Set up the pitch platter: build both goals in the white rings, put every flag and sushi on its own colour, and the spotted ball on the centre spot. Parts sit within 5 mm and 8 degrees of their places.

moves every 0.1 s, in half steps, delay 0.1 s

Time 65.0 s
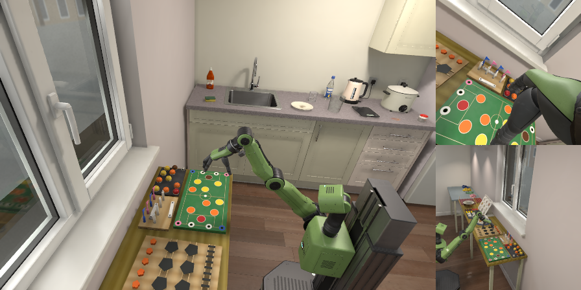C532 R512678470500600500401500515096t515488623i521606624m504606625r487607622e581686471

hold
R500498500
R500492500e500492500
R500484500e498486500
R500476500e498478500
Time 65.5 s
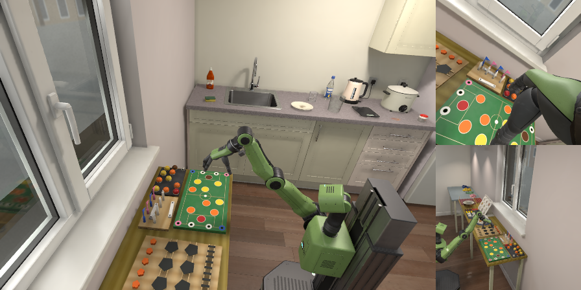C532 R512676470500600500401500515096t515488623i521606624m504606625r487607622e581685471

R500470500e498470500
R500462500e500462500
R500456500e508450499
R500448500e522436497
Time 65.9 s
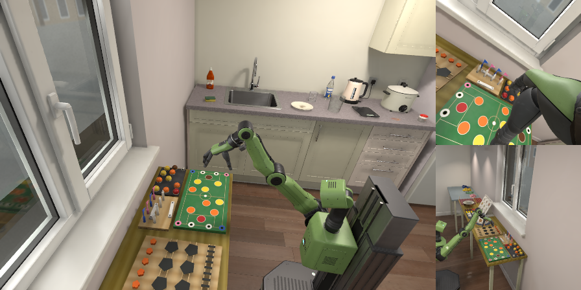C532 R512668470500600500401500515096t515488623i521606624m504606625r487607622e581676471

R500446500e524432496
R500450498e512444498
R498454498e502454500
R498454500e502454500
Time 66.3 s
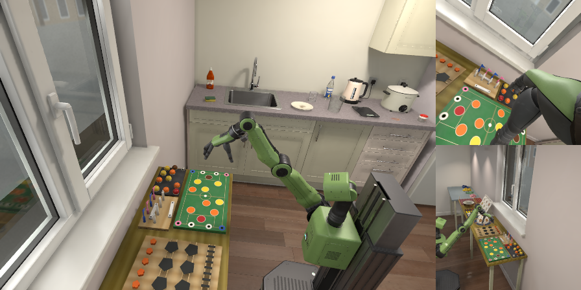C532 R512658470500600501401500515096t515488623i521606624m504606625r487607622e584666471

R498454500e502456500
R500454500e498458500
R498452500e504452499
R498452500e506450499
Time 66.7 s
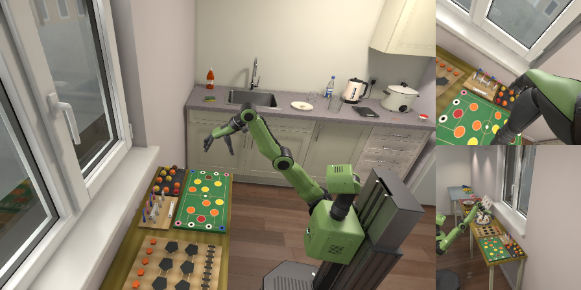C532 R512647470500600501401500515096t515488623i521606624m504606625r487607622e584653471

R500452500e504452499
R500456500e496460501
R498456500e496460501
R498454500e500456500
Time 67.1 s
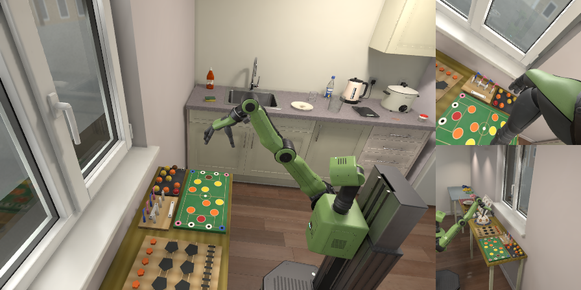C532 R512637470500600501401500515096t515488623i521606624m504606625r487607622e584643471

R500452498e502454500
R502452498e502454500
R500454498e502456500
R498454500e500456500
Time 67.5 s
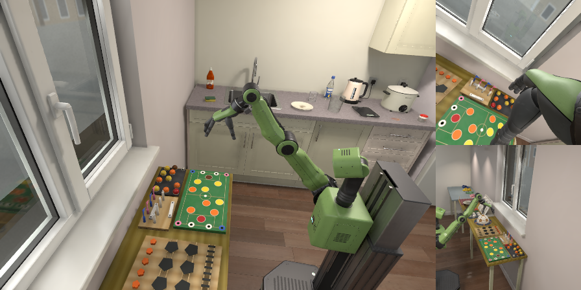C532 R512627470500600501401500515096t515488623i521606624m504606625r487607622e584633471

R498454500e498458500
R500452500e502454500
R500454500e500456500
R500454500e500456500
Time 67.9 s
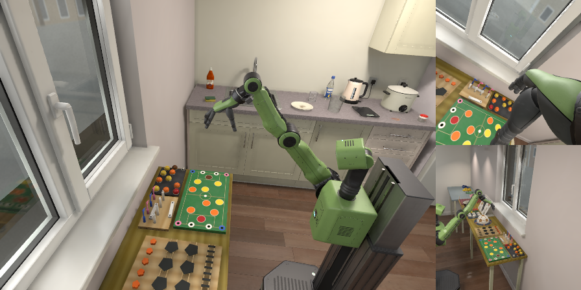C532 R512617470500600501401500515096t515488623i521606624m504606625r487607622e584623471

R498452500e504452499
R498454500e502454500
R500454500e498458500
R500454500e500458500
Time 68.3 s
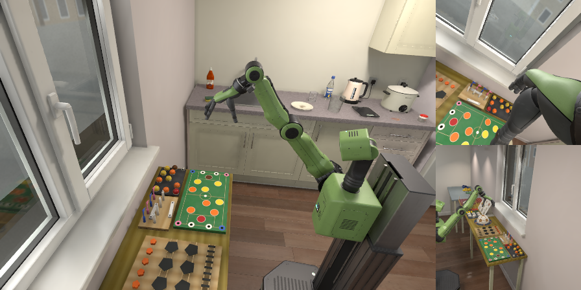C532 R512607470500600501401500515096t515488623i521606624m504606625r487607622e584613471

R498454500e500456500
R500458498e492464501
R500464498e478480503
R498472500e478488503
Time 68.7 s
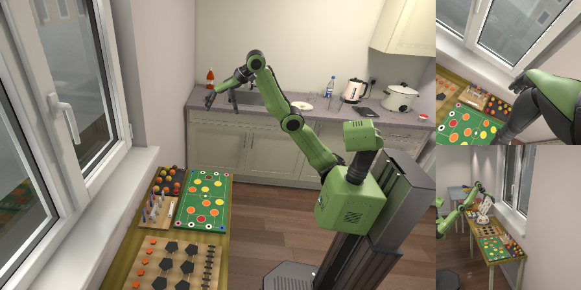C532 R512598470500600500401500515096t515488623i521606624m504606625r487607622e583606471

R498480500e490486502
R502488500e498488500
Re502494500
R502498500
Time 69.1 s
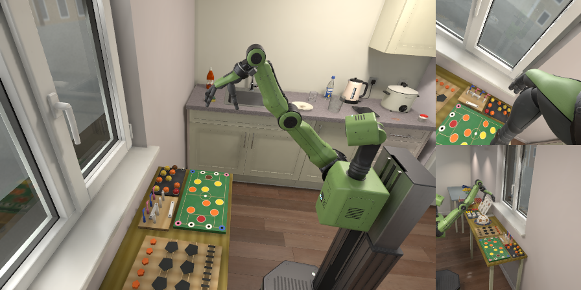C532 R512595470500600500401500515096t515488623i521606624m504606625r487607622e580604471

hold
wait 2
R500498500e498498500
R500492500e498494500
R500484500e500486500
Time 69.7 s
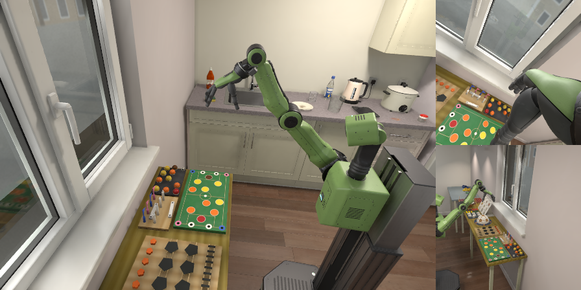C532 R512595470500600500401500515096t515488623i521606624m504606625r487607622e581603471

R500478500e500478500
R500470500e500470500
R500462500e500462500
R500456500e506452499
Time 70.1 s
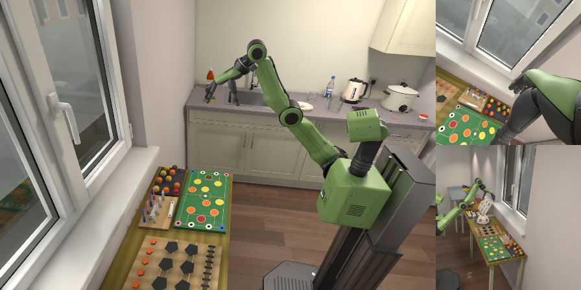C532 R512590470500600500401500515096t515488623i521606624m504606625r487607622e581599471

R500450498e520438497
R500446498e524432496
R500446498e518438497
R500450500e508448499
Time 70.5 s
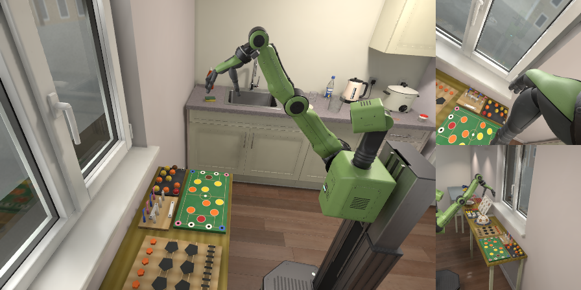C532 R512578470500600501401500515096t515488623i521606624m504606625r487607622e584583471

R498454500e500458500
R498454500e500456500
R498454500e502456500
R500454500e500456500
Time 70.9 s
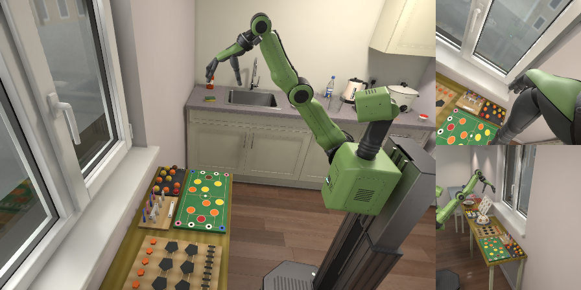C532 R512569470500600501401500515096t515488623i521606624m504606625r487607622e584575471

R500454500e500456500
R498454500e502456500
R498454500e502454500
R500452498e502454500
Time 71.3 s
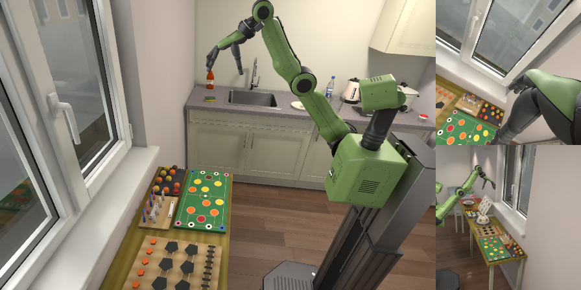C532 R512558470500600501401500515096t515488623i521606624m504606625r487607622e585563471

R500452498e502454500
R500452498e502454500
R500452500e502454500
R498454500e502454500
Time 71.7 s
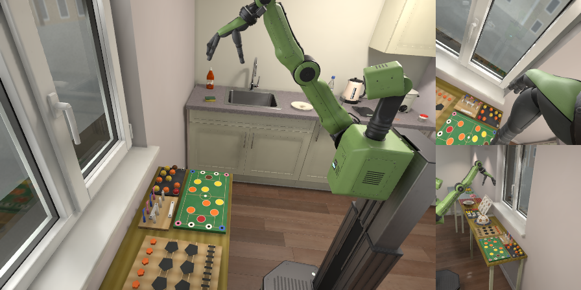C532 R512548470499600501401499515096t515488623i521606624m504606625r487607622e585553471

R498454500e500456500
R500454500e498458500
R500456500e496460501
R498454500e500456500
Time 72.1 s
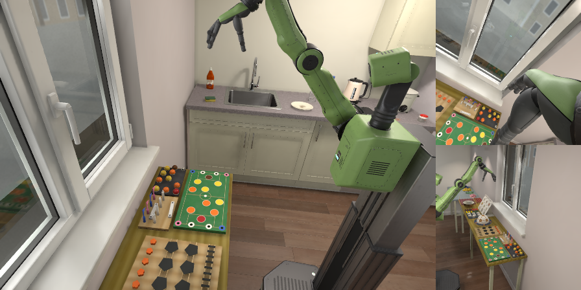C532 R512538470500600501401500515096t515488623i521606624m504606625r487607622e584543471

R498452500e504452499
R500452500e502454500
R500454500e498460500
R500456498e498460500
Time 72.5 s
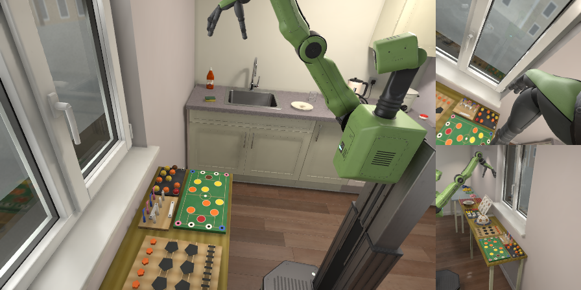C532 R512529470500600501401499515096t515488623i521606624m504606625r487607622e585535471

R498456498e500456500
R498454500e502456500
R500456500e494462501
R502462500e480478503
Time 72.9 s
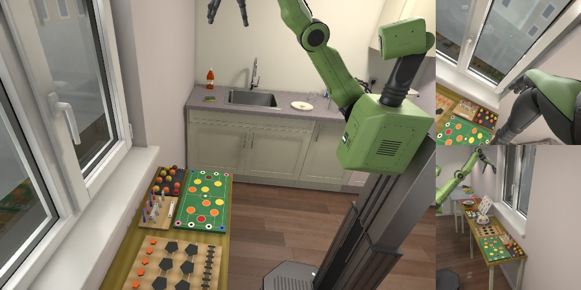C532 R512518470500600501401500515096t515488623i521606624m504606625r487607622e584524471

R500470500e476488504
R498480500e488488502
R498488500e498488500
hold
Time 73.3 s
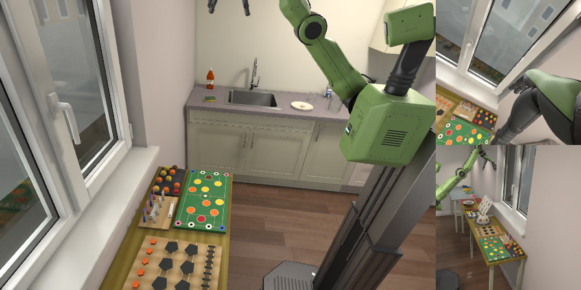C532 R512513470500600500401500515096t515488623i521606624m504606625r487607622e580521471

hold
hold
hold
hold
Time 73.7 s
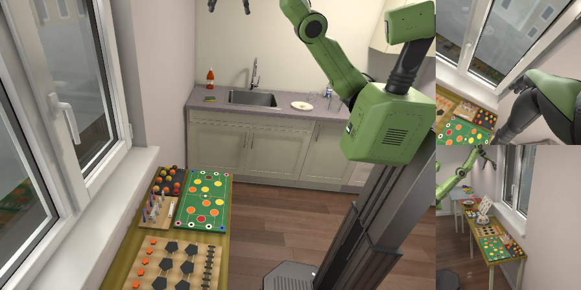C532 R512512470500600500401500515096t515488623i521606624m504606625r487607622e580521471

Rm500499500
Ri498500500m500488501r500494501
Ri496500500m500457488r500467498
Ri495500500m502443464r502439474
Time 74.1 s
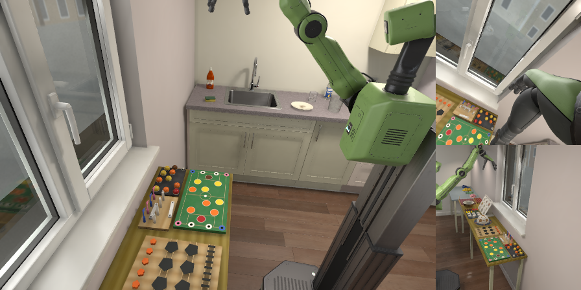C532 R512512470500600500401500515096t515488623i520606624m504597626r487602622e581521471

Rm502458455r502446453
Ri498500500m502482467r504473451
Rr501494474
Rm500498493
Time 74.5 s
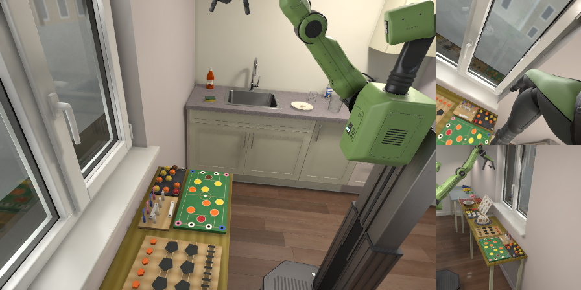C532 R512512470500600500401500515072t515488623i516604624m506545582r490541578e581521471

Rr500500496
R496504503t500507501i500493501m500500497
R490514512496504499500t500512501i500489501
R478536526493508495500t500513501i500487501
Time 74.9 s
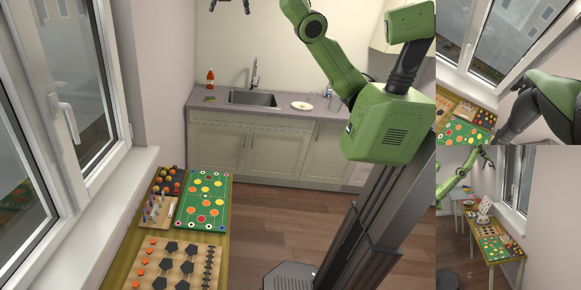C532 R512513471500600500401500515065t515492624i515600625m506543575r490540567e580522472

R466568540490512487500t500512500i500486500
R459590549487514482500t500513500i500487500
R458600553487516482500t500513500i500488500
R462602553489516483500t500512500i500488500
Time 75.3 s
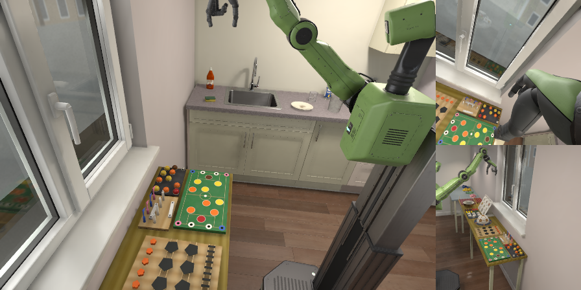C532 R506525478508599492403510523042t515507624i515585625m506543574r490540567e575529477

R468602554489516483500t500510500i500488500
R474604553489518483500t500509500i500488500
R480604554489518483500t500509500i500489500
R484606553492518485500t500510500i500495500
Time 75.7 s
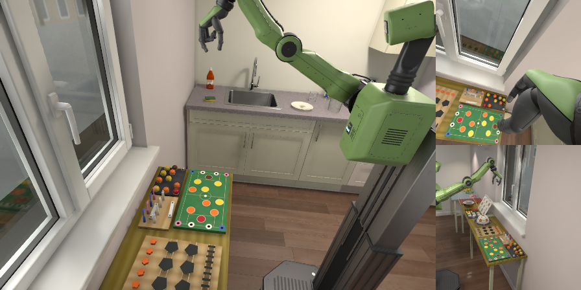C532 R498551490521596481410526535019t515522624i516568625m506543574r490540567e567545486

R488608555494518485500t500501499i500497499
R492610554494518485500t501512497i502486496m500500498r500500498
R498608551496518486500t500502500i499500500m500501500r500500499
R504608550496520486500t501512497i501491497m500500499r500500498
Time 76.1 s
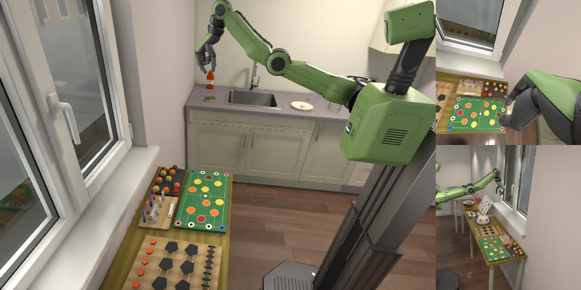C532 R496575502528592473419538545004t516531623i517557623m506543573r490540565e563561493

R510608549498518486500t499497501i498506502m500500501r500500501
R514610548498518488500t500504499i500497499r500500501
R518610548500518488500t501512496i502488496m500500497r500500498
R523608545500518488500t499497501i499504501m500500501r500500501
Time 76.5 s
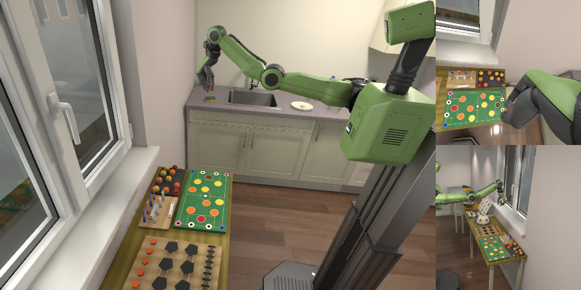C532 R498598513533588467431547555000t516535623i516557624m506543574r490540566e564578499

R529608544502518488500t499493503m500500501r500500501
R535608541502518488500
R539604540504518489500
R544606537506518489500t500499500
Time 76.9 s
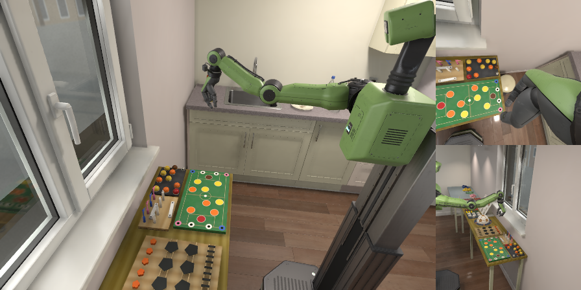C532 R505622522536586463443552564006t515531625i515562625m506544574r490540566e568596504

R548604535506516489500
R548602535509516492500
R543602540512514500500
R539604542517512507500
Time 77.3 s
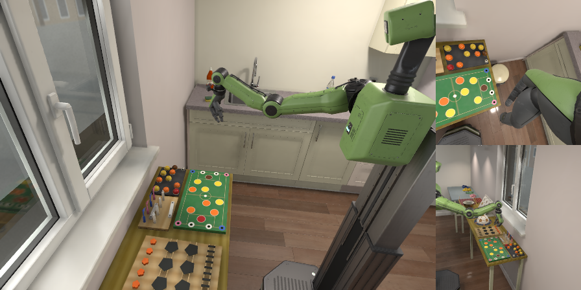C532 R514645530536586463455550574007t515531624i515562625m506544574r490540566e576614507

R539604542520508513500
R539602540523506519500
R541602542526502524500
R545602541529498528500
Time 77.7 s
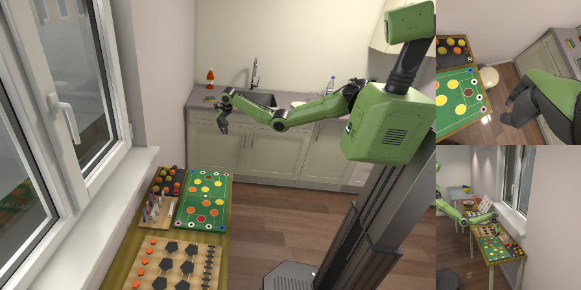C532 R522668540524594476455533583007t515531624i515562625m506544574r490540566e593634510

R547600539527496532500
R548600537523494533500
R551602538519494529500
R551598540512496524500
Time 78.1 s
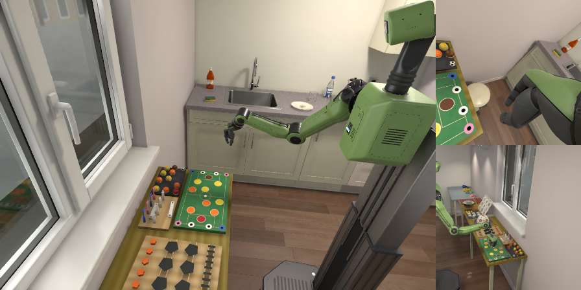C532 R530687548505600493449508585007t515531624i515562625m506544574r490540566e613645512

R549596539507500519500
R542582534503502516500
R535564527500504510500
R523540519499504506500
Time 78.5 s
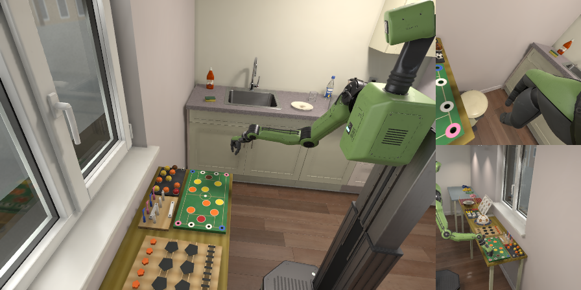C532 R541709557489599499448495585007t515531624i515562625m506544574r490540566e630650514

R511518508
hold
hold
hold
hold
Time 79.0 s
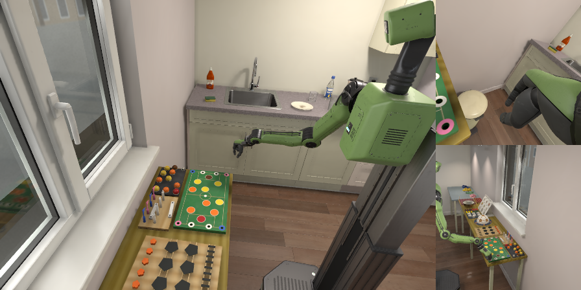C532 R543713559487599499449494586007t515531624i515562625m506544574r490540566e630650514

hold
B504500507
B513500519
R496500499 B523501534
R489504498 B531501548
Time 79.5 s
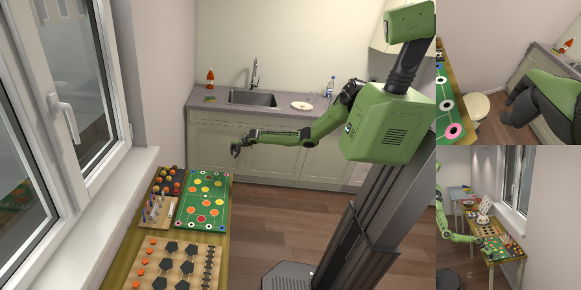C532 R536712556487599499446494584007t515531624i515562625m506544574r490540566e626650514

B538502558
B543503566
R497498496 B546503571
B548503572
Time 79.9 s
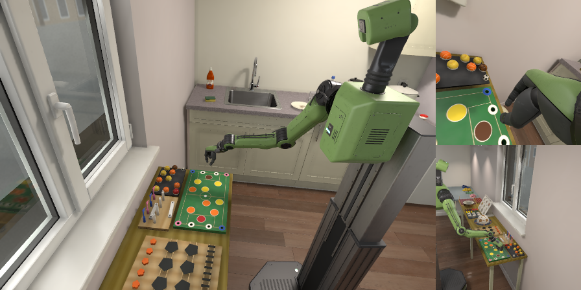C532 R490713528488599496429494571007t515531624i515562625m506544574r490540566e586650506

B547503570
B544503566
R502498500 B539502559
B532502548
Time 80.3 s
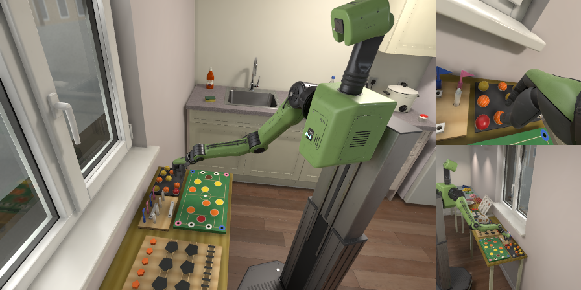C532 R453713493489599493417495555007t515531624i515562625m506544574r490540566e552650491

R507496503 B524501537
B514501522
hold
R507498505
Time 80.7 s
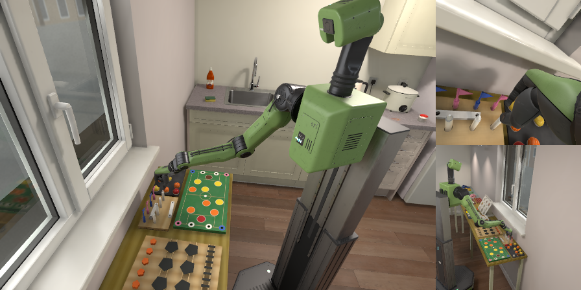C532 R442713479490599493413494549007t515531624i515562625m506544574r490540566e541650484

hold
hold
hold
hold
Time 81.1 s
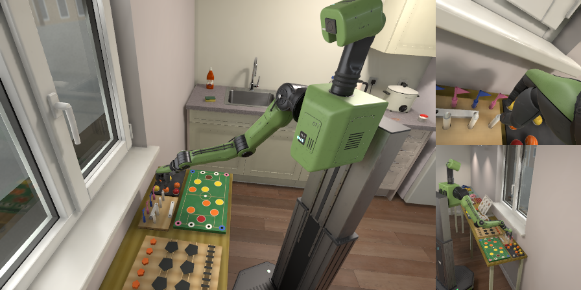C532 R443713480489599493413494549007t515531624i515562625m506544574r490540566e541650485

hold
hold
hold
hold
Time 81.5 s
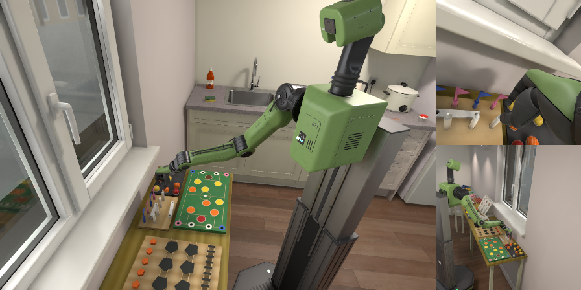C532 R443713480489599493413494549007t515531624i515562625m506544574r490540566e541650485

R502516500500498500500
R504532501
R504534501500496498500
R500528500
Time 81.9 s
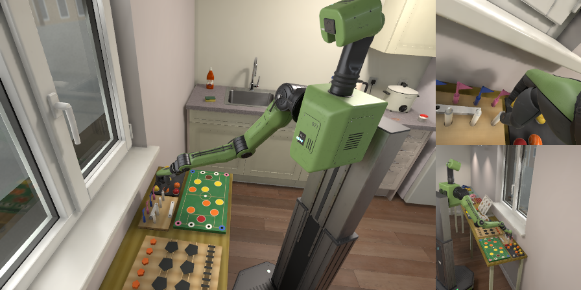C532 R444717480490599492412495548007t515531624i515562625m506544574r490540566e541650484

R500518500500498500500
hold
hold
hold
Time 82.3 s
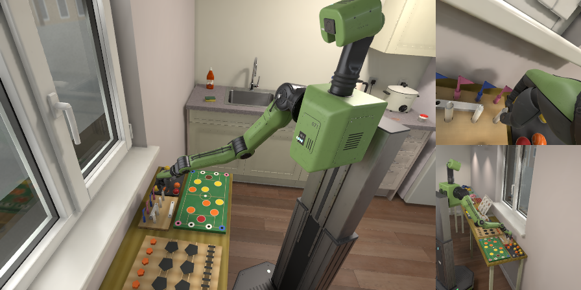C532 R444721480490599492412495546007t515531624i515562625m506544574r490540566e540650482

Rt500506500i500496500
hold
Rt500505500i500496500
Rt500505500i500495500
Rt500505500
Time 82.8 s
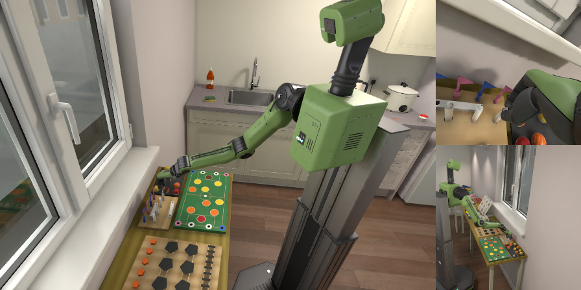C532 R444721480490599492412495546000t515537625i516558625m506544574r490540566e540650482

Rt500501500
Rt501504498i501496498r500500499
Rt501507497i501492497m500500497r500500497
R500498498t501508497i501493497
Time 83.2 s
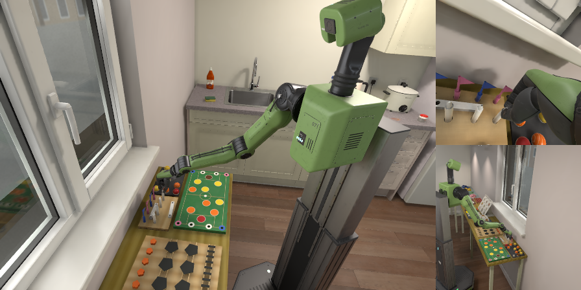C532 R444720480490599492412495546000t515537625i516556626m506544574r490540566e540650482

R500486498500502500500i501493498m500500497r500500497
R502474500500504502500m500500497r500500497
R511460508499506506500m500500497
R526454520497508509500m500500497r500500497
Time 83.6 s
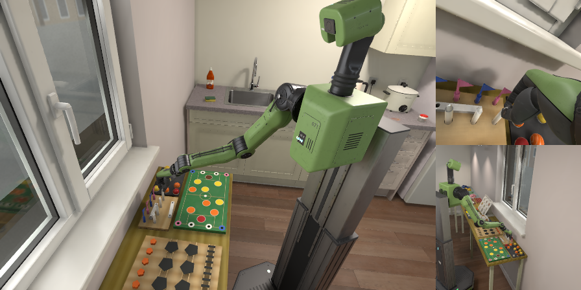C532 R444718480490599492412495548000t515538624i516556625m506544570r490540562e541650483

R551460540497514509500
R575472561497518507500m500500497r500501498
R586484571498518502500
R589492573500518500500
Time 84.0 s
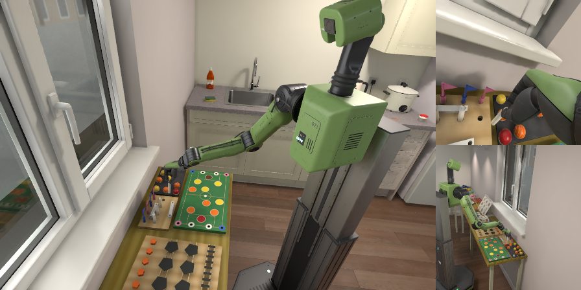C532 R456709491483598492419490558000t515538624i516556625m506544566r490541559e557646502

R589498573501518496500m500501498r500501499
R588502571503520493500
R589506573503522493500
R589506573503522493500
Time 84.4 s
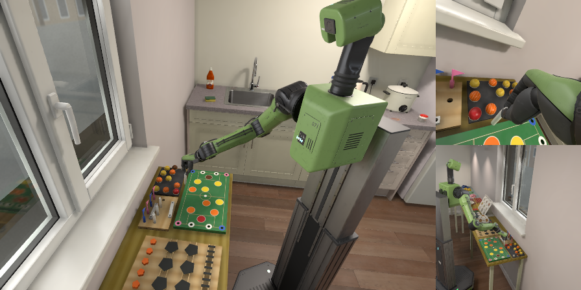C532 R476708507484599496428492569000t515538624i516556625m506545564r490542558e567633518

R591506573505520493500
R589504573505520493500
R589506573505524493500
R588508571503524495500
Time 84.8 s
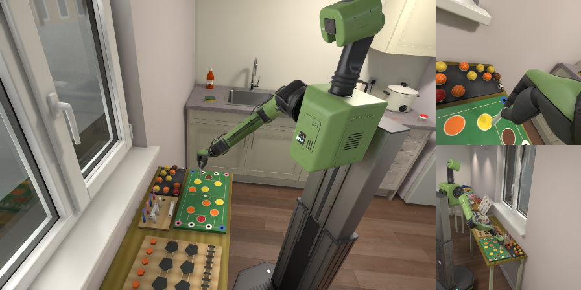C532 R495709524489599501439492579000t515538624i516556625m506545564r490542558e572619529

R583512566500526498500
R574518557496528501500
R550524537494524503500
R527526518493518505500
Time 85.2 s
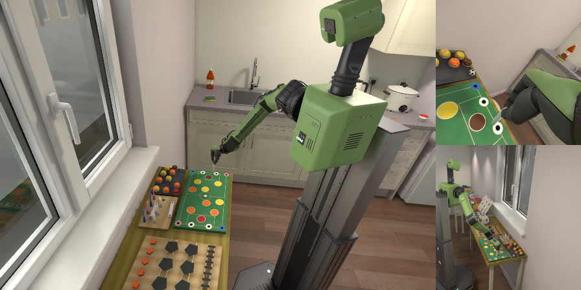C532 R512712537489599502456493589000t515538624i516556625m506545564r490542558e576612532

R509516505
R502506500498504500500
hold
hold
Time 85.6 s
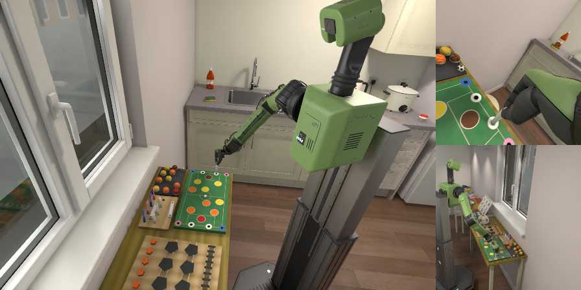C532 R514715539487599500462495592000t515538624i516556625m506545564r490542558e577614531

R500500500502502500500
R502500498504508499500
R502502498506516501500
R500506498504514501500
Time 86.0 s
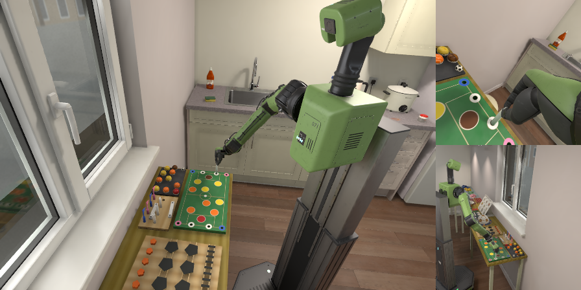C532 R514715539487599502466494594000t515538624i516556625m506545564r490542558e578617530

R500508498502508500500
R500510498500506500500
R500510500500506500500
R500510500500506500500
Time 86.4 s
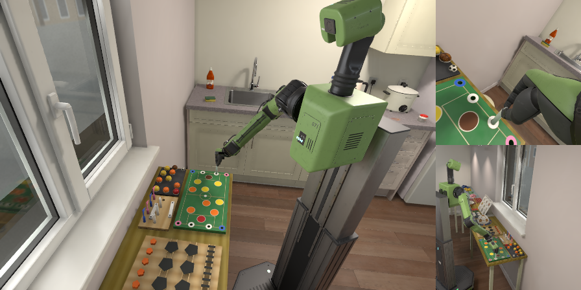C532 R514717538487599504472492596000t515538624i516556625m506545564r490542558e579620528

R500510500500506500500
R500510500500506500500
R500510500500506500500
R500510500500506500500
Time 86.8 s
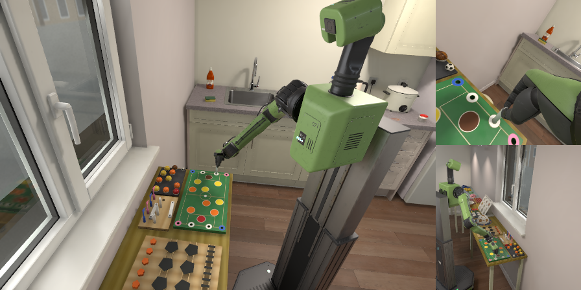C532 R514719539487599505477492597000t515538624i516556625m506545564r490542558e579625525

R498510500500508500500
R500512500500508500500
R500510500500506500500
R500508500500504500500
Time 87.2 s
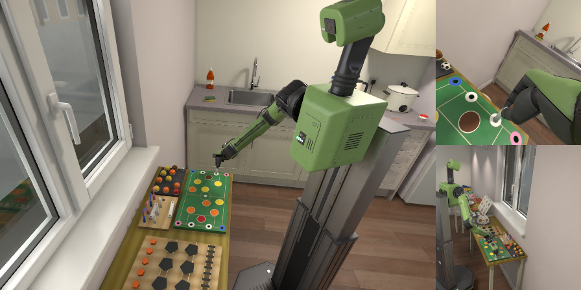C532 R514721539488599506482492598000t515539624i516556625m506545564r490542558e579627524

hold
hold
R499500504498494500500
R501494504498490500500t500504499i501494498
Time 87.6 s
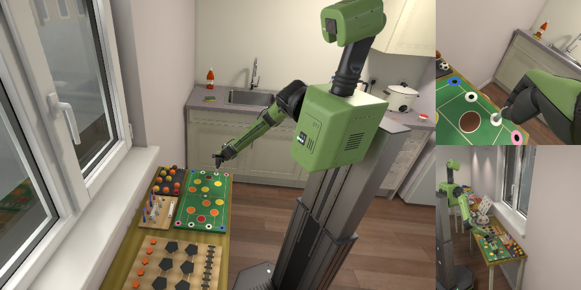C532 R514721538487599506484492598000t515539624i516556625m506545564r490542558e579628523

R498494502500492498500t500502500i500498500
Rt500500499i500501500
R500496498500498500500t500499500i500502500
R500494498500498500500t500497499i499503499
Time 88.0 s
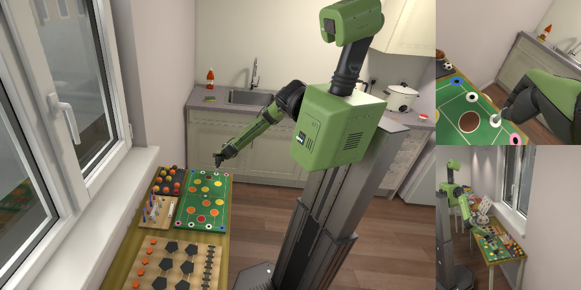C532 R514720539488599505478492597000t515537624i516557626m506545564r490542558e579625525

R497482496502492498500t500496500i499504500
R488470490505484495500t500496500i499505500m500500502r500499504
R462470468503474493500t500496500m500497505r500499505
R438480443501466492500m500499504r500499505
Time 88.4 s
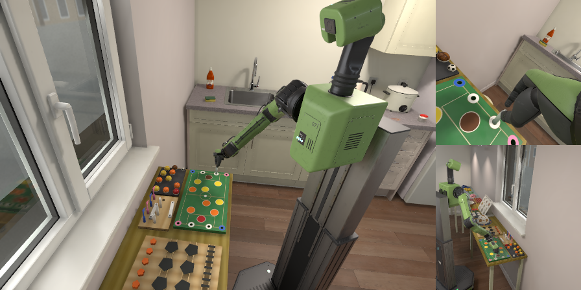C532 R512716537489599506470491595005t515533624i515562625m506545565r490541560e577622527

R421490425497462494500r500499504
R416496418494464499500t500499501m500500502r500499503
R414498417492466501500m500500502
R414500419492468503500m500500502r500500501
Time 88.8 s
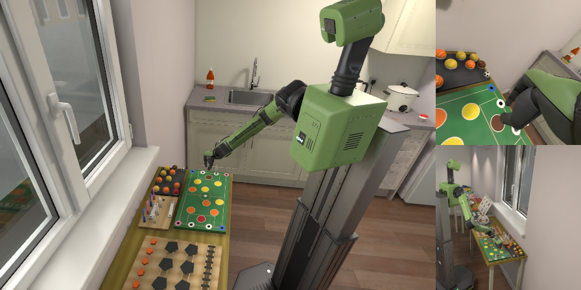C532 R495714520491600501445494583008t515531624i515563626m506543570r490540565e572631521

R414502417493470505500m500500502r500500501
R416500416493470505500m500500502
R416500416495470507500m500500502
R416498416497470507500m500500502
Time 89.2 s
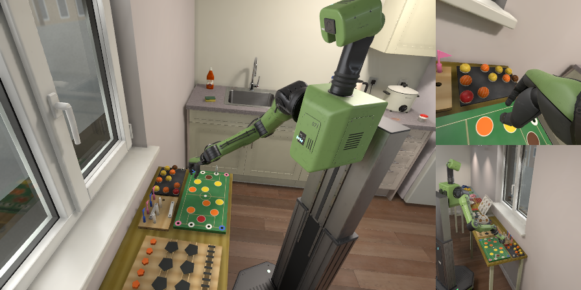C532 R476714502489599494428496569008t515531625i515563626m507543572r490540566e565643508

R416498416499472506500m500500502
R416498416499472506500
R418500416501472506500
R420502418503472504500
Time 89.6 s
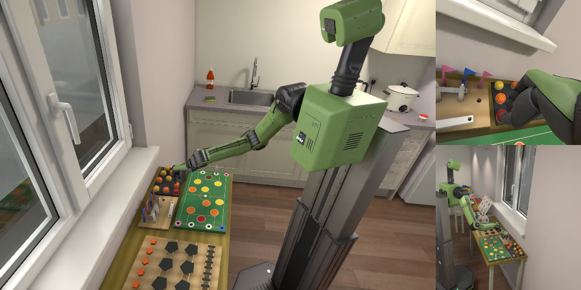C532 R460714485487599490416494554008t515531625i515563626m507543574r490540566e557649497

R429510426506474499500
R442518440506478497500
R466526463504484497500
R488530486504490497500
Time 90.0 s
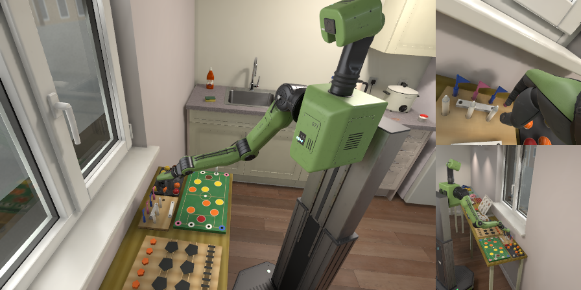C532 R445716469489599491407493537008t515531625i515563626m507543574r490540566e543652480

R500520498
hold
hold
Rt500505500i500495500
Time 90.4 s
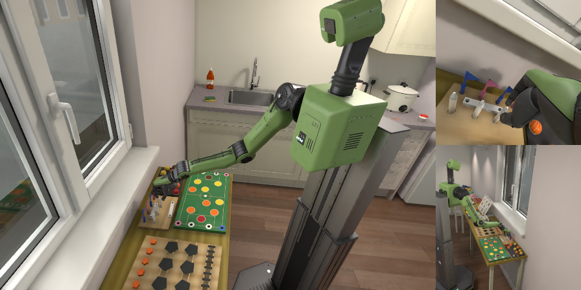C532 R443721467490599492406493532008t515531625i515563626m507543574r490540566e540652476

R498498500t501506500i501495500
Rt500506500i501494500
R500498502t500506500i501494500
Rt500505500i501494500
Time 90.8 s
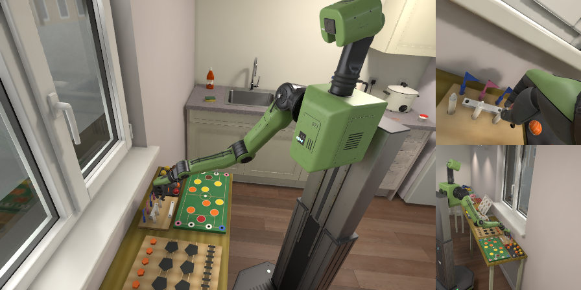C532 R443720467490599492406493532000t515537625i516558626m507543574r490540566e540652477

Rt500502499i500498499
Rt501506497i501494497m500500499r500500499
Rt501509497i501492497m500500497r500500497
hold
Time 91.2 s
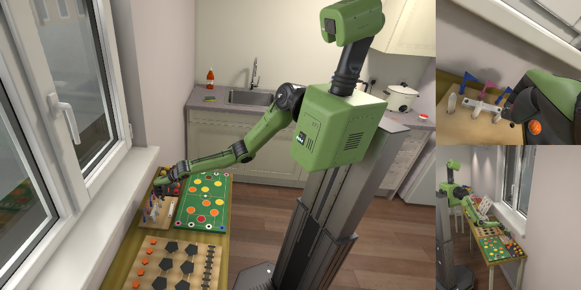C532 R443720468490599492406493533000t515538624i516556625m507543573r490540565e541652477

Rm500500497r500500497
R500500498m500500497r500500497
Rm500500497
Rm500500497r500500497
hold
Rm500500497r500501498
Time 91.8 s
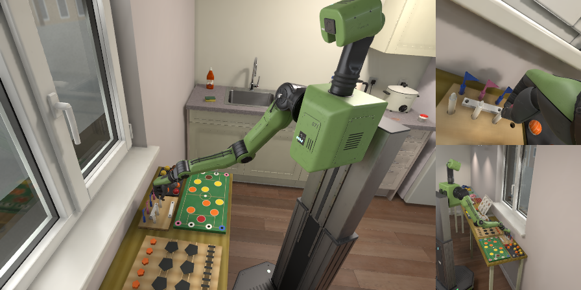C532 R443721467490599492406493532000t515538625i516556626m507543567r490540559e540652477

hold
R502492498
R502480498500502500500m500501499r500501499
R505468505499504504500
R511458517497504509500
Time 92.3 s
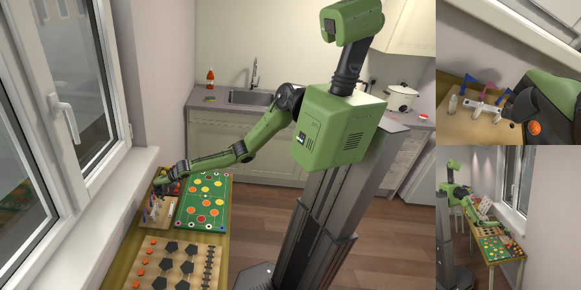C532 R443718467490599492406493534000t515538625i516556626m507544565r490542558e542652479

R526460538498506511500
R545468566500508512500
R558480586500508510500
R563486591501508506500
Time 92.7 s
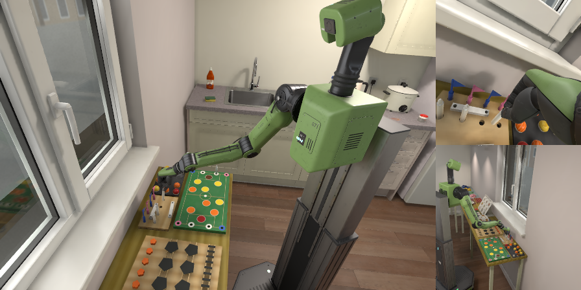C532 R450710478481598492409485538000t515538625i516556626m507545565r490542558e553650495

R563490593502508502500
R563494591504508499500
R563500591504508497500
R563504591503508495500
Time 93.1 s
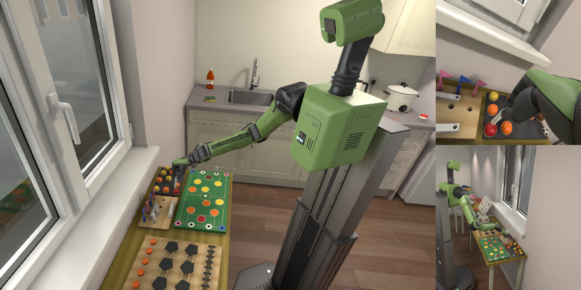C532 R462708496479598495411483543000t515538625i516556626m507545565r490542558e561641509

R565506591505510493500
R565506591505510491500
R565506591505512491500
R565506591502514489500
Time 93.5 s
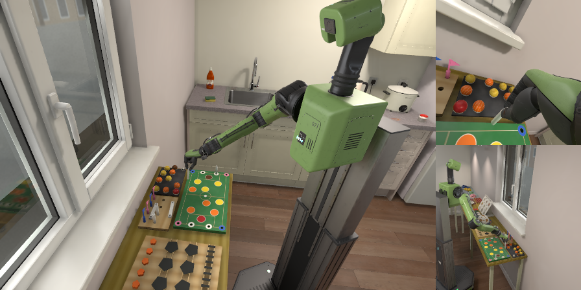C532 R476709516484599499414486548000t515538625i516556626m507545565r490542558e567627523

R562508585501516492500
R559514578497520494500
R546520560493522497500
R528526534492518501500
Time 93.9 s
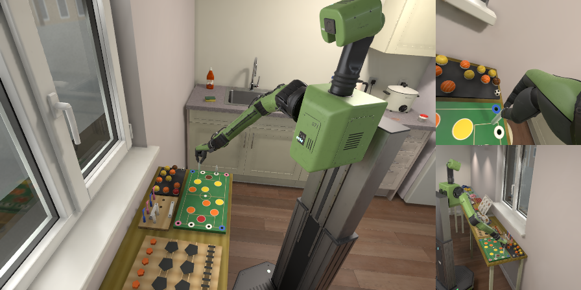C532 R491712537489599500421492561000t515538625i516556626m507545565r490542558e569615531

R514522514492512503500
hold
hold
hold
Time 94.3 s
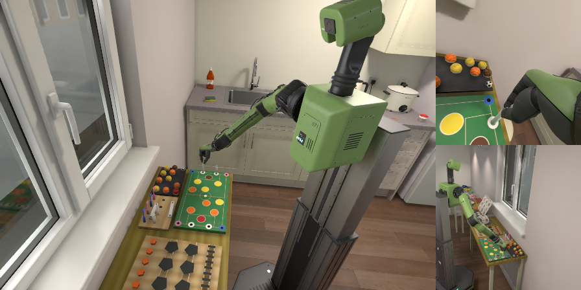C532 R493715540488599496426494566000t515538625i516556626m507545565r490542558e570617530

hold
hold
hold
R502500500
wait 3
R500500500502502500500
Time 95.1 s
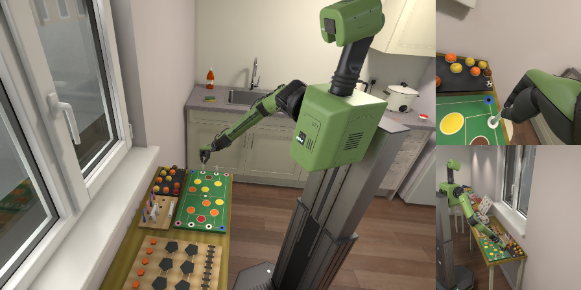C532 R493715540488599496425494566000t515538625i516556626m507545565r490542558e570617530

R498500500
R496500501502502500500
hold
R500504500
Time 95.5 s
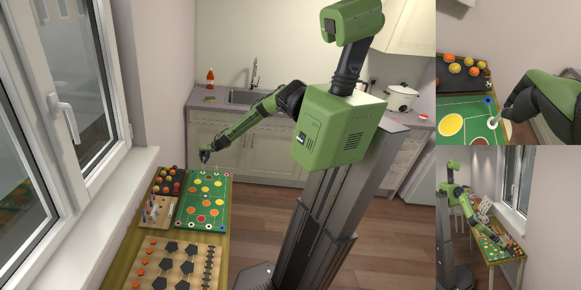C532 R493715540488599498426493567000t515538625i516556626m507545565r490542558e570618529

R500506500
R500508500
R500510500500502500500
R500510500
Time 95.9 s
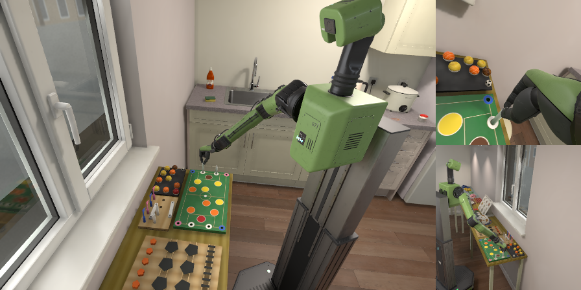C532 R493717540488599498427493568000t515538625i516556626m507545565r490542558e570620528

R500510500500504500500
R500512500500504500500
R500512500500504500500
R498514500500488500500
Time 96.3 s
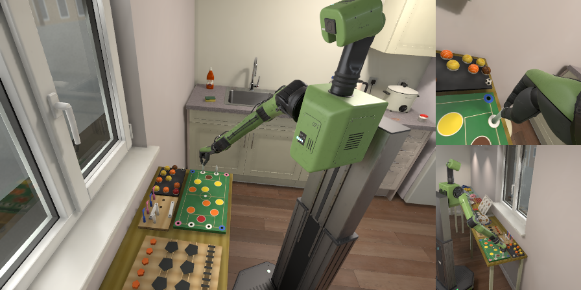C532 R493719540488599498429493570000t515539625i516556626m507545565r490542558e571623526

R498514500500458500500
R500514502500454500500
R500512502
R500510500500498500500
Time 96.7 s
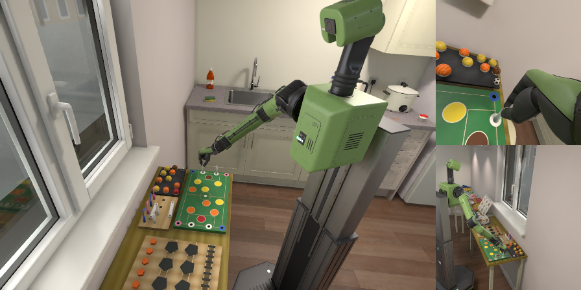C532 R493721540489599495414493551000t515539625i516556626m507545565r490542558e571623526

Rt500506498
hold
hold
R500502502500510498500
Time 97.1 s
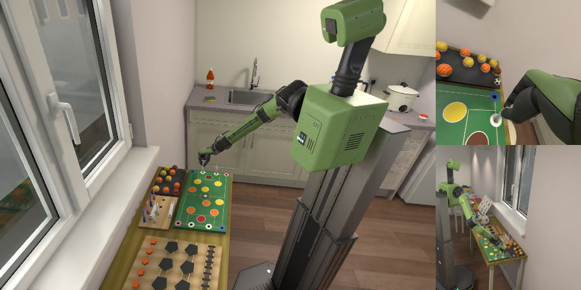C532 R492721540489599496415493552000t515539624i516556626m507545565r490542558e571624526

R502496502500520498500t500505499i501494498
R500496500500516500500t500502499i500498499
R500498498500506500500t500499500i500501500
R500498498t501499500i500502500
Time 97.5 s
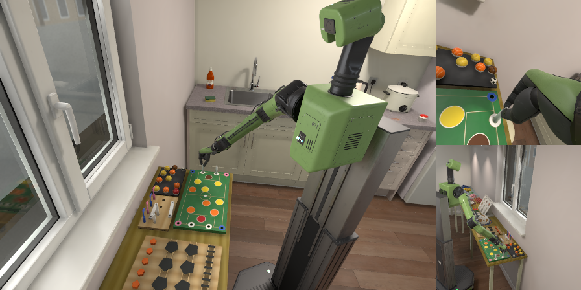C532 R493721541489599497420493560000t515537625i516557626m507545565r490542558e571623526

R500494498t500497500i499503500
R495482497504496499500t500496500i499504500
R490470487506488497500t500495500i499505500m500498503r500499504
R473472458508480499500m500498504r500499505
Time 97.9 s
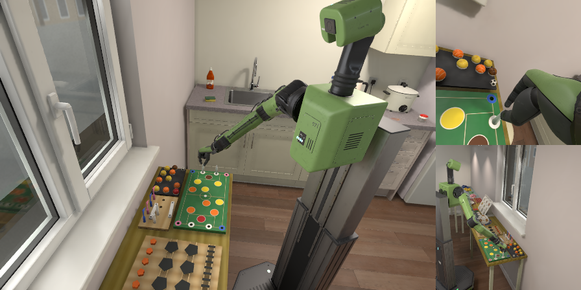C532 R492717539490599498418493556004t515533625i515561626m507544565r490542558e570620528

R456478428508474501500m500500503r500499506
R447488409505476505500m500500502r500499504
R442496402499480508500m500500502r500499503
R439500398497486509500r500500502
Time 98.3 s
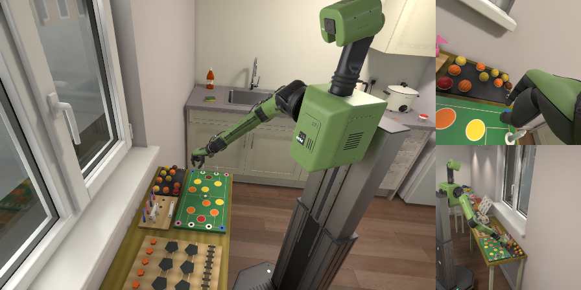C532 R482714524488599500410489543007t515531625i515563626m507543569r490540564e569623526

R437500399497488509500m499500502
R437500399497488509500m499500502
R439500398497490507500m500500502
R439500398499492504500m500500502
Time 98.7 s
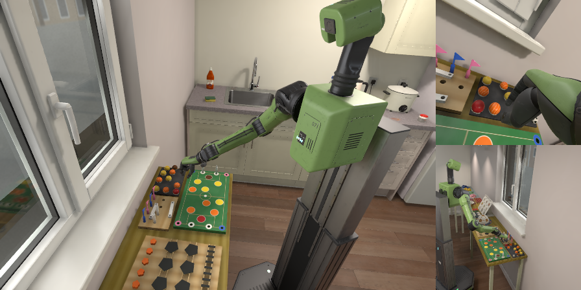C532 R467714499481598497407484534007t515531625i515563626m506543572r490540566e564641510

R440500400498490502500m500500502
R440500400500490500500m500501502
R439498398500490498500
R439500396501488496500
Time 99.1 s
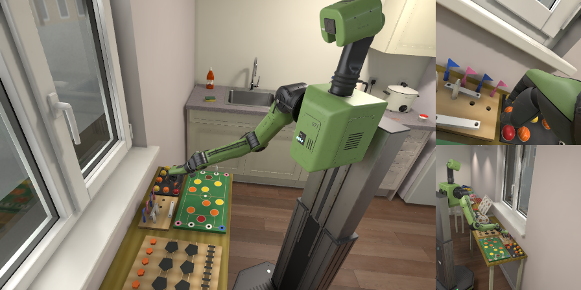C532 R455714480481598495405483528007t515531625i515563626m506543574r490540566e558649497

R442502400503488491500
R449510411504488487500
R460518427506488487500
R477526457504490489500
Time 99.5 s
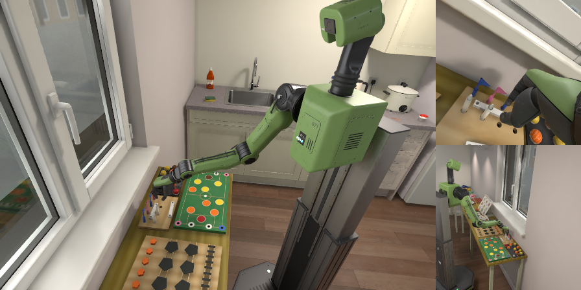C532 R444716459489599496402490518007t515531625i515563626m507544574r490540566e545654477

R491530483503494493500
R499520496
hold
hold
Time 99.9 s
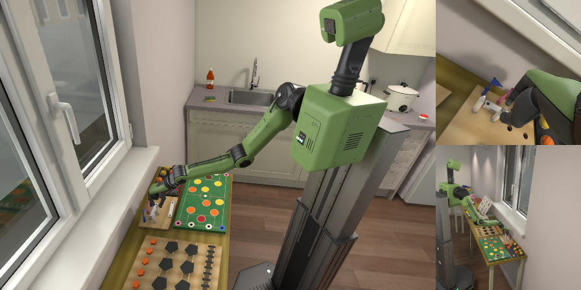C532 R442721455494600498401494514007t515531625i515563626m507544574r490540566e538653469

hold
hold
hold
R498502500
hold
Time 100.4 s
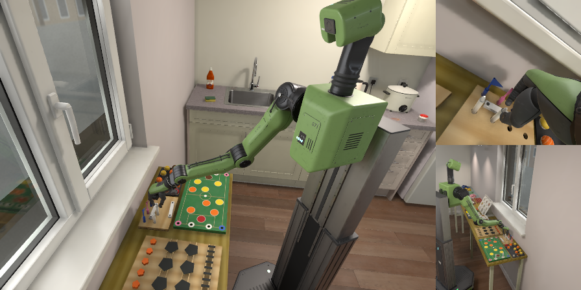C532 R442721455494600498401494514007t515531625i515563626m507544574r490540566e538653469

hold
hold
R502498498t500506500i501494500
R504498497500500500500
Rt500506500i501493500
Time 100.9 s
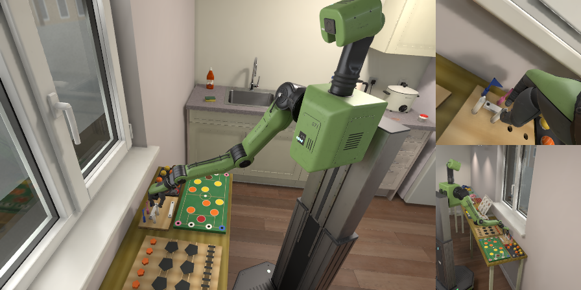C532 R442720455494600497401494514003t515534625i516560626m507544574r490540566e538653469

Rt500505500i501493500
Rt500505500i501493500
Rt500505498i501495498
Rt501509496i501492496m500500497r500500497
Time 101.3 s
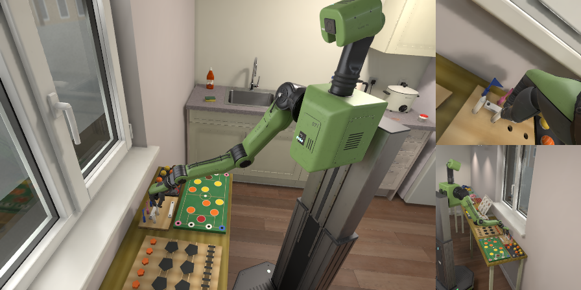C532 R442720455494600497401494514000t515537625i516556626m506544574r490540566e538653469

hold
R500498500t501510497i501490497m500500497r500500497
R500486498m500500497r500500497
R502472498
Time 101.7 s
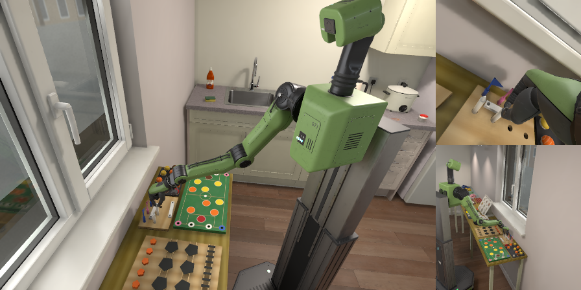C532 R442720455494600497401494514000t515538624i516556626m507544571r490540563e538653469

R514462496503496504500m500500497r500500497
R531460493503490508500
R562470482506482509500m500500497r500501498
R593484473505476507500
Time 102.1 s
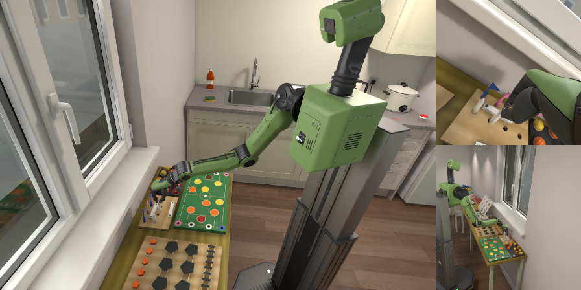C532 R449712453489599500401489507000t515538625i516555626m507544567r490541559e548656475

R610494468505476503500
R614498466502478502500m500501498r500501499
R614500466500480500500
R614500468498482498500
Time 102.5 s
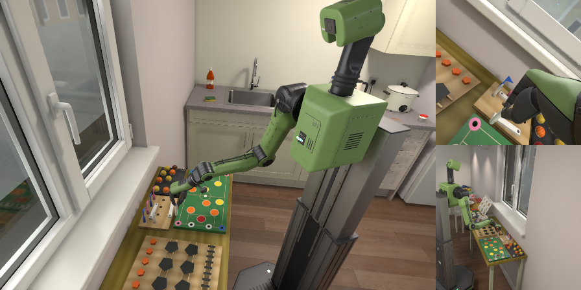C532 R473710447487599500401487490000t515538625i516555626m507545564r490542558e570658481

R616500467497484496500
R614502468497486494500
R604506469497490492500
R589514474497494492500
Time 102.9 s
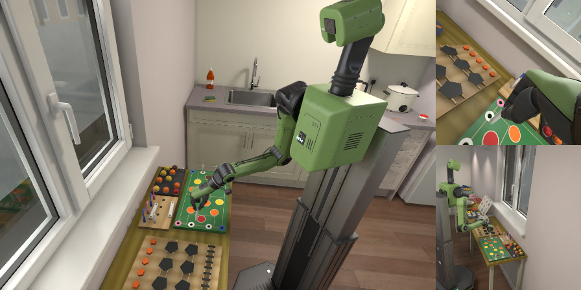C532 R494710442490599497402489480000t515538625i516555626m507545564r490542558e585657482

R558524483497496492500
R529528491499500494500
R511520494499500496500
hold
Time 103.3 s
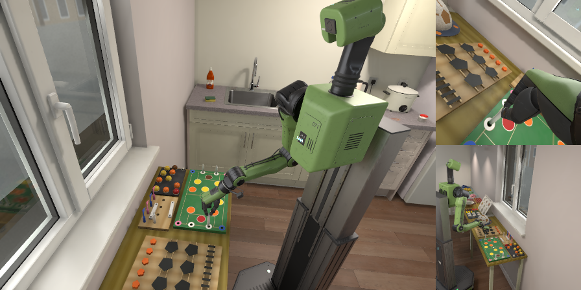C532 R505715439495600495403494479000t515538625i516555626m507545564r490542558e596656479

hold
hold
hold
R500500500
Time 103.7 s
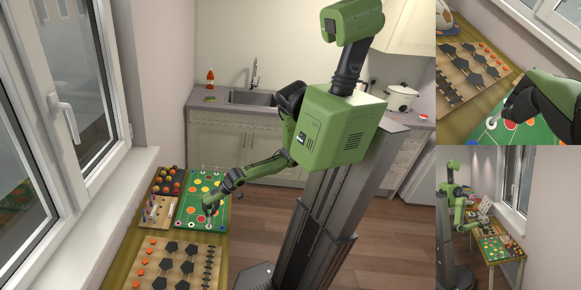C532 R505715438495600495403494479000t515538625i516555626m507545564r490542558e596656479

R501502504
R501504506498502502500
R501506504
R502508502
R500510500
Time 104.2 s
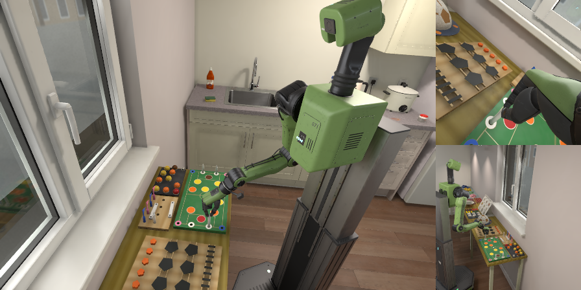C532 R506716439494600494402493479000t515538625i516555626m507545564r490542558e597656480

R500510498
R500510498
R500510500
R500512502
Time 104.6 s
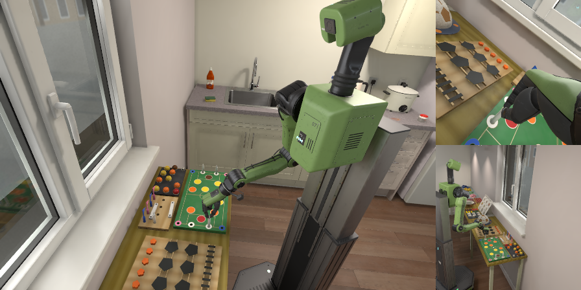C532 R506718439494600494402493479000t515538625i516555626m507545564r490542558e597656479

R500512500500500500500
R500510500
R500510500
R500512500
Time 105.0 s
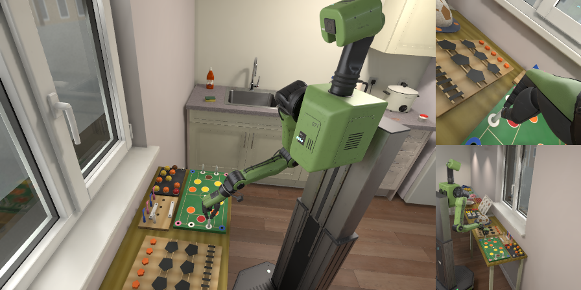C532 R506720439494600494402493479000t515538625i516555626m507545564r490542558e596656479

R500512500
Rt502509498
hold
hold
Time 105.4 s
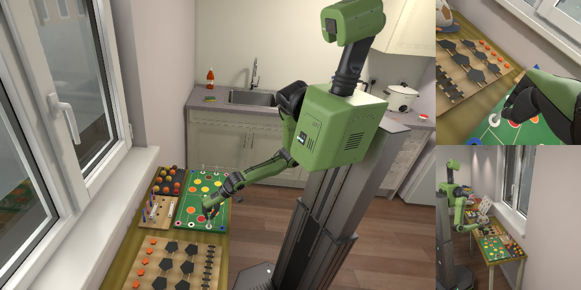C532 R505721439493600493403492479000t515538625i516555626m507545564r490542558e596656479

R500504502
R503498504t502507498i501493498
R500498502t500502499i500498499
R500498500t500499500i500501500
Rt500498500i500502500
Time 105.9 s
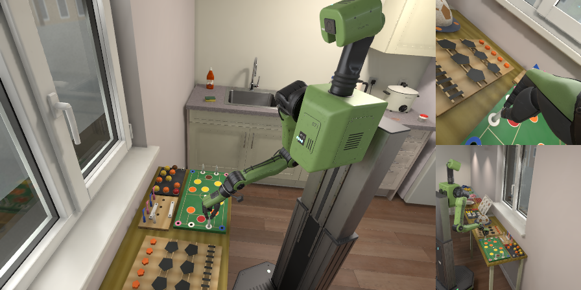C532 R506720439494600494402493479000t515537625i516556626m507545564r490542558e596656479

R500496500t500497500i500503500
R498484500t500496500i499504500
R494472501500500502500t500494499i499506499m500500502r500499504
R484470501501498504500m500497505r500499505
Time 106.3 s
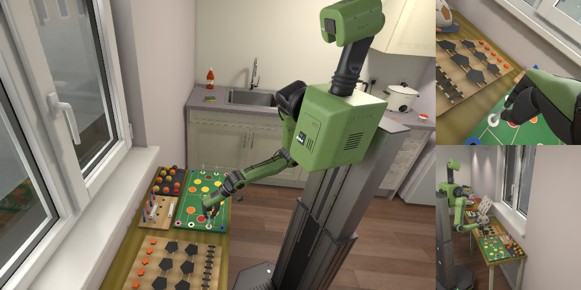C532 R505719439494600494402493479002t515534625i516559626m507545564r490542558e596656479

R468474501501498506500t500498500i500502500m500499504r500499505
R439480502501500508500r500499504
R416488505503504508500m500500502r500499503
R398494506503506508500m500500502
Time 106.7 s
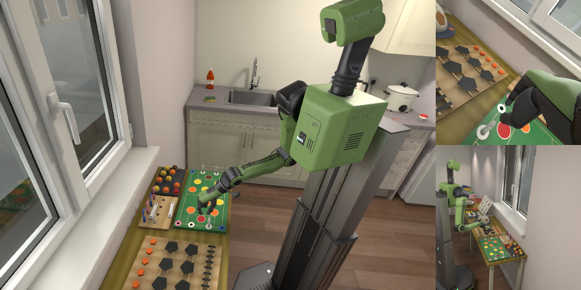C532 R498713440489599495403489479008t515530625i515563626m507543568r490541564e591657480

R388498508503508506500m500500502r500500501
R386500508503510504500m500500502
R384502508500512502500m500500502
R384502508500514500500m499500502
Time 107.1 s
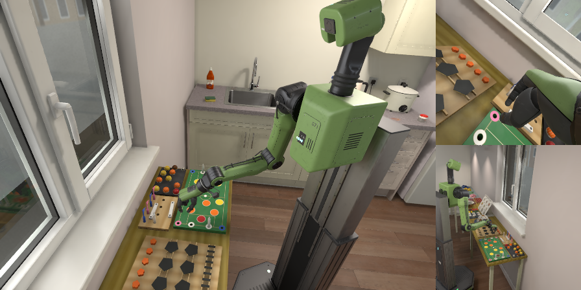C532 R475713441486599498402485484007t515531625i515563626m507543571r490540566e572660476

R386500510500514498500m499500502
R398504510499514494500m500500502
R412508510499514492500
R438514508499512492500
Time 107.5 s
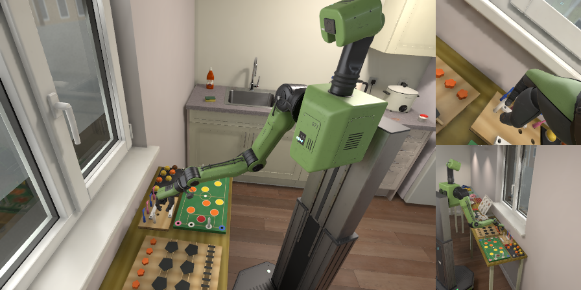C532 R448714442488599499401488496007t515531625i515563626m506543574r490540566e545656466

R462518506499510492500
R485524504499506494500
R494524503
R500516502
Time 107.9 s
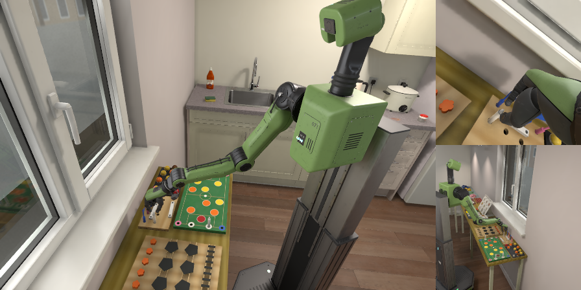C532 R441718443493600498400493502007t515531625i515563626m507543574r490540566e538654463

R500504500500500500500
hold
hold
R500502498t500506500i500494500
R499502496500498500500i500493500
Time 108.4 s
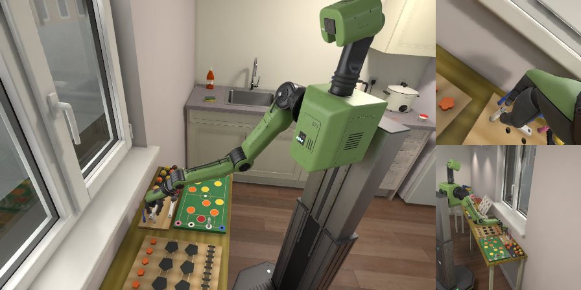C532 R441720443494600498400494502007t515531625i515563626m507543574r490540566e537653462

Rt500507499i501493499
R500500498t500506499i501493499
Rt500502500i501495500
Rt501504498i501494498m500501499
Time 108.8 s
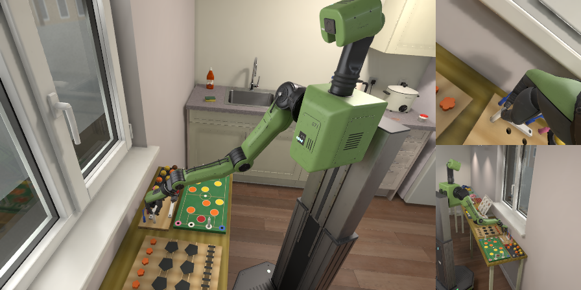C532 R441721443494600498400494501000t515537625i516556626m507543574r490540566e537653462

Rt501508497i501492496m500500497r500500497
Ri501494497m500500497
R502498500t501510498i501492498m500500497r500500497
R502486498m500500497r500500497
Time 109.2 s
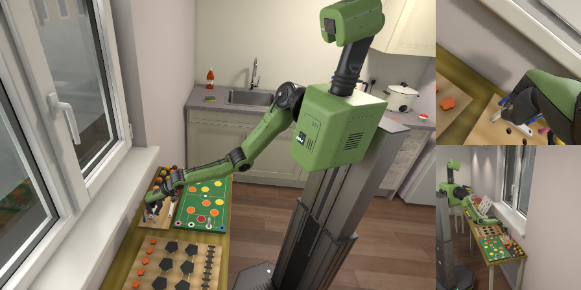C532 R441721442494600498400494501000t515537624i516555625m507543571r490540563e537653462

R502472500t501508498m500500497
R516460499501498504500m500500497r500500497
R536456498501494508500
R572468497503490508500m500500497r500501498
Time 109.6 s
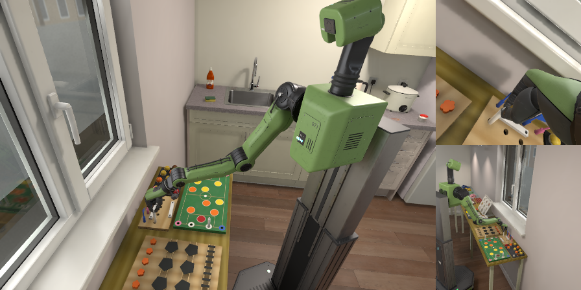C532 R443714442492600499400492500000t515538625i516555626m507544567r490540560e543656466

R604482493503486504500
R620494493500486502500
R622498491500488500500m500501499r500501499
R614504492499490494500
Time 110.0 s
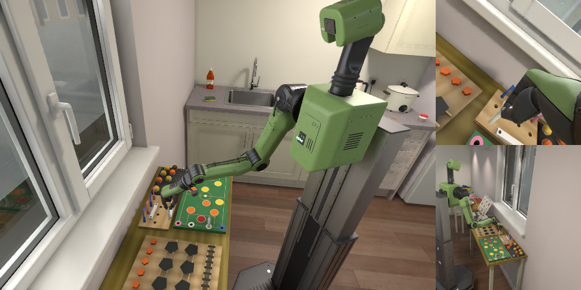C532 R465710442488599499401488491000t515538625i516555626m507544565r490541558e565660475

R600512492499494492500
R568524493499496492500
R536530496499498494500
R512522496499500496500
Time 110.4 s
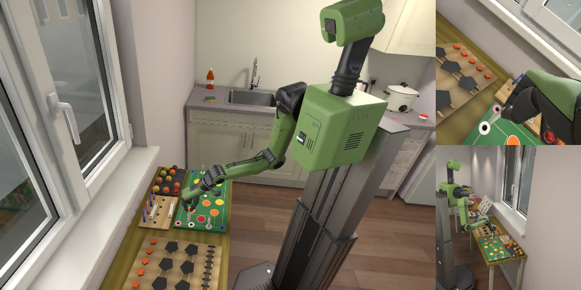C532 R483712441493600498401492487000t515538625i516555626m507544564r490542557e577659477

R502508498
hold
hold
hold
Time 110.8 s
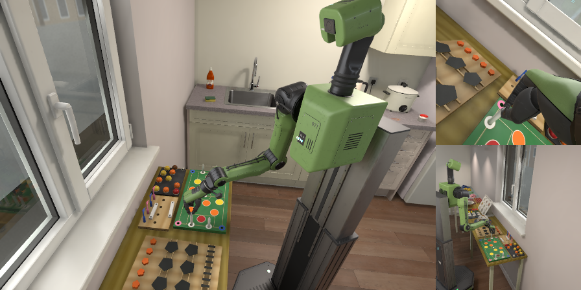C532 R485715441494600498401494487000t515538625i516555626m507545564r490542557e578660477

hold
R500502502498500502500
R501504504497500505500
R501506504
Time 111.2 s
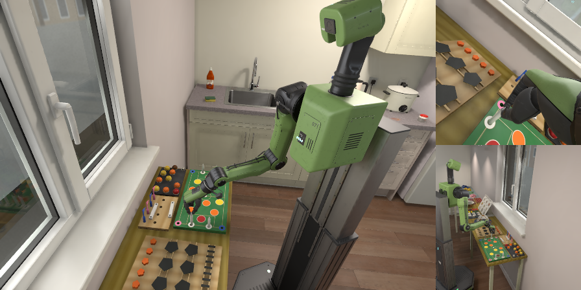C532 R485715441494600497401493487000t515538625i516555626m507545564r490542557e578660477

R500508500
R500510498
R500510498
R500510500
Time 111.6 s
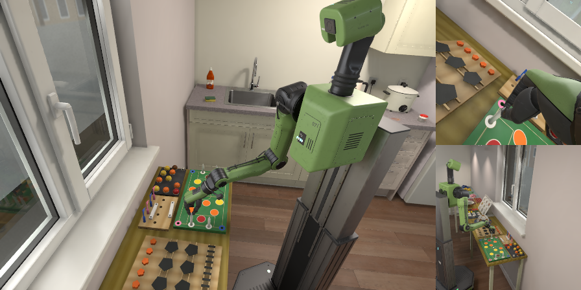C532 R485717441492600496401492487000t515538625i516555626m507545564r490542557e579660477

R500512502500498500500
R500512502
R500512500t500507498
R500512500t500505499i501494498m500500501r500500501
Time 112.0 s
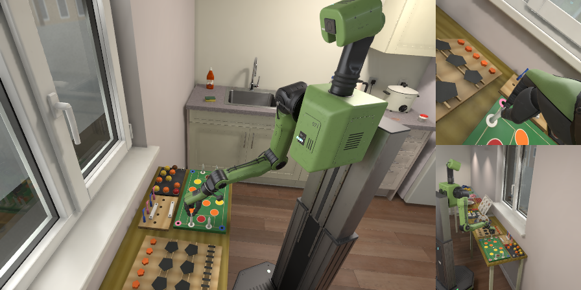C532 R485719441492600496401491486000t515538625i516555626m507545564r490542557e578660477

R500512500m500500502r500500502
R500510500m500499503
R500510500t501506498r500499502
R500512500
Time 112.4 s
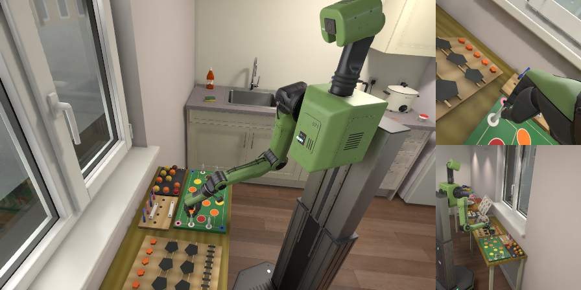C532 R485721441492600496401491486000t515538625i516555626m507544567r490542559e578660476

R500510502i501493498
Rt501506498i501492497
Rt501507498i502491497m500501499r500501499
Rt501508498i502491497m500501498r500501498
R502504502
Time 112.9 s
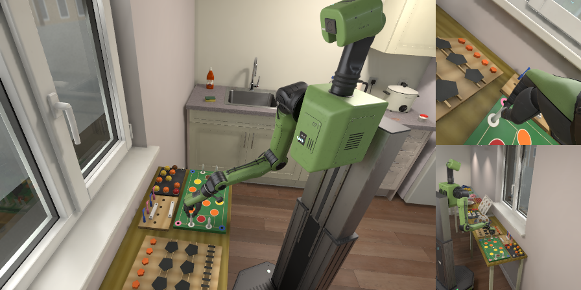C532 R484721441492600496401491486000t515538624i516555626m507544567r490542560e578660476

R502498502t501506499i501493498
R500496502t500502499i500498499m500500501r500500501
R500498502500500500500t500499500i500501500
R500498500t500498500i500502500
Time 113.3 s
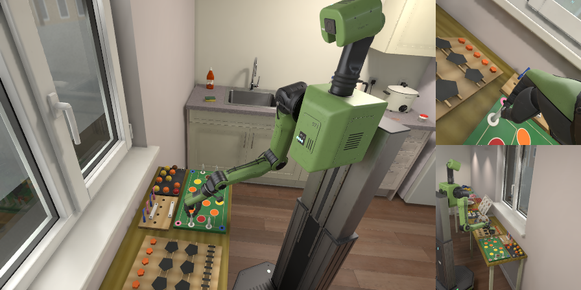C532 R485720441492600496401492486000t515537625i517556626m507545566r490542559e578660477

R498494500t500497500i500503500
R496482501500500502500t500496500i499504500
R491472506502500502500m500499503r500499503
R475482522508500501500t500493499i499508499m500499505r500499504
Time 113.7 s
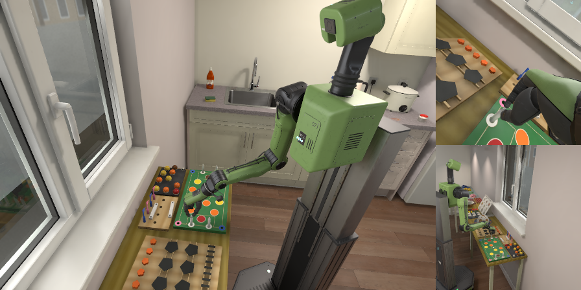C532 R484718441491600496401491486003t515534625i516560626m507545567r490542560e578659478

R451498538512500502500m500499505r500499505
R433522551514504498500t500496500
R420536559515508494500m500500502r500499502
R420542557513512492500m499500502
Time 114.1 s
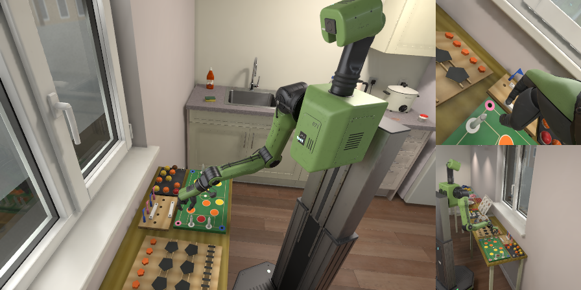C532 R473720451492600505401493487012t515528624i516566625m507543572r490541565e565659479

R429540552511512490500r500500501
R448534541507512491500m500500501
R466526530503510493500
R482514517
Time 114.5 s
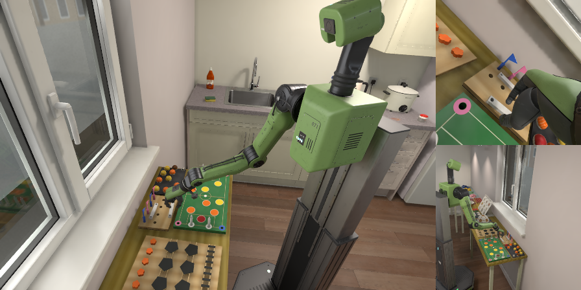C532 R460728460500599512400501496012t515528625i516567625m506543574r490540566e550657475

hold
hold
hold
R496508503501502496500
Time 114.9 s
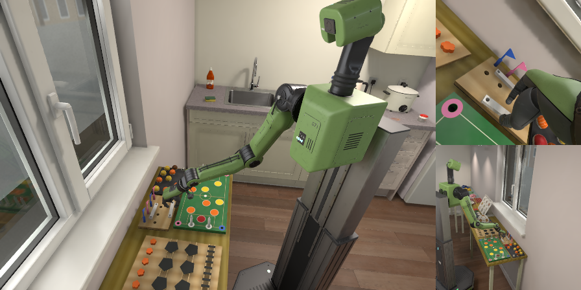C532 R458729462501599513400501497012t515528625i516567625m507543574r490540566e549656474

R493518505501504494500
R494522503
R498520500500500498500t500505500i499497500
R500510500t500506500i500496500
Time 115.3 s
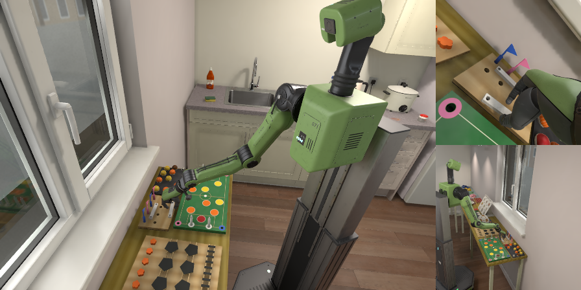C532 R457733462504599513400504499012t515528625i515567625m507543574r490540566e546656472

R500502500i500496500
R500500500t500505500i500496500
Rt500505500i500496500
Rt500501500i500499500
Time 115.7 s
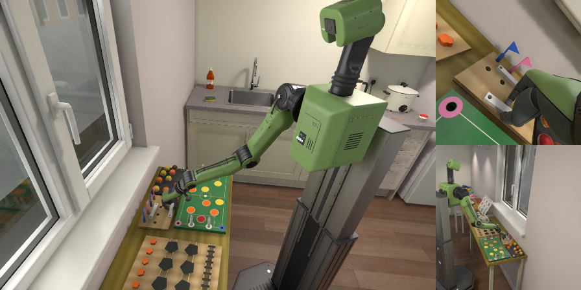C532 R457734462504599513400504498004t515534625i515563626m507543574r490540566e545656472

Rt501504498i501496498m500500499r500500499
Rt501509497i501491497m500500497r500500497
Rt501510496i501490497
R500490502498506498500m500500497r500500497
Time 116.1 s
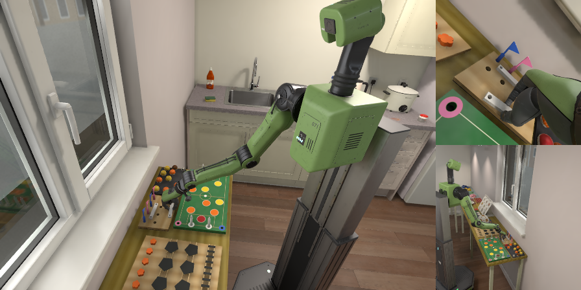C532 R457734462504599513400504498003t515535624i515561625m507543572r490541564e545656472

R499474506495516495500t501509497m500500497r500500497
R503460518492536489500m500500497
R510456537491562479500m500500497r500500497
R516456550492580475500
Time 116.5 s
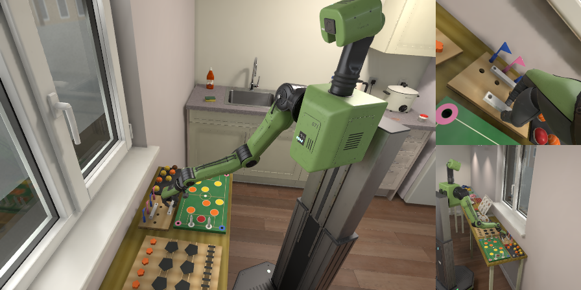C532 R458728465512599507402511518003t515535624i515561625m507544569r490541561e544654474

R519460558494588477500m500500497r500501497
R524464559499588482500
R526464559506586485500m500500497r500501498
R526468550508576487500
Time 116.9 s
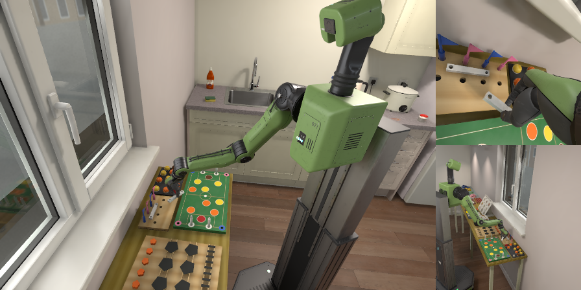C532 R463720477527596491436525572003t515535624i515561625m507544566r490541558e537650477

R520474539509560491500
R514484526507538495500m500501498r500501499
R506492513504516497500
hold
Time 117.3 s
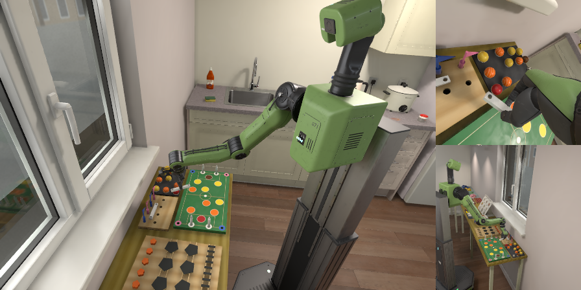C532 R466715483527595485468524592003t515535624i515561625m507544564r490542556e534648478

hold
hold
B497500498
B488500493
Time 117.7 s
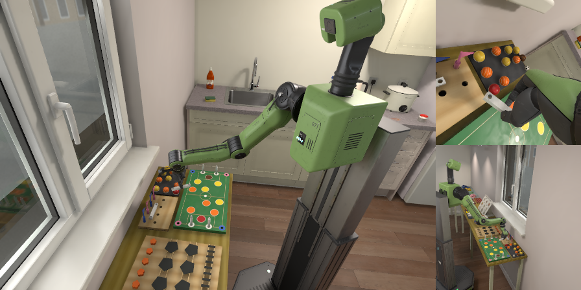C532 R467715484528595485470523593003t515535624i515561625m507545562r490543556e535648479

B476500487
B464500485
B453500481
B445500475
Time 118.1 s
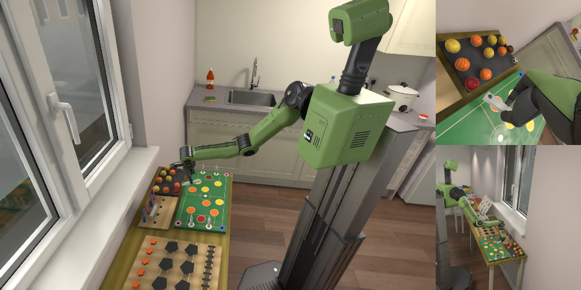C532 R482715497527595483476523594003t515535624i515561625m507545562r490543556e546648486

R504498499 B439500470
B437501467
B437501465
B441500467
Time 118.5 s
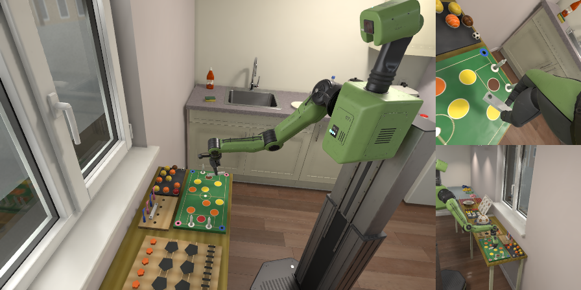C532 R517715518525595481486523596003t515535624i515561625m507545562r490543556e577648499

B446500470
B454500472
B465500477
B477499485
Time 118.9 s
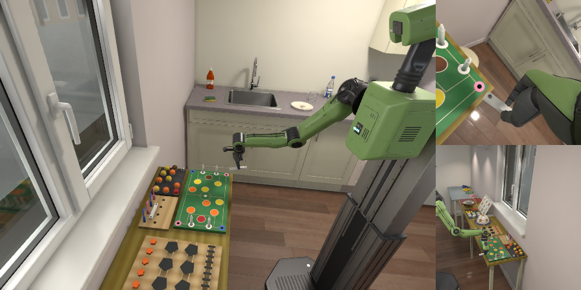C532 R547715532523595479494523597003t515535624i515561625m507545562r490543556e608648509

R494502499 B489499493
B499499501
B505499512
B508499525
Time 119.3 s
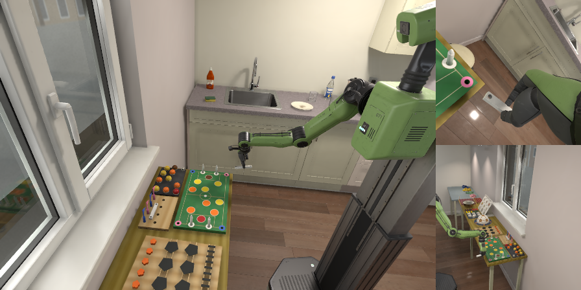C532 R551715533522595478495523597003t515535624i515561625m507545562r490543556e615648511

R498500498 B510499538
B512500549
B514500559
B516500565
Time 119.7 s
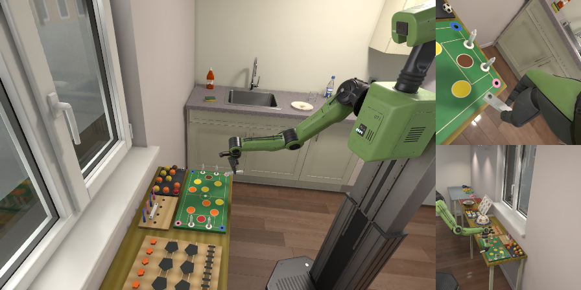C532 R533715514525595482480524595003t515535624i515561625m507545562r490543556e599648500

B517500571
R500498498 B518500577
B519501580
B519501579
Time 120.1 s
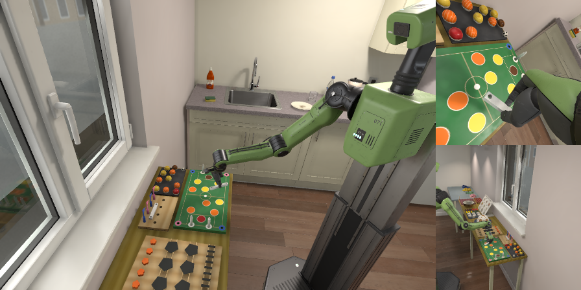C532 R511715480529595488460524589003t515535624i515561625m507545562r490543556e579648482

B519501577
B517500572
B516500566
B514500558
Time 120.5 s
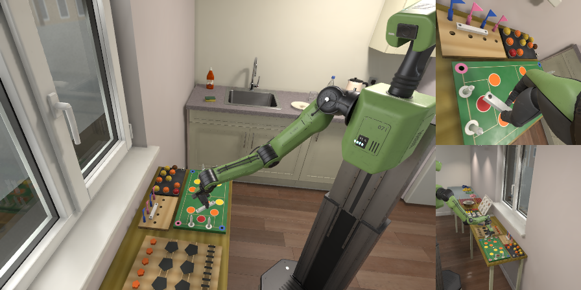C532 R498715444531595494442523578003t515535624i515561625m507545562r490543556e564648460

B512500549
B509500537
R500500502 B506500524
B503500512
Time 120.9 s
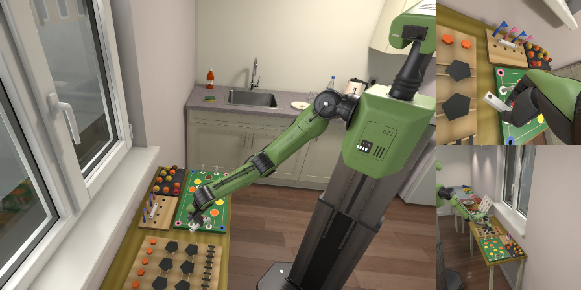C532 R495715423531595498433523571003t515535624i515561625m507545562r490543556e558648447

R503500504
hold
hold
hold
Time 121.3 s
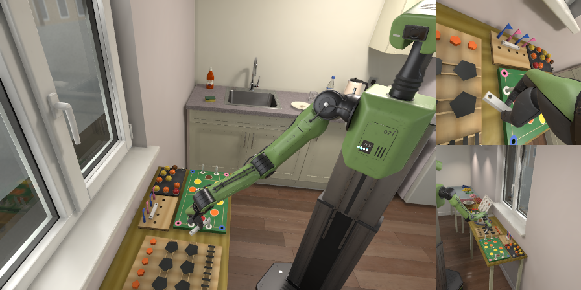C532 R495715422531595498433523570003t515535624i515561625m507545562r490543556e558648446

hold
hold
R500496514504516501500
R501492530509536503500
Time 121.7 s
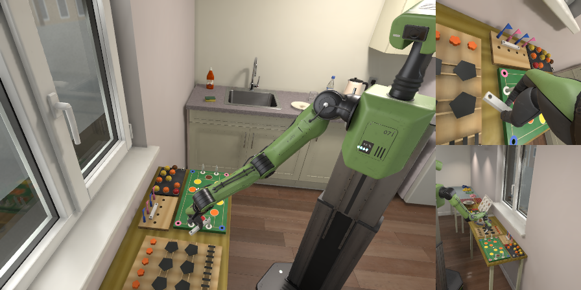C532 R495715423531595498436522574003t515535624i515561625m507545562r490543556e557648446

R501486546513560506500
R505486558520576509500
R506490560522580513500
R506498552521572517500
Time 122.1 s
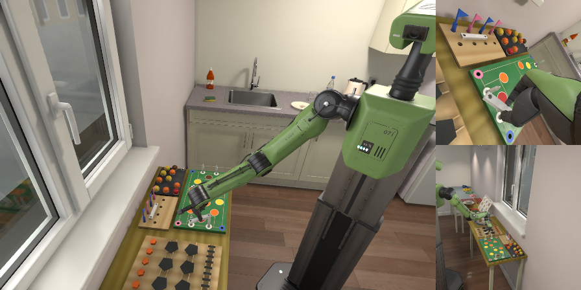C532 R495713433524597496474511596003t515535624i515561625m507545562r490543556e554646446

R505510534515552516500
R507518517508532513500
R505514507503514508500
hold
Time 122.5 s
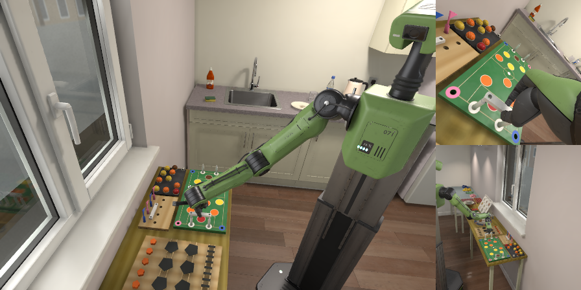C532 R495715439512599498508501600003t515535624i515561625m507545562r490543556e552644444

R500500500500500500500
hold
hold
Rt500509498i502490497
Ri502489497
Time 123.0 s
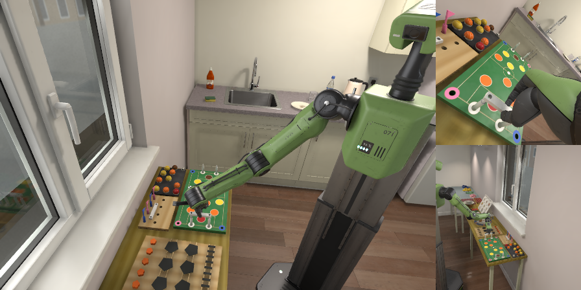C532 R495715439512599498508501600003t515535624i515561625m507545562r490543556e552644444

R500502498500500498500t500510497
R500506498i501490497
R500508498
R500510500498500500500
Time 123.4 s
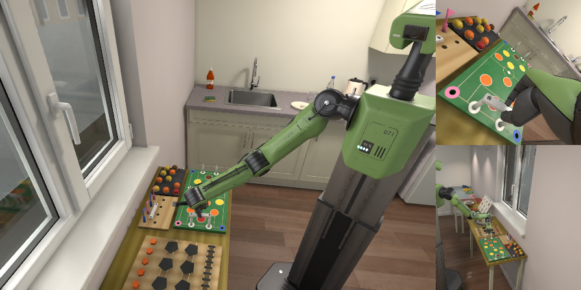C532 R495716439513599498508501600003t514534624i516560625m507545562r490543556e551644443

R500510500
R500510500
R500510500
R500510500498500500500
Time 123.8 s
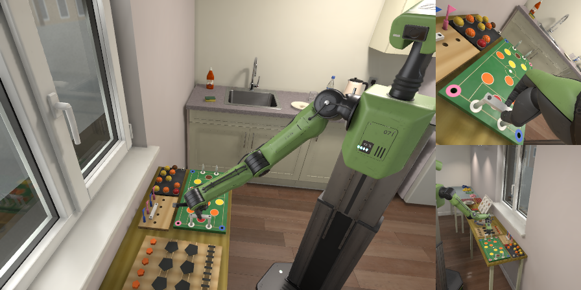C532 R495718439513599497508502600003t514534624i516560625m507545562r490543556e551644442

R500510500
R500510500
R502512500t502511497
hold
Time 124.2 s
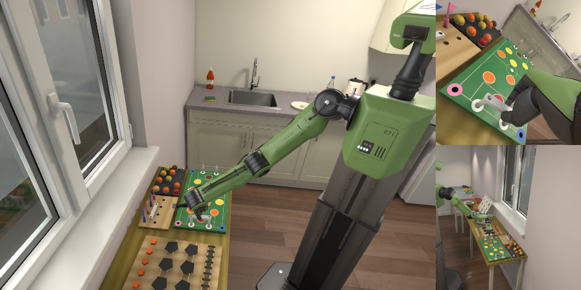C532 R495720439513599496508503600003t514534624i516560625m507545562r490543556e550643441

hold
R502506500502504500500t501508498i501493498
R502502502502506500500t500503499i500498499
R502502502502504500500t500499500i500501500
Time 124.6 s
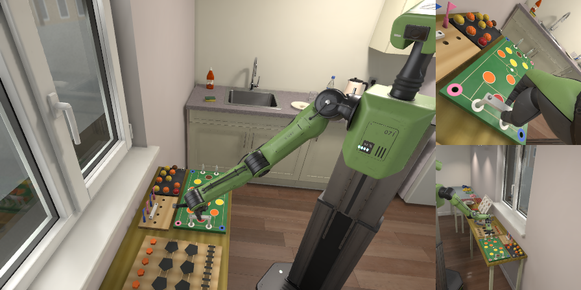C532 R495720439512599496510503599003t514534624i516561625m507545562r490543556e550643441

R502498500t500498500i500502500
R501484496501496496500t500497500i500503500
R504468487500488490500t500499500i500501500
R511466458493476483500t501494500i500504500m500500501r500500501
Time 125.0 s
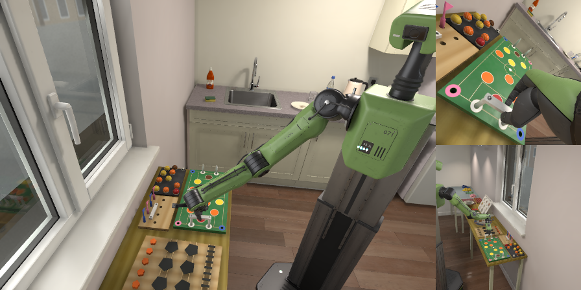C532 R495718439514599497510502599007t514532624i515563625m507545562r490543556e550643441

R522474432486464478500t501491500i500507500m500499506r500499505
R525484427485464480500m499500507r500497506
R521492442488472486500m499500506r500498507
R511498468493484493500m500500506r500499505
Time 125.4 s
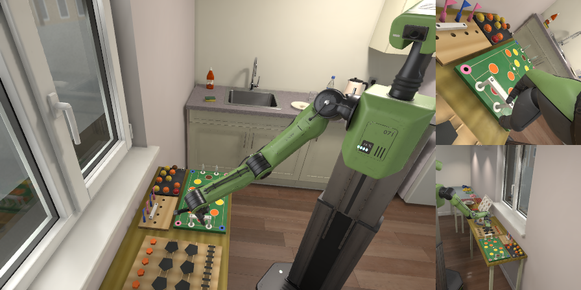C532 R500712426529595493486511598019t515523624i515570625m506544568r490540561e553645439

R502500489m500500502
Rm500500502r500500502
Rm500500502
R500500498i499500500
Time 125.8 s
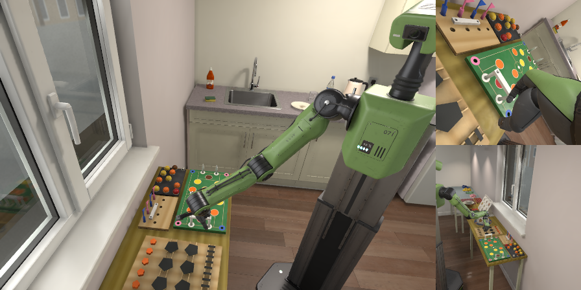C532 R501712423532595493482514597020t515522624i516571625m506544572r490540565e553645438

B503500495
B510500486
R498500500500500500500 B517500476
B524499467
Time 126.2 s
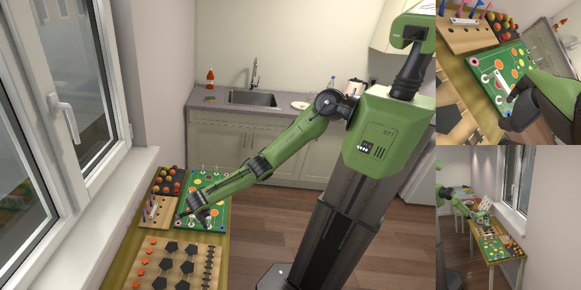C532 R500712425531595492484514598020t515522624i515571625m506544574r490540566e552645439

B530499458
R498502500 B536499451
B541498443
B546497435
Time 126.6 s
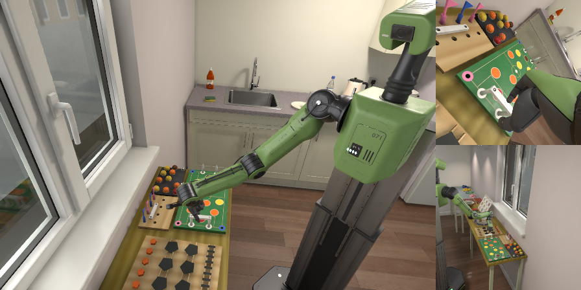C532 R490712436530595488498514599020t515522624i515571625m506544574r490540566e543645443

B550497430
R498502502 B553497427
B555496422
B556496419
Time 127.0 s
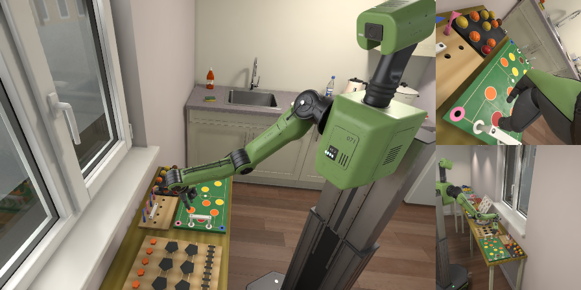C532 R481712452527595482516514598020t515522624i515571625m506544574r490540566e535645449

B556496421
B555496422
B554496422
B553496426
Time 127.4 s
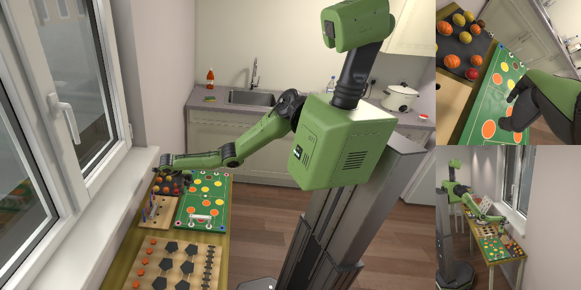C532 R473712480521595476542513590020t515522624i515571625m506544574r490540566e523645462

B550496431
B545497437
B540497443
B535497451
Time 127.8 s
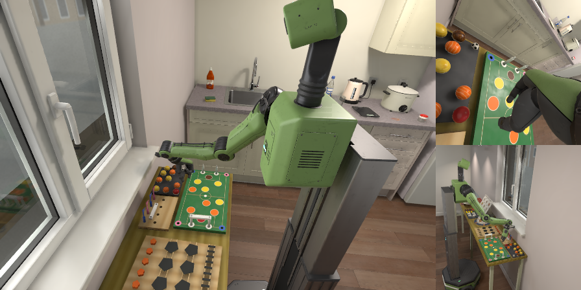C532 R472712499517595472558513580020t515522624i515571625m506544574r490540566e519645471

R504498497 B530498459
B524498470
B517499478
B510499487
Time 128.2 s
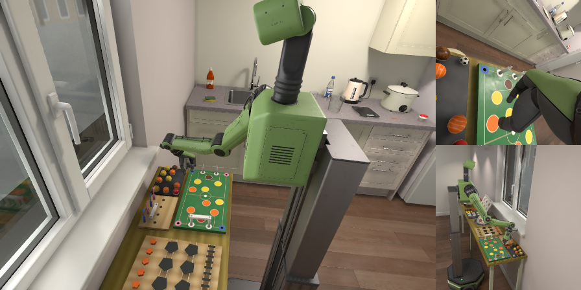C532 R473712512512595470569514572020t515522624i515571625m506544574r490540566e516645478

R502496498
hold
hold
hold
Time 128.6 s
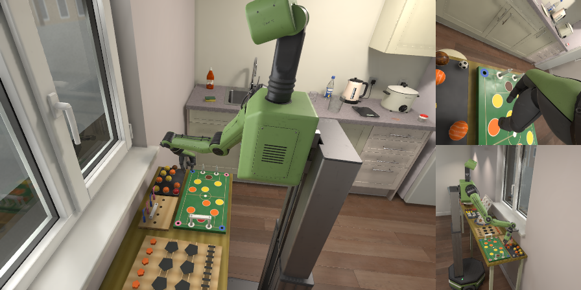C532 R473712514512595470570514570020t515522624i515571625m506544574r490540566e515645479

hold
hold
hold
hold
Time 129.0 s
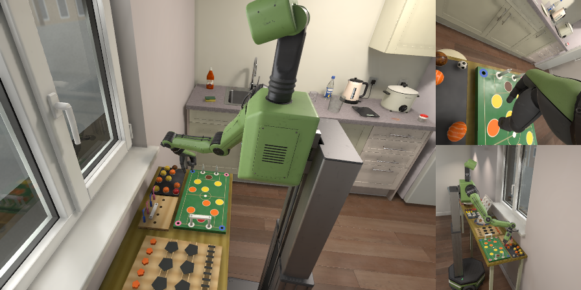C532 R473712514512595470570514570020t515522624i515571625m506544574r490540566e515645480

R500500500
hold
R497502494498496502500 B500500500
R489508482497486507500
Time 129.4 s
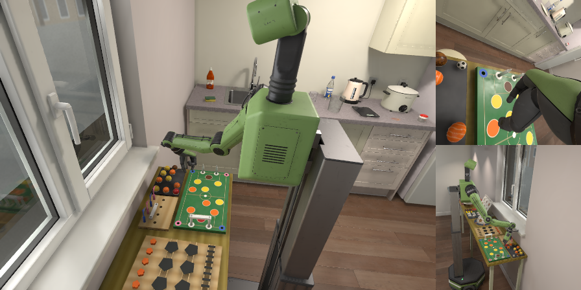C532 R473712514512595470570514570020t515522624i515571625m506544574r490540566e515646479

R476516463492470513500
R460526440490452524500
R449534421489438532500
R445536410490430538500
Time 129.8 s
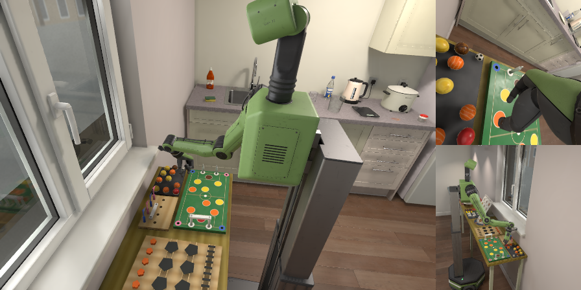C532 R467716504508594466545527585020t515522624i515571625m506544574r490540566e522652473

R444534406493430544500
R446530401495434547500
R447528399500436549500
R449524397502442550500
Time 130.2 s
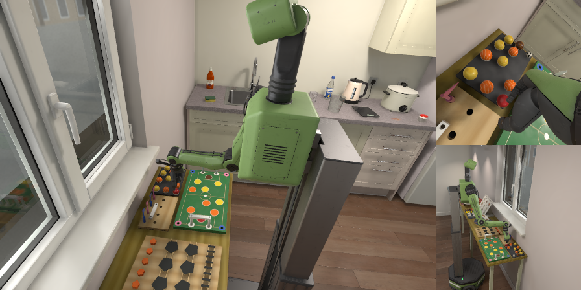C532 R455723484496593463488536592020t515522624i515571625m506544574r490540566e534659461

R451522396504448552500
R454520402508454549500
R458518416509462545500
R464516439510472535500
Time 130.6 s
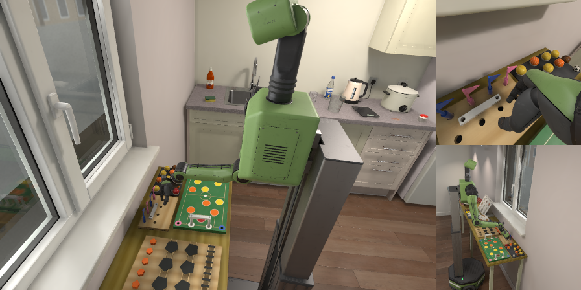C532 R444728463477589462443520580020t515522624i515571625m506544574r490540566e541662449

R474512462509482521500
R485506482506490509500
hold
hold
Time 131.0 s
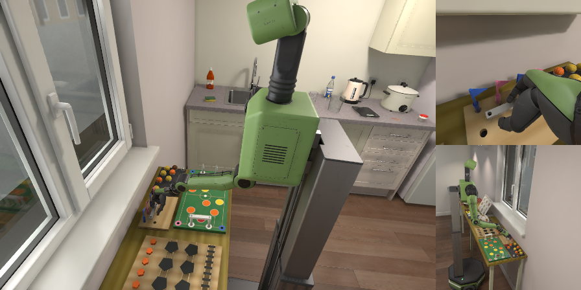C532 R439729456470588463432507573020t515522624i515571625m506544574r490540566e540662445

R491508495503496506500
R483514493508490509500
R485518494509490507500
R494518499507494503500
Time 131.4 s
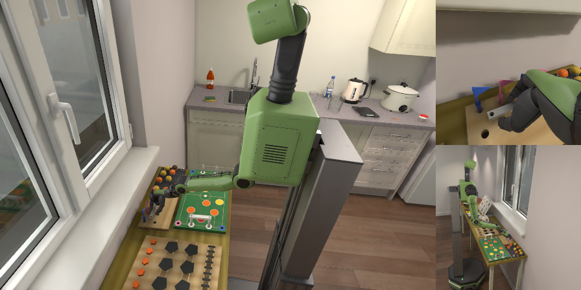C532 R438731455468588465429503571020t515522624i515571625m506544574r490540566e539662445

R506514501504496499500
R518504499505496495500
R522500499507492493500
R522500499511488492500
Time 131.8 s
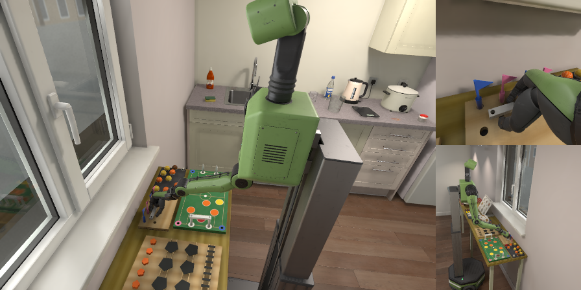C532 R439734455471590467426500567020t515522624i515571625m506544574r490540566e539662445

R520498499515482490500
R522500499518478487500
R522500499522474486500
R520500501526468486500
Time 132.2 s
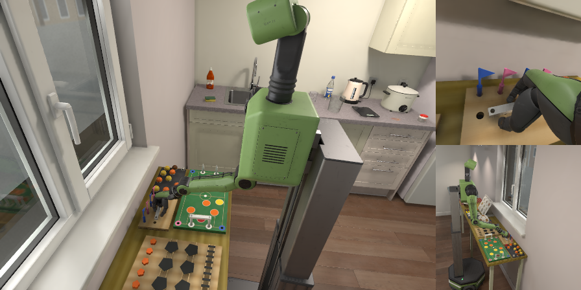C532 R444734455482595475417499556020t515522624i515571625m506544574r490540566e542662444

R512498500530462487500
R504498501533456489500
R498500502537450490500
R496500503537450492500t500504500i500497500
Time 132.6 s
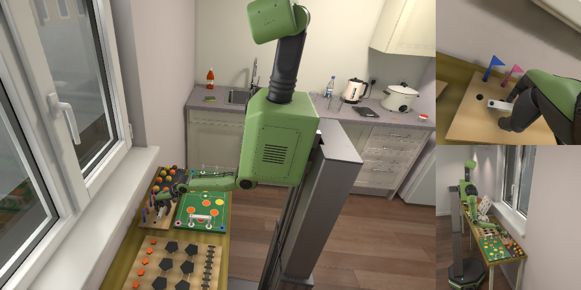C532 R447734457496600495404497527020t515522624i515571625m506544574r490540566e541662444

R490500502524468496500t500505500i500496500
R484498501508488499500
R488498500
R494498499500500500500t500506499i501494499m500500498r500500498
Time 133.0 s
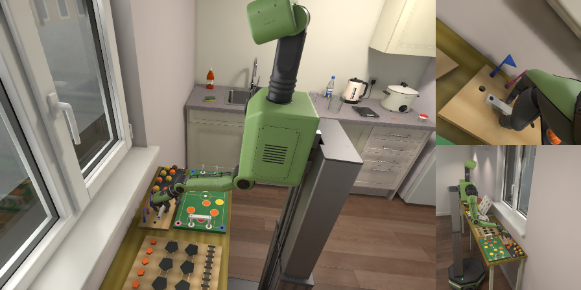C532 R445734458498600509400497508014t515527624i515568625m506544574r490540566e538662444

Rt500501500i500499500m500500501r501500500
Rt500504499i500496499m500500499r500500499
Rt500497501i500501501m500500501r500500501
R500502502i500501501
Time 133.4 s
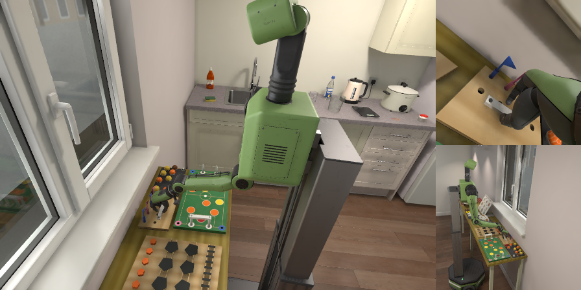C532 R444733457498600509400497508009t515530624i515564624m507544573r490540565e538662443

R501504506
R501504506502500500500t500506500i500495500
R501502504
Rt500507500i500494500
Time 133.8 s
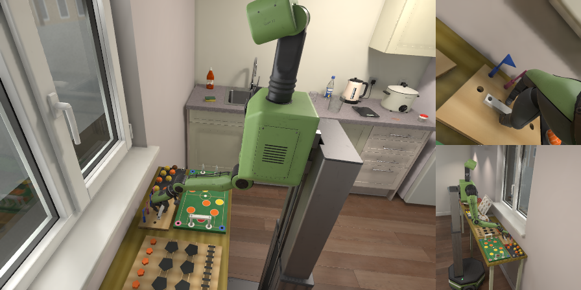C532 R445734458498599510400497508006t515531625i515562626m507543574r490540566e538662444

Rt500506500i501494500
Rt500503499i500497499
Rt500507497i501494497m500500499r500500499
Rt501511496i502490496m500500497r500500497
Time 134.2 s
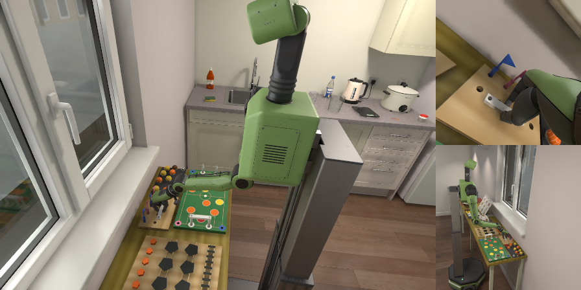C532 R445734458498599510400497508004t515533625i516560625m507544574r490540566e538662444

hold
R500498500m500500497r500500497
R503484506498506500500i501491497m500500497r500500497
R510470515494512501500m500500497
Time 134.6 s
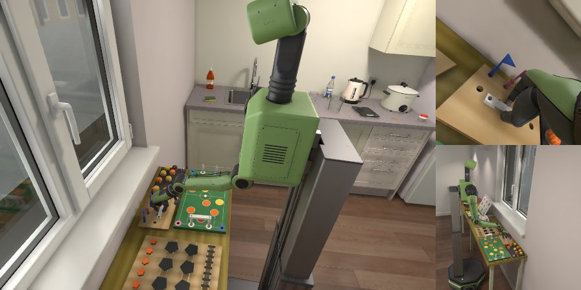C532 R445734459498599510400497508003t515534624i516560625m507544570r490540562e538662444

R527464540492522499500m500500497r500500497
R545466568489534496500
R558472586491540491500m500500497r500501497
R563478593492542489500
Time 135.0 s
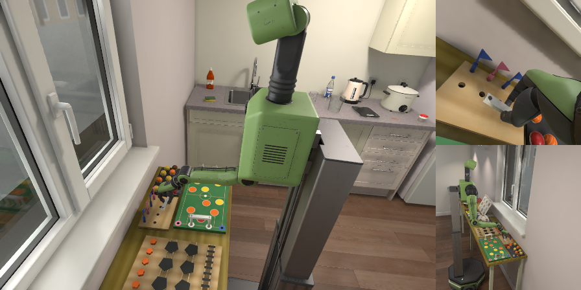C532 R454726472502600503405501532003t515534624i516560625m507544566r490541558e547662453

R564480595494544489500m500500497r500501498
R564480597498544490500
R566480599500546490500
R566480597502546489500m500501499r500501499
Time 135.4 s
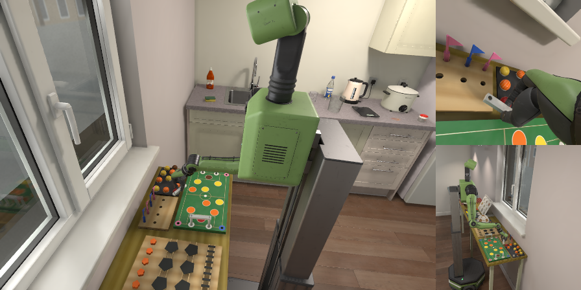C532 R468722492510599498422509561003t515534624i516560625m507544564r490541557e555657468

R568480595505548491500
R566478595507550493500
R568478595509550492500
R568476595511552494500
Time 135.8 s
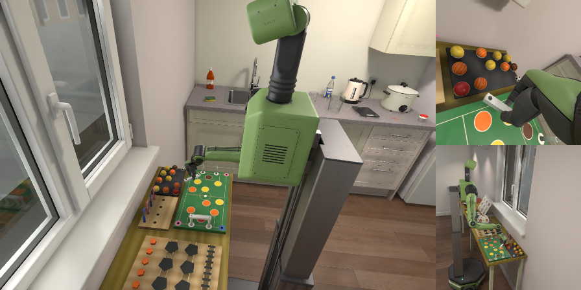C532 R481718510514599497446510583004t515534624i516560625m507545563r490542556e559653478

R570478594514554498500
R569478592516556499500
R564484585514554502500
R559494576515552506500
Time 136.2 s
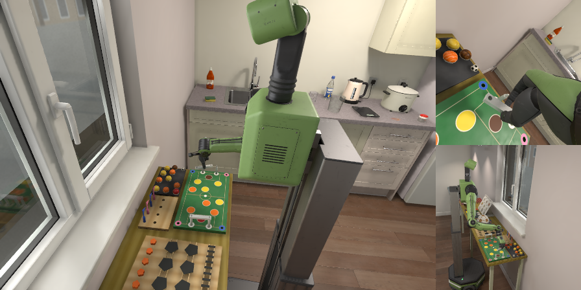C532 R496714530515599501484501599004t515534624i516560625m507545563r490542556e563645489

R540506550509542509500
R522516525503526508500
R509512509501512504500
hold
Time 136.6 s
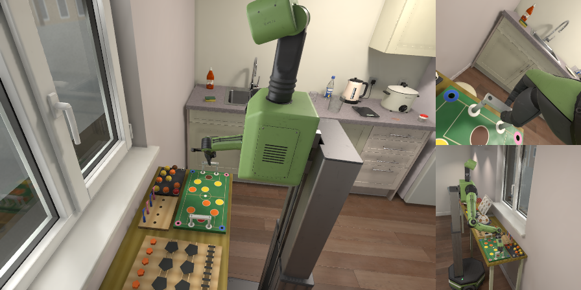C532 R503716540510599503511496599004t515534624i516560625m507545563r490542556e562643492

hold
hold
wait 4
R500500500500502500500t502511497i501490497r500501500
R498502500500504500500
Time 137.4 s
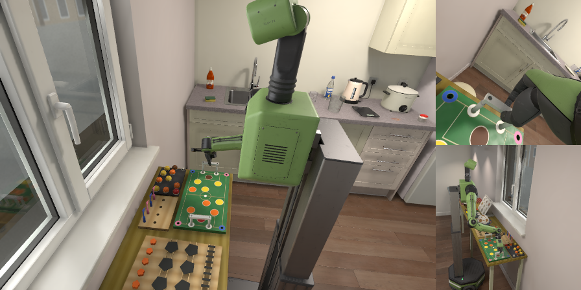C532 R503716540511599503511496599004t515534624i516560625m507545563r490542556e562643492

R496504499498504498500
R496506499
R498508500
R502508500
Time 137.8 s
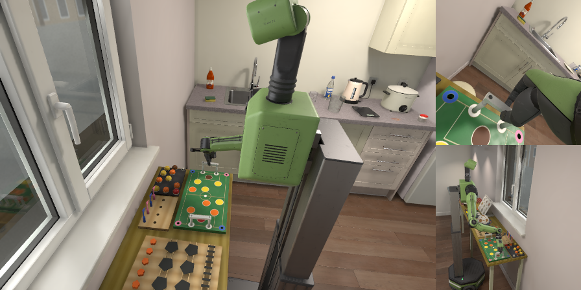C532 R502717540511599502513497599003t516534624i516560625m507545563r490543556e560643492

R502508500498500502500
R500510500
R500510500498498500500
R500510500
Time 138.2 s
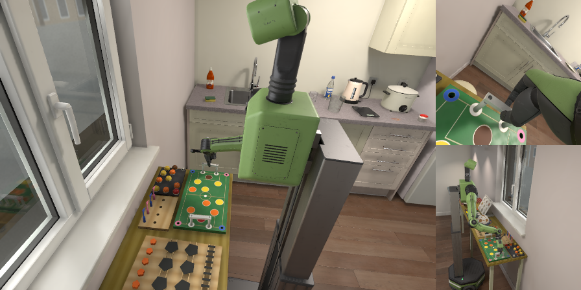C532 R502719540510599501513498599003t516534624i516560625m507545563r490543556e560644491

R500510500
R500510500
R500510500498500500500
hold
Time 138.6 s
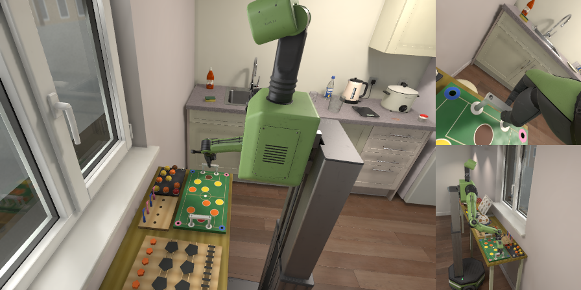C532 R503720540510599500512498599003t515534624i516560625m507545563r490543556e559644491

hold
hold
R502504500500500498500t501506498i501494498
R500500500500498498500t500501500i500499500
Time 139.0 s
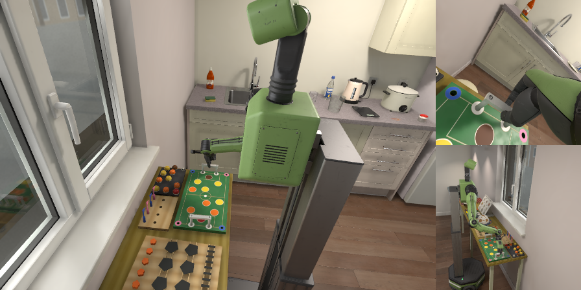C532 R502720539510599500512499599003t515534624i516560625m507545563r490543556e559645490

R500500500500498498500t500499500i500501500
R500498500500498498500t500497500i500502500
R497484494502494498500t500496500i500504500
R488470488501486496500t500501500i500499500
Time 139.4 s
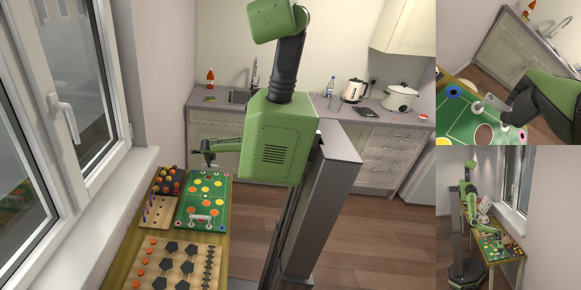C532 R502720539512599500510499599007t515532624i515563625m507545563r490543556e559644491

R464470465497470496500t500502500m500500501
R442478440492454499500t500502500i500497500m500501504r500498504
R429490424488448504500m500500505r500499505
R422498415489450508500m499499508r500499505
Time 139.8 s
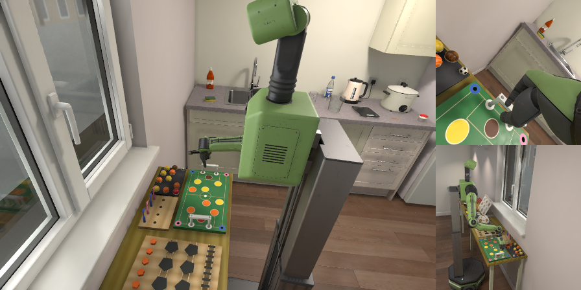C532 R491714528513599500479503598006t515533624i516561625m507545566r490542559e561645489

R419502412490452512500r500499505
R421502411490452514500m500500502r500499505
R423502409492454515500m500500502r500499504
R423502409495456517500
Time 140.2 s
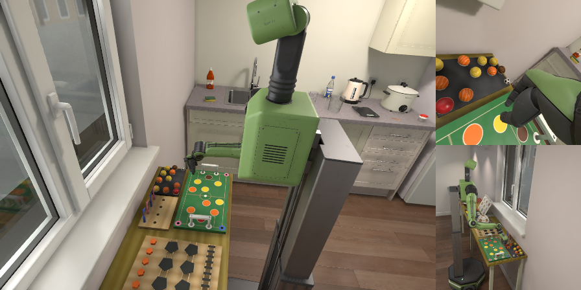C532 R474714509504600496446505584005t515533624i516561625m506544572r490541565e559652480

R423502409497460519500
R423500409497462521500m500500502
R425500409500464522500
R427500408501464522500
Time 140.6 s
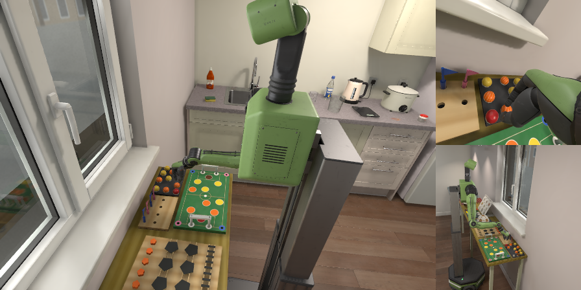C532 R459714492493600494425498567005t515533624i516561625m506544574r490540566e555656470

R427500408503468522500
R425498409503470522500
R430500414505474517500
R435504421506476515500
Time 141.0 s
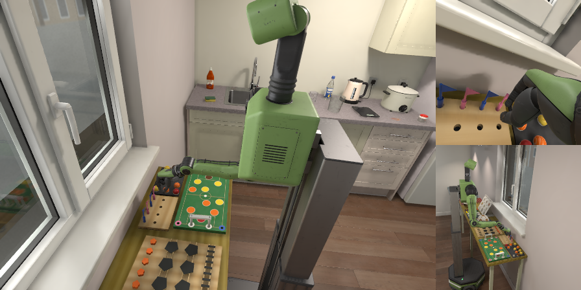C532 R442714472479597493413484547005t515533624i516561625m506544575r490540566e548661457

R446508438508480509500
R461508458505486505500
R480504479502492502500
R495502493
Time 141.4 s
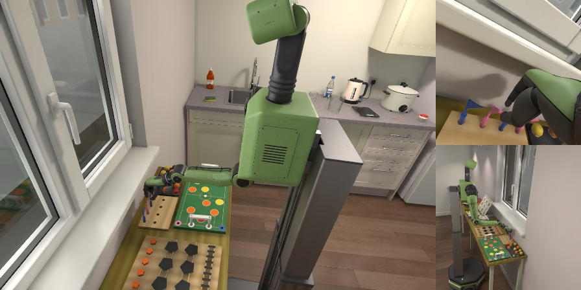C532 R432715461474596495409477534005t515533624i516561625m506544575r490540566e539662446

R500500498500500500500
hold
R500502498
R493508493502496500500
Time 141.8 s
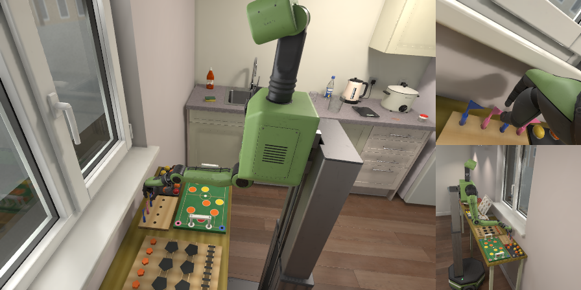C532 R432715460474596495409477534005t515533624i516561625m506544575r490540566e538662446

R488514488506494497500
R491522491504494497500
R495526497t500504500i500496500
R500516498t500505500i500495500
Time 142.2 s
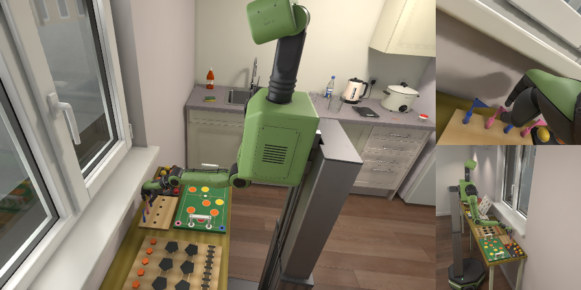C532 R430720459475597496407477530003t515534624i516560626m506544575r490540566e535662445

Rt500505500i501495500
R500500500t500505500i501495500
R500500500t500505500i501495500
Rt500505500i500495500
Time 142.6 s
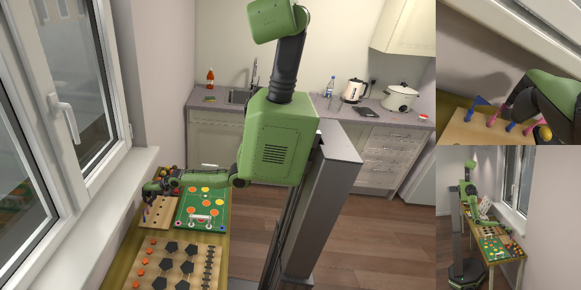C532 R430720459475597496407477530000t515539625i516555626m506544575r490540566e535662445

Rt500503499i500496499m500500499
Rt501506497i501492497m500500497r500500497
R500498500t501507497i501494497
R500492500i501497498m500500497r500500497
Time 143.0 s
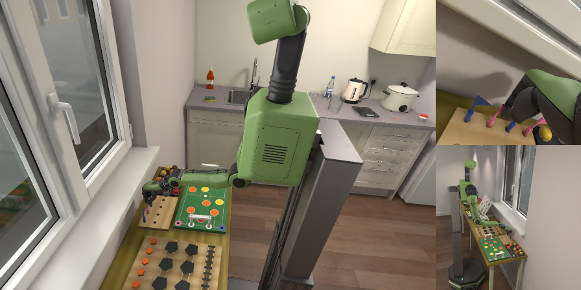C532 R430720459475597496407477530000t515538625i517550625m506544573r490540564e535662445

R500480500m500500497r500500497
R502472502498502500500m500500497
R507474505494508499500i500498499m500500497r500500497
R514482512487514496500
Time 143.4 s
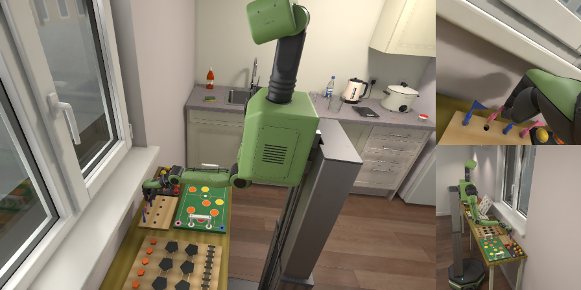C532 R430715459475597494408478532000t515538625i517550625m506544568r490541560e537662445

R526490526480524491500i500499499m500500497r500501498
R539498540475534486500
R553500564472548474500
R564500583470562464500i500499499m500501499r500501499
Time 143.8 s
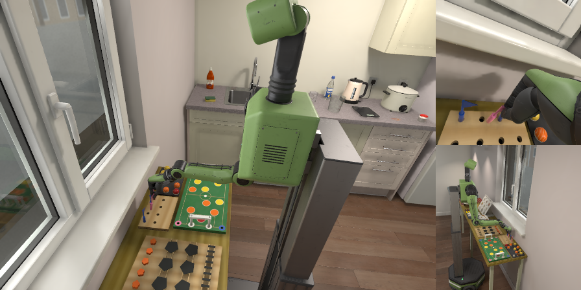C532 R437714465482597484415493552000t515538625i517550625m506544566r490541558e540662449

R567500589474570462500
R564500583482570464500
R553498566489558471500
R538498547495542479500
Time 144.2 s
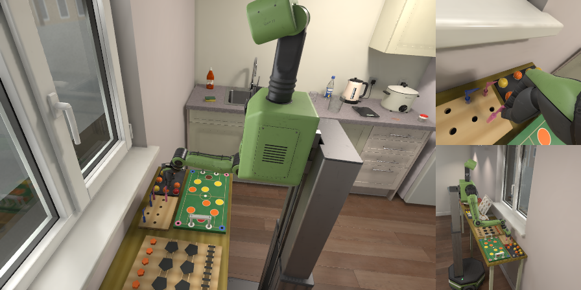C532 R453714484497596472457524587000t515538625i517550625m506545565r490542558e539659463

R520498525498524488500
hold
hold
hold
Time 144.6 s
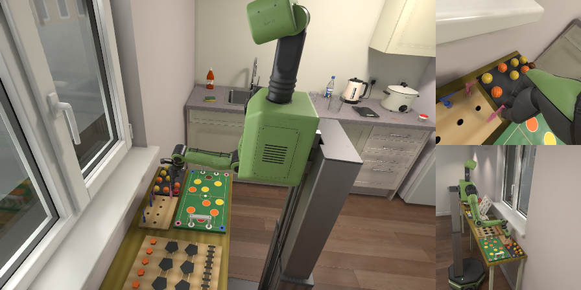C532 R455714487499596471468527591000t515538625i517550625m506545565r490542558e538658465

B498500495
R500500500t502509497 B492500482
B485500463
R506498501 B479501448
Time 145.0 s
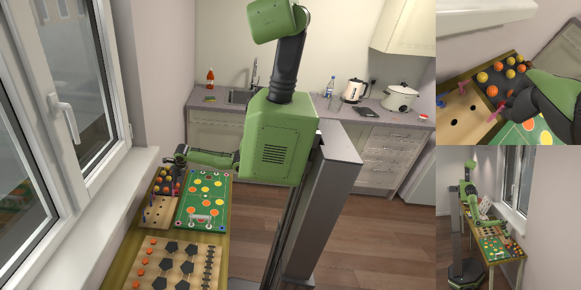C532 R460714490498596471471527592000t515538625i517550625m506545565r490542558e540658466

B477501441
R506498499 B477501444
B481501455
B488500471
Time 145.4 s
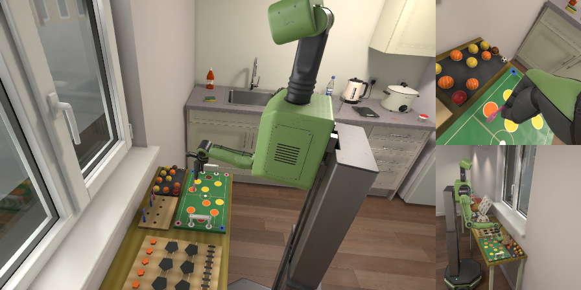C532 R491714504493596472488527596000t515538625i517550625m506545565r490542558e566658465

R494502499
R492502499
R494502501
hold
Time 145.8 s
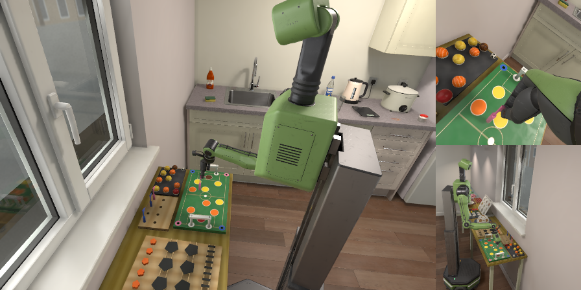C532 R493714505492596472490527596000t515538625i517550625m506545565r490542558e568658464

hold
hold
hold
hold
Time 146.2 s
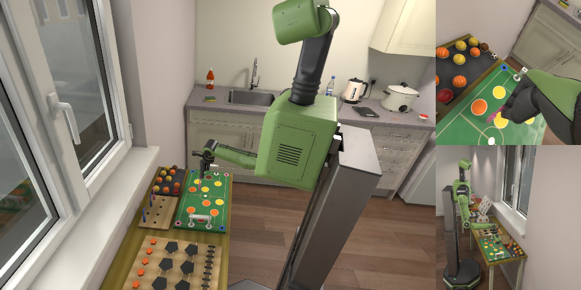C532 R493714505492596472490527596000t515538625i517550625m506545565r490542558e568658464

hold
hold
R509498509497512496500
R519496519495528493500
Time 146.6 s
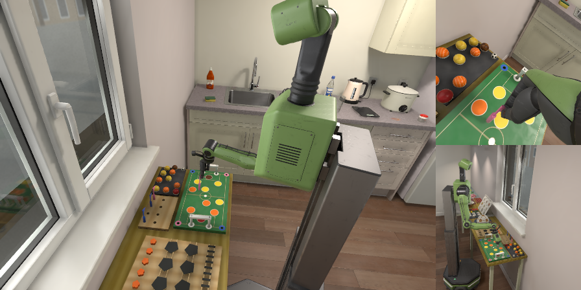C532 R494714505492596472493528596000t515538625i517550625m506545565r490542558e568658465

R531494531494546487500
R541494542493562483500
R550496547495572481500
R554496548499574478500
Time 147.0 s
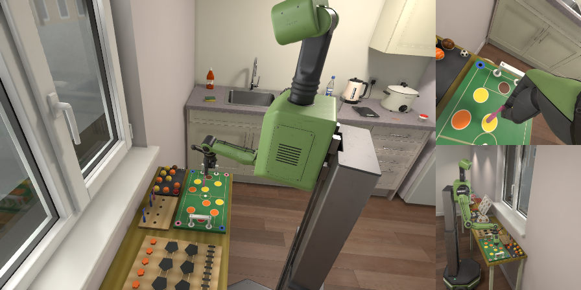C532 R502713514491595471537530588000t515538625i517550625m506545565r490542558e564655471

R556494546503574479500
R556494544509576478500
R558494543511576480500
R558492543515574479500
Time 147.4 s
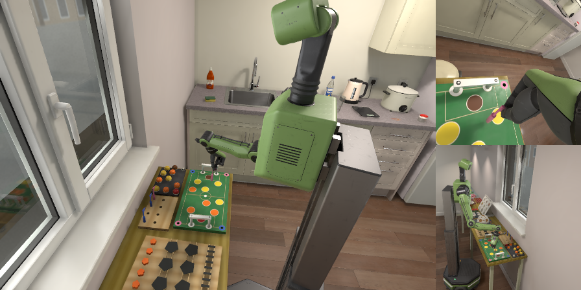C532 R514712523492598481583517553000t515538625i517550625m506545565r490542558e558651478

R557492541519574479500
R556494536523572480500
R551498528526564484500
R542506520524554486500
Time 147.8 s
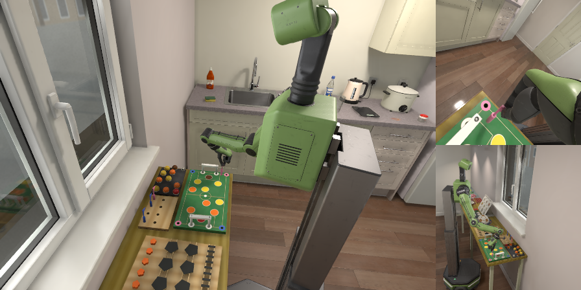C532 R525712532501600500600499505000t515538625i517550625m506545565r490542558e553646484

R526512512517538491500
R513518504512522496500
R506512499
R502504498502502500500
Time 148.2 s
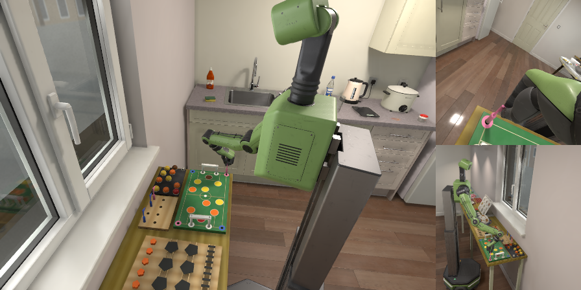C532 R529715534506599508599495485000t515538625i517550625m506545565r490542558e550644485

hold
hold
R500502500
R500508500498500500500
R498510500
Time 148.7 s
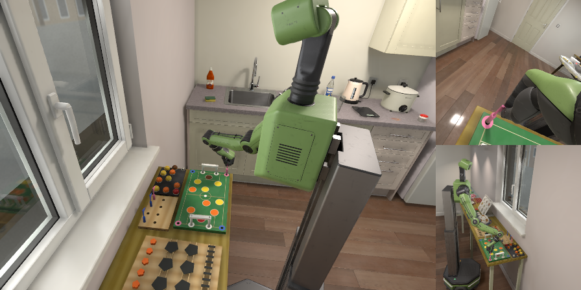C532 R530715534506599508599496485000t515538625i517550625m506545565r490542558e550644485

R498510500498500500500
R500510500
R500510500
R500510500500500502500
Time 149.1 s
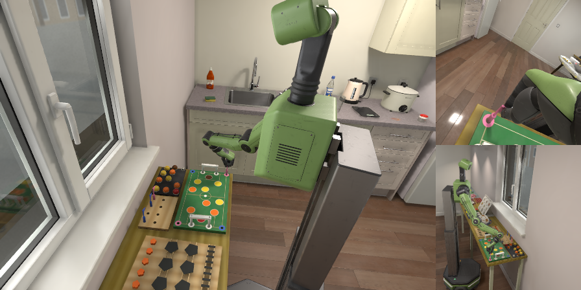C532 R529717534505600507599496485000t515538625i517550625m506545565r490542558e548643486

R500512500
R500510500
R500510500
R500510500498500502500
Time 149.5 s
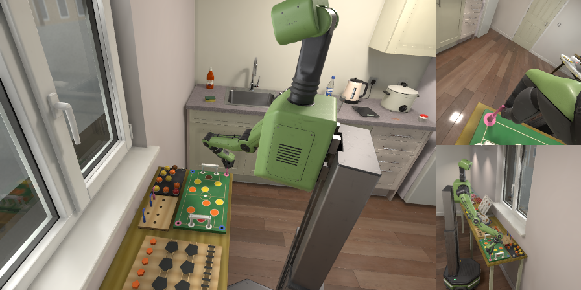C532 R529720534504600507599497484000t515538625i517550625m506545565r490542558e547643486

hold
hold
R500502500500500500500
hold
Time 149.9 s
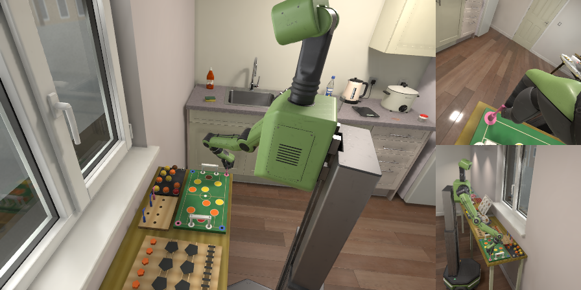C532 R529720534504600507599497484000t515539624i517550625m506545565r490542558e547643486

Rt501506498i500499499
Rt500502499i500499500
R500500500t500499500i500501500
Rt500498500i499503501
R500496500t500497500i499504501
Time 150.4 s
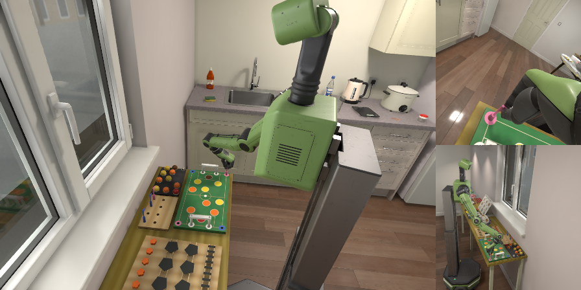C532 R529720534504600507599497484000t515537625i517550625m506545565r490542558e547643486

R500482500500496498500t500496500i499506501
R502468502502490500500t500493500i498512501m500499504r500499504
R506464515505470507500t500496500i499510500m500499507r500499505
R511470529508448513500t500500499m500499507r500498506
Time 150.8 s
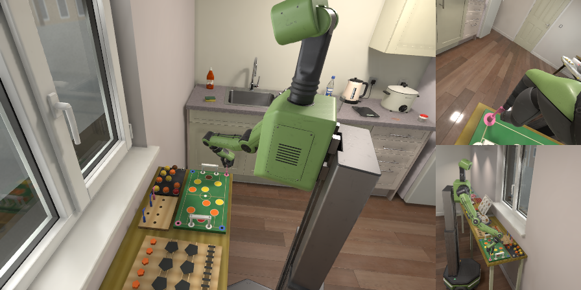C532 R529717535504600507599497488002t515532625i516554626m506545566r490542559e550644485

R516484536513432518500t500502500i500503498m500500505r500499504
R518500536517424520500i500501499r500499503
R519508531519420517500r500500502
R520508525518420513500
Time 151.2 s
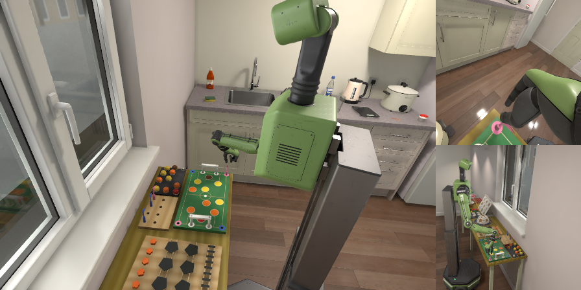C532 R532713542487598514593508535006t515532624i516561625m506544574r490540565e573649484

R524508521518420509500
R523508517517418507500
R524506512517416505500
R526502512515418504500
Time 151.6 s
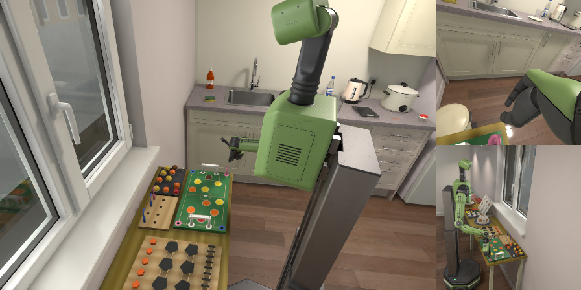C532 R536715547469594512548505587005t515532625i516561625m506544574r490540566e602641484

R528500510515420504500
R530496507515420504500
R529492505513424504500
R527490504513434504500
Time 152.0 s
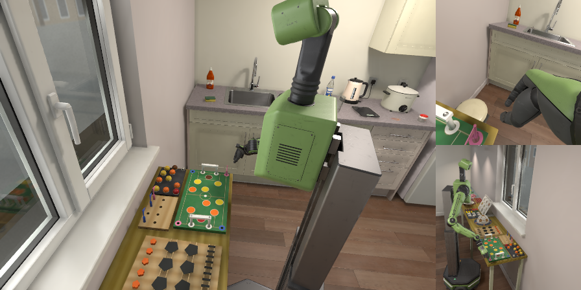C532 R542715548463593501489495599005t515532625i516561625m506544574r490540566e614629490

R522490500509450505500
R516492499507464505500
R508496499503482504500
hold
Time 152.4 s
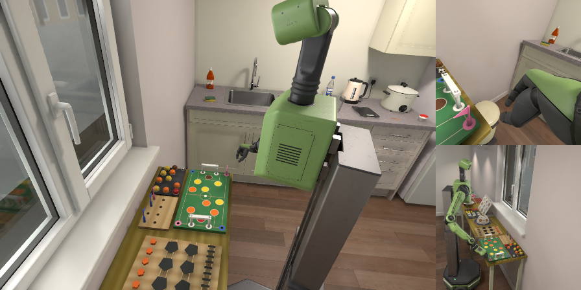C532 R547713548461592494457487589005t515532625i516561625m506544574r490540566e616624492

R500500500500500500500
hold
B500500501
B500500506
B499500515
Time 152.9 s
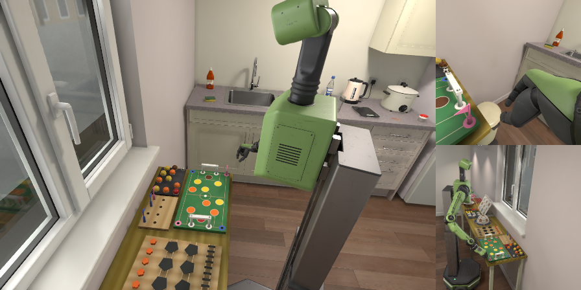C532 R546713548461592494456487589005t515532625i516561625m506544574r490540566e616624492

R498498498 B498500526
R496498499 B498500536
B498500545
R498500498 B497500553
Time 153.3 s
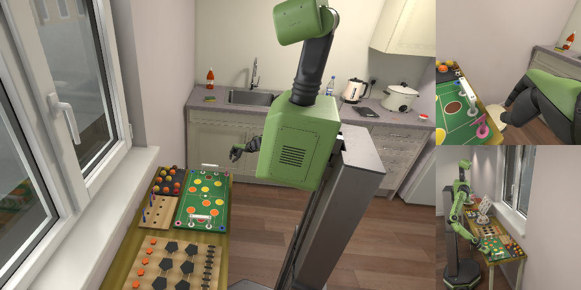C532 R534713545462592490448487585005t515532625i516561625m506544574r490540566e610624495

B496500560
B496500566
R500500498 B496500571
B496500576
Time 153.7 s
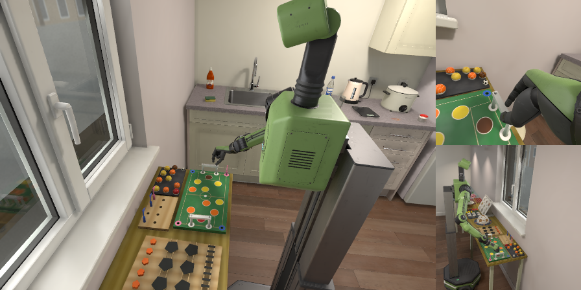C532 R507713535464592483433487574005t515532625i516561625m506544574r490540566e592624500

B496500578
B495500579
B495500580
B496500579
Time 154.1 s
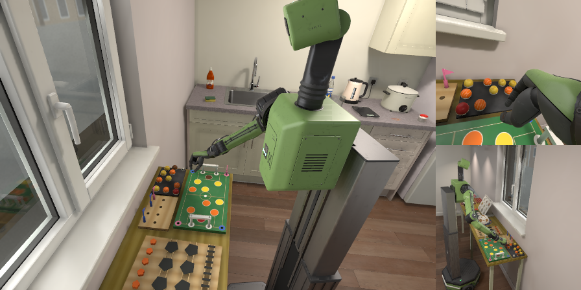C532 R476713514469592475418487556005t515532625i516561625m506544574r490540566e568624501

B496500576
B496500572
B496500567
B497500560
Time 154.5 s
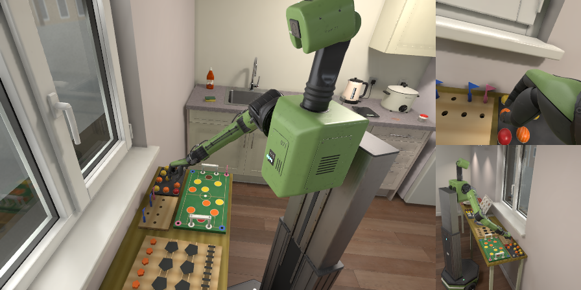C532 R451713486476592469407487533005t515532625i516561625m506544574r490540566e540624495

B497500553
B497500545
B498500536
R500500502 B499500527
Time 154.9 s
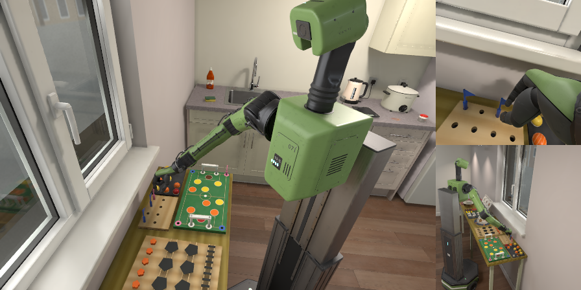C532 R441713469481592466403487521005t515532625i516561625m506544574r490540566e529624490

B499500517
R500500502
hold
hold
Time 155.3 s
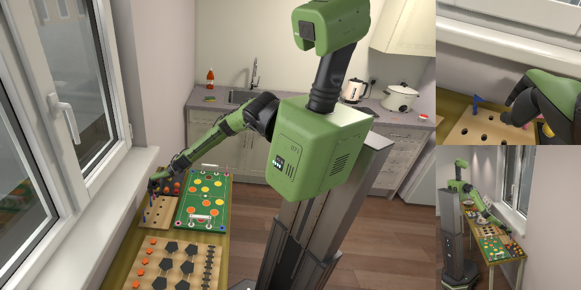C532 R438713464482592465402487517005t515532625i516561625m506544574r490540566e524624487

hold
hold
hold
R499500518494506499500
R495504535490512500500
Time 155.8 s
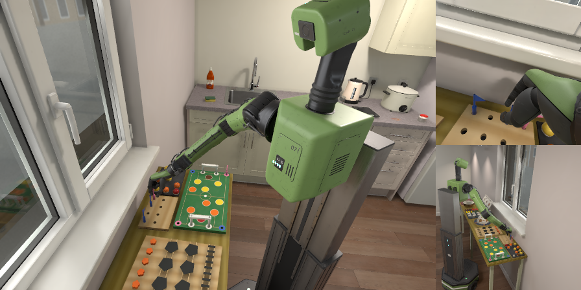C532 R438713464482592464402488517005t515532625i516561625m506544574r490540566e524624488

R486510539492514501500
R474516530499514504500
R470518513507510505500
R473522498513506504500
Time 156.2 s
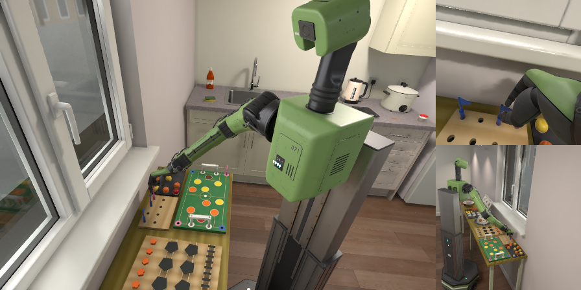C532 R434715472477590463405487528005t515532625i516561625m506544574r490540566e523629484

R483524495511504502500
R493524497506504501500t500505500i500496500
R498516500t500506500
Rt500506500i500495500
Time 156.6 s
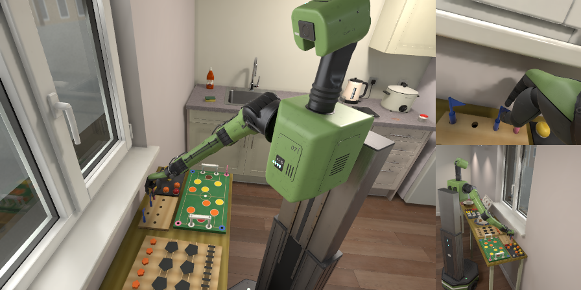C532 R431720471474592470406483530002t515535625i516559625m506544574r490540566e522634479

Rt500505500i501495500
Rt500505500i501495500
Rt500504500i501495500
Rt500505498i500496498
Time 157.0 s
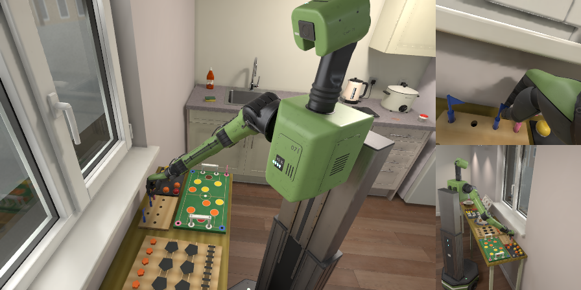C532 R431720472474592470406483530000t515540625i516555626m506544574r490540566e522634479

Rt501508497i501493497m500500497r500500497
R500496498
R500492498t501508498i501492498m500500497r500500497
R500482500498498500500m500500497r500500497
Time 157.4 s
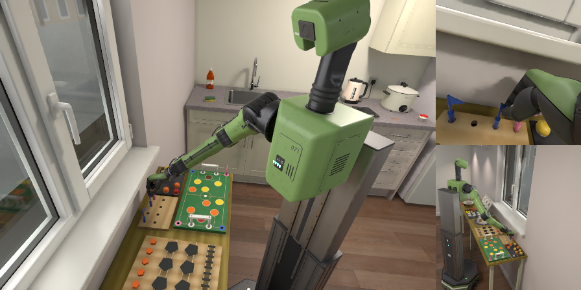C532 R431720471474592470406483530000t515542624i516554625m506544571r490540563e522633480

R500472500498498498500m500500497r500500497
R504474499497502496500
R510482496497510492500t501508497m500500497r500501497
R514488496498514490500
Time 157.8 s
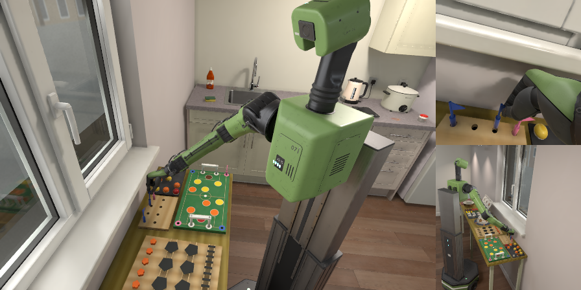C532 R431715471476592469406486531000t515541625i516553626m506544568r490540560e522628484

R515490496500516490500
R517492495500522490500m500500498r500501499
R521488495504526489500
R521474493513532490500
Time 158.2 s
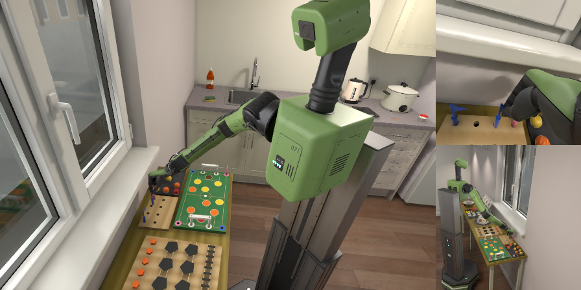C532 R434714471478593471410492542000t515541625i516553626m506544565r490541558e523625487

R518458489519538491500
R517446489523540494500
R513436492526542498500
R505426495525542502500
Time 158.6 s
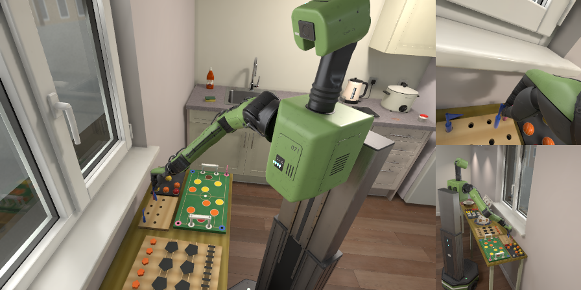C532 R438703469478597492426489567000t515541625i516553626m506544564r490542558e521620489

R499422496521540505500
R497432496517534503500
R495446497513526504500
R498470500506516501500
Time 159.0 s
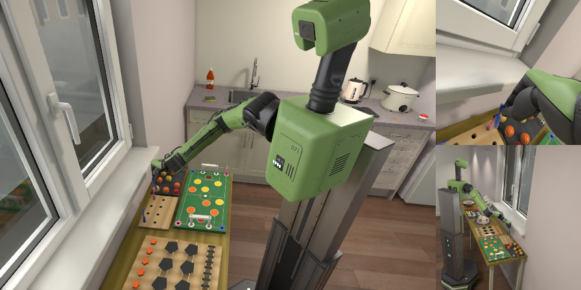C532 R438688469476596512447476582000t515541625i516553626m506544564r490542558e517622487

R498490502
R500498502
hold
R502500498500498500500
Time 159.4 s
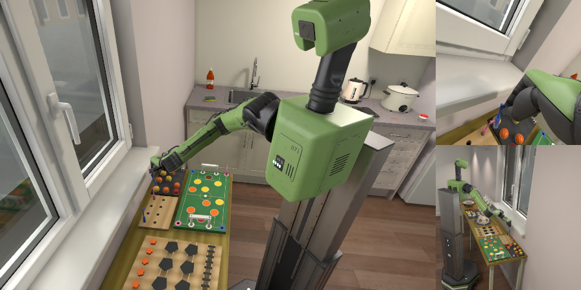C532 R438686469476596516452474584000t515541625i516553626m506544564r490542558e516622486

R507504483499490496500
R516508463498478490500
R533512440499462484500
R548516419497450478500
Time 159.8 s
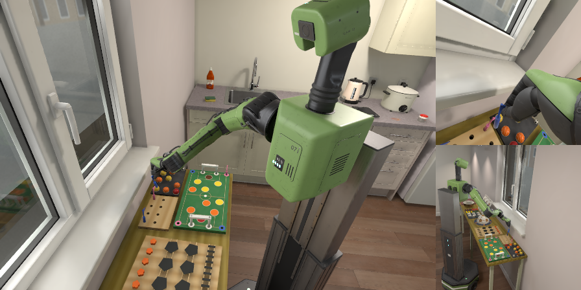C532 R440687466478597513444477579000t515541625i516553626m506544564r490542558e517622487

R554520406495444479500
R557520402491442481500
R559518401488444486500
R559518401486446490500
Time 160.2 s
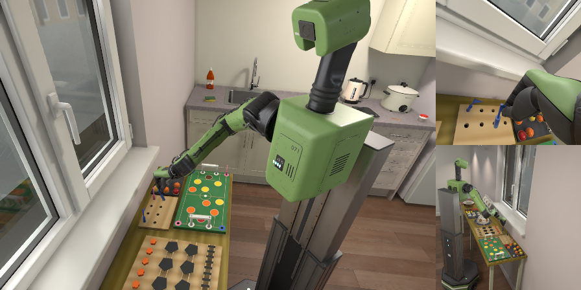C532 R453691444491600502412491546000t515541625i516553626m506544564r490542558e526625488

R561518403483448493500
R566516404481452497500
R566514404478456500500
R566512406474462504500
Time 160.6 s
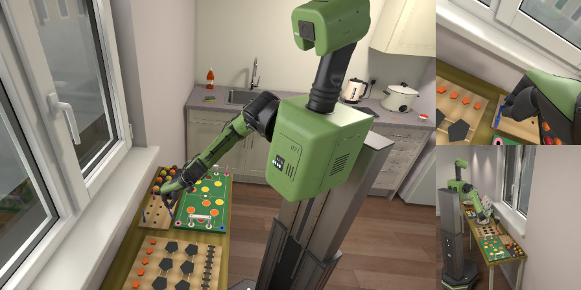C532 R465693425496599489401498515000t515541625i516553626m506544564r490542558e535630485

R565510411473470506500
R562508417473476508500
R552506435477484508500
R539504453483492507500
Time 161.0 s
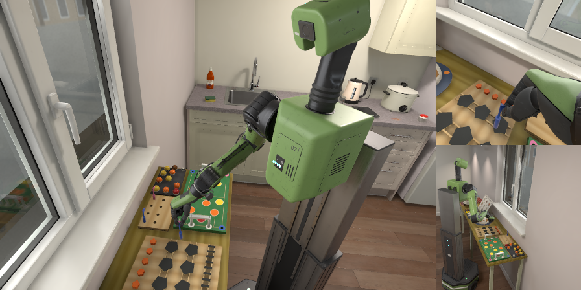C532 R479695403496595468401493490000t515541625i516553626m506544564r490542558e556640475

R523502476490496504500
hold
hold
hold
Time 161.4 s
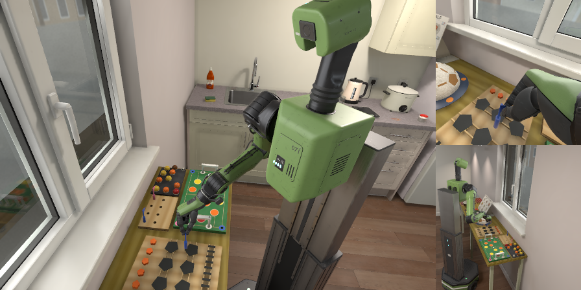C532 R483695398495593463401490488000t515541625i516553626m506544564r490542558e561641472

hold
hold
hold
R502502500
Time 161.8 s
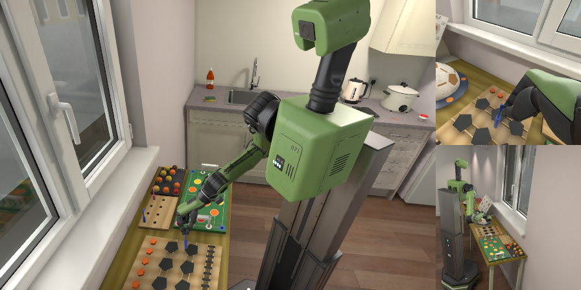C532 R483695399495593463401490488000t515541625i516553626m506544564r490542558e561641472

hold
hold
hold
B497500496
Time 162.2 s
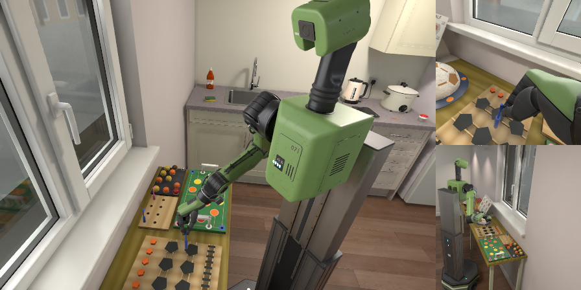C532 R484696399495593463401490488000t515541625i516553626m506544564r490542558e561641472

B487500483
B474501465
B462502448
B454502439
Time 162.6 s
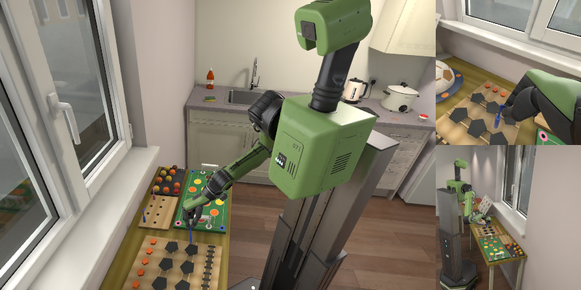C532 R492696412492593464401490498000t515541625i516553626m506544564r490542558e578641478

R507496505 B451503437
B454503438
B461502448
B471501463
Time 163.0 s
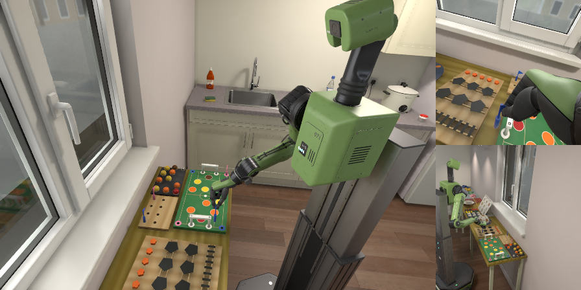C532 R517695437485593465402490516000t515541625i516553626m506544564r490542558e611641487

R493502495 B484501480
hold
hold
R493502497
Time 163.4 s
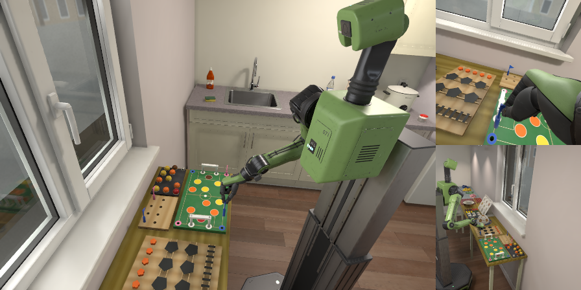C532 R521696441484593466402490519000t515541625i516553626m506544564r490542558e618641487

hold
hold
hold
hold
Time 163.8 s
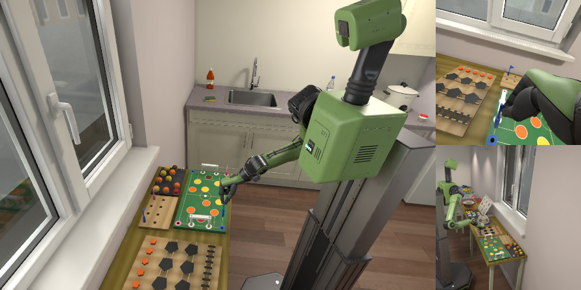C532 R522696441484593466402490519000t515541625i516553626m506544564r490542558e618641487

hold
hold
R500510500e500510500
R502526500e500526500
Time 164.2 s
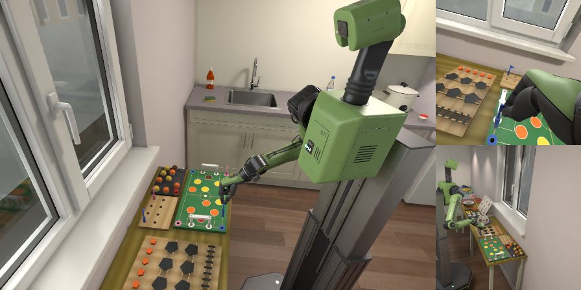C532 R521697441484593466402490519000t515541625i516553626m506544564r490542558e618642487

R500540500e500540498
R500548500e501544496
R500550500e501544494
R500544500e502542498
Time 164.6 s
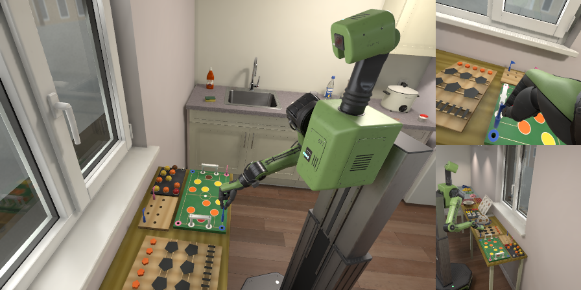C532 R521707441484593466402490519000t515541625i516553626m506544564r490542558e618651486

R500532500e499538504
R500518500e497530509
hold
hold
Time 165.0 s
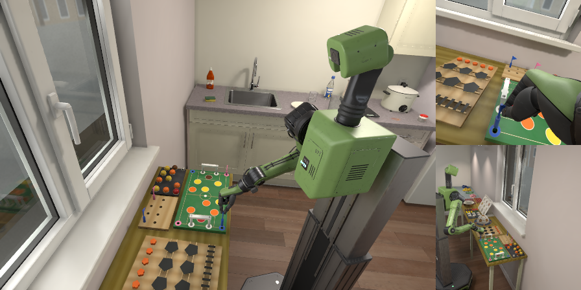C532 R521711441484593466402490519000t515541625i516553626m506544564r490542558e618657487

Rt501507498i502492497
hold
hold
hold
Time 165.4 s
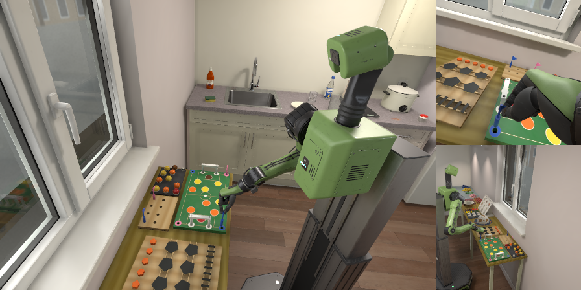C532 R521711441484593466402490519000t515541625i517553626m506544564r490542558e618657487

R502502502498498502500
R504510501
R504522501500502498500
R502520500499504496500
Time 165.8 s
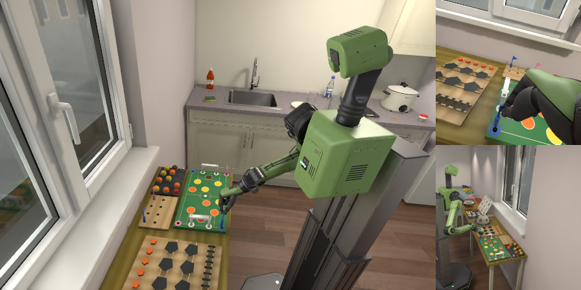C532 R522714441483592466402490519000t515541625i517553626m506544564r490542558e619657486

hold
R498502500
hold
hold
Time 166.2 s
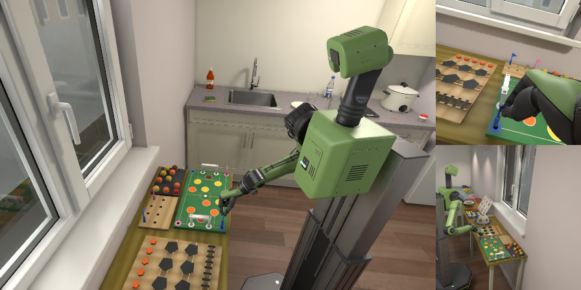C532 R522715441484593466403491520000t515541625i517553626m506544564r490542558e619657485

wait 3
R498500500
hold
hold
R500500498500500500500t502508497i500493497
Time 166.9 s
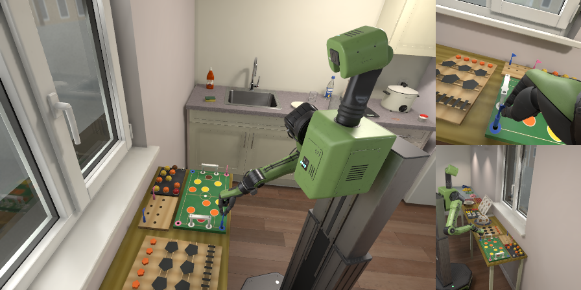C532 R522715441484593466403490520000t515541625i517553626m506544564r490542558e618657485

R500500498502502498500
R501500496503502495500
R501504496505502495500
R502508498
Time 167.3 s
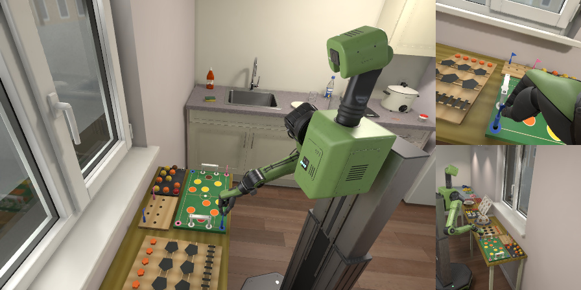C532 R522715441485593467403492521000t515541624i516553625m506544564r490542558e618659483

R502510500
R500510500500500500500
R500510500
R498510500
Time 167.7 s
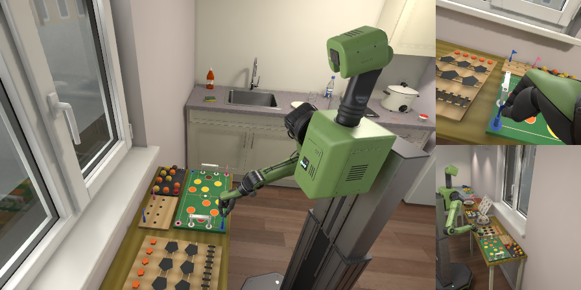C532 R522717441486594468403493521000t515541624i516553625m506544564r490542558e619660482

R498512500
R498510500
R500510500
R500510502
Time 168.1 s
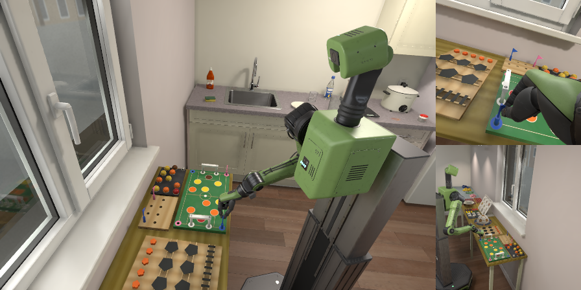C532 R522719441486594468403493521000t515541624i516553625m506544564r490542558e618660481

R500508500
hold
R500502500
hold
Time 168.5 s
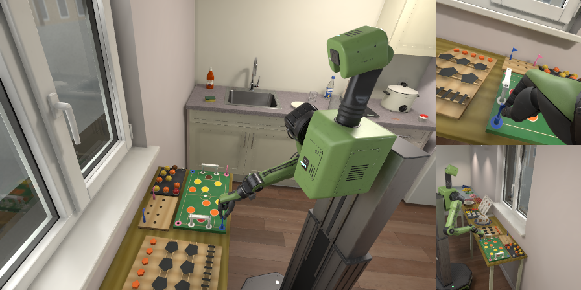C532 R522721441486594468403493521000t516541624i516553625m506544564r490542558e618661480

Rt501507498
Rt500503499i500497499
R502502500499498504500t500499500i500501500
R502500500t500498500i500502500
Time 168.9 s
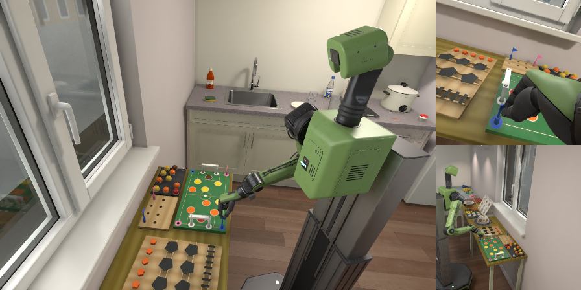C532 R522721441486594468403492521000t515540625i516553625m506544564r490542558e618661480

Rt500497500i499503500
R500488500500498502500t500496500i499504500
R498472500t500494500i499506500m500500502r500499502
R488462502505494503500t500495500m500499505r500499505
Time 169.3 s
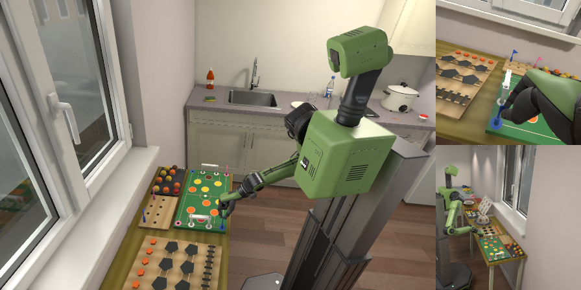C532 R522718441484593467402490519000t515536624i516558625m506544565r490542558e619659483

R474460504511490508500m500500504r500499506
R449468508514488512500m500500502r500499505
R419482513516492514500i500501500m500500502r500499503
R399496516518496513500r500500502
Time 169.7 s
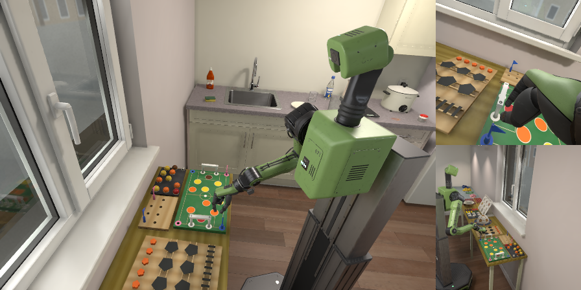C532 R511711443479595475402481511005t515533624i515561625m507544569r490540565e610661486

R389502518516500512500m500500502
R389506518513504508500m500500502
R393506517513504506500m500500502
R409504515511504504500m500500502
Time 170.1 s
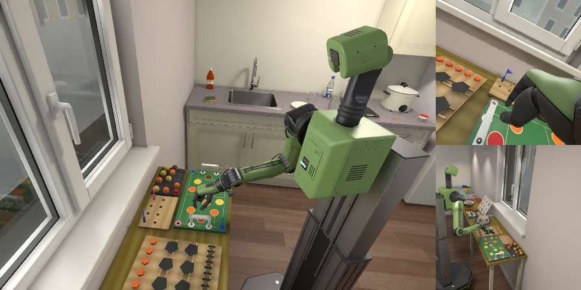C532 R487713447472595486404474510005t515533624i516561625m507543572r490540566e593669479

R431504513508504501500m500500502
R457502509
R483498505
R496498503500500502500
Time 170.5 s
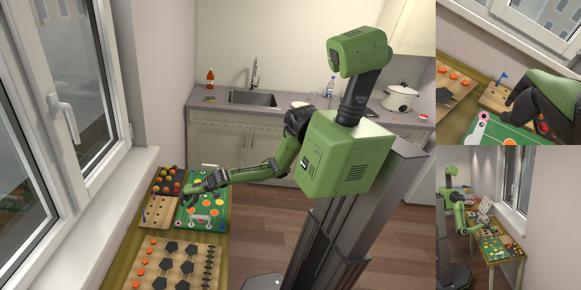C532 R477713449472596491404473511005t515533624i516561625m507543574r490540566e584671476

hold
hold
B504500497
B515500489
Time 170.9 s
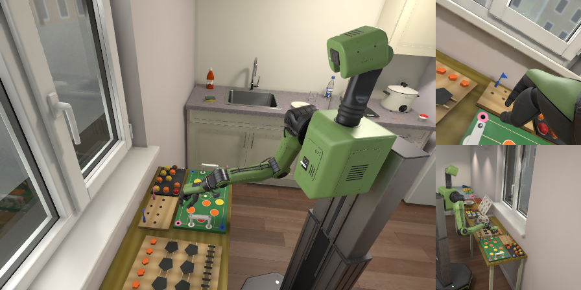C532 R477713449471595490405472510005t515533624i516561625m507543574r490540566e584671476

B529499477
R494502499 B541498461
R494504501 B551497451
B558496448
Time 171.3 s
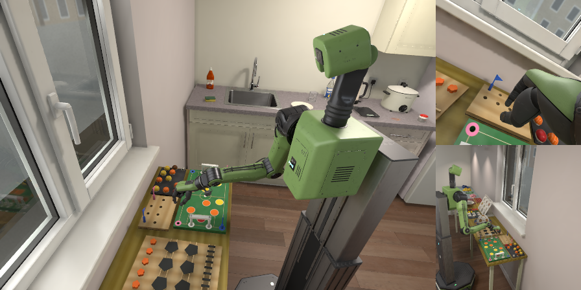C532 R464713455470595493406472517005t515533624i516561625m507543574r490540566e573671475

B561496447
B559496450
B554496454
B547496461
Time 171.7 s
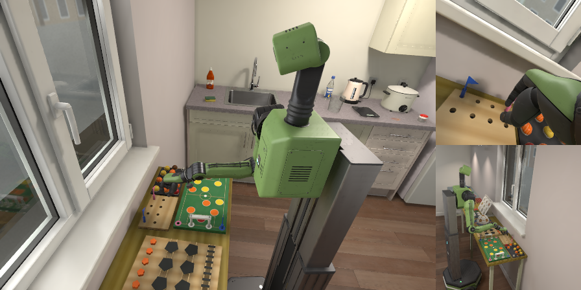C532 R448713471470595497409472531005t515533624i516561625m507543574r490540566e558671474

B536497472
B522497484
R504496497 B509498495
hold
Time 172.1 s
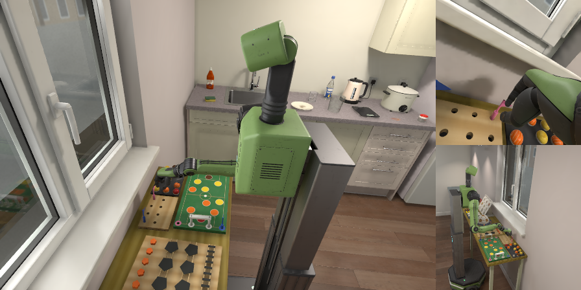C532 R441714478470595499411473537005t515533624i516561625m507543574r490540566e552671475

hold
hold
hold
R496502501
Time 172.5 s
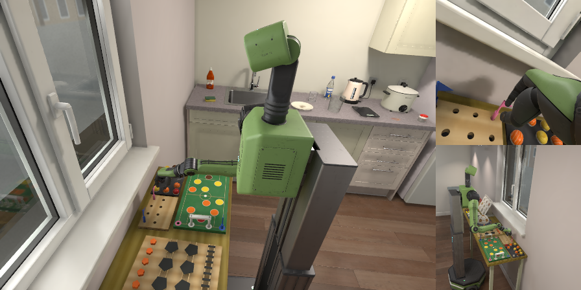C532 R442713478470595499411472536005t515533624i516561625m507543574r490540566e552671475

hold
hold
R483500511504500501500 B500500500
R463504524506500501500
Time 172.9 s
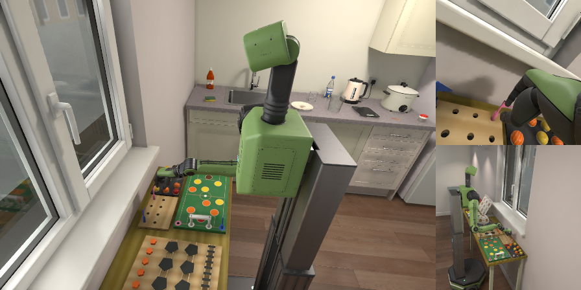C532 R441713478470595499411472536005t515533624i516561625m507543574r490540566e552671475

R454514528506500499500
R457524523506502497500
R474528514504500497500
R493528505502500498500t500504500i500497500
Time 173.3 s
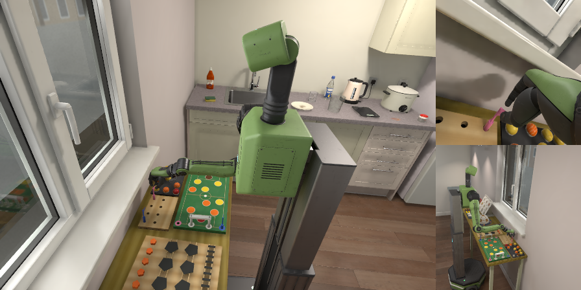C532 R432718483471596503411471535005t515533624i516561625m507543574r490540566e542672473

R500518502t500505500i500496500
Rt500505500i501496500
Rt500505500i501495500
Rt500505500i501495500
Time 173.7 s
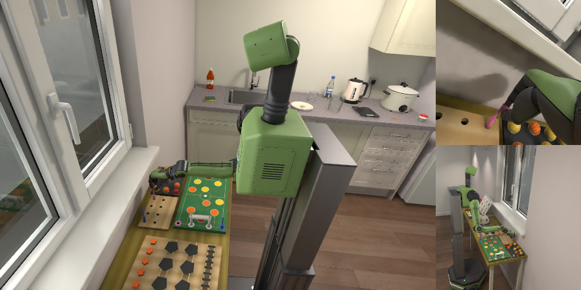C532 R432720483471596503411472535000t515538625i516557625m507543574r490540566e541673472

Rt500505500i500495500
Rt500502500
Rt500505498i500495498r500500499
Rt500508497i501493497m500500497r500500497
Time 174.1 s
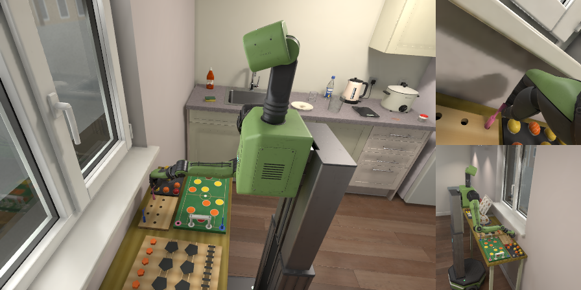C532 R432720483471596503411472535000t515540625i516554626m507543574r490540566e541673472

Rt501508497
Rt501509497i501492497m500500497r500500497
Rm500500497r500500497
Rm500500497
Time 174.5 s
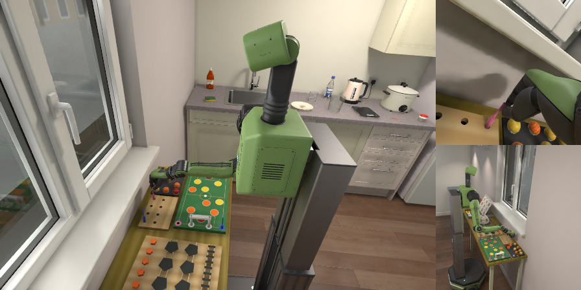C532 R432720484471596503411472535000t515542624i516554625m507543570r490541561e541673472

R500500500m500500497r500500497
hold
R500498500t501508498m500500497r500501498
R500494500
R500486500
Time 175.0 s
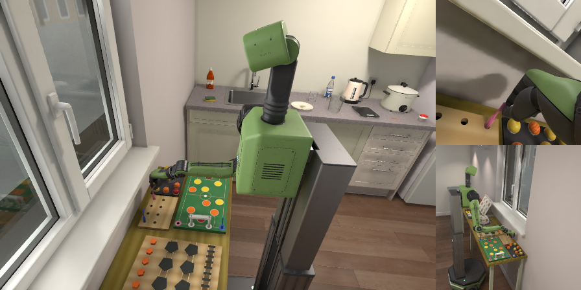C532 R432720484471596503411472535000t515542625i516554625m507544565r490541558e541673473

R502476500500502500500
R507470493500500502500
R518472485505494503500
R537478466506488501500
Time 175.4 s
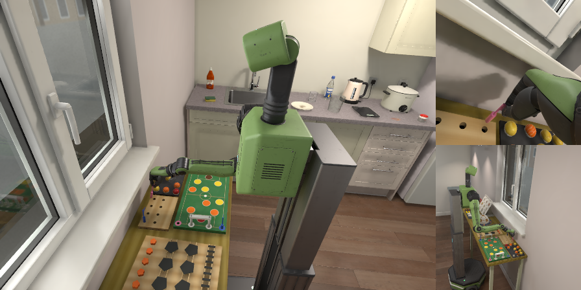C532 R434714482470595504410470533000t515542625i516554625m507544565r490542558e544672474

R558484442506484497500
R573488424503482495500
R578490415501484492500
R579494412496488488500m500501499r500501499
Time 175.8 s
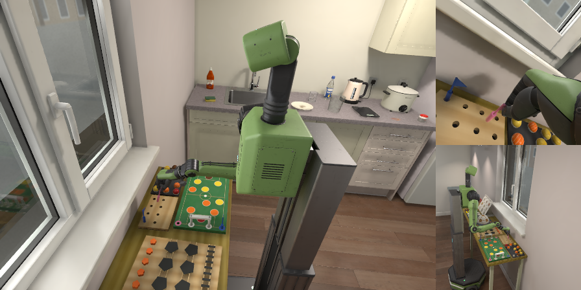C532 R446711470472596504407472522000t515542625i516554625m507544565r490542558e554672471

R579496410494490489500
R576498415492492487500
R569504422490496485500
R551516441492498485500
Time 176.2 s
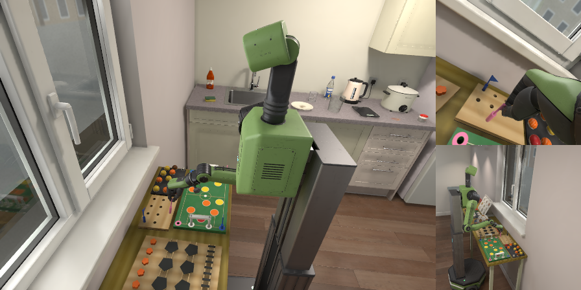C532 R465711450482598497403483517000t515542625i516554625m507545564r490543557e570673454

R529526465494498489500
R511524482497500492500
R503514493
R500504498500500498500
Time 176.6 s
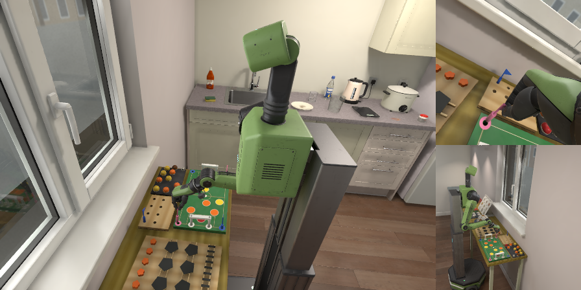C532 R469715446488599494402489517000t515542625i516554625m507545564r490543557e572672448

hold
R500498498
hold
R500500500502500498500
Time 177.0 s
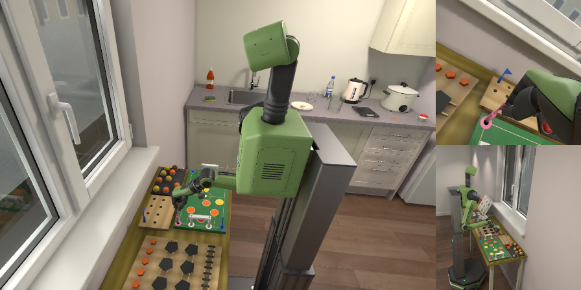C532 R469715445488599494402490517000t515542625i516554625m507545564r490543557e572673448

R500502498501498492500
R499504496501498492500
R500506498
R500510500
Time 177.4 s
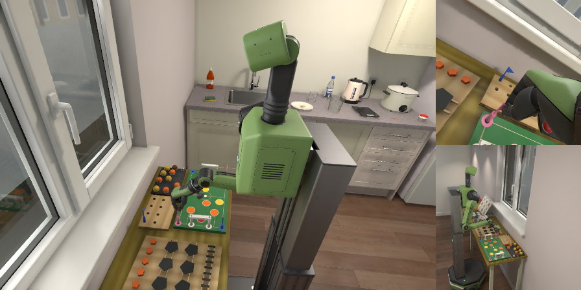C532 R469716445493600495401494516000t515542625i516554625m507545564r490543557e570673447

R500510500
R500510500
R500510498
R500510498
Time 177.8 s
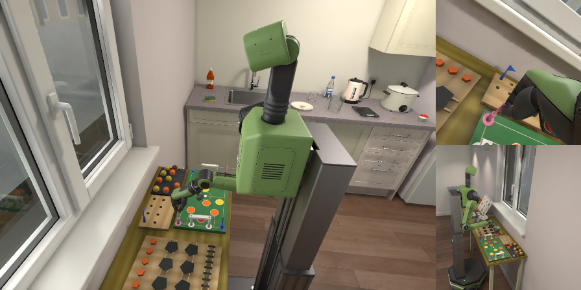C532 R469718445493600495401494516000t515542625i516554625m507545564r490543557e570673447

R500510498
R500510498
R500510500
R500508500
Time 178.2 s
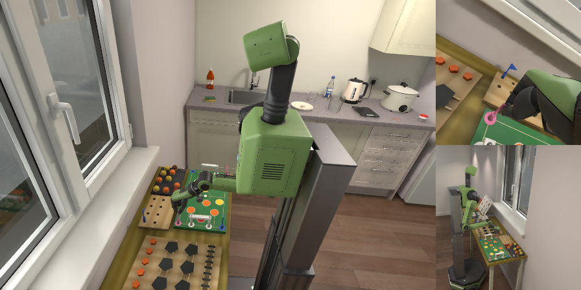C532 R469720445493600494401494516000t515542625i516554625m507545564r490543557e570673446

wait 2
Rt501504499i501496499
R500502500498500500500t500501500i500499500
Rt500498500i500501500
R500498500500500500500t500497500i500503500
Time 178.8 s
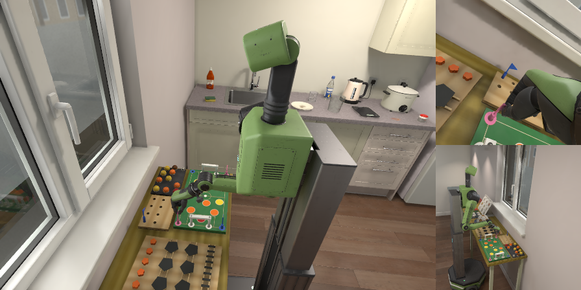C532 R469720445492600494402493516000t515541625i516554626m507545564r490543557e570673446

R500482500500500502500t500496500i499504500
R496462501499502504500t500492500i499507500m500500502r500499502
R476456502498504511500i499505500m500498504r500499505
R450462504495506519500m500498505r500499505
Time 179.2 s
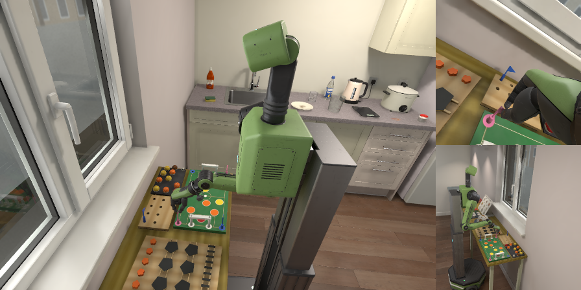C532 R468715445490599494402491517002t515535625i516560625m507544565r490542558e570673447

R418478507491510522500t500499499m500498504r500499505
R394494509487512522500m500499503r500499504
R384506508487512520500
R389512505487512518500m499500502r500500502
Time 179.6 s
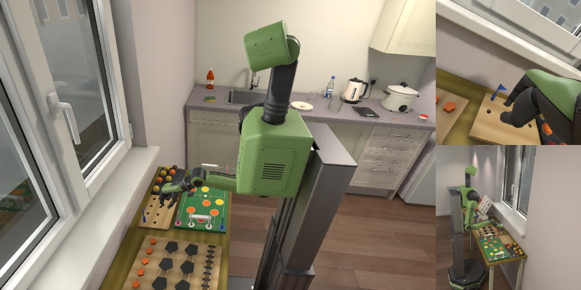C532 R449711446474596488406477526004t515532624i515562626m507542570r490540565e555677448

R415514503488510514500
R444514503491508508500m500501502
R472508504
R490502504
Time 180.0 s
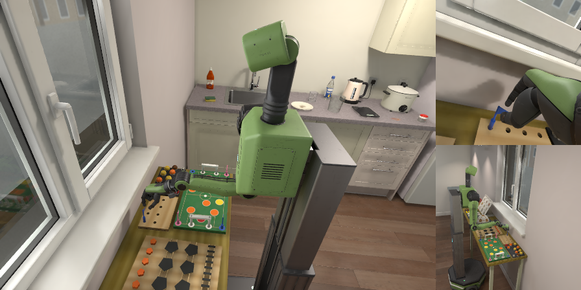C532 R432714446466592483410473533004t515532624i515562626m506542572r490540566e545678447

R500500502500500502500m500501501
Rm499501501
hold
R498502498m500500501
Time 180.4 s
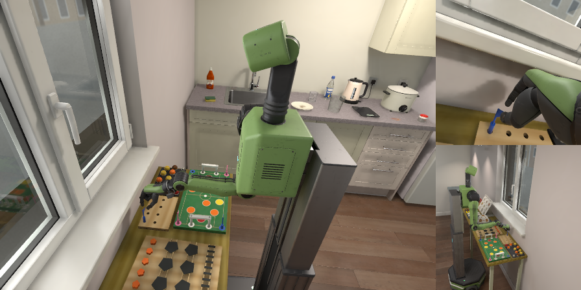C532 R431714446464592482410472534005t515532624i515562626m506543574r490541566e544678448

R490512500498502498500
R484524501494504499500
R488528500
R498526500t500503500i501495500
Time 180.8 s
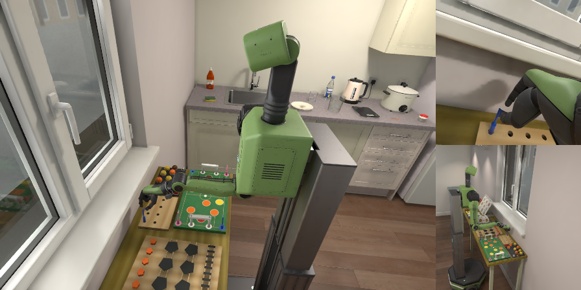C532 R429717446465592481411473536005t515532624i515562626m506543574r490541566e542678447

R500516500t500504500i501494500
R502506500500500498500i501494500
Rt500504501i500494500
R498498500500500500500t500503500i500494499
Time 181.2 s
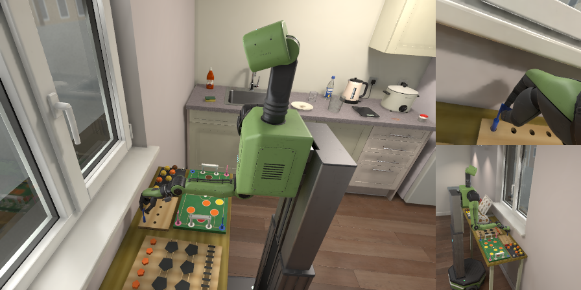C532 R429721446465592480411474536000t515536624i516556626m506543574r490541566e541678447

Rt500504500
Rt500506500i500498500
Rt501505499i501496499m500500499r500500499
Rt501507497i502491497m500500497r500500497
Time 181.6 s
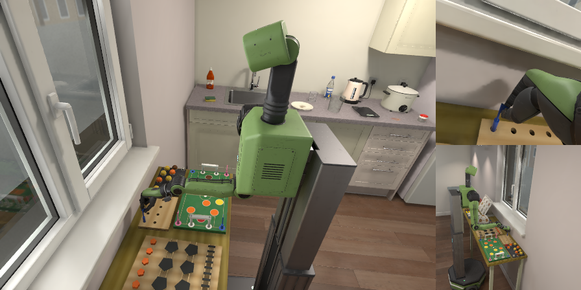C532 R429720446465592480411474536000t515539625i516553626m506543574r490541566e541678447

hold
R500496500t500508498i501490497m500500497r500500497
R500490500m500500497r500500497
R502480500t501509497i501492497m500500497r500500497
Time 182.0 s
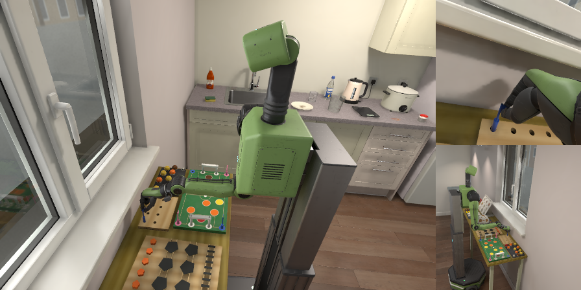C532 R429720446465592480411474536000t515539625i517551625m506543571r490541562e541678447

R503470504498502498500
R514470524489514494500m500500497r500501497
R526478549479528485500
R533490580477540471500
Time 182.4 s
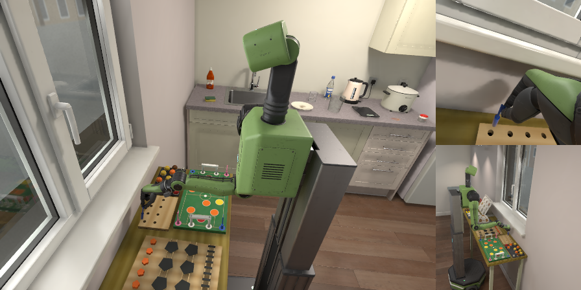C532 R430715448466592479412477541000t515539624i517551625m506543568r490541559e542678449

R534498602480552463500m500501498r499501499
R534498614483560458500
R533498616489568457500
R532496614491574459500
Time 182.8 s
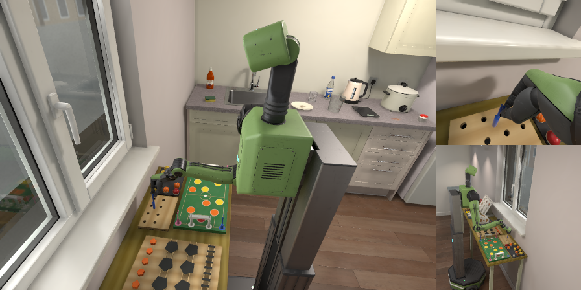C532 R439714471483595475436509576000t515539624i517551625m506544565r489542557e536674468

R533494608494578462500
R535492604497580468500
R536492600502582471500
R537494593504582475500
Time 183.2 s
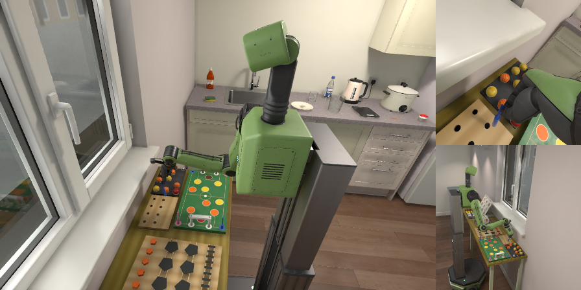C532 R445713491493597477485522596000t515539624i517551625m506544565r489542557e527670476

R536496583507578481500
R529500566508564485500
R524502551508548489500
R520502537507538493500
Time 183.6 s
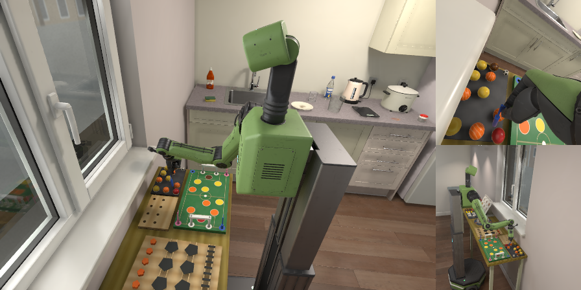C532 R452713508496599484542516589000t515539624i517551625m506544565r489542557e517664482

R519500531507532495500
R519500533507532495500
R522502539509540494500
R531502554517556493500
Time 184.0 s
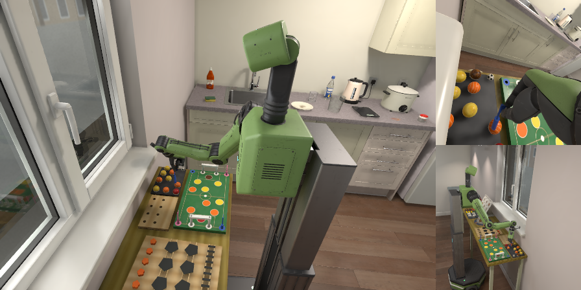C532 R456713516497599490565510575000t515539624i517551625m506544565r489542557e513661484

R541502564523570492500
R547498567529576493500
R551496563531578493500
R554496548533572493500
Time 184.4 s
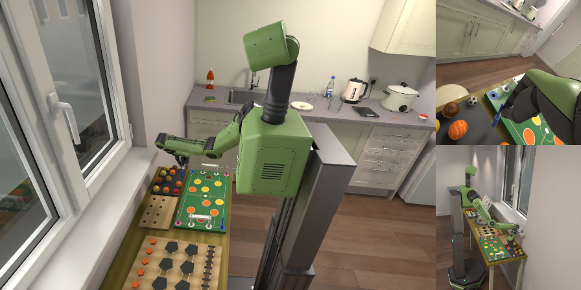C532 R466713532502600510596495529000t515539624i517551625m506544565r489542557e504653489

R551498530531562493500
R539506514523544494500
R523512502516526497500
R510512496
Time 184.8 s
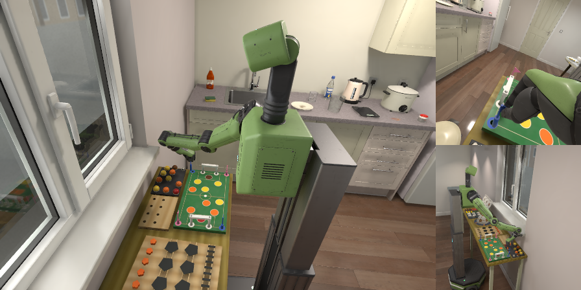C532 R475713539513596525599489489000t515539624i517551625m506544565r489542557e501650491

R504504497502502500500
hold
hold
hold
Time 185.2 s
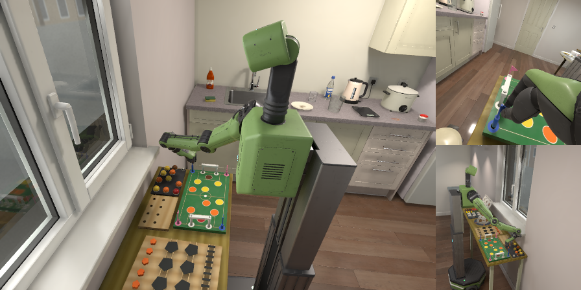C532 R476715538515595528598489484000t515539624i517551625m506544565r489542557e500650490

hold
R500502500
R500506498502500502500
R500510498
R502512500
R502510500500502502500
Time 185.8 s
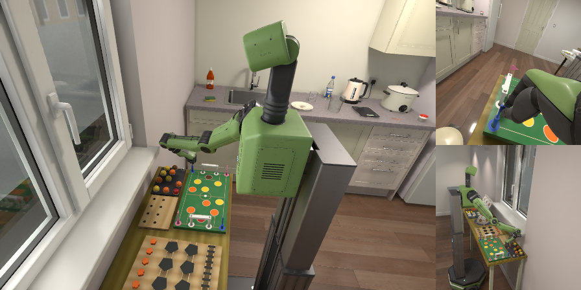C532 R476716538514595529598490484000t515539624i517551625m506544565r489542557e501650490

R500510500
R500510500
R502510500
R502510500500500502500
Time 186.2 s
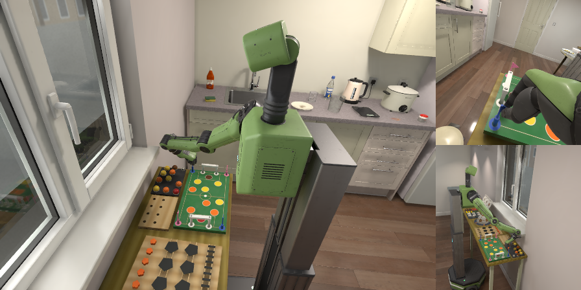C532 R476719538513595528598491483000t515539624i517551625m506544565r489542557e500650489

R500510500
R500510498
Rt502509498
R500504500
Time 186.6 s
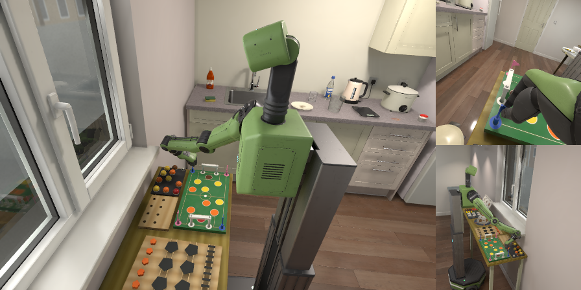C532 R477721538513595529598492483000t515539624i517551625m506544565r489542557e499650489

hold
hold
R500502502498498500500t502507498i501494498
R498500502t500502499i500498499
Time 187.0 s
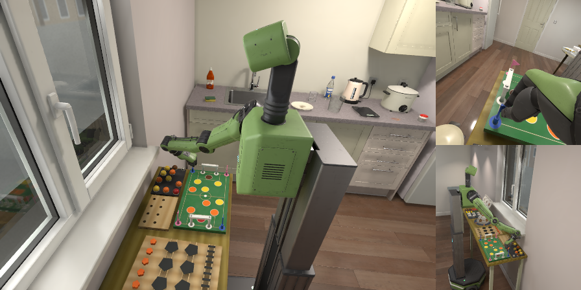C532 R477721538512595529598493483000t515540625i517551625m506544565r489542557e499650489

Rt500499500i500501500
R500498500t500498500i500502500
R500482500499498496500t500497500i500503500
R496466501495492495500t500496500i499504500
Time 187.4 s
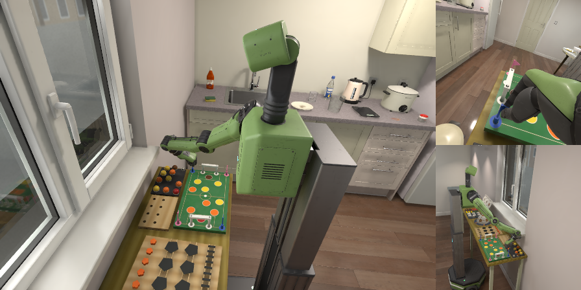C532 R476720538512595528598492484000t515538625i517553626m506544565r489542557e500650489

R481464505482474499500t500494500i499507500m500500502r500499503
R462470506468456503500t500498500i499504500m500501504r500499505
R457482495464438504500t500491500i499511500m500501504r500499505
R455494483466426503500t500484500i499517500m500501504r501499505
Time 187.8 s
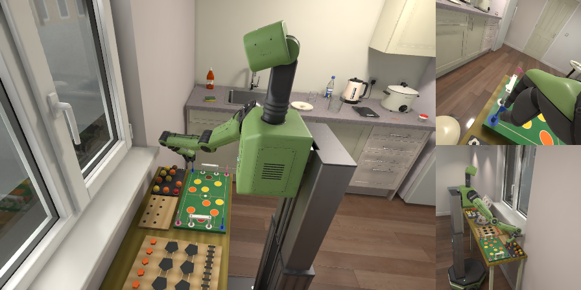C532 R472714539509598517599490503004t515533625i516559625m507545567r489541560e501649491

R461500472470420503500m500498505
R462502468474416504500i500509500m500498504r500499503
R466504465481414505500m500499503
R468502463486414504500
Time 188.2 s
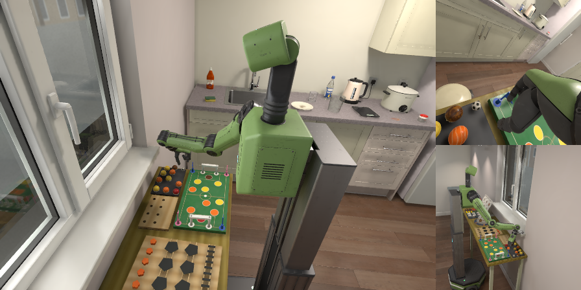C532 R462713532502600496575501566027t515518625i515576625m507543573r490540566e512657490

R472502462491414506500
R471500460495414505500
R473498458499414504500
R473496456503416506500
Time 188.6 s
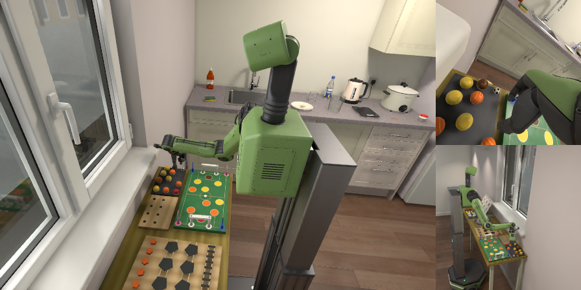C532 R456713523504600492519507598028t515517625i515576626m507544574r490540566e525662489

R474496453507414505500
R476496453511414506500
R480494453515418506500
R485492454515426506500
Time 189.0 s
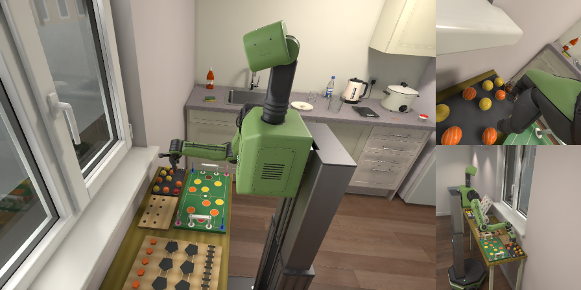C532 R452712515503600499463502593028t515517625i515576626m507544574r490540566e534663489

R487494459515440506500
R491496469511456504500
R493498483507478503500
hold
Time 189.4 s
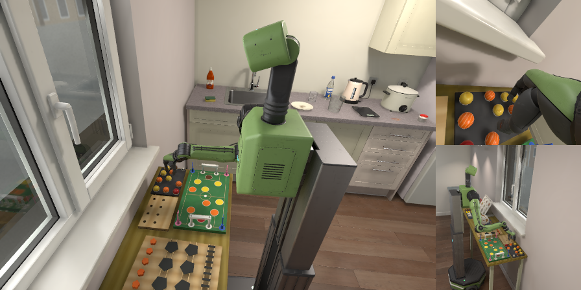C532 R449710507497599511426491566028t515517625i515576626m507544574r490540566e543664490

R500502498
hold
R500500500500500500500
R500500500
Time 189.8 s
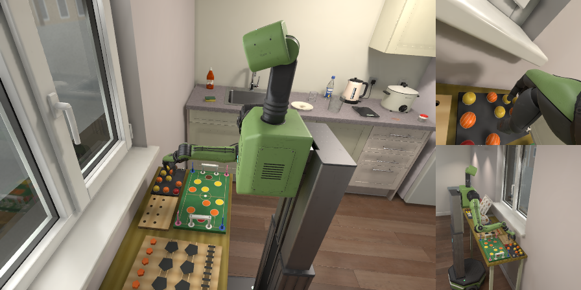C532 R449711507496599511424490564028t515517625i515576626m507544574r490540566e544664490

B499500501
B498500505
B495500511
B492500517
B489500522
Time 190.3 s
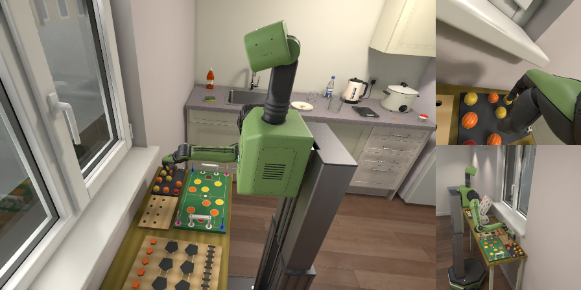C532 R448711505496599511422490562028t515517625i515576626m507544574r490540566e543664489

R500498498 B486500527
B484500532
B482499538
B479499543
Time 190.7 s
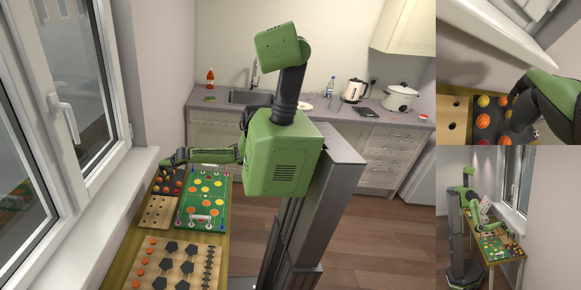C532 R445711496495599511418490556028t515517625i515576626m507544574r490540566e542664488

R500500498 B476499547
B474499551
B472499556
B470498561
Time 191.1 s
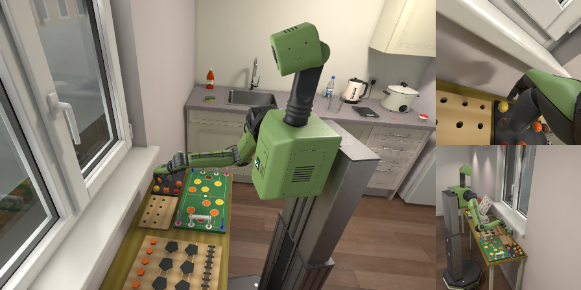C532 R443711479494599510411490544028t515517625i515576626m507544574r490540566e539664485

B469498565
B467498567
B465498570
B463497574
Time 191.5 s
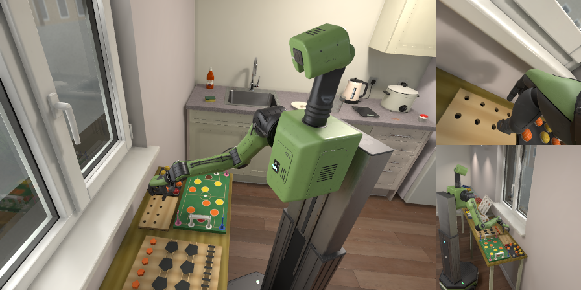C532 R443711453492599509403490524028t515517625i515576626m507544574r490540566e536664479

B462497577
R500500498 B461497577
R500500498 B460497579
B459497582
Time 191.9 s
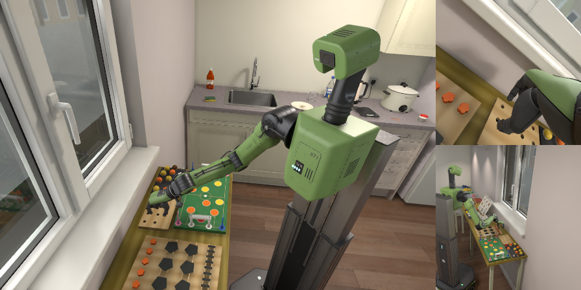C532 R451711426490599506400490500028t515517625i515576626m507544574r490540566e535664473

B459496583
B458496585
B458496583
B458496583
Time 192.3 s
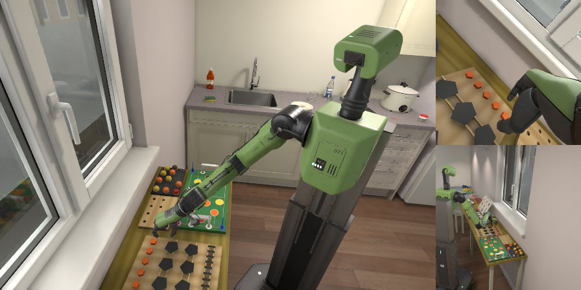C532 R463710402489599504403490478028t515517625i515576626m507544574r490540566e535664467

B458496584
B458496583
B458496582
B459496581
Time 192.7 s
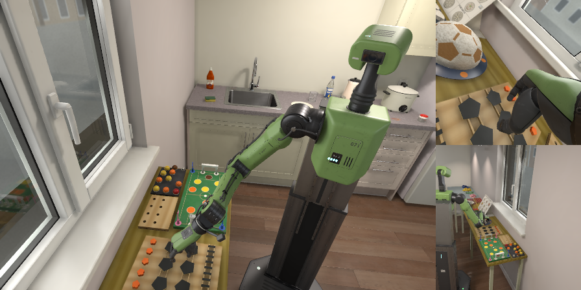C532 R487711377488599501414490451028t515517625i515576626m507544574r490540566e537664459

B460496579
B461497576
B462497575
B464497574
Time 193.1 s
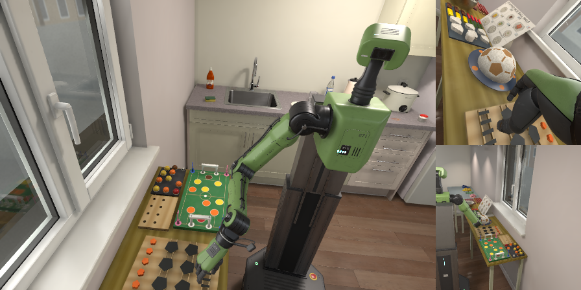C532 R509710364488599498426490433028t515517625i515576626m507544574r490540566e539664456

B465497572
B466497567
B468497563
B470497558
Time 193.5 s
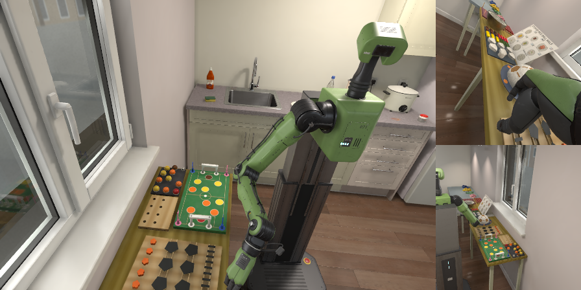C532 R537711354489599495445490417028t515517625i515576626m507544574r490540566e544664450

B472498553
B474498548
R498500500 B477498544
B479498540
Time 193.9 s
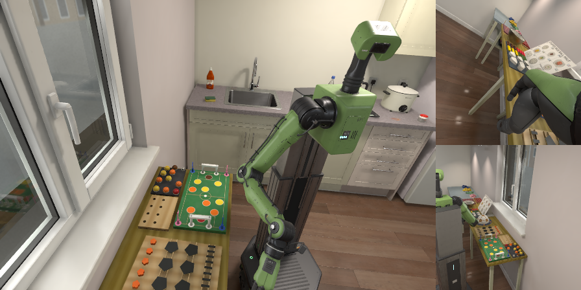C532 R557710352490599494460490409028t515517625i515576626m507544574r490540566e547664448

B482498535
B484498530
B486499525
R500502500 B489499520
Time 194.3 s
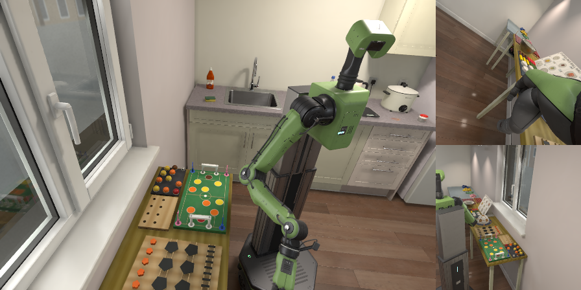C532 R569710352491599493469490405028t515517625i515576626m507544574r490540566e549664447

B492499515
B494499512
R500500500 B497499507
B500499502
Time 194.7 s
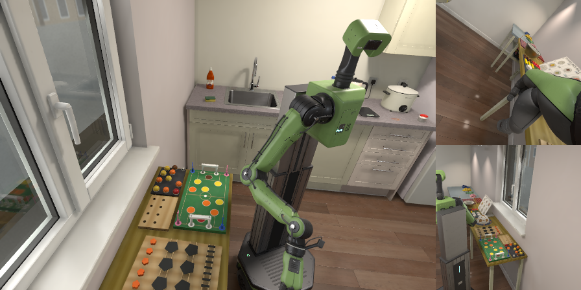C532 R574711353491599492474490404028t515517625i515576626m507544574r490540566e550664447

B501499496
B502499490
B503499482
B505499475
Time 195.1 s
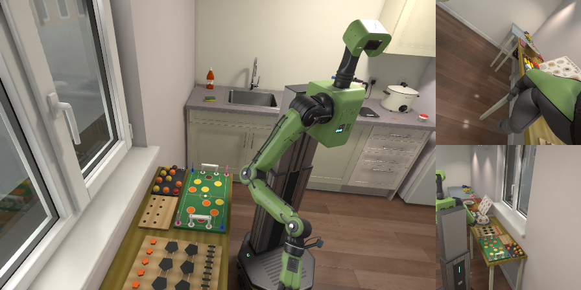C532 R572711354491599492473490404028t515517625i515576626m507544574r490540566e549664448

R498500500 B506499468
B507499461
B507499456
B508498450
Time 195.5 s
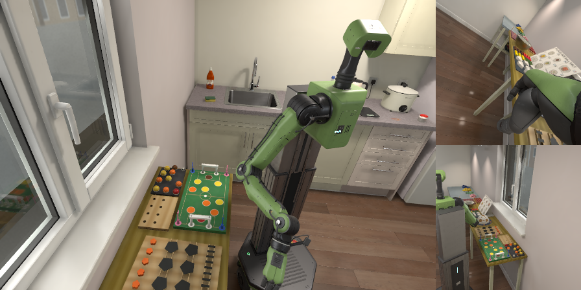C532 R558711358490599493463490408028t515517625i515576626m507544574r490540566e545664454

B509498444
B510498439
R500500500 B510498435
B510498431
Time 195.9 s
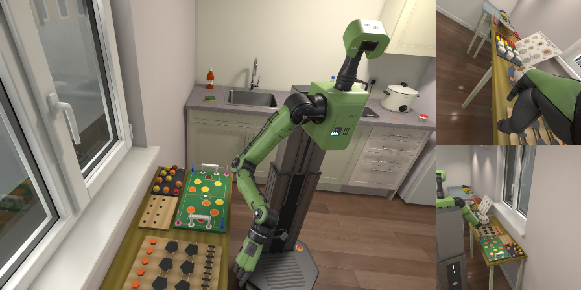C532 R536711368489599495447490416028t515517625i515576626m507544574r490540566e540664464

R498500502 B511498426
B512498423
B512498421
B512497420
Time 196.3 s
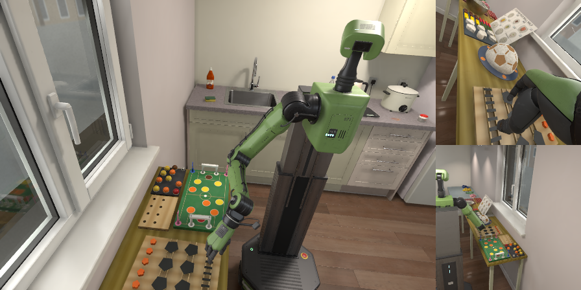C532 R507711389488599498428490432028t515517625i515576626m507544574r490540566e536664484

B512497418
B512497418
B512497419
B512497420
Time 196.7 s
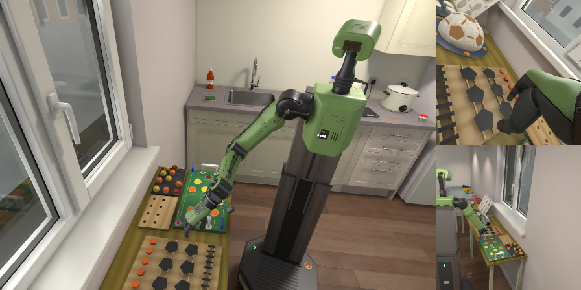C532 R488711413488599500414490450028t515517625i515576626m507544574r490540566e536664497

B512497421
B512497424
B511497427
B511497430
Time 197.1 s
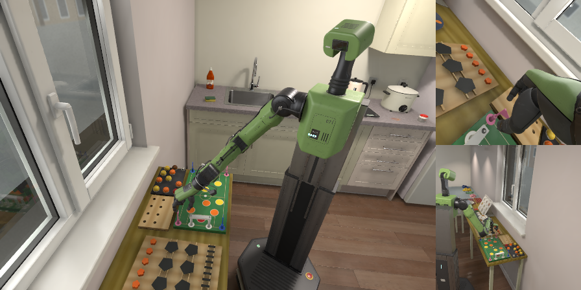C532 R472711448489599504404490475028t515517625i515576626m507544574r490540566e542664517

R500498500 B510497433
B510497437
B509497443
B508497449
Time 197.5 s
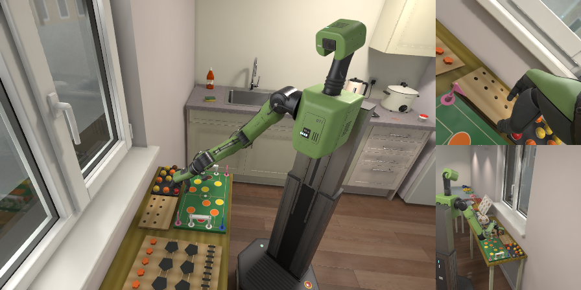C532 R466711476490599506401490495028t515517625i515576626m507544574r490540566e549664529

B507497455
R500498498 B506497460
B505497466
B504497472
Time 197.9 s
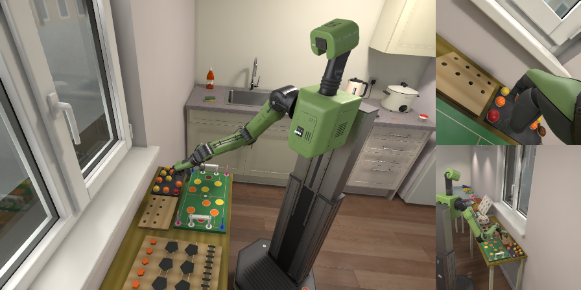C532 R466711493490599507401490507028t515517625i515576626m507544574r490540566e553664535

B503497479
B502497486
R500500498 B500497493
hold
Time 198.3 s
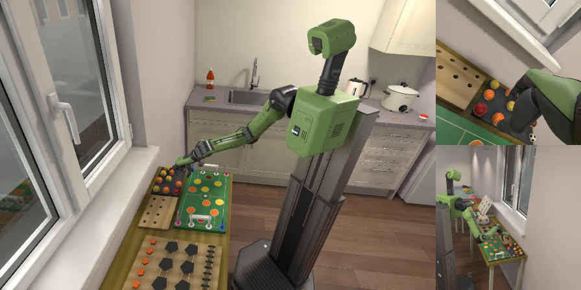C532 R466711502491599508401490514028t515517625i515576626m507544574r490540566e556664537

hold
hold
hold
hold
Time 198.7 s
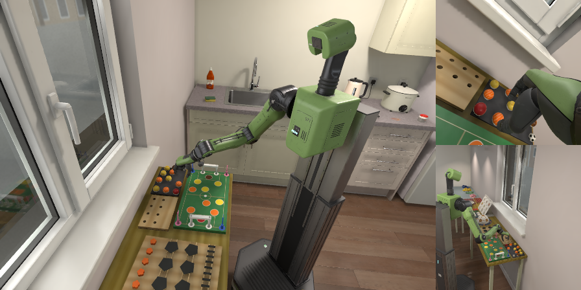C532 R466711501491599508401490514028t515517625i515576626m507544574r490540566e556664537

hold
hold
B500500500
R500506500e500506500
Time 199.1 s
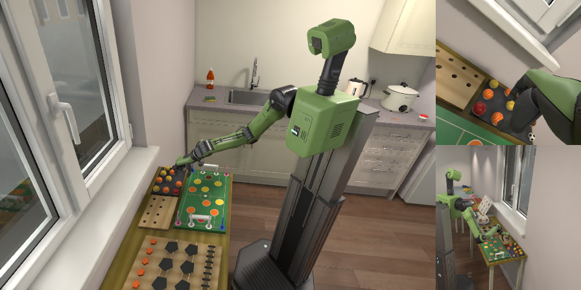C532 R466711502491599508402490514028t515517625i515576626m507544574r490540566e556664537

R500522500e500522500
R500536498e500536500
R502540500e500542500
R500532500e500534500
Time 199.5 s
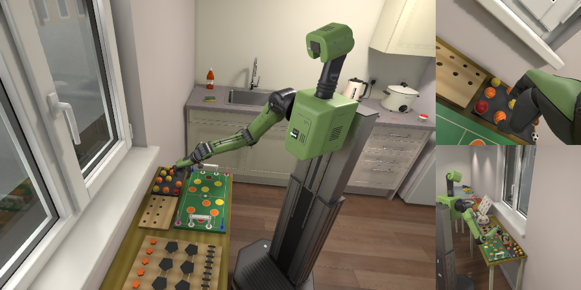C532 R466715502491599508401490514028t515517625i515576626m507544574r490540566e556668537

R500516500e500518500
hold
hold
hold
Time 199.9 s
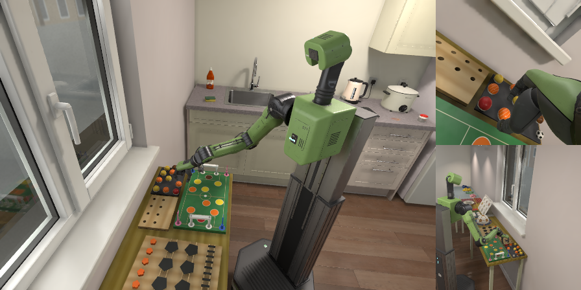C532 R466719502491599508401490514028t515517625i515576626m507544574r490540566e556673537

hold
R490514514498504500500
R478532528496510501500
R469550537494516499500
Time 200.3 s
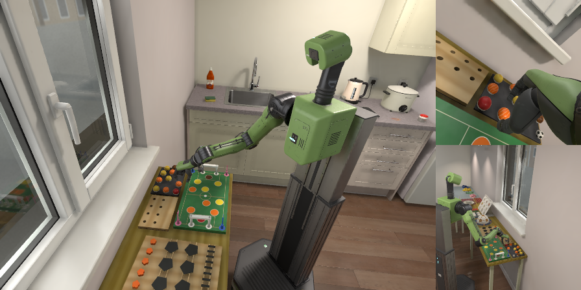C532 R465722504491599507402490516028t515517625i515576626m507544574r490540566e555672537

R470562539492518499500t500507500i500496500
R480556527492512499500i500495500
R492540513t500507500i500495500
R499518504498500500500t500506500i500495500
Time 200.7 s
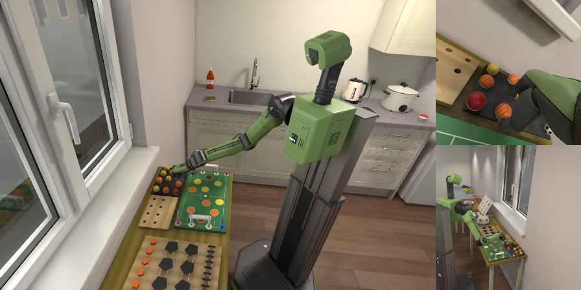C532 R459734510493600502404492527020t515523625i515572626m507544574r490540566e553673534

Rt500501500i500495500
R500502502t500504499i500496499r500500499
Rt501506498i501494498m500500497r500500497
R502498500
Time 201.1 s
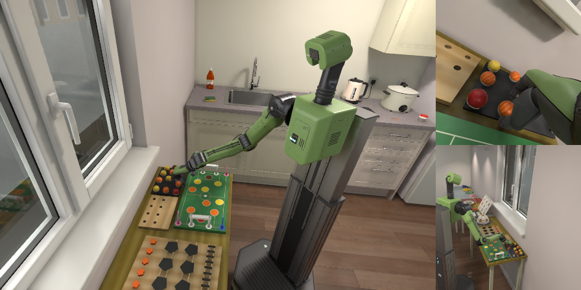C532 R459735510492600502404492526018t515524625i515571626m507544574r490540566e553674534

R506482497502498502500t501507499i501493499m500500497r500500497
R513466494503492504500t500507499m500500497r500500497
R544464481505482503500m500500497
R574472466502474502500m500500497r500501498
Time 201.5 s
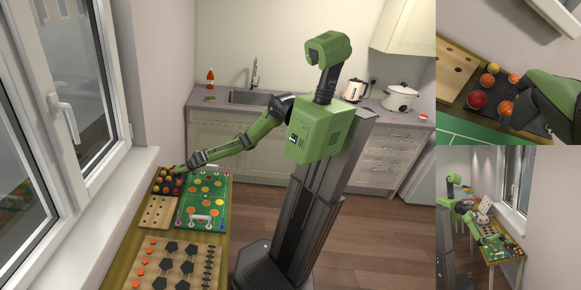C532 R462730509490599503403490522016t515526624i516570625m507544570r490540561e557672538

R587488462500474500500
R579504465497480496500
R553520475495490495500i500494499m500500499r500501499
R524526486
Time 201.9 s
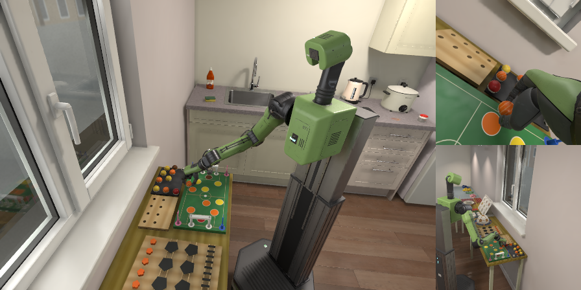C532 R479728502491600501401490506016t515526624i516569625m507544567r490541560e567671544

R509520492498498498500
hold
R502502500
hold
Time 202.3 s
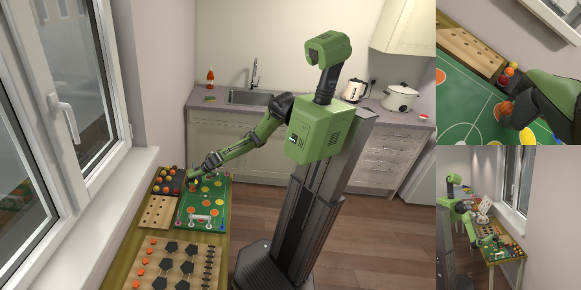C532 R480732501492600500400492505015t515526624i515569625m507544567r490542559e569672543

hold
R502500498
Rt500504499i501496499
Rt500501500i500498500
Rt500499500i500501500
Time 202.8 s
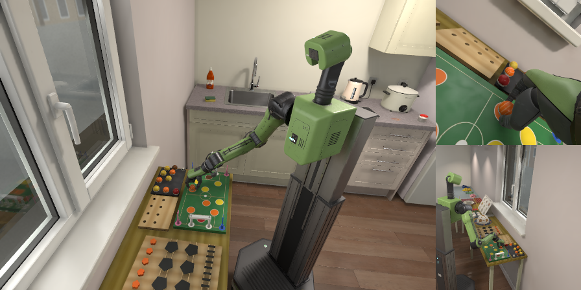C532 R481732501492600500400492505015t515526624i515569625m507544567r490542559e569672543

Rt500498500i500502500
R500496500t500497500i500503500
R498480502502502500500t500496500i500504500
R494466513506506501500t500493500i500505500m500500503r500499503
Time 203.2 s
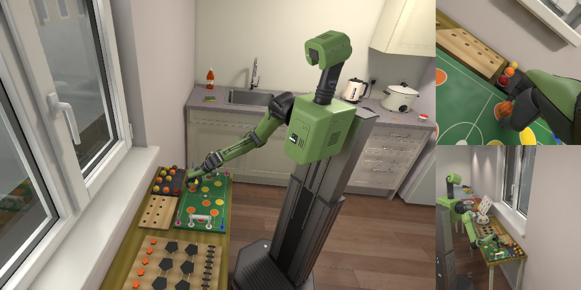C532 R481730501492600500400492506021t515523624i515573626m507544567r490542559e568672543

R476464540510516498500i500503500m500500505r500499505
R456474566514528498500m500500506r500499505
R439488585512540498500t500499500
R428500595508548499500m499500503r500500502
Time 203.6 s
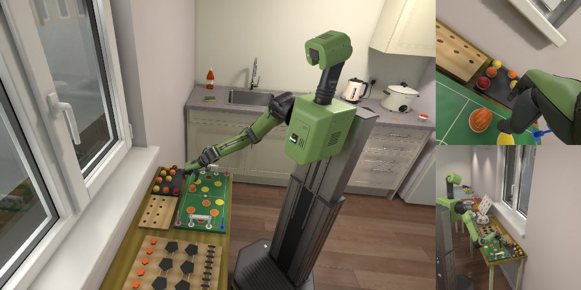C532 R474725512494599509402492520027t515517624i515576625m507544572r490540564e563669546

R424502597504554499500
R426502597500558500500m500500501
R430504596496560503500
R438506593495558505500
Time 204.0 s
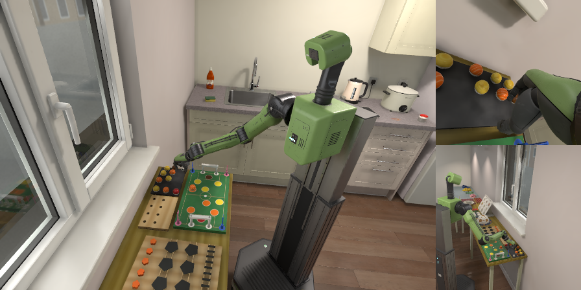C532 R456726534499599511422492562028t515517624i515576626m506544574r490541566e545666540

R453510574493548505500
R472512551492534503500
R488508528496518503500
hold
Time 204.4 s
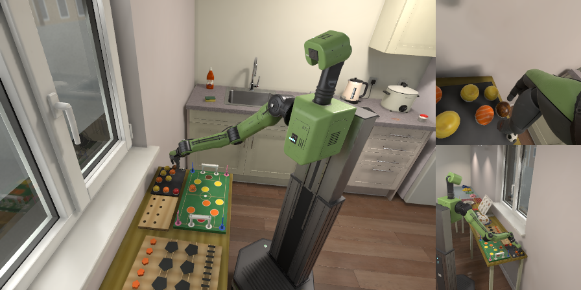C532 R449729545500600507441494580028t515517624i515576626m506544574r490541566e537664535

hold
R502498500500500500500
R500500502500502500500
R497510507496510501500
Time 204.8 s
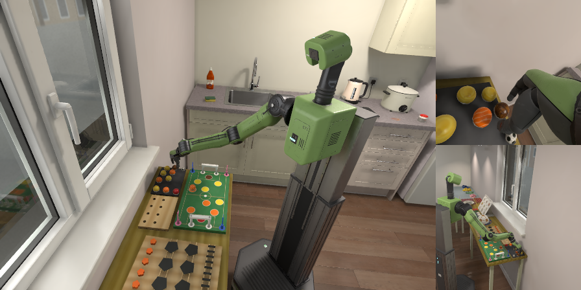C532 R449729546499600506442494581028t515517624i515576626m506544574r490541566e536664534

R494522513494516501500t500505500i500495500
R496528511494512501500
R497526505496506501500t500505500i500494500
R500516502498502500500t500505500i500494500
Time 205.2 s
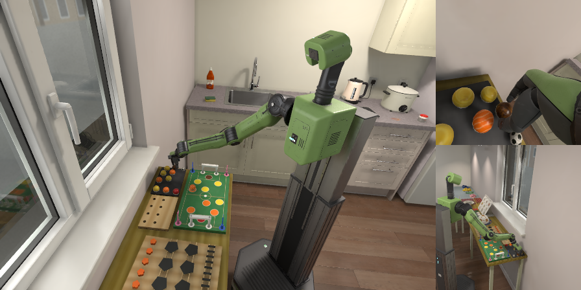C532 R448734548499600502449498586021t515522625i515571626m506544574r490541566e532664531

R502506500t500505500i500494500
R502502500500500500500t500501500i500498500
Rt501505499i501494499m500500498r500500499
R500500500i501493498m500500497r500500497
R502488498504496501500t501507498i501492498m500500497
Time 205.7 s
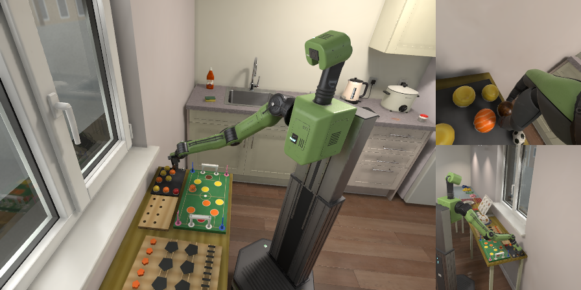C532 R448735548499600502449498586017t515524625i515569626m507544573r490541565e532664530

R505474495507486503500t500507499m500500497r500500497
R520466483511466508500m500500497r500500497
R539468465514444510500m500500497
R558474446512430510500m500500497r500501498
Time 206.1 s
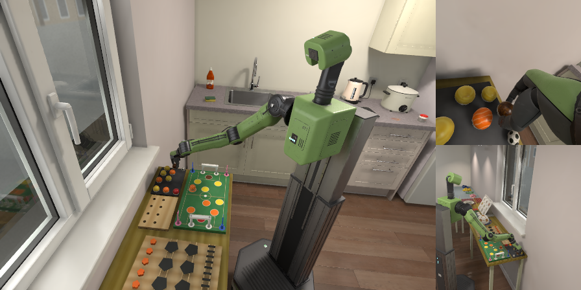C532 R451729545494600508435490575016t515525625i515568625m507544569r490541561e543664541

R568480432508424511500
R578484431505420507500
R585488434505420503500
R593494451506422497500
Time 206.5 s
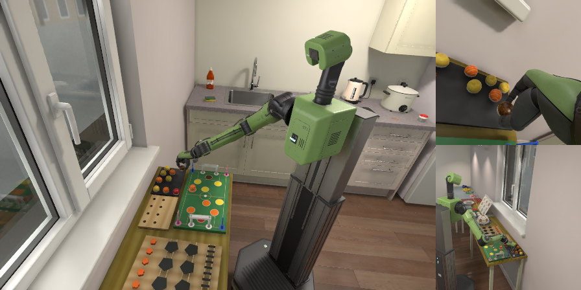C532 R464725534484598508408482534015t515525625i515567625m507544567r490542560e556658556

R602500469508422489500
R610508489507428483500
R606516503504436477500
R593524511500452478500
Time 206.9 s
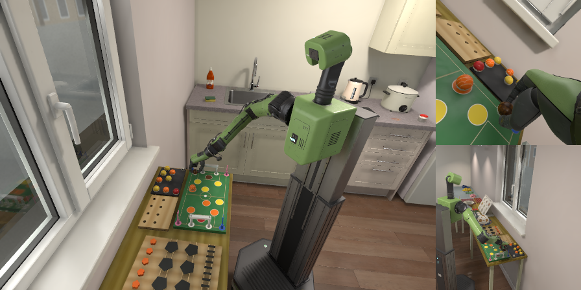C532 R485725527487599505403488478015t515526625i515567625m507544567r490542560e561638571

R573526515495468481500
R545522513492486489500
R522518509493498497500
R509512505
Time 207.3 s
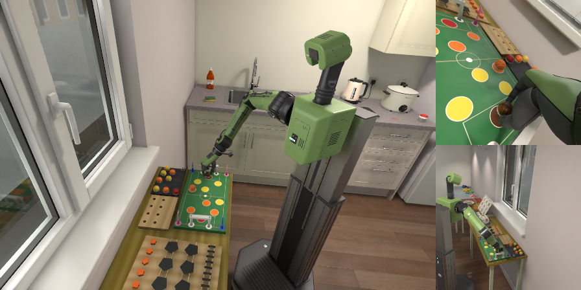C532 R501731529499600501411499454014t515526625i515566625m507544567r490542560e561629574

hold
hold
hold
hold
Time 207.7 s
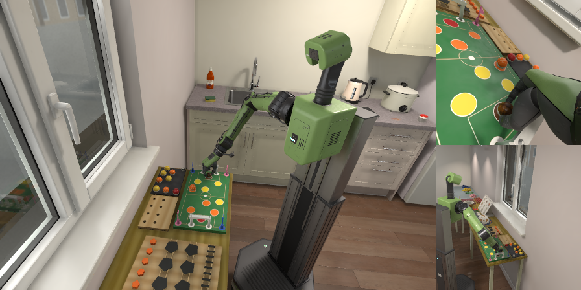C532 R502732530499600500411499455014t515526624i515566625m507544567r490542560e561630574

R498498498
R498496498498500500500t500504499i500496499r500500499
Rt500501500i500499500r500500499
R500500500t500499500i500501500r500500501
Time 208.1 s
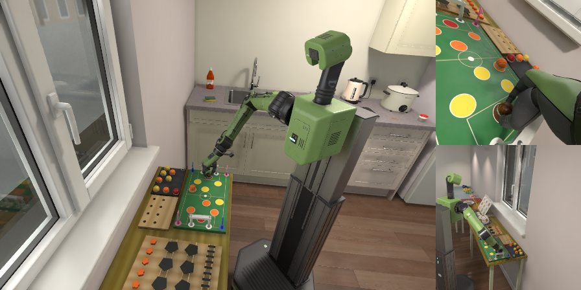C532 R502731529499600499411498455014t515526624i515566625m507544567r490542559e561629574

R500500500500500500500t500498500i500502500r500500501
R500496500t500497500i500503500
R498486500503496495500t500496500i500504500
R493476497507492493500t500493500i500507500m500500503r500499503
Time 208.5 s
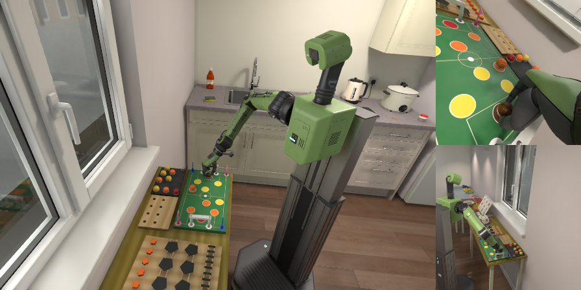C532 R502731530499600499411499454018t515523625i515569625m507544567r490542560e560629574

R474468488516488501500t500495500m500500505r500499504
R451462484525490514500m500500506r500499504
R427466487516510526500r500500503
R408480494501534532500
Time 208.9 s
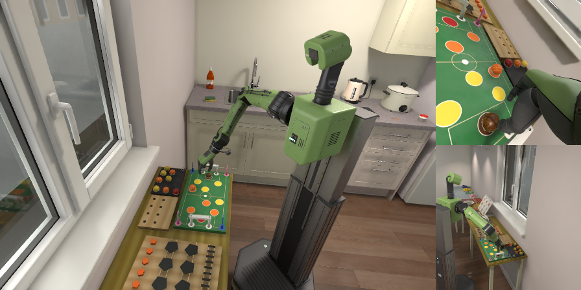C532 R491723527491599512412498452027t515518625i515576625m507544573r490540564e552624573

R398496496491548532500m500500501
R393510491488552526500r500500501
R390518483489552518500
R385520480489550510500
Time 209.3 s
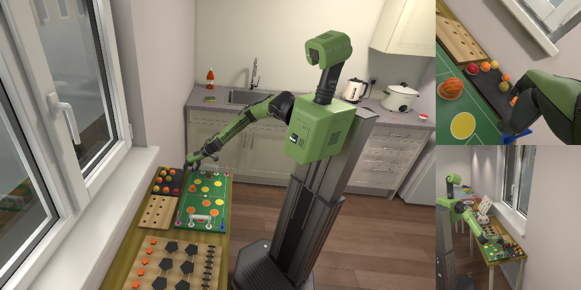C532 R469723526478597512403479487027t515518625i515576625m507544574r490541566e560653562

R389520479492546501500
R402518483495540495500
R425516488496530490500
R448512492496522490500
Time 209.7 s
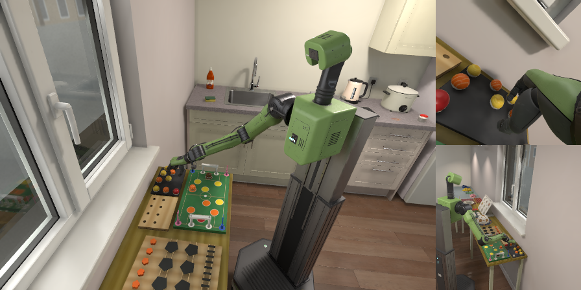C532 R449728522484598513403482517027t515517625i515576625m507544574r490541566e548668539

R473506496497512494500
hold
hold
hold
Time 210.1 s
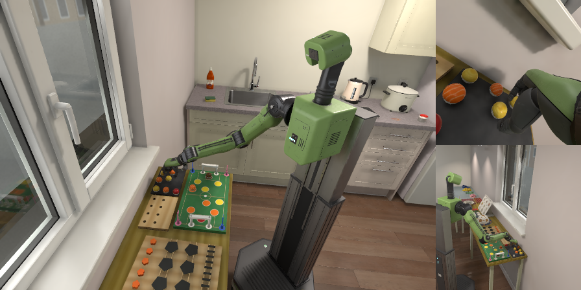C532 R446729522488598513404485522027t515517625i515576625m507544574r490541566e544669534

hold
hold
R500498500
hold
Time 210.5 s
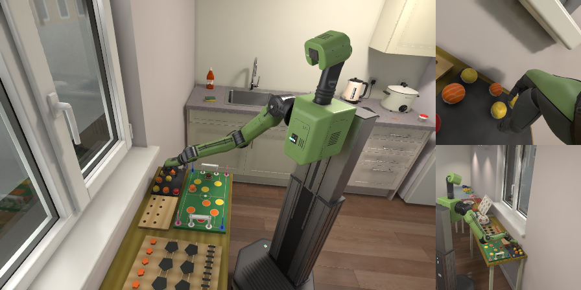C532 R445729522487598513404485522027t515517625i515576625m507544574r490541566e544669534

hold
hold
R490512500499508494500
R481524497498514488500t500505500i500496500
R485528494498510488500t500506500
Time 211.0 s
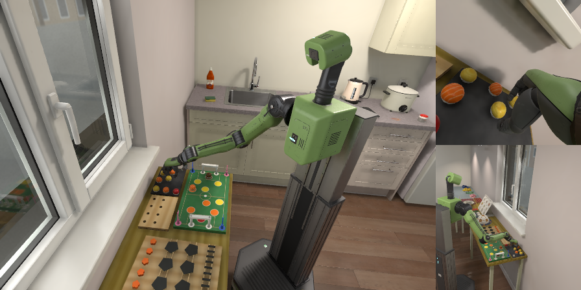C532 R445730522489599513404486524027t515517625i515576625m507544574r490541566e543669533

R493526497i500496500
R498516500500500498500t500505500i500496500
Rt500505500i500496500
Rt500500499i500496500
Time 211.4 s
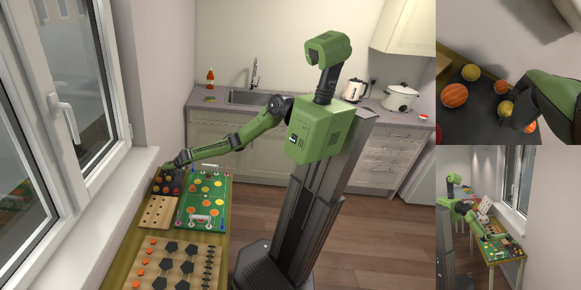C532 R443735521496599512404492529018t515524625i515571625m507544574r490541566e538670526

Rt500503499
R502498500t500506499i500495499m500500497r500500497
R506484501502498502500
R512470500503496506500t501507499i501495499m500500497r500500497
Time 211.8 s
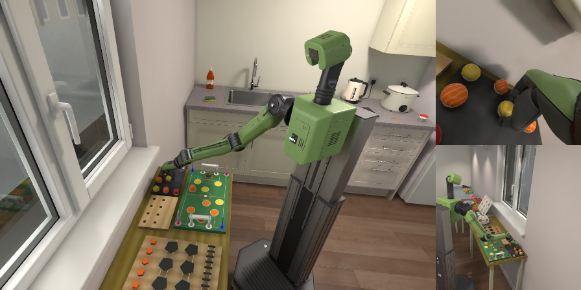C532 R443735521496599512404492528017t515524624i515570626m507544573r490541565e538670527

R540470496505488507500i501494499m500500497r500500497
R572476493505480507500m500500497
R596484493505476505500m500500497r500501497
R606490491504476501500
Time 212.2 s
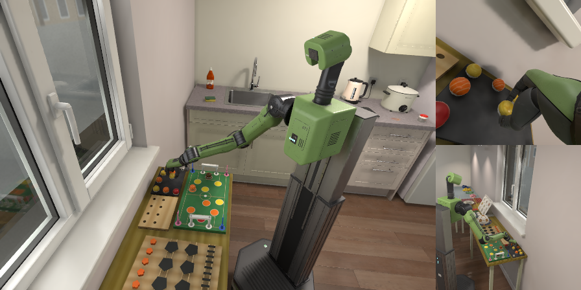C532 R454728521489598515402486517016t515526624i515569625m507544568r490541561e552668542

R610494489502476498500
R608498489501478494500
R597508489497482492500
R582516491495488493500
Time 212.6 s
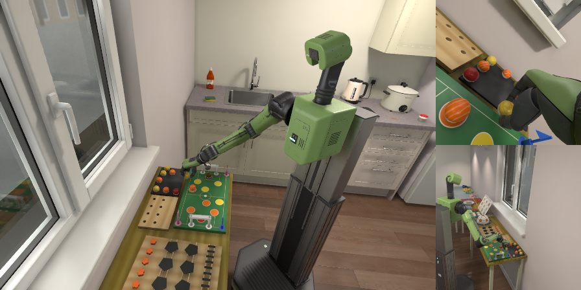C532 R477727519488598515401488500016t515526624i515569625m507544567r490542559e565660556

R552524496495496493500
R526526498495500495500
R510518498
R504506499
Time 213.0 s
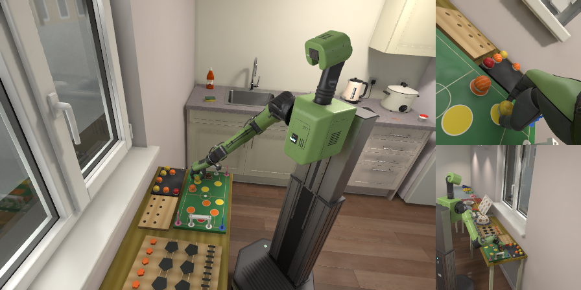C532 R486731518492599511400492497015t515526624i515569625m507544567r490542559e569660558

hold
hold
Rt500504499i500496499
R500502498t500501500i500499500
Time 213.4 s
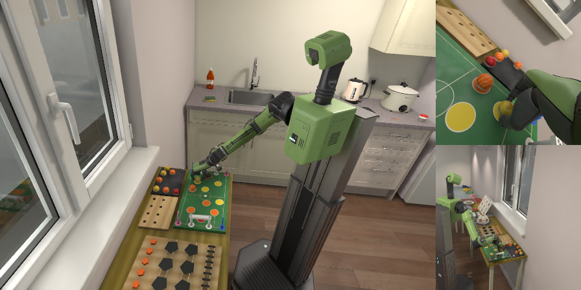C532 R486732518492599510400492497015t515526624i515569625m507544567r490542559e570660558

Rt500499500i500501500
R500496500t500498500i500502500
R498482498500500502500t500497500i500503500
R493466493501500504500t500496500i500504500
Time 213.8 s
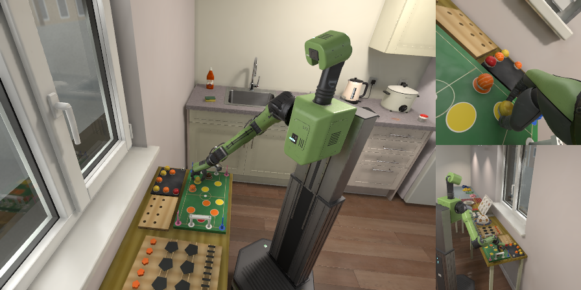C532 R486731518492599510400492497018t515524624i515571625m507544567r490542559e569659558

R476458476499498506500t500494500i500505500m500500503r500499503
R457460458496500511500m500500505r500499505
R431474448490504512500m500500506r500499505
R417492446486508512500
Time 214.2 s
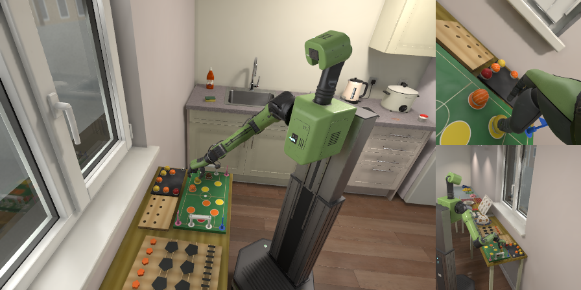C532 R479723512486599508401486497027t515518624i515576625m507543571r490541563e565663554

R418510446481512509500r500500502
R431522448480514503500
R451524459484510501500m499500501
R467520473490506500500
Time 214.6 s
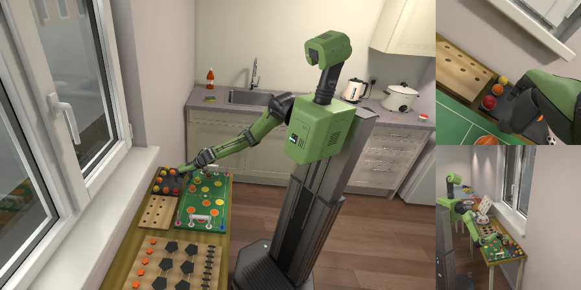C532 R463726499482598496402482509027t515517624i515576625m507544574r490540566e558674537

R484512488496504499500
hold
hold
hold
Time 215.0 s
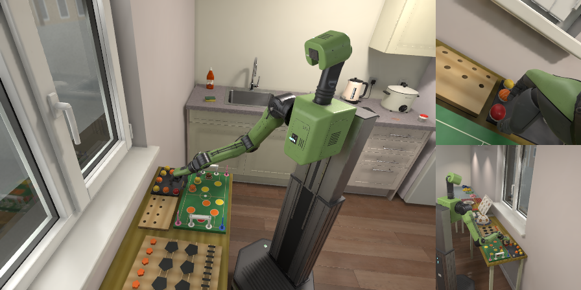C532 R460728497482598494402483511027t515517624i515576625m506544574r490540566e557675533

R493512493498502498500
R488526488495506497500t500504500i500496500
R490532489495504497500t500505500i500495500
R495528497t500505500i500495500
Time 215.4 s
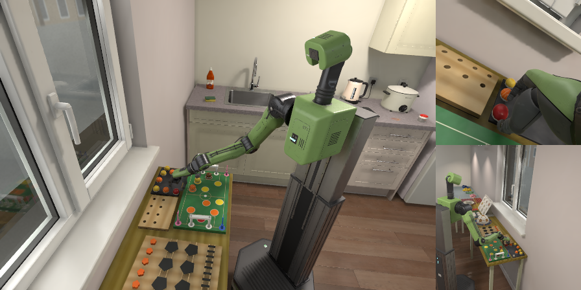C532 R458732495484598492402485514025t515519624i515574625m506543574r490540566e555677529

R500516500500500498500t500504500i500495500
Rt500504500i500495500
Rt500504500i500497500
Rt500502499i500497499
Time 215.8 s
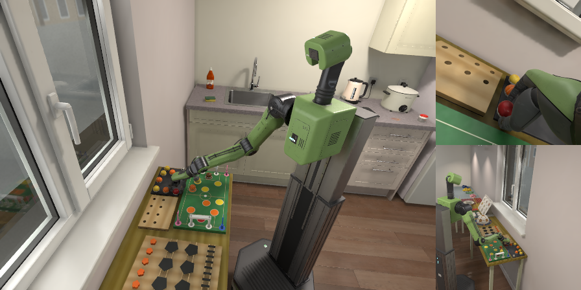C532 R458735495485598491402486514018t515524625i515570626m506543574r490540566e555677528

R500496498t500505499i500493499m500500497r500500498
R503482495502496502500r500500497
R508468487505490505500t500506499m500500497
R529468463505482505500t501507499i501494499m500500497r500500497
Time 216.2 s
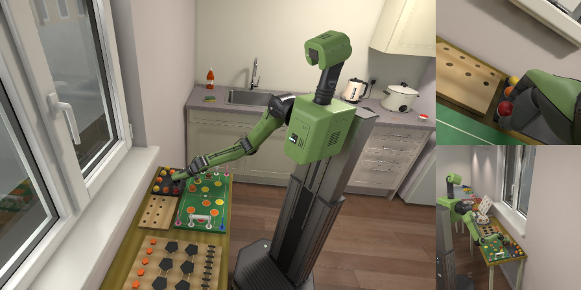C532 R459731494484598493402484510017t515524624i515568626m506543571r490540563e556677530

R549472438507474503500m500500497r500500497
R565484423504470501500m500500497
R569492414500470502500m500500497r500501498
R573496411498474500500
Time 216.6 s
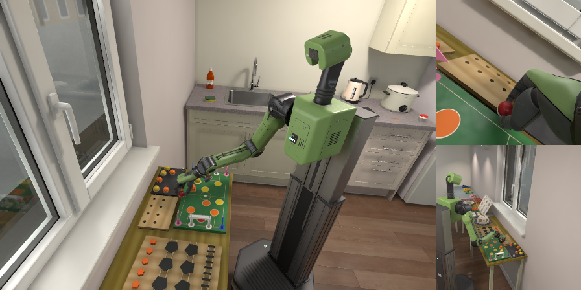C532 R471727479483598492402482489016t515525624i515568626m506544567r490541560e565680526

R575498409496476499500
R575498409494478499500
R575500411493480497500
R566506421495484495500
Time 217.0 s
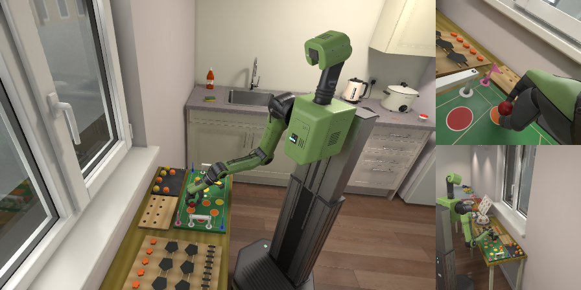C532 R487726460486598486405482474015t515525624i516568626m506544566r490541559e578685515

R556516434497486494500
R536522458499490496500
R517524479501494496500
R505516491t500506499i500493499m500501500
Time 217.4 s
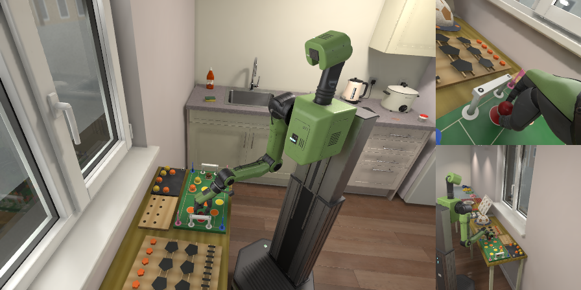C532 R496730451490598485407485467015t515526624i516568626m506544566r490541559e585686507

R501506496
hold
hold
Rt501505499i501496499
Rt500502500i500499500
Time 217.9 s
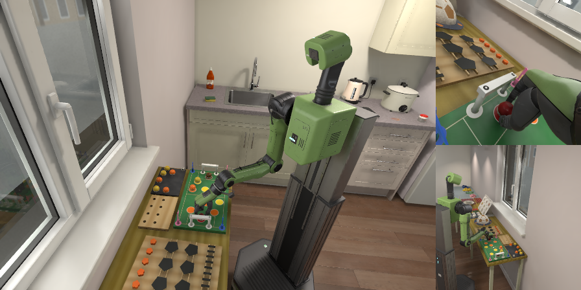C532 R496731450491598485407486467015t515526624i515567626m506544566r490541559e585686506

Rt500499500i500501500
R500496500t500498500i500502500
R496480503500498502500t500496500i500503500
R489468510503498504500t500496500i500504500
R469470531508498509500t500493500i500508500m500500502r500499503
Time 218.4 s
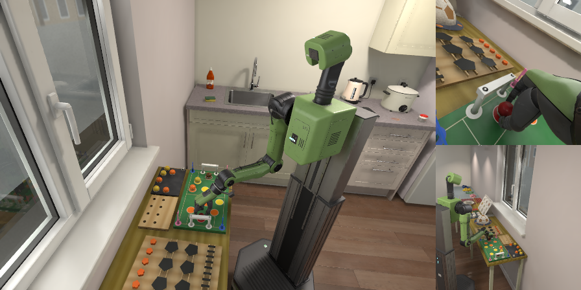C532 R496730450490598485407485466019t515523625i515569626m506544566r490541559e585686506

R446478553514500512500t500495500m500499505r500499505
R426492569518502511500t500497500i500503499m500500506r500499505
R415504574520504509500m500500505
R409506575519506507500m500500503r500500502
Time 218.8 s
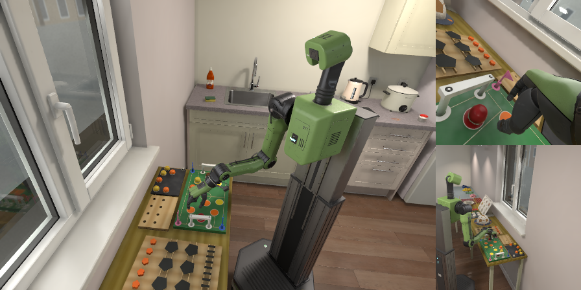C532 R485725460483598494408482465028t515517625i515577626m506544571r490540564e576685514

R409506577519508507500
R411506579517510505500m500500501
R412506581515514504500
R415506576511516502500
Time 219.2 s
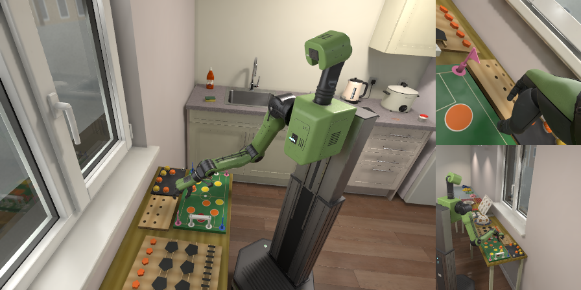C532 R465727477479597509407482467028t515517625i515576625m506544574r490540566e560681520

R422506571508516501500
R438506556506514501500
R458506539504510499500
R479502522
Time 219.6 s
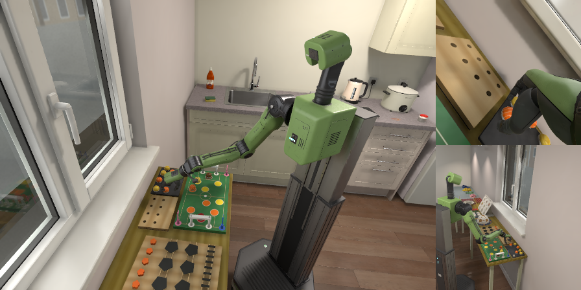C532 R449729492480596517404484477028t515517625i515576625m506544574r490540566e548677521

hold
R500500502
hold
R498502502
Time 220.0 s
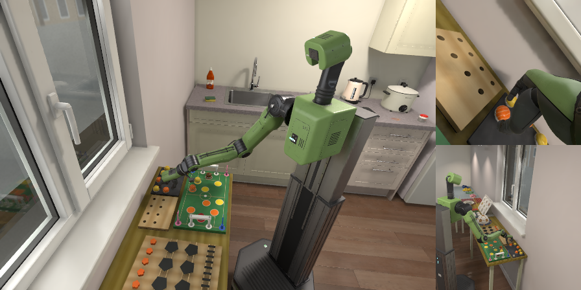C532 R446729495480596518404484479028t515517625i515576625m506544574r490540566e546676521

R493510507500504498500
R488520514499508496500t501505500i500497500
R489524510i500496500
R494524503498502498500t500505500i500496500
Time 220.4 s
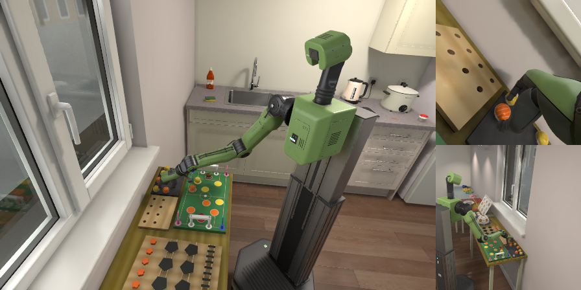C532 R444732497483597518403486482025t515519625i515575625m506544574r490540566e543675519

Rt500505500i500496500
R500504500t500504500i500496500
Rt500505500i500496500
Rt500503499i500498499
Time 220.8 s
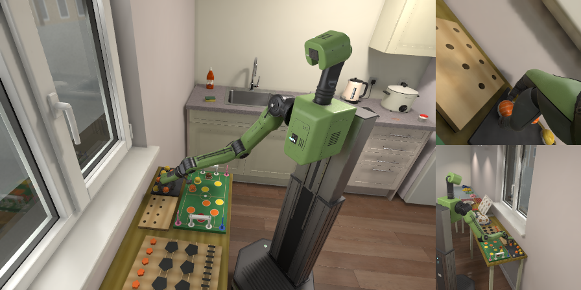C532 R444735497483597518402486483019t515523625i515572625m506544574r490540566e543676519

R500496500502498500500t500505499i500495499m500500497r500500497
R503482495502496502500
R514468488505492505500t500506499i500494500m500500497r500500497
R539468465505482505500m500500497r500500497
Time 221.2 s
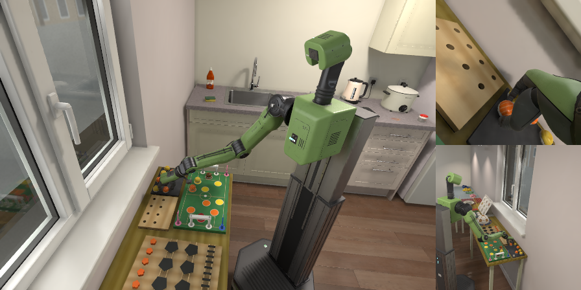C532 R444733496482597519403485480017t515525624i515570625m506544571r490540563e545676520

R566478441505474503500i501494499m500500497
R583486424502472502500t501506499m500500497r500501498
R590492419500472500500
R592496418498474500500
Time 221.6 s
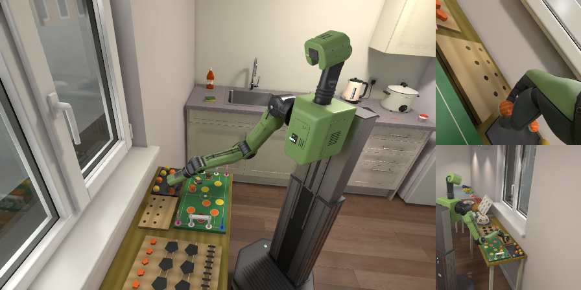C532 R459728483476596517409484462017t515525624i515569625m506544568r490541560e558680521

R591498421496476499500
R583504426495482497500
R571512436495486495500
R548522458497492494500
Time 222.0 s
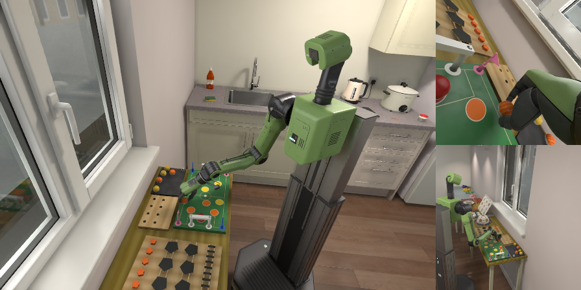C532 R477728467475596511416484449016t515525624i516569625m506544567r490541560e572685515

R523526478499496494500
R509520492501498496500
hold
hold
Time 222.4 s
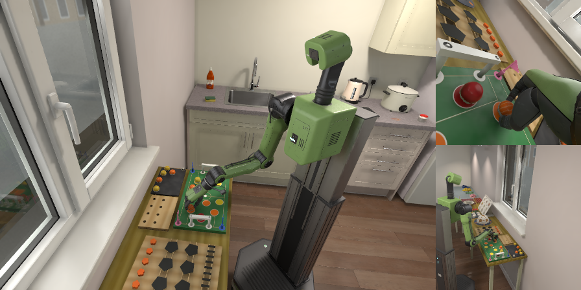C532 R482732463478597510417486446016t515525624i516569625m506544567r490541560e574685512

hold
hold
hold
R500502498
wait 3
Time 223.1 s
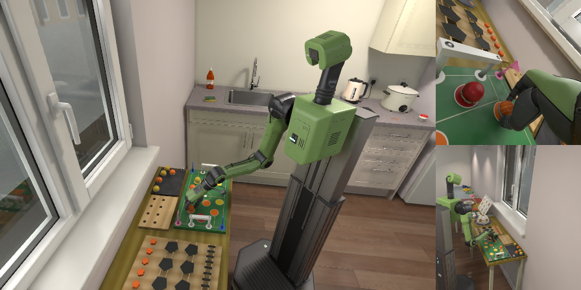C532 R482732463478597510417486446017t515524625i515570626m506544567r490541560e574685512

Rt501503500i500498500
Rt500500501i500500501
Rt500498500i500502500
R500498500t500497500i500503500
R498482502498502502500t500496499i500504499
R494468511496506503500t500494500i500505500m500500502r500500502
R478470538498512502500i500503500m500500504r500499504
R462480567502518502500i500502500m500500505r500499504
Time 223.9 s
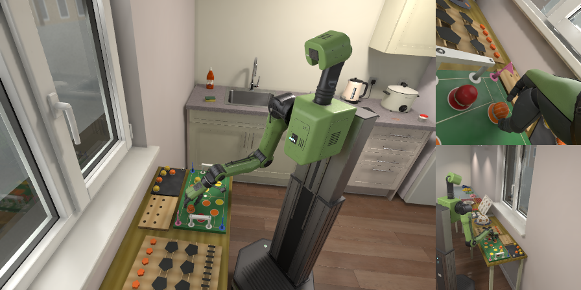C532 R481728465477597509416485449025t514519625i515575625m506544568r490541561e574685514

R449490587504522499500t501499500m500500504r500499503
R445500598504526499500m500500503r500500502
R442502604504530499500r500500502
R444502606504532497500
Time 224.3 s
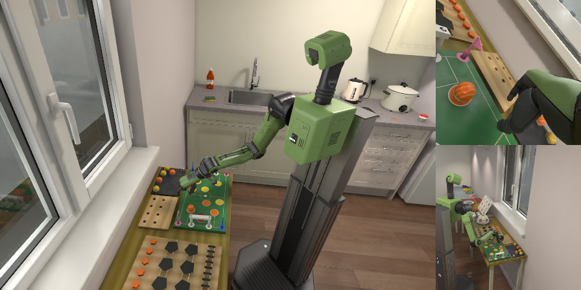C532 R469727487480597516407486467027t515518625i515576625m506544574r490540565e562679529

R446502606504532499500
R446504608502534500500
R446504608498538500500
R448502607496538503500
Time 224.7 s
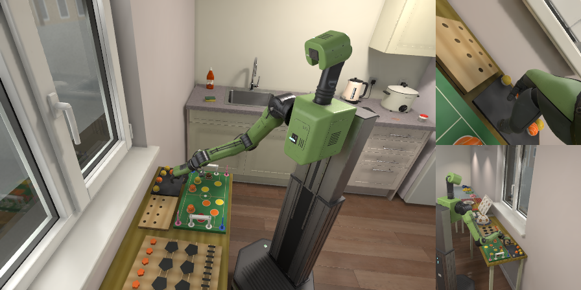C532 R459728507485597521401487488027t515518625i515576625m506544574r490540566e555674535

R452500603496538503500
R459502596494538503500
R468504576493532505500
R480504552493524505500
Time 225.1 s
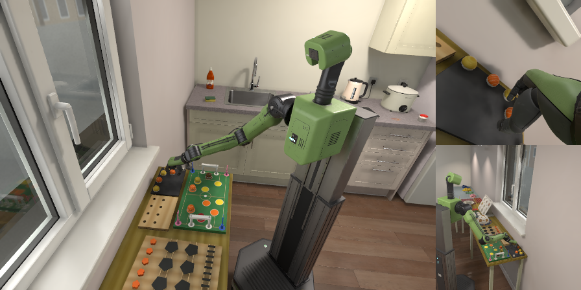C532 R448729530489597520403485520027t515518625i515576625m506544574r490540566e546667539

R490502528
R498498511500504500500
hold
hold
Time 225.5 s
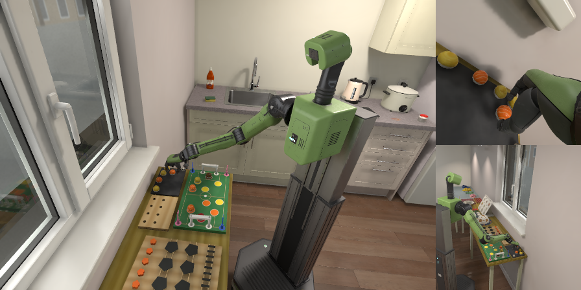C532 R447730533489598518405485526027t515518625i515576625m506544574r490540566e545667539

hold
hold
R496508511496508501500
R493518519492514501500t500505500i500496500
R494526515492510501500t500506500
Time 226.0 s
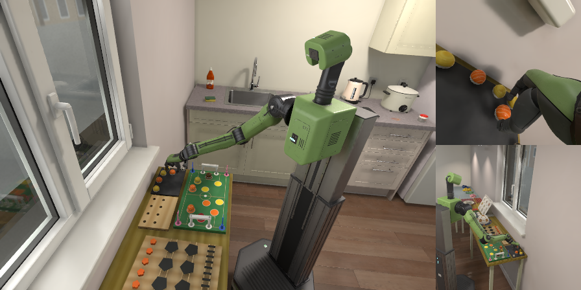C532 R446732536490598516406485531026t515519625i515575625m506544574r490540566e543667538

R499524504i500496500
R500514500t500505499i500496500
R502504500500500500500t500505499i500496500
Rt500500499i499500500
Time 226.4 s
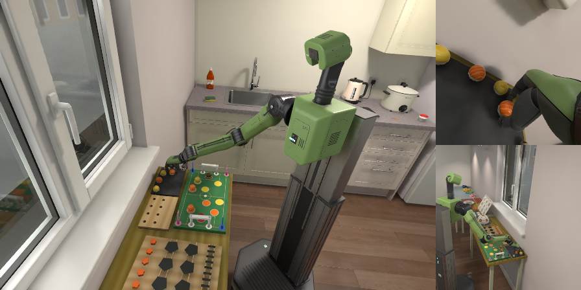C532 R446735536490598514407486533019t515524624i515572625m506544574r490540566e543667536

Rt500504499i500496499m500500499r500500499
R500498500i501494499m500500497r500500497
R503484495504496499500i501495499
R508468487508488501500t500505499m500500497r500500497
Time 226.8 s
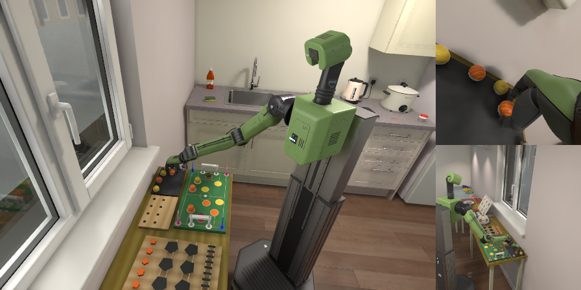C532 R446735536490598515407486533018t515524624i515571625m506544572r490540564e543667537

R527464463512474500500m500500497r500500497
R549466438516462497500m500500497
R564472421514456498500m500500497r500501498
R569478414510454498500
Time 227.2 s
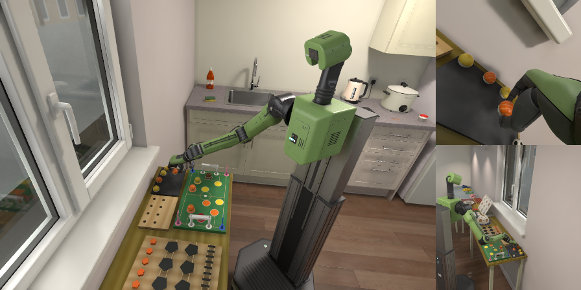C532 R455726525486596522401484506017t515525624i516570625m506544568r490541561e552666544

R575482411508456499500
R577484411506460499500
R577486411502464500500
R579490412498466500500
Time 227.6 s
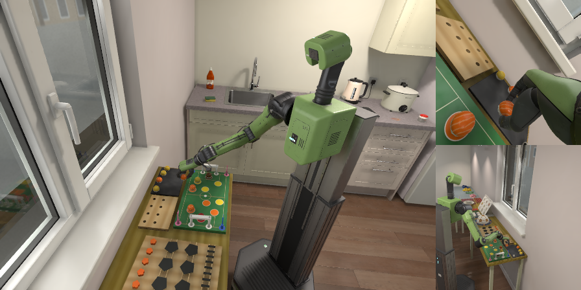C532 R471722506480596521404485475017t515525624i516570625m506544567r490541560e562668547

R581500414494472499500
R582512418489478498500
R582520420487482496500
R583524424485486494500
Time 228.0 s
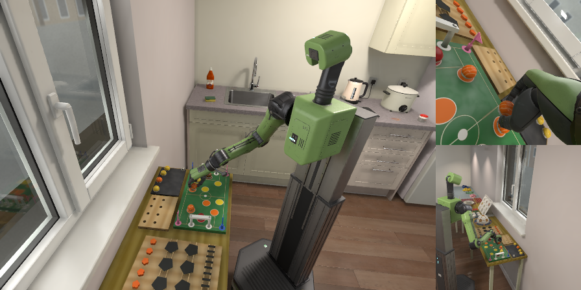C532 R488723489478597511410485459017t515525624i516570625m506544567r490541560e576674542

R574528433487490494500
R560532446491494493500
R537534466495496495500
R520532485497498496500
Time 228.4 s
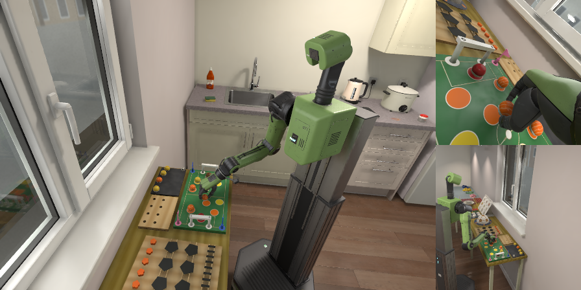C532 R501729477482598503412485455017t515525624i516570625m506544567r490541560e588679532

R507518495
hold
hold
hold
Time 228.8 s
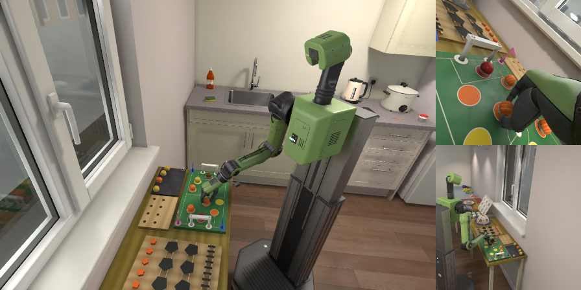C532 R502732477483598503412486455017t515525624i516570625m506544567r490541560e589679531

hold
R500502498t501502500i500498500
Rt501500500i500500501
R500500498t500499500i500502500
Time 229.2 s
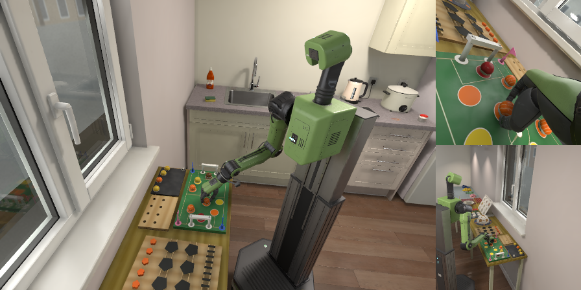C532 R502732476483598503412486455017t515525624i515570625m506544567r490541560e589679531

R500496498t500497500i500503500
R498482500t500496500i500504500
R491468506502500502500t500496500i500503500m500500501r500500501
R469466519507500505500t500496500m500500504r500499503
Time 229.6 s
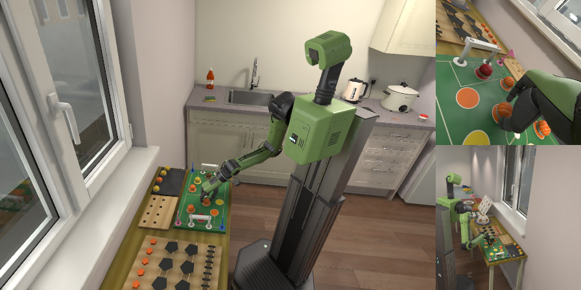C532 R501729476482598503412486455022t515522624i515574625m506544567r490541560e589679531

R442470530509500509500i500501500m500500505r500499504
R416484532508506509500m500500505r500499504
R400496532503514508500t500499500i500501500
R391502530499518506500m500500502r500500502
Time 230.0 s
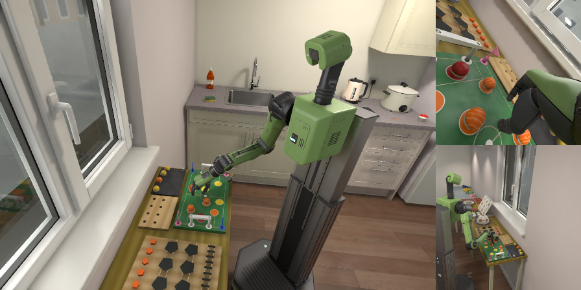C532 R484725483477597509411482458026t515518624i515575625m506544573r490540565e575678535

R391504530499522504500
R392504531496524503500m500500501
R392504531494526501500
R390504532492528501500
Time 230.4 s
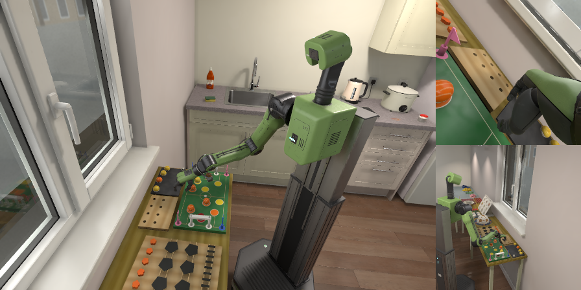C532 R464726489476597510406480472027t515518624i515576625m506544574r490540566e562678531

R390502534490528502500
R398504533488530500500
R410506531488528498500
R431508525489524496500
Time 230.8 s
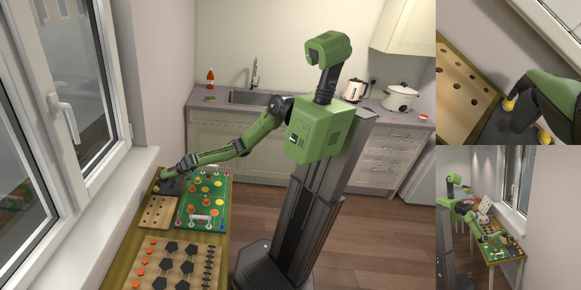C532 R439728495480598507402480498027t515518624i515576625m506544574r490540566e541674519

R454508519491518495500
R478504512496510499500
R493500505
hold
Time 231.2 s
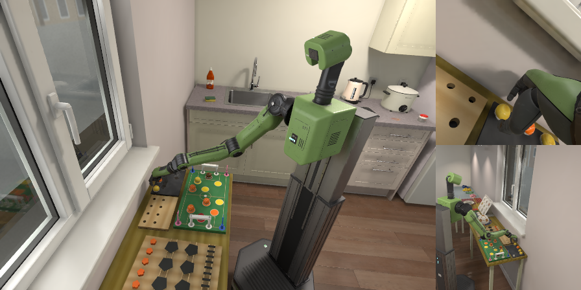C532 R433729497482598504402482507027t515518624i515576625m506544574r490540566e535672516

hold
hold
hold
R492510503497506496500
R485522508495512493500t500503500i500496500
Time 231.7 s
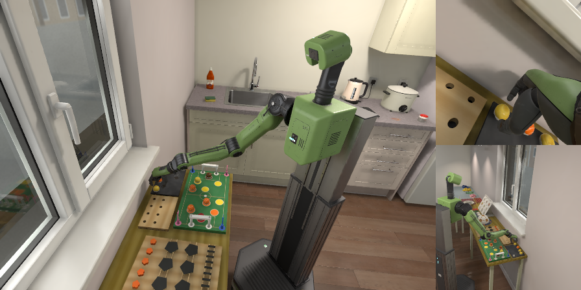C532 R432729498482598504402482507027t515518624i515576625m506544574r490540566e534671516

R486528504495510495500t500504500
R494528501497504496500i500496500
R498516500t500503500i500496500
Rt500503500i500496500
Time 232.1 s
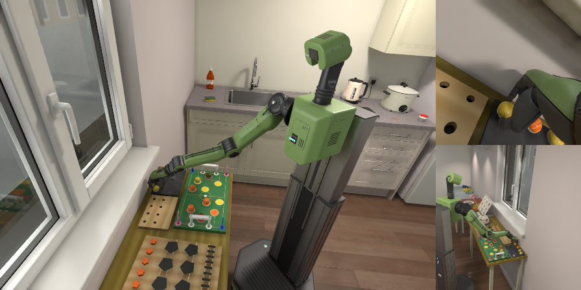C532 R430735499487599502402487513021t515522624i515572625m506544574r490540566e530669511

Ri500496500
Rt500499500i500499500
R502498500t500504500i500496499m500500499r500500499
R504484501501498504500t500505499i500495499m500500497r500500497
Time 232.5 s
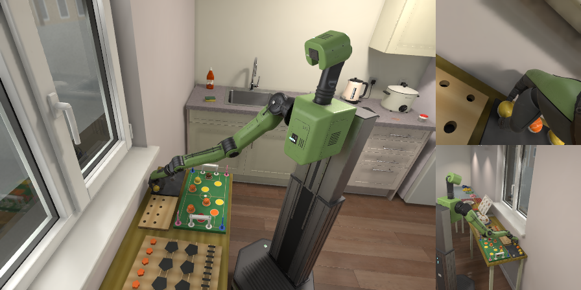C532 R430735499487599502402486513020t515522624i515570625m506544574r490540566e530669511

R512470502501496508500t500506499i500495499
R543464505504488514500m500500497r500500497
R576466506506478515500m500500497r500500497
R602470506508474513500i501495499m500500497
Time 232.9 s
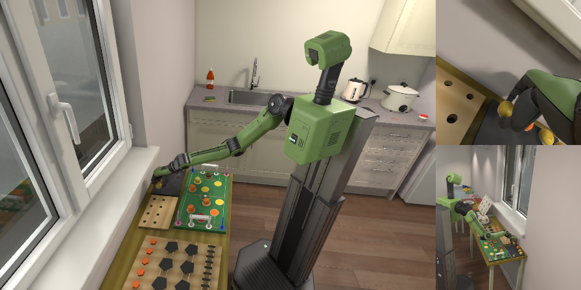C532 R436729500479598503402479506018t515524624i515569625m506544570r490540562e536672518

R612474504508472511500m500500497r500501498
R616478504507472507500
R616482504506472501500
R616486504508474497500
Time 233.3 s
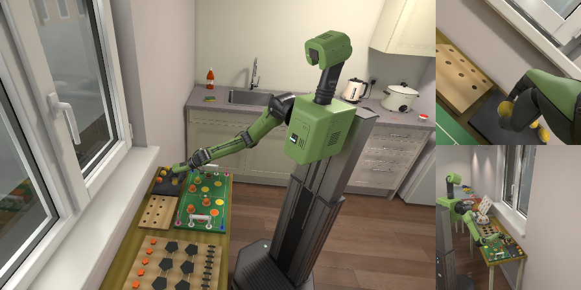C532 R462722502472596504405473483017t515524624i516568625m506544567r490541560e560669544

R618490501507474493500
R616504502502478489500
R612522502498486486500
R596536505493496483500
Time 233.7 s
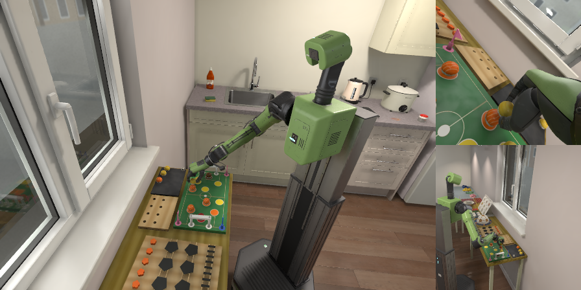C532 R487723502478598502408480467017t515524624i516568625m506544567r490541560e571660558

R576544504491504483500
R547542505492508489500
R523532502493506493500
R510518500
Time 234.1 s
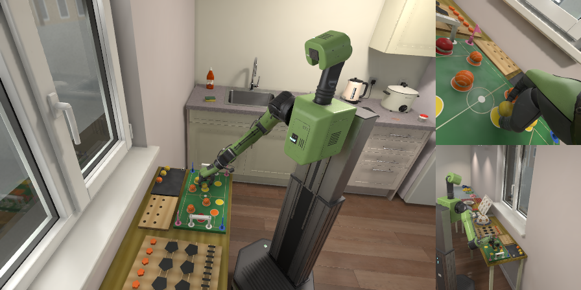C532 R498731503486599497405486472017t515524624i516568625m507544567r490541560e579661558

R504506501t501505499r500501499
hold
hold
Rt501503500i500497500
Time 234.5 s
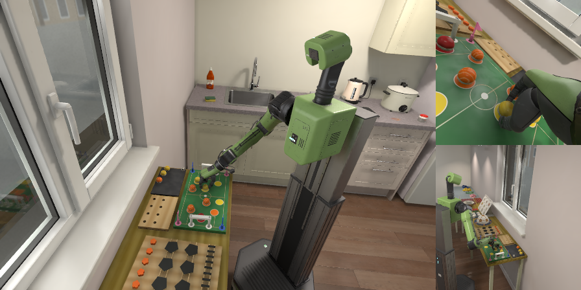C532 R498732503486599496405486472017t515524624i516568625m507544567r490542559e579661558

Rt500501500i500499500
Rt500499500i500501500
R500496500t500498500i500502500
R498482502502500500500t500496500i500503500
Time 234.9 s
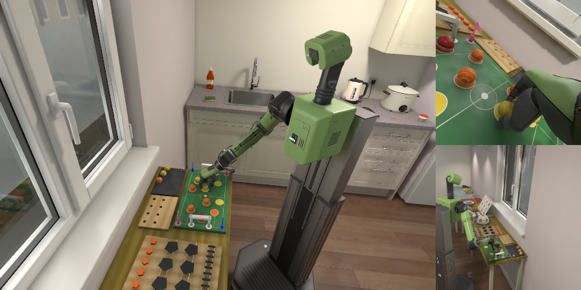C532 R498732503487599496405486472019t515523624i516570625m506544567r490542559e579660558

R491468506506498501500t500496500i500504500
R469460521513498504500i500504500m500500502r500499502
R445460537517502505500t500498500i500503500m500500504r500499504
R423468549517512507500t500498500i500502500m500500505r500499505
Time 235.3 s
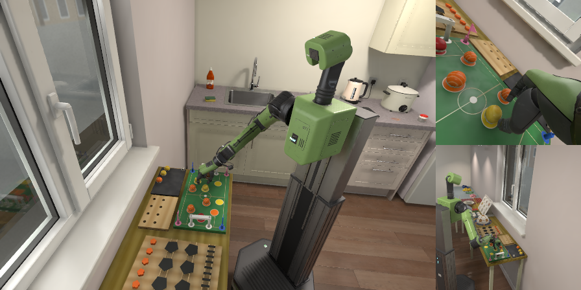C532 R494725506485599503405486471025t515519624i515574625m506544568r490541560e574656561

R412480557513522508500i500502500m500500505r500499504
R406490560505530507500r500499503
R406500560499536508500
R406508560495540507500
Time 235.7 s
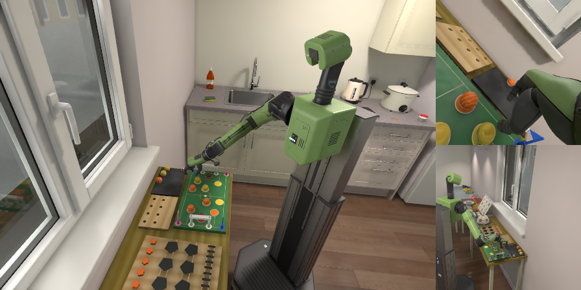C532 R472722521481597513402482491027t515518624i515576625m506543574r490540565e561655560

R405512562491544508500
R405514564487546506500
R407514563485546506500
R413512563485546506500
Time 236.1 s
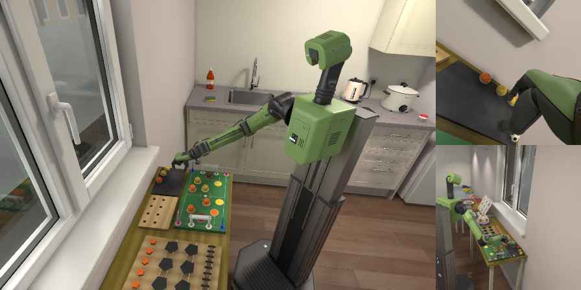C532 R452725534481597511406478525027t515518624i515576625m506544574r490540566e551662549

R422512557485546504500
R442512544484538503500
R460512531488528502500
R482506517494514501500
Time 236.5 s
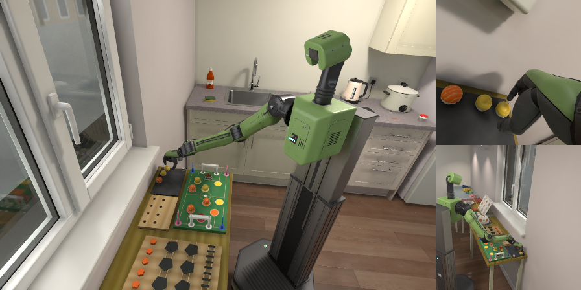C532 R440729542481598506416481551027t515518624i515576625m506544574r490540566e541664540

R495498507
hold
hold
hold
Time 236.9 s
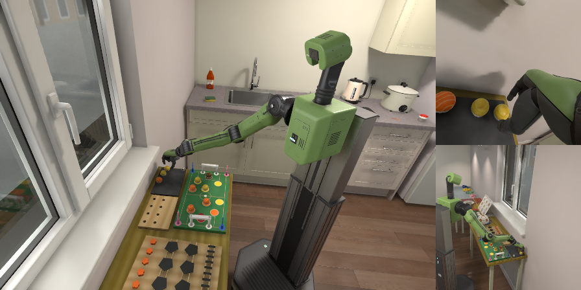C532 R439729544481598505418481554027t515518624i515576625m506544574r490540566e538664538

hold
R495510505494510499500
R489522510490518500500t500504500i499496500
R491528508491512497500t500505500i499495500
R494528503496504499500i500495500
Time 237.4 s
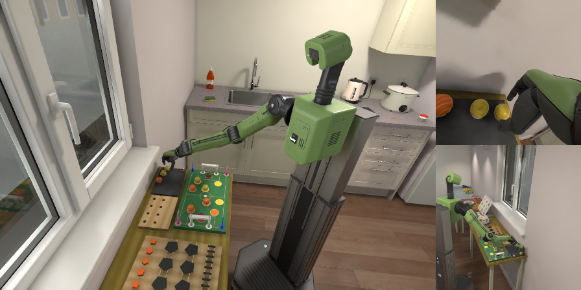C532 R437732545482598502423485561024t515519624i515574625m506543574r490540566e535664533

R498516502t500504500i500495500
Ri500495500
R502500500500500500500t500499500i500495500
Rt500501500i501497499
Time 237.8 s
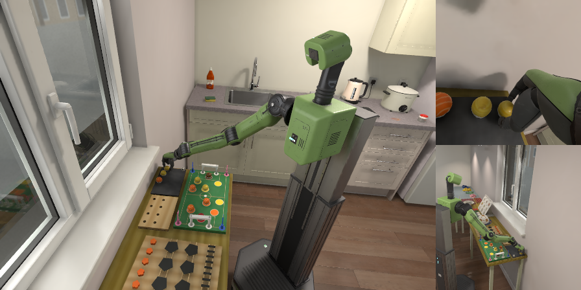C532 R437735545483598501423486562019t515523624i515570626m507543574r490540566e533664532

R500498500t500505499i501495498m500500498r500501498
R504484497503494504500t501506499i501496499m500500497r500500497
R511470494507484507500t500507499m500500497r500500497
R535464480514464510500m500500497r500500497
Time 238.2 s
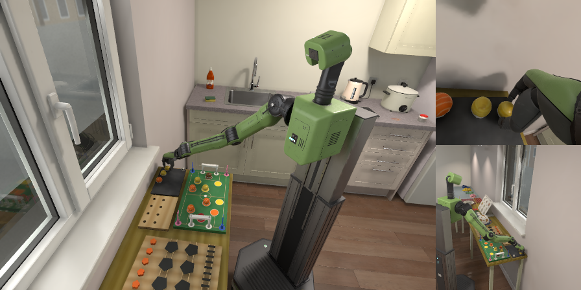C532 R437734545482598501422485561018t515523624i516568625m507544572r490541564e535664533

R559466462516446512500t500505499i500495499m500500497r500500497
R581472449516434510500i500494499m500500497r500501498
R594476440515430504500
R604480439514430500500
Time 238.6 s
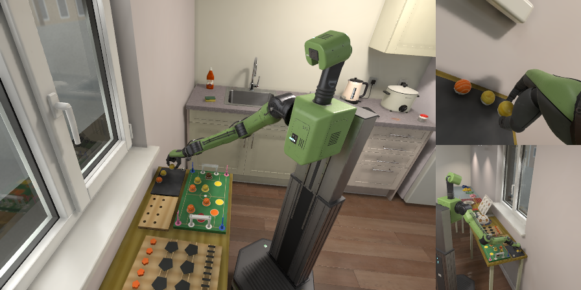C532 R450726537473596503406473520017t515524624i515568625m507544568r490541560e554658555

R608482442511430494500
R612484452513428490500
R615488461516428485500t501505499m500501499r500501499
R616498467513432482500
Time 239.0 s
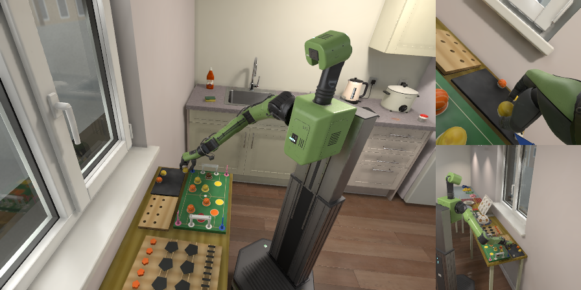C532 R470722527475597500406476474017t515524624i515567625m507544567r490541560e558644567

R614506468509438478500
R613514470499450480500
R609520474489466480500
R600524482483482484500
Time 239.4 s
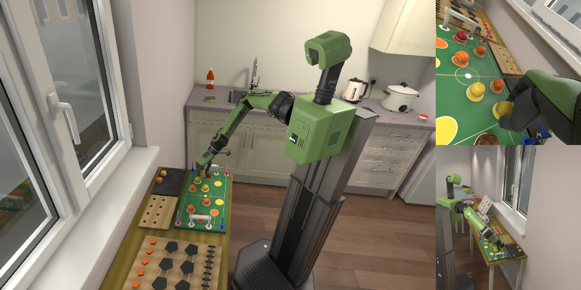C532 R499724519490599497427491432017t515524624i515567625m507545566r490542559e556626574

R589528488480496489500
R562528494483508495500
R532526499489516498500
R510518500494512499500
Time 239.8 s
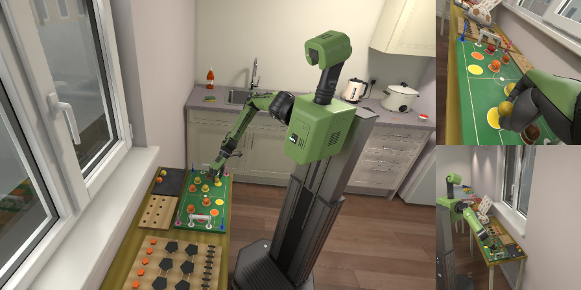C532 R515730516497599485428488432017t515524624i515567625m507545566r490542559e566631575

hold
hold
hold
R500500500502500500500i500496499
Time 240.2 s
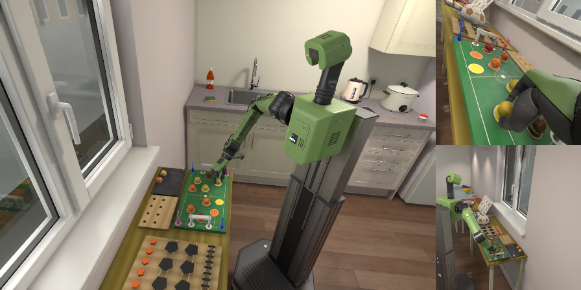C532 R516732516496598482424486436017t515524624i515567625m507545566r490542559e571634574

Rt500502500i500498500
Rt500499500i500501500
R500496500500496500500t500498500i500502500
R498486500502488498500t500497500i500503500
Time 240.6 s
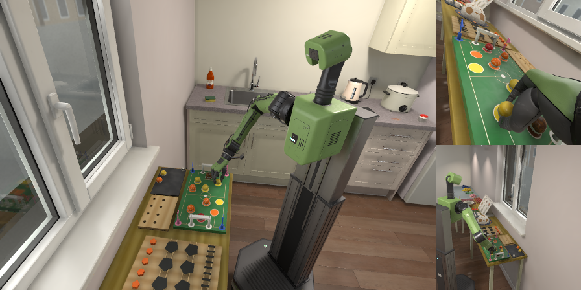C532 R516732516496599483424486436018t515524624i515568625m507545566r490542559e571634574

R492476501504480497500t500496500i500504500
R476472500508476499500t500496500i500506500m500499503r500499503
R456472501513482504500m500499505r500499504
R430478505514496512500m500500505r500499505
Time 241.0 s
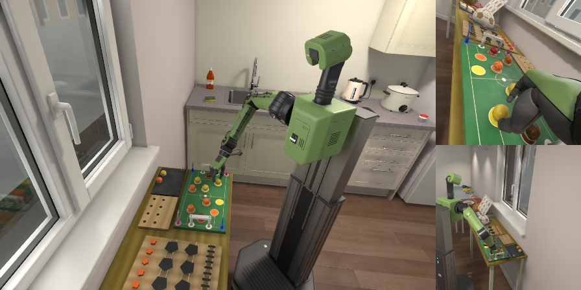C532 R514727516499599486433489427024t515519624i515573625m507544567r490542560e561627575

R410482508511512518500m500500504r500499504
R401488514505530521500
R398494518500542522500m500500502
R395502525498550523500t500499500
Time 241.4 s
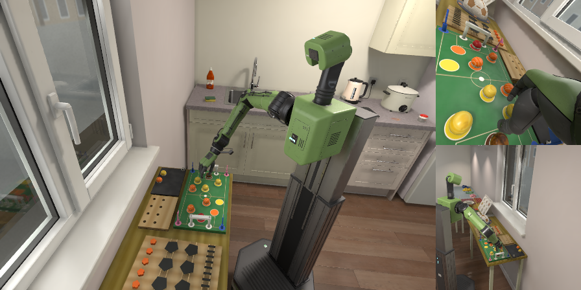C532 R495723518487599495429487431027t515518624i515576625m507544573r490540565e555627574

R393506525497554521500
R393510525497556517500
R391512526494556513500
R388514524493558509500
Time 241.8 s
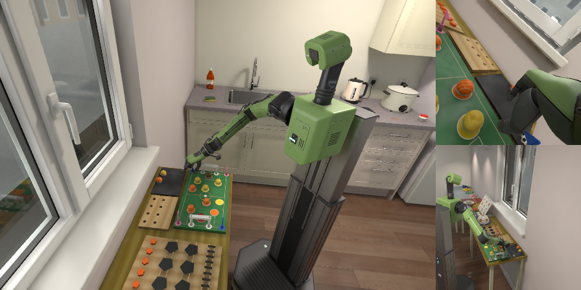C532 R469724525471596501409473468027t515517624i515576625m507544574r490540566e559650563

R386514522493558505500
R390512520492556499500
R400508520491552493500
R422508517492544491500
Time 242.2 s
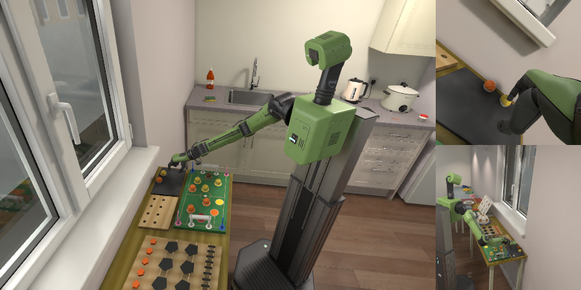C532 R449727530471595507405471504027t515517624i515576625m507544574r490540566e552663549

R447506512492532491500
R473502508495518495500
hold
R500498502
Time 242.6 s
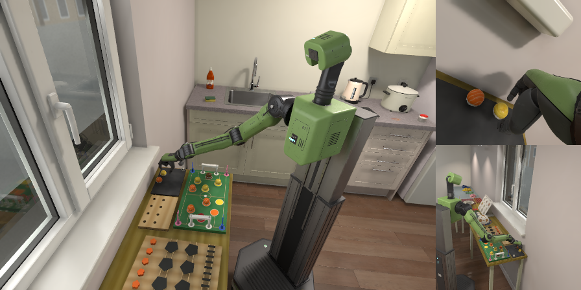C532 R437729532478597509407477529027t515517624i515576625m507544574r490540566e540666536

hold
hold
hold
R486510502497512494500
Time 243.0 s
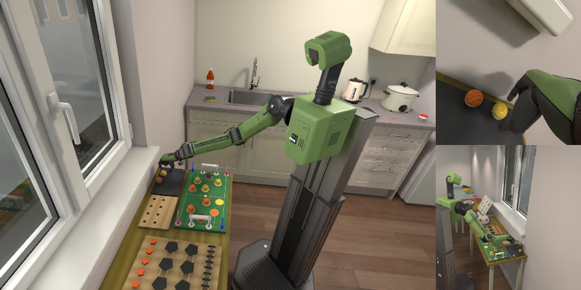C532 R436728533478597509407477529027t515517624i515576625m507544574r490540566e540666536

R477520506492524489500t500504500i500496500
R480530501492520489500t500505500i500495500
R490530500494510491500i500495500
R498518500t500503500i500495500
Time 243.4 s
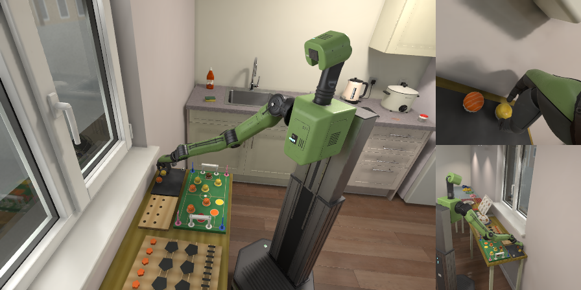C532 R433734533486599506410485541022t515521624i515572625m507544574r490540566e533666528

Rt500503500i500495500
R502500502500500500500i500495500
Ri500497499
R500498500t500504499i501495498m500500497r500500498
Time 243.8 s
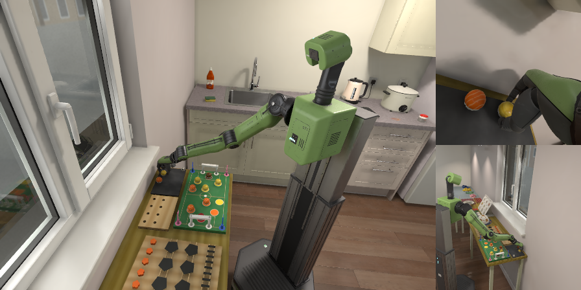C532 R433735533487599506410486542019t515522624i515569626m507544574r490540566e531665526

R504484497504496501500r500500497
R513468492509488503500t501506499i501494499m500500497
R540464471516472501500m500500497r500500497
R569468449520458501500i500495500m500500497r500500497
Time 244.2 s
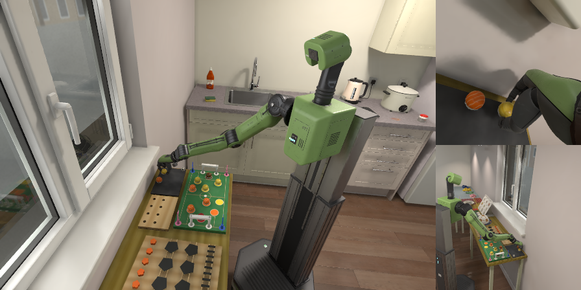C532 R435730532486598510408483536018t515523624i515567625m507544571r490540563e534666529

R589476433520452499500t500506499m500500497
R596480430518450499500m500500497r500501498
R600482429514452498500
R602484429512456498500
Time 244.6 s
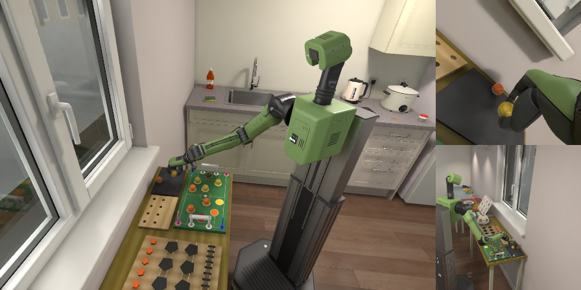C532 R457724517480596519402481494017t515523624i515567626m507544566r490541559e554667545

R602486429508460497500
R604488431506462497500
R605494433501466496500
R605500435495470495500
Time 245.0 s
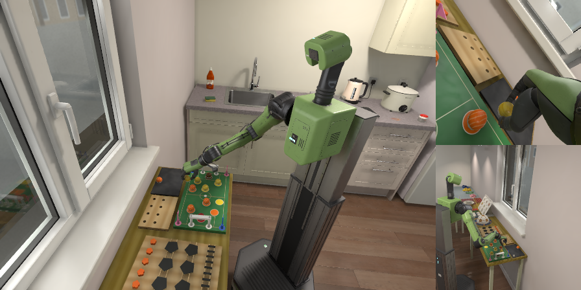C532 R478721503476596517407483466017t515524624i515567626m507544566r490541559e567666551

R605510437489476494500
R606516439487482492500
R606520439484490490500
R604522441480494491500
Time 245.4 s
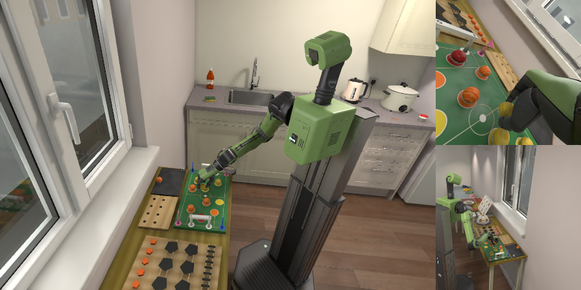C532 R498723491479597507412484455017t515524624i515567626m507544566r490541559e579668550

R595526448480498491500
R581530459484502490500
R552532473491504491500
R526530488
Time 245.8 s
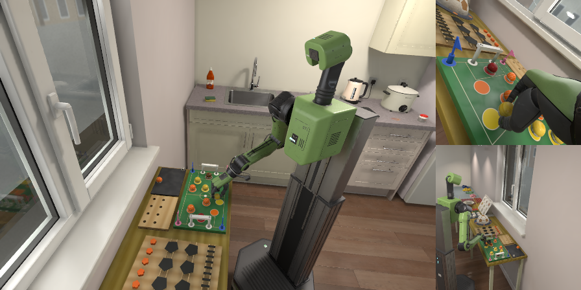C532 R516729480486599495411485457017t515524624i515567626m507544566r490541559e598672542

R511518494499502496500
hold
hold
hold
hold
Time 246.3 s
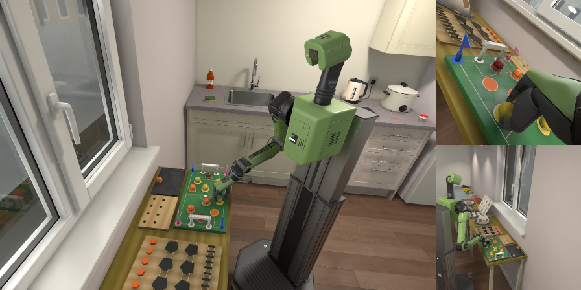C532 R518732479488599494410487458017t515524624i515567626m507544566r490541559e602673538

hold
R502500500t500503500i501496499
Rt500501500i500499500
Rt500499500i500501500
R500502498t500498500i500502500
Rt500497500i500503500
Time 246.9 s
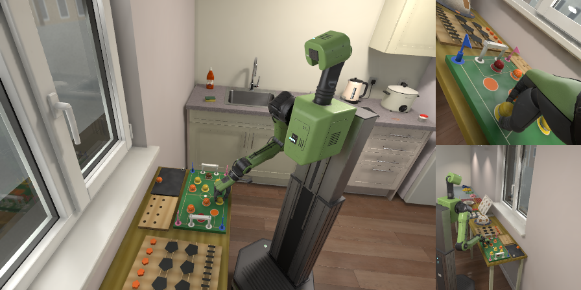C532 R519732479488599494410487458019t515523624i515569626m507544566r490541559e602673538

R500500500498500502500t500496500i500504500
Rt500494500i500507500m500500504r500499503
R500500500500500500500t500497500m500500506r500499505
Rm499500506r500499505
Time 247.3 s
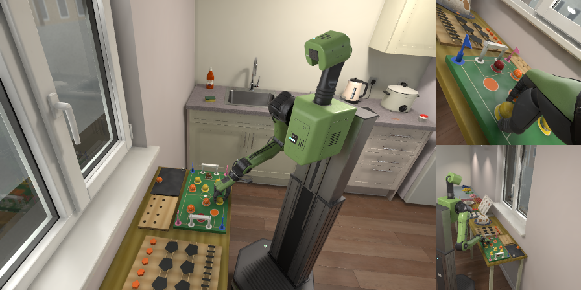C532 R518732479487599493410486458027t515518624i515575626m507544568r490541561e602673538

Rm499500504r500500504
R500500500
hold
R500496500m500500501
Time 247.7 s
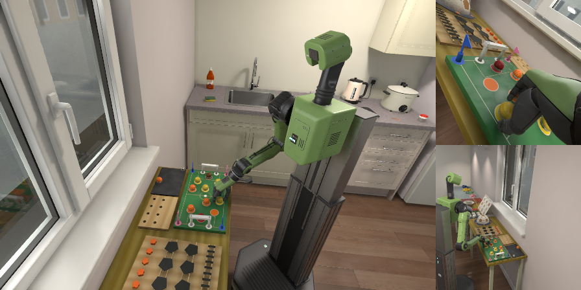C532 R518732479487599494410486458028t515517624i515577626m506544573r490540566e602673538

R498482502
R495470505502498502500
R480466511505496505500
R461466520507496507500
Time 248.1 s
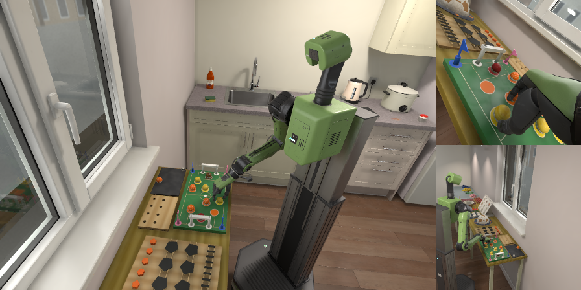C532 R517727480486599495411485457028t515517624i515577626m506544574r490540566e601672540

R436474528508500509500
R412482534508504509500
R400488536508510509500
R395490537505516507500
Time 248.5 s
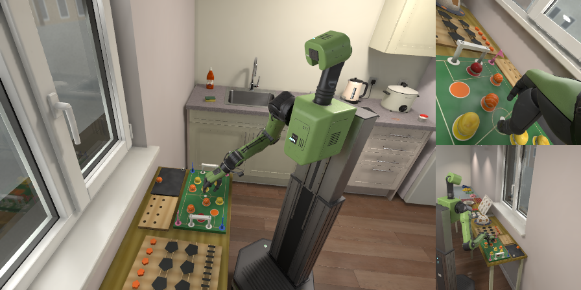C532 R502722486480598500411482457028t515517624i515577626m506544574r490540566e588669548

R393490537501520506500
R393490539499524506500
R391494542495528505500
R392498544493530505500
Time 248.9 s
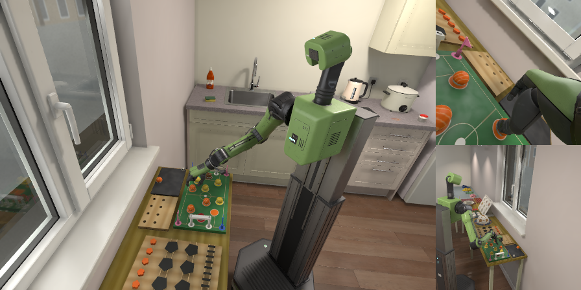C532 R476721496476597504406478475028t515517624i515577626m506544574r490540566e568669547

R392506546488532504500
R394510549486536502500
R397514551484538501500
R399514551482540501500
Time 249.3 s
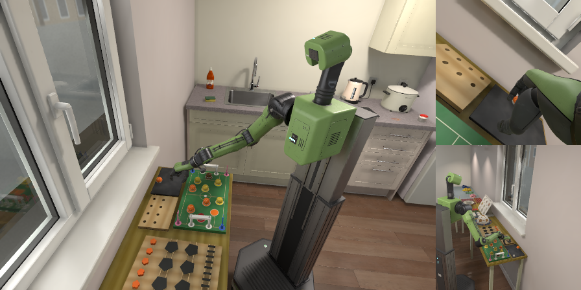C532 R454724506475597501403475503028t515517624i515577626m506544574r490540566e554671540

R405516550482540499500
R414516546482538499500
R435514537484532499500
R457512525486526498500
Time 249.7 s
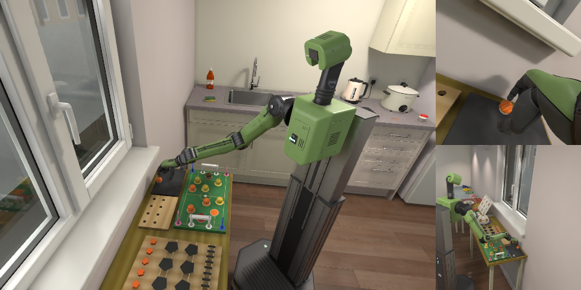C532 R436728514475597494408479533028t515517624i515577626m506544574r490540566e540670529

R480506515492514499500
R493500507
hold
hold
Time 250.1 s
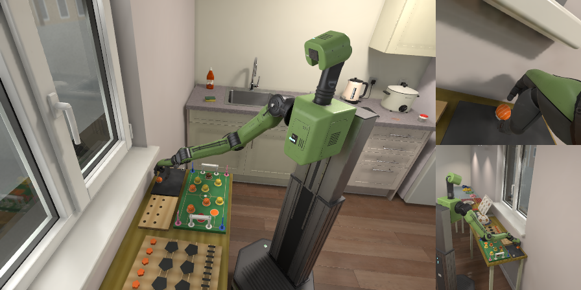C532 R433728516475597492410480539028t515517624i515577626m506544574r490540566e537669527

R491512506495510497500
R482524511491516495500t500504500i500495499
R483528509491514495500i500494500
R493528505493508497500t500504500i500495500
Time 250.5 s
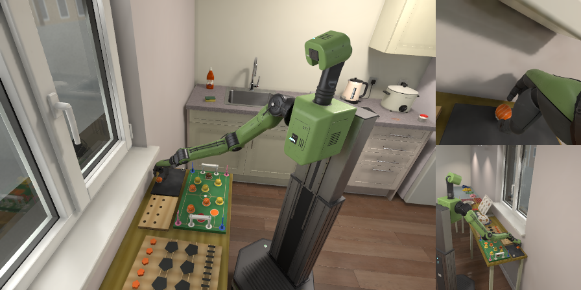C532 R430733518478597489413485547023t515520624i515573625m506544574r490540566e533668523

R498516502t500504500i500495500
R502504502500500500500i500494500
Rt500503500
Rt500501500i500498499
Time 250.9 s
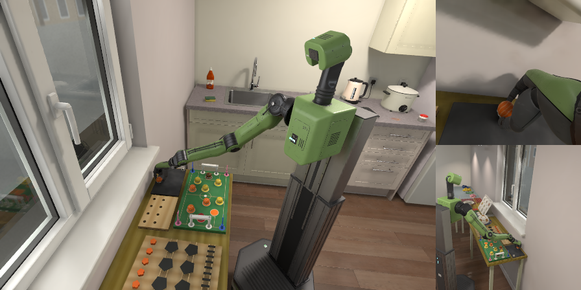C532 R430735518478597488414486548019t515522624i515569626m506544574r490540566e532668521

R500498500t501505499i501495498m500500498r500500498
R503484495504496501500m500500497r500500497
R512470488507490503500t500507499i500495499m500500497r500500497
R537470466511478504500t500506499m500500497r500500497
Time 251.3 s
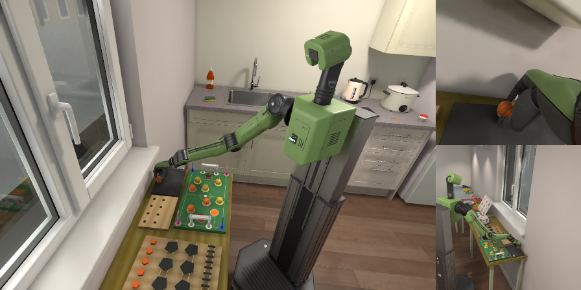C532 R431733517477597490413485546018t515523624i516568625m506544572r490540563e533668522

R562478444515466504500m500500497r500500497
R580486429513460504500m500500497
R587492423511462502500m500500497r500501498
R591498421506466501500
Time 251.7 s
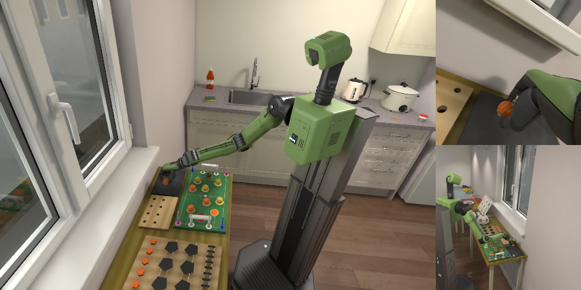C532 R447728504477597493404478518017t515524624i515568625m506544568r490541560e549673532

R593498420502468500500
R595496422500470500500
R595494424498472500500
R597494424496476499500
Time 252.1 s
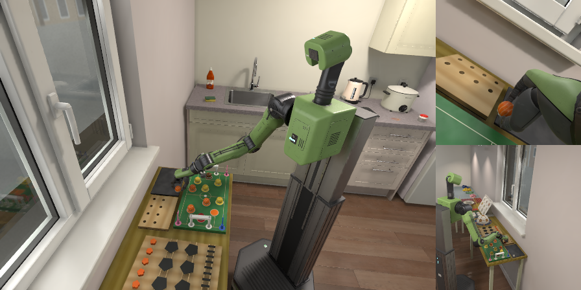C532 R464726489478597490403478498017t515524624i515568625m506544567r490541559e560676534

R598494426494480499500
R598494428489482498500
R600496431489484498500
R603502437491486495500
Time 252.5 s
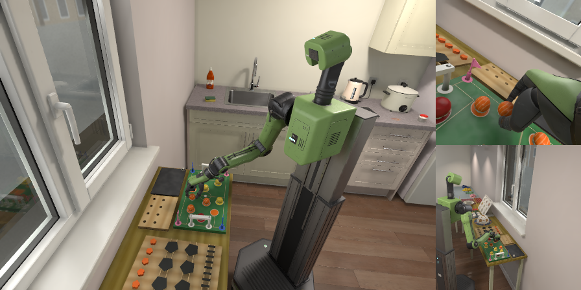C532 R488724472481596481404478484016t515524624i515568625m506544567r490541559e579680531

R605510445491490491500
R596518456494492491500
R582526467498494490500
R553530477501496492500
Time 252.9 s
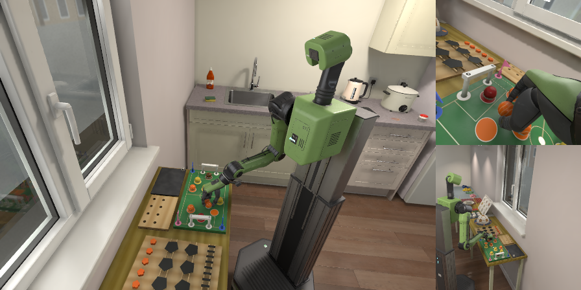C532 R506727464488596476404482479016t515524624i515568625m506544567r490541559e593681525

R526528488501498494500
R511518494
hold
hold
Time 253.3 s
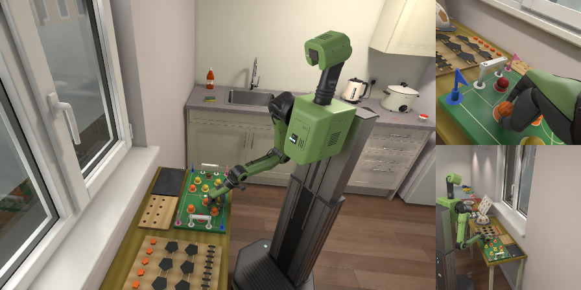C532 R512732462492597477404486477016t515524624i515568625m506544567r490541559e600681520

hold
hold
R500500498
R499500496t500503500i501496500
Rt500501500i500499500
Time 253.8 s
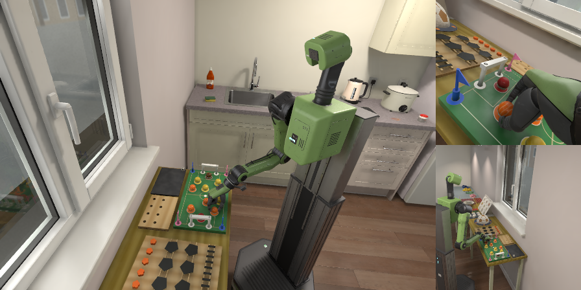C532 R512732461492597476404486477016t515524624i515568625m506544567r490541559e600681520

Rt500499500i500501500
Rt500498500i500502500
Rt500497500i500503500
Rt500496500i500504500
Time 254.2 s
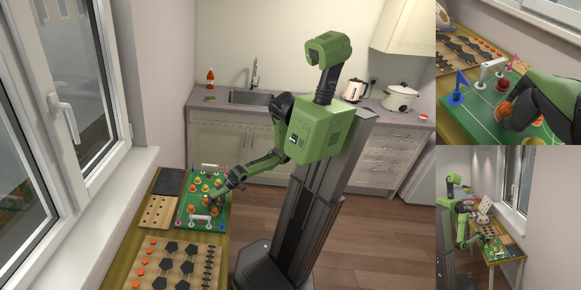C532 R512732461492597476404486477019t515522624i515570625m506544567r490541559e600681520

Rt500496500i500505500m500500503r500499503
Rt500497500i500504500m500500505r500499505
Ri500503500m500500506r500499505
hold
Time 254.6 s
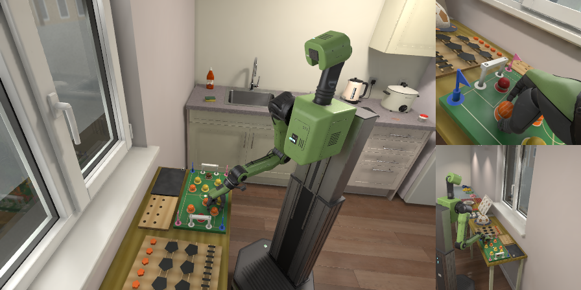C532 R512732461492597476404486477026t515518624i515575625m506543570r490540563e600681520

Rm500500503r500500502
hold
R500496500
R498482502
R494468511t500504500i500496500
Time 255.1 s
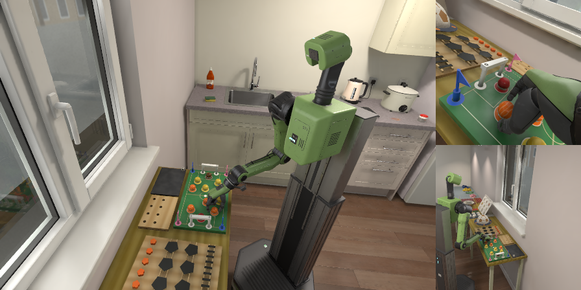C532 R512731461492597476404486477027t515518624i515576625m506543574r490540566e600681520

R479466534506502501500i500497500
R460472557512504502500t501506499i501494499m500500497r500500497
R443482574518506499500t500501500i500499500m500501500r500500501
R435490585522510499500t500504500i500496500m500500499r500500499
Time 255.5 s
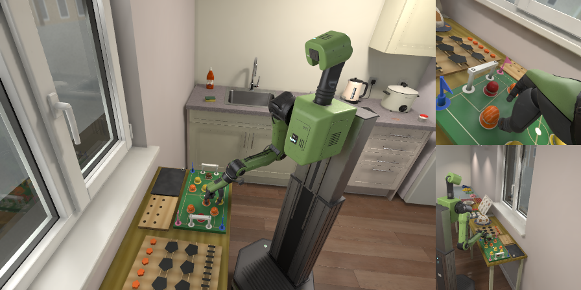C532 R506724470490598483403487479020t515523624i516571625m506543573r490540564e590679532

R431494588522514499500t500499501i499500501m500500502r500500502
R431496588522518499500t500503500i500497500m500500501r501500500
R431496588520522497500t500498500i500501500r500500501
R431496588518528497500t500499500
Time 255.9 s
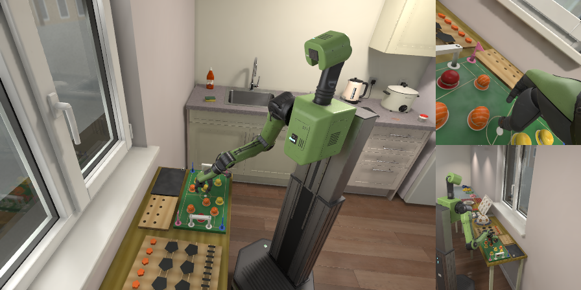C532 R491724489491600500401491488018t515524624i515570625m506544574r490540566e574673543

R432498592514532498500
R434502594512536498500
R438504595510538498500
R442506596508540499500
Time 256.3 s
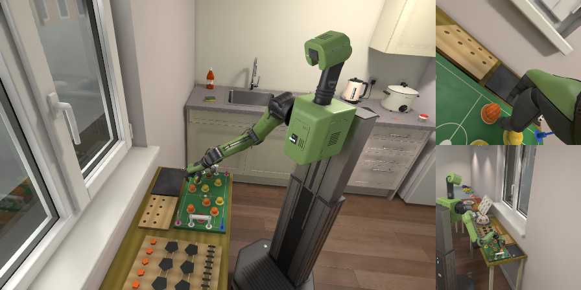C532 R477724509495599511401493513020t515523624i515571625m506544574r490540566e562669546

R447508600506542501500
R451510601504544501500
R459512598502544502500
R466514589501540504500
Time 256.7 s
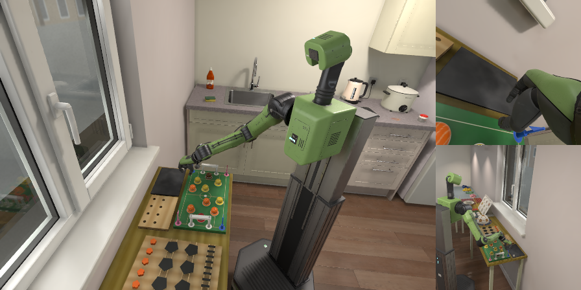C532 R466727531499599516410492543020t515523624i515572625m506544574r490540566e553666546

R477514571501530504500
R488512549500522502500
R496506525
hold
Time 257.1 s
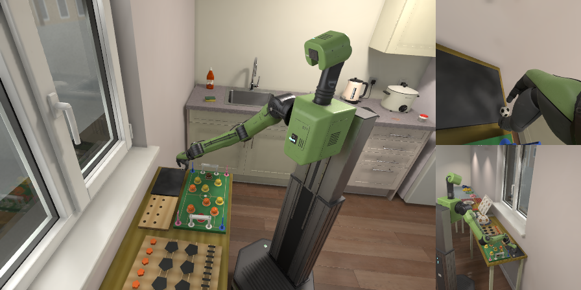C532 R461731544501599516422491561020t515523624i515572625m506544574r490540566e549665544

R500498502500500500500
hold
hold
R499508506498506500500
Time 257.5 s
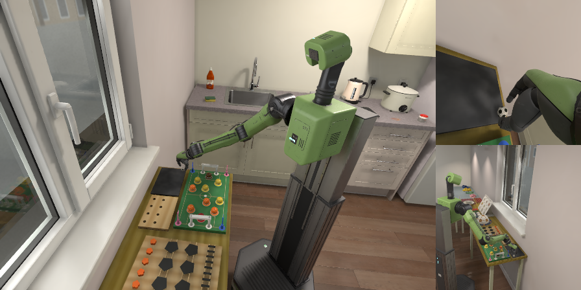C532 R461731544501599516422491562020t515523624i515572625m506544574r490540566e548665545

R500518512494510503500t500504500i500496500
R499522508t500505500i500495500
R501520504496502499500t500505500i500495500
R500512500t500504500i500495500
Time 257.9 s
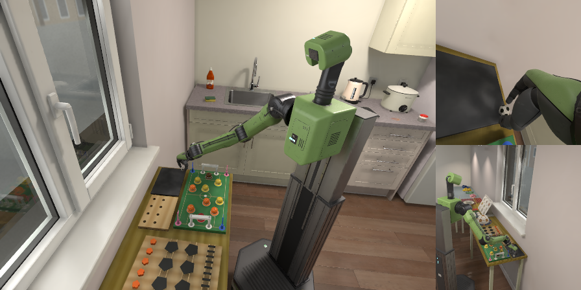C532 R461734546501599513425492566014t515526624i516568625m506544574r490540566e548665543

Rt500504500i500495500
Rt500504500i500497500
Rt500503499i500496499
R502496500500498500500t500505498i500494498m500500497r500500497
R501482496504494499500
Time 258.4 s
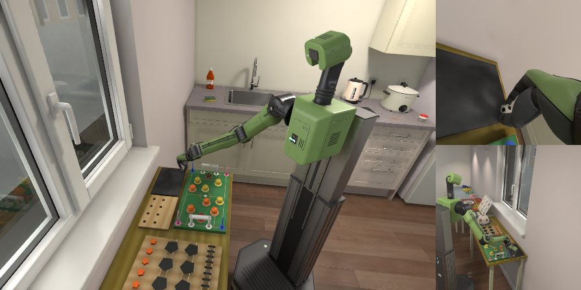C532 R461735546501599513425492566010t515529625i515565626m506544574r490540566e548666543

R504468485506488499500t501507499i501493499m500500497r500500497
R515462455508472497500i501494499m500500497r500500497
R529464427507456495500m500500497
R542470408507448493500
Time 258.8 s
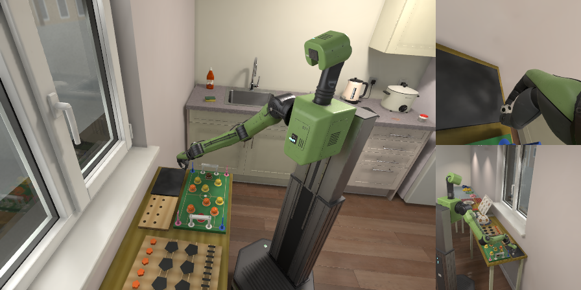C532 R463729539500598518415490553009t515529625i515564626m506544570r490540561e552664547

R551478401505444493500t500506498m500500497r500501498
R557484400501444496500
R561488401498446498500
R565492402496450499500
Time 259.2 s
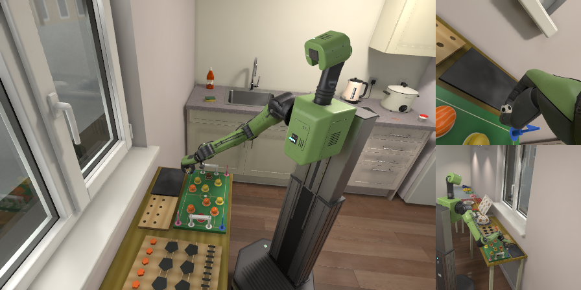C532 R474723519495598520401492514009t515530624i515564626m507544567r490541559e562665550

R570498404494454499500
R572506407492458499500
R573516413490462500500
R568530430490470500500
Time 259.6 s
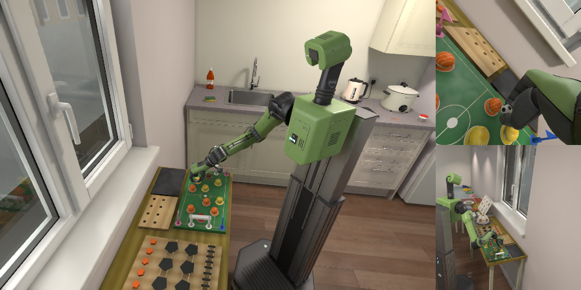C532 R487723501490598515402492484009t515530624i515564626m507544566r490541559e570669549

R557542448491478497500
R538544470495488497500
R518534485498494498500
R507520495
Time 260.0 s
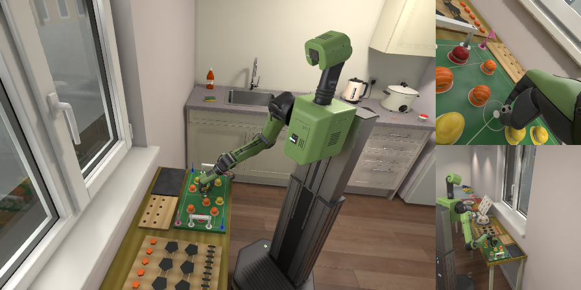C532 R499731490489599508406492467009t515530624i515564626m507544566r490541559e583674541

hold
hold
hold
R500500500500500500500
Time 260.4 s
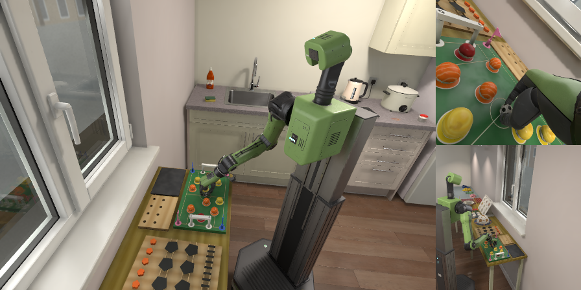C532 R499732489489599507406492467009t515530624i515564626m507544566r490541559e583674541

hold
Rt500503499i500497499
R500502498t500501500i500500501
Rt500499500i500502500
R500500498t500497500i500503500
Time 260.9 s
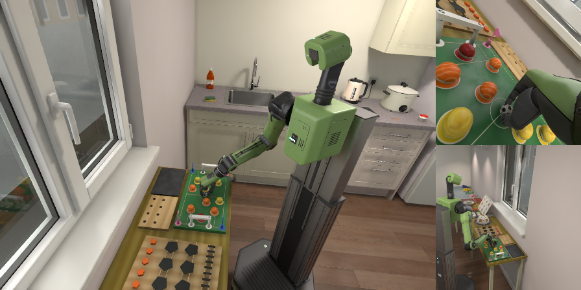C532 R499732489489599507406492467011t515529624i515565626m507544566r490541559e583675541

R502488500t500496500i500504499
R504470499502498502500t500494500i500506500m500500502r500500502
R520448501505490503500t501496500r500499504
R548430498507482505500m500500502r500499505
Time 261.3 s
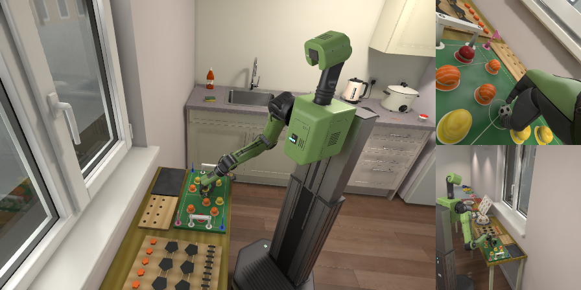C532 R500728489488599508407492465018t514524624i515570626m507544567r490541560e584672544

R569422499509478503500m500500505r500499504
R577424498508476501500m500500505
R570438497508478499500m500499504r500500502
R557454499508484499500m500500502
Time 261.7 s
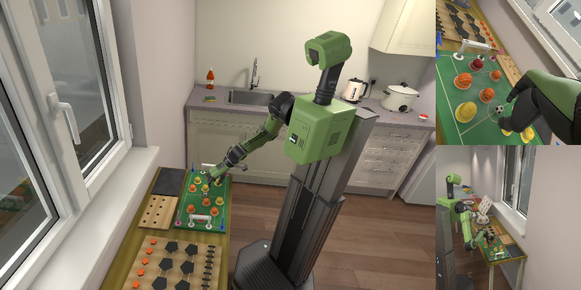C532 R512713489485598511413492452020t515523624i515572626m507544572r490540565e586664554

R536472500504490497500i500499499
R516488499
hold
hold
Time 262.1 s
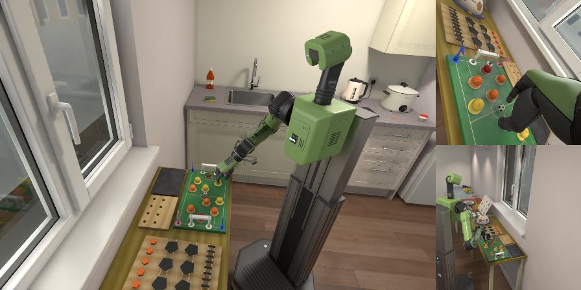C532 R520706489485598513417494444020t515522624i515571625m507544574r490540566e588659559

R491502483494506501500t500503500i500497500
R482502460486514502500t500504500
R469504432478520501500t500504500i500497500
R457506410471522498500t500504500i500497500
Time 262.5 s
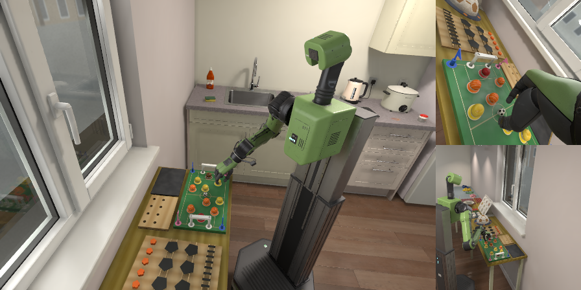C532 R518707483485599507414490451016t515525624i516568625m507544574r490540566e593670546

R453508396473520496500i499497500
R450508392476512492500t499503500i499497500
R452510390482506491500t500503500i500496500
R454512392488498488500t500504500i501496500
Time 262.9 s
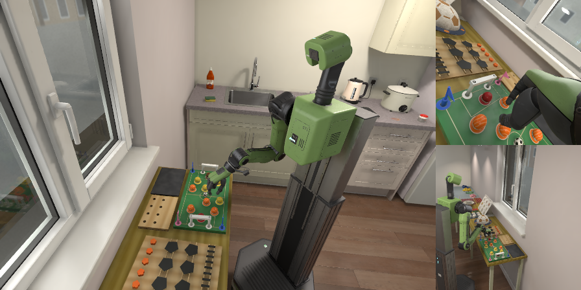C532 R507708460489599490408486464010t515529624i515565625m507544574r490540566e591685513

R460518403496492486500i501496500
R467524420502488486500t499503500i500496500
R480530451504490489500t500503500i500496500
R493530479503494493500t500504500i500496500
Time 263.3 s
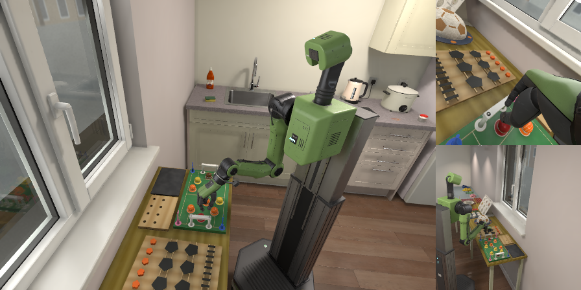C532 R500713441500599488409495459004t515533624i516560625m507544574r490540566e581687493

R501518496502498498500t500504500i500496500
Rt500504500i501496500
Rt500504500i501495500
Rt500504500i501495500
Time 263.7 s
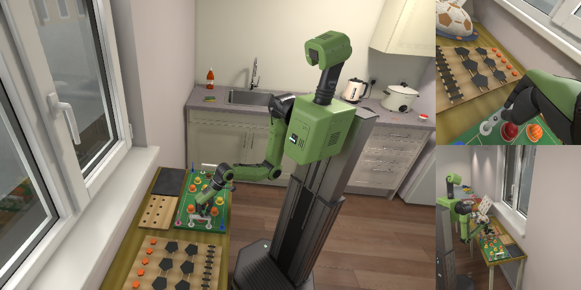C532 R500716439502599490410497457000t515537624i516556625m507544574r490540566e581687492

Rt500504500i500496500
R498504500t500501500i500498500
R498508500t500506498i501493498m500500499r500500498
R500508500t500507498i501492498m500500497r500500497
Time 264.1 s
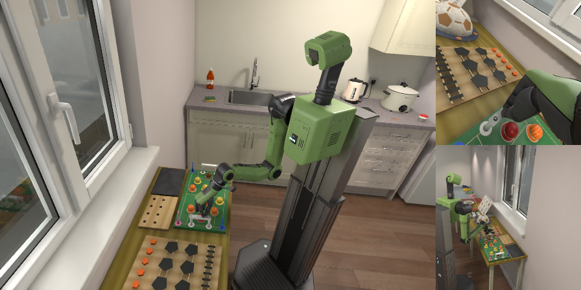C532 R499717439502599489410497457000t515540625i516553626m507544574r490540566e581687492

R500510500r500500497
R500514500t501505498i501495498m500500497r500500497
R500516500m500500497
R500518502t500505498i501494498m500500497r500501498
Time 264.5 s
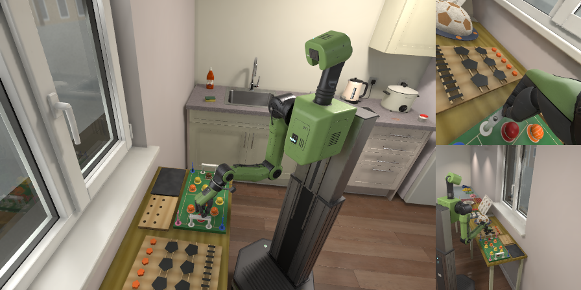C532 R499717439501599489410497458000t515541624i517552626m507544571r490540563e581687492

R500522502m500500497r500501498
Rr500501498
R496502499500500500500
R498502500502500498500t500505499i501493498
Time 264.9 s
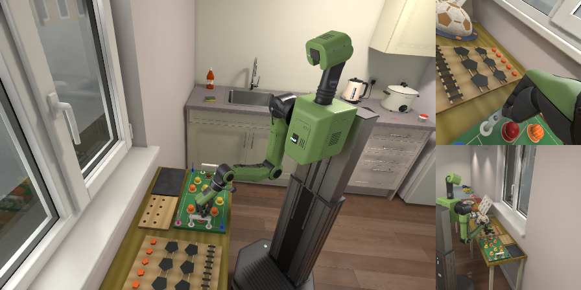C532 R499718439501599489410496458000t515542624i517552626m507544567r490541560e581687493

hold
R502502502500500500500
hold
R500504500
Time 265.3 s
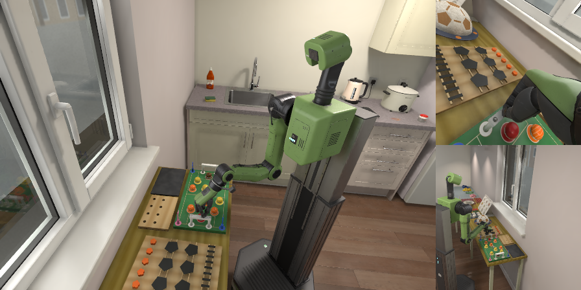C532 R499717439502599489409497458000t515541624i517552626m507544567r490541559e581687492

R500502500t501506498i501493498r500500499
R500494502t501506498i501494498r500501500
R500484502t501504499i501495499r500500501
R502464510499500506500m500500501
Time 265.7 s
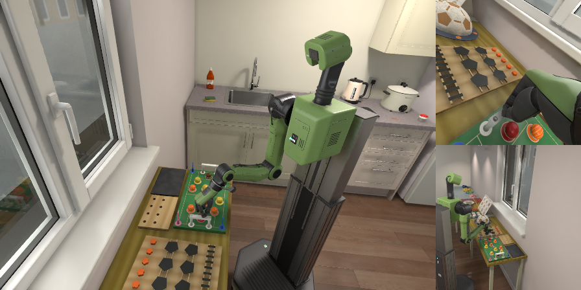C532 R499717440502599489409497458000t515541624i517551626m507544567r490542559e581687493

R501448520498500512500i501496498
R501440532501498516500t500501499i500501500m500500502r500500501
R502438540503498518500t500492499i499511501m500500504r500499503
R502444540505496517500t500485500i498520502m500500506r500499505
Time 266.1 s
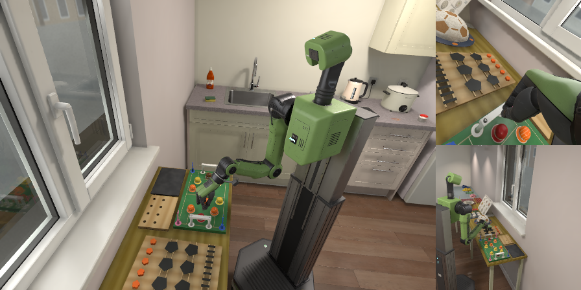C532 R499707444494599489410490457000t515539625i517550625m507544568r490542560e582687496

R502452536506496515500t500485500i498518500r500499505
R500462528506498511500t500491500
R501472520504498510500
R500486510
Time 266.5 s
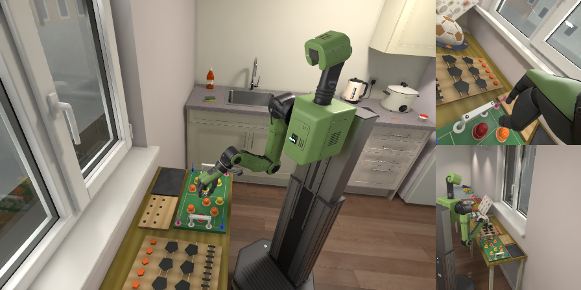C532 R499696452483598492413481455017t515524624i515569626m507544574r490540566e581687504

R501496504
hold
hold
hold
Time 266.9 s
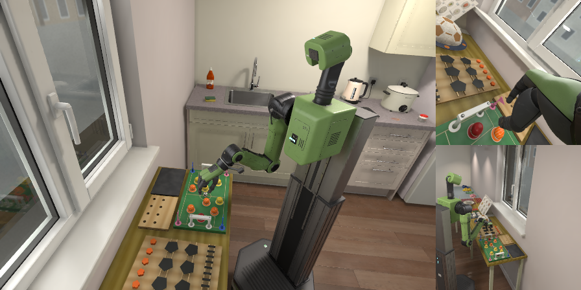C532 R499694453480598493414479454019t515524624i515570626m507544574r490540566e581687506

Rt500501500
hold
hold
hold
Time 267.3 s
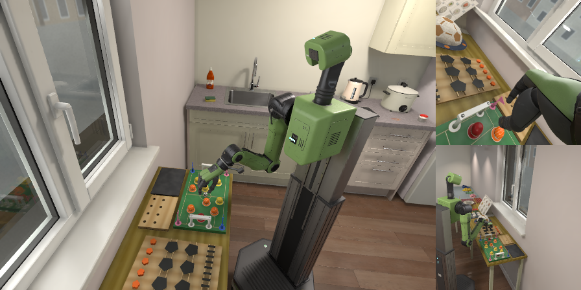C532 R499694453480598493414479454018t515524624i515570626m507544574r490540566e581687506

hold
hold
hold
hold
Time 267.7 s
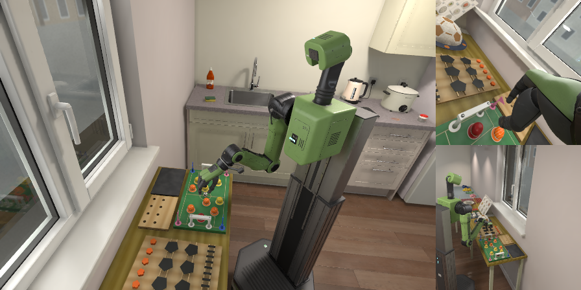C532 R499694453480598493414479454018t515524624i515570626m507544574r490540566e581687506

done
